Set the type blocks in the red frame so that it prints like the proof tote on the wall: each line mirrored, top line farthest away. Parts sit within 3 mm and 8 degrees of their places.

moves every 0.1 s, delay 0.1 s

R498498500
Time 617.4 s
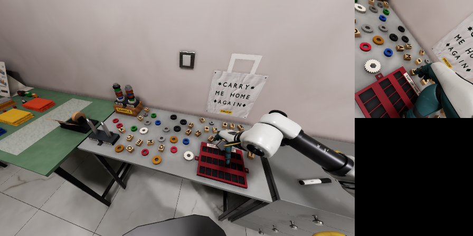C541 R547614322500600500483500599096t515488623i521606624m504606625r487607622l472604602e618576255

hold
Ri501500500r500489501l500498501
Ri502500500m501500500r500458494l502476507
Rm502500500r502437467l506446496
Rm502500500r503452448l507440467
Ri501500500l505464455
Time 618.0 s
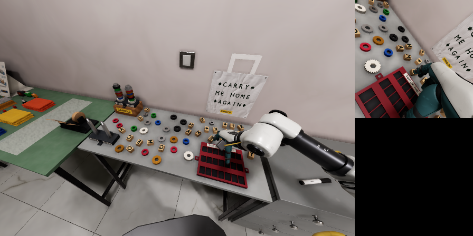C541 R547614322500600500483500599096t515488623i523605624m505606625r488560612l475574609e617576255

Rl501491467
Rl500501485
Rr500500498l500501496
Rr500500496l500501497
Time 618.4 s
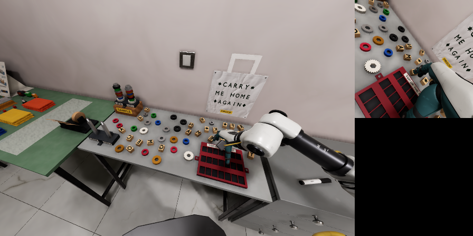C541 R547614322500600500483500599096t515488623i524605624m506606625r490540570l479538562e617577255

R497499500500501501500r500501497
R494499499499502503500r500500498
R492499499499502506500r500500499
R489498500498503509500
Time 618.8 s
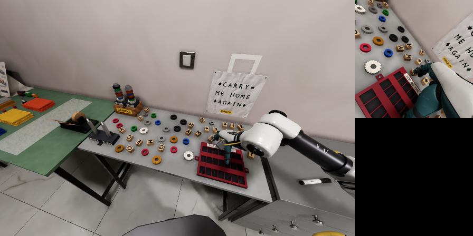C541 R546614322497600499485500599096t515488623i524605624m506606625r490540567l478539560e617577255

R487498500497505511500
R484498499497506513500
R482497499496507516500
R480495499495509518500
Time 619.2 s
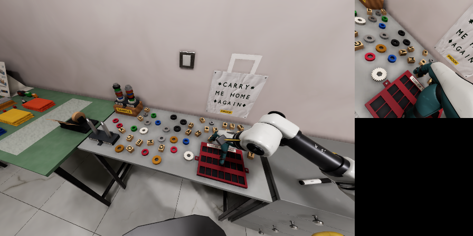C541 R541614321483598496490502600096t515488623i524605624m506606625r490540566l478539559e617578255

R478493500494510521500
R477492501493511522500
R477490502491513525500
R476487503489514527500
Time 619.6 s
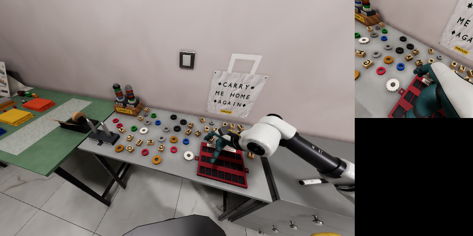C541 R532611321455589493503509600096t515488623i524605624m506606625r490540566l478539559e616581254

R477484504488515529500
R479482506487516531500
R481480507485517532500
R484478510483518534500
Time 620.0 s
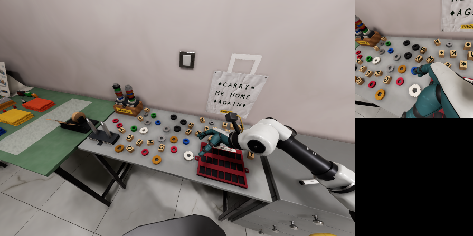C541 R522605323422563493515530594096t515488623i524605624m506606625r490540566l478539559e615584253

R487475513481519536500
R492475516479520537500
R497475518477520538500
R503476521476521540500
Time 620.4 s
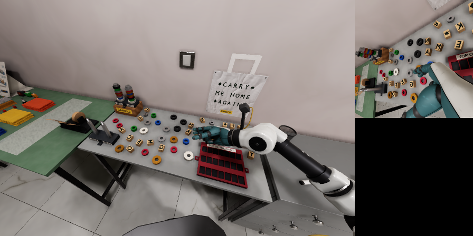C541 R517594328402517506515562577096t515488623i524605624m506606625r490540566l478539559e614589252

R509477524475521541500
R516480526473521543500
R522483528472521545500
R528489529472520545500
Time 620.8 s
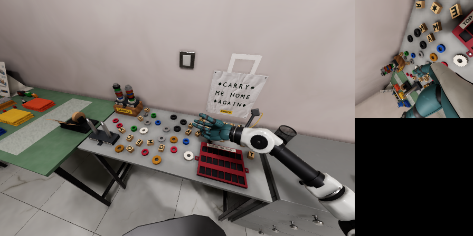C541 R522582341417464543484589543096t515488623i524605624m506606625r490540566l478539559e612594249

R533495529472520545500
R538501529472520547500
R542507527472520549500
R545510525474521552500
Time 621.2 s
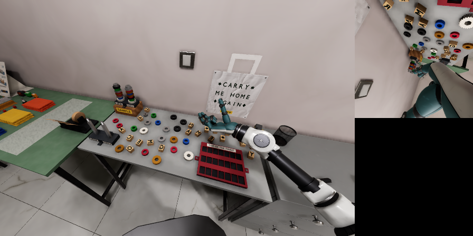C541 R539580355465449579437575520096t515488623i524605624m506606625r490540566l478539559e609599245

R547507522477521555500
R546498519482522558500
R543491514487521558500
R537490510491520556500
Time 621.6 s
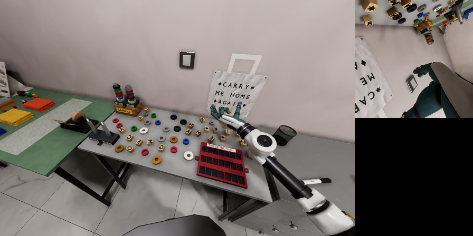C541 R559584363517469594407525525096t515488623i524605624m506606625r490540566l478539559e606604243

R533497507491519555500
R528507504491518553500
R522515501490517550500
R515522499489515548500
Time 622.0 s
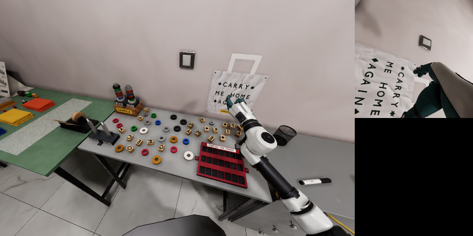C541 R575586367551512585423461551096t515488623i524605624m506606625r490540566l478539559e599612244

R508527498488514546500
R504529497487514541500
R502530497485513534500
R502530496484512527500
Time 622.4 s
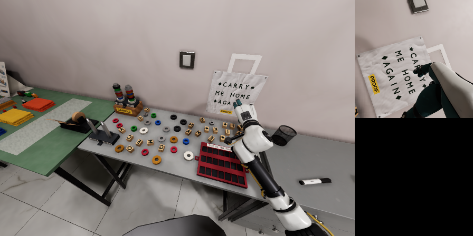C541 R580601365541563566477437574096t515488623i524605624m506606625r490540566l478539559e589621248

R502530496483510521500
R501528494483509517500
R498525493483507515500
R494522492484506513500
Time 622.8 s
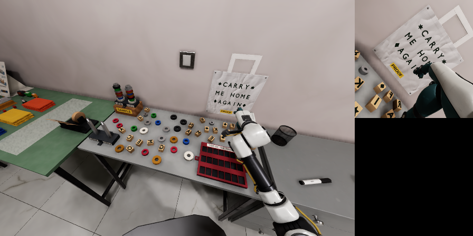C541 R581613363528584546503451587096t515488623i524605624m506606625r490540566l478539559e586622252

R492520491485505512500
R490518490485504511500
R490515490486503509500
R490512490488502508500
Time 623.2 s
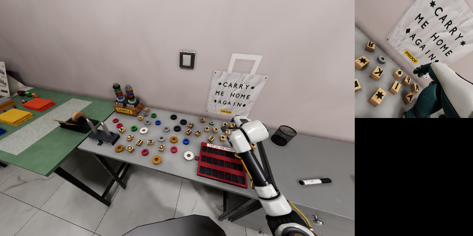C541 R577624358513597522517476596096t515488623i524605624m506606625r490540566l478539559e582623257

R490510491489501507500
R491507492491501506500
R492506493492501505500
R493504493493500504500
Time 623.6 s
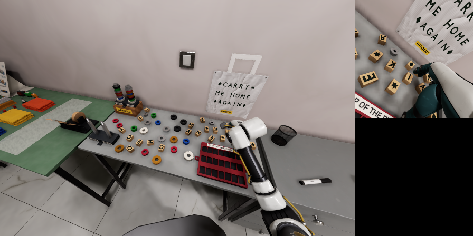C541 R573629354504600507520492598096t515488623i524605624m506606625r490540566l478539559e580623259

R494502494495500503500
R496501496497500502500
R497500498
hold
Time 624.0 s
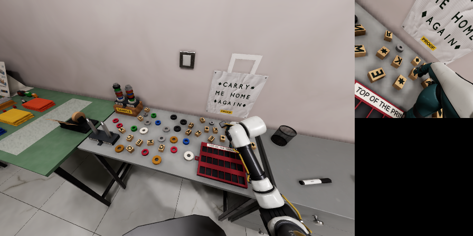C541 R571630352500600501521499598096t515488623i524605624m506606625r490540566l478539559e579623260

R499498499500500500500
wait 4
R498497499
R498496498
hold
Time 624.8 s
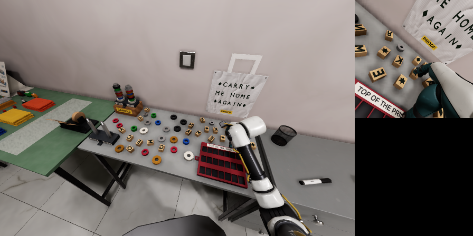C541 R571630352500600500521500598096t515488623i524605624m506606625r490540566l478539559e579623260

hold
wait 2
R499499499
Re499496497
Re498493495
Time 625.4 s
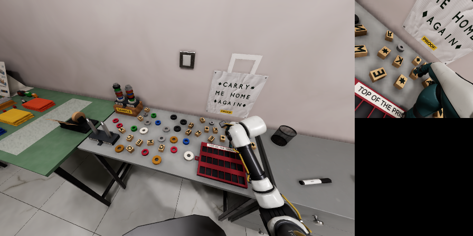C541 R571631352500600500521500598096t515488623i524605624m506606625r490540566l478539559e579623260

Re496490494
Re496490493
R499500499e495489493
Re495487492
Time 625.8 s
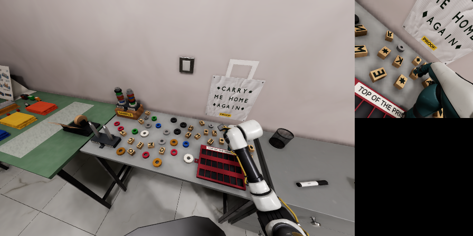C540 R571636354500600500521500598096t515488623i524605624m506606625r490540566l478539559e577625260

Re494485491
Re494483491
Re493482491
Re493482492
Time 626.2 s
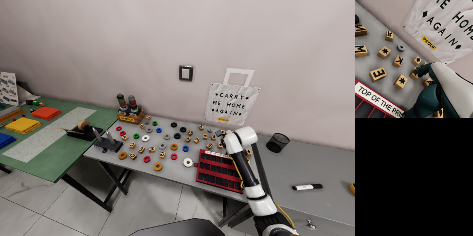C539 R570644357500600500521500598096t515488623i524605624m506606625r490540566l478539559e573628260

Re494481492
Re494481493
Re494481493
Re494481494
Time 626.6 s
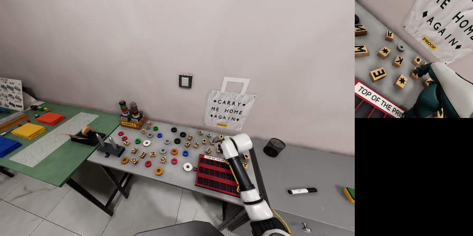C538 R570654359500600500521500598096t515488623i524605624m506606625r490540566l478539559e570631259

Re495481495
Re495481495
R499498499e495481496
Re495480496
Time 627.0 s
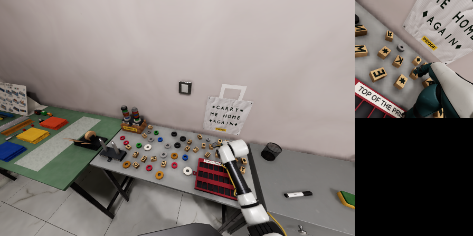C537 R569665361500600500521500598096t515488623i524605624m506606625r490540566l478539559e566632258

Re496481497
Re497485498
Re498489499
R499498500
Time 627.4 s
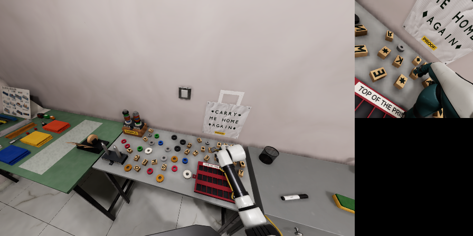C537 R569671361500600500521500598096t515488623i524605624m506606625r490540566l478539559e564633258

Re500494500
hold
hold
hold
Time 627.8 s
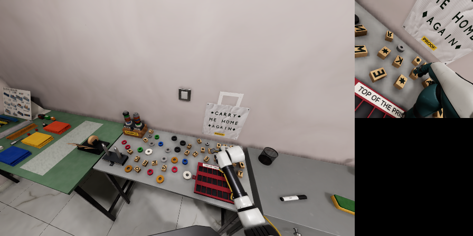C537 R569673362500600500521500598096t515488623i524605624m506606625r490540566l478539559e563633258

hold
hold
R498499504500501500500t500502501i500497501m500498500
R496501510500502500500t500512501i500485501m500488500
R494505518500503500500t500511501m500488500
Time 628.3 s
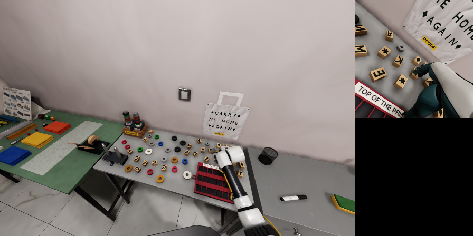C537 R569674363500600500521500598096t515490624i524603625m506605625r490540566l478539559e562633260

R493509522500504500500t500513500i500490499m500488500
R494509520500504499500t500512500i500490500m500488500
R495508514500503499500t500513500i500488500m500488500
R497504507t500506500i500495500m500488500
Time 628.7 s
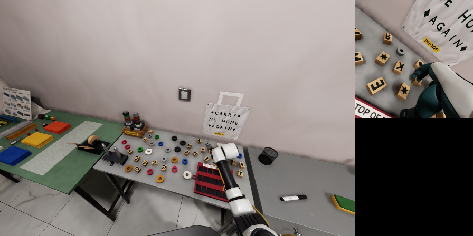C537 R567677370500600500526500597069t515505624i524587625m506589625r490540566l478539559e557632266

Rt500504500i500495500m500495500
Rt500503500m500496500
Rt500504500
Rt500502500
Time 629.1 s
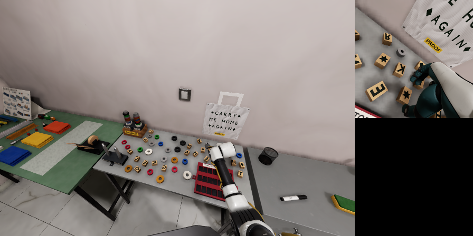C537 R566679372500600500527500596051t515513624i524578625m506579625r490540566l478539559e555632268

R500500499t500502500
R500504498t500504500i500498500m500498500r500500499
R500508498500501500500t500501500i500499500m501500500
R499511498i500501500
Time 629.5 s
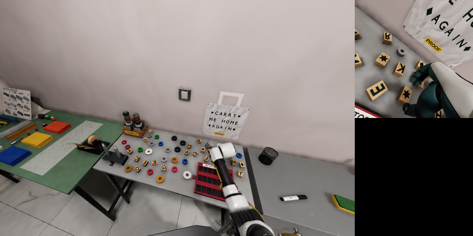C537 R567680372500600500527500596046t515516624i524577626m506577625r490540566l478539559e555632268

R499511499i500501500m500501500
R499509499r500500501
R499506499t500505500i500495500m500495500
R499503499m500495500
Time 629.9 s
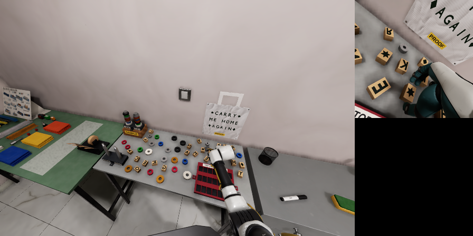C537 R567685371500600500528500596046t515516624i524577625m506577625r490540566l478539559e554632268

R499501499t500505500i500495500m500495500
Rt500504500i500495500m500495500
Rt500504500i500495500m500495500
Rt500499500i500494500m500494500
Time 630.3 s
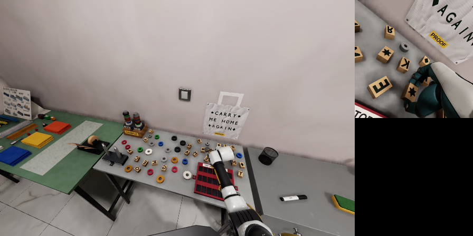C537 R567686371500600500528500596034t515521625i524570626m507571626r490540566l478539559e554632268

Rt500504499i500498499m500499499r500500499
R500497500t500510498i500498499m500498498r500500497l501500498
R500490500t501515497i499497499m500497498
R500482499t501512498r500500497l501500497
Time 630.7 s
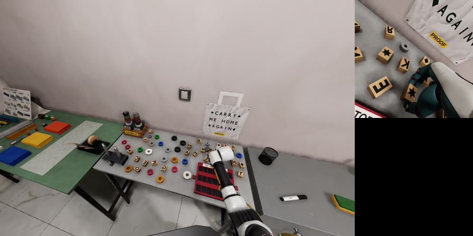C537 R567686372500600500528500596032t515522624i524569625m507570625r490540564l479539558e554632268

R500477496500500501500t501511498i499494499m499494499r500500497
R502476492r500500497l501500498
R508482482499499503500r500500497l500500498
R513490470498499505500
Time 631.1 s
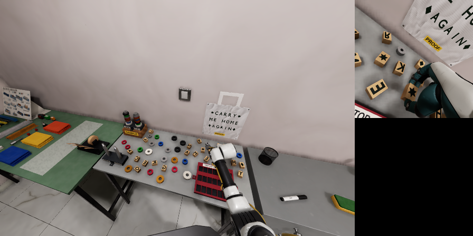C537 R567678370499600500528500596032t515523624i523570626m506570625r490540561l479539556e556632267

R519495458497499506500m500494498r500500497l500500498
R521497450497499508500
R520499450497499508500r500501498l500501498
R517500456497499507500
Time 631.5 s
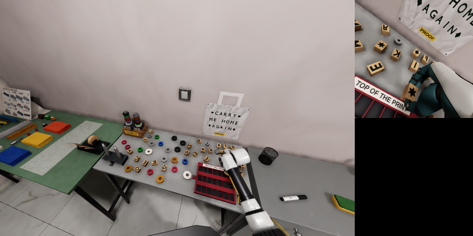C537 R574676355491600497526506596032t515523624i523569626m506569625r491540558l479539553e572631252

R513501468498499505500
R508500481499500504500r499501499l500501499
R503499492499500502500
R500499498
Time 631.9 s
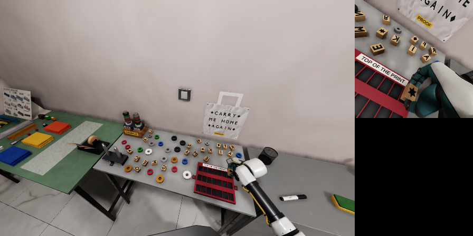C537 R579677341483598494525510596032t515523624i523569626m506569625r490541557l478541552e588624240

Rr500502499l500501499
hold
hold
hold
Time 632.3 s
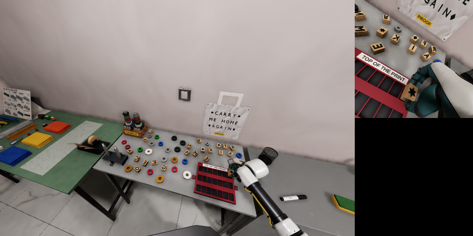C537 R580677341483598493524511596032t515523624i523569626m506569625r490543556l478542551e589623240

hold
hold
R499499501
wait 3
R500503500
R501507501500500501500
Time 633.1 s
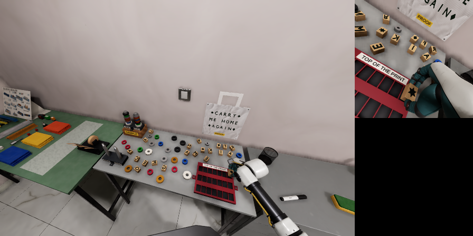C537 R580677341483598493524511596032t515523624i523569626m506569625r490543556l478542551e588623240

R500509501
R499508501
R499506500
R499504500
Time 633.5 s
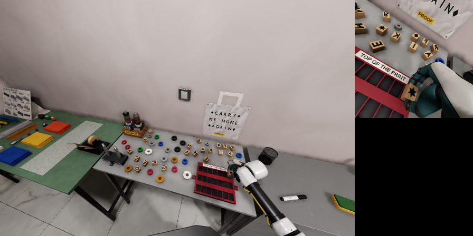C537 R580681341482598493524511596032t515523624i523569626m506569625r490543556l478542551e587624240

R501502501501500499500
R502501502501500498500
R500501501502500495500
R496503499504500491500
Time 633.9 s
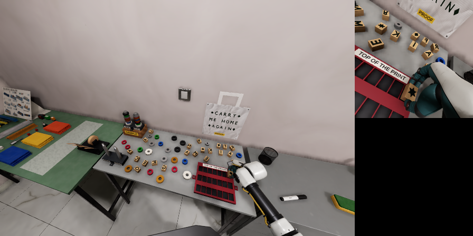C537 R581682342483598494524510596032t515523624i523569626m506569625r490543556l478542551e586625240

R494504498505500488500
R494504498504500489500t500509499i500496499m500496499
R496502499502500493500t500503500i500499500m500499500
Rt500499500i500501500m500501500
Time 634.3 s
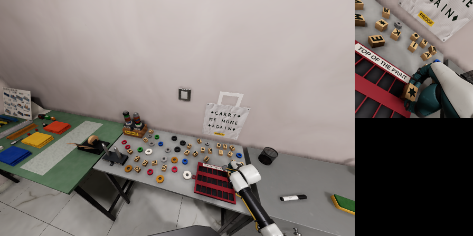C537 R580684341497600500525501597032t515522624i524569625m506569625r490543556l478542551e578630238

R500499500t500497500i500503500m500503500
Rt500495500i500505500m500505500
Ri500506500m500506500r500498504l500498503
Rt500499500i500504500m500504500r500499504l500499503
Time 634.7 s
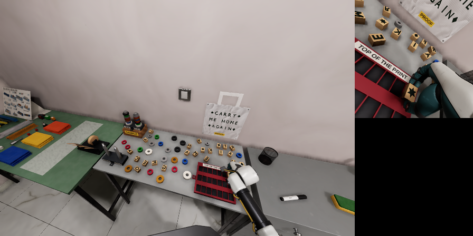C537 R580685341499600500525500597039t515519625i524572626m506572626r490543556l478542551e577630237

Ri500501500r500498507l501498506
R499498500l501499504
R499496500r500500503l500500503
R499494500r500500502l500500502
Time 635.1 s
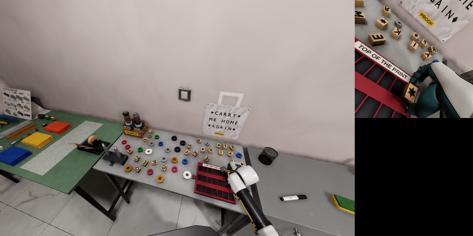C537 R580685341499600500525500597044t515518625i524576626m506576626r490540563l479540556e577630237

R499495500r500500502
hold
Rr500500501l501500501
hold
Rl500499501
R499496500i500501500
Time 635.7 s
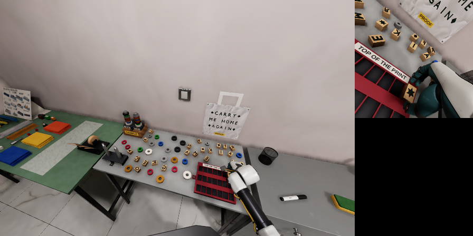C537 R580683341499600500525500597043t515518625i524576626m506576626r490540566l479540559e578630237

R499492500
R502489502
R506487505500499500500
R515488511500497500500t500498500i500501500m500501500
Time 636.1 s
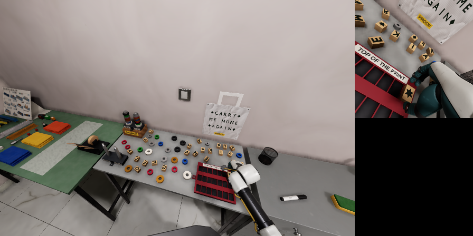C537 R580681341499600500525500597044t515518625i524576626m506576626r490540566l478539560e579629237

R525492517500496500500
R534496522500494499500
R538498526500493499500
R538498526500493499500
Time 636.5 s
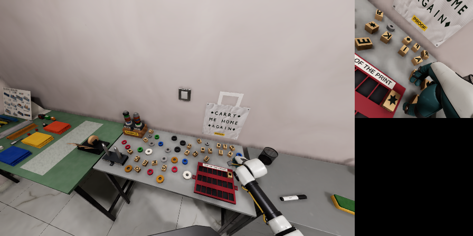C537 R590678348499600500520500598046t515516625i524577626m506577626r490540566l478539560e587624243

R534499524500494500500
R527499518501495500500
R518499512501497499500
R509499506
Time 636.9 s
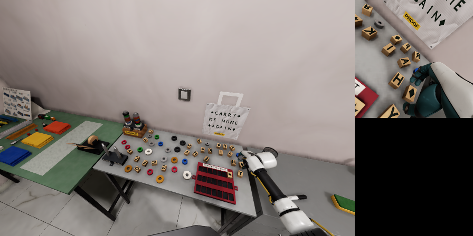C537 R604678357499600500511500599046t515516625i524577626m506577626r490540566l478539560e591619254

hold
R500498499500500500500
R499498499
hold
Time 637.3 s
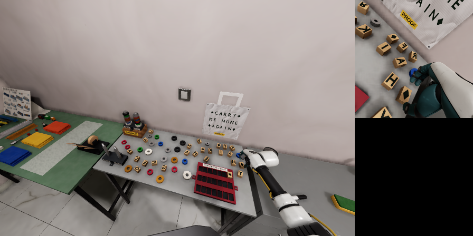C537 R607679359500600500510500600046t515516625i524577626m506577626r490540566l478539560e591619256

R499499500
R499503500
R499507499500501500500
R499511499
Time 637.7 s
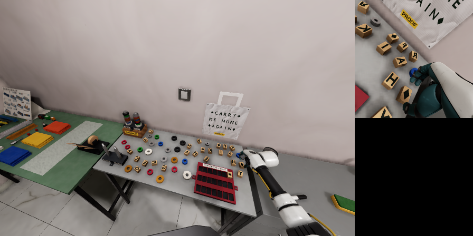C537 R607680359500600500510500600046t515516625i524577626m506577626r490540566l478539560e590619256

R498512499
R498511500
R499509500t500506500i500494500m500494500
R499505500
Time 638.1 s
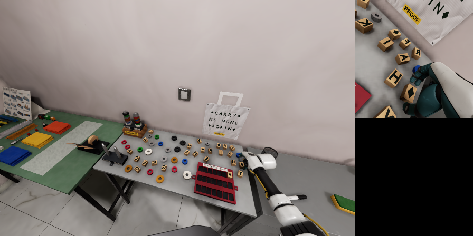C537 R606685359500600500510500599044t515517625i524576626m506576626r490540566l478539560e587621258

R499502499t500506500i500494500m500494500
Rt500505500i500494500m500494500
Rt500501500i500494500m500494500
Rt500503499i500498499m500498499
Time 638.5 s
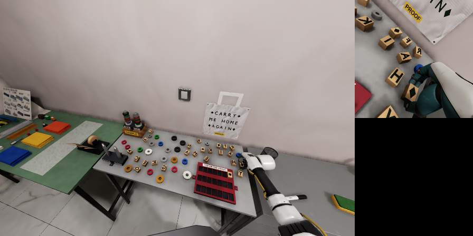C537 R606686359500600500510500599033t515521625i524570626m506570626r490540566l478539560e586621258

Rt500509498i499498499m500498498r500500499l501501498
Rt501515497i499497499m500497498r500500497
R499494500t501513497i499495499m500495498l501501497
R499486500i500494499r500500497
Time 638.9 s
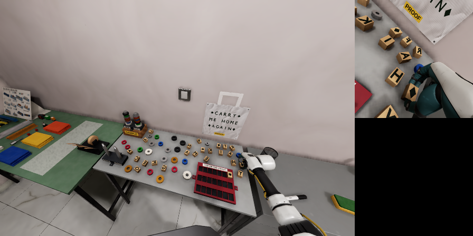C537 R606686359500600500510500599032t515523624i524570626m507570625r490540564l479540558e586621258

R499478499m499494499r500500497l500500498
R497476496r500500497l500500498
R493479490499501501500m500494498r500500497l500500498
R487486483
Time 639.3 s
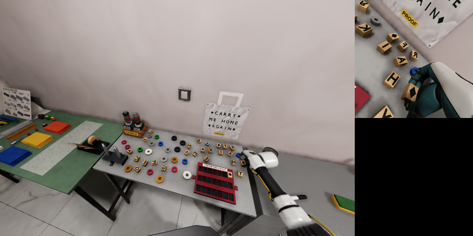C537 R606679358500600500511500599032t515523624i524570626m506570626r490540560l479540555e590619256

R481493474499502502500r500501497l500501498
R474497466498503503500
R471498460498504504500
R470498459498504504500t501512498m499494498r499501499l500501498
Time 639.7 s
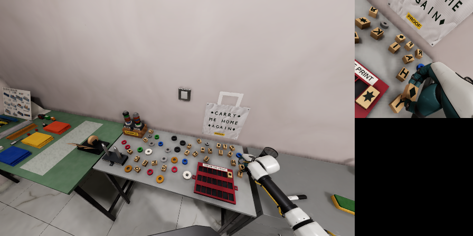C537 R598676347497600498514502599032t515523624i524569626m507570625r490541557l479541552e596617245

R470499459498504505500
R470499460497503505500
R469500459497503505500r500501499
R469500459498504504500
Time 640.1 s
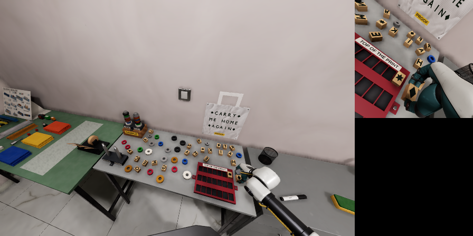C537 R586676330490599496519506598032t515523624i524569626m506570625r490542557l478542551e600613231

R471500461498504504500
R475501466498503504500
R479501473498502503500
R485501482499501502500
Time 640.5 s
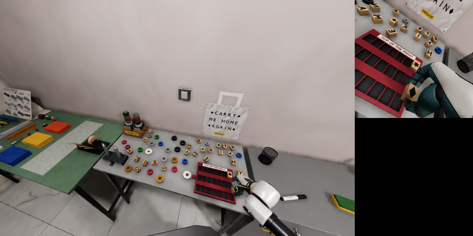C537 R575677314485599494524509597032t515523624i524569626m506570625r490543556l478542551e599611219

R492500492
R497500498
hold
hold
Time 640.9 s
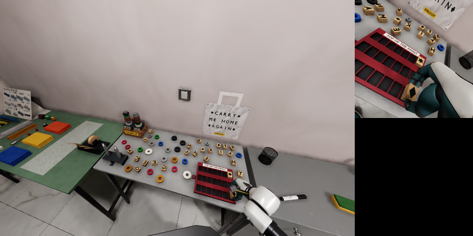C537 R572677311483598494524510597032t515523624i524569626m506570625r490543556l478542551e597611214

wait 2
R498499501
hold
R498499501
hold
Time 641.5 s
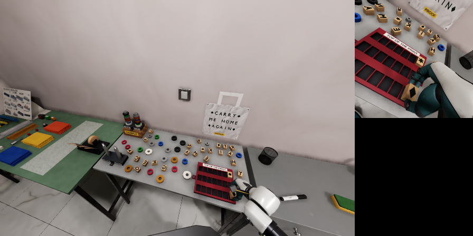C537 R572677311483598494524510597032t515523624i524569626m506570625r490543556l478542551e597612214

hold
R499503502500501502500
R499507502500502503500i499493498
R499510502
R498509501
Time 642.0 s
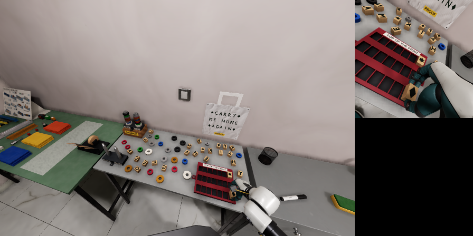C537 R572679311481598494525511596032t515523624i524569625m506569625r490543556l478542551e596612214

R498507501
R499504501
R501502502
R502501502501500499500
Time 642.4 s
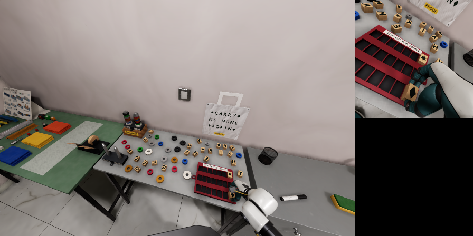C537 R572682311481598494525511596032t515522624i524569625m506569625r490543556l478542551e593615214

R500502501502500495500
R496504499504500490500
R493504499504500488500
R494504499504500489500t502509498i499496499m500496499
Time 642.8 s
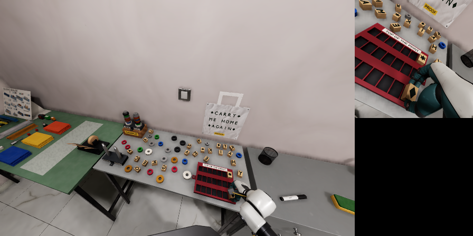C537 R572684312487599497526506596032t515522624i524569625m506569625r490543556l478542551e588619212

R496502500503500493500t501503500i500498500m500499500
Rt500499500i500501500m500501500
Rt500497500i500503500m500503500
Rt500495500i500505500m500505500
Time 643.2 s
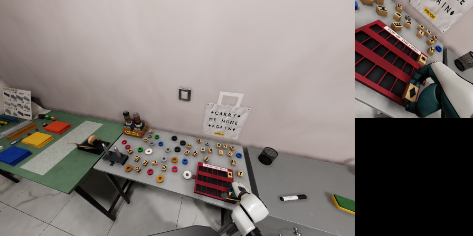C537 R572685311497600501526499597034t515521625i524570625m506570625r490543556l478542551e579624209

hold
Rt500498500m500503500
hold
Rr500499502l500499501
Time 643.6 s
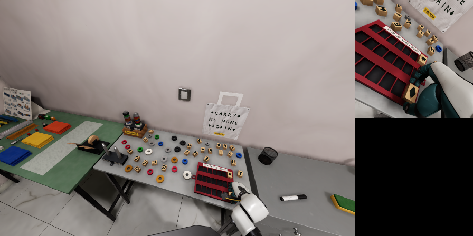C537 R571685311497600501526499597043t515517625i524575625m506575625r490543556l478542551e578624209

R499497500i500501500r500499504l500498504
R499494500l500499503
Rt500501500r500499506l501499505
hold
R499499501r500499505l500500503
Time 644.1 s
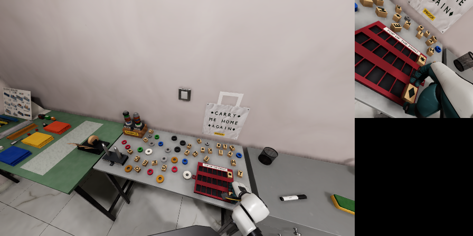C537 R571684311497600501526499597043t515517625i524575625m506575625r490541561l478540555e579623209

Rr500500502l500500502
Rr500500502
R499496501t500499500i500501500m500501500
R499491501l501500501
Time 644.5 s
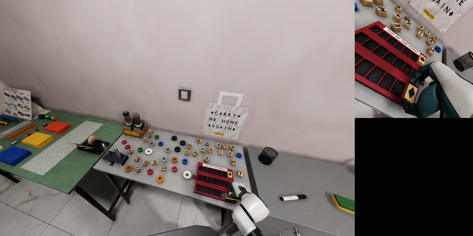C537 R571684311497600501526500597043t515518625i524576625m506575625r490540566l478540558e580623209

R499486503500502500500
R500485506499505500500
R501487512499511499500t500499500i500501500m500501500
R502491519500517499500
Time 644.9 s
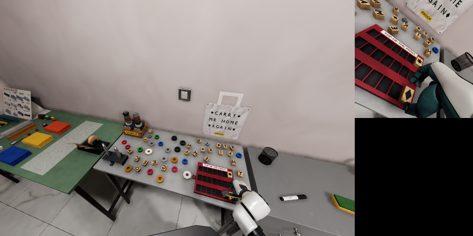C537 R572679313497600501531500595044t515517625i524576625m506576625r490540566l479540559e580624211

R503496524500522499500m500501500
R505498527499526499500
R505499529499528499500
R505499529499528499500
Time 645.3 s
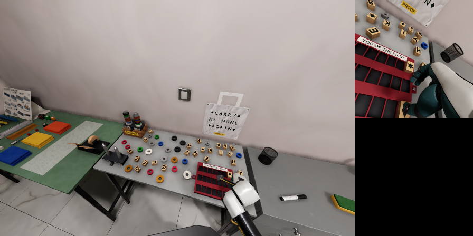C537 R574677321498600501556500583046t515516625i524577625m506577625r490540566l479540559e570631220

R504499528499527499500
R504498525499524499500
R503498520499518499500
R502498513499512499500
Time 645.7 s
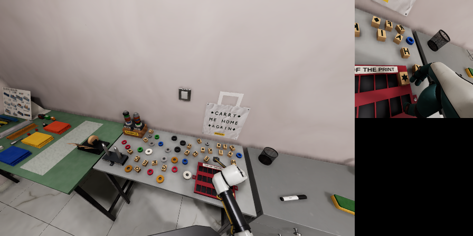C537 R576677332499600500582500557046t515516625i524577625m506577625r490540566l479540559e559637237

R501499507500507499500
hold
hold
hold
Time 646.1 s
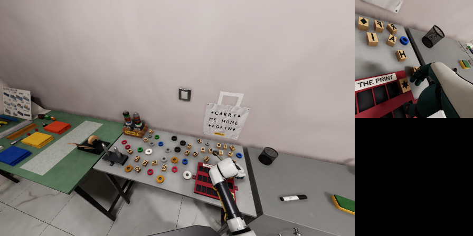C537 R577677336500600500589500546046t515516625i524577625m506577625r490540566l479540559e556637243

hold
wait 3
R499498499 B501501502
B503503510
B506506521
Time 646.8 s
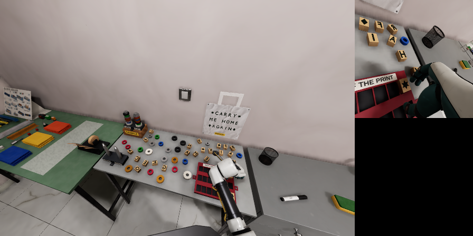C537 R577677336500600500589500546046t515516625i524577625m506577625r490540566l479540559e556637243

B509509533
R498499502 B513513544
B516516553
B518519561
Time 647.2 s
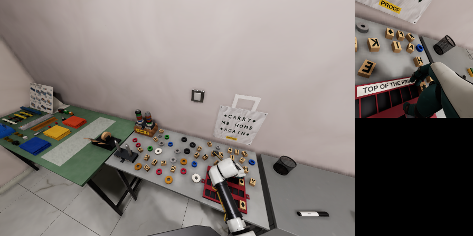C537 R576677336500600500589500546046t515516625i524577625m506577625r490540566l479540559e556638242

B519521569
B520523575
B521524578
B522524579
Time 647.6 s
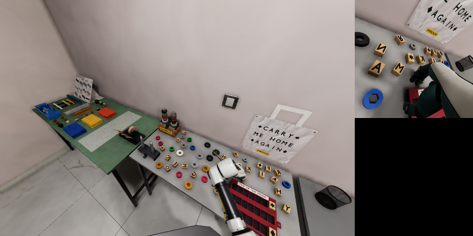C537 R576677335500600500589500546046t515516625i524577625m506577625r490540566l479540559e555637243

B523525580
B523525581
B521524578
B520522573
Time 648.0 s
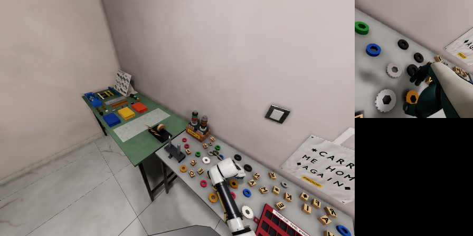C537 R577677335500600500589500546046t515516625i524577625m506577625r490540566l479540559e556637243

B519520567
B517518560
B514516551
B512512541
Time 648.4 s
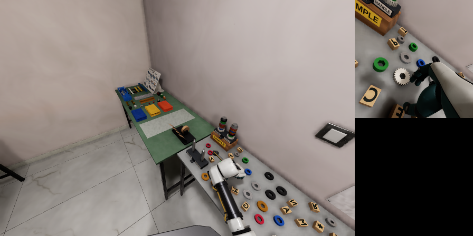C537 R577677335500600500589500546046t515516625i524577625m506577625r490540566l479540559e557637241

B509509532
B506506520
B502503509
hold
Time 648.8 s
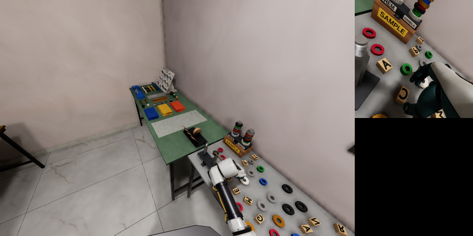C537 R577677335500600500589500546046t515516625i524577625m506577625r490540566l479540559e557637243

hold
hold
hold
hold
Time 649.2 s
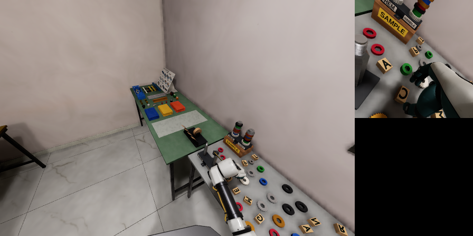C537 R577677336500600500589500546046t515516625i524577625m506577625r490540566l479540559e556637244

R498506502
R499513502500501500500
R500516501
R499514501
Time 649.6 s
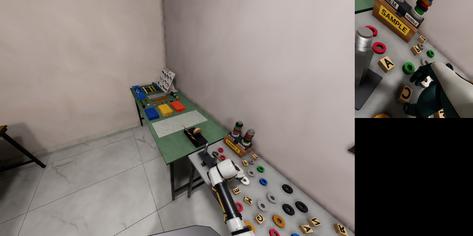C537 R577681336500600500589500546046t515516625i524577625m506577625r490540566l479540559e555637244

R499511500
R499509500t500505500i500495500m500495500
R499505499
R499503500t500505500i500495500m500495500
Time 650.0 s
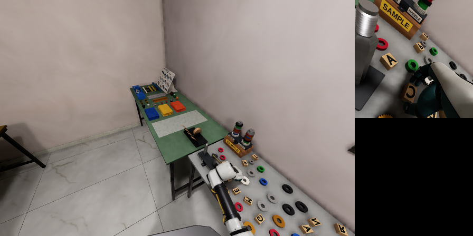C537 R577686336500600500589500546039t515520625i524573625m506574625r490540566l479540559e554638244

R499500500t500505500i500495500m500495500
Rt500504500i500495500m500495500
Rt500501500i500499500m500499500
Rt500505499i499498499m500499499r500500499
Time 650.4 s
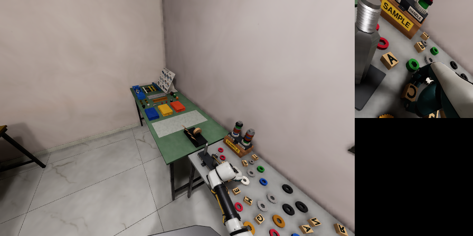C537 R577686336500600500589500546033t515521625i524570626m506570626r490540566l479540559e554638244

Rt501510498i499496499m500497499r500500497l500500498
R499494500t501513497i499495499m500495498
R499485500r500500497l500500497
R500477499500499500500i499493499m500493498r500500497
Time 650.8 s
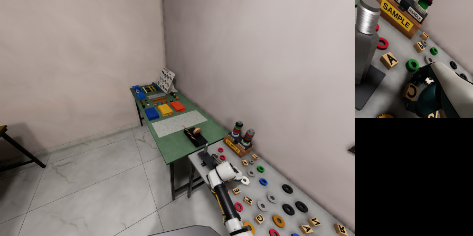C537 R577685336500600500589500546032t515524624i524570625m506570625r490540564l479540557e554638244

R500474496500498500500r500500497l501501498
R503478488501494502500r500500497l501501498
R507485478502489504500
R512492468502484505500r500501497l500500498
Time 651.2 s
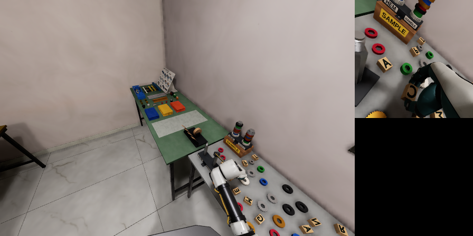C537 R578676333498600501586501551032t515523624i523570626m507570625r490540560l479541554e558637241

R514496461502480506500
R514498459502478507500r500501498l500500498
R512499462501479507500
R510499467500481507500r499501498l500501499
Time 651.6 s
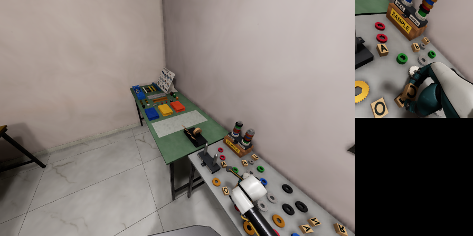C537 R583675318489599502568506573032t515523624i523570626m507570625r490541557l479541552e583625222

R507498475500486505500
R504499483499490504500
R501499492
R499499498500498501500
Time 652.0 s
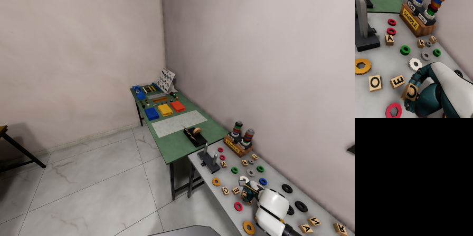C537 R586675308483598499553510584032t515523624i523570626m507570625r490542556l478541551e608598217

hold
hold
hold
hold
hold
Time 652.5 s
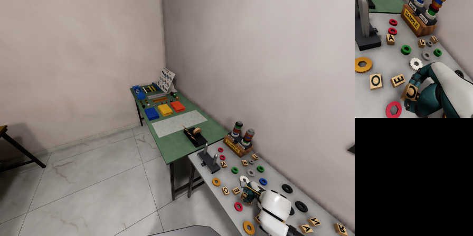C537 R586675308482598499553510584032t515523624i523570626m507570625r490542556l478541551e611594218

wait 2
B499499499
B497497495
R499500501 B494493488
B490488481
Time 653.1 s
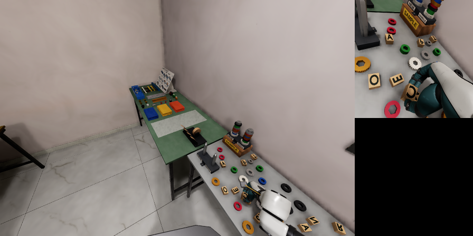C537 R586675308482598499553510584032t515523624i523570626m507570625r490542556l478541551e611594219

B485484474
B482481468
B479477463
B477475459
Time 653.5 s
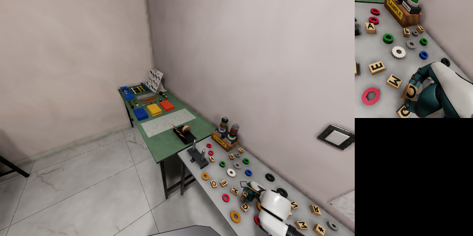C537 R586676308482598499553510584032t515523624i523570626m507570625r490542556l478541551e611595218

B474473455
B472472452
B472471450
B472470449
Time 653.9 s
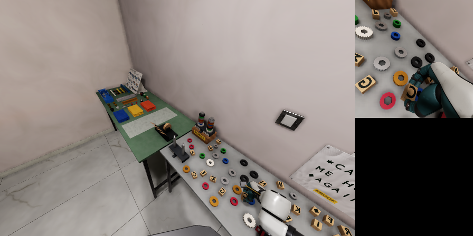C537 R586676308482598499553510584032t515523624i523570626m507570625r490542556l478541551e609595221

B472470450
B471470451
B473472454
B475474456
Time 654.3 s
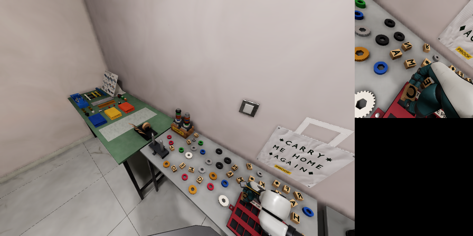C537 R586675308482598499553510584032t515523624i523570626m507570625r490542556l478541551e608595221

B478477460
B481479465
B484483471
B488487478
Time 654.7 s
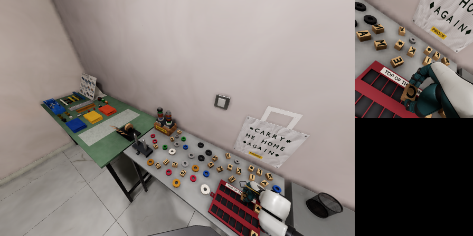C537 R585675308482598499553510584032t515523624i523570626m507570625r490542556l478541551e609595220

B492491485
B496495492
R498499502
hold
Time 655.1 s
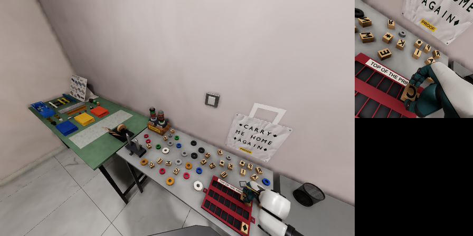C537 R585675309482598499553510584032t515523624i523570626m507570625r490542556l478541551e609596219

hold
hold
hold
hold
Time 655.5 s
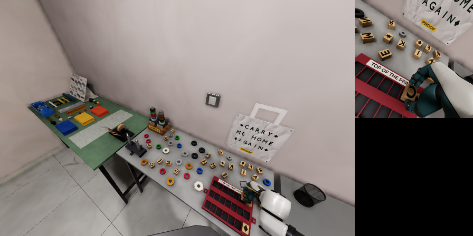C537 R586675308482598499553510584032t515523624i523570626m507570625r490542556l478541551e611595218

hold
hold
hold
R499505502501501501500
R500512502501501502500
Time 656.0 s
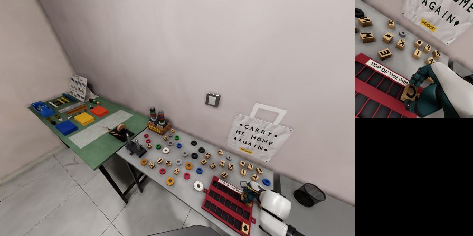C537 R586675308482598499553510584032t515523624i523570626m507570625r490542556l478541551e611595218

R500513501501501502500
R499510501
R499507501
R499505501
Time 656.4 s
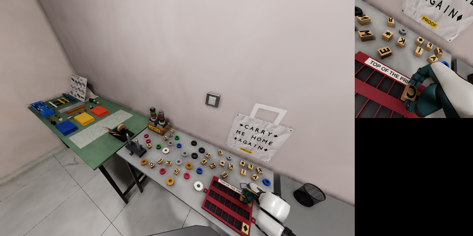C537 R586681308480598501553510584032t515523624i523570626m507570625r490542556l478541551e604603214

R501502501
R502501501500500498500
R500502501500500494500
R496504501501500489500t500512498i500494499m499495499r500501500l500500499
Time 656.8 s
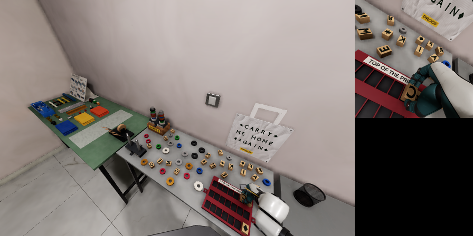C537 R587682309481598501554509584032t515523624i523569626m507569625r490542556l478541551e602606213

R494505500501500487500
R494506500500500488500t499510498i500496499m499497499
Rt500504500i500499500m500499500l500500501
R498501501500500497500t501499500i499501500m501501500r500499500
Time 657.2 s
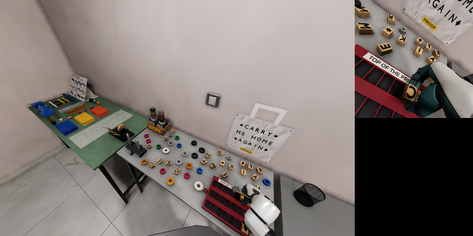C537 R586684309496600502554501584032t515522625i524569626m506569625r490543556l478541551e591616210

Rt501497500i499503500m501503500
Rt501495500i500505500m500505500
Ri500506500m500505500r500498503l501499503
Rt500499500r500499506
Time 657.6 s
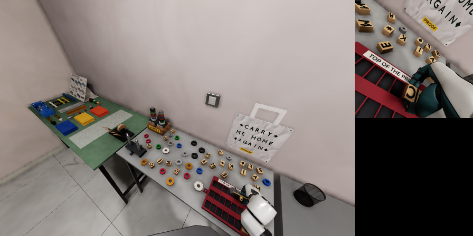C537 R586684309498600502554499584039t515519625i523572626m507573625r490542556l478542552e588618209

Ri500501500l501498505
R499498501r500500503l500500503
R499496501r500500502l500500503
R499494500r500500502
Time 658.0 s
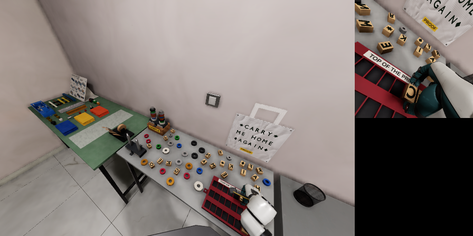C537 R586684309498600502554499584043t515518625i523576626m507576625r490541562l478540557e588618209

Rr500500502
Rr500500502l501500501
Rr500500502
Rl500499501
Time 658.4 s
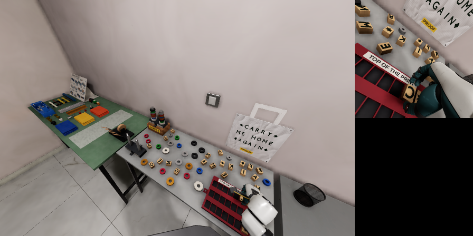C537 R586683308498600502554499584043t515518625i523576626m507576625r490540565l479540559e589617209

Rl500499501
R499497501i500501500
R499493501
R501489504
R506488507500498500500
R514490514500495500500t500498500i500501500m500502500
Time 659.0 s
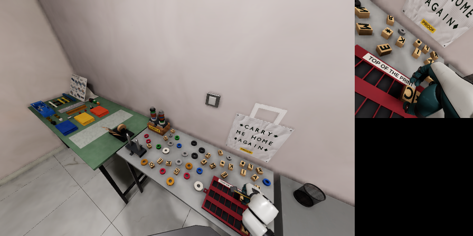C537 R586681309498600502554499584043t515518625i523576626m507576625r490540566l478539560e591615210

R522494522499493500500
R529496530499491499500
R535497535500489499500
R537498536500487499500
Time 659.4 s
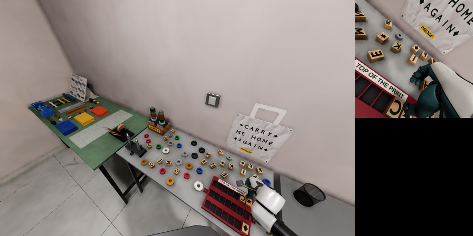C537 R595678317498600501546500589046t515516625i523577626m507578626r490540566l478539560e603606219

R538498536500487499500
R538498537500488499500
R537498536500488499500
R536499535500488499500
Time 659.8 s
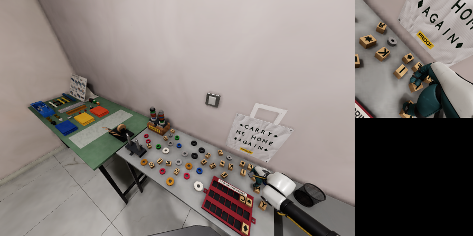C537 R610678331499600500530500595047t515516625i523577626m507578626r490540566l478539560e609601232

R533499531500489499500
R524499524500492499500
R515499515500494499500
R507499508
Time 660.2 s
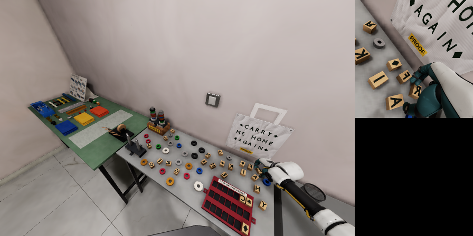C537 R624678344499600500515500599047t515516625i523577626m507578626r490540566l478539560e606605244

R502499503
hold
R499498499500500499500
hold
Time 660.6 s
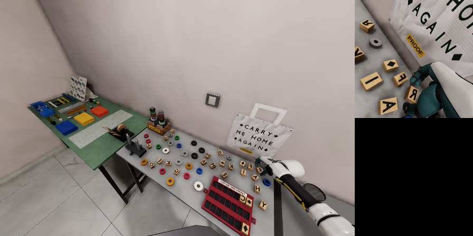C537 R626679346500600500513500599047t515516625i523577626m507578626r490540566l478539560e605606247

hold
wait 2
R498498499
R498497498
hold
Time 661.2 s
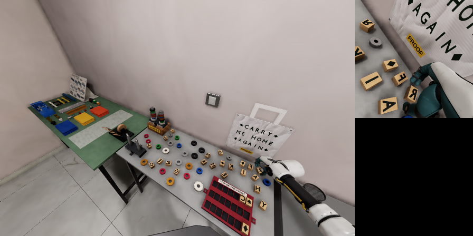C537 R626679346500600500513500599047t515516625i523577626m507578626r490540566l478539560e605606247

hold
hold
R504501502500499500500
R509502505
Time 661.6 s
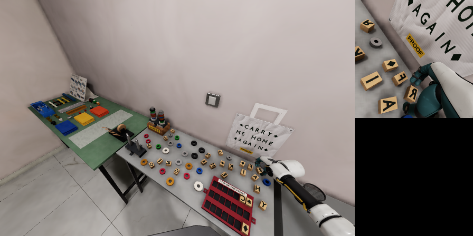C537 R627679346500600500512500599047t515516625i523577626m507578626r490540566l478539560e605606247

R511504507500498500500
R511505507
R507509504
R501511501
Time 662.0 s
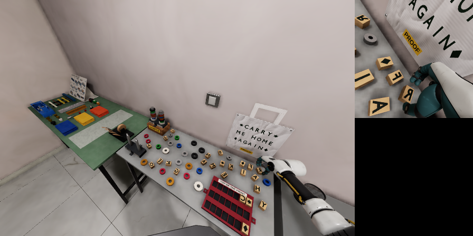C537 R631681349500600500510500599047t515516625i523577626m507578626r490540566l478539560e603608252

R498510499
R498508499t500506500i500494500m500495500
R499505499
R499502500t500506500i500494500m500494500
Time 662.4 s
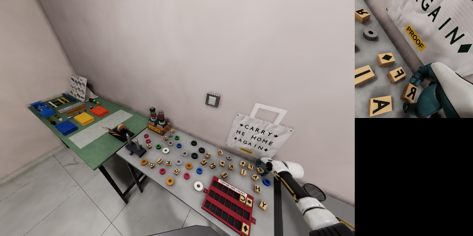C537 R631686348500600500510500599041t515519625i523574626m507575626r490540566l478539560e600610254

Rt500505500i500494500m500494500
Rt500505500i500494500m500494500
Rt500502499i500498499m500499499
Rt500507498i500497499m499498499r500500499l501500499
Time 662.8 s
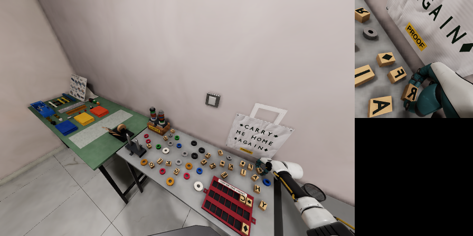C537 R631686349500600500510500599033t515521625i524569626m507570626r490540566l478539560e599611255

Rt501512497i499495498m499496498r500500497l501500497
R499494499t501513497i499494498m500495498
R499486499r500500497l501500497
R498478499i500493499r500500497
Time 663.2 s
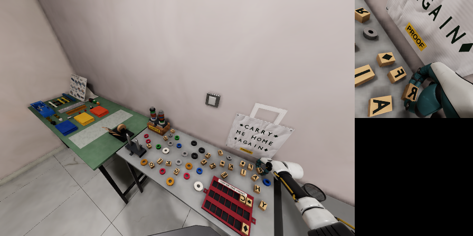C537 R631685348500600500510500599032t515523624i523569625m507570625r490540563l479539557e600611254

R495475498l501500498
R488479493499502501500r500500497l500500498
R479485488499505502500
R468492482499507503500t501512498r500501497l500500498
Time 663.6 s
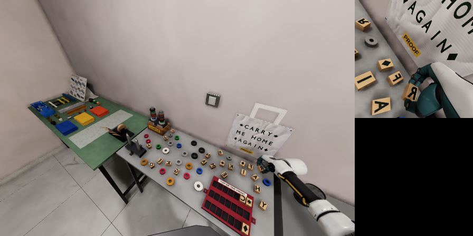C537 R628677347499600499512501599032t515523624i524569626m507570625r490540560l479539554e605605249

R458496477499509503500
R451498473498511504500
R449499472498512505500r500501498l500501499
R449499472498512505500
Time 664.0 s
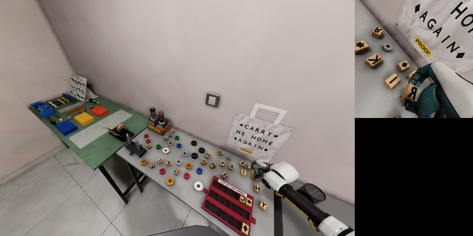C537 R611676337495600498525503597032t515523624i524569626m507570625r490541558l479539553e609602239

R450499473498511505500
R450499473499511505500r499501499l500501499
R450500473499511505500
R452501473499511505500
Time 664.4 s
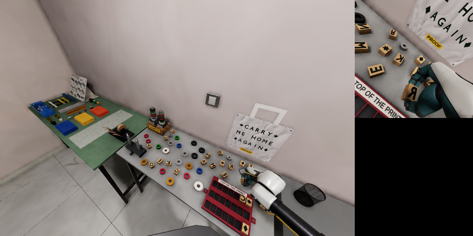C537 R591676326488599498540507591032t515523624i524569626m507570625r490542556l478541551e605607228

R456501476499510504500
R465501482499508503500
R477500489499505502500
R488500495
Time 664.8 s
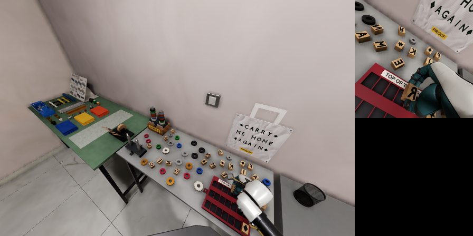C537 R575677317483599499552510585032t515523624i524569626m507570625r490542556l478541551e590620218

R495500499
hold
hold
hold
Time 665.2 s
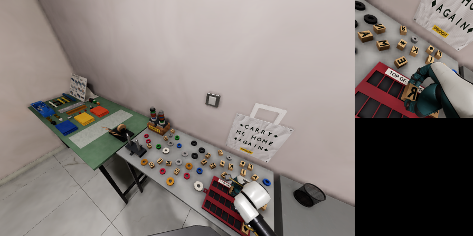C537 R573677316482598499552511585032t515523624i524569626m507570625r490542556l478541551e586622216

Rt502512498m499495499r500501500l500501500
hold
hold
R499500501
hold
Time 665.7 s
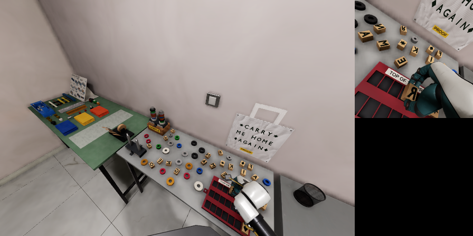C537 R573677316482598499552511585032t516523625i524569626m506570625r490543556l478542551e586622216

hold
hold
R498502502500502501500
R498506502
R499508502500502500500
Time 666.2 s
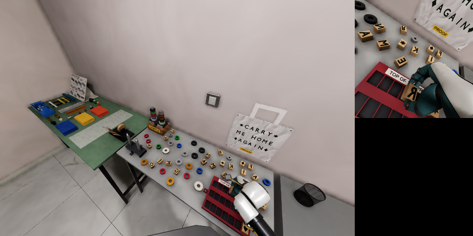C537 R573678316482598499553511584032t516523625i524569626m506570625r490543556l478542551e585623216

R499508500
R499507500
R499504501
R501502502
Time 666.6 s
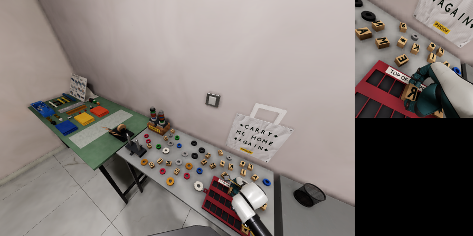C537 R573681316482598499554511583032t516523625i524569626m506570625r490543556l478542551e582625216

R502501502501500499500
R500502501501500494500
R496504500501500490500
R493505500500500487500
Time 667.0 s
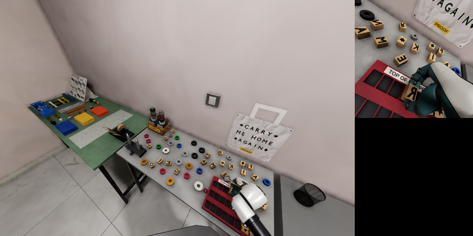C537 R574682317484599500554509583032t516523625i524569626m506569625r490543556l478542551e580626216

R494505500500500488500t500509498i499495499m500497499
R495502501t500503500i499498500m500499500
R498501500500500497500t501499500i500501500m500501500
Rt501497500i500503500m500503500
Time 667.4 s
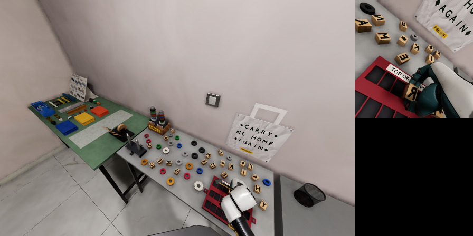C537 R573684317499600501555500583033t516522625i524569626m506570625r490543556l478542551e568631215

Rt501495500i501505500m500505500
Rt500495500i500506500m500505500r500498504l501498502
Rt499498500m500503500r500499504l500499503
Ri499501500r500498507l501498505
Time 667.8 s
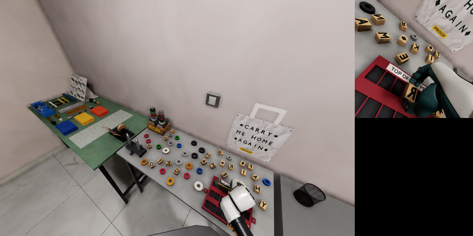C537 R573685316500600501555500583044t516517625i524576626m506575625r490542558l478541552e567632215

R499498501
R499496501t499501500r500501503l500500502
R499494501r500500502l500500502
R499495500r500500502
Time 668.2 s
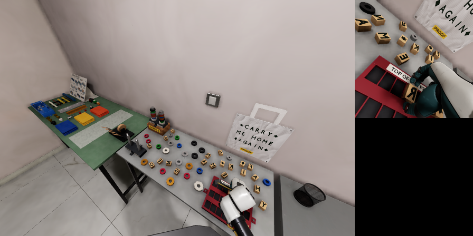C537 R573684317500600501555500583044t515517625i523576626m506576625r490541564l478540556e567632215

hold
Rl501500502
hold
hold
R499495501
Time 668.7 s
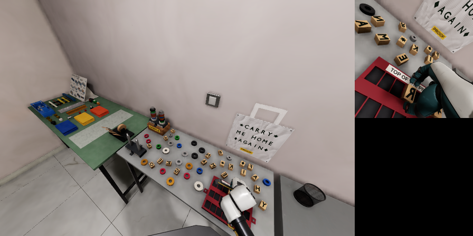C537 R573683316500600501555500583043t515518625i523576626m506576625r490541566l479539559e567631215

R500490501
R504488503500501500500
R510488506500503500500t500498500i500502500m500502500
R520491511500507500500
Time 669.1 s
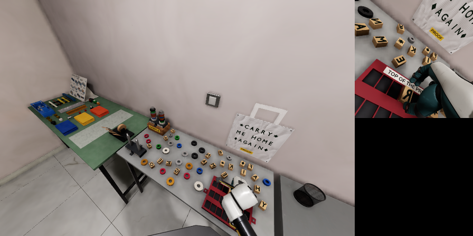C537 R574680317499600501556500583043t515518625i523576626m506576625r490541566l479539559e569631216

R529494515500509500500
R537497518500511500500
R541498520499512499500
R543499521499513499500
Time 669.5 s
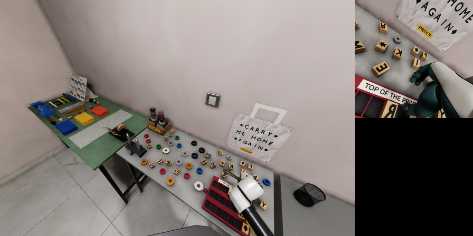C537 R589678324499600500568500573047t515516625i523578626m506578625r490541566l479539559e583626225

R542498521500513500500
R542498521500513500500
R542499521500513499500
R538499518500512499500
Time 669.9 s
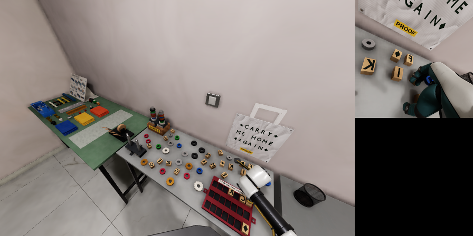C537 R605678332499600500579501561047t515516625i523578626m506578625r490541566l479539560e589623234

R532499516500510499500
R522499511500507499500
R513499507500504500500
R506499503500502500500
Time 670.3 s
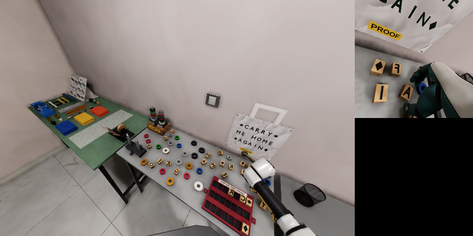C537 R617679337499600500586501550047t515516625i523578626m506578625r490541566l479539560e591621244

hold
hold
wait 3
R499498499
hold
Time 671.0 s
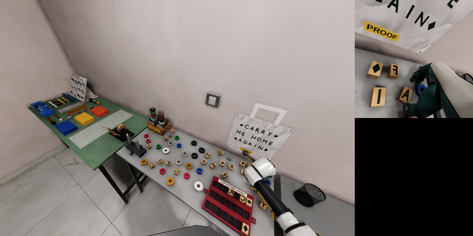C537 R618679338500600500587500550047t515516625i523578626m506578625r490541566l479539560e591621244

hold
hold
R499503500
R499507500500501499500
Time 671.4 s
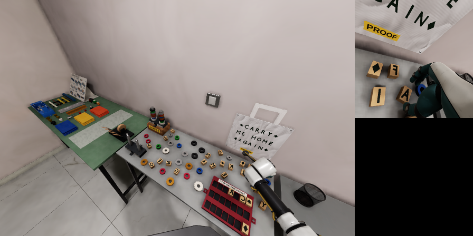C537 R618679338500600500587500550047t515516625i523578626m506578625r490541566l479539560e591621244

R499511500
R499512500
R499512500
R499509499t500506500i500494500m500495500
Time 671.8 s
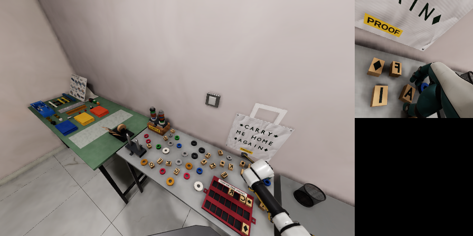C537 R618684338500600500587500549047t515516625i523578626m506578625r490541566l479539560e588623245

R499505500
R499502500t500506500i500494500m500495500
Rt500505500i500493500m500495500
Rt500505500i500493500m500495500
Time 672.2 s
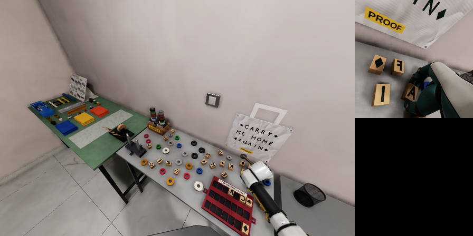C537 R618686338500600500587500549035t515522625i523571626m506572625r490541566l479539560e586624246

Rt500500499i500499499m500494499
Rt501506499i500497499m500499499
Rt501512498i500495499m500498499r500500498l500500498
R499494500t501516497i499493499m500497499r500500497
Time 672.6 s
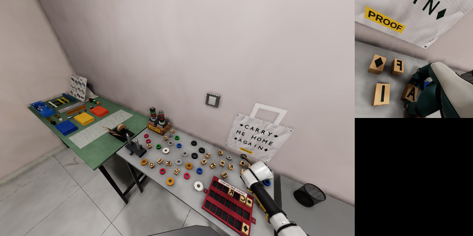C537 R618686338500600500587500549033t515522625i524569626m506570625r490541565l479539559e586624245

R499486500t501514497i499492498m500495498r500500497l501500497
R499479499t501512497r500500497
R497476498500499501500r500500497l501501498
R491480494500497501500r500500497l500500498
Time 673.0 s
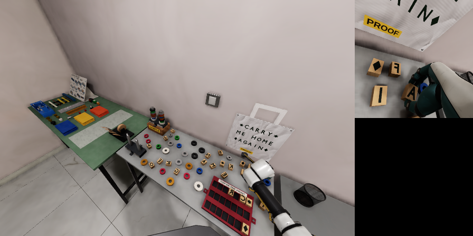C537 R618680337500600500587500549032t515523624i524569626m507570625r490541561l479540556e591621244

R483486490501494502500
R474493483501491503500r500501497l500500498
R466496477501488505500
R461498474502486505500t502513497r500501498l500501498
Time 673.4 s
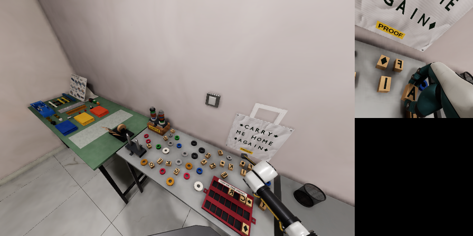C537 R608676331496600501581503559032t515523624i524569626m507570625r490541558l479540553e596617235

R460499474502485506500
R459499474501485506500r500501498l500501498
R459499474500484506500
R461500476500485505500
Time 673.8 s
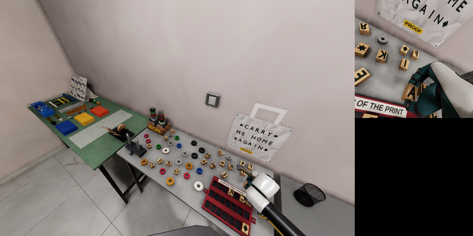C537 R592676320488599501566507575032t515523624i524569626m507570625r490542556l478541551e599612223

R466501479500487505500
R472501483500490504500
R481501489500493503500
R489500495
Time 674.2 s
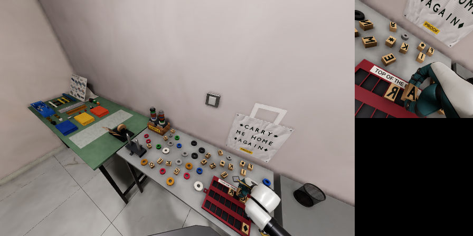C537 R581677313483599500554510584032t515523624i524569626m507570625r490542556l478541551e598612216

R495500499499499501500
hold
R499499501
hold
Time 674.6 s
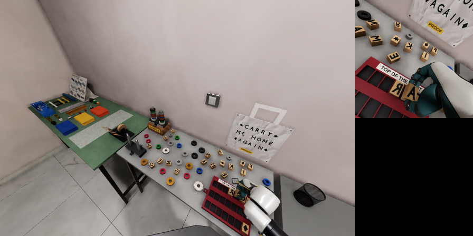C537 R579677312482598499552511585032t515523624i524569626m507570625r490542556l478541551e597612215

hold
R500503501501502500500
R500507502501504501500
R499509502
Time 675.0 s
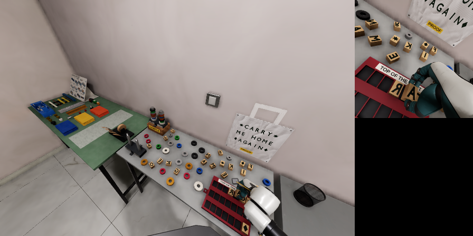C537 R580678312482598500554510584032t515523624i524569626m507570625r490542556l478541551e596612215

R498508501
R499507501
R499504501
R501502501500501499500
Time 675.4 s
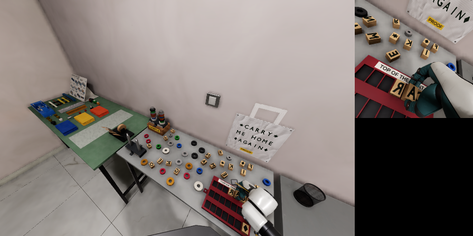C537 R580682312481598500555511583032t515523624i524569626m507570625r490542556l478541551e593616214

R503501501500501498500
R500502501501500494500
R496504501501500490500
R493505500501500488500
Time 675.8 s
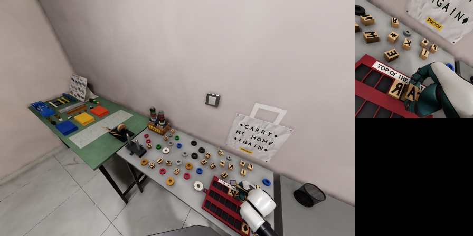C537 R580683313486599501556507583032t515522624i524568626m507570625r490542556l478541551e590618213

R494506500500500488500t501510498i499495499m499497500
R496504500500500492500t500503500i500498500m500499500
Rt500499500i500501500m500501500
Rt500497500i500503500m500503500
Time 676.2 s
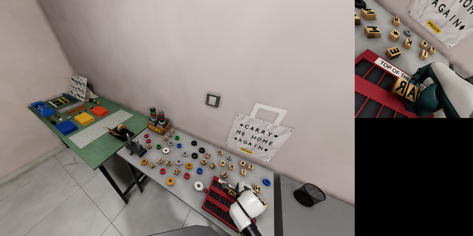C537 R580685312499600502556499583033t515522625i524569626m507570625r490542556l478541551e577626212

Rt500495500i500505500m500505500
Ri500506500r500500503l500500503
Rt500498500r500499503l500499503
Rm500501500r500498507l501498506
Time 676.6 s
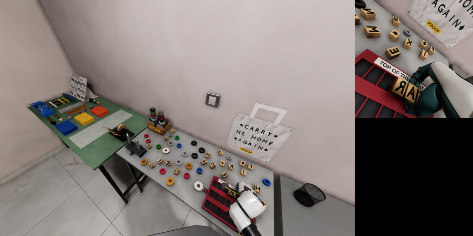C537 R579685312499600502556499583043t515517625i524575626m507575625r490542558l478541552e576626212

Rt500501500r500500504l500499503
R499496500r500500503l500500503
R499494500i500499500r500500502l500500502
R499495501
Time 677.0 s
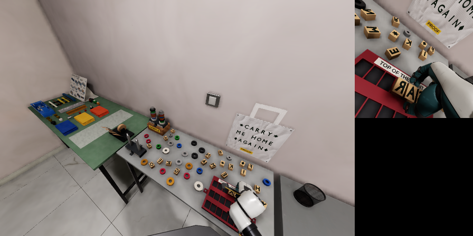C537 R579684312499600502556499583043t515518625i524576626m507576625r490541563l478540557e577626212

Rr499500502l500500502
hold
Rr500500502l501500501
Rr500499501
R499496501i500501500m500501500
R499492500
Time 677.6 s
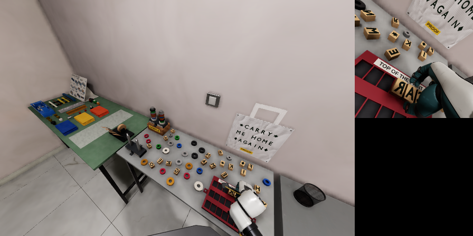C537 R579683312499600502556499583043t515518625i524576626m507576625r490541566l479540560e577626212

R501489503
R504488508
R509489518499501500500t500498500i500501500m500501500
R516493527499502500500
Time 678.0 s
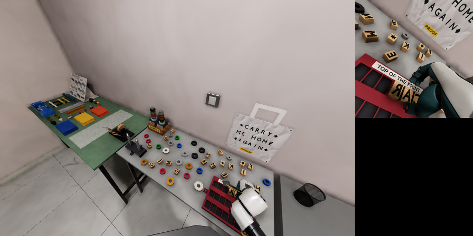C537 R580680314499600502557499582044t515518625i524576626m507576625r490540566l479539560e580624213

R522496535499503499500
R525498540500503499500
R527498543500503499500
R527498544500503500500
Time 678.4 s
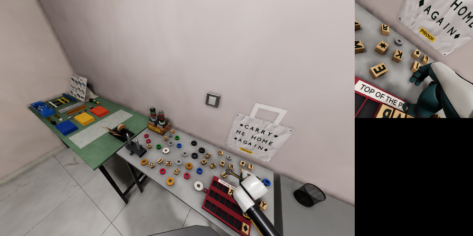C537 R589678326499600501559499580046t515516625i524577626m507577625r490540566l479539560e585625226

R527498544500503500500
R527498544500503499500
R526499540499503499500
R523499536499503499500
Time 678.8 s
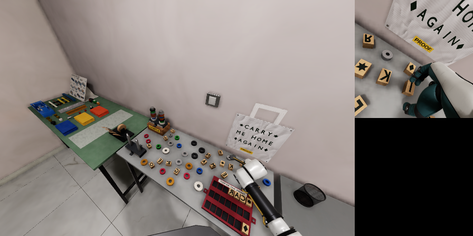C537 R600678344499600501563500578046t515516625i524577626m507577625r490540566l479539560e585626243

R517499528500502499500
R511499519
R505499510501501500500
R501499503
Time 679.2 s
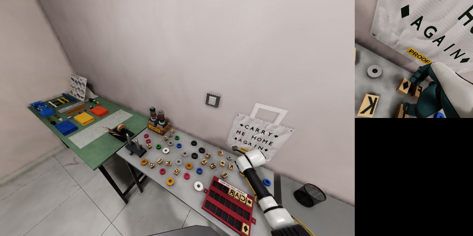C537 R608678356500600500565500576046t515516625i524577626m507577625r490540566l479539560e581625257

hold
hold
hold
hold
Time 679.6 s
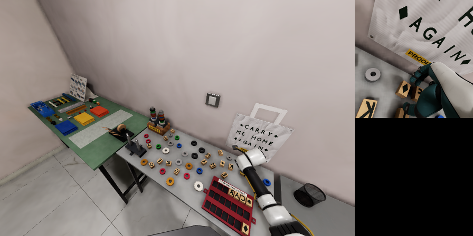C537 R609679357500600500565500576046t515516625i524577626m507577625r490540566l479539560e581625258

R500498499
hold
hold
hold
R499500503
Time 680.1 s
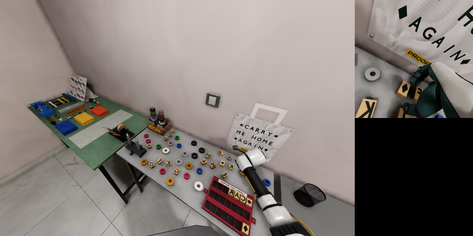C537 R609679357500600500565500576046t515516625i524577626m507577625r490540566l479539560e581625258

R499502507
R499504509499500499500
R500505509
R500508505
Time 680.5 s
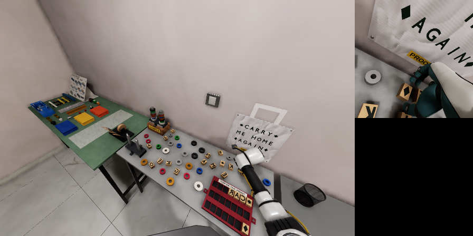C537 R609680360500600499565500576046t515516625i524577626m507577625r490540566l479539560e579625261

R499511502
R499511499
R499507499t500506500i500494500m500495500
R499504499
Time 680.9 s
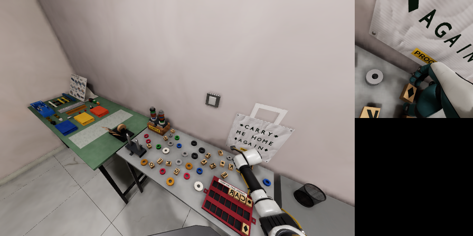C537 R609685361500600499565500576046t515516625i524577626m507577625r490540566l479539560e576626264

R499502500t500506500i500493500m500495500
Rt500505500i500493500m500495500
Rt500501500i500493500m500495500
Rt500499500i499499499m500498500
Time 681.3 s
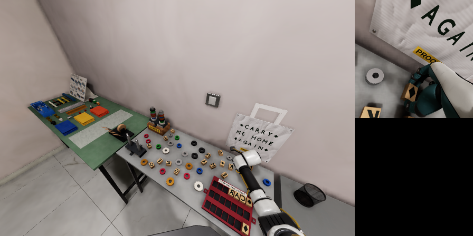C537 R609686361500600500565500576033t515521625i525569626m507570625r490540566l479539560e575626264

Rt501506499i499496499
Rt501512498i499495499m499498499r500501498l500500498
R499494499t501515497i499493499m499496499r500500497
R499485499i499493498m500496498r500500497l501500497
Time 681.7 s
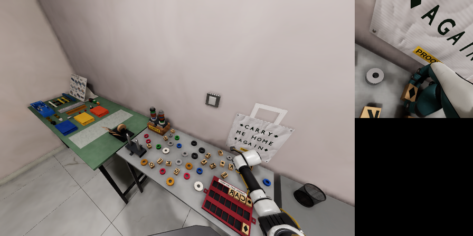C537 R609686361500600499565500576032t515522625i524569626m506570625r490540565l479540558e576626264

R500477498i499491498m500495498r500500497
R501473496501498501500r500500497l501501498
R504477489501494502500r500500497l500500498
R507484480500488504500
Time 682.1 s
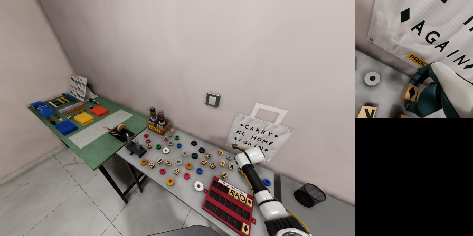C537 R610677359499600500563500578032t514522624i524568626m506570625r490540561l479540555e582624259

R510492469499481506500i499492498r500501497l500500498
R513496460499475508500
R514498456499473509500r500501498l500501498
R513497458498475509500
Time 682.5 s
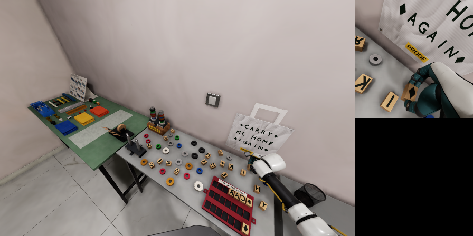C537 R614676345490599497536506593032t514522624i524568626m506570625r490541558l478540553e604608244

R510497467498480507500r500501498l500501498
R506497479498486504500
R503498490499493502500
R500498496t502513497r499502499
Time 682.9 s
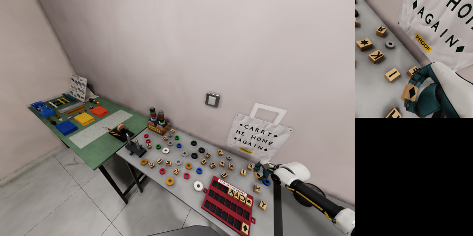C537 R617675335485599492515510598032t514522624i524568626m506570625r490542556l478541551e614593241

hold
hold
hold
B500502499
B501508496
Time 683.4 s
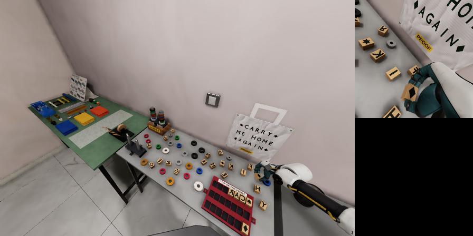C537 R617675334484598492514510598032t514522624i524568626m506570625r490543555l478541551e615591241

B503516492
R497497499500499500500 B505526487
B507535482
B509542479
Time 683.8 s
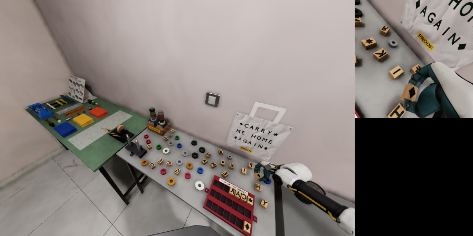C537 R616676334484598492514510598032t514522624i524568626m506570625r490543555l478541551e613590241

R497497500 B510548475
B511555472
B512560469
B514564467
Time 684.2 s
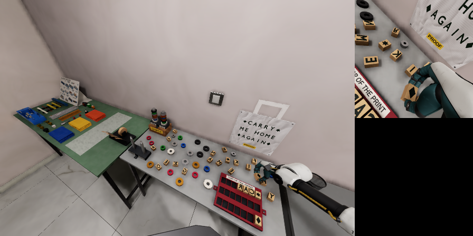C537 R617675335484598492513510599032t514522624i524568626m506570625r490543555l478541551e611590240

B515567465
B515570464
B515571464
B515571464
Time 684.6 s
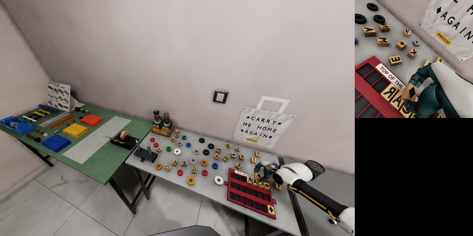C537 R617675335484598492513510599032t514522624i524568626m506570625r490543555l478541551e614591242

B515569464
B515567465
B513561468
B512557471
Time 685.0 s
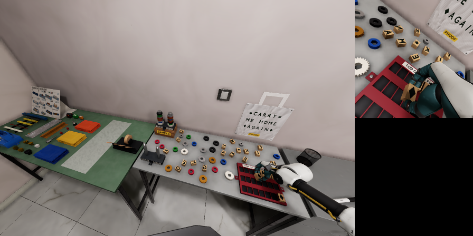C537 R618675335484598492513510599032t514522624i524568626m506570625r490543555l478541551e616591242

B511552474
B509545477
B507538480
B506530485
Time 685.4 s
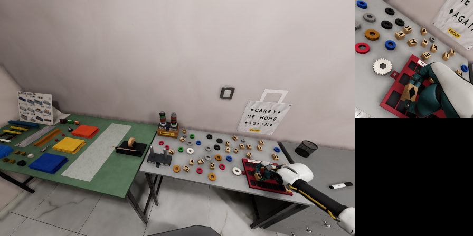C537 R618675335484598492514510599032t514522624i524568626m506570625r490543555l478541551e616591242

B504521489
B502513493
hold
hold
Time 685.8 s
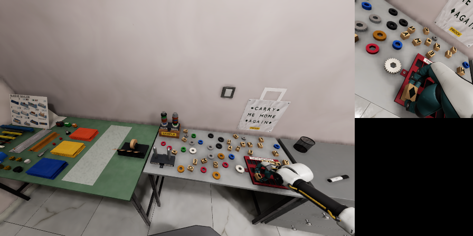C537 R619675335484598492514510599032t514522624i524568626m506570625r490543555l478541551e616591242

hold
hold
hold
R499504502500502500500
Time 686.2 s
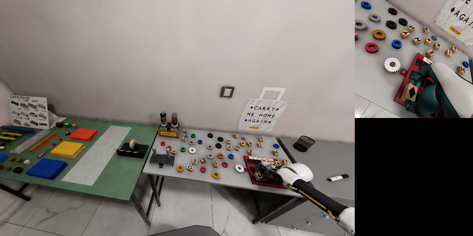C537 R617676335484598492513511599032t514522624i524568626m506570625r490543555l478541551e614591241

R503511504500504500500
R503514503
R501510501
R499506500
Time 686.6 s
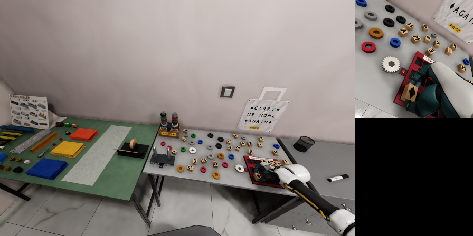C537 R619679336483598492517511598032t514522624i524568626m506570625r490543555l478541551e611598242

R499504499
R500502501
R501501502501501499500
R499501501503501495500
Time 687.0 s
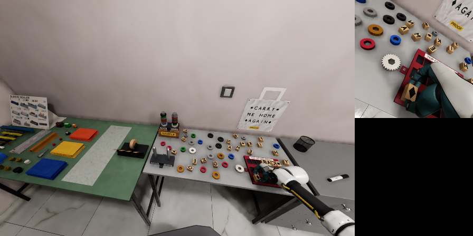C537 R619682336483598492517511598032t514522624i524568626m506570625r490543555l478541551e609601242

R497503498504500490500
R494504497505500489500
R494504497505500490500t501510498i499494498m500496499
R496501498504500494500t500503500i500498500m500499500
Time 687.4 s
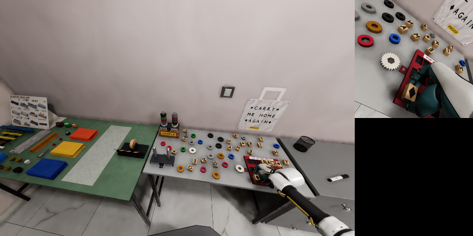C537 R619684336494600497518504598032t515522624i524568626m506569625r490543555l478541551e607605239

Rt500499500i500501500m500501500
Rt500497500i500503500m500503500
Rt500495500i500505500m500505500
Ri500507500m500505500r500498504l500500503
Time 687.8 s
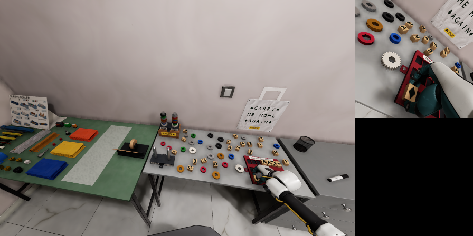C537 R619684336499600501518499598036t514520624i524570626m506571625r490543555l478541551e606606237

Rt501498500i500505500m500503500l500499503
Rt501500500i500502499r500498507l501498506
Rr500500504l501499503
R499496500t500501500r500500502l500500503
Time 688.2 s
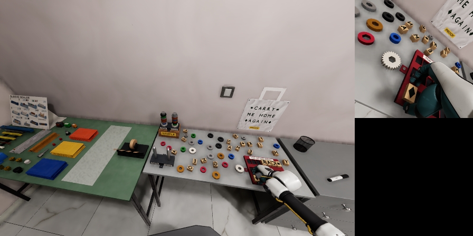C537 R619684336499600501518499598044t515517625i524576625m506576625r490541562l478540556e606606237

R499494500r500500502l500500502
R498494500
Rr500500502
Rr500500502l501500501
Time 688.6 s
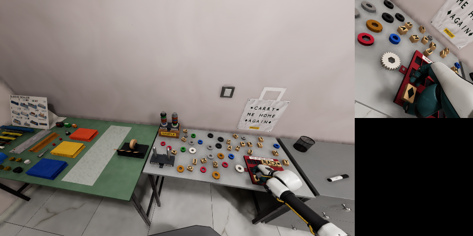C537 R618683336499600501518499598043t515518625i524576625m506576625r490541564l478540558e607605236

R499498500
Rr500499501
hold
R499498500t500499500
R499494500
R498490500
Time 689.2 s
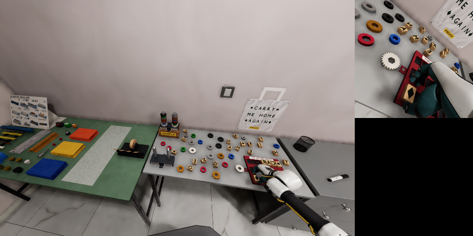C537 R618683336499600501518499598044t515517625i524576625m506576625r490540566l479540559e607605236

R492488501500497499500
R485488502500494499500t500499500i500501500m500502500
R472490505500490500500
R461494506499487500500m500501500
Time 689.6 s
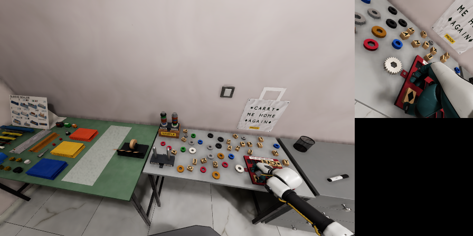C537 R613678337500600501510499599046t515517624i524577625m506577625r490540566l479540559e609602236

R452497508499483500500
R447498509500481500500
R445498510500480500500
R445499509500480500500
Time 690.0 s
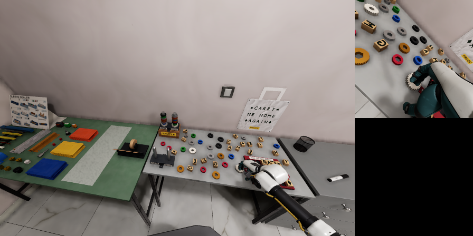C537 R593678340500600500485500599046t515516624i524577625m506578625r490540566l479540559e601612238

R445498510500480500500
R445499510500480500500
R445498510500480500500
R445499509500480500500
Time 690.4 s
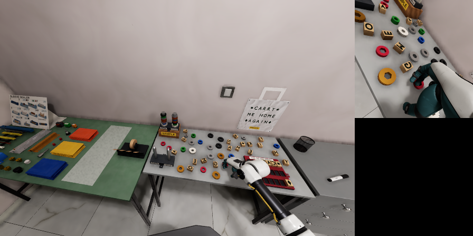C537 R573678343500600500461500592046t515516624i524577625m506578625r490540566l479540559e591621241

R445499509500480500500
R446499509500480500500
R446498509500480500500
R446499509500480500500
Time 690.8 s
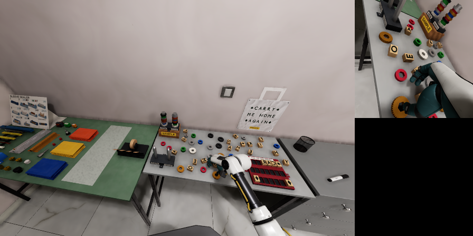C537 R551678347500600500437500578046t515516624i524577625m506578625r490540566l479540559e574631249

R446499509500480500500
R446500509500481500500
R451499508500483500500
R458499507500485500500
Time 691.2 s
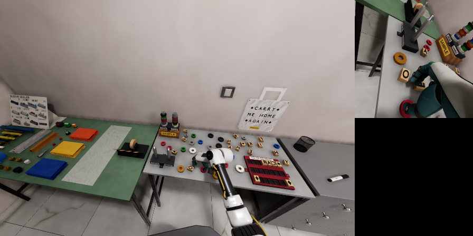C537 R529678350500600500418500557046t515516624i524577625m506578625r490540566l479540559e554635259

R470499505500489500500
R481499503500493500500
R491499500
R496498499500499500500
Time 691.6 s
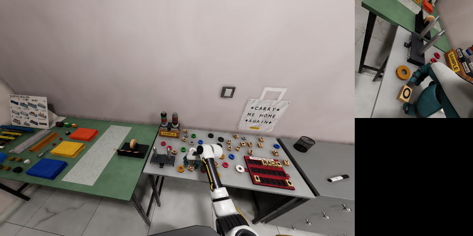C537 R519679352500600500411500545046t515516624i524577625m506578625r490540566l479540559e543634265

hold
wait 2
R500503500
R500508501500501500500
R500512501
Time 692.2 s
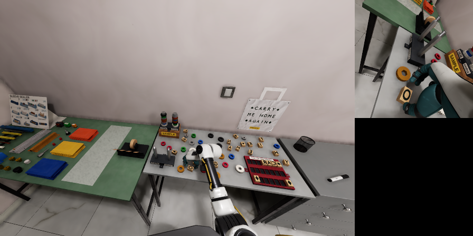C537 R518679352500600500411500545046t515516624i524577625m506578625r490540566l479540559e542634265

R500513500
R500511499
R499508499t500505500i500496500m500495500
R499505499
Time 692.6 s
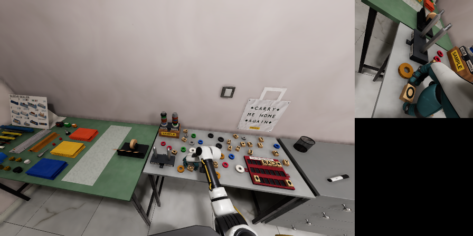C537 R519684353500600500411500546046t515516624i524577625m506578625r490540566l479540559e542634265

R499502499t500505500i500496500m500495500
Rt500505500i500496500m500495500
Rt500504500i500496500m500495500
Rt500499500i500496500m500499500
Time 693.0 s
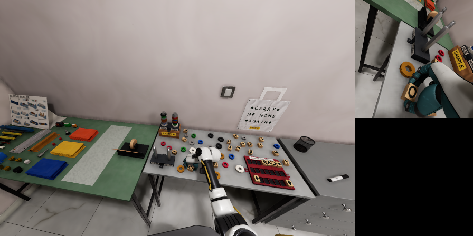C537 R519686353500600500411500546035t515522625i524572625m506571625r490540566l479540559e542634265

Rt500503499i499500500m500499499
Rt501509498i499499500m500497499r500500499l500500499
R499495500t501513497i499497499m500495498r500500497l500500497
R499486500t501512498i500495499l501500497
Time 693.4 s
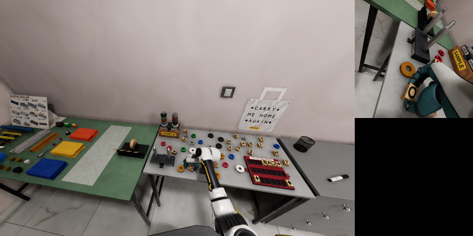C537 R519686353500600500411500546033t515523624i524571625m506570625r490540566l479540559e542634265

R501479500500501500500m500494498r500500497
R504476499t500511498r500500497l501501498
R512480498500504500500i499495499l500500498
R523486498499507500500r500500497l500500498
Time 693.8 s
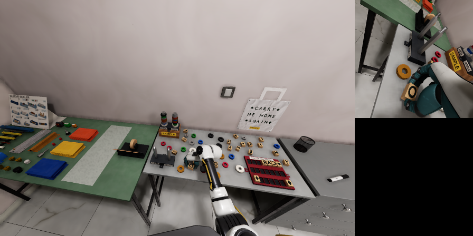C537 R519680353500600500411500546032t515524624i524571625m507570625r490540562l479540556e543634265

R536493498498511500500
R548497498498515500500r500501497l500501498
R555499497498517500500
R559498497498518500500
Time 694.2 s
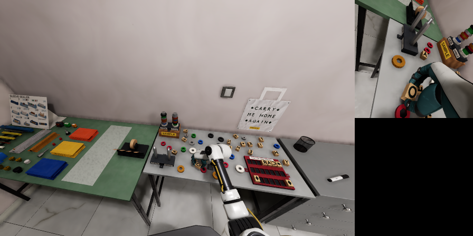C537 R533676352500600498419501559032t515524624i524571625m507570625r490540559l478540553e555634262

R558498497497518500500r500501499l500501498
R559498497497518500500
R558499497498518500500
R559499497498518501500r500501499
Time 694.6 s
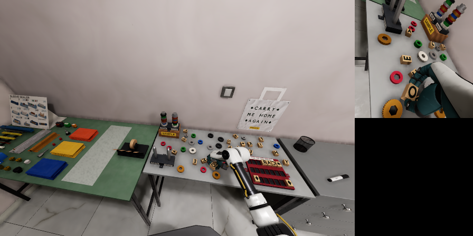C537 R557676351498600494437504577032t515524624i524571625m507570625r490541557l478542551e575629257

R559499497498518501500
R559498498498518501500
R558498497498517501500
R558498497498517501500
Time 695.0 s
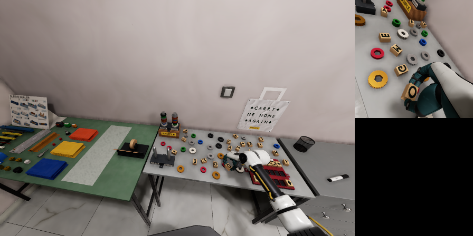C537 R581676350495600492458505591032t515524624i524571625m507570625r490542556l478542551e592619254

R559499497498518501500
R559499497498518501500
R559500497498518501500
R558499497498518501500
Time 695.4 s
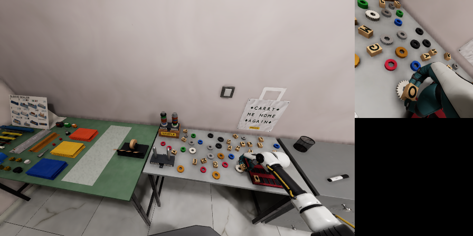C537 R606677349490599491482508598032t515524624i524571625m507570625r490542556l478542551e601609253

R555499497498517501500
R550499498499515502500
R538500498499512501500
R525499498500508500500
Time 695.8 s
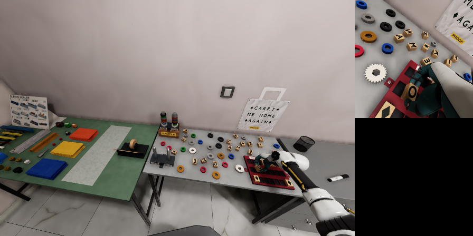C537 R629677349485598491506510599032t515524624i524571625m507570625r490542556l478542551e604604258

R513499498500504500500
R504498499
hold
hold
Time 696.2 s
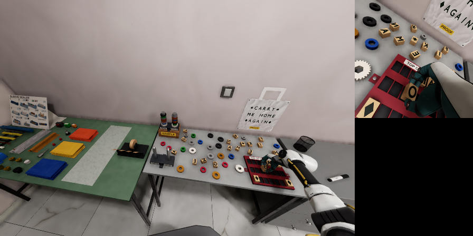C537 R636677348483598492513510599032t515524624i524571625m507570625r490542556l478542551e603603262

hold
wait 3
R498497498
hold
hold
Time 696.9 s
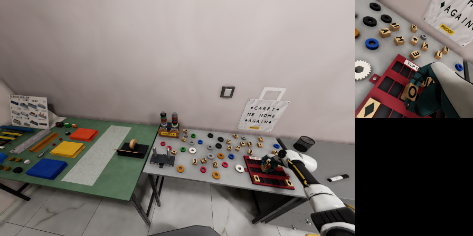C537 R636677348484598492513510599032t515524624i524571625m507570625r490542556l478542551e603603261

hold
R499501500
R499504501499500500500
R498507500
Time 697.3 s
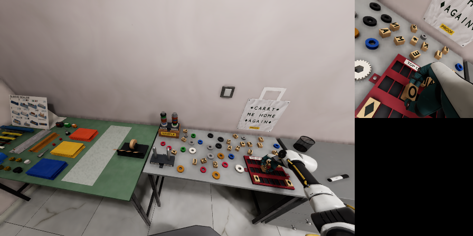C537 R636678348484598492513510599032t515524624i524571625m507570625r490542556l478542551e603604262

R498507500
R498506499
R499503499
R501501500
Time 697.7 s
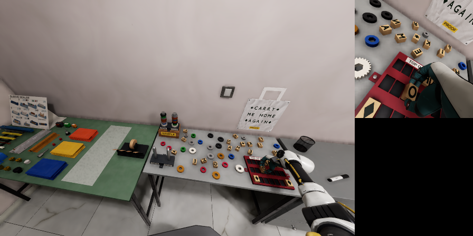C537 R636681349483598491513511599032t515524624i524571625m507570625r490542556l478542551e600605265

R501500501501500499500
R499501500503500495500
R496502497505500491500
R494503496506500489500
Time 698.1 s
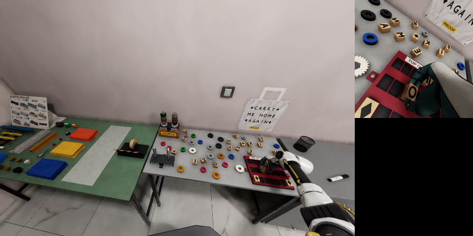C537 R637683349488599493513508599032t515523624i524570625m507570625r490542556l478542551e600606265

R494503496506500490500t500508498i500497499m499496499r500501500
R495502498503500494500t500503500i500499500m500498500
R497499499501500497500t500499500i500501500m500501500r500499500
Rt500497500i500503500m500503500r500499500
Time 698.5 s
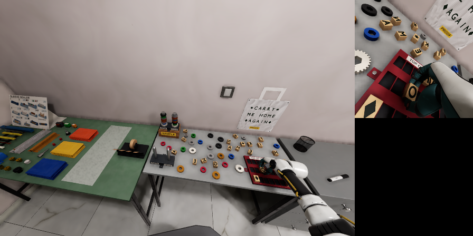C537 R636685349499600499514501599033t515523624i524571625m507571625r490543556l478542551e600609256

Rt500496500i500504500m500504500
hold
Rt500497500m500502500r500498502l500499501
Rr500499506l501498505
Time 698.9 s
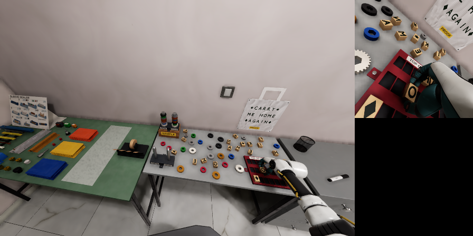C537 R636684348500600499514501599041t515519624i524575625m507575625r490542556l478542551e601609256

Rr500499506l500499504
R499495500l501499506
R498493500r500500502
R498494499r500500502l501499504
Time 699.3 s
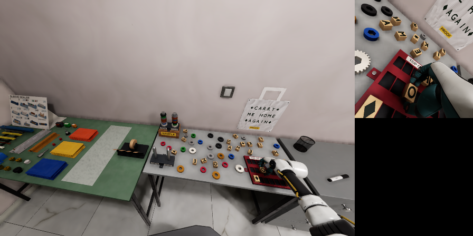C537 R636684349500600499514501599043t514518624i524575625m507575625r490540563l479539557e601609256

Rr500500502l500500502
Rr500500502
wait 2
R499494500i500501500m500501500
R498489500
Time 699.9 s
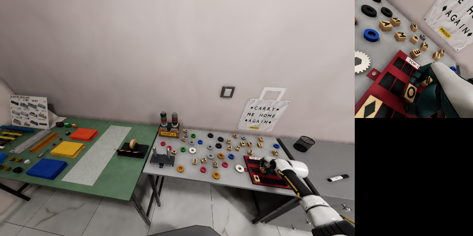C537 R635683348499600499514501599043t514518624i524575625m507576625r490540565l479539560e601608255

R493487500
R485487501t501498500i500502500m500501500
R473490503
R463493505
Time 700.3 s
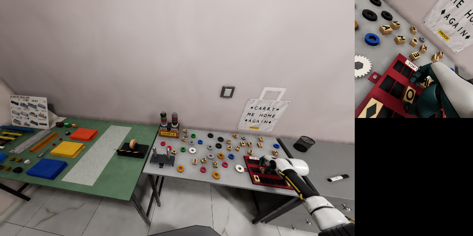C537 R632679349500600500514501599045t515517624i524577625m507577625r490540565l479539560e603607252

R455497506
R450498508
R448499508
R448499508
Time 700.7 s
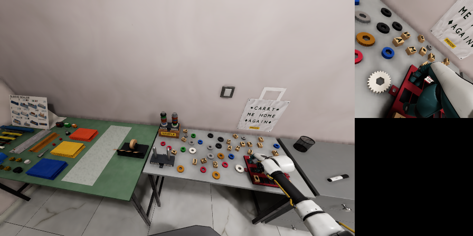C537 R616678351500600499514501599046t515516624i524578625m507577625r490540565l479539560e599612250

R449499508
R449498508
R448499508
R448499508501500500500
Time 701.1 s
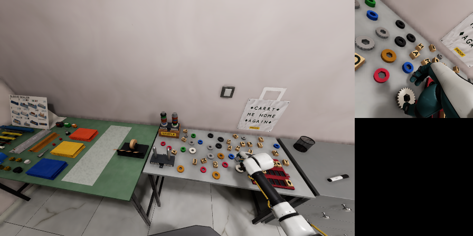C537 R596678354500600499514501599046t515516624i524578625m507577625r490540565l479539560e588622250

R448499508
R450499508
R454499508
R460500506
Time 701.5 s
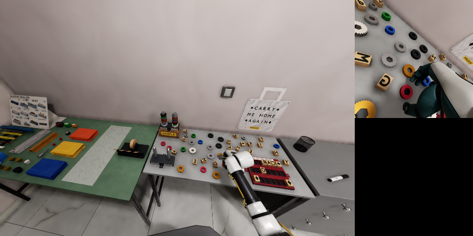C537 R575678358500600500514500599046t515516624i524578625m507577625r490540565l479539560e571632253

R471500504
R482499502
R491499501
hold
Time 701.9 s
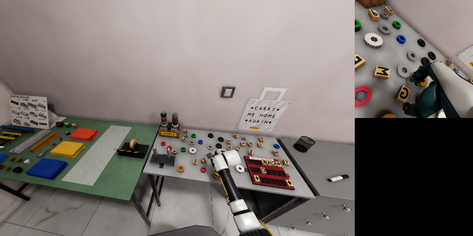C537 R563678360500600500514500599046t515516624i524578625m507577625r490540565l479539560e559635256

hold
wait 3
R500499499
hold
R500499500
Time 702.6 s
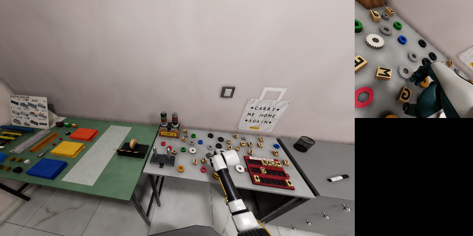C537 R562679360500600500514500599046t515516624i524578625m507577625r490540565l479539560e558635256

hold
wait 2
R499503499500500499500
R499507499
R499511499500499500500
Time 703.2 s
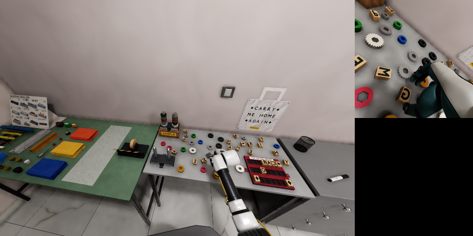C537 R562679360500600500514500599046t515516624i524578625m507577625r490540565l479539560e558635256

R499512500
R499512499
R499509499t500506500i500496500m500495500
R499505499
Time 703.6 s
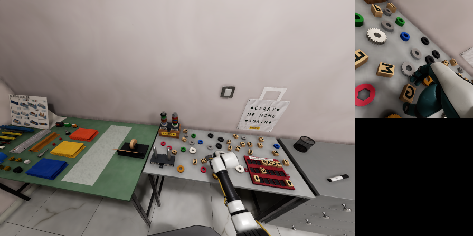C537 R562684360500600500513500599046t515516624i524578625m507577625r490540565l479539560e557635256

R499502500i500496500m500495500
Rt500504500i500496500m500495500
Rt500504500i500496500m500495500
Rt500499500i500496500m500499500
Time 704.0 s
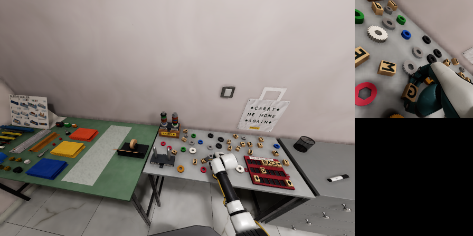C537 R562686360500600500513500599035t515522624i524573625m507571626r490540565l479539560e557635256

Ri500496500
Rt500505499i500499500m500497499
R500494499t500512498i500499499m499495498r500500498l500500498
R500486499t501515497i499497499m499494498r500500497
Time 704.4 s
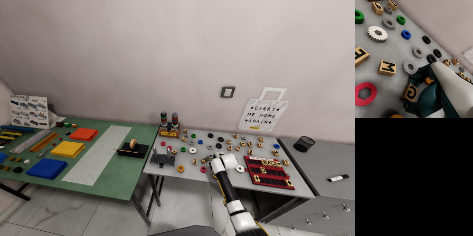C537 R562686360500600500513500599034t515521625i524570625m507570626r490540565l479539560e557635256

R501479499t501513497l501500497
R503476498t501511498i499495499m500493498r500500497
R510479496499500500500r500500497l501501498
R521486492499500501500t500511498l500500498
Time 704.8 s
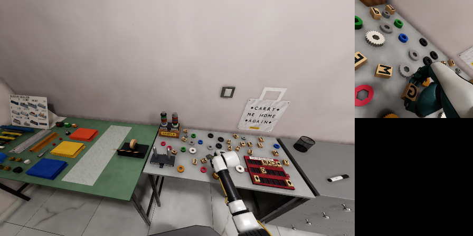C537 R563679359500600500513500599032t516523624i523571625m506570625r491540562l479539556e561634255

R535493488499500502500r499500497l500500498
R546497484499500503500
R553497482498501503500r500501497l500501498
R554498481498501503500
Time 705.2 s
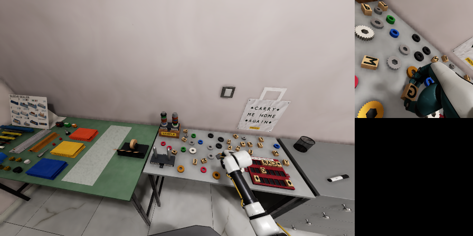C537 R576676355498600499513502599032t516523624i523570625m506570625r490540559l479540554e575630251

R554498481498500503500
R554498481499500503500r499501499l500501498
R554497481499500502500
R555498481498500502500
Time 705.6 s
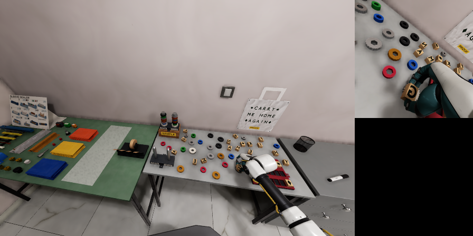C537 R598676348493600496513505599032t516523624i523570625m506570625r490541557l478541552e596616246

R554499481498500503500r500502499
R554499481498501503500
R555498481499501503500
R555499481499501502500
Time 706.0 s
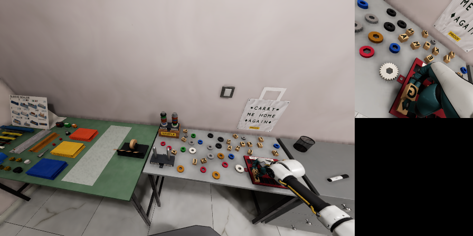C537 R620676340489599494513508599032t516523624i523570625m506570625r490543556l478541551e610599244

R551499482498500502500
R545499484498500502500
R535499488499500502500
R522499491
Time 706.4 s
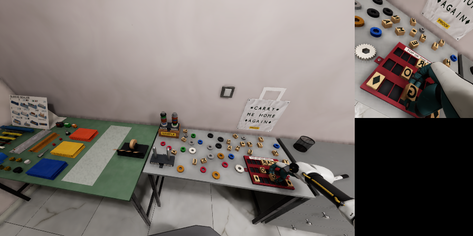C537 R642677333486599492514510599032t516523624i523570625m506570625r490543556l478541551e614591248

R510499495500500501500
R502498497
hold
R498498499
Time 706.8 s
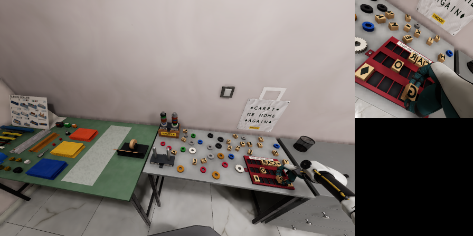C537 R649677331484598492514510599032t516523624i523570625m506570625r490543556l478541551e613592251

hold
hold
Rt499511498
hold
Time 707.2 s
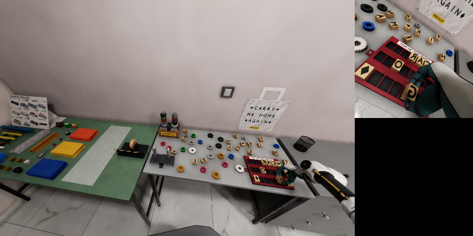C537 R649677331484598492514510599032t515523624i523570625m506570625r490543556l478541551e613592251

R497497500
R497496499
hold
R498497499
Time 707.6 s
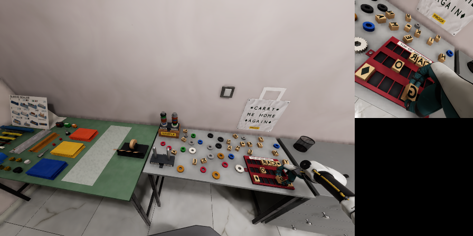C537 R649677331484598492514510599032t514523624i523570625m506570625r490543556l478541551e613592251

hold
hold
R498502500
R498505500
R497508500
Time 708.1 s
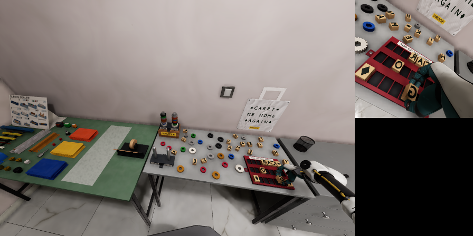C537 R649677331484598492514510599032t514523624i523570625m506570625r490543556l478541551e613592251

R498507500
R498506500
R498503500500500499500
R499501500
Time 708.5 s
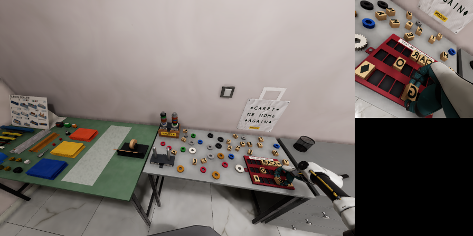C537 R648681331484598492514510599032t514523624i523570625m506570625r490543556l478541551e610596253

R501500501500500498500
R500500500502500494500
R496502498505500490500
R494503496506500489500
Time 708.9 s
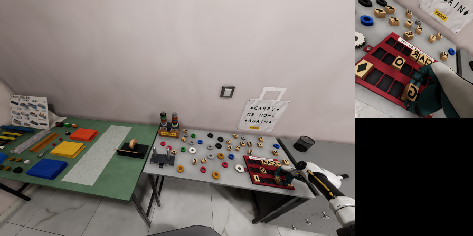C537 R649682332487599493514509599032t515523624i523570625m506569625r490543556l478541551e609598253

R494504496506500490500t501509498i500498500m500495499
R495502498t500503500i500499500m500498500
Rt500499500i500501500m500501500
Rt500496500i500503500m500503500
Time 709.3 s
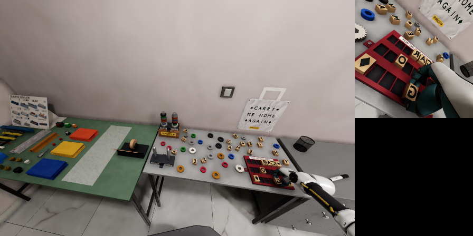C537 R648684331500600500514500599033t514523624i524570625m506570626r490543556l478541551e611598245

Rt500495500i500505500m500504500
Ri500503500
Rm500503499r500499502l500499501
Rt501500500r500498506l501498505
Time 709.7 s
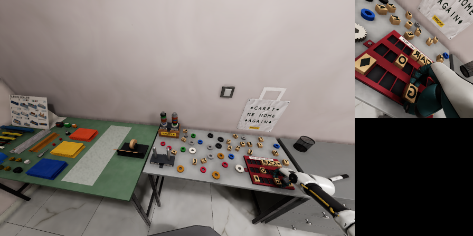C537 R648684331500600500514500599042t514517625i524575625m506574626r490543556l478541551e611597245

Ri500501500r500498504l500499504
R498495500r500497504l500500504
R498493500r500498504l501499504
Rl501499504
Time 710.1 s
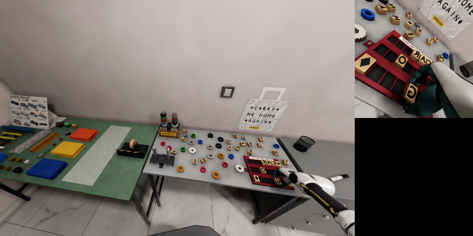C537 R648684331500600500514500599043t515517625i524575625m506576625r490540561l478540555e611597245

R497496499
Rr500501501
Rr500501501
Rr500501501
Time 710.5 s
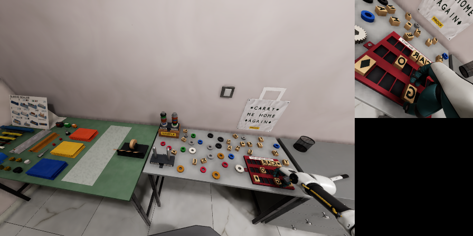C537 R648683331500600500514500599043t515518625i524576625m506576625r490539564l479539559e612596244

R499496500i500501500m500501500
R499492500r500500501
R495488501500499499500
R488486502500497499500
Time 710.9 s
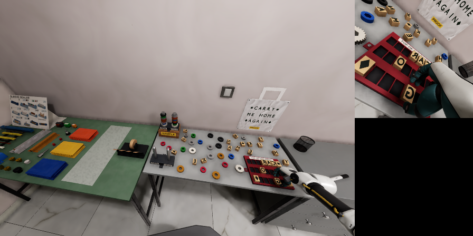C537 R648681331500600500514500599044t515518625i524576625m507577625r490540566l479539559e612595244

R477488505500493500500t500503499i500499500m500499500
R466491508500489500500t500508499i500497500m500497500r500500499l500500499
R456495512500486500500t500502500i500499500m500499500r500501500l500500501
R449497514500483500500t500505500i500498500m500498500r500500499l500500499
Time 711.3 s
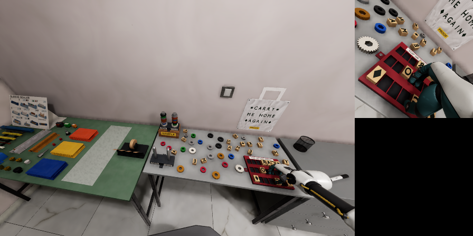C537 R636678335501600500500500600037t515523624i524574625m506575625r490540565l479539559e615591243

R446498515500482500500t500499500i500499500m500499500r500500501l501500500
R445498515500482500500t500505500i500497500m500497500r500500499l500500499
R445498515500482501500t500497500i500499500m500499500r500500501l500500501
R445498515500482501500
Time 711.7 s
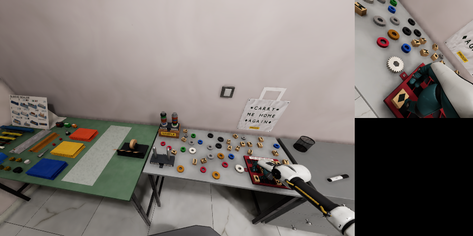C537 R617678340501600500478500597033t515525624i524572625m506573625r490540565l479539559e612596243

R446499515500482500500
R445499515500482500500
R446499515499482500500
R445498515499482500500
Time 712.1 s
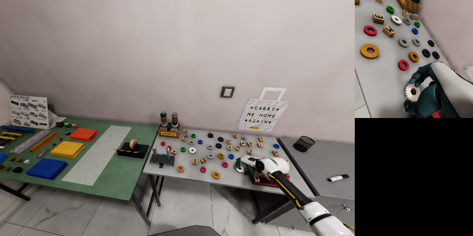C537 R595678346501600500454500589037t515521624i524573625m506573625r490540566l478539560e603609247

R445498516500482500500
R445499515500482501500
R446499515500482501500
R447499515500482500500
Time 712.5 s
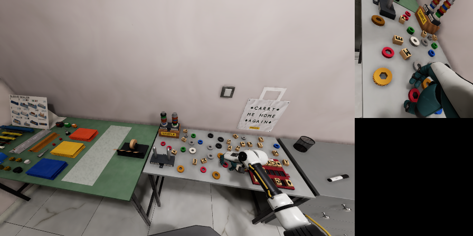C537 R573678352500600500432500574037t515521624i524573625m506573625r490540566l478539560e589621255

R446499515500482500500
R446499515500482500500
R447499515500482500500
R447499514500482500500
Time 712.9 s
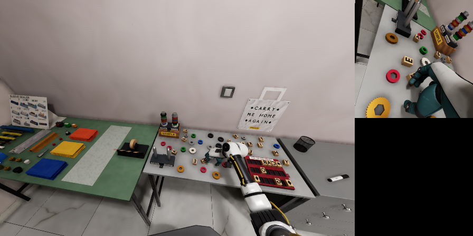C537 R552678358500600500416500554037t515521624i524573625m506573625r490540566l478539560e570627267

R448499514500483500500
R454499512500485500500
R464498509500488500500
R476498505500492500500
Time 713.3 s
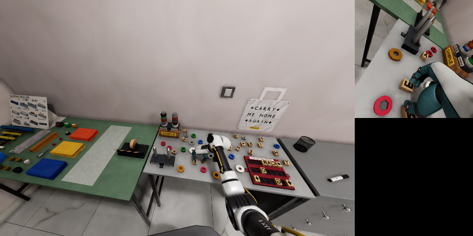C537 R530679364500600500405500531037t515521624i524573625m506573625r490540566l478539560e550626281

R487498502500495500500
hold
hold
hold
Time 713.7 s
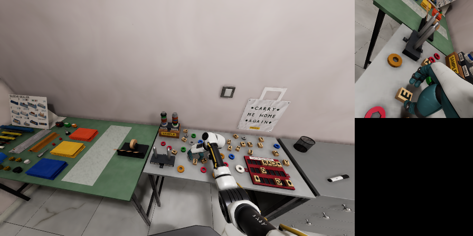C537 R527678365500600500404500527037t515521624i524573625m506573625r490540566l478539560e547625283

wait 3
R500499499
R501500499
hold
hold
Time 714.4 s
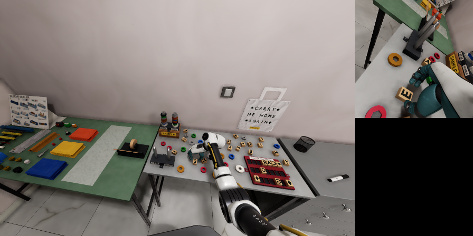C537 R528679365500600500404500527037t515521624i524573625m506573625r490540566l478539560e547625283

hold
R499502500500499500500
R499506500500498500500
R499510499501498500500
R499512499
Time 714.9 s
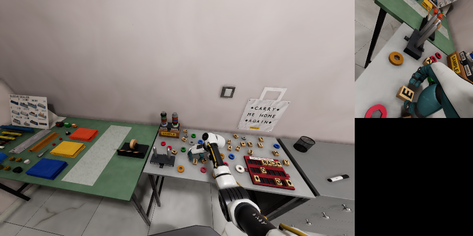C537 R528681365500600499403500525037t515521624i524573625m506573625r490540566l478539560e547624284

R499511499
R499508499t500504500i500496500m500496500
R500504499
R500502499t500504500i500496500m500496500
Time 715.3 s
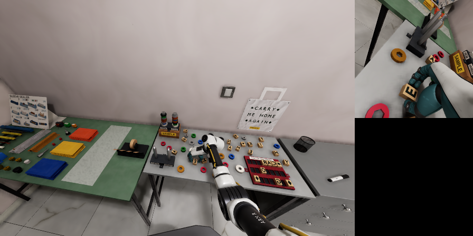C537 R527686365500600500403500525033t515523624i524570625m506571625r490540566l478539560e546624284

R500500499t500503500i500496500m500496500
Rt500503500i500496500m500496500
Rt500503500i500496500m500496500
R499498499t500504500i500496500m500496500
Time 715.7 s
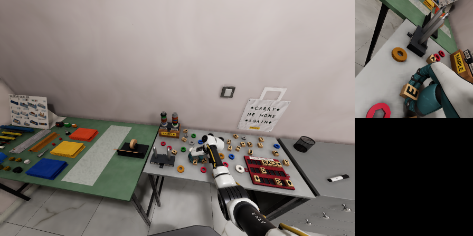C537 R528686365500600500403500525025t515526624i524566625m506566625r490540566l478539560e546624284

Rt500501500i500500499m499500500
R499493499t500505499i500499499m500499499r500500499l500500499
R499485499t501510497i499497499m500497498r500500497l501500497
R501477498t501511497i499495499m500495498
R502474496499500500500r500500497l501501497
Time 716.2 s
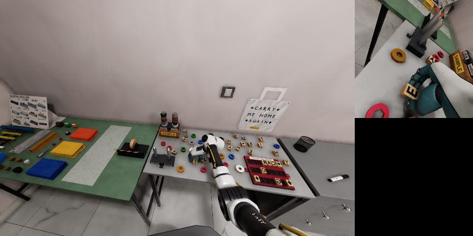C537 R527684365500600500403500525023t515528624i524565625m506565625r490540565l479539559e547624284

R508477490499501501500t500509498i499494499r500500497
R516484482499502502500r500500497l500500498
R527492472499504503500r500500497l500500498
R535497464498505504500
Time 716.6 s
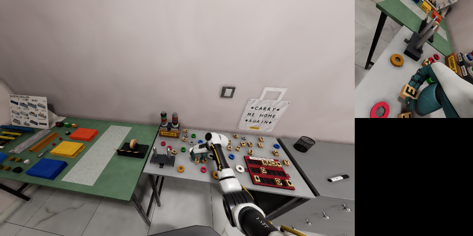C537 R531676361499600500404499526022t515528624i523565625m506565625r490540561l479540555e552626279

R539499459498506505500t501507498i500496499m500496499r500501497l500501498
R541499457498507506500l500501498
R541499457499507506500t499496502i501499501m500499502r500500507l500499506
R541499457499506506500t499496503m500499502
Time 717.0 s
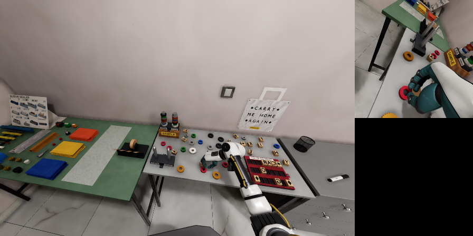C537 R548675344491600498407493536005t516538621i523558624m506559623r491541558l479541553e580626258

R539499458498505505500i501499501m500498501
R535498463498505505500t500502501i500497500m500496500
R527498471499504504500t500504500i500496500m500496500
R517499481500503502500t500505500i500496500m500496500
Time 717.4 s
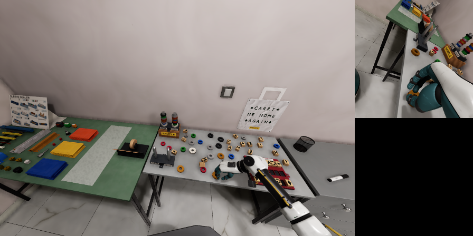C537 R562675330485599497410488542007t515535624i524557625m506557625r491540566l479539559e599614247

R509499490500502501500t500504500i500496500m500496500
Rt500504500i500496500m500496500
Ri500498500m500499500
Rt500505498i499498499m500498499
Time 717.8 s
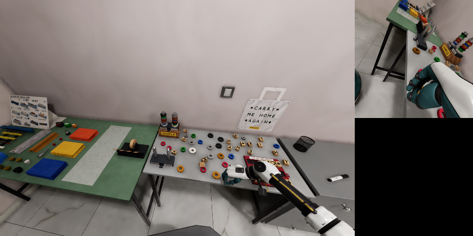C537 R567675325482598498412485545000t515540624i524552625m506552625r490540566l479539559e606605243

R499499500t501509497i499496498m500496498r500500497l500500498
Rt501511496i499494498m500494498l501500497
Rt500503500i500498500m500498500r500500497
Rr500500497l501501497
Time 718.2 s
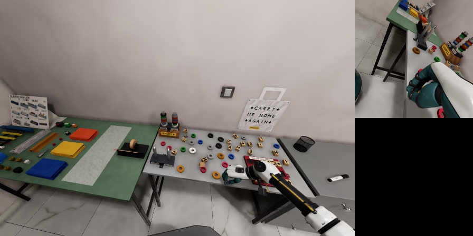C537 R567675325482598497412485545000t515543624i524551625m507550625r491540564l479539558e606605243

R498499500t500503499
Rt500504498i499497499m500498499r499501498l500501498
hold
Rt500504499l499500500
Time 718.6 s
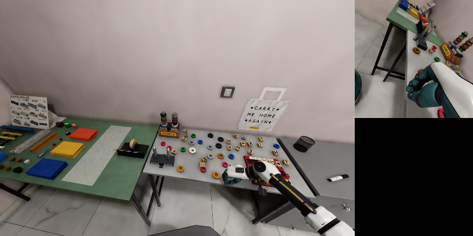C537 R567675324482598497412485545000t515542624i524551625m507551625r490541560l479540554e606605243

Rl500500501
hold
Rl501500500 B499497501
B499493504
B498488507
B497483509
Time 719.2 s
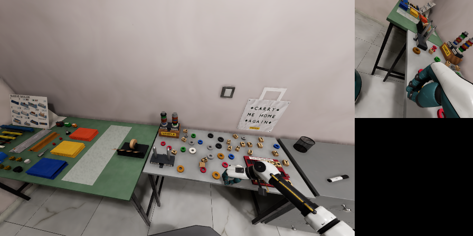C537 R567675325483598497412486545000t515542624i524551625m507550625r490541560l479540555e607606243

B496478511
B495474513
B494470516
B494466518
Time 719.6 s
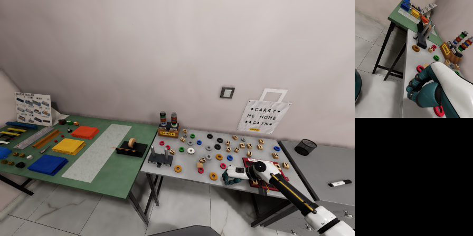C537 R568675325482598497412486545000t515542624i524551625m507550625r490541560l479540555e607605243

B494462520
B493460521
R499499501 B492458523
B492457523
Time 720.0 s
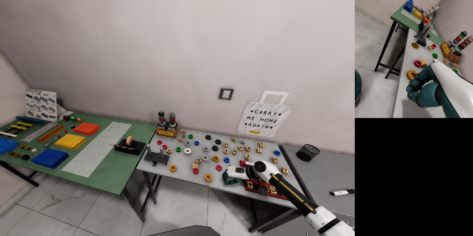C537 R567675325483598497412486545000t515542624i524551625m507550625r490541560l479540555e607605243

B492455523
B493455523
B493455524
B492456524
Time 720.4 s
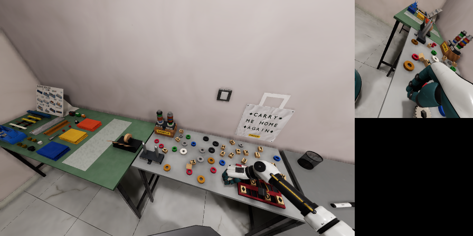C537 R567675325482598497412485545000t515542624i524551625m507550625r490541560l479540555e606606243

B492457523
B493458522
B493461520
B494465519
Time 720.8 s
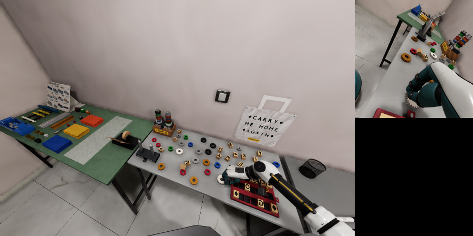C537 R567675325482598497412485545000t515542624i524551625m507550625r490541560l479540555e606606243

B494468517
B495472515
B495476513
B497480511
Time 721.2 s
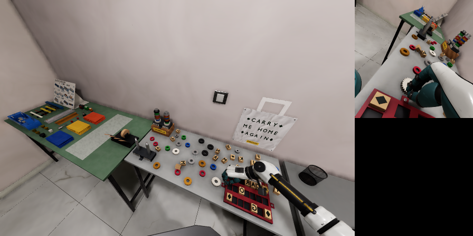C537 R566675325482598497412485545000t515542624i524551625m507550625r490541560l479540555e606606243

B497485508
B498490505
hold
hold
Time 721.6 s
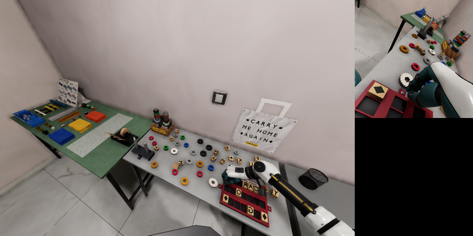C537 R566675324482598497412485545000t515542624i524551625m507550625r490541560l479540555e605606243

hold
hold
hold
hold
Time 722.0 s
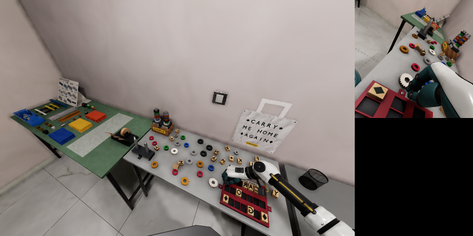C537 R567675325483598497412486545000t515542624i524551625m507550625r490541560l479540555e607606243

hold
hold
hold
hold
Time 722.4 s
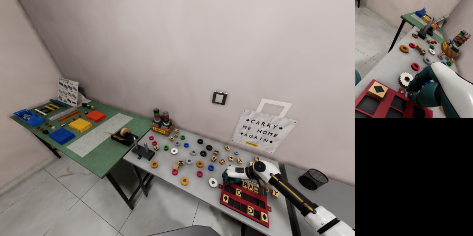C537 R567675325482598497412485545000t515542624i524551625m507550625r490541560l479540555e606606243

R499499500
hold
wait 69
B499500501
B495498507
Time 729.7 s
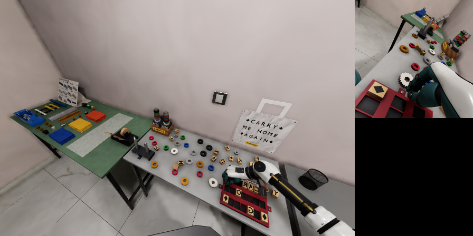C537 R567675325482598497412485545000t515542624i524551625m507550625r490541560l479540555e606606243

B489495517
B483491529
B477487538
B471484547
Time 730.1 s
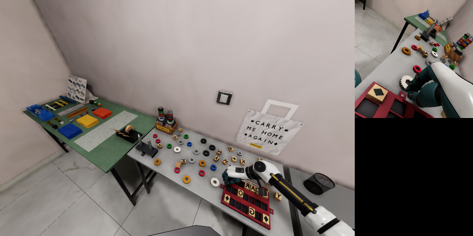C537 R568675324483598497412486545000t515542624i524551625m507550625r490541560l479540555e607606241

B467482554
B463480562
B460478567
B457476571
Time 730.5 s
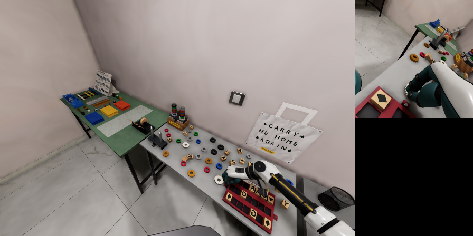C537 R567675325483598497412486545000t515542624i524551625m507550625r490541560l479540555e607606243

B457475572
B457475573
B457475573
B459476569
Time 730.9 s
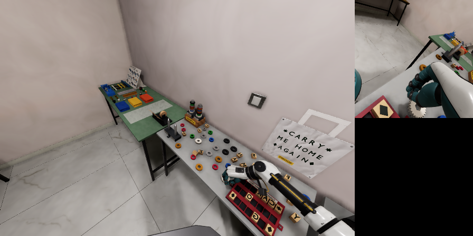C537 R567675325482598497412485545000t515542624i524551625m507550625r490541560l479540555e605606243

B461478566
B464480560
B467482554
B472485546
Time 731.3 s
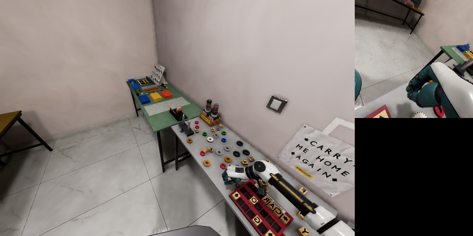C537 R567675325482598497412485545000t515542624i524551625m507550625r490541560l479540555e605606243

B478489537
B484492527
B490495517
hold
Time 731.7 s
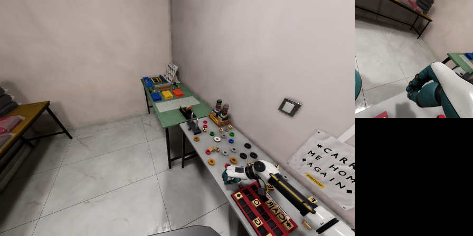C537 R566675325482598497412485545000t515542624i524551625m507550625r490541560l479540555e605606244

hold
B500500500
hold
hold
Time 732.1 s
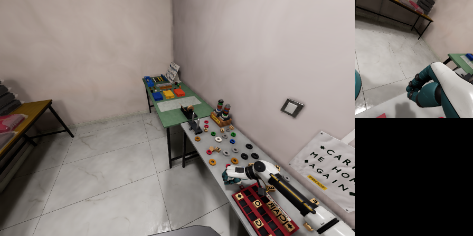C537 R567675325483598497412486545000t515542624i524551625m507550625r490541560l479540555e606606242

hold
hold
R498498506501502499500t500503499i500499500m499499499r500500501
R497498513503504497500t500494500i501508501m500508500r500500502l500500502
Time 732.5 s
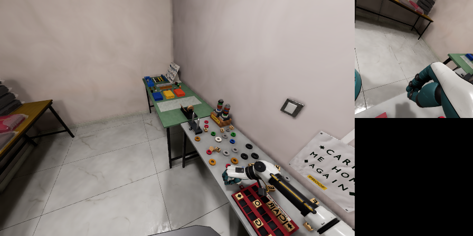C537 R567675325483598497412486545000t515542624i524551625m507550625r490541560l479540555e606606243

R495498524506507495500t500481501i502522502m501517501r500501503
R494499534508510493500t500475500i500524500m500526500r500501503l500500503
R492499545510513490500t500480500i499515499r500500502
R491499551511515488500i499509498r500500502
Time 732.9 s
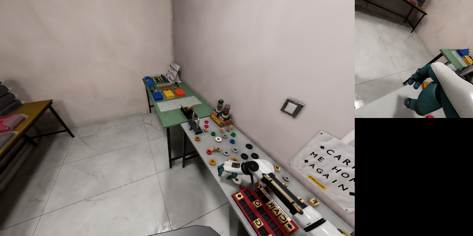C537 R566675336490599508416488553035t515522625i525572626m507572625r490542564l478540558e601612244

R491499553511516487500l500499501
R491499554511516486500r500499501
R491500555510516485500r500499501
R491500555510516484500l501500501
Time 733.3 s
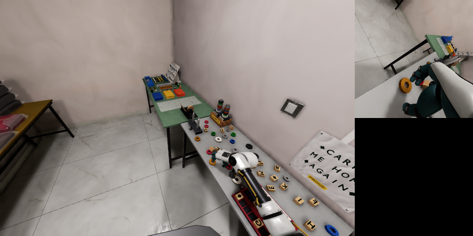C537 R564675358511597522428493569048t515515625i524578625m506578625r490541565l478539559e581627252

R491500555509516484500
R491501553508516484500
R491503550507514485500
R492505543505512486500
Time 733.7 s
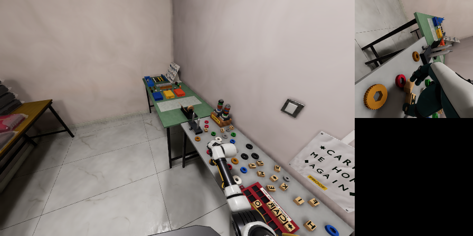C537 R562676380536589527444497583049t515515625i524578625m506578625r490541566l479539560e556632267

R494505530504509490500
R496503518503505493500
R498501507
R499499502
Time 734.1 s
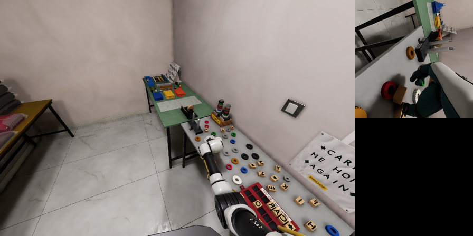C537 R560678392550583526453500588049t515515625i524578625m506578625r490541566l479539560e544627280

hold
R499498499500501500500
R499498499
hold
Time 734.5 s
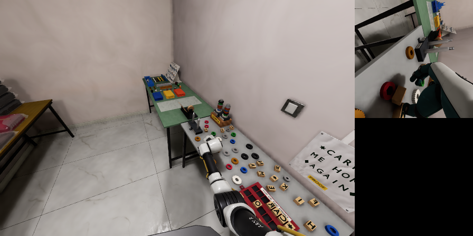C537 R560678392550582526454500589049t515515625i524578625m506578625r490541566l479539560e543626281

hold
hold
hold
R500498498
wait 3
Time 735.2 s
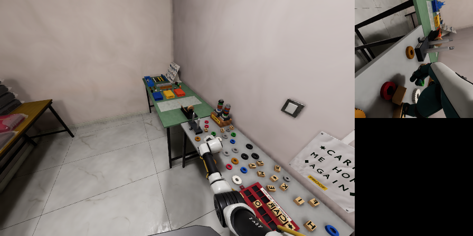C537 R560678392550582526454500589049t515515625i524578625m506578625r490541566l479539560e543626281

R502498498500500501500
R504499497499501502500
R505500497499502502500
R504502498499502502500
R503506498
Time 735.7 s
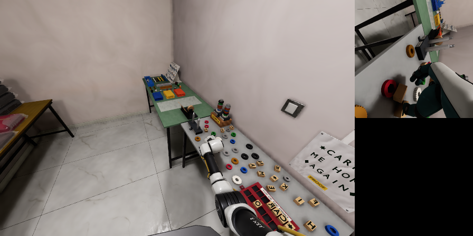C537 R562679391549584524455500589049t515515625i524578625m506578625r490541566l479539560e544626281

R501510498
R500511499
R499510499
R499507499
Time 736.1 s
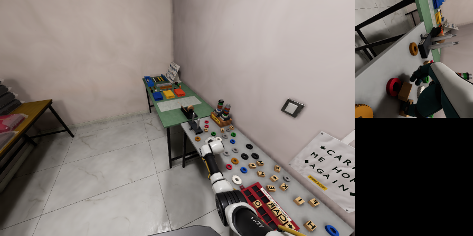C537 R563683391548584524456500590049t515515625i524578625m506578625r490541566l479539560e544626281

R499505499
hold
R499499499
hold
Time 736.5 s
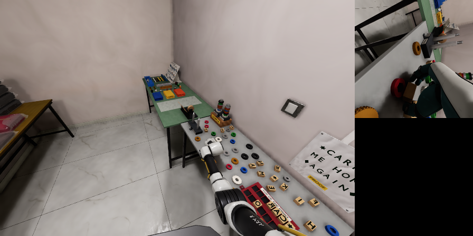C537 R563686391548584524456500590049t515515625i524578625m506578625r490541566l479539560e544625282

Rt500506499i500495500m500495500
R499499499
Rt500505500i500496500m500496500
Rt500503500i500496500m500496500
Rt500503500i500496500m500496500
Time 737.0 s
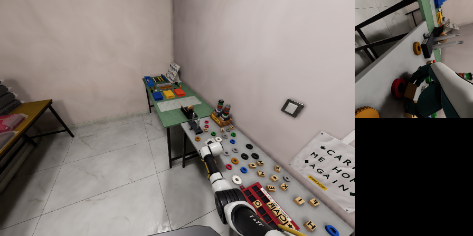C537 R563686391548584524456500590038t515521624i524573625m506573625r490541566l479539560e544625282

Rt500504500i500496500m500496500
Rt500499500i500496500m500499500
Rt500502500i499500500
Rt500507499i499499500m500498499r500500499l500500499
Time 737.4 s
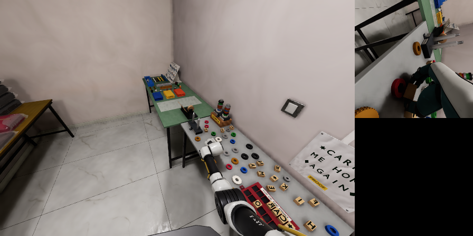C537 R563686391548584524456500590034t515521624i524570625m506570625r490541566l479539560e544625282

Rt501512497i499497499m500495498r500500497l500500497
Rt501511498i500495499
Rt500511498i500494499m500494499r500500497l501500497
Rt500510498r500500497
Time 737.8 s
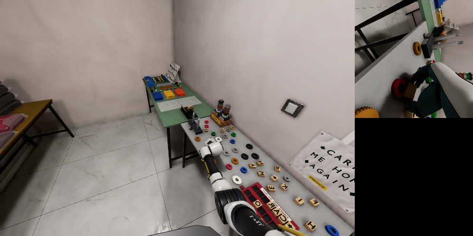C537 R563686391548584524456500590032t515523624i524571625m506570625r490540563l479540557e544625282

Ri499494499l501501498
Rr500500497l500500498
hold
R500496498t501511498r500501497l500500498
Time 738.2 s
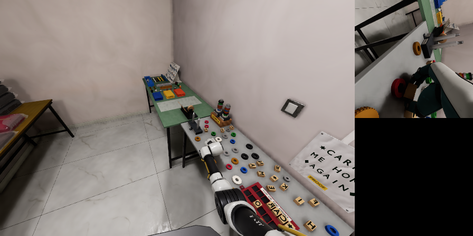C537 R563686391548584524456500590032t515523624i524570625m506570625r490540560l479540554e544625282

R500494498
R500489498499500502500
R501485497499501504500r500501498l500501499
R504484494498503508500
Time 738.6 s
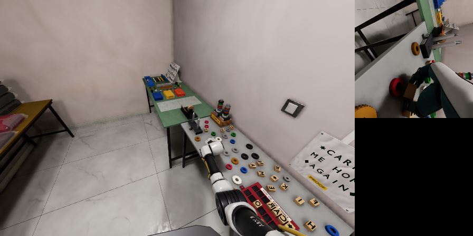C537 R563683391547585523456500590032t515523624i524570625m506570625r490541557l479540552e544626282

R506487491497504512500
R508490490496505515500r499501499l500501499
R509494489496506517500
R509496488495507518500
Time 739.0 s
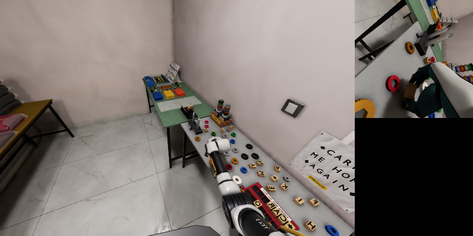C537 R565680387532593516462497592032t515523624i524570625m506570625r490542556l478542551e550627280

R509497488495507518500
R509497488495506518500
R510498488496506518500
R510498488496507517500
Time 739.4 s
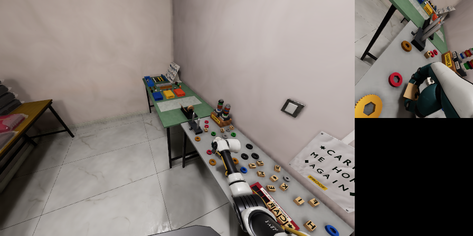C537 R568679383509599508471495596032t515523624i524570625m506570625r490543556l478542551e559626278

R510498487495507517500
R509498487495506518500
R510499487495506518500
R510501487495506518500
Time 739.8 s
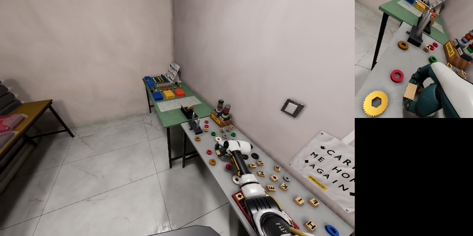C537 R571680378484599502482495598032t515523624i524570625m506570625r490543556l478542551e568624276

R509503487496506518500
R508507488496506516500
R507510490496505514500
R505510493497504510500
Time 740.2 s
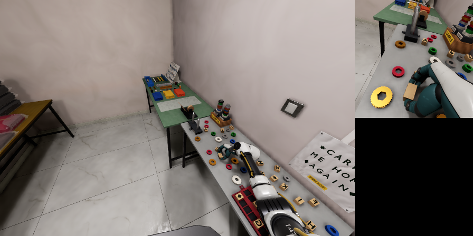C537 R574682373461592498491499600032t515523624i524570625m506570625r490543556l478542551e576621274

R503509495499503506500
R500507497
R499504498t500508498i500496499m500495498
R499501499t500503500i500499500m500498500
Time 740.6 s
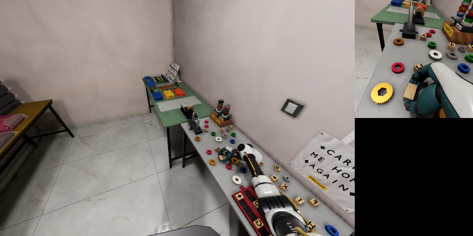C537 R575686371454589498494500600032t515523624i524570625m506570625r490543556l478542551e577620275

Rt500499500i500501500m500501500
Rt500497500i500504500m500504500
Rt500496500i500505500m500505500
Rt500493500i500507500m500508500r500500503l501498502
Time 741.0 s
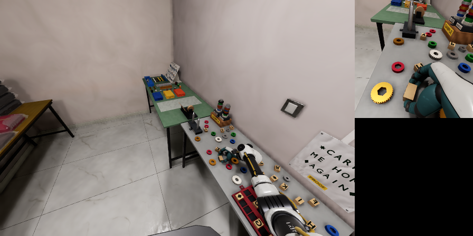C537 R575687371454589498494500600039t515520624i524573625m507573625r490543556l478542551e577619276

Rt500495500r500499503l500499503
Rm500503500r500498507l501498506
Rr500499503l501499504
Rr500500502l500500502
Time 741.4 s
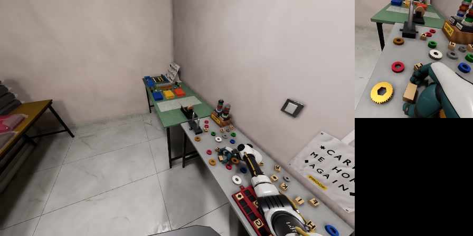C537 R575687371454589498494500600049t515515624i524578625m507579625r490541562l478539556e577619276

Rr500500502l500500502
hold
Rr500500502
Rr500500502l501500501
Rl501500501
hold
R499497499500500499500r500499501
R498496499500500498500
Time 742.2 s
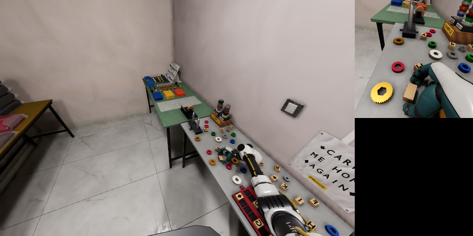C537 R575687371454589498494500600049t515515624i524578625m507579625r490541565l479539559e577619276

R497495499500499494500
R497494498500499490500
R496492498501500486500
R495492499501500483500
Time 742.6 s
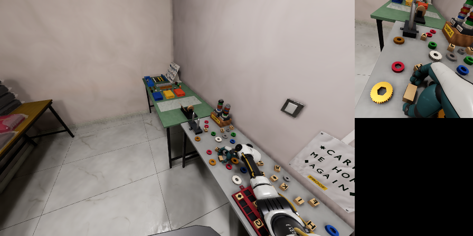C537 R575686371462592497493500600049t515515624i524578625m507579625r490540566l479539559e576621273

R494493499501500482500
R494494499501500482500
R495496499501500481500
R496497499502500481500
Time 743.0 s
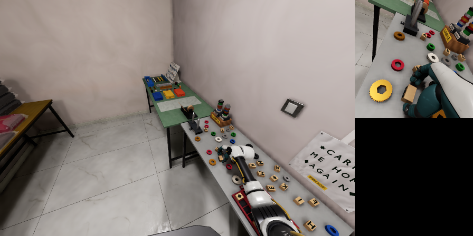C537 R574684371485599499494500600049t515515624i524578625m507579625r490540566l479539559e571626269

R495498499501500481500
R495499499501500481500
R495499500501500481500
R496499499501500481500
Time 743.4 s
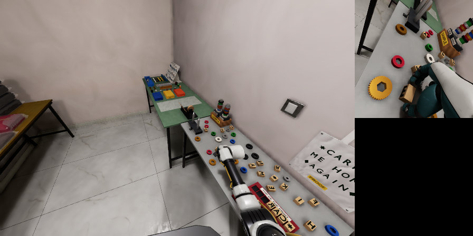C537 R574683371511599500494500600049t515515624i524578625m507579625r490540566l479539559e562630268

R496499499501500481500
R495500499501500481500
R495500499501500482500
R495500499501500481500
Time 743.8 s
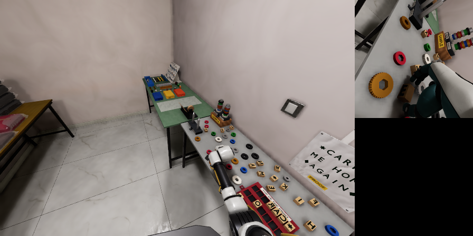C537 R574683371537593502494500600049t515515624i524578625m507579625r490540566l479539559e552632267

R496500499502500481500
R496501499502500481500
R497501499501500482500
R496500499501500484500
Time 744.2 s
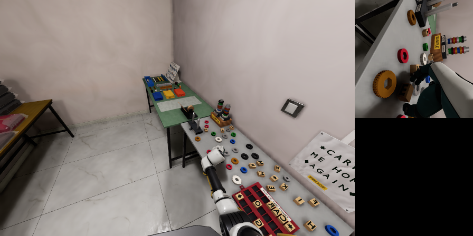C537 R573684371562578504494500600049t515515624i524578625m507579625r490540566l479539559e543633267

R498499500501499487500
R498500499501499491500
R499499499500500495500
hold
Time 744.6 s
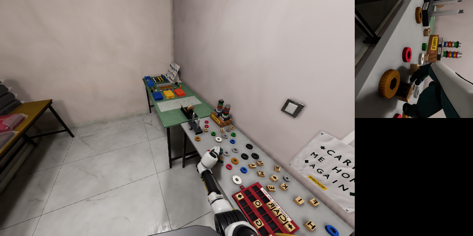C537 R573684371573568505494500600049t515515624i524578625m507579625r490540566l479539559e542633268

hold
hold
R500501499
R500504500
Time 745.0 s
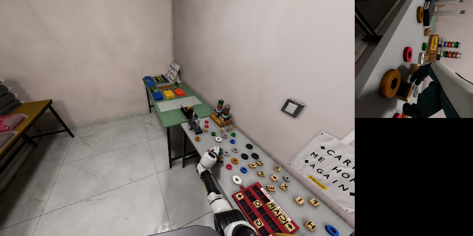C537 R573684371574567504494500600049t515515624i524578625m507579625r490540566l479539559e541633268

R500505500
R500504500t500505500i500495500m500495500
R500503499
R499501499t500505500i500495500m500495500
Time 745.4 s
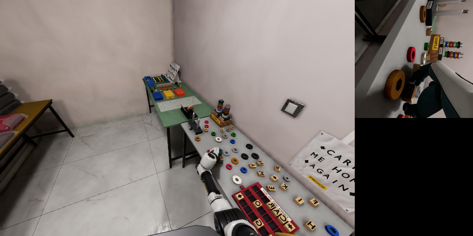C537 R573687371574567504494501600044t515517624i524576625m507576626r490540566l479539559e541633269

Rt500504500i500495500m500495500
Rt500504500i500495500m500495500
Rt500504500i500495500m500495500
Rt500499500i500499500m500494500
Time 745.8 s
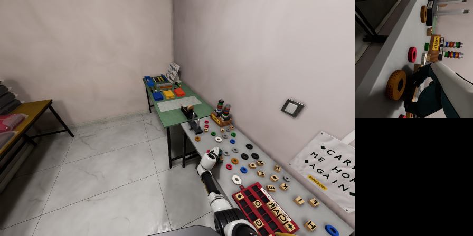C537 R573687371574567504494500600034t515521624i524570626m507570626r490540566l479539559e541633269

Rt500504499i499498499m500498499
Rt501509498i499497499m500498498r500501498l500500498
R500497500t501514497i499495499m500497498r500500497
R500494500501500501500t501512498r500500497l501500497
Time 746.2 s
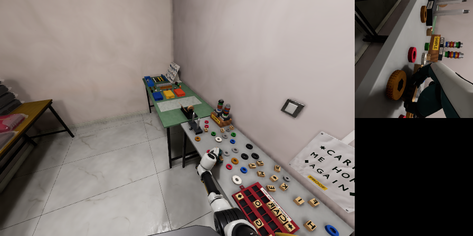C537 R573687371574567504494500600032t515522624i523569625m507569625r490540564l478539558e541633269

R500490500501500503500i500494499m499495499r500500497
R500489499500500506500r500500497l501501498
R501489499499500511500r500500497l500500498
R502491498499500515500
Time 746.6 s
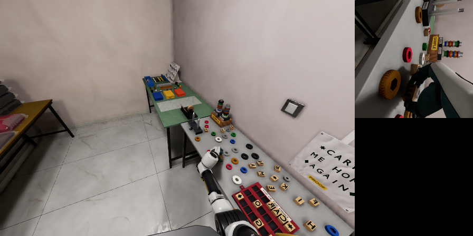C537 R573684372570571505494500600032t515522624i524569625m506569625r490540561l479540555e542633268

R503493499499500518500t500511498r500501497l500500498
R503494499499500519500
R503495500499500520500
R503496499499500521500r500501498l500501498
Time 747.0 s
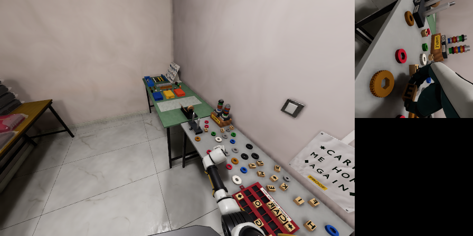C537 R574683371547588503494500600032t515522624i524569625m506569625r490541558l479540553e549633267

R503496500499500521500
R503496499498500520500
R503497500498500521500t501511498r500502499l500501499
R503497500499500521500
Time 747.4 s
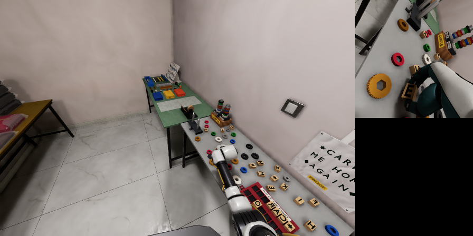C537 R574682371523597501494500600032t515522624i524569625m506569625r490542556l478541551e557632267

R504498500499500520500
R504498499499500520500
R503498499499500521500
R503499499499500521500
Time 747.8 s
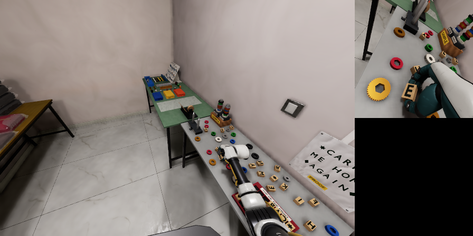C537 R575683372494600500494500600032t515522624i524569625m506569625r490543556l478542551e567628269

R504499499499500521500
R504499499499500520500
R503500500499500520500
R502503500499500519500
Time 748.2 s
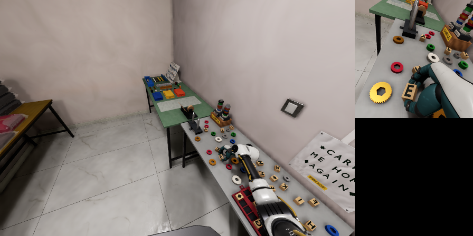C537 R575683371466594498493500600032t515522624i524569625m506569625r490543556l478542551e576623271

R502505500499500518500
R502506499499501514500
R500506499499501510500
R499504499500500505500
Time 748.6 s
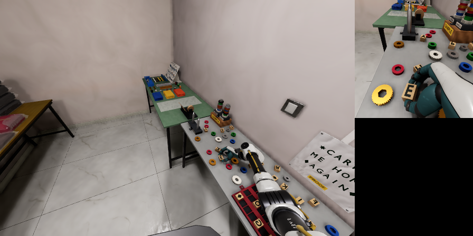C537 R576685372446584497494500600032t515522624i524569625m506569625r490543556l478542551e578617278

R499502499
R499500498t501505499i499497499m500497499
R498498498500500500500t500499500i500499500m500499500
R498498498t500498500i500502500m500502500
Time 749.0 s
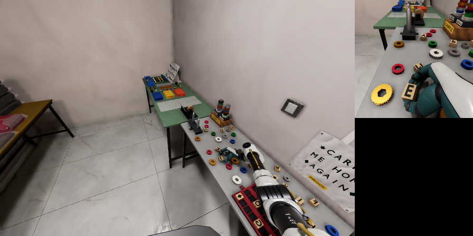C537 R576687372444582497494500600033t515521624i524569625m506569625r490543556l478542551e577615282

Rt500497500i500505500m500505500
Rt500495500i500508500m500508500r500499502l500499501
Rt500497500i500506500m500506500r500496504l501498505
Rr500499505l501499504
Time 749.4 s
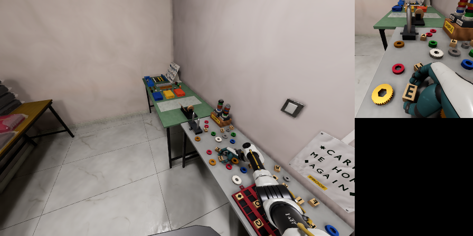C537 R576687372443582497494500600044t515517624i524576625m506576626r490542557l478541551e577615282

Rr500499503l501498504
Rr499501504l500499504
Rl500499504
Rr500501503l500500503
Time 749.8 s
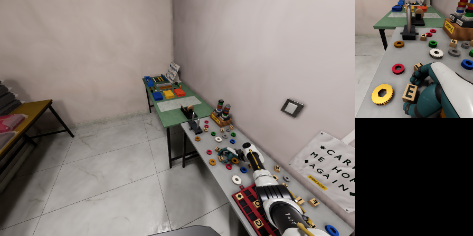C537 R576687372443582497494500600046t515517624i524577625m506578626r490541562l478539557e577615282

Rr500500502
hold
Rr500499501
hold
Rr500499501
hold
R498497498
hold
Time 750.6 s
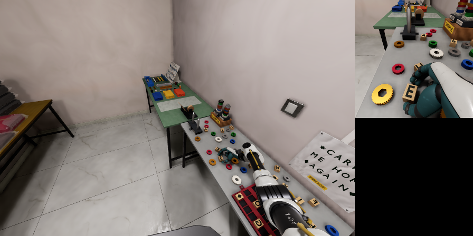C537 R576687372443582497494500600046t515517624i524577625m506578626r490540566l478539559e577615282

hold
hold
R500490499t500499500
R499482499
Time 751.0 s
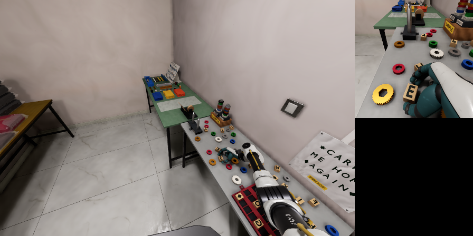C537 R575687372443582497494500600046t515517624i524577625m506578626r490540566l478539559e577615281

R499478499500500497500
R498479498500500493500
R496483498501500486500
R494489498501499481500
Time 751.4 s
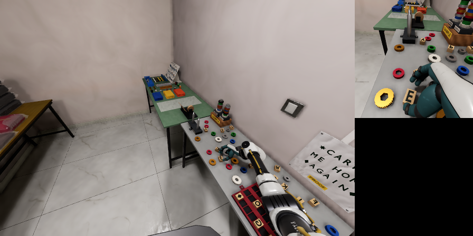C537 R575679372449586497494500600047t515516624i524577625m506578626r490540566l478539559e580617275

R493494498502499477500
R494496499502499475500
R494498498502500475500
R495498499502500478500
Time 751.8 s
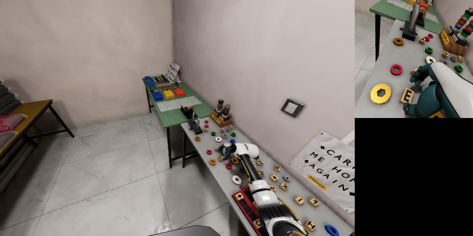C537 R575678371484599499493500600047t515516624i524577625m506578626r490540566l478539559e574625268

R496500499501500484500
R498499499500499490500
hold
hold
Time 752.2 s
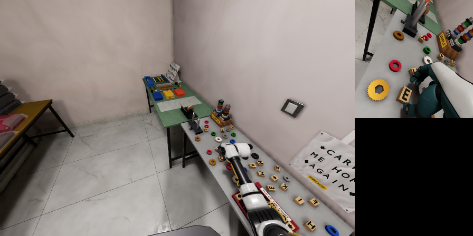C537 R575678371500600500492500600047t515516624i524577625m506578626r490540566l478539559e569628268

R499499500
hold
hold
R499503499
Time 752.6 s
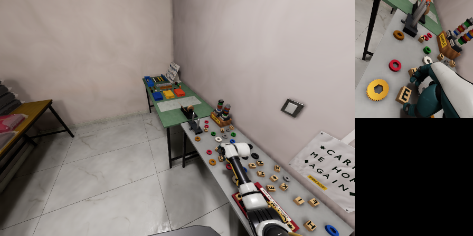C537 R574678371500600500492500600047t515516624i524577625m506578626r490540566l478539559e568628268

R499508499501501499500
R499512499
R499512499500500500500
R500511499
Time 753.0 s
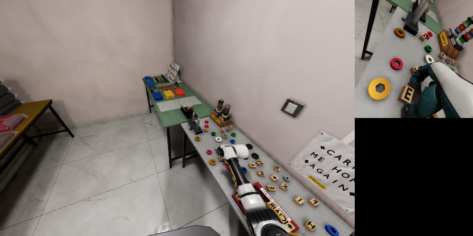C537 R574683371500600500493500600047t515516624i524577625m506578626r490540566l478539559e567628268

R499508499t500505500i500495500m500495500
R499505499
R499502500t500505500i500495500m500495500
Rt500504500i500495500m500494500
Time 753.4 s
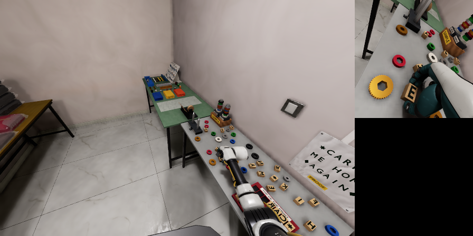C537 R574686371500600500493500600038t515520624i524573625m506573626r490540566l478539559e566628268

Rt500504500i500495500m500494500
Rt500499500i500495500m500497500
Rt501503500i500499500m500499499
Rt501509498i499498499m500497498r500500498l501501498
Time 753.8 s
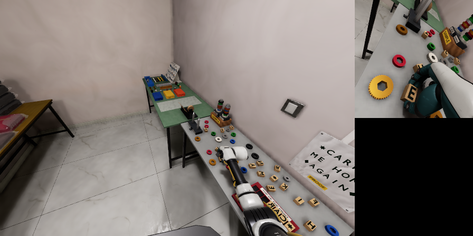C537 R574686371500600500493500600034t515520625i524568626m506569626r490540566l478539559e566628269

Rt501514497i499497499m500496498r500500497
Rt501512498i499496499r500500497l501501497
Ri500494498m500494498r500500497
R499499499r500500497l500500498
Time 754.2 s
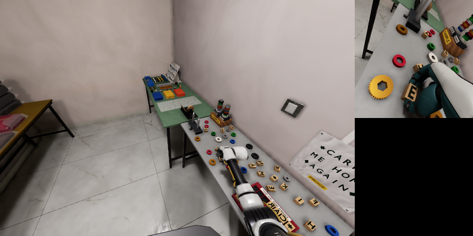C537 R574686371500600500493500600032t515523624i524569625m506569625r490540562l479540556e566628269

Rr500500497l500500498
hold
Ri499495500r500501497l500501498
hold
R500494500m500494499r500501498l500501498
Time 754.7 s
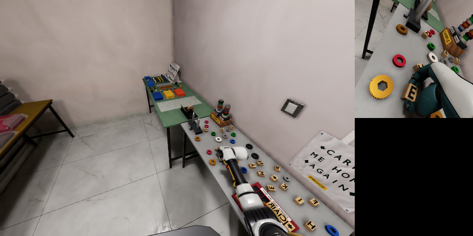C537 R574686371500600500493500600032t515522624i524569625m506569625r490541559l478541553e566628269

R500486499
R500479498500499500500r500501498l500501498
R500476496500498500500
R502479492501493499500
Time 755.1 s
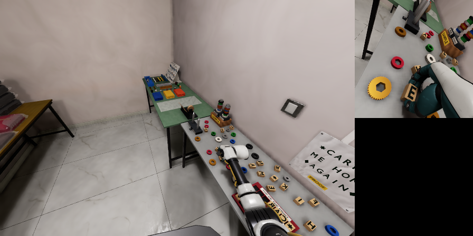C537 R575682371500600500492500600032t515522624i524569626m506569626r490541557l478542552e567628268

R505485485501486499500r499502499
R509492477502478499500
R512496470502472498500
R514498466503467498500
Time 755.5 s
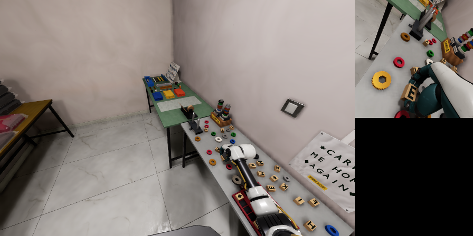C537 R577676366501600502474499597032t515522624i524569626m506569626r490543556l478542551e576626263

R514498464503466499500
R515498463503465500500
R514498464503465500500
R515498464503465500500
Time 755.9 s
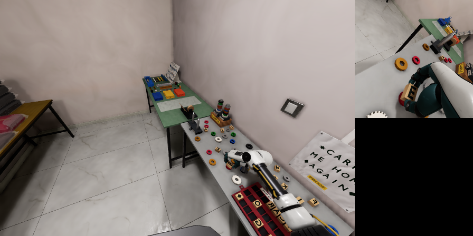C537 R582676352502600507433496574032t515522624i524569626m506569626r489543555l478542551e594617254

R515499464503465500500
R515499465503465501500
R515499465503465502500
R515499465502465502500
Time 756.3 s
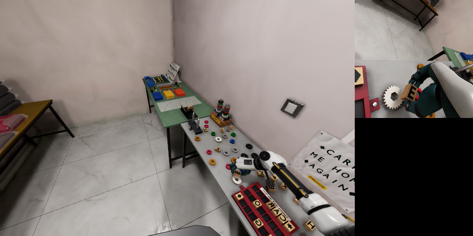C537 R589676336497599512404493528032t515522624i524569626m506569626r489543555l478542551e606604252

R516500464502465502500
R514500467502467502500
R513500470502470502500
R510500476501477502500
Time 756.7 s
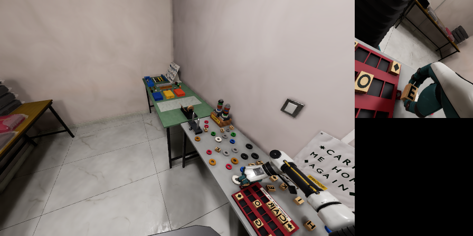C537 R595677324489599512401491486032t515522624i524569626m506569626r489543555l478542551e607602253

R507500484500484501500
R503499491500491500500
R500498496t500511497
hold
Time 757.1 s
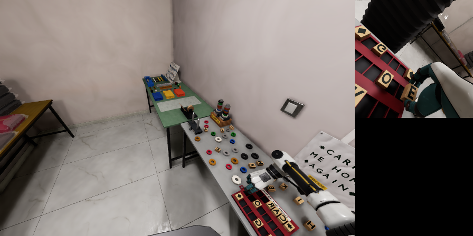C537 R598677317484598510408490462032t515522624i524569626m506569626r489543555l478542551e606603254

R499499500499500500500
R499499500
hold
hold
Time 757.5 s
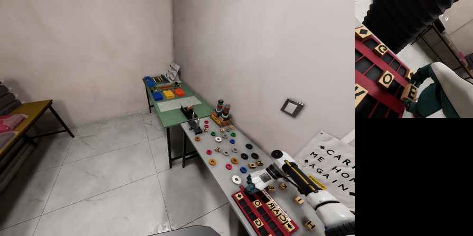C537 R598677317484598510409489461032t515522624i524569626m506569626r489543555l478542551e606603254

R498499499
R496501498499502499500
R495503498
R495504498499502500500
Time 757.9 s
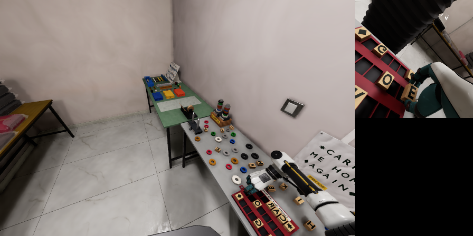C537 R597678316485598509408489462032t515522624i524569626m506569626r489543555l478542551e606603254

R496505499499501500500
R497506500
R498506500
R500504499
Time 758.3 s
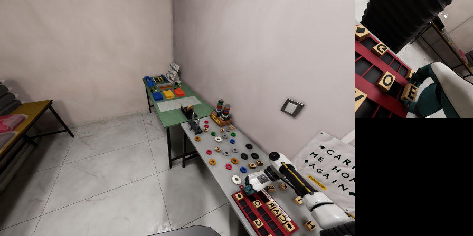C537 R596681316485599508408489464032t515522624i524569626m506569626r489543555l478542551e604606254

R502502499
R502501498499500499500
R499502500497500495500
R496502502495500491500
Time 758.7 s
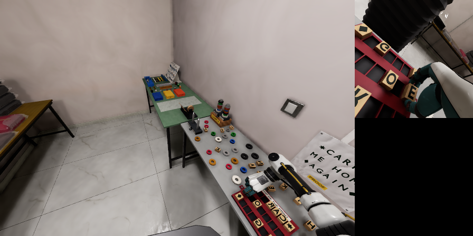C537 R597683316488599506407491464032t514523624i524569626m507569626r489543555l478542551e602608255

R495502503494500489500
R495502502494500490500t501508499i500496499m499495499
R496501501496500494500t500503500i500498500m500498500
R498499500t500499500i500501500m500501500
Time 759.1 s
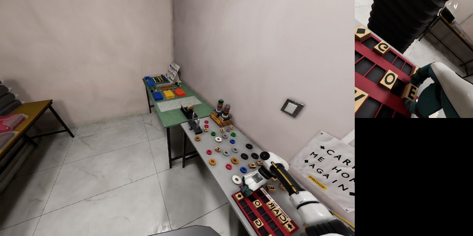C537 R596684316500600499407499464032t514522624i524569626m506569626r489543555l478542551e599611256

Rt500497500i500504500m500503500
Rt500496500i500505500m500505500
hold
Rt500499500i500504500m500504500r500498502l500499502
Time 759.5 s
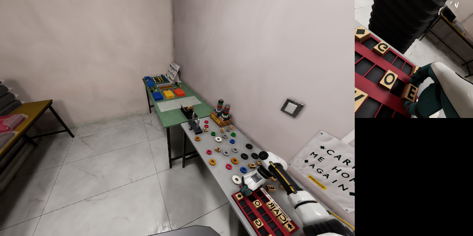C537 R596684316500600499407500464040t514518624i524574626m506573626r489543555l478542551e598612257

Rt500501500m500504500
Rm500504499r500499502
hold
hold
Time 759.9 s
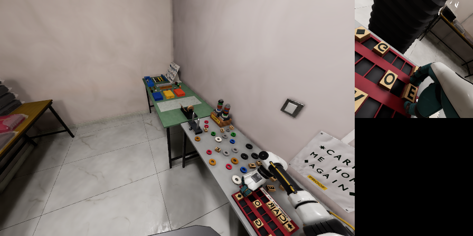C537 R596684316500600499407499464043t514519624i524577626m506576625r490542558l478541553e598611257

R498496500
R498494500
R499494499r500500501l501500501
Rt500499500m500499500r500500502
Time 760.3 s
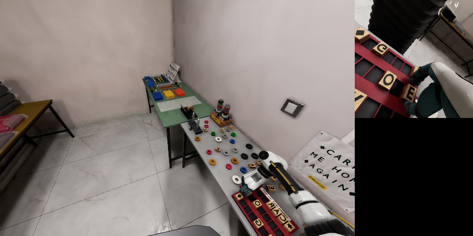C537 R596683316500600499407500464044t514519624i524577626m506578625r490542558l478541553e599611256

Rt501499500i500499499m500498500l501498503
Rr500500502l501498503
Rr500500502l500499502
Rr500500502l500500502
R499497500t500499500r500500502
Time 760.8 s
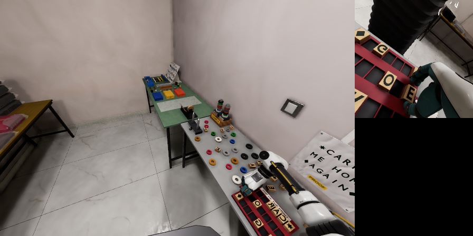C537 R596683316500600499407500464043t515518624i524576625m506576625r490541562l478539557e599611256

R499493500r500500502l501500502
R499489500500501500500r500500502
R501487502500504500500r500500502l501500502
R503486505500509500500t500499500i500502500m500502500
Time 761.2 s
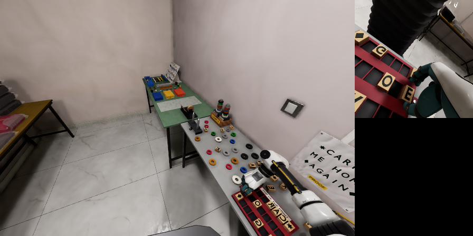C537 R596680316500600499406500465044t515517624i524576625m506576625r490541564l479539558e601609256

R506489509500516500500r500499501
R509493513500523499500
R511496517500529500500r500499501
R512498519500532500500
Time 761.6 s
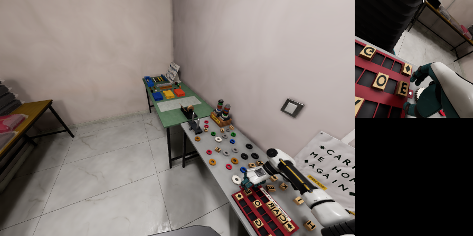C537 R599677321500600498401500490046t515517624i524577625m506578625r490541565l479539560e605604255

R513498519501533500500
R513499519501533499500
R514498519501533499500
R513498519501533500500
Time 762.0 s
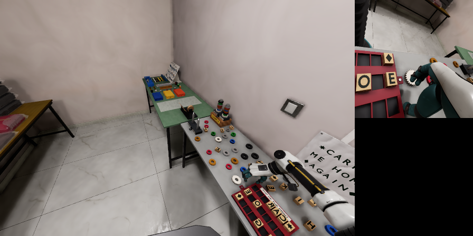C537 R605677329500600499407500536046t515516624i524578625m506578625r490540566l479539560e608600253

R513498520501534500500
R512499520501534499500
R512498519500533499500
R513498519500533499500
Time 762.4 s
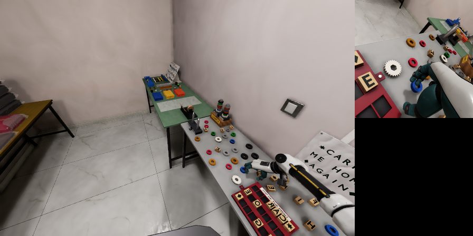C537 R610677337499600499434500575046t515516624i524578625m506578625r490540566l479539560e610597250

R512498520501533499500
R512499520501534499500
R512499519500534500500
R512499520500533499500
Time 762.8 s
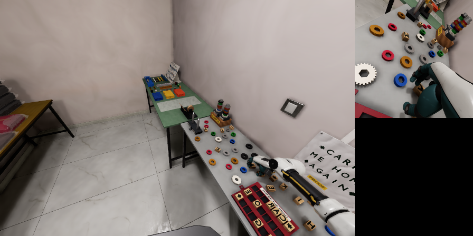C537 R616677345499600500475500597046t515516624i524578625m506578625r490540566l479539560e608601248

R512499520500533499500
R511499519500533499500
R511499517500530499500
R509499515500526498500
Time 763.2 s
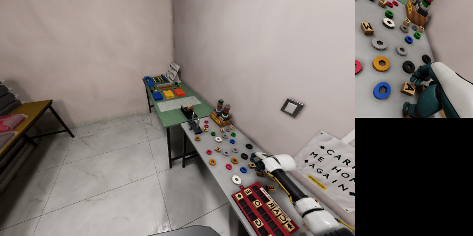C537 R622677353499600500521500598046t515516624i524578625m506578625r490540566l479539560e600611252

R506499511500519499500
R503499507500512499500
R502498503500506499500
R500498500
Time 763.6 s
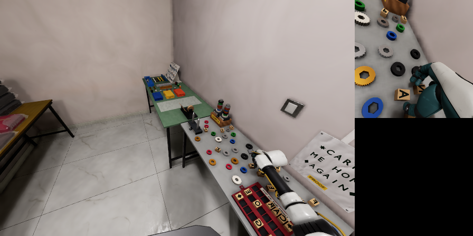C537 R624677358500600501544499590046t515516624i524578625m506578625r490540566l479539560e594616257

hold
hold
B502501497
B507503489
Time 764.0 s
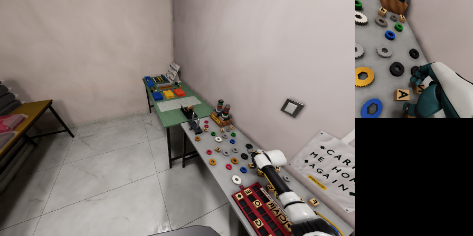C537 R625677358500600501545499590046t515516624i524578625m506578625r490540566l479539560e593616258

B514507477
B523510464
B530513453
B537515443
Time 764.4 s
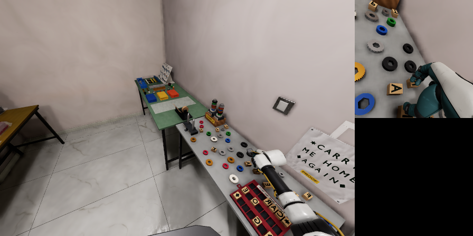C537 R624677358500600501544499590046t515516624i524578625m506578625r490540566l479539560e592616259

B542517435
B546519428
B549520423
R499499500 B550520422
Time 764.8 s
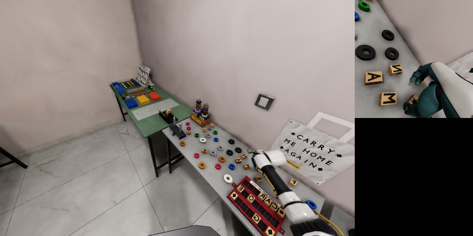C537 R625677358500600500544499590046t515516624i524578625m506578625r490540566l479539560e593616258

B550520422
B549519423
B547518426
B543517431
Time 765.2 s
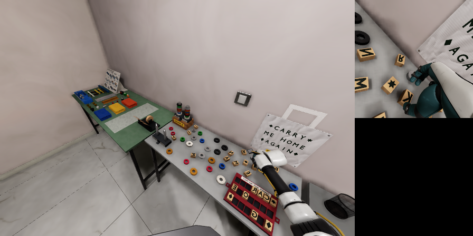C537 R625677358500600500544499590046t515516624i524578625m506578625r490540566l479539560e594616259

B538516440
B532514450
B525511461
B518508471
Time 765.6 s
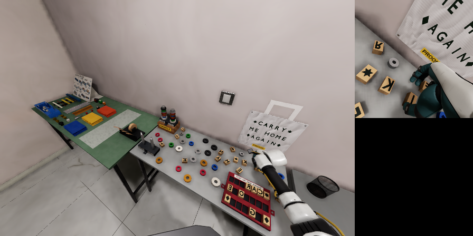C537 R625677357500600500544500590046t515516624i524578625m506578625r490540566l479539560e594616258

B510504484
hold
hold
hold
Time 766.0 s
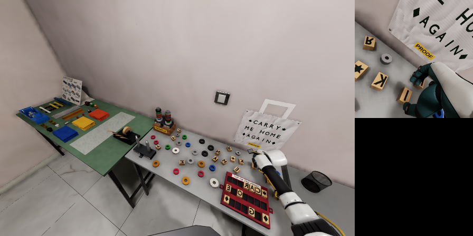C537 R625677357500600500544499590046t515516624i524578625m506578625r490540566l479539560e594616257

hold
hold
hold
hold
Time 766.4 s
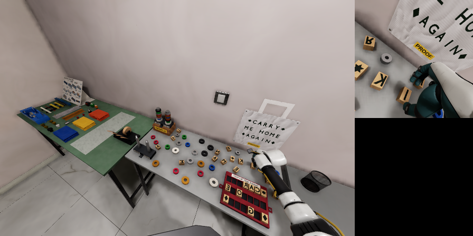C537 R625677358500600500544499590046t515516624i524578625m506578625r490540566l479539560e593616258

hold
R501505499
R503512499
R502516499
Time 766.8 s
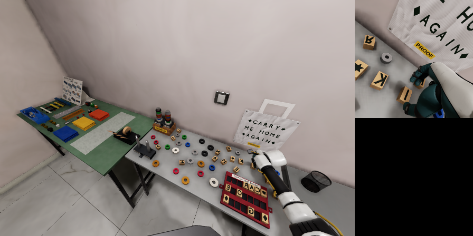C537 R625679358500600500544500590046t515516624i524578625m506578625r490540566l479539560e592616258

R500514500
R499511499
R499508499t500505500i500496500m500495500
R499505499
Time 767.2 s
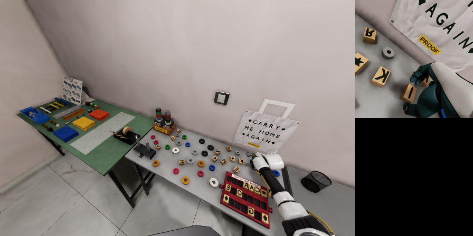C537 R626685357500600500544500590046t515517624i524577625m506578625r490540566l479539560e589618260

Ri500496500m500496500
R499499500t500503500i500496500m500496500
Rt500503500i500496500m500496500
Rt500503500i500496500m500496500
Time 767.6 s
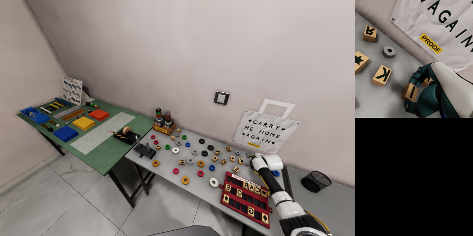C537 R626686358500600500544499590035t515522624i524572625m506572625r490540566l479539560e588619261

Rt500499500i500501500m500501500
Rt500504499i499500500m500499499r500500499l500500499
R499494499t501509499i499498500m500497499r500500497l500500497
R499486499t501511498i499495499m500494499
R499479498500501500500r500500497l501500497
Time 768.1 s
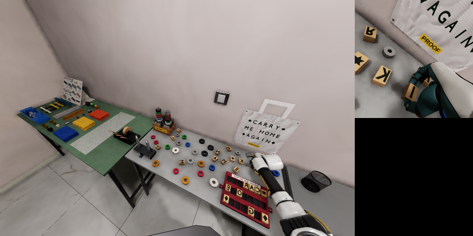C537 R626685358500600500545500590033t515523624i523571625m506571625r490540564l479539558e588619261

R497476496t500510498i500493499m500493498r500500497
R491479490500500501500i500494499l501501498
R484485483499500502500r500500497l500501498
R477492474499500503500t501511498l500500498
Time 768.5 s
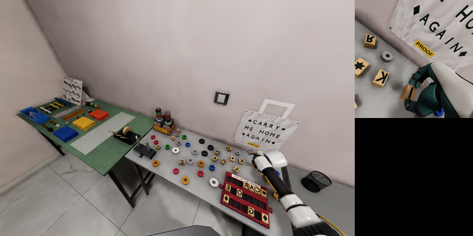C537 R623677355500600500545500589023t515528623i523567625m506566624r490540561l479540555e594616256

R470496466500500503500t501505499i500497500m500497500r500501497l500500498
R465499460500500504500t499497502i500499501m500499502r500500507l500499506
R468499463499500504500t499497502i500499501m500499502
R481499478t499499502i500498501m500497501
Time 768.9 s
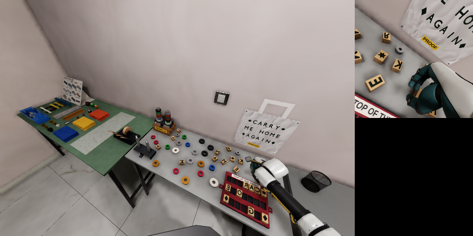C537 R611676341495600500545502589016t515532623i523564625m506563625r490540563l479539557e601612241

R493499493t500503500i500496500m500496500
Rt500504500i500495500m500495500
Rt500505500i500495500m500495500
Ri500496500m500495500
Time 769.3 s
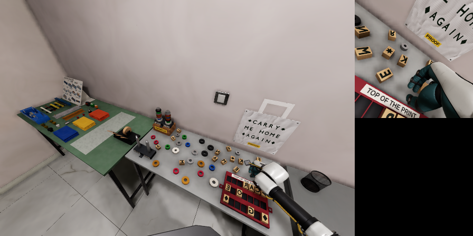C537 R609676338494600499545504589009t515534624i523560625m506558625r490540566l478539560e603609237

Rt500504500i500495500m500495500
Rt500504500i500495500m500495500
Rt500498500i500501500m500503500
R502499500502501502500t500483500i500514500m500519500
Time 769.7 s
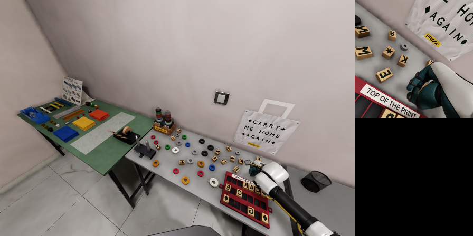C537 R609676338494600499545504589000t515539624i523554626m506552625r490540566l478539560e604609237

R508499501504502505500t500476500i500520500m500525500
R519500503507505511500m500519500
R529501505511508517500i500512500
R534502506514509520500m500503500
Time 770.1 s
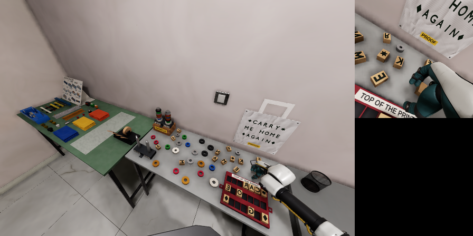C537 R615677339480597509550502586045t515516624i523575626m507578625r490540566l479539560e609603237

R534504506515509520500
R528504505513507516500
R518503504509505510500
R508501502505503505500
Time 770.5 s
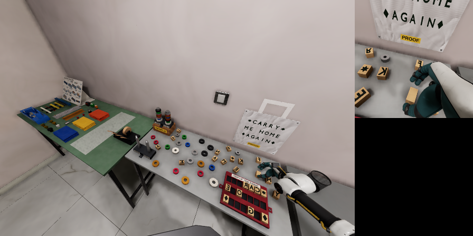C537 R625678342461588527558501582049t515515624i524578626m507579625r490540566l479539560e610600238

hold
hold
hold
hold
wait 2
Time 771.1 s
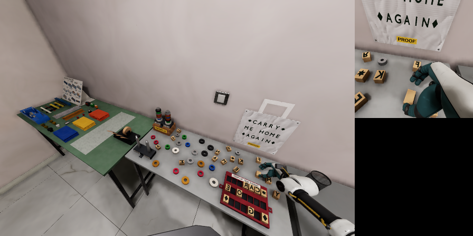C537 R627679343459586530559500580049t515515624i524578626m507579625r490540566l479539560e609601239

R497498500
hold
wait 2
R498503499500499500500
R498508499500498500500
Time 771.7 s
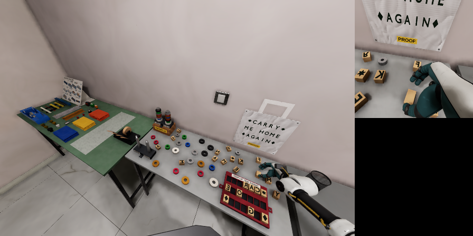C537 R627679343459586530559500581049t515515624i524578626m507579625r490540566l479539560e609601239

R498511499
R498512500
R498511500
R498508500t500506500i500495500m500495500
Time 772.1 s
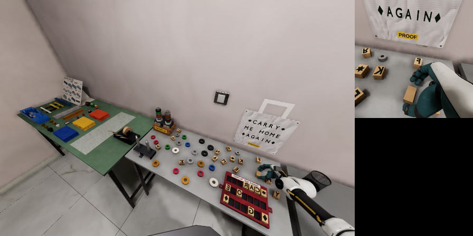C537 R627684342458586530558500582049t515515624i524578626m507579625r490540566l479539560e607605241

R498504499
R498501499t500506500i500495500m500495500
Rt500504500i500494500m500495500
Rt500504500i500494500m500495500
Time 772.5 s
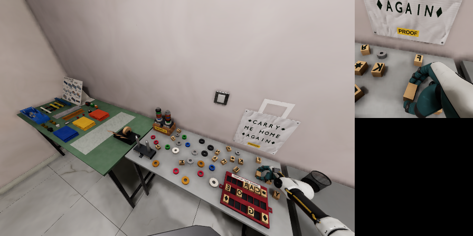C537 R627687342458586530558500582038t515520624i524574626m506574625r490540566l479539560e605607242

R498498500t500504500i500494500m500495500
Rt500501500i500498500m500499500
Rt500506499i500497499m500498499r500500499l500500499
Rt501511497i499496498m500496498r500500497l501500497
R498497500t501513497i499495498
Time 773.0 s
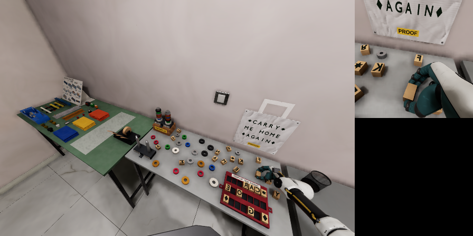C537 R627687342458586530558500582033t515522625i524569626m507570625r490540566l478539559e605607242

R498494500499500499500i499493498m499494498r500500497l501501497
R498490500498500498500r500500497
R496488500496500495500r500500497l500500498
R495489501494500491500r500500497l500500498
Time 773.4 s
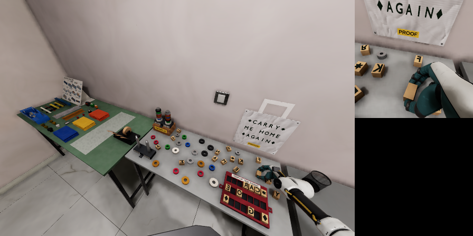C537 R627685342460587528558501582032t515523624i523569625m506570625r490540562l479540556e606606242

R495491502492500487500
R495493502490500485500i500493499r500501497l500501498
R495495502489500484500
R495497503488500484500
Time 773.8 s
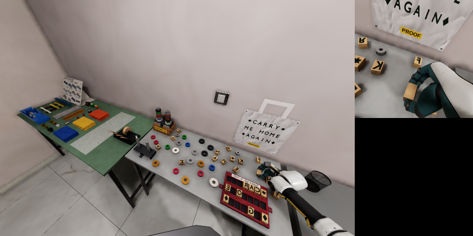C537 R626683343476596517558500582032t515523624i524569625m506570625r490540558l479540553e605607240

R495497503488500484500r500501498l500501498
R495498503488500483500
R495498503489499483500
R495499503489499484500r499502499
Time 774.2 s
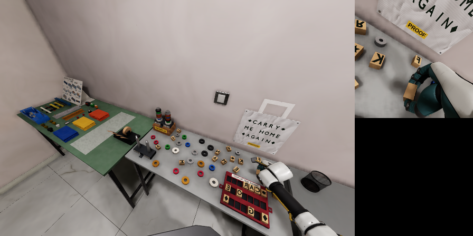C537 R626683343499600500558500581032t515523624i524569625m506570625r490541556l478541551e599614244

R495499502488500484500
R495500502488500484500
R495500503488500483500
R496500502488500483500
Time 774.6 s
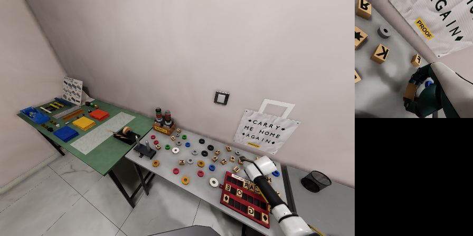C537 R625683343522596484558500582032t515523624i524569625m506570625r490543556l478542551e588622251

R496500502489500484500
R496501502489500484500
R496502502489500483500
R496502502488500483500
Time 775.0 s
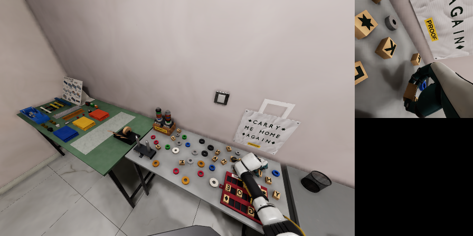C537 R625683344543585469558500582032t515523624i524569625m506570625r490543556l478542551e577627259

R497504501489500484500
R497506501490500486500
R497507500492500489500
R498506501495500492500
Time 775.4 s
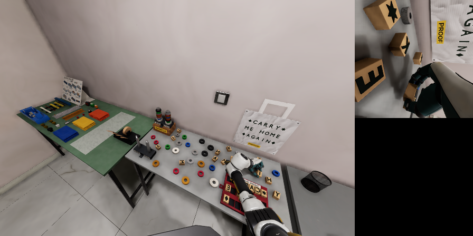C537 R624685344560567457558500581032t515523624i524569625m506570625r490543556l478542551e565628270

R499505500498499496500
R499503499
R499501499500500500500t500506499i499496499m500497499
Rt500501500i500499500m500499500
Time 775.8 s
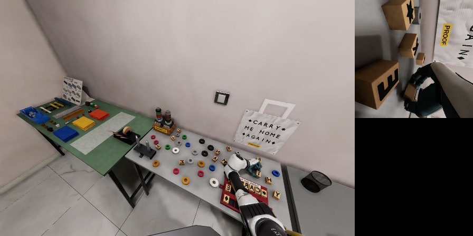C537 R624687344563564456557500582032t515523624i524569625m506570625r490543556l478542551e563628272

Rt500498500i500502500m500502500
Rt500496500i500505500m500505500
Rt500495500i500508500m500507500r500499502l500499501
R500498499i500508500r501496503l501497503
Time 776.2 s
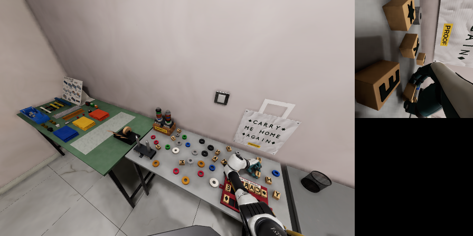C537 R624688344563564455558500582039t515519624i524572625m506573625r490543556l478542551e563627272

Rt500498500i500506500r500499505l501498505
Ri500503500r500499504
Ri500499500r500501505l500500502
Ri500498500l500501503
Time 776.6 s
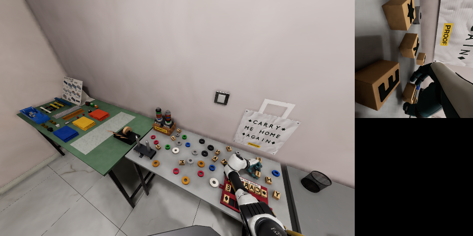C537 R624688344563564455558500582047t515516624i524579625m506577625r490541562l479539556e563627272

Rr500500503
Rl500500502
Rr500500502
Rr500500501l500500501
Rl501500501
R500498499
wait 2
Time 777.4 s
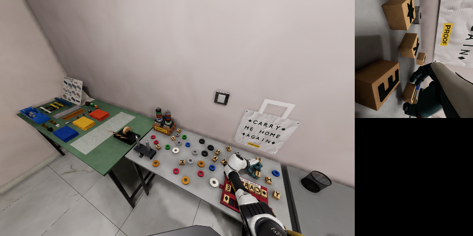C537 R625687344563564455558500582046t515516624i524577625m506577625r490541566l479539559e563627272

hold
R500490499
R500482499
R500477499502500502500
R500478498505500506500
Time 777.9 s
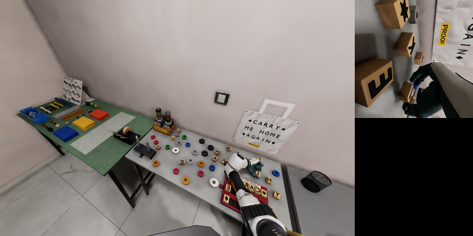C537 R625684344563564456558500582046t515516624i524577625m506577625r490541566l479539559e564628271

R501482497509500512500
R502487497512500517500
R502493497515500521500
R503495497517500524500
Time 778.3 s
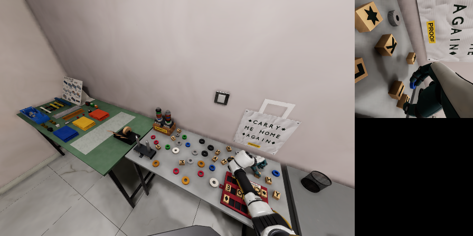C537 R625678344552577463558500582046t515516624i524577625m506577625r490541566l479539559e573628263

R503496496517500525500
R503496496517500525500
R502498496516500522500
R501498497514500520500
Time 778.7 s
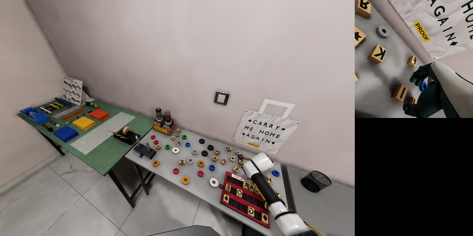C537 R625678343522596484557500582046t515516624i524577625m506577625r490541566l479539559e589621251

R500499498510500515500
R500498499506500509500
R500499499503500504500
hold
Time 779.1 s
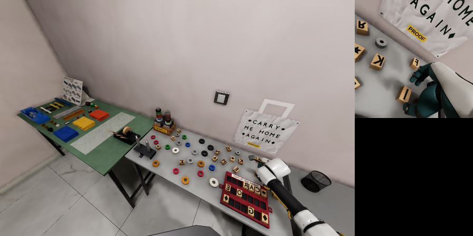C537 R625678343500600500557500582046t515516624i524577625m506577625r490541566l479539559e600612244

hold
hold
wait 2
R500500501
hold
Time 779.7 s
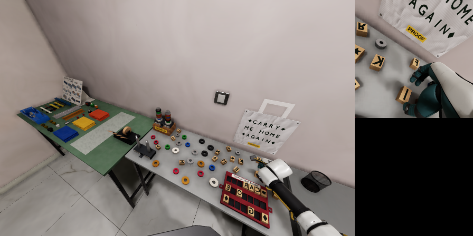C537 R625678343500600500557500582046t515516624i524577625m506577625r490541566l479539559e600612244

R499499500
hold
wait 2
R499503500
R499507499
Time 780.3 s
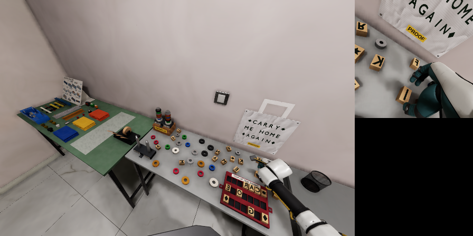C537 R625679343500600500557500582046t515516624i524577625m506577625r490541566l479539559e600613244

R499511499
R499512500
R499511500
R498509500t500505500i500495500m500495500
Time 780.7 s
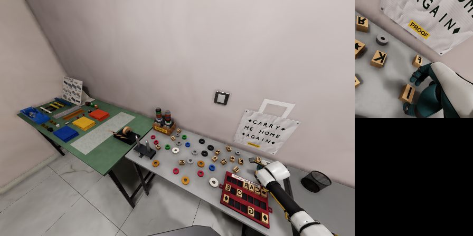C537 R625684343500600500557500582046t515516624i524577625m506577625r490541566l479539559e597616245

R499505500
R499502500t500505500i500495500m500495500
Rt500504500i500495500m500495500
Rt500504500i500495500m500495500
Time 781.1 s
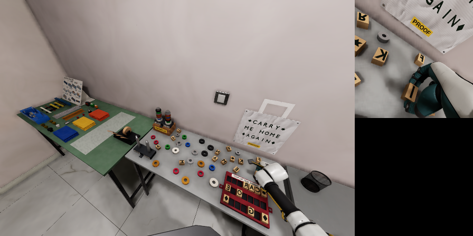C537 R625686343500600500557500582036t515521624i524572625m506572625r490541566l479539559e595617246

Rt500499500i500495500m500498500
Rt500504499i500499499m500499499
Rt501509498i499498499m500497498r500500498l500500498
R499494499t501514497i499497499m500496498r500500497
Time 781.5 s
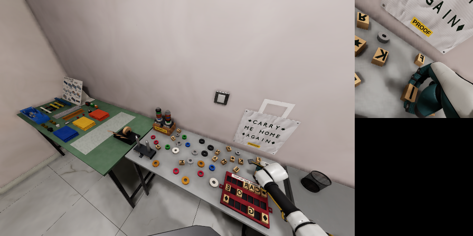C537 R625686343500600500557500582034t515521624i524569625m506570625r490541566l479539559e595617246

R499486499t501512498i499495499m500495499l501500497
R498479499i500494499r500500497
R496477497500499500500r500500497l501500498
R490480492500499501500m500494498r500500497l500500498
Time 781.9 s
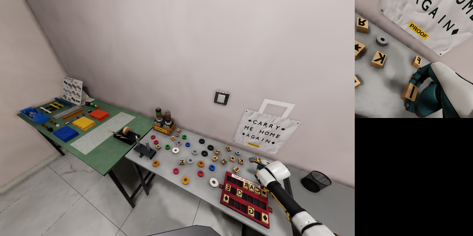C537 R625680343500600500557500582032t515523624i524570625m506570625r490541561l479540556e600613243

R483486485499498502500
R474492478499498503500r500500497l500500498
R466496471500498504500
R460498466500497505500r499501498l500501498
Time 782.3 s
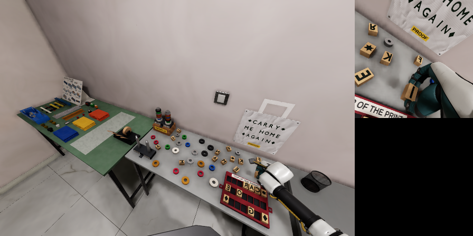C537 R617676336497600500555502583032t515523624i524569625m506570625r491540559l479540554e605608238

R458499464499497505500
R458499464499497505500
R458499465499497505500r500501499l500501499
R458499465499496505500
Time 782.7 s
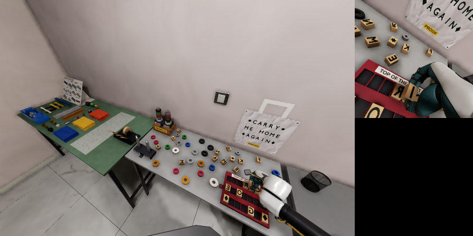C537 R598676319490600499551506586032t515523624i524569625m506570625r490541557l478541552e610598225

R458500465499496505500
R461501467499497505500r500501499
R464501471499498504500
R471501477500498503500
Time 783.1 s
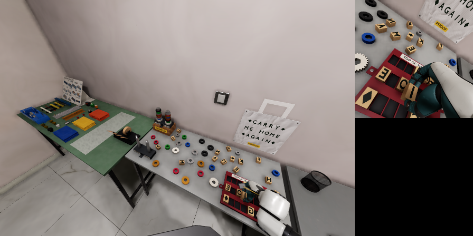C537 R584676307485599498547509588032t515523624i524569625m506569625r490542556l478541551e608598217

R480501485500498502500
R489500492
R495500498
hold
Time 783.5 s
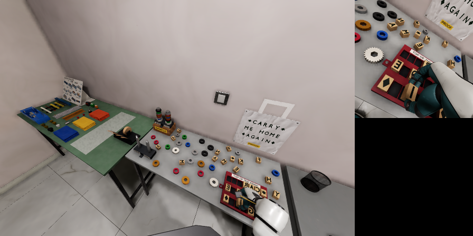C537 R577677301482598498545510589032t515523624i524569625m506569625r490543556l478541551e602603209

hold
hold
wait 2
R498499501
hold
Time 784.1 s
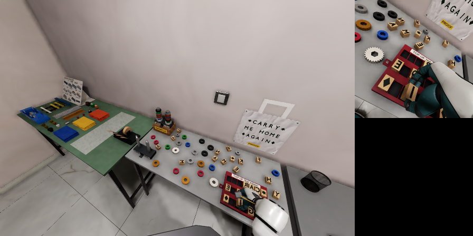C537 R577677301482598498545510589032t515523624i524569625m506569625r490543556l478541551e602603208

R498499502
hold
hold
hold
R499504501500500501500
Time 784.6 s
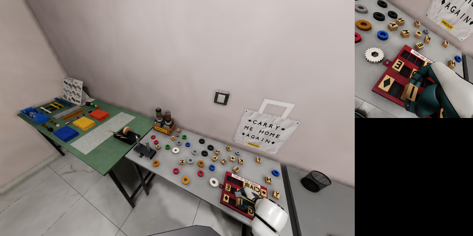C537 R577677301482598498545510589032t515523624i524569625m506569625r490543556l478541551e601604208

R499508501
R499509501
R499508501500501500500
R499507501
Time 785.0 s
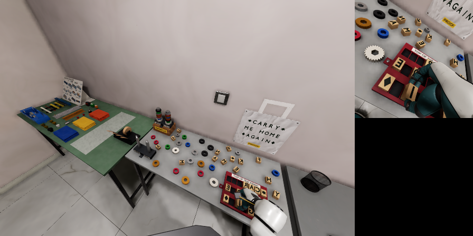C537 R577680301481598498545511589032t515523624i524569625m506569625r490543556l478541551e599606207

R499505501
R500502501
R502501502500500498500
R500502501501500494500
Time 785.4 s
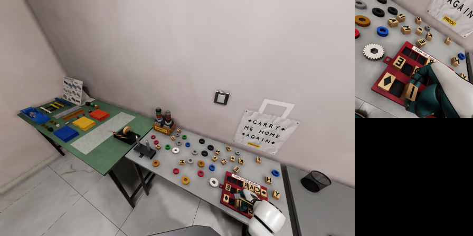C537 R577682302481598498546511588032t515523624i524569625m506569625r490543556l478541551e596609206

R496503501502500490500
R493503499502500488500
R493502500501500488500t501508498i499496499m500496499
Rt500503500i500499500m500499500
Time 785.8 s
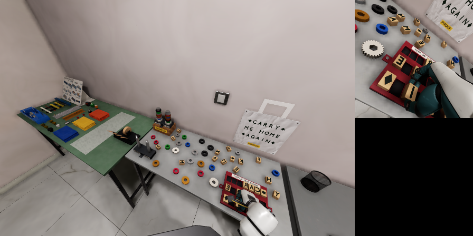C537 R577684302495600500546502589032t515523624i524569625m506570625r490543556l478541551e585616203

R498500500500500497500t500499500i500501500m500501500
Rt500497500i500503500m500503500
Rt500495500i500505500m500505500
R499499501
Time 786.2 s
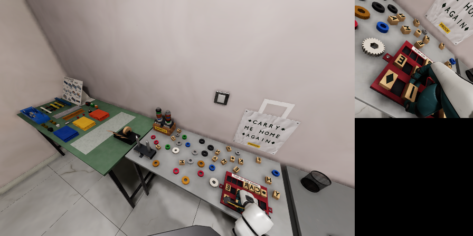C537 R577684301500600500546500589037t515520624i524572625m506572625r490543556l478541551e579620202

Rt500498500r500498503l500499503
Ri500501500r500497503
R499498501m500501500r500498503l500500503
R499496501r500500502l500500502
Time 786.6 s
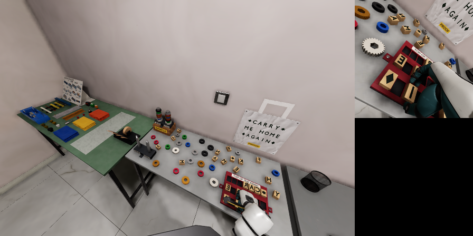C537 R577684302500600500546500589043t515517624i524575626m506575625r490540559l478540554e579620202

R499494501r500500502
Rr500500502l500500502
Rr500500502
Rr500500502l500500502
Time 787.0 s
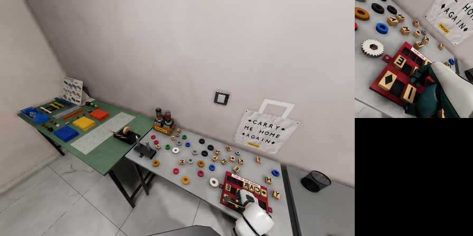C537 R577683302499600500547500589043t515517624i524576626m507576625r490540562l478541556e580619202

Rr500500502
Rr500500502
R499497500i500501500r500500503l501498502
R499493500
R498489505l501500501
R498488512500501500500l501500500
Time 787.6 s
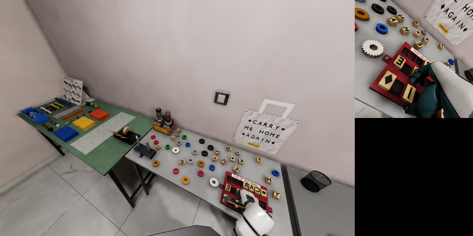C537 R577681302499600501546500589044t515517624i524576626m507576625r490540566l479539559e581619202

R498490523500502500500t500499500i500501500m500502500
R497493535500503500500
R496496546500504500500
R496498554500505500500t500499500
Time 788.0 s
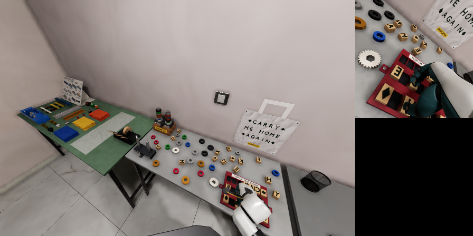C537 R576678312499600501549500587046t515517624i524577626m507578625r490540566l479539559e577627214

R496499557499505499500
R496499559500506499500
R496498559500506499500
R496498559500506500500
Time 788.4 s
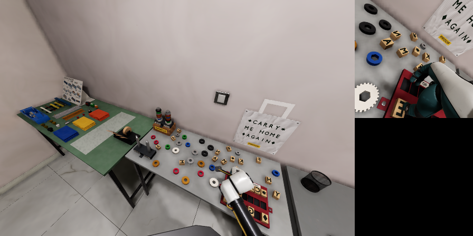C537 R575678332499600500555500584046t515516624i524577626m507578625r490540566l479539559e568634231

R496498557500505500500
R496499557500505499500
R496499558500505499500
R495499558501506499500
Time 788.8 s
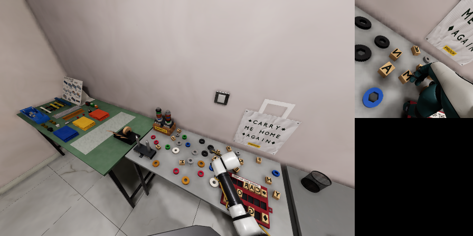C537 R574678356499600499561501579046t515516624i524577626m507578625r490540566l479539559e557635256

R496499554501505500500
R496499548501505500500
R498498538
R498499525501503499500
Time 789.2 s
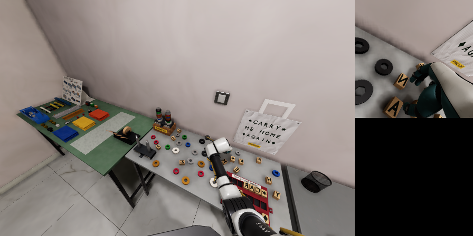C537 R572679380499600499567501574046t515516624i524577626m507578625r490540566l479539559e548624283

R499499512
hold
R500498499500500500500
hold
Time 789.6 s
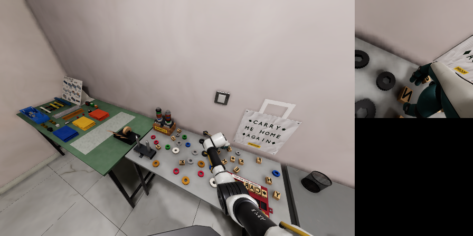C537 R572679385500600500569500573046t515516624i524577626m507578625r490540566l479539559e546622287

hold
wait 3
R500497498
hold
R500497498
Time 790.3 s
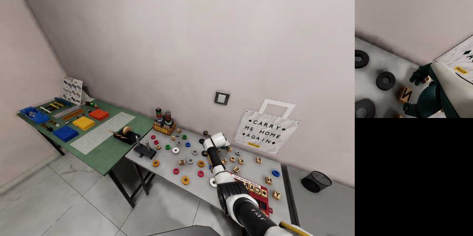C537 R572679385500600500569500573046t515516624i524577626m507578625r490540566l479539559e547622287

hold
hold
R500503498
R500507498
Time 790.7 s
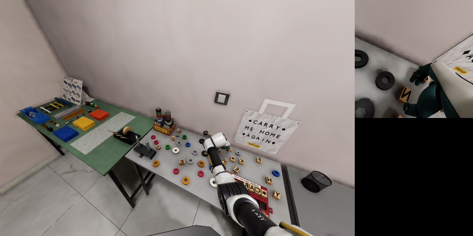C537 R572679385500600500569500573046t515516624i524577626m507578625r490540566l479539559e547622287

R500511498
R499511499
R499511499
R499508499t500505500i500495500m500495500
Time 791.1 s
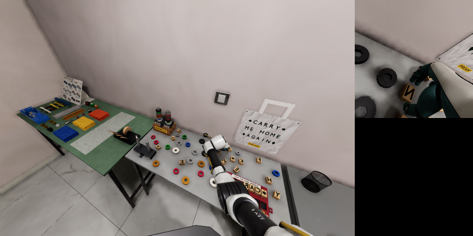C537 R573684385500600499569501573046t515516624i524577626m507578625r490540566l479539559e546621288

R499504499
R499501499t500505500i500494500m500495500
Rt500504500i500494500m500495500
Rt500504500i500494500m500495500
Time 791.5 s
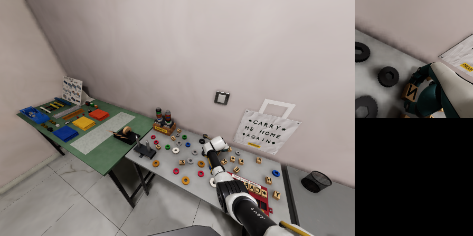C537 R573686385500600500569500573036t515521624i524571626m507572625r490540566l479539559e546621288

Rt500499500i499499500m500495500
Rt501503499i499498499m500499499
Rt501509499i499496499m500498499r500501498l500500499
R500494498t501514498i500495499m500497499r500500497l500500497
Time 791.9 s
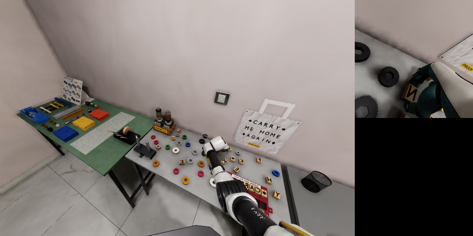C537 R573686385500600500569500573034t515521624i524569625m507569625r490540566l479539559e546621288

R500486498i500494499m500495499r500500497
R500479497501499500500i499492498m499493498r500500497l501500497
R499476495r500500497
R499479487500499501500r500500497l501501498
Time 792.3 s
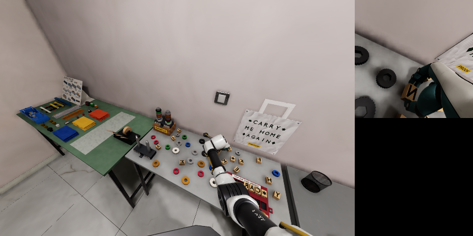C537 R573681384500600500568500573032t515522625i524569625m506569626r490540562l479539556e547622287

R498485476500498502500m500494498r500500497l500500498
R498492461500496502500
R499497449500495503500t500512497r500501497l500500498
R499498443500494504500
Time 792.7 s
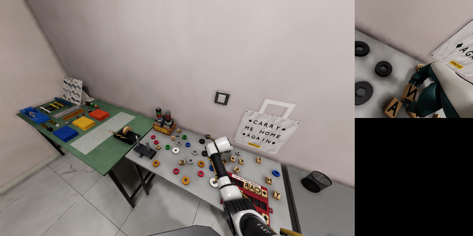C537 R572676373498600500565501576032t515522625i524569625m506569625r491540559l479539553e551629276

R498498441500494504500
R498498441500494504500i500494499r499501499l500501499
R498499440500494504500
R498499441499494504500
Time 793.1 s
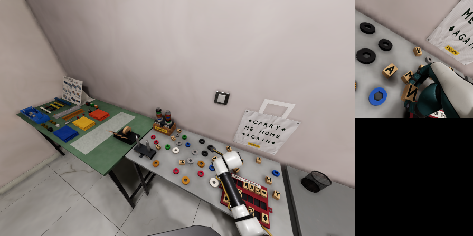C537 R572676349492600501559504581032t514522624i524568625m506569625r490541557l479540552e560635252

R498499442499494504500r500502499l500501499
R498500441499494504500
R498500441499495504500
R498501445499495504500
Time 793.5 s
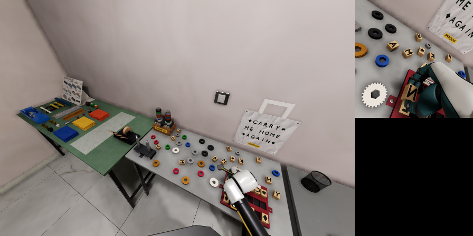C537 R571676325487599499551508586032t514522624i524568625m506569625r490543556l478541551e574631227

R498501452500495504500
R497501462500496503500
R498500475499497502500
R498500487
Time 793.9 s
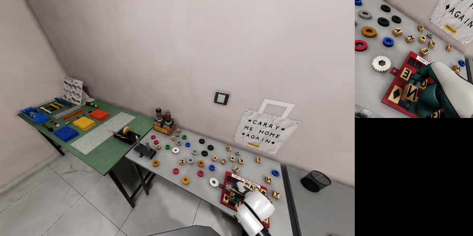C537 R570677306483598498545510589032t514522624i524568625m506569625r490543556l478541551e588617208

hold
hold
R499499501
hold
hold
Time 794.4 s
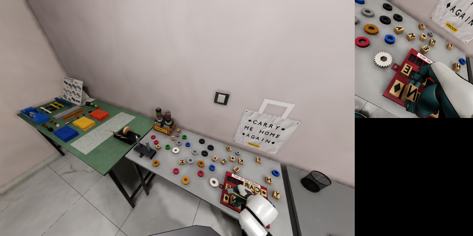C537 R570677304482598497545511589032t514522624i524568625m506569625r490543556l478541551e589616206

hold
R499500502
hold
R499500502
Rt502513498
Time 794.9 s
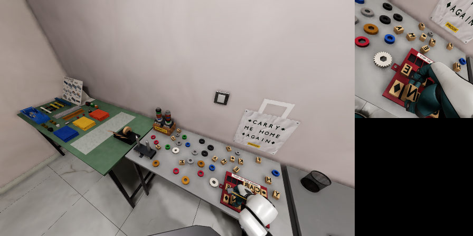C537 R570677305482598497545511589032t514522624i524568625m506569625r490543556l478541551e589616207

hold
hold
R498502502500502500500
R498505502499505500500
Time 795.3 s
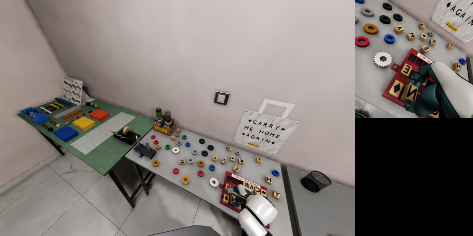C537 R571677305482598497545511589032t515522625i524568626m506569625r490543556l478541551e589616207

R498508502
R499508501
R499506501
R499504501
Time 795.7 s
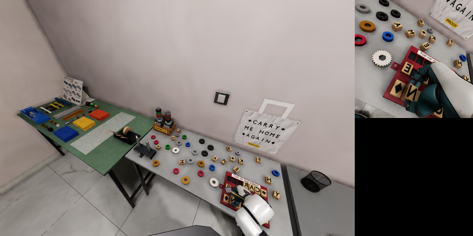C537 R570681305482598497549512587032t515522625i524568626m506569625r490543556l478541551e584619207

R501503501
R502502502500500498500
R500502501501500494500
R496503500501500490500
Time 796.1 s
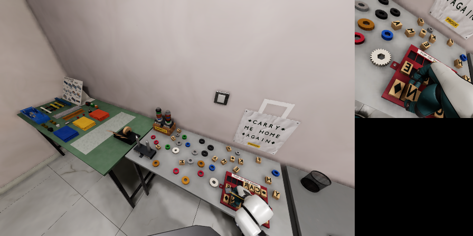C537 R571682306484599497549510587032t515522625i524568626m506569625r490543556l478541551e583620207

R493504499501500488500
R493504500501500488500t500509498i499495499m500496499
R495502500501500492500t500503500i500498500m500499500
Rt500499500i500501500m500501500
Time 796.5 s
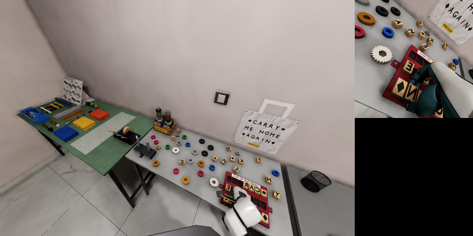C537 R570684305499600499550501587032t515522625i524569626m507570626r490543556l478541551e569627205

Rt501497500i500503500m500503500
Rt501495500i500505500m500505500
Rt500495500i500506500m500505500r500498504l500499504
R499498501t500498500r500499504l500499503
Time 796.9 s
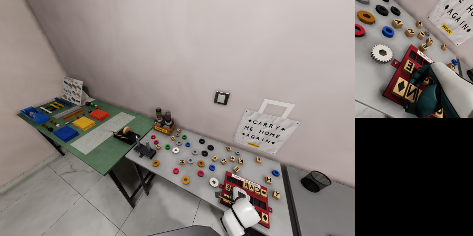C537 R570684305500600499550500587041t515518625i524573626m507574626r490543556l478541551e566628204

Rr500498506l501498505
Rt500501500i499500500r500500504l500500503
R499497501r500500503l500500503
R499494501r500500502l500500502
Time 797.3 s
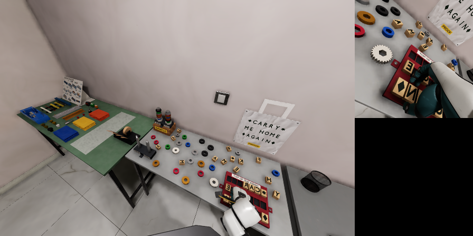C537 R570684305500600499550500587044t515517625i524576626m507576626r490541562l478540556e566628204

Rr500500502
Rr500500502l501500501
Rl501500501
Rr500499501
Rr500499501l500499501
R499497501
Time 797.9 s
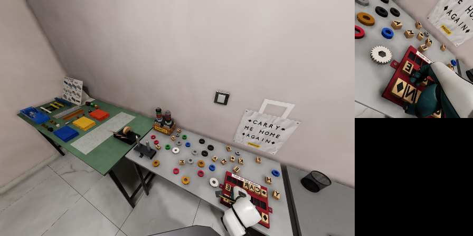C537 R570683305500600499550500587044t515517625i524576626m507576626r490541566l479540559e567627204

R499493501
R498489504500501500500
R498488510500502500500
R497490521500503500500t500499500i500502500m500501500
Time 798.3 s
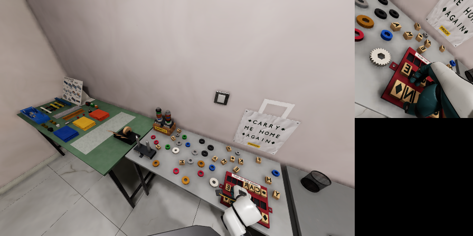C537 R570680306500600500550500586044t515517625i523576626m507576626r490540566l478539559e567627205

R496493533500505500500
R494496543500507500500
R494497550500508500500
R494498552500508499500
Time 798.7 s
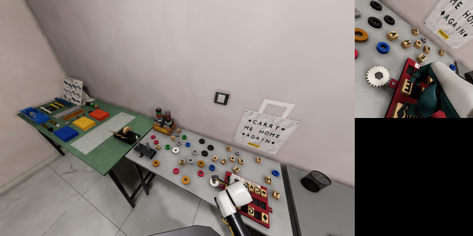C537 R568678323499600500558501581046t515517625i524578626m507577626r490540566l478539559e560635223

R494499553500508499500
R493499553500508500500
R494498553500509500500
R494498553501509500500
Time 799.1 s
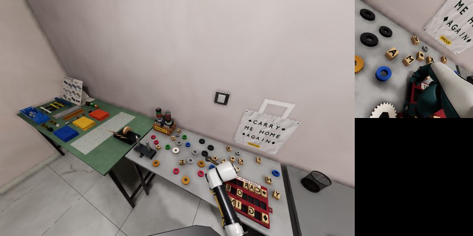C537 R566678344500600499567501574046t515517625i524578626m507577626r490540566l478539559e551638246

R494499553501508499500
R494499550501508499500
R494499544500507500500
R496499534500505500500
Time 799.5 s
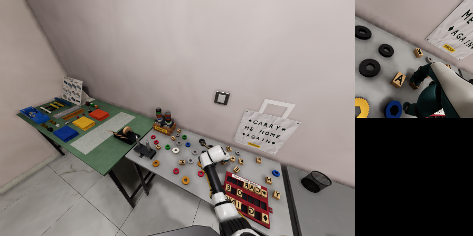C537 R564679364500600500575500566046t515517625i524578626m507577626r490540566l478539559e544633267

R497499522501504500500
R498499511
R498498503
hold
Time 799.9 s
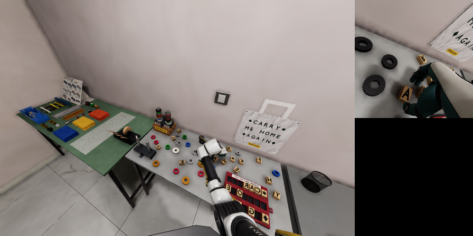C537 R563679371500600500578500563046t515517625i524578626m507577626r490540566l478539559e542630274

hold
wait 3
R500498498
hold
hold
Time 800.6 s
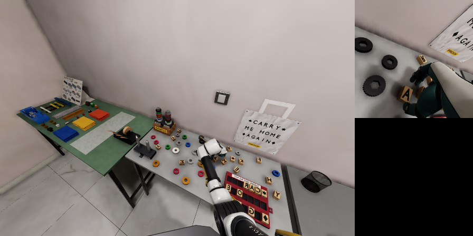C537 R563679371500600500578500563046t515517625i524578626m507577626r490540566l478539559e542630274

hold
R500502499
R501507499500499500500
R501511499
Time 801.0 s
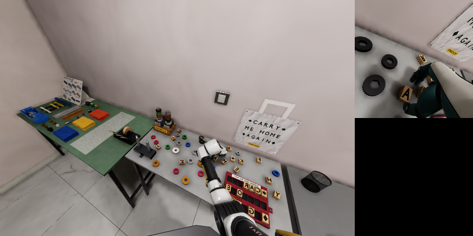C537 R564680371500600500578500563046t515517625i524578626m507577626r490540566l478539559e542630274

R500512499
R499511499
R499508500t500506500i500494500m500494500
R499504500
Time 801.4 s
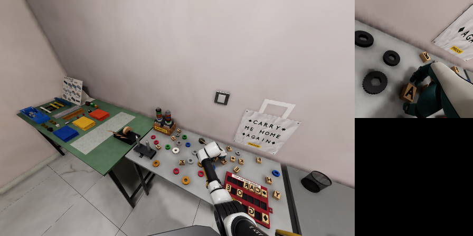C537 R564685371500600500577500564045t515517625i524577626m507577626r490540566l478539559e542630274

R499502499t500506500i500494500m500494500
R499500499t500505500i500493500m500494500
Rt500500499i500493500m500499500
Rt500504499i500498499m500498499
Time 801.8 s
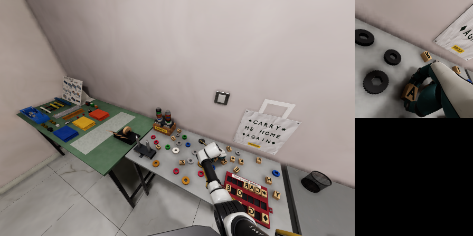C537 R564686371500600500577500564033t515522625i524570626m507570626r490540566l478539559e542630274

Rt501510498i500498499m499497498r500500498l500501499
Rt501514497i499497498m499495498r500500497l501500497
R499494499i499495498r500500497l501501497
R499486499i499494499m500494499r500500497
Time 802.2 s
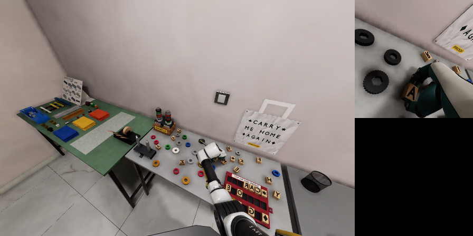C537 R564686371500600500577500564032t515523624i524570625m506570625r490540564l479539557e542630274

R500479498500499499500m500494498r500500497l501501498
R501475495t501511498r500500497l500500498
R503479487499498500500r500500497l500500498
R505485477498497500500
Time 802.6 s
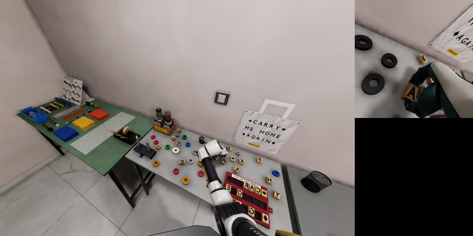C537 R564678370500600500576500564032t515523624i523570626m506570625r490540560l479540555e542631273

R508493466497495500500r500501497l500501498
R511496455497493499500
R512498449496492499500
R513498446496492499500r499501499l500501498
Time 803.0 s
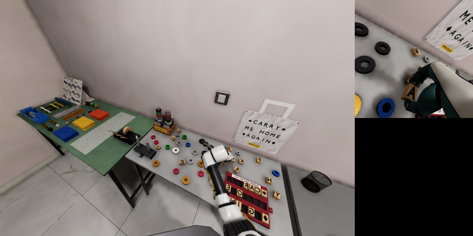C537 R568676355501600496571502570032t515523624i523570626m506570625r490541557l479541552e548635261

R513498446496492500500
R513499446496492500500
R512499447496491499500r500502499
R512499447496491499500
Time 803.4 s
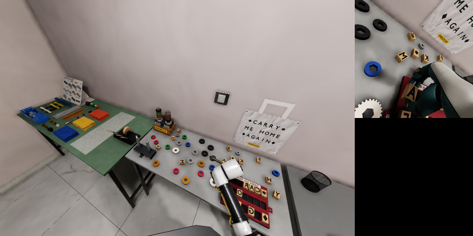C537 R574676333502600491562505578032t515523624i523570626m506570625r490542556l478542551e559637241

R512499447496492499500
R512500448496492499500
R512501450496492498500
R510501455496493498500
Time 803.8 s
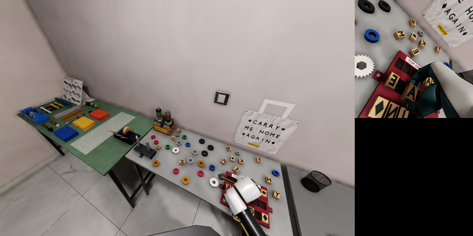C537 R579676311506599487553508585032t515523624i523570626m506570625r490543556l478542550e575629220

R507500465497495499500
R505500477498496500500
R502500489
R500500496
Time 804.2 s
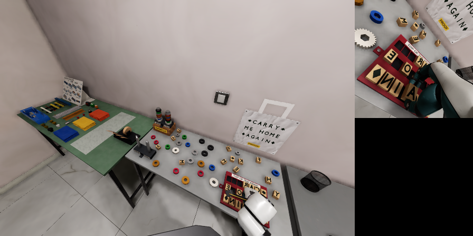C537 R583677298508598484546511588032t515523624i523570626m506570625r490543556l478542550e589616207

hold
hold
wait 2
R499499502
hold
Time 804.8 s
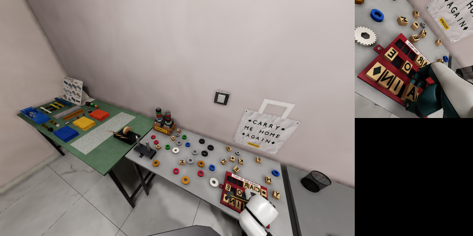C537 R583677298508598484546511588032t515523624i523570626m506570625r490543556l478542550e589615206

R499499502t500512498
hold
hold
R499502502
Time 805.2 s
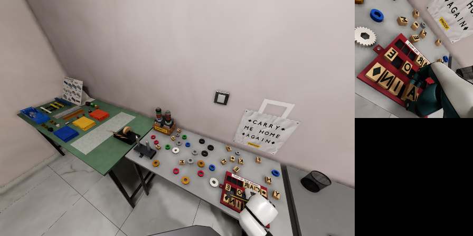C537 R583677298508598484546511588032t515523624i523570626m506570625r490543556l478542550e589616207

R499505503
R499508502
R499508501500499501500
R499507501
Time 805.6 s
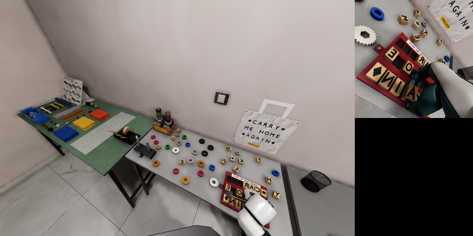C537 R583680298508598484546511588032t515523624i523570626m506570625r490543556l478542550e587617207

R499504501500500500500
R498502503
R498501504501500500500
R499502501505500502500
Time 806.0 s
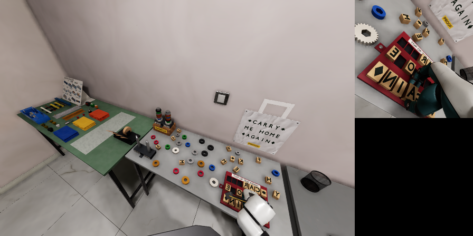C537 R583682299507598484546511588032t515523624i523570626m506570625r490543556l478542550e585618207

R500504498509500504500
R501505495511500506500
R501505495510500506500t500509498i500495499m500496499
R500503497506500504500t500503500i500498500m500499500
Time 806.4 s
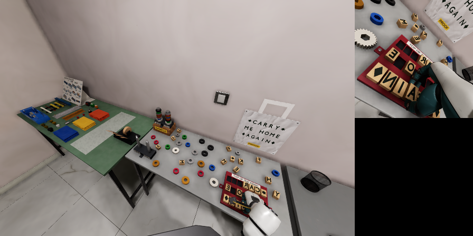C537 R583683299501600496545503589032t514523624i523570626m506570625r490543556l478542550e589614204

Rt500499500i500501500m500501500
Rt500497500i500503500m500503500
Rt500495500i500505500m500505500
Ri500505500m500505500r500498504l500499504
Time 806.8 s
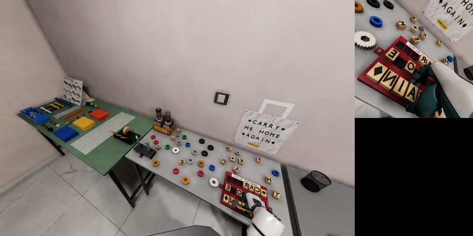C537 R583684298499600500545501589037t514520625i524572626m506572625r490543556l478542550e591611202

Rt501498500m500503500r500499503l500499503
Rr500498506l501498505
Rr500499504l500499502
R499496501r500500504l500500502
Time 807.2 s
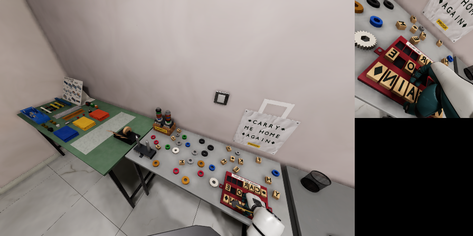C537 R583684298499600500545501589044t515518625i524576626m506576625r490541561l478540555e591611202

R499494501i500499500r500500502l500500502
Rr500500502
Rr500500502l500500502
Rr500500502
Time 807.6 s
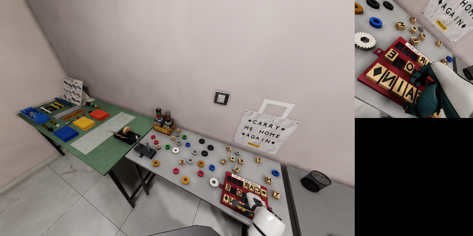C537 R583683298499600500545501589043t515518625i524576626m506576625r490541565l478540558e592610202

Rr500499501l501500501
Rr500499501l501500501
hold
R498498501i500501500l500499501
R498494501
R498489502
R495486506500496500500
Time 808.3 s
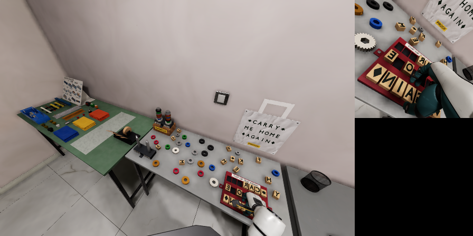C537 R583682298499600500545501589044t515518625i524576626m506576625r490540566l478539560e593610202

R490487513500491499500t500499500m500501500
R481490524500484499500
R474494533500477500500
R468497541500471500500
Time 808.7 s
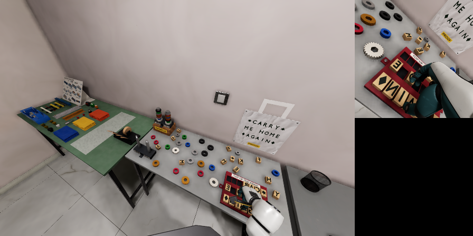C537 R578677305499600500530500595045t515517625i524576626m506577625r490540566l478539560e594610205

R465498545500468500500
R463499547500467500500
R463499547500467500500
R464499547500467500500
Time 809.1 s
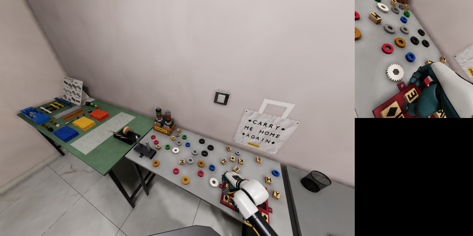C537 R564677323499600499487501599045t515517625i524576626m506577625r490540566l478539560e585623218

R464498547501466500500
R463498547501466500500
R464499546500467499500
R464499547500466499500
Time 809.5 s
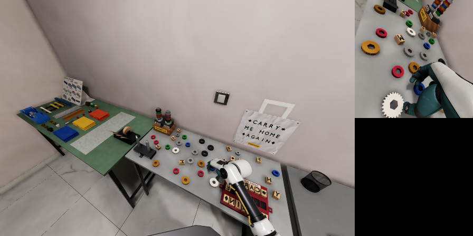C537 R548677344500600499438501579045t515517625i524576626m506577625r490540566l478539560e569633248

R464498546501467500500
R467497542501470500500
R471497536501474500500
R480498525501481500500
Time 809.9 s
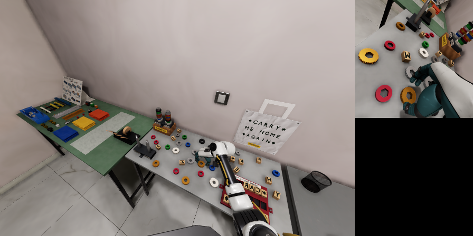C537 R536677359500600499413501549045t515517625i524576626m506577625r490540566l478539560e557631268

R487498514501488500500
R495498505
hold
R500498499500500500500
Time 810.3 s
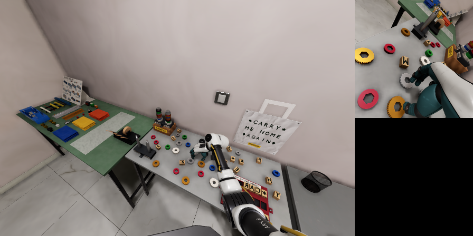C537 R531677365500600500407500536045t515517625i524576626m506577625r490540566l478539560e551626280

hold
hold
R499499499 B499498504
B496493515
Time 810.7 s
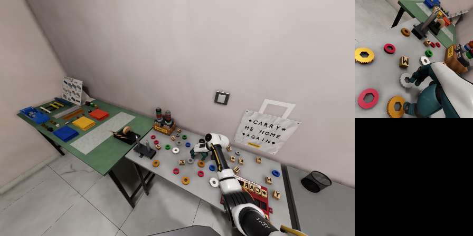C537 R531677365500600500407500536045t515517625i524576626m506577625r490540566l478539560e551626280

B493486531
B489478547
B487472559
B485468567
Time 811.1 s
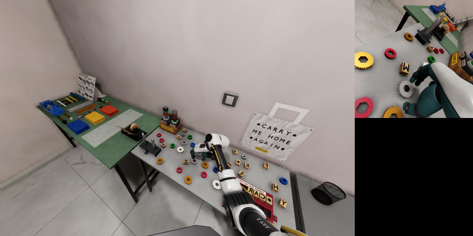C537 R532677365500600500407500536045t515517625i524576626m506577625r490540566l478539560e552626279

B485467570
B485468569
B487471563
B489475553
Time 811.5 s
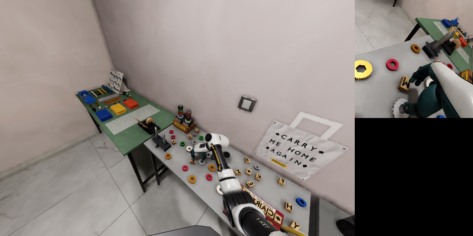C537 R531677365500600500407500536045t515517625i524576626m506577625r490540566l478539560e550626280

B491481540
B494490523
hold
hold
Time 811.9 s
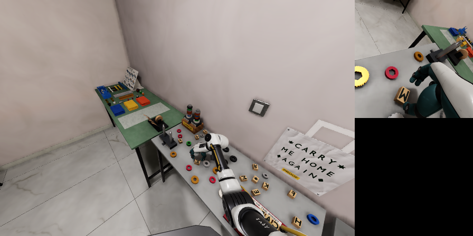C537 R530677365500600500407500536045t515517625i524576626m506577625r490540566l478539560e549626280

hold
hold
hold
hold
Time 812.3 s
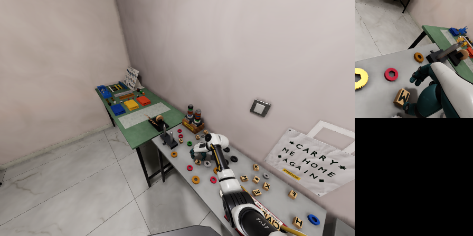C537 R532677365500600500407500536045t515517625i524576626m506577625r490540566l478539560e551626280

hold
hold
hold
R500505499
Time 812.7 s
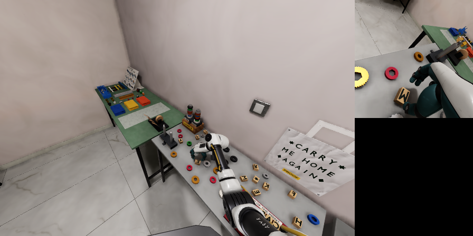C537 R531677365500600500407500536045t515517625i524576626m506577625r490540566l478539560e550626280

R502512499
R502516498
R501514499
R499511499
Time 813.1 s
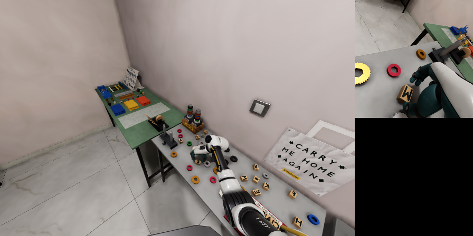C537 R532682365500600500407500536045t515517625i524576626m506577625r490540566l478539560e551626280

R499508499t500506500i500494500m500495500
R499505499
Rt500505500i500493500m500495500
R499499499t500505500i500493500m500495500
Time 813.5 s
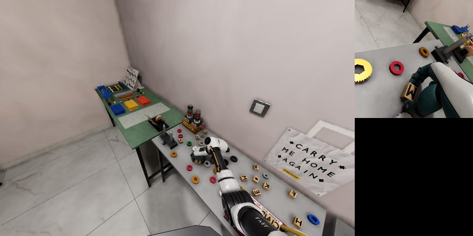C537 R532686365500600500407500536035t515522625i524571626m506572625r490540566l478539560e550626281

Rt500499500i500498500m500495500
Rm500498500
R500499499t501507499i499495499m500499499r500500499
Rt501513498i499493499m500498499r500500497l501501498
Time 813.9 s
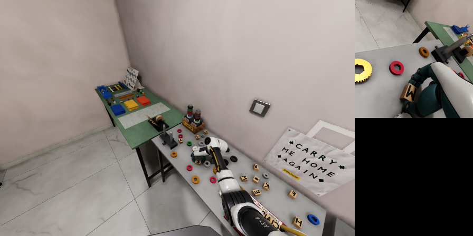C537 R532686365500600500407500536034t515520625i524569626m506569626r490540566l478539560e550626281

R500494499t501515497i499492498m500496498
R499486499r500500497l501500497
R500479498m500495498r500500497l501500497
R501476495500499500500m500495499r500500497
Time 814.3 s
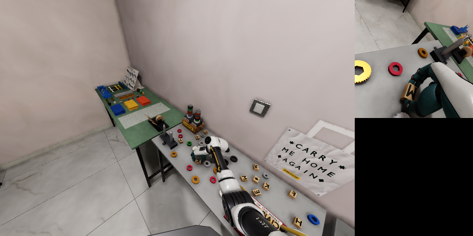C537 R532683365500600500407500536032t515523625i524569626m506570625r490540563l479539557e550626281

R506479489501496500500r500500497l500500498
R512486480501492501500r500500497l500500498
R519493470502488501500
R525496461502484501500r500501498l500501498
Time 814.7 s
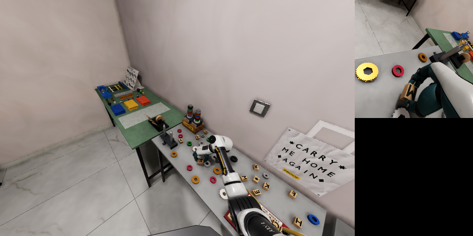C537 R536677359500600501404499529032t515523625i524569626m506570625r490540559l479540554e555627277

R529498456502482501500
R530499454502481502500
R531499453503480502500r499501499l500501499
R531498454502480502500
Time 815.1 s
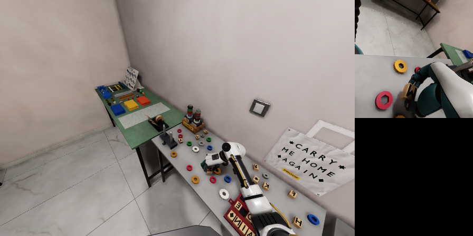C537 R549676340497600506400497500032t515523625i524569626m506570625r490541557l479541552e575627262

R531498454502481503500
R530499455502481503500r500501499l500501499
R531499454502481503500
R531499455501481503500
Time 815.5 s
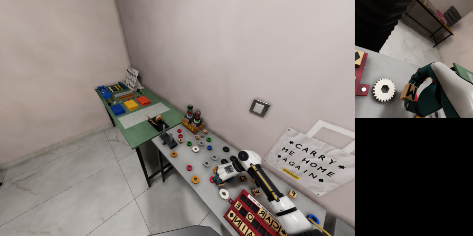C537 R562676321491599508404494472032t515523625i524569626m506570625r490542556l478542551e594617250

R531499456501481503500
R531500455501480502500
R529500457501481502500
R526500462501484503500
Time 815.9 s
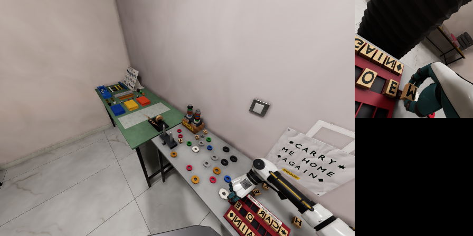C537 R573676305487599507414492450032t515523625i524569626m506570625r490542556l478542551e605606244

R520500470500487502500
R513500480500491501500
R507500489499495501500
hold
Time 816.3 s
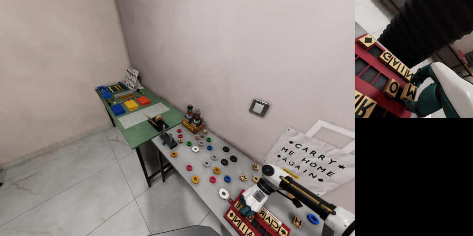C537 R580677294483598505423490437032t515523625i524569626m506570625r490542556l478542551e613595241

hold
hold
R498502501499502499500
R497506501499503498500
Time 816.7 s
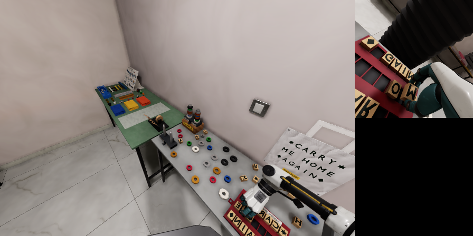C537 R581678294482598504423489437032t515523625i524569626m506570625r490542556l478542551e613595241

R497508501499502499500
R497508501
R498506500
R500504500
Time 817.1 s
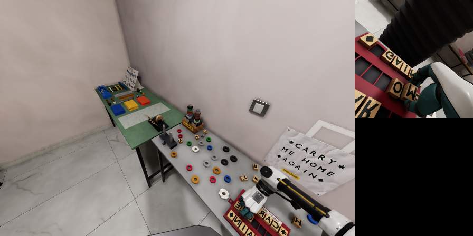C537 R580681294483599503422489438032t515523625i524569626m506570625r490542556l478542551e610600240

R502502500
R502501500500500498500
R500502500498500494500
R496503501497500490500
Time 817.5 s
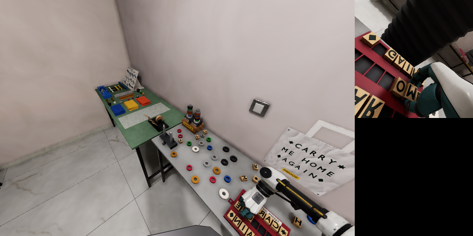C537 R581682294485599503422490438031t515523624i524569626m506570625r490542556l478542551e609601240

R494503502497500488500
R494501502497500489500t502509499i500494499m500496499r500501500
R496500501498501493500t501503500i500498500m500499500
Rt500499500i500501500m500501500r500499500
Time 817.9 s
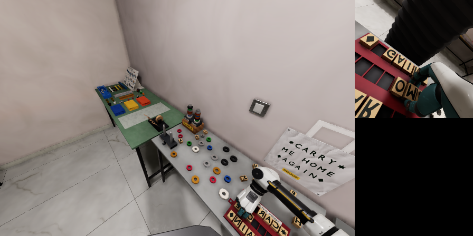C537 R580684294500600499421499439032t515522625i524569626m507570625r490543556l478542551e605608239

R499499500500500499500t499497500i499503500m500503500r500499500
R499498500t500496500i499505500m500505500
Rt500495500i500507500m500505500r500499504l500498503
Rt500498500i500504500l500499503
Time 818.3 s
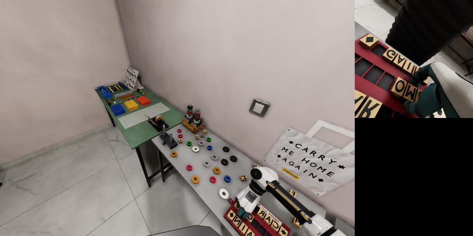C537 R580684294501600499421500439040t515518625i523573626m507574626r490542556l478542551e604609239

Ri500502499r500499507l501498505
Ri500500499l501499503
R499496500r500500504
R499494500r500500502l500500502
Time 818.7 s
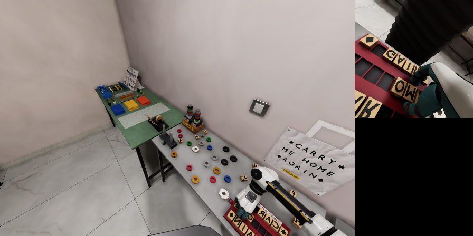C537 R580684294501600499421500439044t515517625i523576625m507576626r490540564l479540556e604609239

Rr500500502
Rl500500502
hold
Rl500500501
hold
R499496500
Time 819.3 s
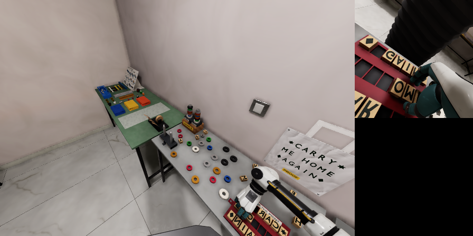C537 R580683294501600499421500439044t515517625i523576625m507576626r490540566l478540559e605607239

R499493500l501499501
R500490501500502500500
R500489504500505500500
R502490508500511500500t500499500i500501500m500501500
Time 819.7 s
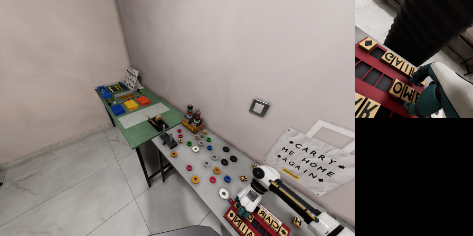C537 R580680294501600499420500440044t515517625i524576625m507576626r490540566l479539560e607605239

R503493512500519500500
R505496515500525500500m500501500
R505497518500530500500
R506498519501532500500
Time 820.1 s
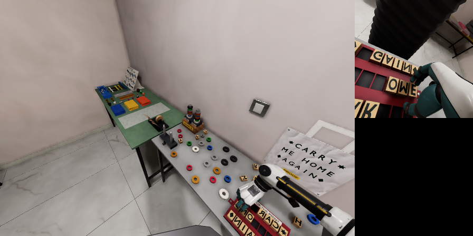C537 R582678299501600499406500465046t515516625i524577625m507577626r490540566l479539560e612597241

R507498519501532500500
R508499519501532500500
R508499519501533500500
R508499518501533500500
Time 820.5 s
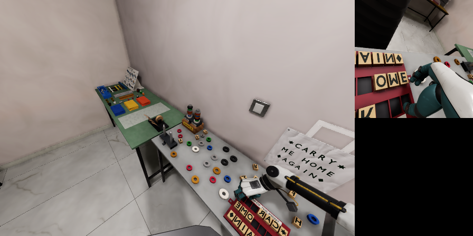C537 R586678308500600499401500516046t515516625i524577625m507577626r490540566l479539560e617585243

R509498518500532500500
R510499518500532500500
R510499517501533500500
R510499515501532499500
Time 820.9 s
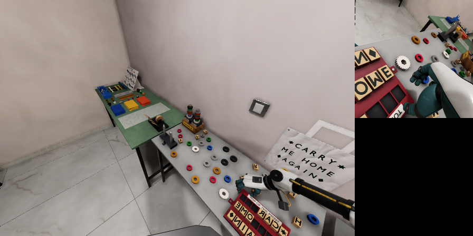C537 R589678315500600498416500554046t515516625i524577625m507577626r490540566l479539560e619579244

R510498513501528499500
R509498512501525500500
R508498511501524500500
R508498511501525500500
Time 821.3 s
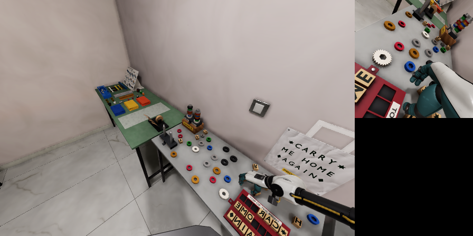C537 R594678320500600500442500581046t515516625i524577625m507577626r490540566l479539560e620577242

R510499510500526500500
R513499511500529500500
R515499512500531499500
R515498513500532499500
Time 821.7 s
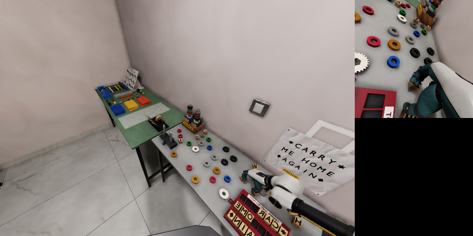C537 R599678325499600500477500597046t515516625i524577625m507577626r490540566l479539560e617587234

R517499512500533499500
R517499512501533499500
R518499512501533499500
R518499511500532500500
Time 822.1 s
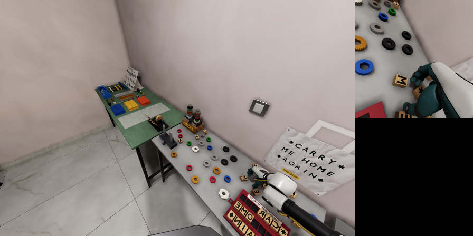C537 R606678329500600500522500597046t515516625i524577625m507577626r490540566l479539560e610599231

R519499511500532500500
R519499510500532499500
R516499509500529499500
R513499507500523500500
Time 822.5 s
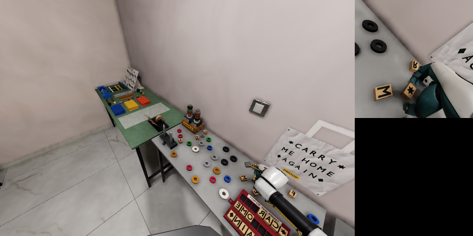C537 R615678334500600500566500575046t515516625i524577625m507577626r490540566l479539560e600613236

R508499505500515500500
R505499503500509499500
hold
hold
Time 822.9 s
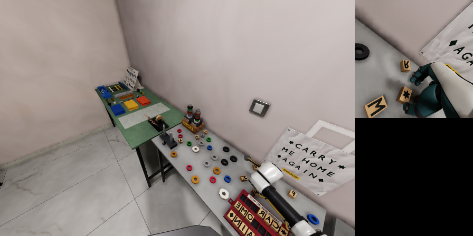C537 R618678335500600500577500564046t515516625i524577625m507577626r490540566l479539560e597616239

R499499500500500500500
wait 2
R499502500500498500500
R499506499500495500500
R499511498499495500500
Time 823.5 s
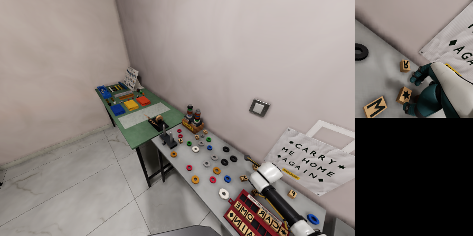C537 R618679335500600500577500564046t515516625i524577625m507577626r490540566l479539560e597616239

R499513499
R498512500
R498509500t500505499i500497500m500496499
R499505500t500506499i500495500m500494499
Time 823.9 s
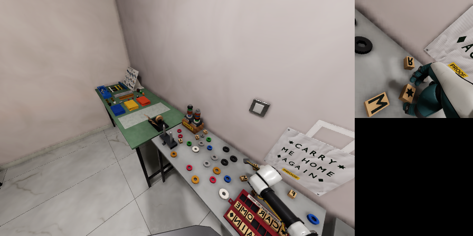C537 R618684335500600500574500567046t515516625i524577625m507577626r490540566l479539560e594619239

R500502501m500495500
Rt500504500i500495500m500496500
R499499500i500496500m500496500
Rt500498500i500495500m500495500
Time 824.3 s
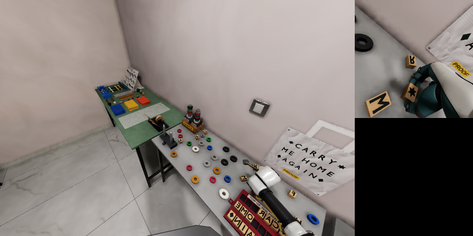C537 R618686335500600500574500568035t515522624i524572625m507572625r490540566l479539560e593620239

Rt501503500i500499500m500499500
Rt501509498i500499499m500499499r500500498l500501498
Rt501514497i500498499m500498498r500500497l501500497
Rt501511498i499496499m499496499r500500497l501500497
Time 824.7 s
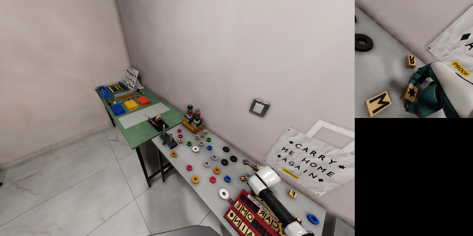C537 R618686335500600500574500567033t515522624i524570625m507570625r490540566l479539559e593620239

R499492500i499494499m499494498r500500497l501500497
R498484500r500500497
R497477499r500500497l500500498
R496477497m500495499r500500497l500500498
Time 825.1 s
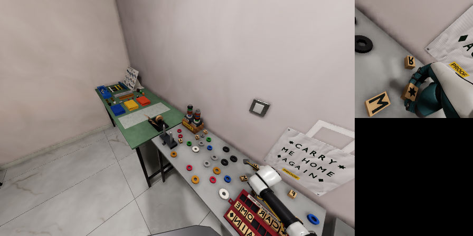C537 R618684335500600500574500567032t515523624i523571625m506570625r490540561l480539555e595618239

R489482491501500502500
R481488484501501503500r500501497l500501498
R472494476501502505500
R465497471501502506500
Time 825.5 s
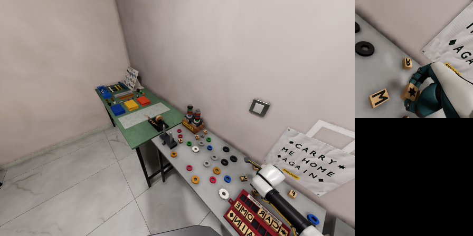C537 R614677331498600501574501567032t515523624i523570625m506570625r491540558l479540553e601612234

R462499468501502507500t500510498r499501499l500501499
R461499467501502507500
R464500469501502506500
R467501473501501506500r500502499l500501499
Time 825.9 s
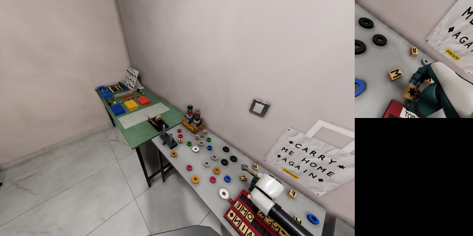C537 R599676319489599503576506565032t515523624i523570625m506570625r490541557l479541551e603608224

R476501481501501505500
R484501488
R491501495
hold
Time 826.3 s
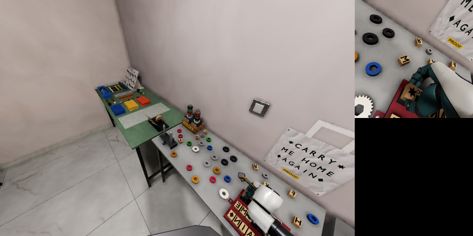C537 R589677310483598505577510564032t514523624i523570625m506570625r490543556l478542551e600609216

hold
hold
R499502501
R498505501499499500500
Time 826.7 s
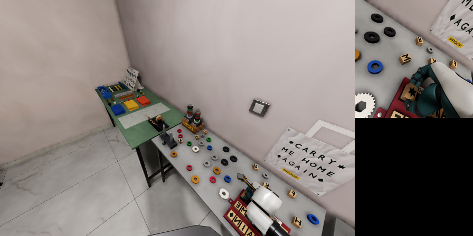C537 R588677310483598505576510564032t514523624i523570625m506570625r490543556l478542551e599610215

R498508501
R498508501
R499507501
R499504501
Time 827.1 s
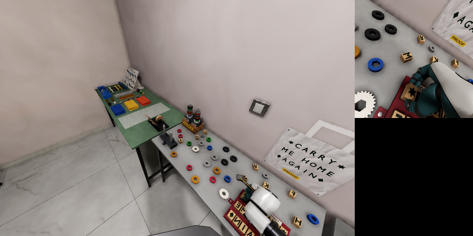C537 R588680310483598504576511564032t514523624i523570625m506570625r490543556l478542551e596613214

R501502500
R502501500500500498500
R500502501498500494500
R496504502497501490500
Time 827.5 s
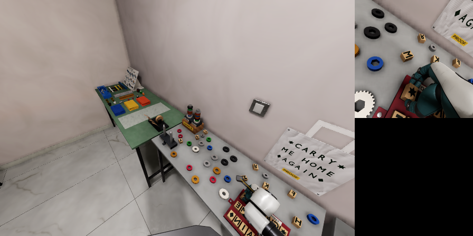C537 R589682310484599504576510564032t514523624i523570625m506570625r490543556l478542551e595614214

R494505502497501488500
R494505501497500489500t500508498i500496499m500496499
R495502501498500493500t500503500i500499500m500499500
Rt500499500i500501500m500501500
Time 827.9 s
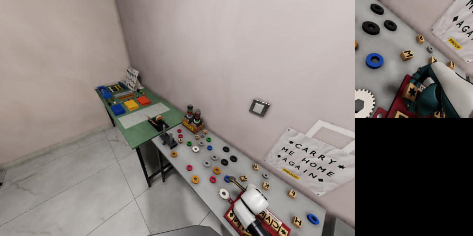C537 R588684310498600500577502564032t514523624i524570625m506570625r490543556l478542551e581625214

Rt500497500i500503500m500503500
Rt500496500i500504500m500503500
R499499501i500503500
Rt501498500m500502500r500499502l500499501
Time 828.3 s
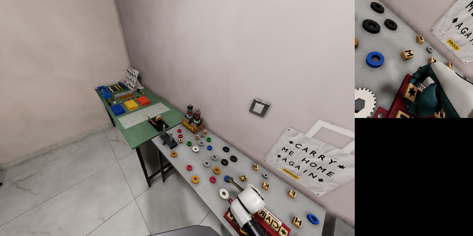C537 R588684310500600499577500563039t514520624i524574625m506574625r490543556l478542551e578626215

Rr500498506l501498505
R499498501t501499500m500501500r500499504l500498504
R499496501r500497504l500500504
R499494500r500498504l500499504
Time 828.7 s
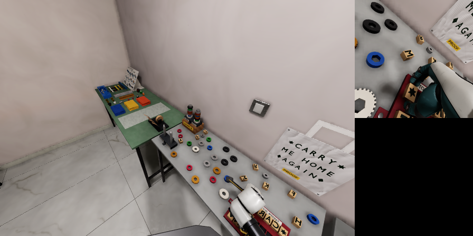C537 R588684310500600499577500563042t515519624i524575625m506575625r490541560l478540554e579626215

R499495500i500501500l501499504
hold
Rr500501501
Rr500501501l500500501
Rr500501501
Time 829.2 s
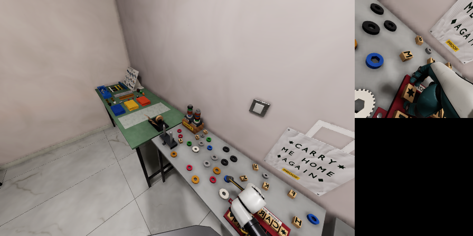C537 R588683310500600499577500563042t515518624i524576625m506575625r490540565l479539559e579626215

R499497501t500499500m500501500r500500501
R499493501
R501489504500499500500
R505488508499497499500
R512489517499494499500t500498500i500502500m500501500
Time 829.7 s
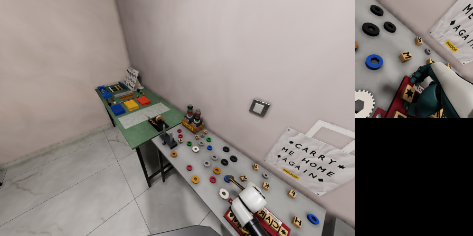C537 R588681310500600499577500564044t515518624i524576625m506576625r490540566l478539560e581625215

R519493527499491499500
R525496535499488499500i500501500m500501500
R529498541498486498500
R530498543498485498500
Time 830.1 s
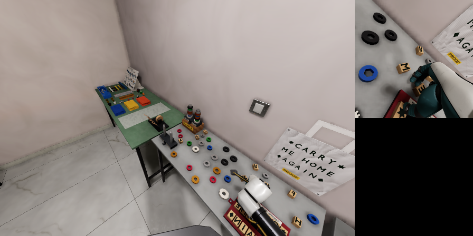C537 R597678322502600498567501574047t515516624i524578625m506577625r490540566l479539560e593619227

R531498544499485497500
R532498544499485497500
R532499543499485497500
R530499541500485498500
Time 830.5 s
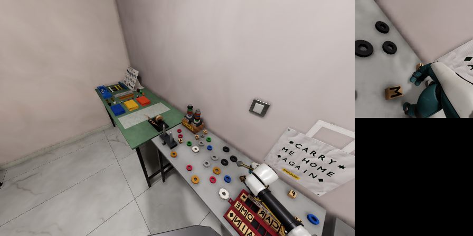C537 R609678337505600496552501585047t515516624i524578625m506577625r490540566l479539560e595618238

R526499536500487498500
R520499529500490498500
R513500519500493498500
R506499510
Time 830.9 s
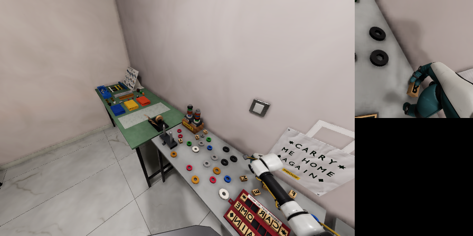C537 R620678352508600496536501593047t515516624i524578625m506577625r490540566l479539560e593618252

R502499503
hold
hold
hold
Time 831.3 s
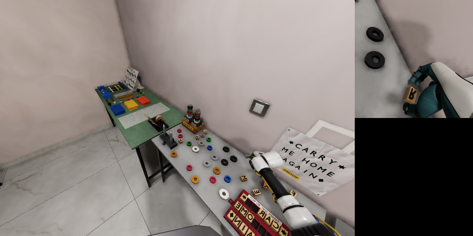C537 R622679355510599496533500594047t515516624i524578625m506577625r490540566l479539560e592618256

R498498499500499500500
R499498500
R505500500
R511502501
R514503501
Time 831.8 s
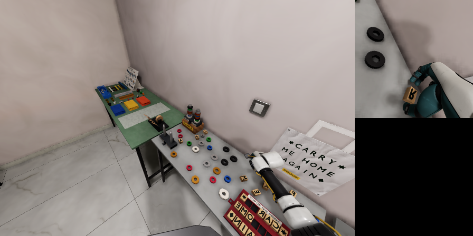C537 R623679355509599496532500595047t515516624i524578625m506577625r490540566l479539560e592618256

R514504502
R509508501
R503511499
R498511499
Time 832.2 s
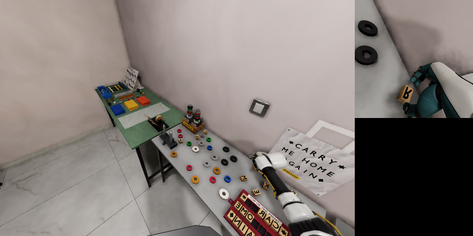C537 R628682356509599496532501595047t515516624i524578625m506577625r490540566l479539560e592617259

R498509499t500505500i500495500m500495500
R498505500
R499501500t500505500i500495500m500495500
Rt500504500i500495500m500495500
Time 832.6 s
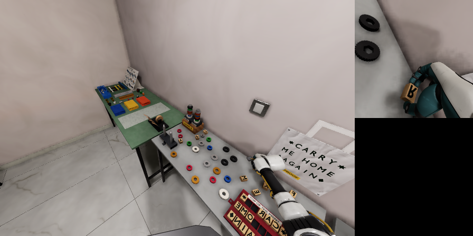C537 R628686356509599496532500595040t515519624i524574625m506574625r490540566l479539560e589618261

R499499499t500503500i500495500m500495500
Rt500499500i500495500m500494500
Rt500502500i500499500m500499499
Rt501508499i500499500m500498499r500501498l500500498
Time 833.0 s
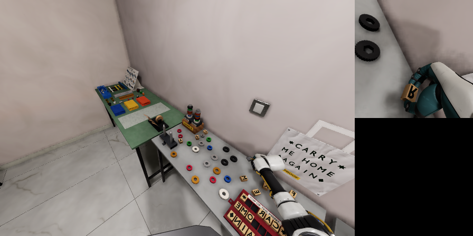C537 R628686356510599497532500595034t515520624i524569625m506569626r490540566l479539560e589618261

Rt501514497i499498499m500497498r500500497l501500497
Rt501512498i499496499r500500497
R499498498t501512498i499494499m500493498r500500497l501501497
Rr500500497
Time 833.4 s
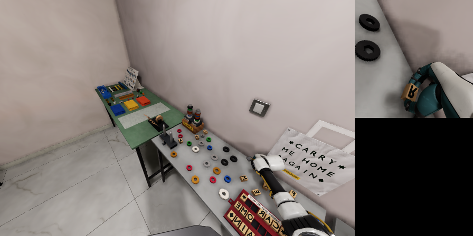C537 R628687356509599496532500595032t515523624i523570625m507570625r490540563l479539557e589618261

Rr500500497l500500498
Rr500500497l500500498
hold
Rm499494498r500501498l500501498
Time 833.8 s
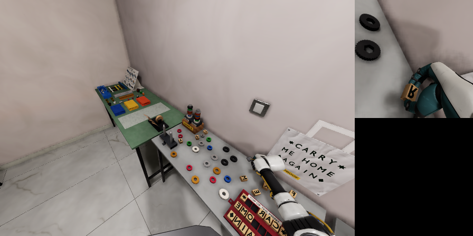C537 R628686355509599496532500595032t515522624i523569626m507569625r491540559l479540554e589618260

R499493499
R499486499
R499479499r499501498l500501499
R498476498500498500500
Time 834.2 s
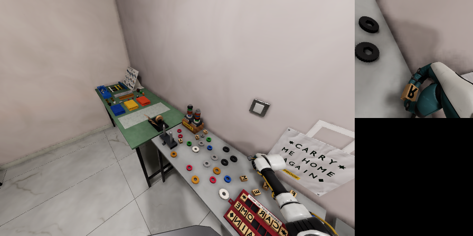C537 R628682355510599497532500595032t515522624i523569626m506569625r490541557l478541552e592617258

R496478494501494500500
R494485489501488499500t500512497r500502499
R491492484500481499500
R488496479501474499500
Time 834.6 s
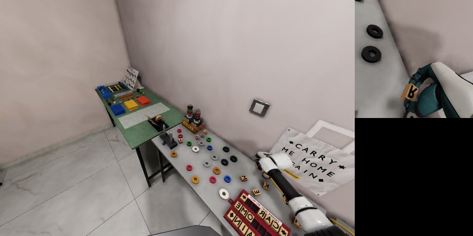C537 R626676352511599499517499599032t515523624i523569626m506569625r490543556l478542551e600612251

R486498475501469498500
R486498474501468498500
R486498475502468499500
R487498476502471500500
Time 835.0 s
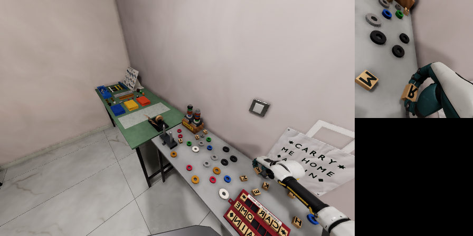C537 R621676343513599505479498598032t515523624i523569626m506569625r490543556l478542551e608602244

R488498477501472499500
R488498479501474499500
R488498479501474500500
R488498479502473500500
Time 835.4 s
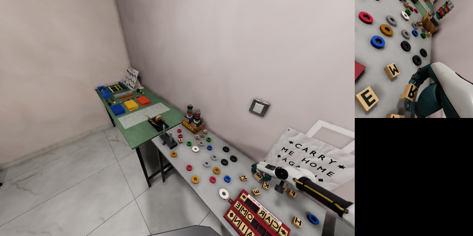C537 R617677334511599512443496582032t515523624i523569626m506569625r490543556l478542551e616587243

R488497478502471500500
R487497477502469500500
R487497475502467501500
R486497474502467501500
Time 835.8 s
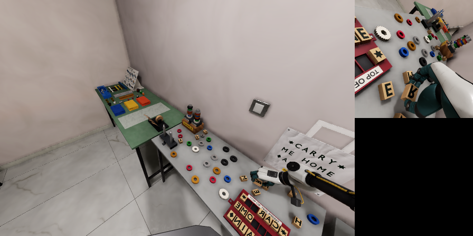C537 R612677325505598518415495552032t515523624i523569626m506569625r490543556l478542551e619578246

R486498473502467501500
R487498473502467501500
R487498474502466502500
R487498475502467502500
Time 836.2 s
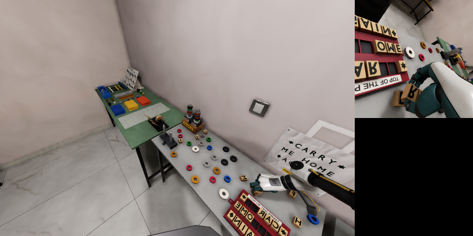C537 R606676315494598521401493508032t515523624i523569626m506569625r490543556l478542551e619579246

R487499475501467502500
R487500475501467501500
R487500476501469501500
R488499479500472502500
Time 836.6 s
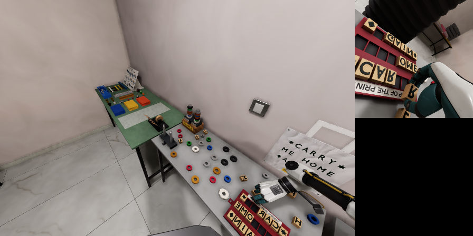C537 R601677304483597518408491462032t515523624i523569626m506569625r490543556l478542551e617585246

R490499483500477501500
R493499488500484501500
R496499493500491500500
hold
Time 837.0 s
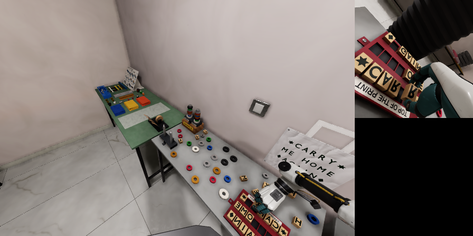C537 R598677298476596513423489437032t515523624i523569626m506569625r490543556l478542551e615589245

R498498499
hold
hold
R499503500499500499500
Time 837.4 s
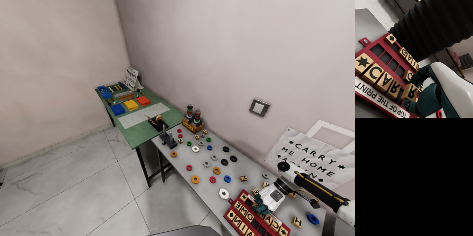C537 R597677297476596512424490436032t515523624i523569626m506569625r490543556l478542551e615589245

R499507500t500511498i500494498l500500499
R498509499499501499500
R499508499
R499506500
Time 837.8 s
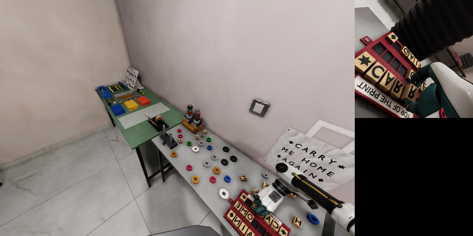C537 R597680297477597511423490437032t514522624i524569625m506569625r490543556l478542551e613593244

R499504500
R501502500
R502501500500500499500
R500501500499500494500
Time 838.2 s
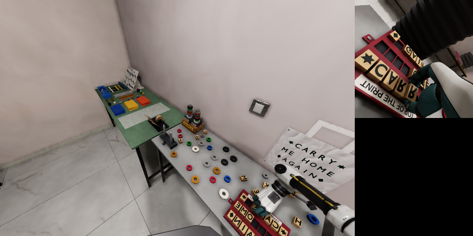C537 R598683297478597511423490437032t514522624i524569625m506569625r490543555l478542551e612596244

R496502501498500490500
R494502501497500488500
R495501501497500489500t500509498i499496499m500496499
R496499501498500493500t500503500i500499500m500499500
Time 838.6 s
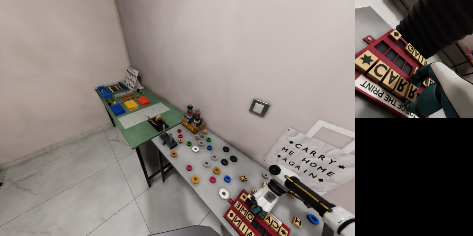C537 R597684297491599508422498437032t514522624i524569625m506569625r490543555l478542551e611598243

Rt500499500i500501500m500501500
Rt500497500i500503500m500503500
Rt500496500i500505500m500504500
hold
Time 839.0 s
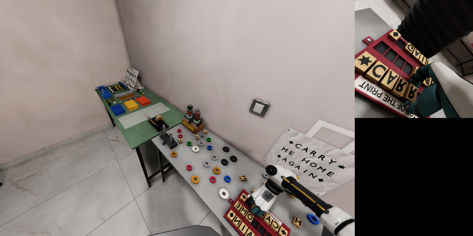C537 R597684297495600507422500437038t514519624i524572625m506572626r490543555l478542551e610599243

Rt501499500i500503500m500504500r500499502l500499501
Rr500498506l501498505
Ri500501500r500498504l501499504
R499496500r500498506l501499506
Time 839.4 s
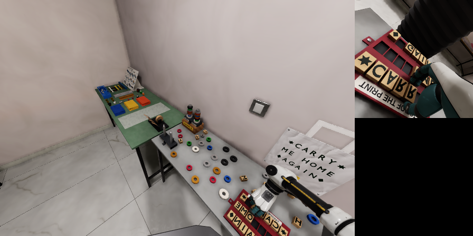C537 R597684297495600507422500437043t515518624i524575625m506576626r490542559l478540554e610599243

R499494500r500499505
Rl500499503
R499497499r500500502l500500502
hold
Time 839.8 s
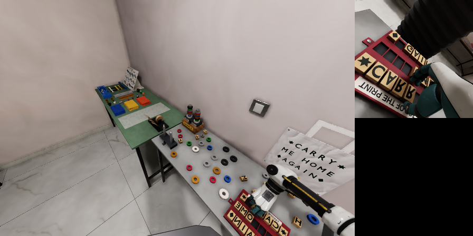C537 R597683297495600507422500437043t515518624i524575625m506576626r490540565l479539559e611598243

R499498500r500500501
hold
R499496500i500501500
R499492500
R499488501500502500500
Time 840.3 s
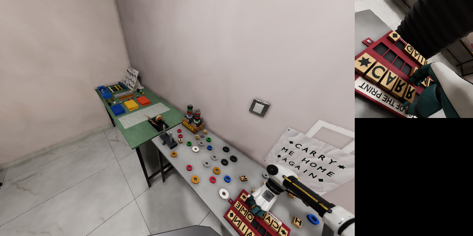C537 R597683297495600507422500437043t515518624i524575625m506576626r490540566l478539560e612597243

R497486503500505500500
R495487506499510500500
R491491510498516500500
R489494514498522501500
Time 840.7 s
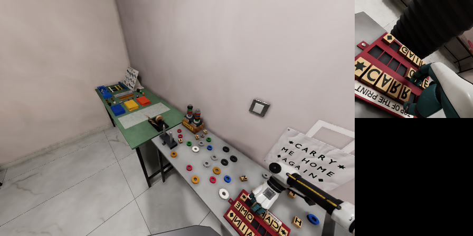C537 R596678299495600507417500445043t515518624i524576625m506576626r490540566l478539560e615590244

R487497516498527501500
R487498517499529502500
R486498518499530502500
R486498518499530502500
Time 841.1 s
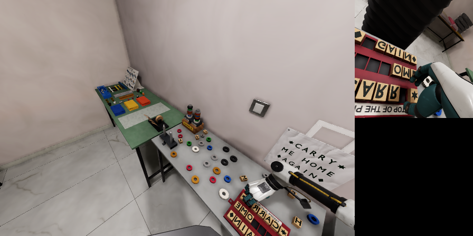C537 R592677305496600506403498475043t515518624i524576625m506576626r490540566l478539560e616587244

R486499518499530502500
R486499518499530502500
R485499518500531502500
R486499518500531502500
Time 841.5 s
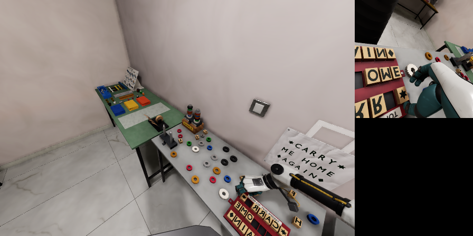C537 R586677312496600505402495518043t515518624i524576625m506576626r490540566l478539560e618584244

R487499518500530502500
R487499517500528502500
R487499515501526502500
R487498514501525502500
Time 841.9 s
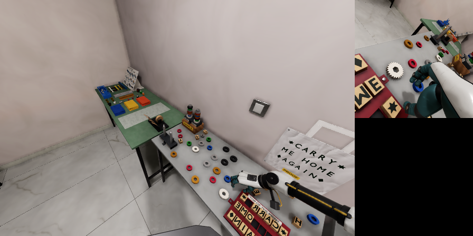C537 R581677319495600507418493556043t515518624i524576625m506576626r490540566l478539560e617585240

R487499514501525502500
R487499515501526502500
R486499516502527502500
R486498516502528501500
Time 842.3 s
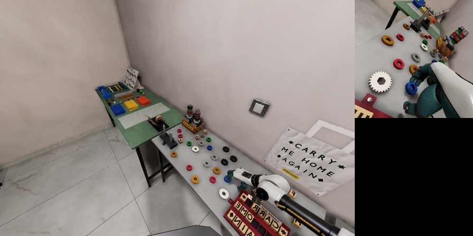C537 R577677325495599509443489581043t515518624i524576625m506576626r490540566l478539560e610599231

R487499515501526501500
R489499514501523501500
R493499510501516500500
R495499506501510500500
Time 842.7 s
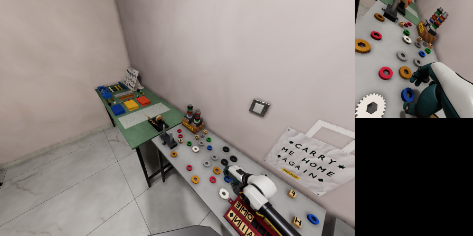C537 R572677331497599513475487596043t515518624i524576625m506576626r490540566l478539560e595617225

hold
hold
R500499501
R499499501
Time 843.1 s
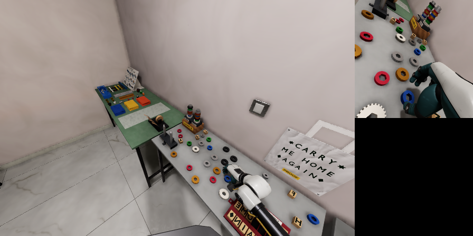C537 R571677333497599514484486598043t515518624i524576625m506576626r490540566l478539560e590621224

hold
B504502502
B512504505
B520507508
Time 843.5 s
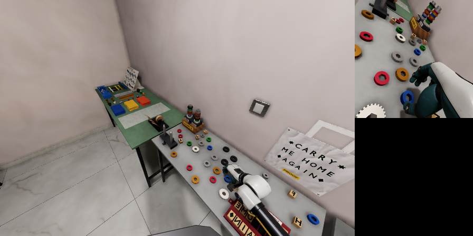C537 R571677334497599514484486598043t515518624i524576625m506576626r490540566l478539560e588622227

B527509510
B534512513
B539514516
B544516519
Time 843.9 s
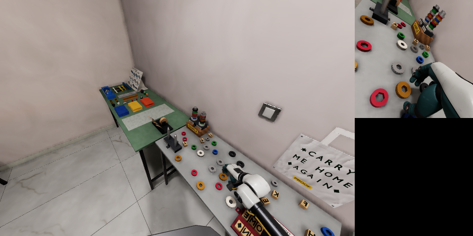C537 R571677334497599514484486598043t515518624i524576625m506576626r490540566l478539560e587622228

B549518520
B551519521
B552519521
B552519522
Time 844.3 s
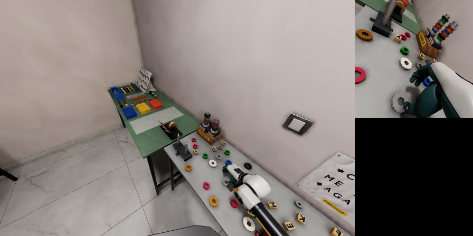C537 R571677333498599514484486598043t515518624i524576625m506576626r490540566l478539560e588622228

B553520522
B550519521
B547517519
B543515517
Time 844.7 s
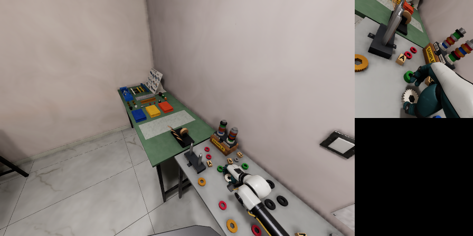C537 R571677333498599514484486598043t515518624i524576625m506576626r490540566l478539560e590621224

B538514515
B532511513
B525509510
B518506508
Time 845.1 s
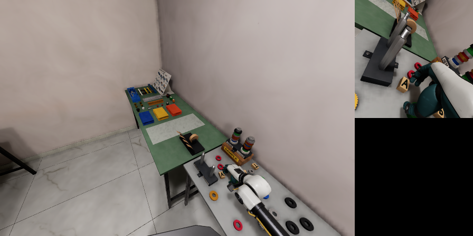C537 R572677332498599513484486598043t515518624i524576625m506576626r490540566l478539560e590621223

B510504504
hold
hold
hold
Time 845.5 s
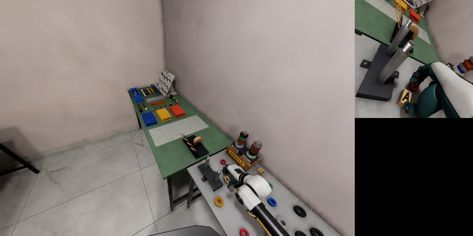C537 R572677332498599514484486598043t515518624i524576625m506576626r490540566l478539560e590621223

hold
hold
hold
R500502502
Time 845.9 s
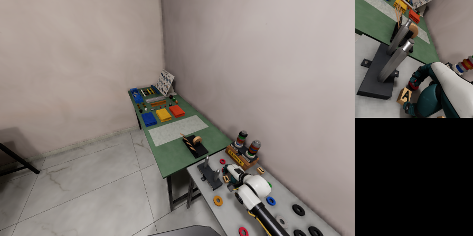C537 R571677333498599514484486598043t515518624i524576625m506576626r490540566l478539560e589621225

R502505502
R503509502
R502511502
R501513502
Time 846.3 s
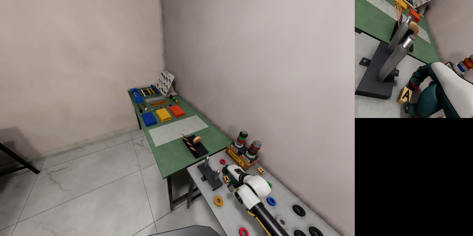C537 R572679334498599514484486598043t515518624i524576625m506576626r490540566l478539560e589622225

R500513501
R499512501
R499509500t500505500i500495500m500495500
R499505500
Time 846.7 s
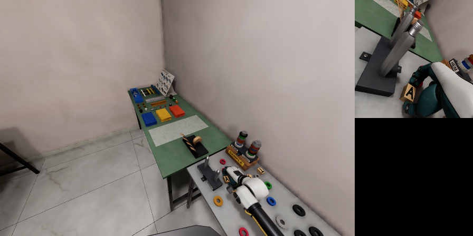C537 R573685334497599514484486598043t515518624i524576625m506576626r490540566l478539560e585625226

R499502500i500496500m500495500
Rt500504500i500496500m500494500
R499500500t500499500i500496500m500499500
Rt500501500i499500500m500499499
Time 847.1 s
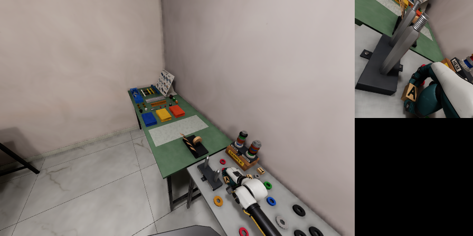C537 R573686334498599514484486598034t515522624i524571625m506571626r490540566l478539560e584625226

Rt501506499i499499500m500497499r500500499l500500499
Rt501512498i500497499m500495498r500500497l501500497
Rt501512498i500496499
Rt501512498i500494499m500493498r500500497l501501497
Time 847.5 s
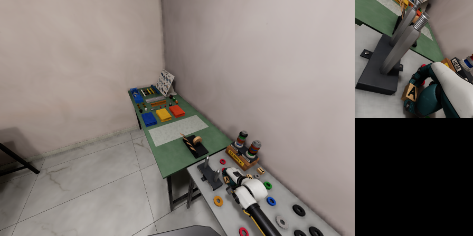C537 R573687334498599514484486598033t515523624i524570625m506570625r490540564l479539558e584626226

R499499501r500500497
Rt500511498r500500497l500500498
Ri499495499r500500497l500500498
hold
Rr500501497l500501498
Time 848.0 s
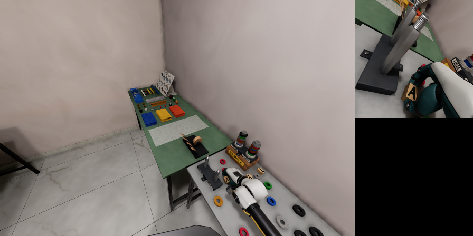C537 R573687334498599514484486598032t515523624i524570625m507570625r490540559l479540554e584626226

hold
R499495501
R499486501r499501499l500501498
R499477499500501499500
R500474496500502499500
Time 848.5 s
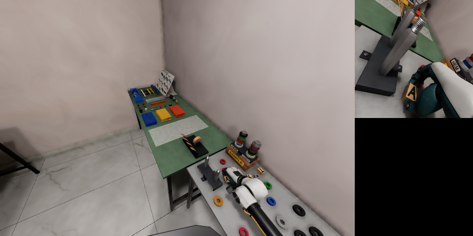C537 R573683334498599514484486598032t515523624i524570625m507570625r490542557l478541551e587624225

R501477489499506498500m499494499r500501499
R504484478498511497500
R505491466496517495500
R508496455495522494500
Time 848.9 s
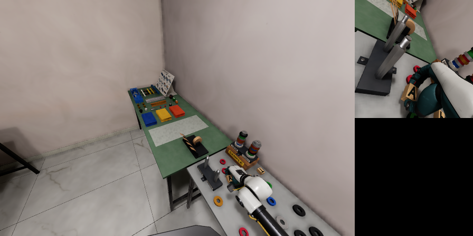C537 R574676329501599513492488599032t515523624i523570625m506570626r490542556l478542551e590620221

R508498452494524493500
R508499456494522494500
R507500465495518495500
R505500477496512497500
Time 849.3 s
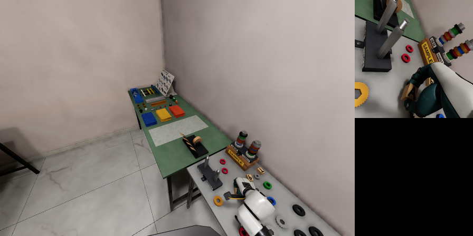C537 R578675311512599503522494597032t515523624i523570625m506570626r490542556l478542551e586619208

R502500487497507498500
hold
hold
hold
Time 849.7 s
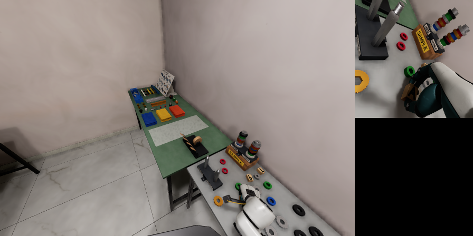C537 R580675304515599498534497594032t515523624i523570625m506570626r490542556l478542551e583619204

hold
hold
hold
R498500501
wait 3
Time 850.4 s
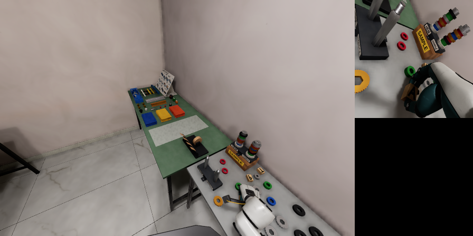C537 R580676304515599498534497594032t515523624i523570625m506570626r490542556l478542551e583619204

B498499497
B494497489
B488495477
R500498499 B481492465
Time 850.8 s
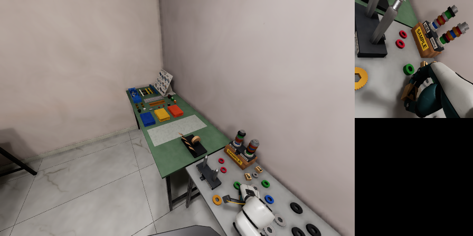C537 R580676303515599498534497594032t515523624i523570625m506570626r490542556l478542551e583619204

B475490454
B470488445
B465486436
B461485429
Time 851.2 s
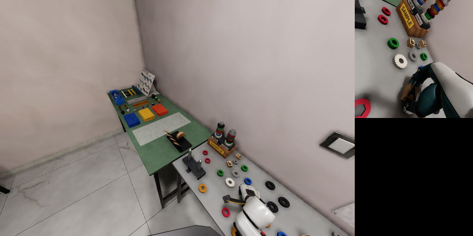C537 R580676304515599498533497594032t515523624i523570625m506570626r490542556l478542551e583619207

Rt499512497r500501500 B459484424
B458484421
B457484421
B457484421
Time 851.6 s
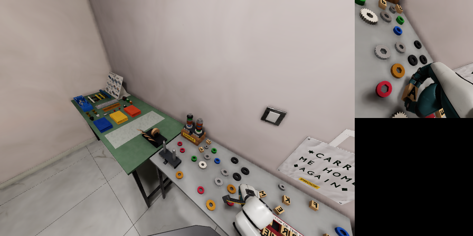C537 R579675304515599498533497594032t514523624i523570625m506570626r490543556l478542551e582619204

B459484425
B462485429
B466487437
B471488446
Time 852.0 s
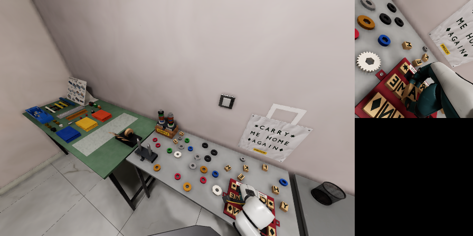C537 R579675304515599498533497594032t514523624i523570625m506570626r490543556l478542551e581619205

B476490456
B482493466
B489495478
Rt501511498m500494498 B496498490
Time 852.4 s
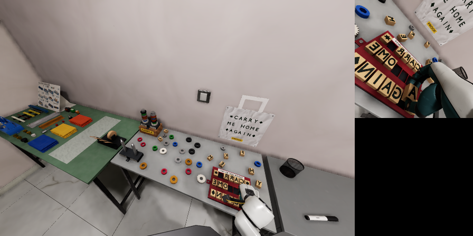C537 R579675305515599498533497594032t514523624i523570625m506570626r490543556l478542551e582620206

hold
hold
hold
hold
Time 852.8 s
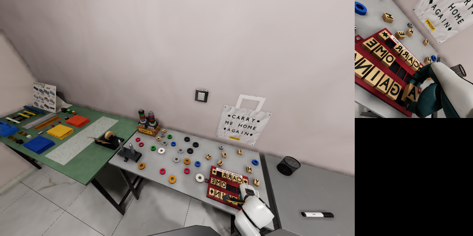C537 R580675304515599498534497594032t514523624i523570625m506570626r490543556l478542551e582620204

hold
hold
hold
hold
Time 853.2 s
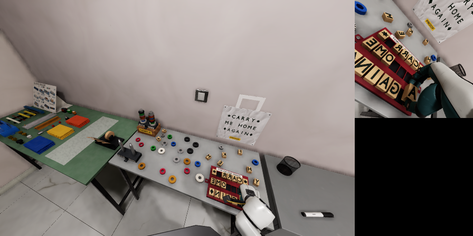C537 R580675304515599498533497594032t514523624i523570625m506570626r490543556l478542551e583619204

R499506501
R501513501
R501515500500501499500
R499511500
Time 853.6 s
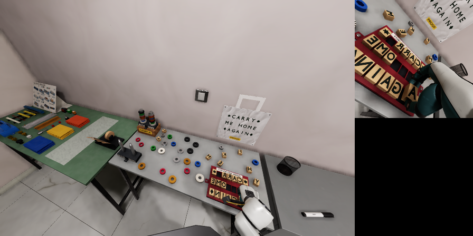C537 R580679304515599498534497594032t514523624i523570625m506570626r490543556l478542551e581620204

R498507500
R499504501
R499503503
R498501505501500501500
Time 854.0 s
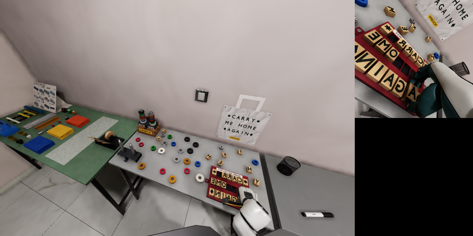C537 R580682304516599498534497594032t514523624i523570625m506570626r490543556l478542551e578622204

R499502502505500503500
R501503498509500506500t502512498
R502505496510500507500
R501505497509500506500t502509499i500498500m500496499
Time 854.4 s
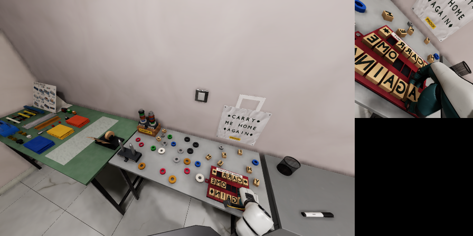C537 R581684304509599508535490593032t514522624i523569625m506569625r490543556l478542551e582618202

R500504498506500504500t500503500i500499500m500499500
R499501500t499499500i500501500m500501500
Rt499496500i500503500m500503500
Rt500494500i500504500m500505500
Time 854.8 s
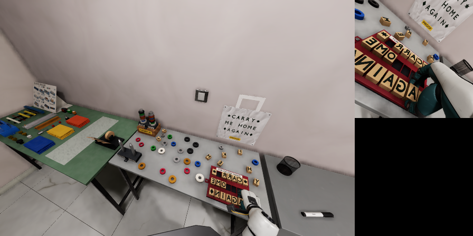C537 R581684304505599513535486593034t514522624i523571625m506571626r490543556l478542551e584616200

Rt500495500
Rt500495500
Rt500494501
Rt500493501
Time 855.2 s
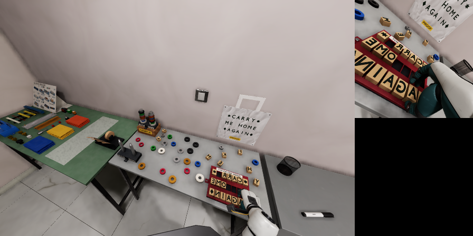C537 R581684304505599513535486593039t513520624i524574626m506575626r490543556l478542551e584616200

R499498499
R500497499t501492501
R499496501t501499500i500501500m500501500r500499502l500499501
Rt501503500r500498506l500498505
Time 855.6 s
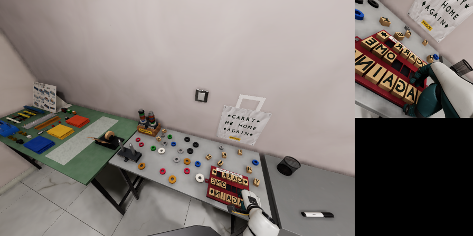C537 R581684304506599513535486593047t514513625i524574626m506575626r490543556l478542551e585615200

Ri500501500r500499504l500499504
Rt501503500r500497504l501499506
Rr500498504
R499496500i500501500l501499504
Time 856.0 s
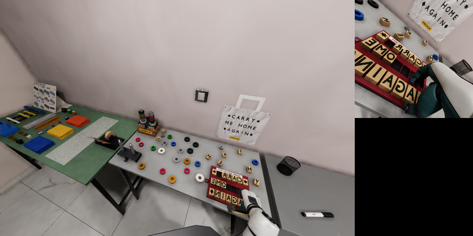C537 R581683304506599513535486593044t515517625i524575626m506576626r490540562l478539557e585615200

R499492500
R498489504r500501502
R496487510499501500500
R492489520499504500500t500498500i500502500m500502500
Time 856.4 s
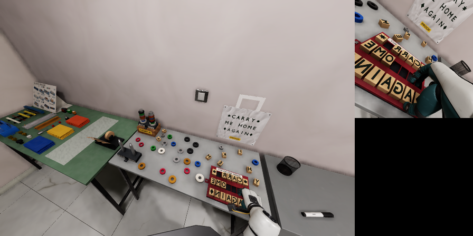C537 R580680305506599513535486593044t515517625i524576626m506576626r490540565l479539560e586614200

R487493531498507500500
R483496541498509501500i500501500
R481497547498510501500
R480499550498511501500
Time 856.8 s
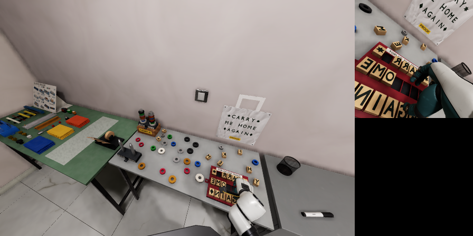C537 R575678317506599510545489589047t515516625i524578626m506578626r490540566l479539560e576626209

R480499550497511501500
R480499550497511502500
R480498550498511502500
R480498550498511502500
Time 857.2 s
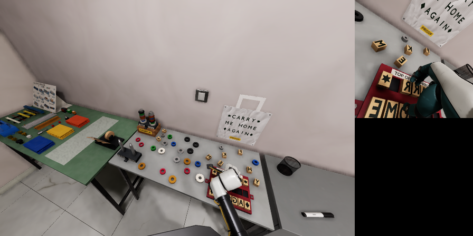C537 R568678337504600505558493581047t515516625i524578626m506578626r490540566l479539560e556637231

R480498550498511501500
R480499549499511501500
R480499549499511501500
R482499546499510502500
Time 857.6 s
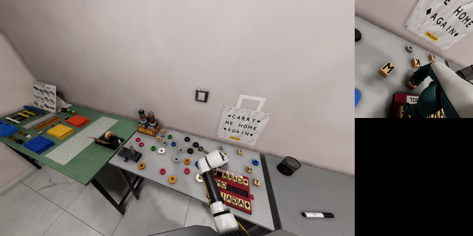C537 R560678357503600502570497571047t515516625i524578626m506578626r490540566l479539560e543637255

R484499542499509502500
R487500532499507501500
R491499521500505501500
R495498510500503500500
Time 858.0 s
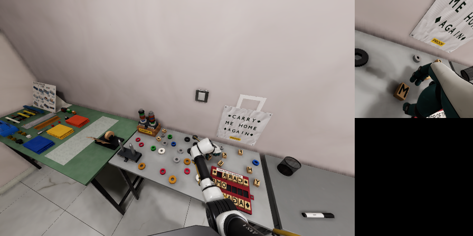C537 R554679373501600500578500562047t515516625i524578626m506578626r490540566l479539560e535629275

R498498502
hold
hold
hold
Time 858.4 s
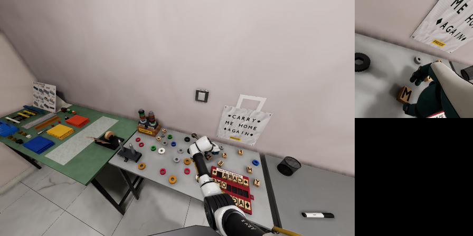C537 R553679375501600500579500561047t515516625i524578626m506578626r490540566l479539560e534627279

hold
hold
hold
R500498498
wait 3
R500503499
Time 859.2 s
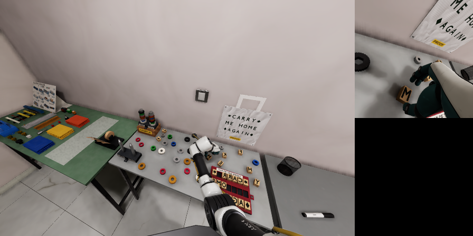C537 R553679375501600500579500561047t515516625i524578626m506578626r490540566l479539560e534627279

R501507499500501501500
R500510499
R500511499
R499511499
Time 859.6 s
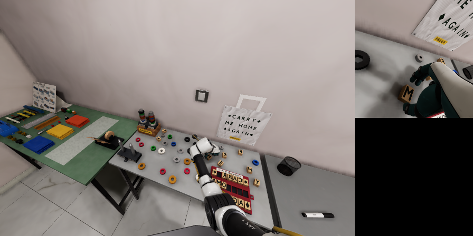C537 R554682374500600499580501560047t515516625i524578626m506578626r490540566l479539560e534627279

R499509499t500506500i500495500m500494500
R499505499
Rt500506500i500494500m500494500
R500499499t500505500i500494500m500494500
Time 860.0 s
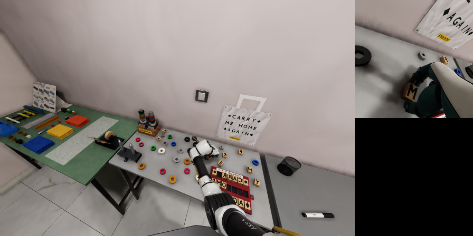C537 R554686374500600499580501560037t515521625i524573626m506573626r490540566l479539560e534627279

Rt500505500i500494500m500494500
Rt500502499i500499499m500498499
Rt501507498i500498499m500498498r500500499l500500499
Rt501512497i499496499m500496498r500500497l500500497
R499494499t501513497i499495499m500494498l501500497
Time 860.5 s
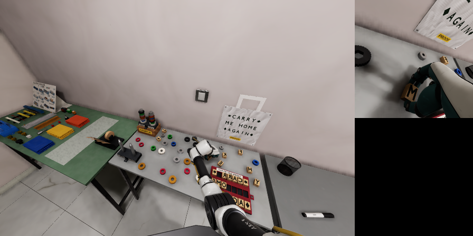C537 R554686374500600499580501560033t515522624i524570625m506570626r490540566l479539560e534627279

R499486499i499494499r500500497
R499479498r500500497l501501497
R501476496500499500500
R505479489499497500500r500500497l500500498
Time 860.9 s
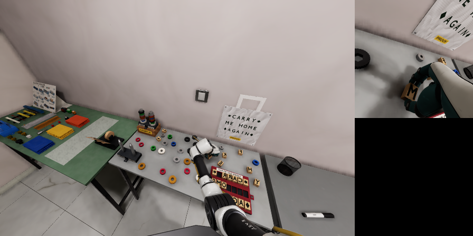C537 R554682374500600500580500560032t515523624i523570625m506570625r490540562l479539556e534627279

R512486481499495499500r500500497l500500498
R518492472498493499500
R523496464497491500500
R526498459496489500500r499501498l500501499
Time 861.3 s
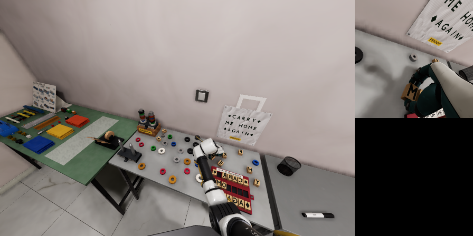C537 R558677367500600498576501565032t515523624i523570625m506570625r491540558l479540553e539632271

R527499456496488499500
R527498456496488499500
R527498456496488499500t500511498r500502499l500501499
R528498457496488499500
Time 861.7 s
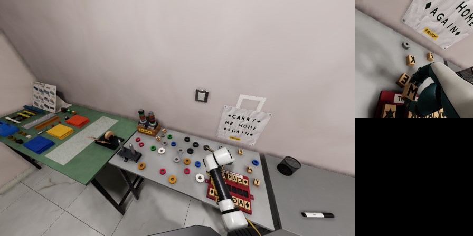C537 R571676348502600492563505578032t515523624i523570625m506570625r490541557l478541552e557636250

R528499457496488499500
R528499457496488499500
R528500457497488498500
R526500459497489498500
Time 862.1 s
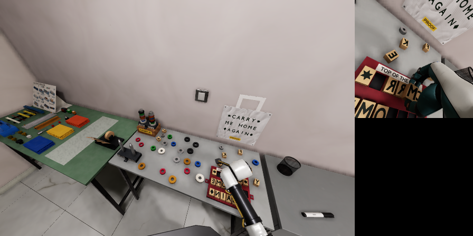C537 R581676333505599488550507586032t515523624i523570625m506570625r490543556l478541551e573632237

R523500463497490498500
R517500472497492499500
R511500481498494499500
R505500491499497500500
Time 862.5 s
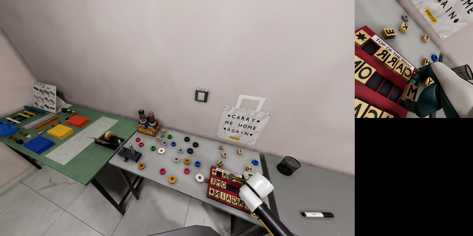C537 R591677318510598486537510592032t515523624i523570625m506570625r490543556l478541551e594617224

hold
R499499500
hold
hold
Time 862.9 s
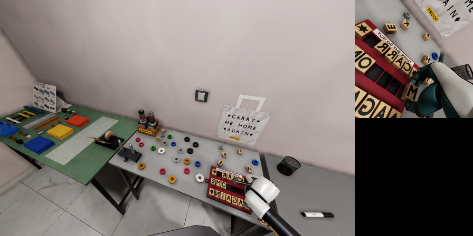C537 R593677315510598485535511593032t515523624i523570625m506570625r490543556l478541551e599612222

hold
hold
hold
R499499502
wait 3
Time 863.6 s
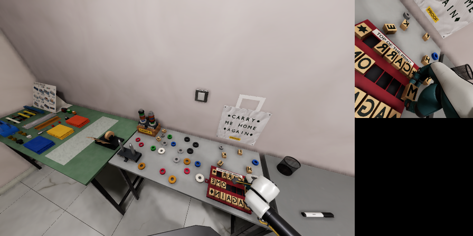C537 R593677315510598485535511593032t515523624i523570625m506570625r490543556l478541551e599613222

R499503501500501500500
R499506501500502501500
R499509501
R498508501
R499507501
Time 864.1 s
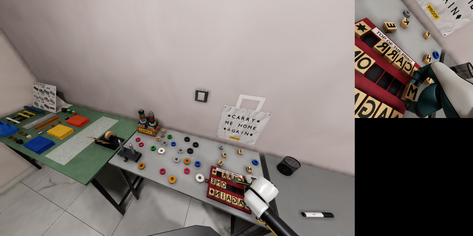C537 R593680316509598485536511592032t515523624i523570625m506570625r490543556l478541551e595616222

R499504501
R498502502
R498501504501500501500
R499502502505500503500
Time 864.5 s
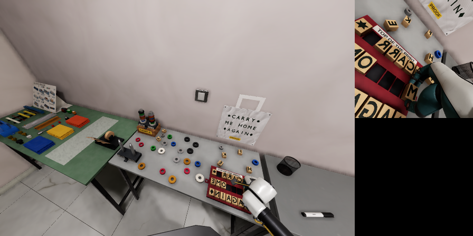C537 R593682316509598485536511593032t515523624i523570625m506570625r490543556l478541551e594617222

R501503498509500505500
R502504496510500507500
R501504496509500507500t502509498i500496499m500496499
R500501498506500504500t501503500i500499500m500499500
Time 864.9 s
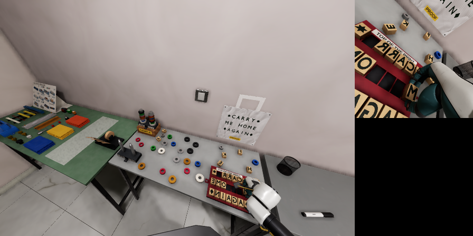C537 R593684316502600495536504593032t514523624i523569625m506569625r490543556l478541551e598613219

Rt500499500i500501500m500501500
Rt499497500i500503500m500503500
Rt500495500i500505500m500505500
Rt500496500
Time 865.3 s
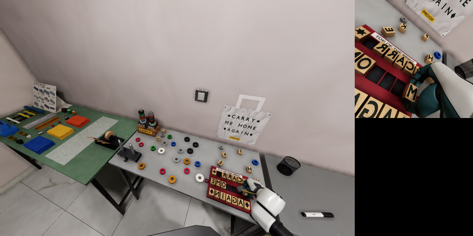C537 R593684315499600500536500593036t514521624i524571625m506571625r490543556l478541551e599610217

Rt500498500r500500503l500499501
Ri500501500
Rm500501500r500500503l500499501
R499496501l500500502
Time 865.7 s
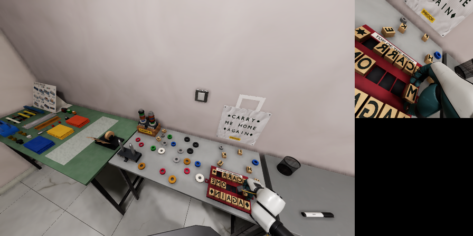C537 R593684315499600500536500593043t514517624i524575625m506575626r490542558l478541552e599610217

R499494501r500499501
Rt501500500r500500502
Rr500500502l501500502
Rr500500502l501498503
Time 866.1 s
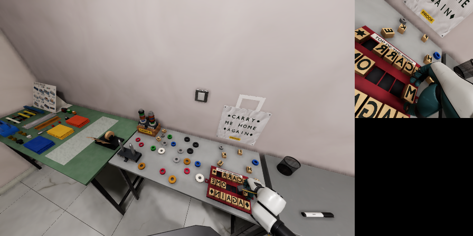C537 R593683315499600500536501593043t514517624i524575625m506576626r490542561l478541554e601609217

Rt500501500r500500502l501498503
Rr500500502l501499504
R499496501t501500500i500501500m500501500r500500502l500500502
R499492501t500499500
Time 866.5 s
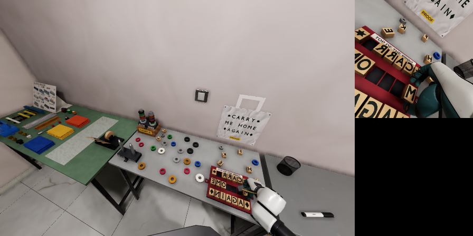C537 R593683315499600500536501593043t515518624i524575625m506576626r490542564l479539558e601609217

R503489503500501500500r500499501l500500501
R509488507500503500500
R520490513500506499500t500499500i500501500m500501500r500499501
R532494522500510499500r500499501
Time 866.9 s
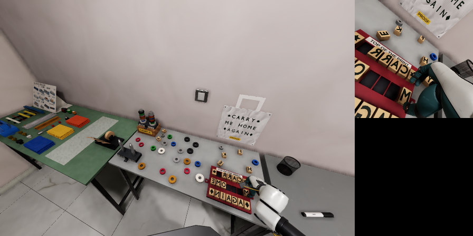C537 R597679318499600500540500592045t515517624i524576626m506577626r490541565l479539559e606603221

R540497527500512499500i500501500
R542499528500513499500
R535499524500511499500
R524499517500508499500
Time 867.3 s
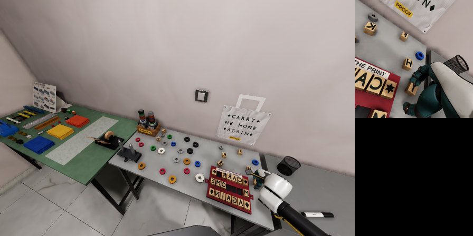C537 R612678327500600500553500585046t515516624i524577625m506577626r490540566l479539560e607604228

R512499509500504499500
hold
hold
hold
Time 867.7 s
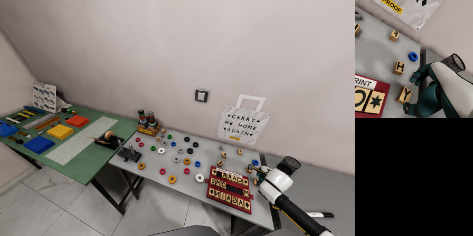C537 R617679331500600500558500582046t515516624i524577625m506577626r490540566l479539560e606606233

hold
R500503500
R500508500
R499511499
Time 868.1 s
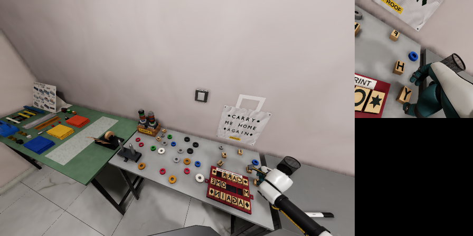C537 R617680331500600500558500582046t515516624i524577625m506577626r490540566l479539560e604608233

R498512500
R498511500
R498509500t500505500i500495500m500494500
R499506500
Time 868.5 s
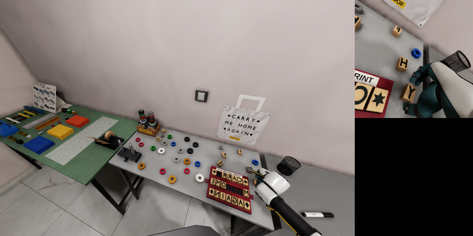C537 R617685330500600500557500582044t515517624i524576626m506576626r490540566l479539560e600613233

Rt500505500i500495500m500494500
Rt500505500i500495500m500494500
R499499500t500504500i500495500m500494500
Rt500499500i500497500m500499500
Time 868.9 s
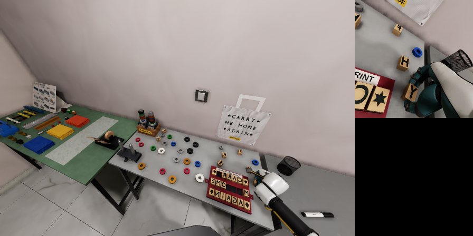C537 R617686331500600500557500582033t515521625i524570626m506569626r490540566l479539560e599614233

Rt500505499m500498499
Rt501511498i499497499m500496498r500500498l501501498
Rt501514497i499496499m500495498r500500497
R499497500r500500497l501500497
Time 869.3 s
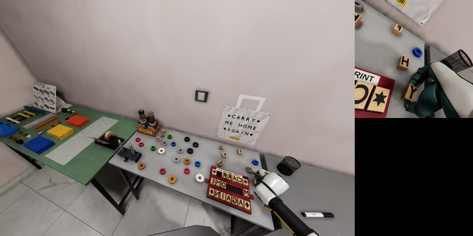C537 R617686331500600500558500582032t515522624i523569626m506569626r490540565l479539558e599614233

R499490500i500494499m500493498r500500497l500500497
R499482501r500500497
R497477501r500500497l500500498
R492477502499500501500r500500497l501501498
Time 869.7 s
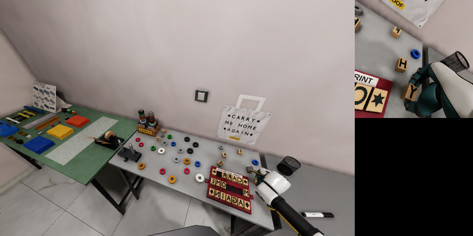C537 R617681331500600500558500582032t515523624i524569626m507569626r490540560l479539555e604609232

R482483504499498502500
R471490507500496503500m499493498r500501497l500501498
R458495510500494504500
R449498513499493505500
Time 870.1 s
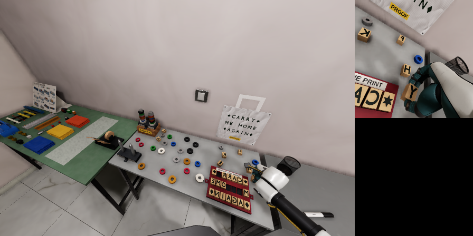C537 R608677332497600500555502584032t515523624i524569626m506569626r490541558l479541553e604608233

R444499514499492506500r499501499l500501499
R445499514499492505500
R445499513499492505500
R446499513499492506500r500502499
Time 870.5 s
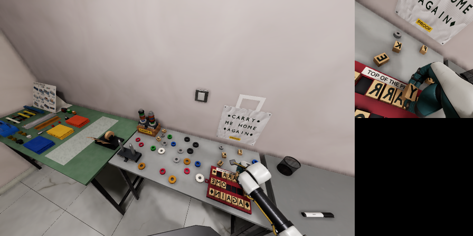C537 R586676338490599498545506589032t515523624i524569626m506569626r490542556l478542551e590622235

R450500512499493505500
R456501511500494504500
R469501508500496503500
R481500504500497502500
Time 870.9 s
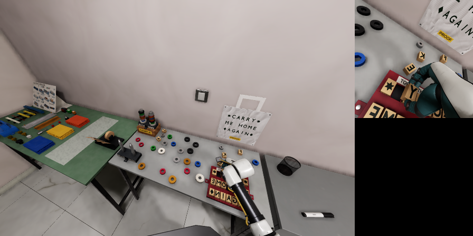C537 R567677342484599496536510593032t515523624i524569626m506569626r490543556l478542551e573632240

R491499502
hold
hold
hold
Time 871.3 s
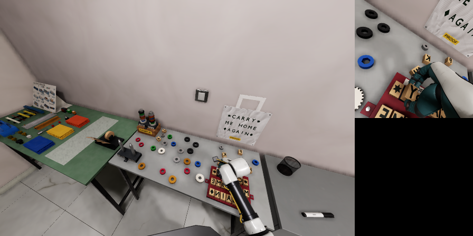C537 R564677343483598495534510594032t515523624i524569626m506569626r490543556l478542551e568634242

hold
hold
R499499499
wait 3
R499502500499499499500
R499505501
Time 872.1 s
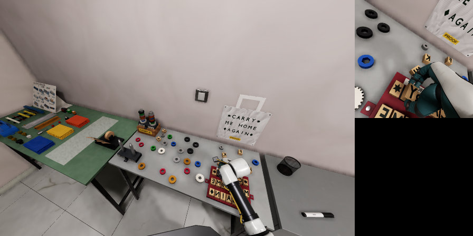C537 R564677343483598495534510594032t515523624i524569626m506569626r490543556l478542551e568634241

R498507501
R499508500
R499507500
R500505500
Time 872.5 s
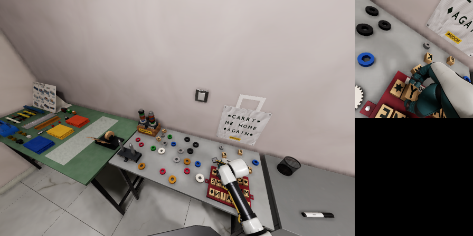C537 R564680343484598494533511594032t515523624i524569626m506569626r490543556l478542551e567635242

R501502501501500499500
R502501501501500498500
R499502500501500494500
R496503499502500490500
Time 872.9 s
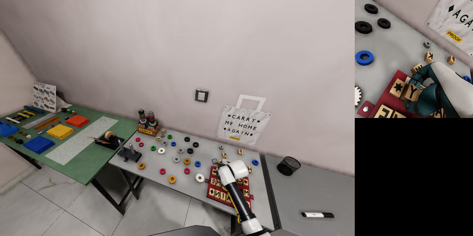C537 R564682343485599495533510594032t515523624i524569626m506569626r490543556l478542551e566635242

R494504498503500488500
R494504498503500489500t500509499i499495499m500495499
R496502499502500493500t500503500i500498500m500498500
R498500499t500499500i500501500m500501500
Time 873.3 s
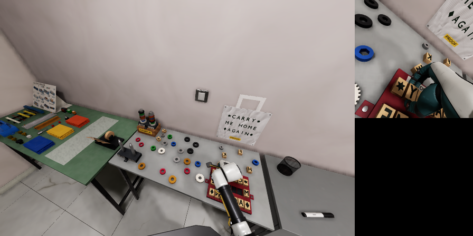C537 R564684343499600498534502594032t515522624i524569626m506569626r490543556l478542551e558637240

Rt501497500i500503500m500503500
Rt500495500i500505500m500505500
Rt500495500i500506500m500506500r500498504l500499501
Rt500498499i500504499m500504499r500499503l501498505
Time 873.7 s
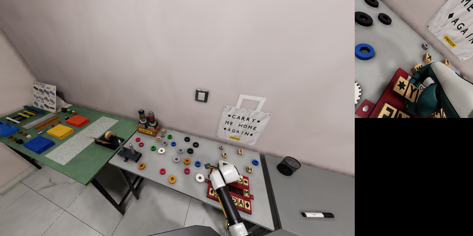C537 R563684343501600499534500594039t515519625i524573626m506573626r490543556l478542551e556638240

Ri500501499m500501499r500498506l500499504
Rt500501500r500499504l500499502
R499496500r500500504l500500502
R499494500r500500502
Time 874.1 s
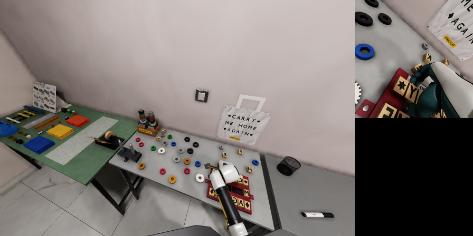C537 R563684343501600499534500594044t515517624i524576625m506576625r490541562l478540555e556638240

Rr500500502
R499497500r500500502l500500502
Rr500500502
Rr500499501
Rr500499501l501500501
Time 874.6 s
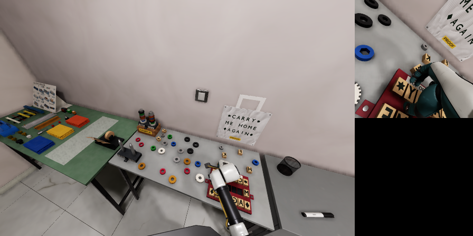C537 R563683343501600499534500594043t515518624i524576625m506576625r490541566l478540559e556638240

R499496500
R499492500
R503489501l500499501
R509488501
R518489503t500498500i500502500m500502500
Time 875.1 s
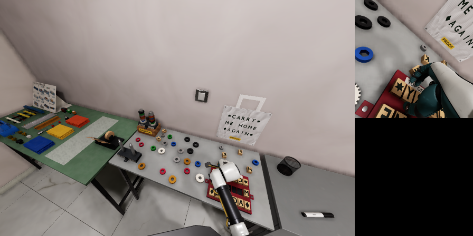C537 R564681343501600499534500594043t515518624i524576625m506576625r490540566l479539559e557637240

R529493504500499500500
R539496505
R545498506
R548498507500499501500
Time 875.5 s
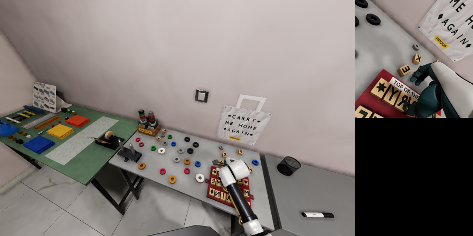C537 R575678344501600499533500594047t515516624i524578625m506578625r490540566l478539560e570633241

R549498507
R549498507
R549498507
R547499507501499500500
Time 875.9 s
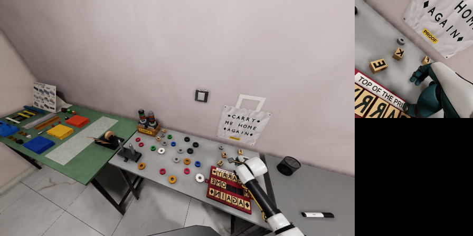C537 R595678347500600499532501595047t515516624i524578625m506578625r490540566l478539560e587624244

R542499506
R533499504
R521499503
R511499502
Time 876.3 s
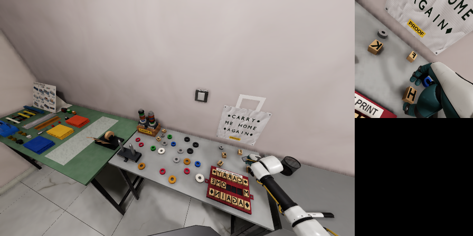C537 R612678350500600500531500595047t515516624i524578625m506578625r490540566l478539560e596616247

hold
hold
hold
hold
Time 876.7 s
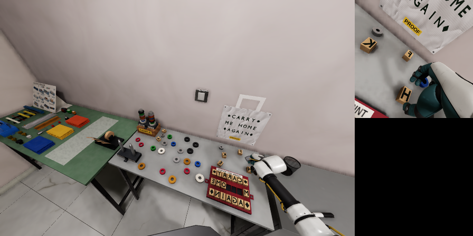C537 R615679351500600500531500595047t515516624i524578625m506578625r490540566l478539560e597616249

R499503499
R499508499
R499511499
R499512499
R499511500
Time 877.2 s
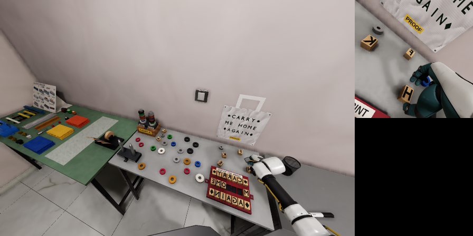C537 R615682350500600500531500595047t515516624i524578625m506578625r490540566l478539560e595617249

R499509500t500505500i500495500m500495500
R499505500
R499502499t500505500m500495500
R499499500t500504500i500496500m500495500
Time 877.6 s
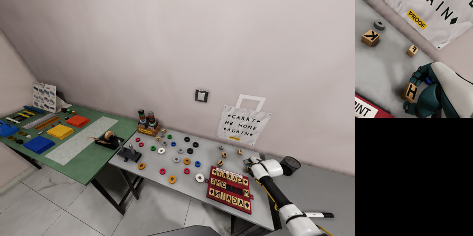C537 R615686350500600500531500595040t515519624i524574625m506574625r490540566l478539560e592619250

Rt500504500i500496500m500495500
Rt500504500m500495500
Rt500501500i500501501m500499500
Rt500506499i499499500m500498499r500500499l500500499
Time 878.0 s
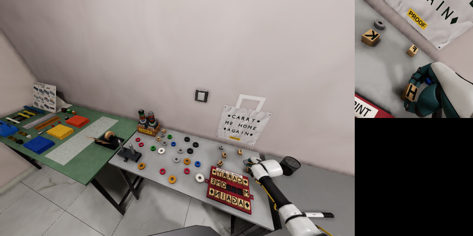C537 R615686350500600500531500595034t515522625i524571625m506570626r490540566l478539560e592619250

R499494500t501510498i499496499m500496498r500500497l501500497
R499486500t501512498i499495499m500494498
R498479499500499500500r500500497l501501497
R496477497t500512497i500495499m500493498r500500497l501501497
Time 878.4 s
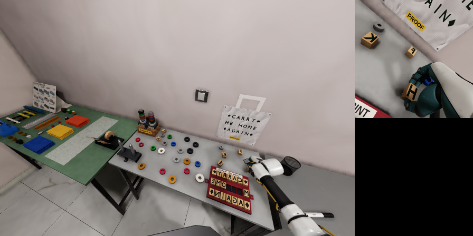C537 R615683350500600500531500595032t515523624i523571625m507570625r490540564l479539557e593618250

R490479493499500501500i500494499r500500497
R481486488499501502500r500500497l500500498
R471492482499501504500
R462497476499501505500i499495499m499493498r500501497l500500498
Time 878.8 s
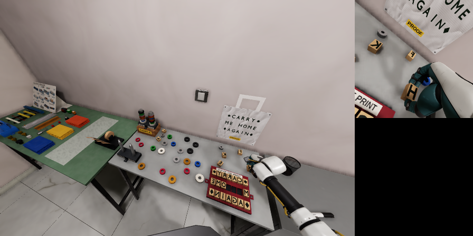C537 R610677347498600499531501595032t515523624i524570625m507570625r490540560l479540554e598614245

R457498473498501505500
R455499471498501505500
R454499471498501506500t501512498r499501498l500501499
R455500472498501506500
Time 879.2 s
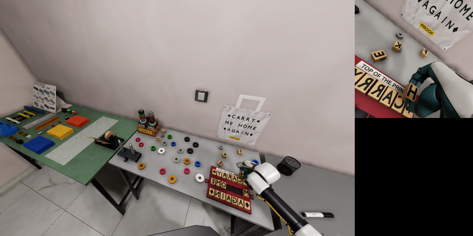C537 R591676334490599497533506594032t515523624i523570625m506570625r490541557l479540552e598615233

R457500474498501505500
R462500477498501504500r500502499l500501499
R470501481499501504500
R478501487499500503500
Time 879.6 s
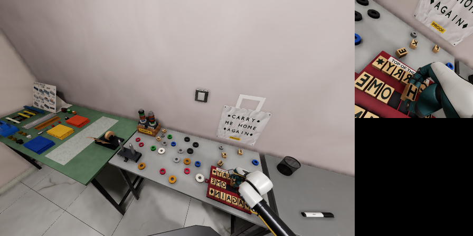C537 R577677325485599495534510594032t515523624i523570625m506569625r490542556l478541551e593619226

R488500493
R495499498
hold
hold
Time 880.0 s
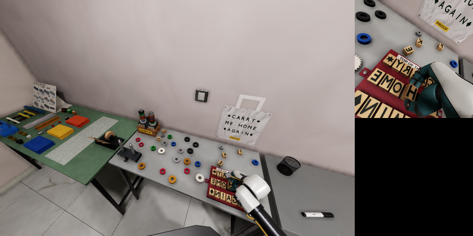C537 R572677322483598495533511594032t515523624i523570625m506569625r490543556l478542551e589622223

R499499501
hold
R498500502
hold
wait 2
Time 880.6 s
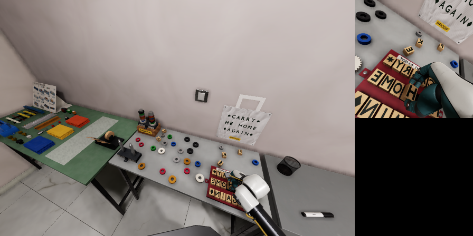C537 R572677323483598495533511594032t515523624i523570625m506569625r490543556l478542551e588622223

R500501501500500501500
R500504501
R500507501
R498508501501499500500
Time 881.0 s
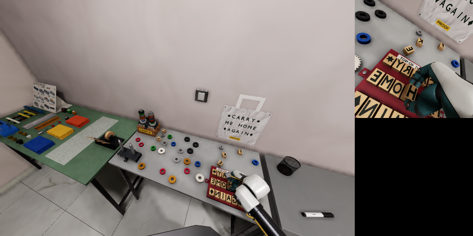C537 R572679323482598495533511594032t515523624i523570625m506569625r490543556l478542551e588623223

R498506501
R499504501
R501502502
R502502502500500499500
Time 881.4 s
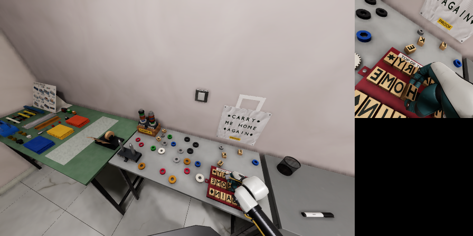C537 R573681323482598495532510594032t515523624i523570625m506569625r490543556l478542551e586623223

R500502501501500494500
R496503500503500490500
R493504499503500488500
R493504498503500489500t500509498i500497499m500495498
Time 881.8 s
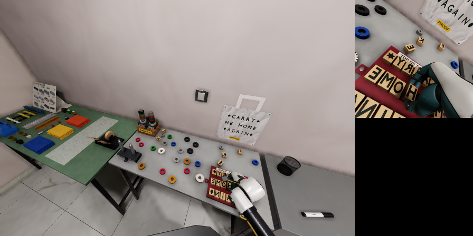C537 R573683324491600498533505594032t515523624i523570625m506569625r490543556l478542551e581627222

R496502499502500493500t500503500i500499500m500498500
Rt500499500i500501500m500501500
Rt500497500i500503500m500503500
Rt500495500i500505500m500505500
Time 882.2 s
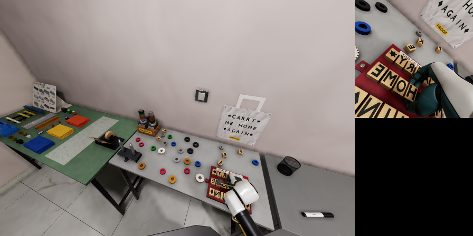C537 R572684323499600500533500594035t515521625i524571625m506571626r490543556l478542551e573630220

Rm500505500r500498504l500499504
Rr500499504l500499503
Rt501500500r500498506l501498506
Rr500500504l500499503
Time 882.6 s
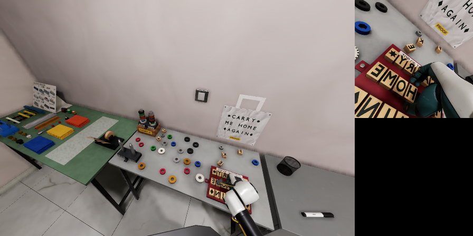C537 R572684323499600500533500594044t515517625i524576625m506576625r490542559l478540554e573630220

R499497501r500500503l500500503
R499494501r500500502l500500502
Rr500500502l501499502
Rr500500502l501500501
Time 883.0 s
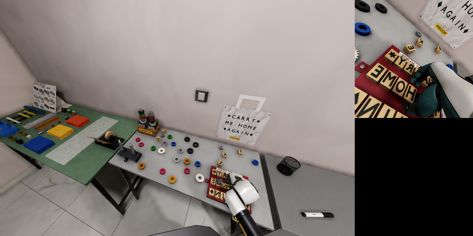C537 R572683323499600500533500594043t515518625i524576625m506576625r490541564l478539558e573630220

Rl501500501
Rr500499501
Rr500499501
R499497500t500499500i500501500
R499493500
R499489503500502499500
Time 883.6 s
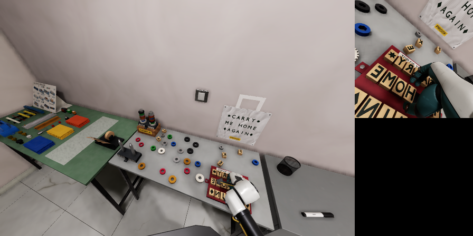C537 R572682323499600500533500594044t515517625i524576625m506576625r490540566l479539559e574630220

R498488509500503499500
R498490519500506500500t500499500i500501500m500502500
R498494529500510500500
R498497538500514500500m500501500
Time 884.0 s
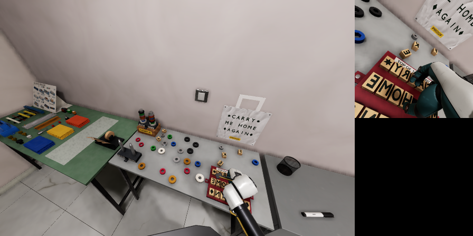C537 R572678330499600501541500591046t515517625i524577625m506578626r490540566l479539559e570633227

R497498544499516499500
R497498547499516499500
R498498547500516499500
R498499544500516499500
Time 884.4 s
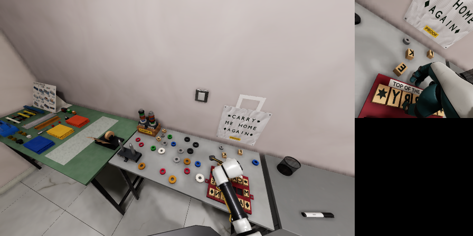C537 R571678346500600500558501581046t515516625i524577625m506578626r490540566l479539559e560637243

R498499538500514499500
R498499530501511500500
R499499520501508500500
R499499511
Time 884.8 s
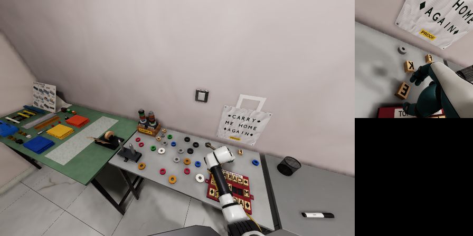C537 R571679360500600500572500569046t515516625i524577625m506578626r490540566l479539559e551635261

hold
hold
hold
hold
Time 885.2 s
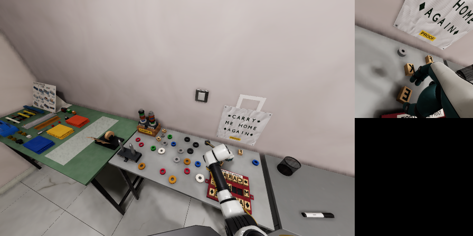C537 R571679362500600500574500568046t515516625i524577625m506578626r490540566l479539559e550634265

hold
R500498498500501500500
hold
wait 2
R500503499
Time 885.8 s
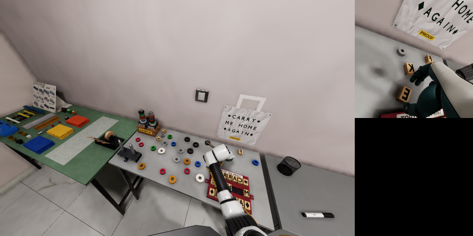C537 R571678362500600500574500567046t515516625i524577625m506578626r490540566l479539559e550634264

R500508499
R500512499
R499512499
R499511499
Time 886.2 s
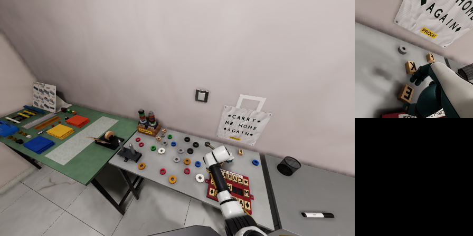C537 R571682362500600500574500567046t515516625i524577625m506578626r490540566l479539559e550634264

R499508499t500506500i500495500m500495500
R499505499
R499502499t500506500i500495500m500495500
Rt500505500i500495500m500495500
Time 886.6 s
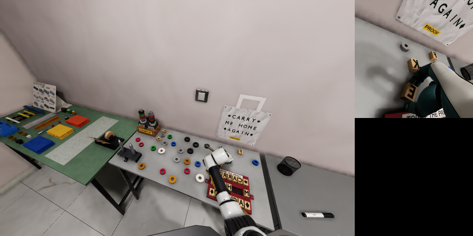C537 R571686362500600500574500567037t515521625i524573625m506573626r490540566l479539559e549634264

Rt500505500i500495500m500495500
Rt500502500i500499500m500499500
Rt500506498i500499499m500498498r500500499l500500499
Rt501511497i499497499m500496498r500500497l500500497
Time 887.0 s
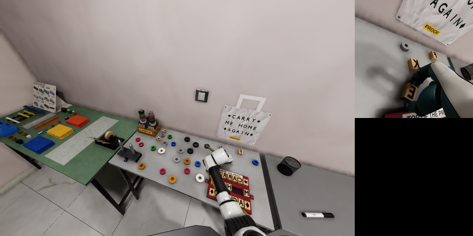C537 R571686362500600500574500567034t515522625i524571626m506571626r490540566l479539559e549634264

R499494500t501512497i499495499m500495498
R499486500500499499500i499494499m500494499r500500497l501500497
R500479499r500500497
R501477496500499500500r500500497l501501498
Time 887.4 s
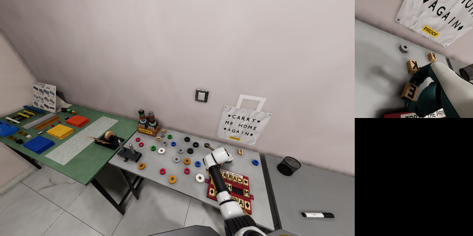C537 R571682362500600500574500568032t515524624i523571625m506571625r490540562l479539556e550634264

R503480489500497501500r500500497l500500498
R506486480500494502500
R510492470500491504500r500501497l500500498
R514496461501489505500
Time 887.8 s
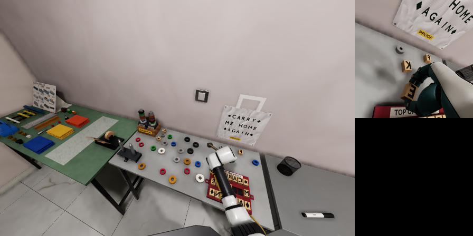C537 R573677356498600500570501572032t516524624i523571625m506571626r490540559l479539554e554635259

R516498455501487505500
R516498453500486505500r499501499l500501499
R516498454499485505500
R516499453499485506500
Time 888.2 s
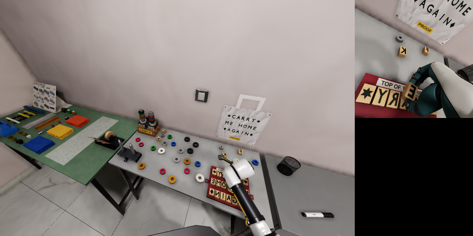C537 R579676339491600500555505583032t516524624i523571625m506571626r490541557l479540552e573632240

R515500456499487506500r500501499l500501499
R513500461499488505500
R509500470499490504500
R505501480499493503500
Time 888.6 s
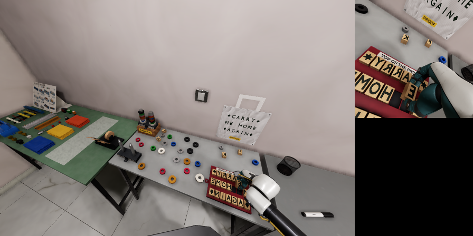C537 R585677322485599496538509592032t516524624i523571625m506571626r490542556l478541551e600612225

R502500489
hold
R500499500
hold
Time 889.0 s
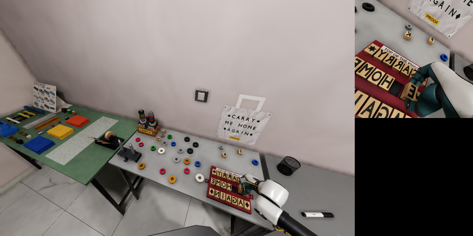C537 R586677317483598495534510593032t516524624i523571625m506571626r490542556l478542551e609600223

hold
R499499501
hold
R499501501
R500504501
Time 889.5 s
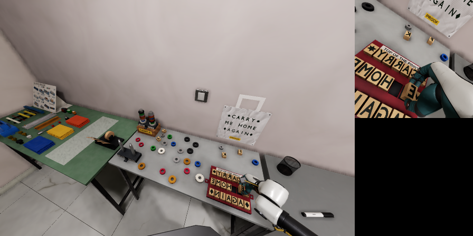C537 R586677317483598495534511593032t516524624i523571625m506571626r490542556l478542551e609600223

R500508501500501501500
R500509500
R499508500
R499505501
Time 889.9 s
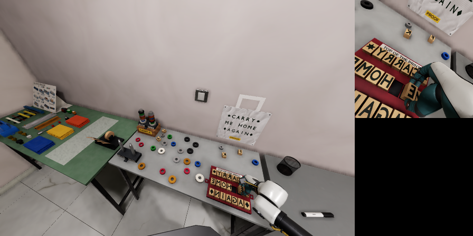C537 R587680317482598495535511593032t515524624i523571625m506571626r490542556l478542551e605605222

R499503501
R501501502500500499500
R501501502501500496500
R498503501503500492500
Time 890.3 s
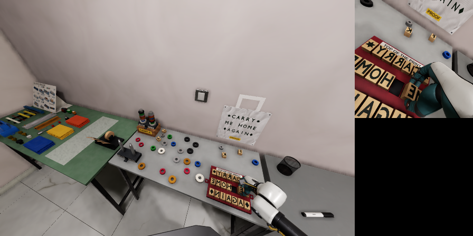C537 R587682318482598495535511593032t516524624i523571625m506571626r490542556l478542551e604607221

R494504499503500489500
R494505498503500488500
R495503499502500491500t500505499i500497500m500497499
R497501499501500495500t501500500i500499500m500499500
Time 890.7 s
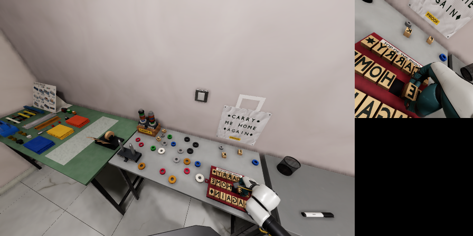C537 R587684318495600499536502593032t515524624i523571625m506571626r490542556l478542551e594616218

Rt500498500i500502500m500502500
Rt500496500i500504500m500504500
Rt500496500
R499498501m500503500
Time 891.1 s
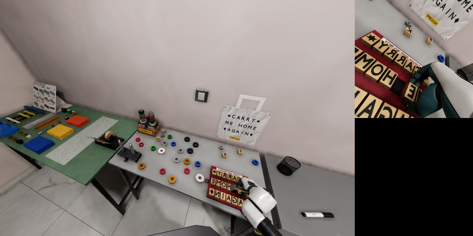C537 R586684317500600500536500593038t516521624i524574626m507574626r490542556l478542551e591618216

Rt500498500r500498503l500499501
Rr500498506l501498505
R499497501r500499505l500499504
R499495501r500500503l500499503
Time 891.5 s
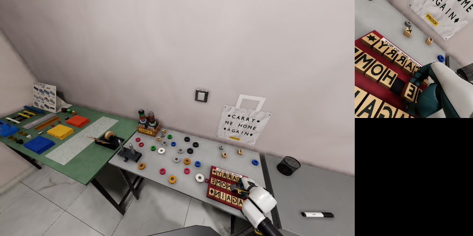C537 R587684317500600500536500593042t515519624i524575626m507576626r490540559l478540553e591618217

R499495501m500499500r500500502l501498503
Rr500500502l501499503
R499498500r500500502
Rr500500502
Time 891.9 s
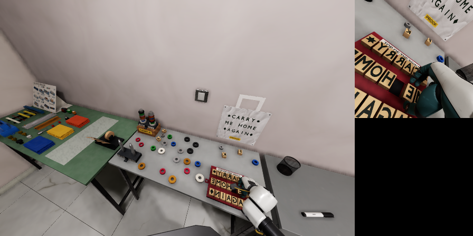C537 R586683318500600500536500593042t515518624i524575626m507576626r490540563l479538558e592617217

Rr500500502l500500501
Rr500500502l500500501
hold
R498499501
R498499502
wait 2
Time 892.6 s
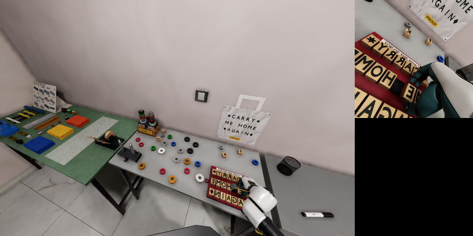C537 R586683318500600500536500593042t515518624i524575626m507576626r490540566l478539559e592617217

hold
R499486501t500499500i500501500m500501500
R499471501
R499461501
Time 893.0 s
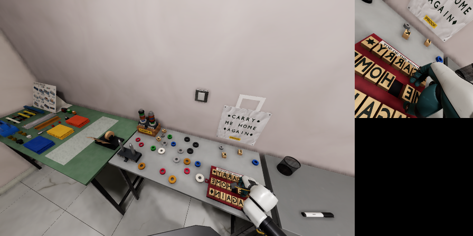C537 R586679318500600501536500593043t515518624i524576626m507576626r490540566l478539559e594616217

R498458502500501500500t500495500i500504500m500504500
R490456507500505500500t500484500i500516500m500516500
R481458513500510500500t500481500i500519500m500519500
R475466515500511500500
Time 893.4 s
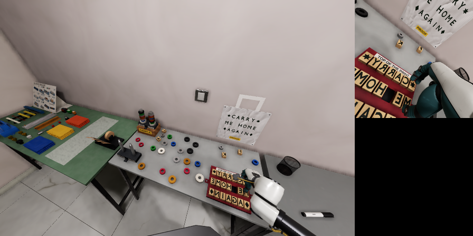C537 R584663319500600501540499592064t515508625i524587626m507587626r490540566l478539559e608600223

R471477513499509500500m500505499
R470484511499507499500
R469487506
R466491494499495500500
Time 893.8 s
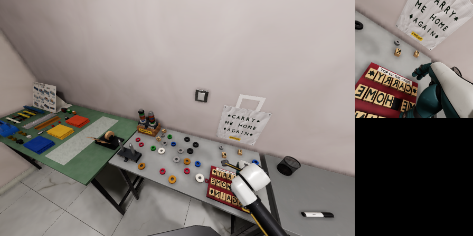C537 R574653324500600501551499586083t515498624i524596626m507596625r490540566l478539559e587624227

R467495484499488500500
R475498482500487500500
R485499486500490500500
R493499493
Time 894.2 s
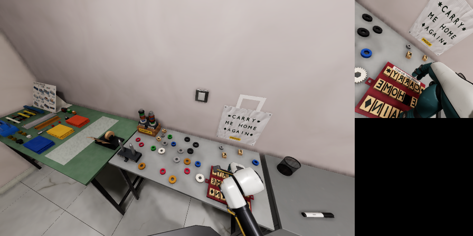C537 R563652318500600500538500592083t515498624i524596626m507596625r490540566l478539559e568633223

R497499499500498500500
hold
hold
hold
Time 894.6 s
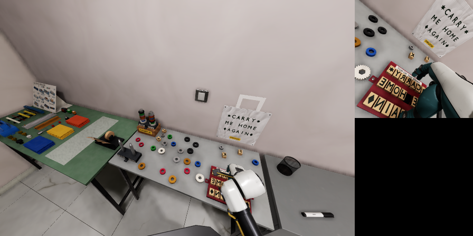C537 R562652317500600500535500594083t515498624i524596626m507596625r490540566l478539559e567633221

hold
hold
hold
hold
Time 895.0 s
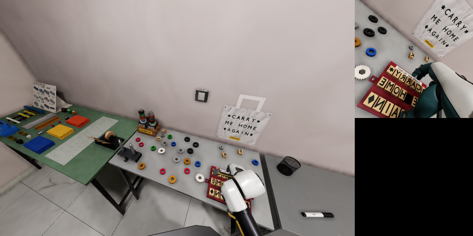C537 R562652317500600500535500593083t515498624i524596626m507596625r490540566l478539559e567633221

hold
hold
hold
hold
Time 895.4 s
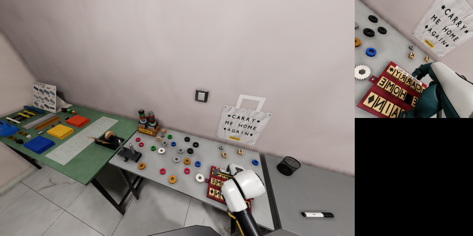C537 R562652317500600500535500593083t515498624i524596626m507596625r490540566l478539559e567633221

done
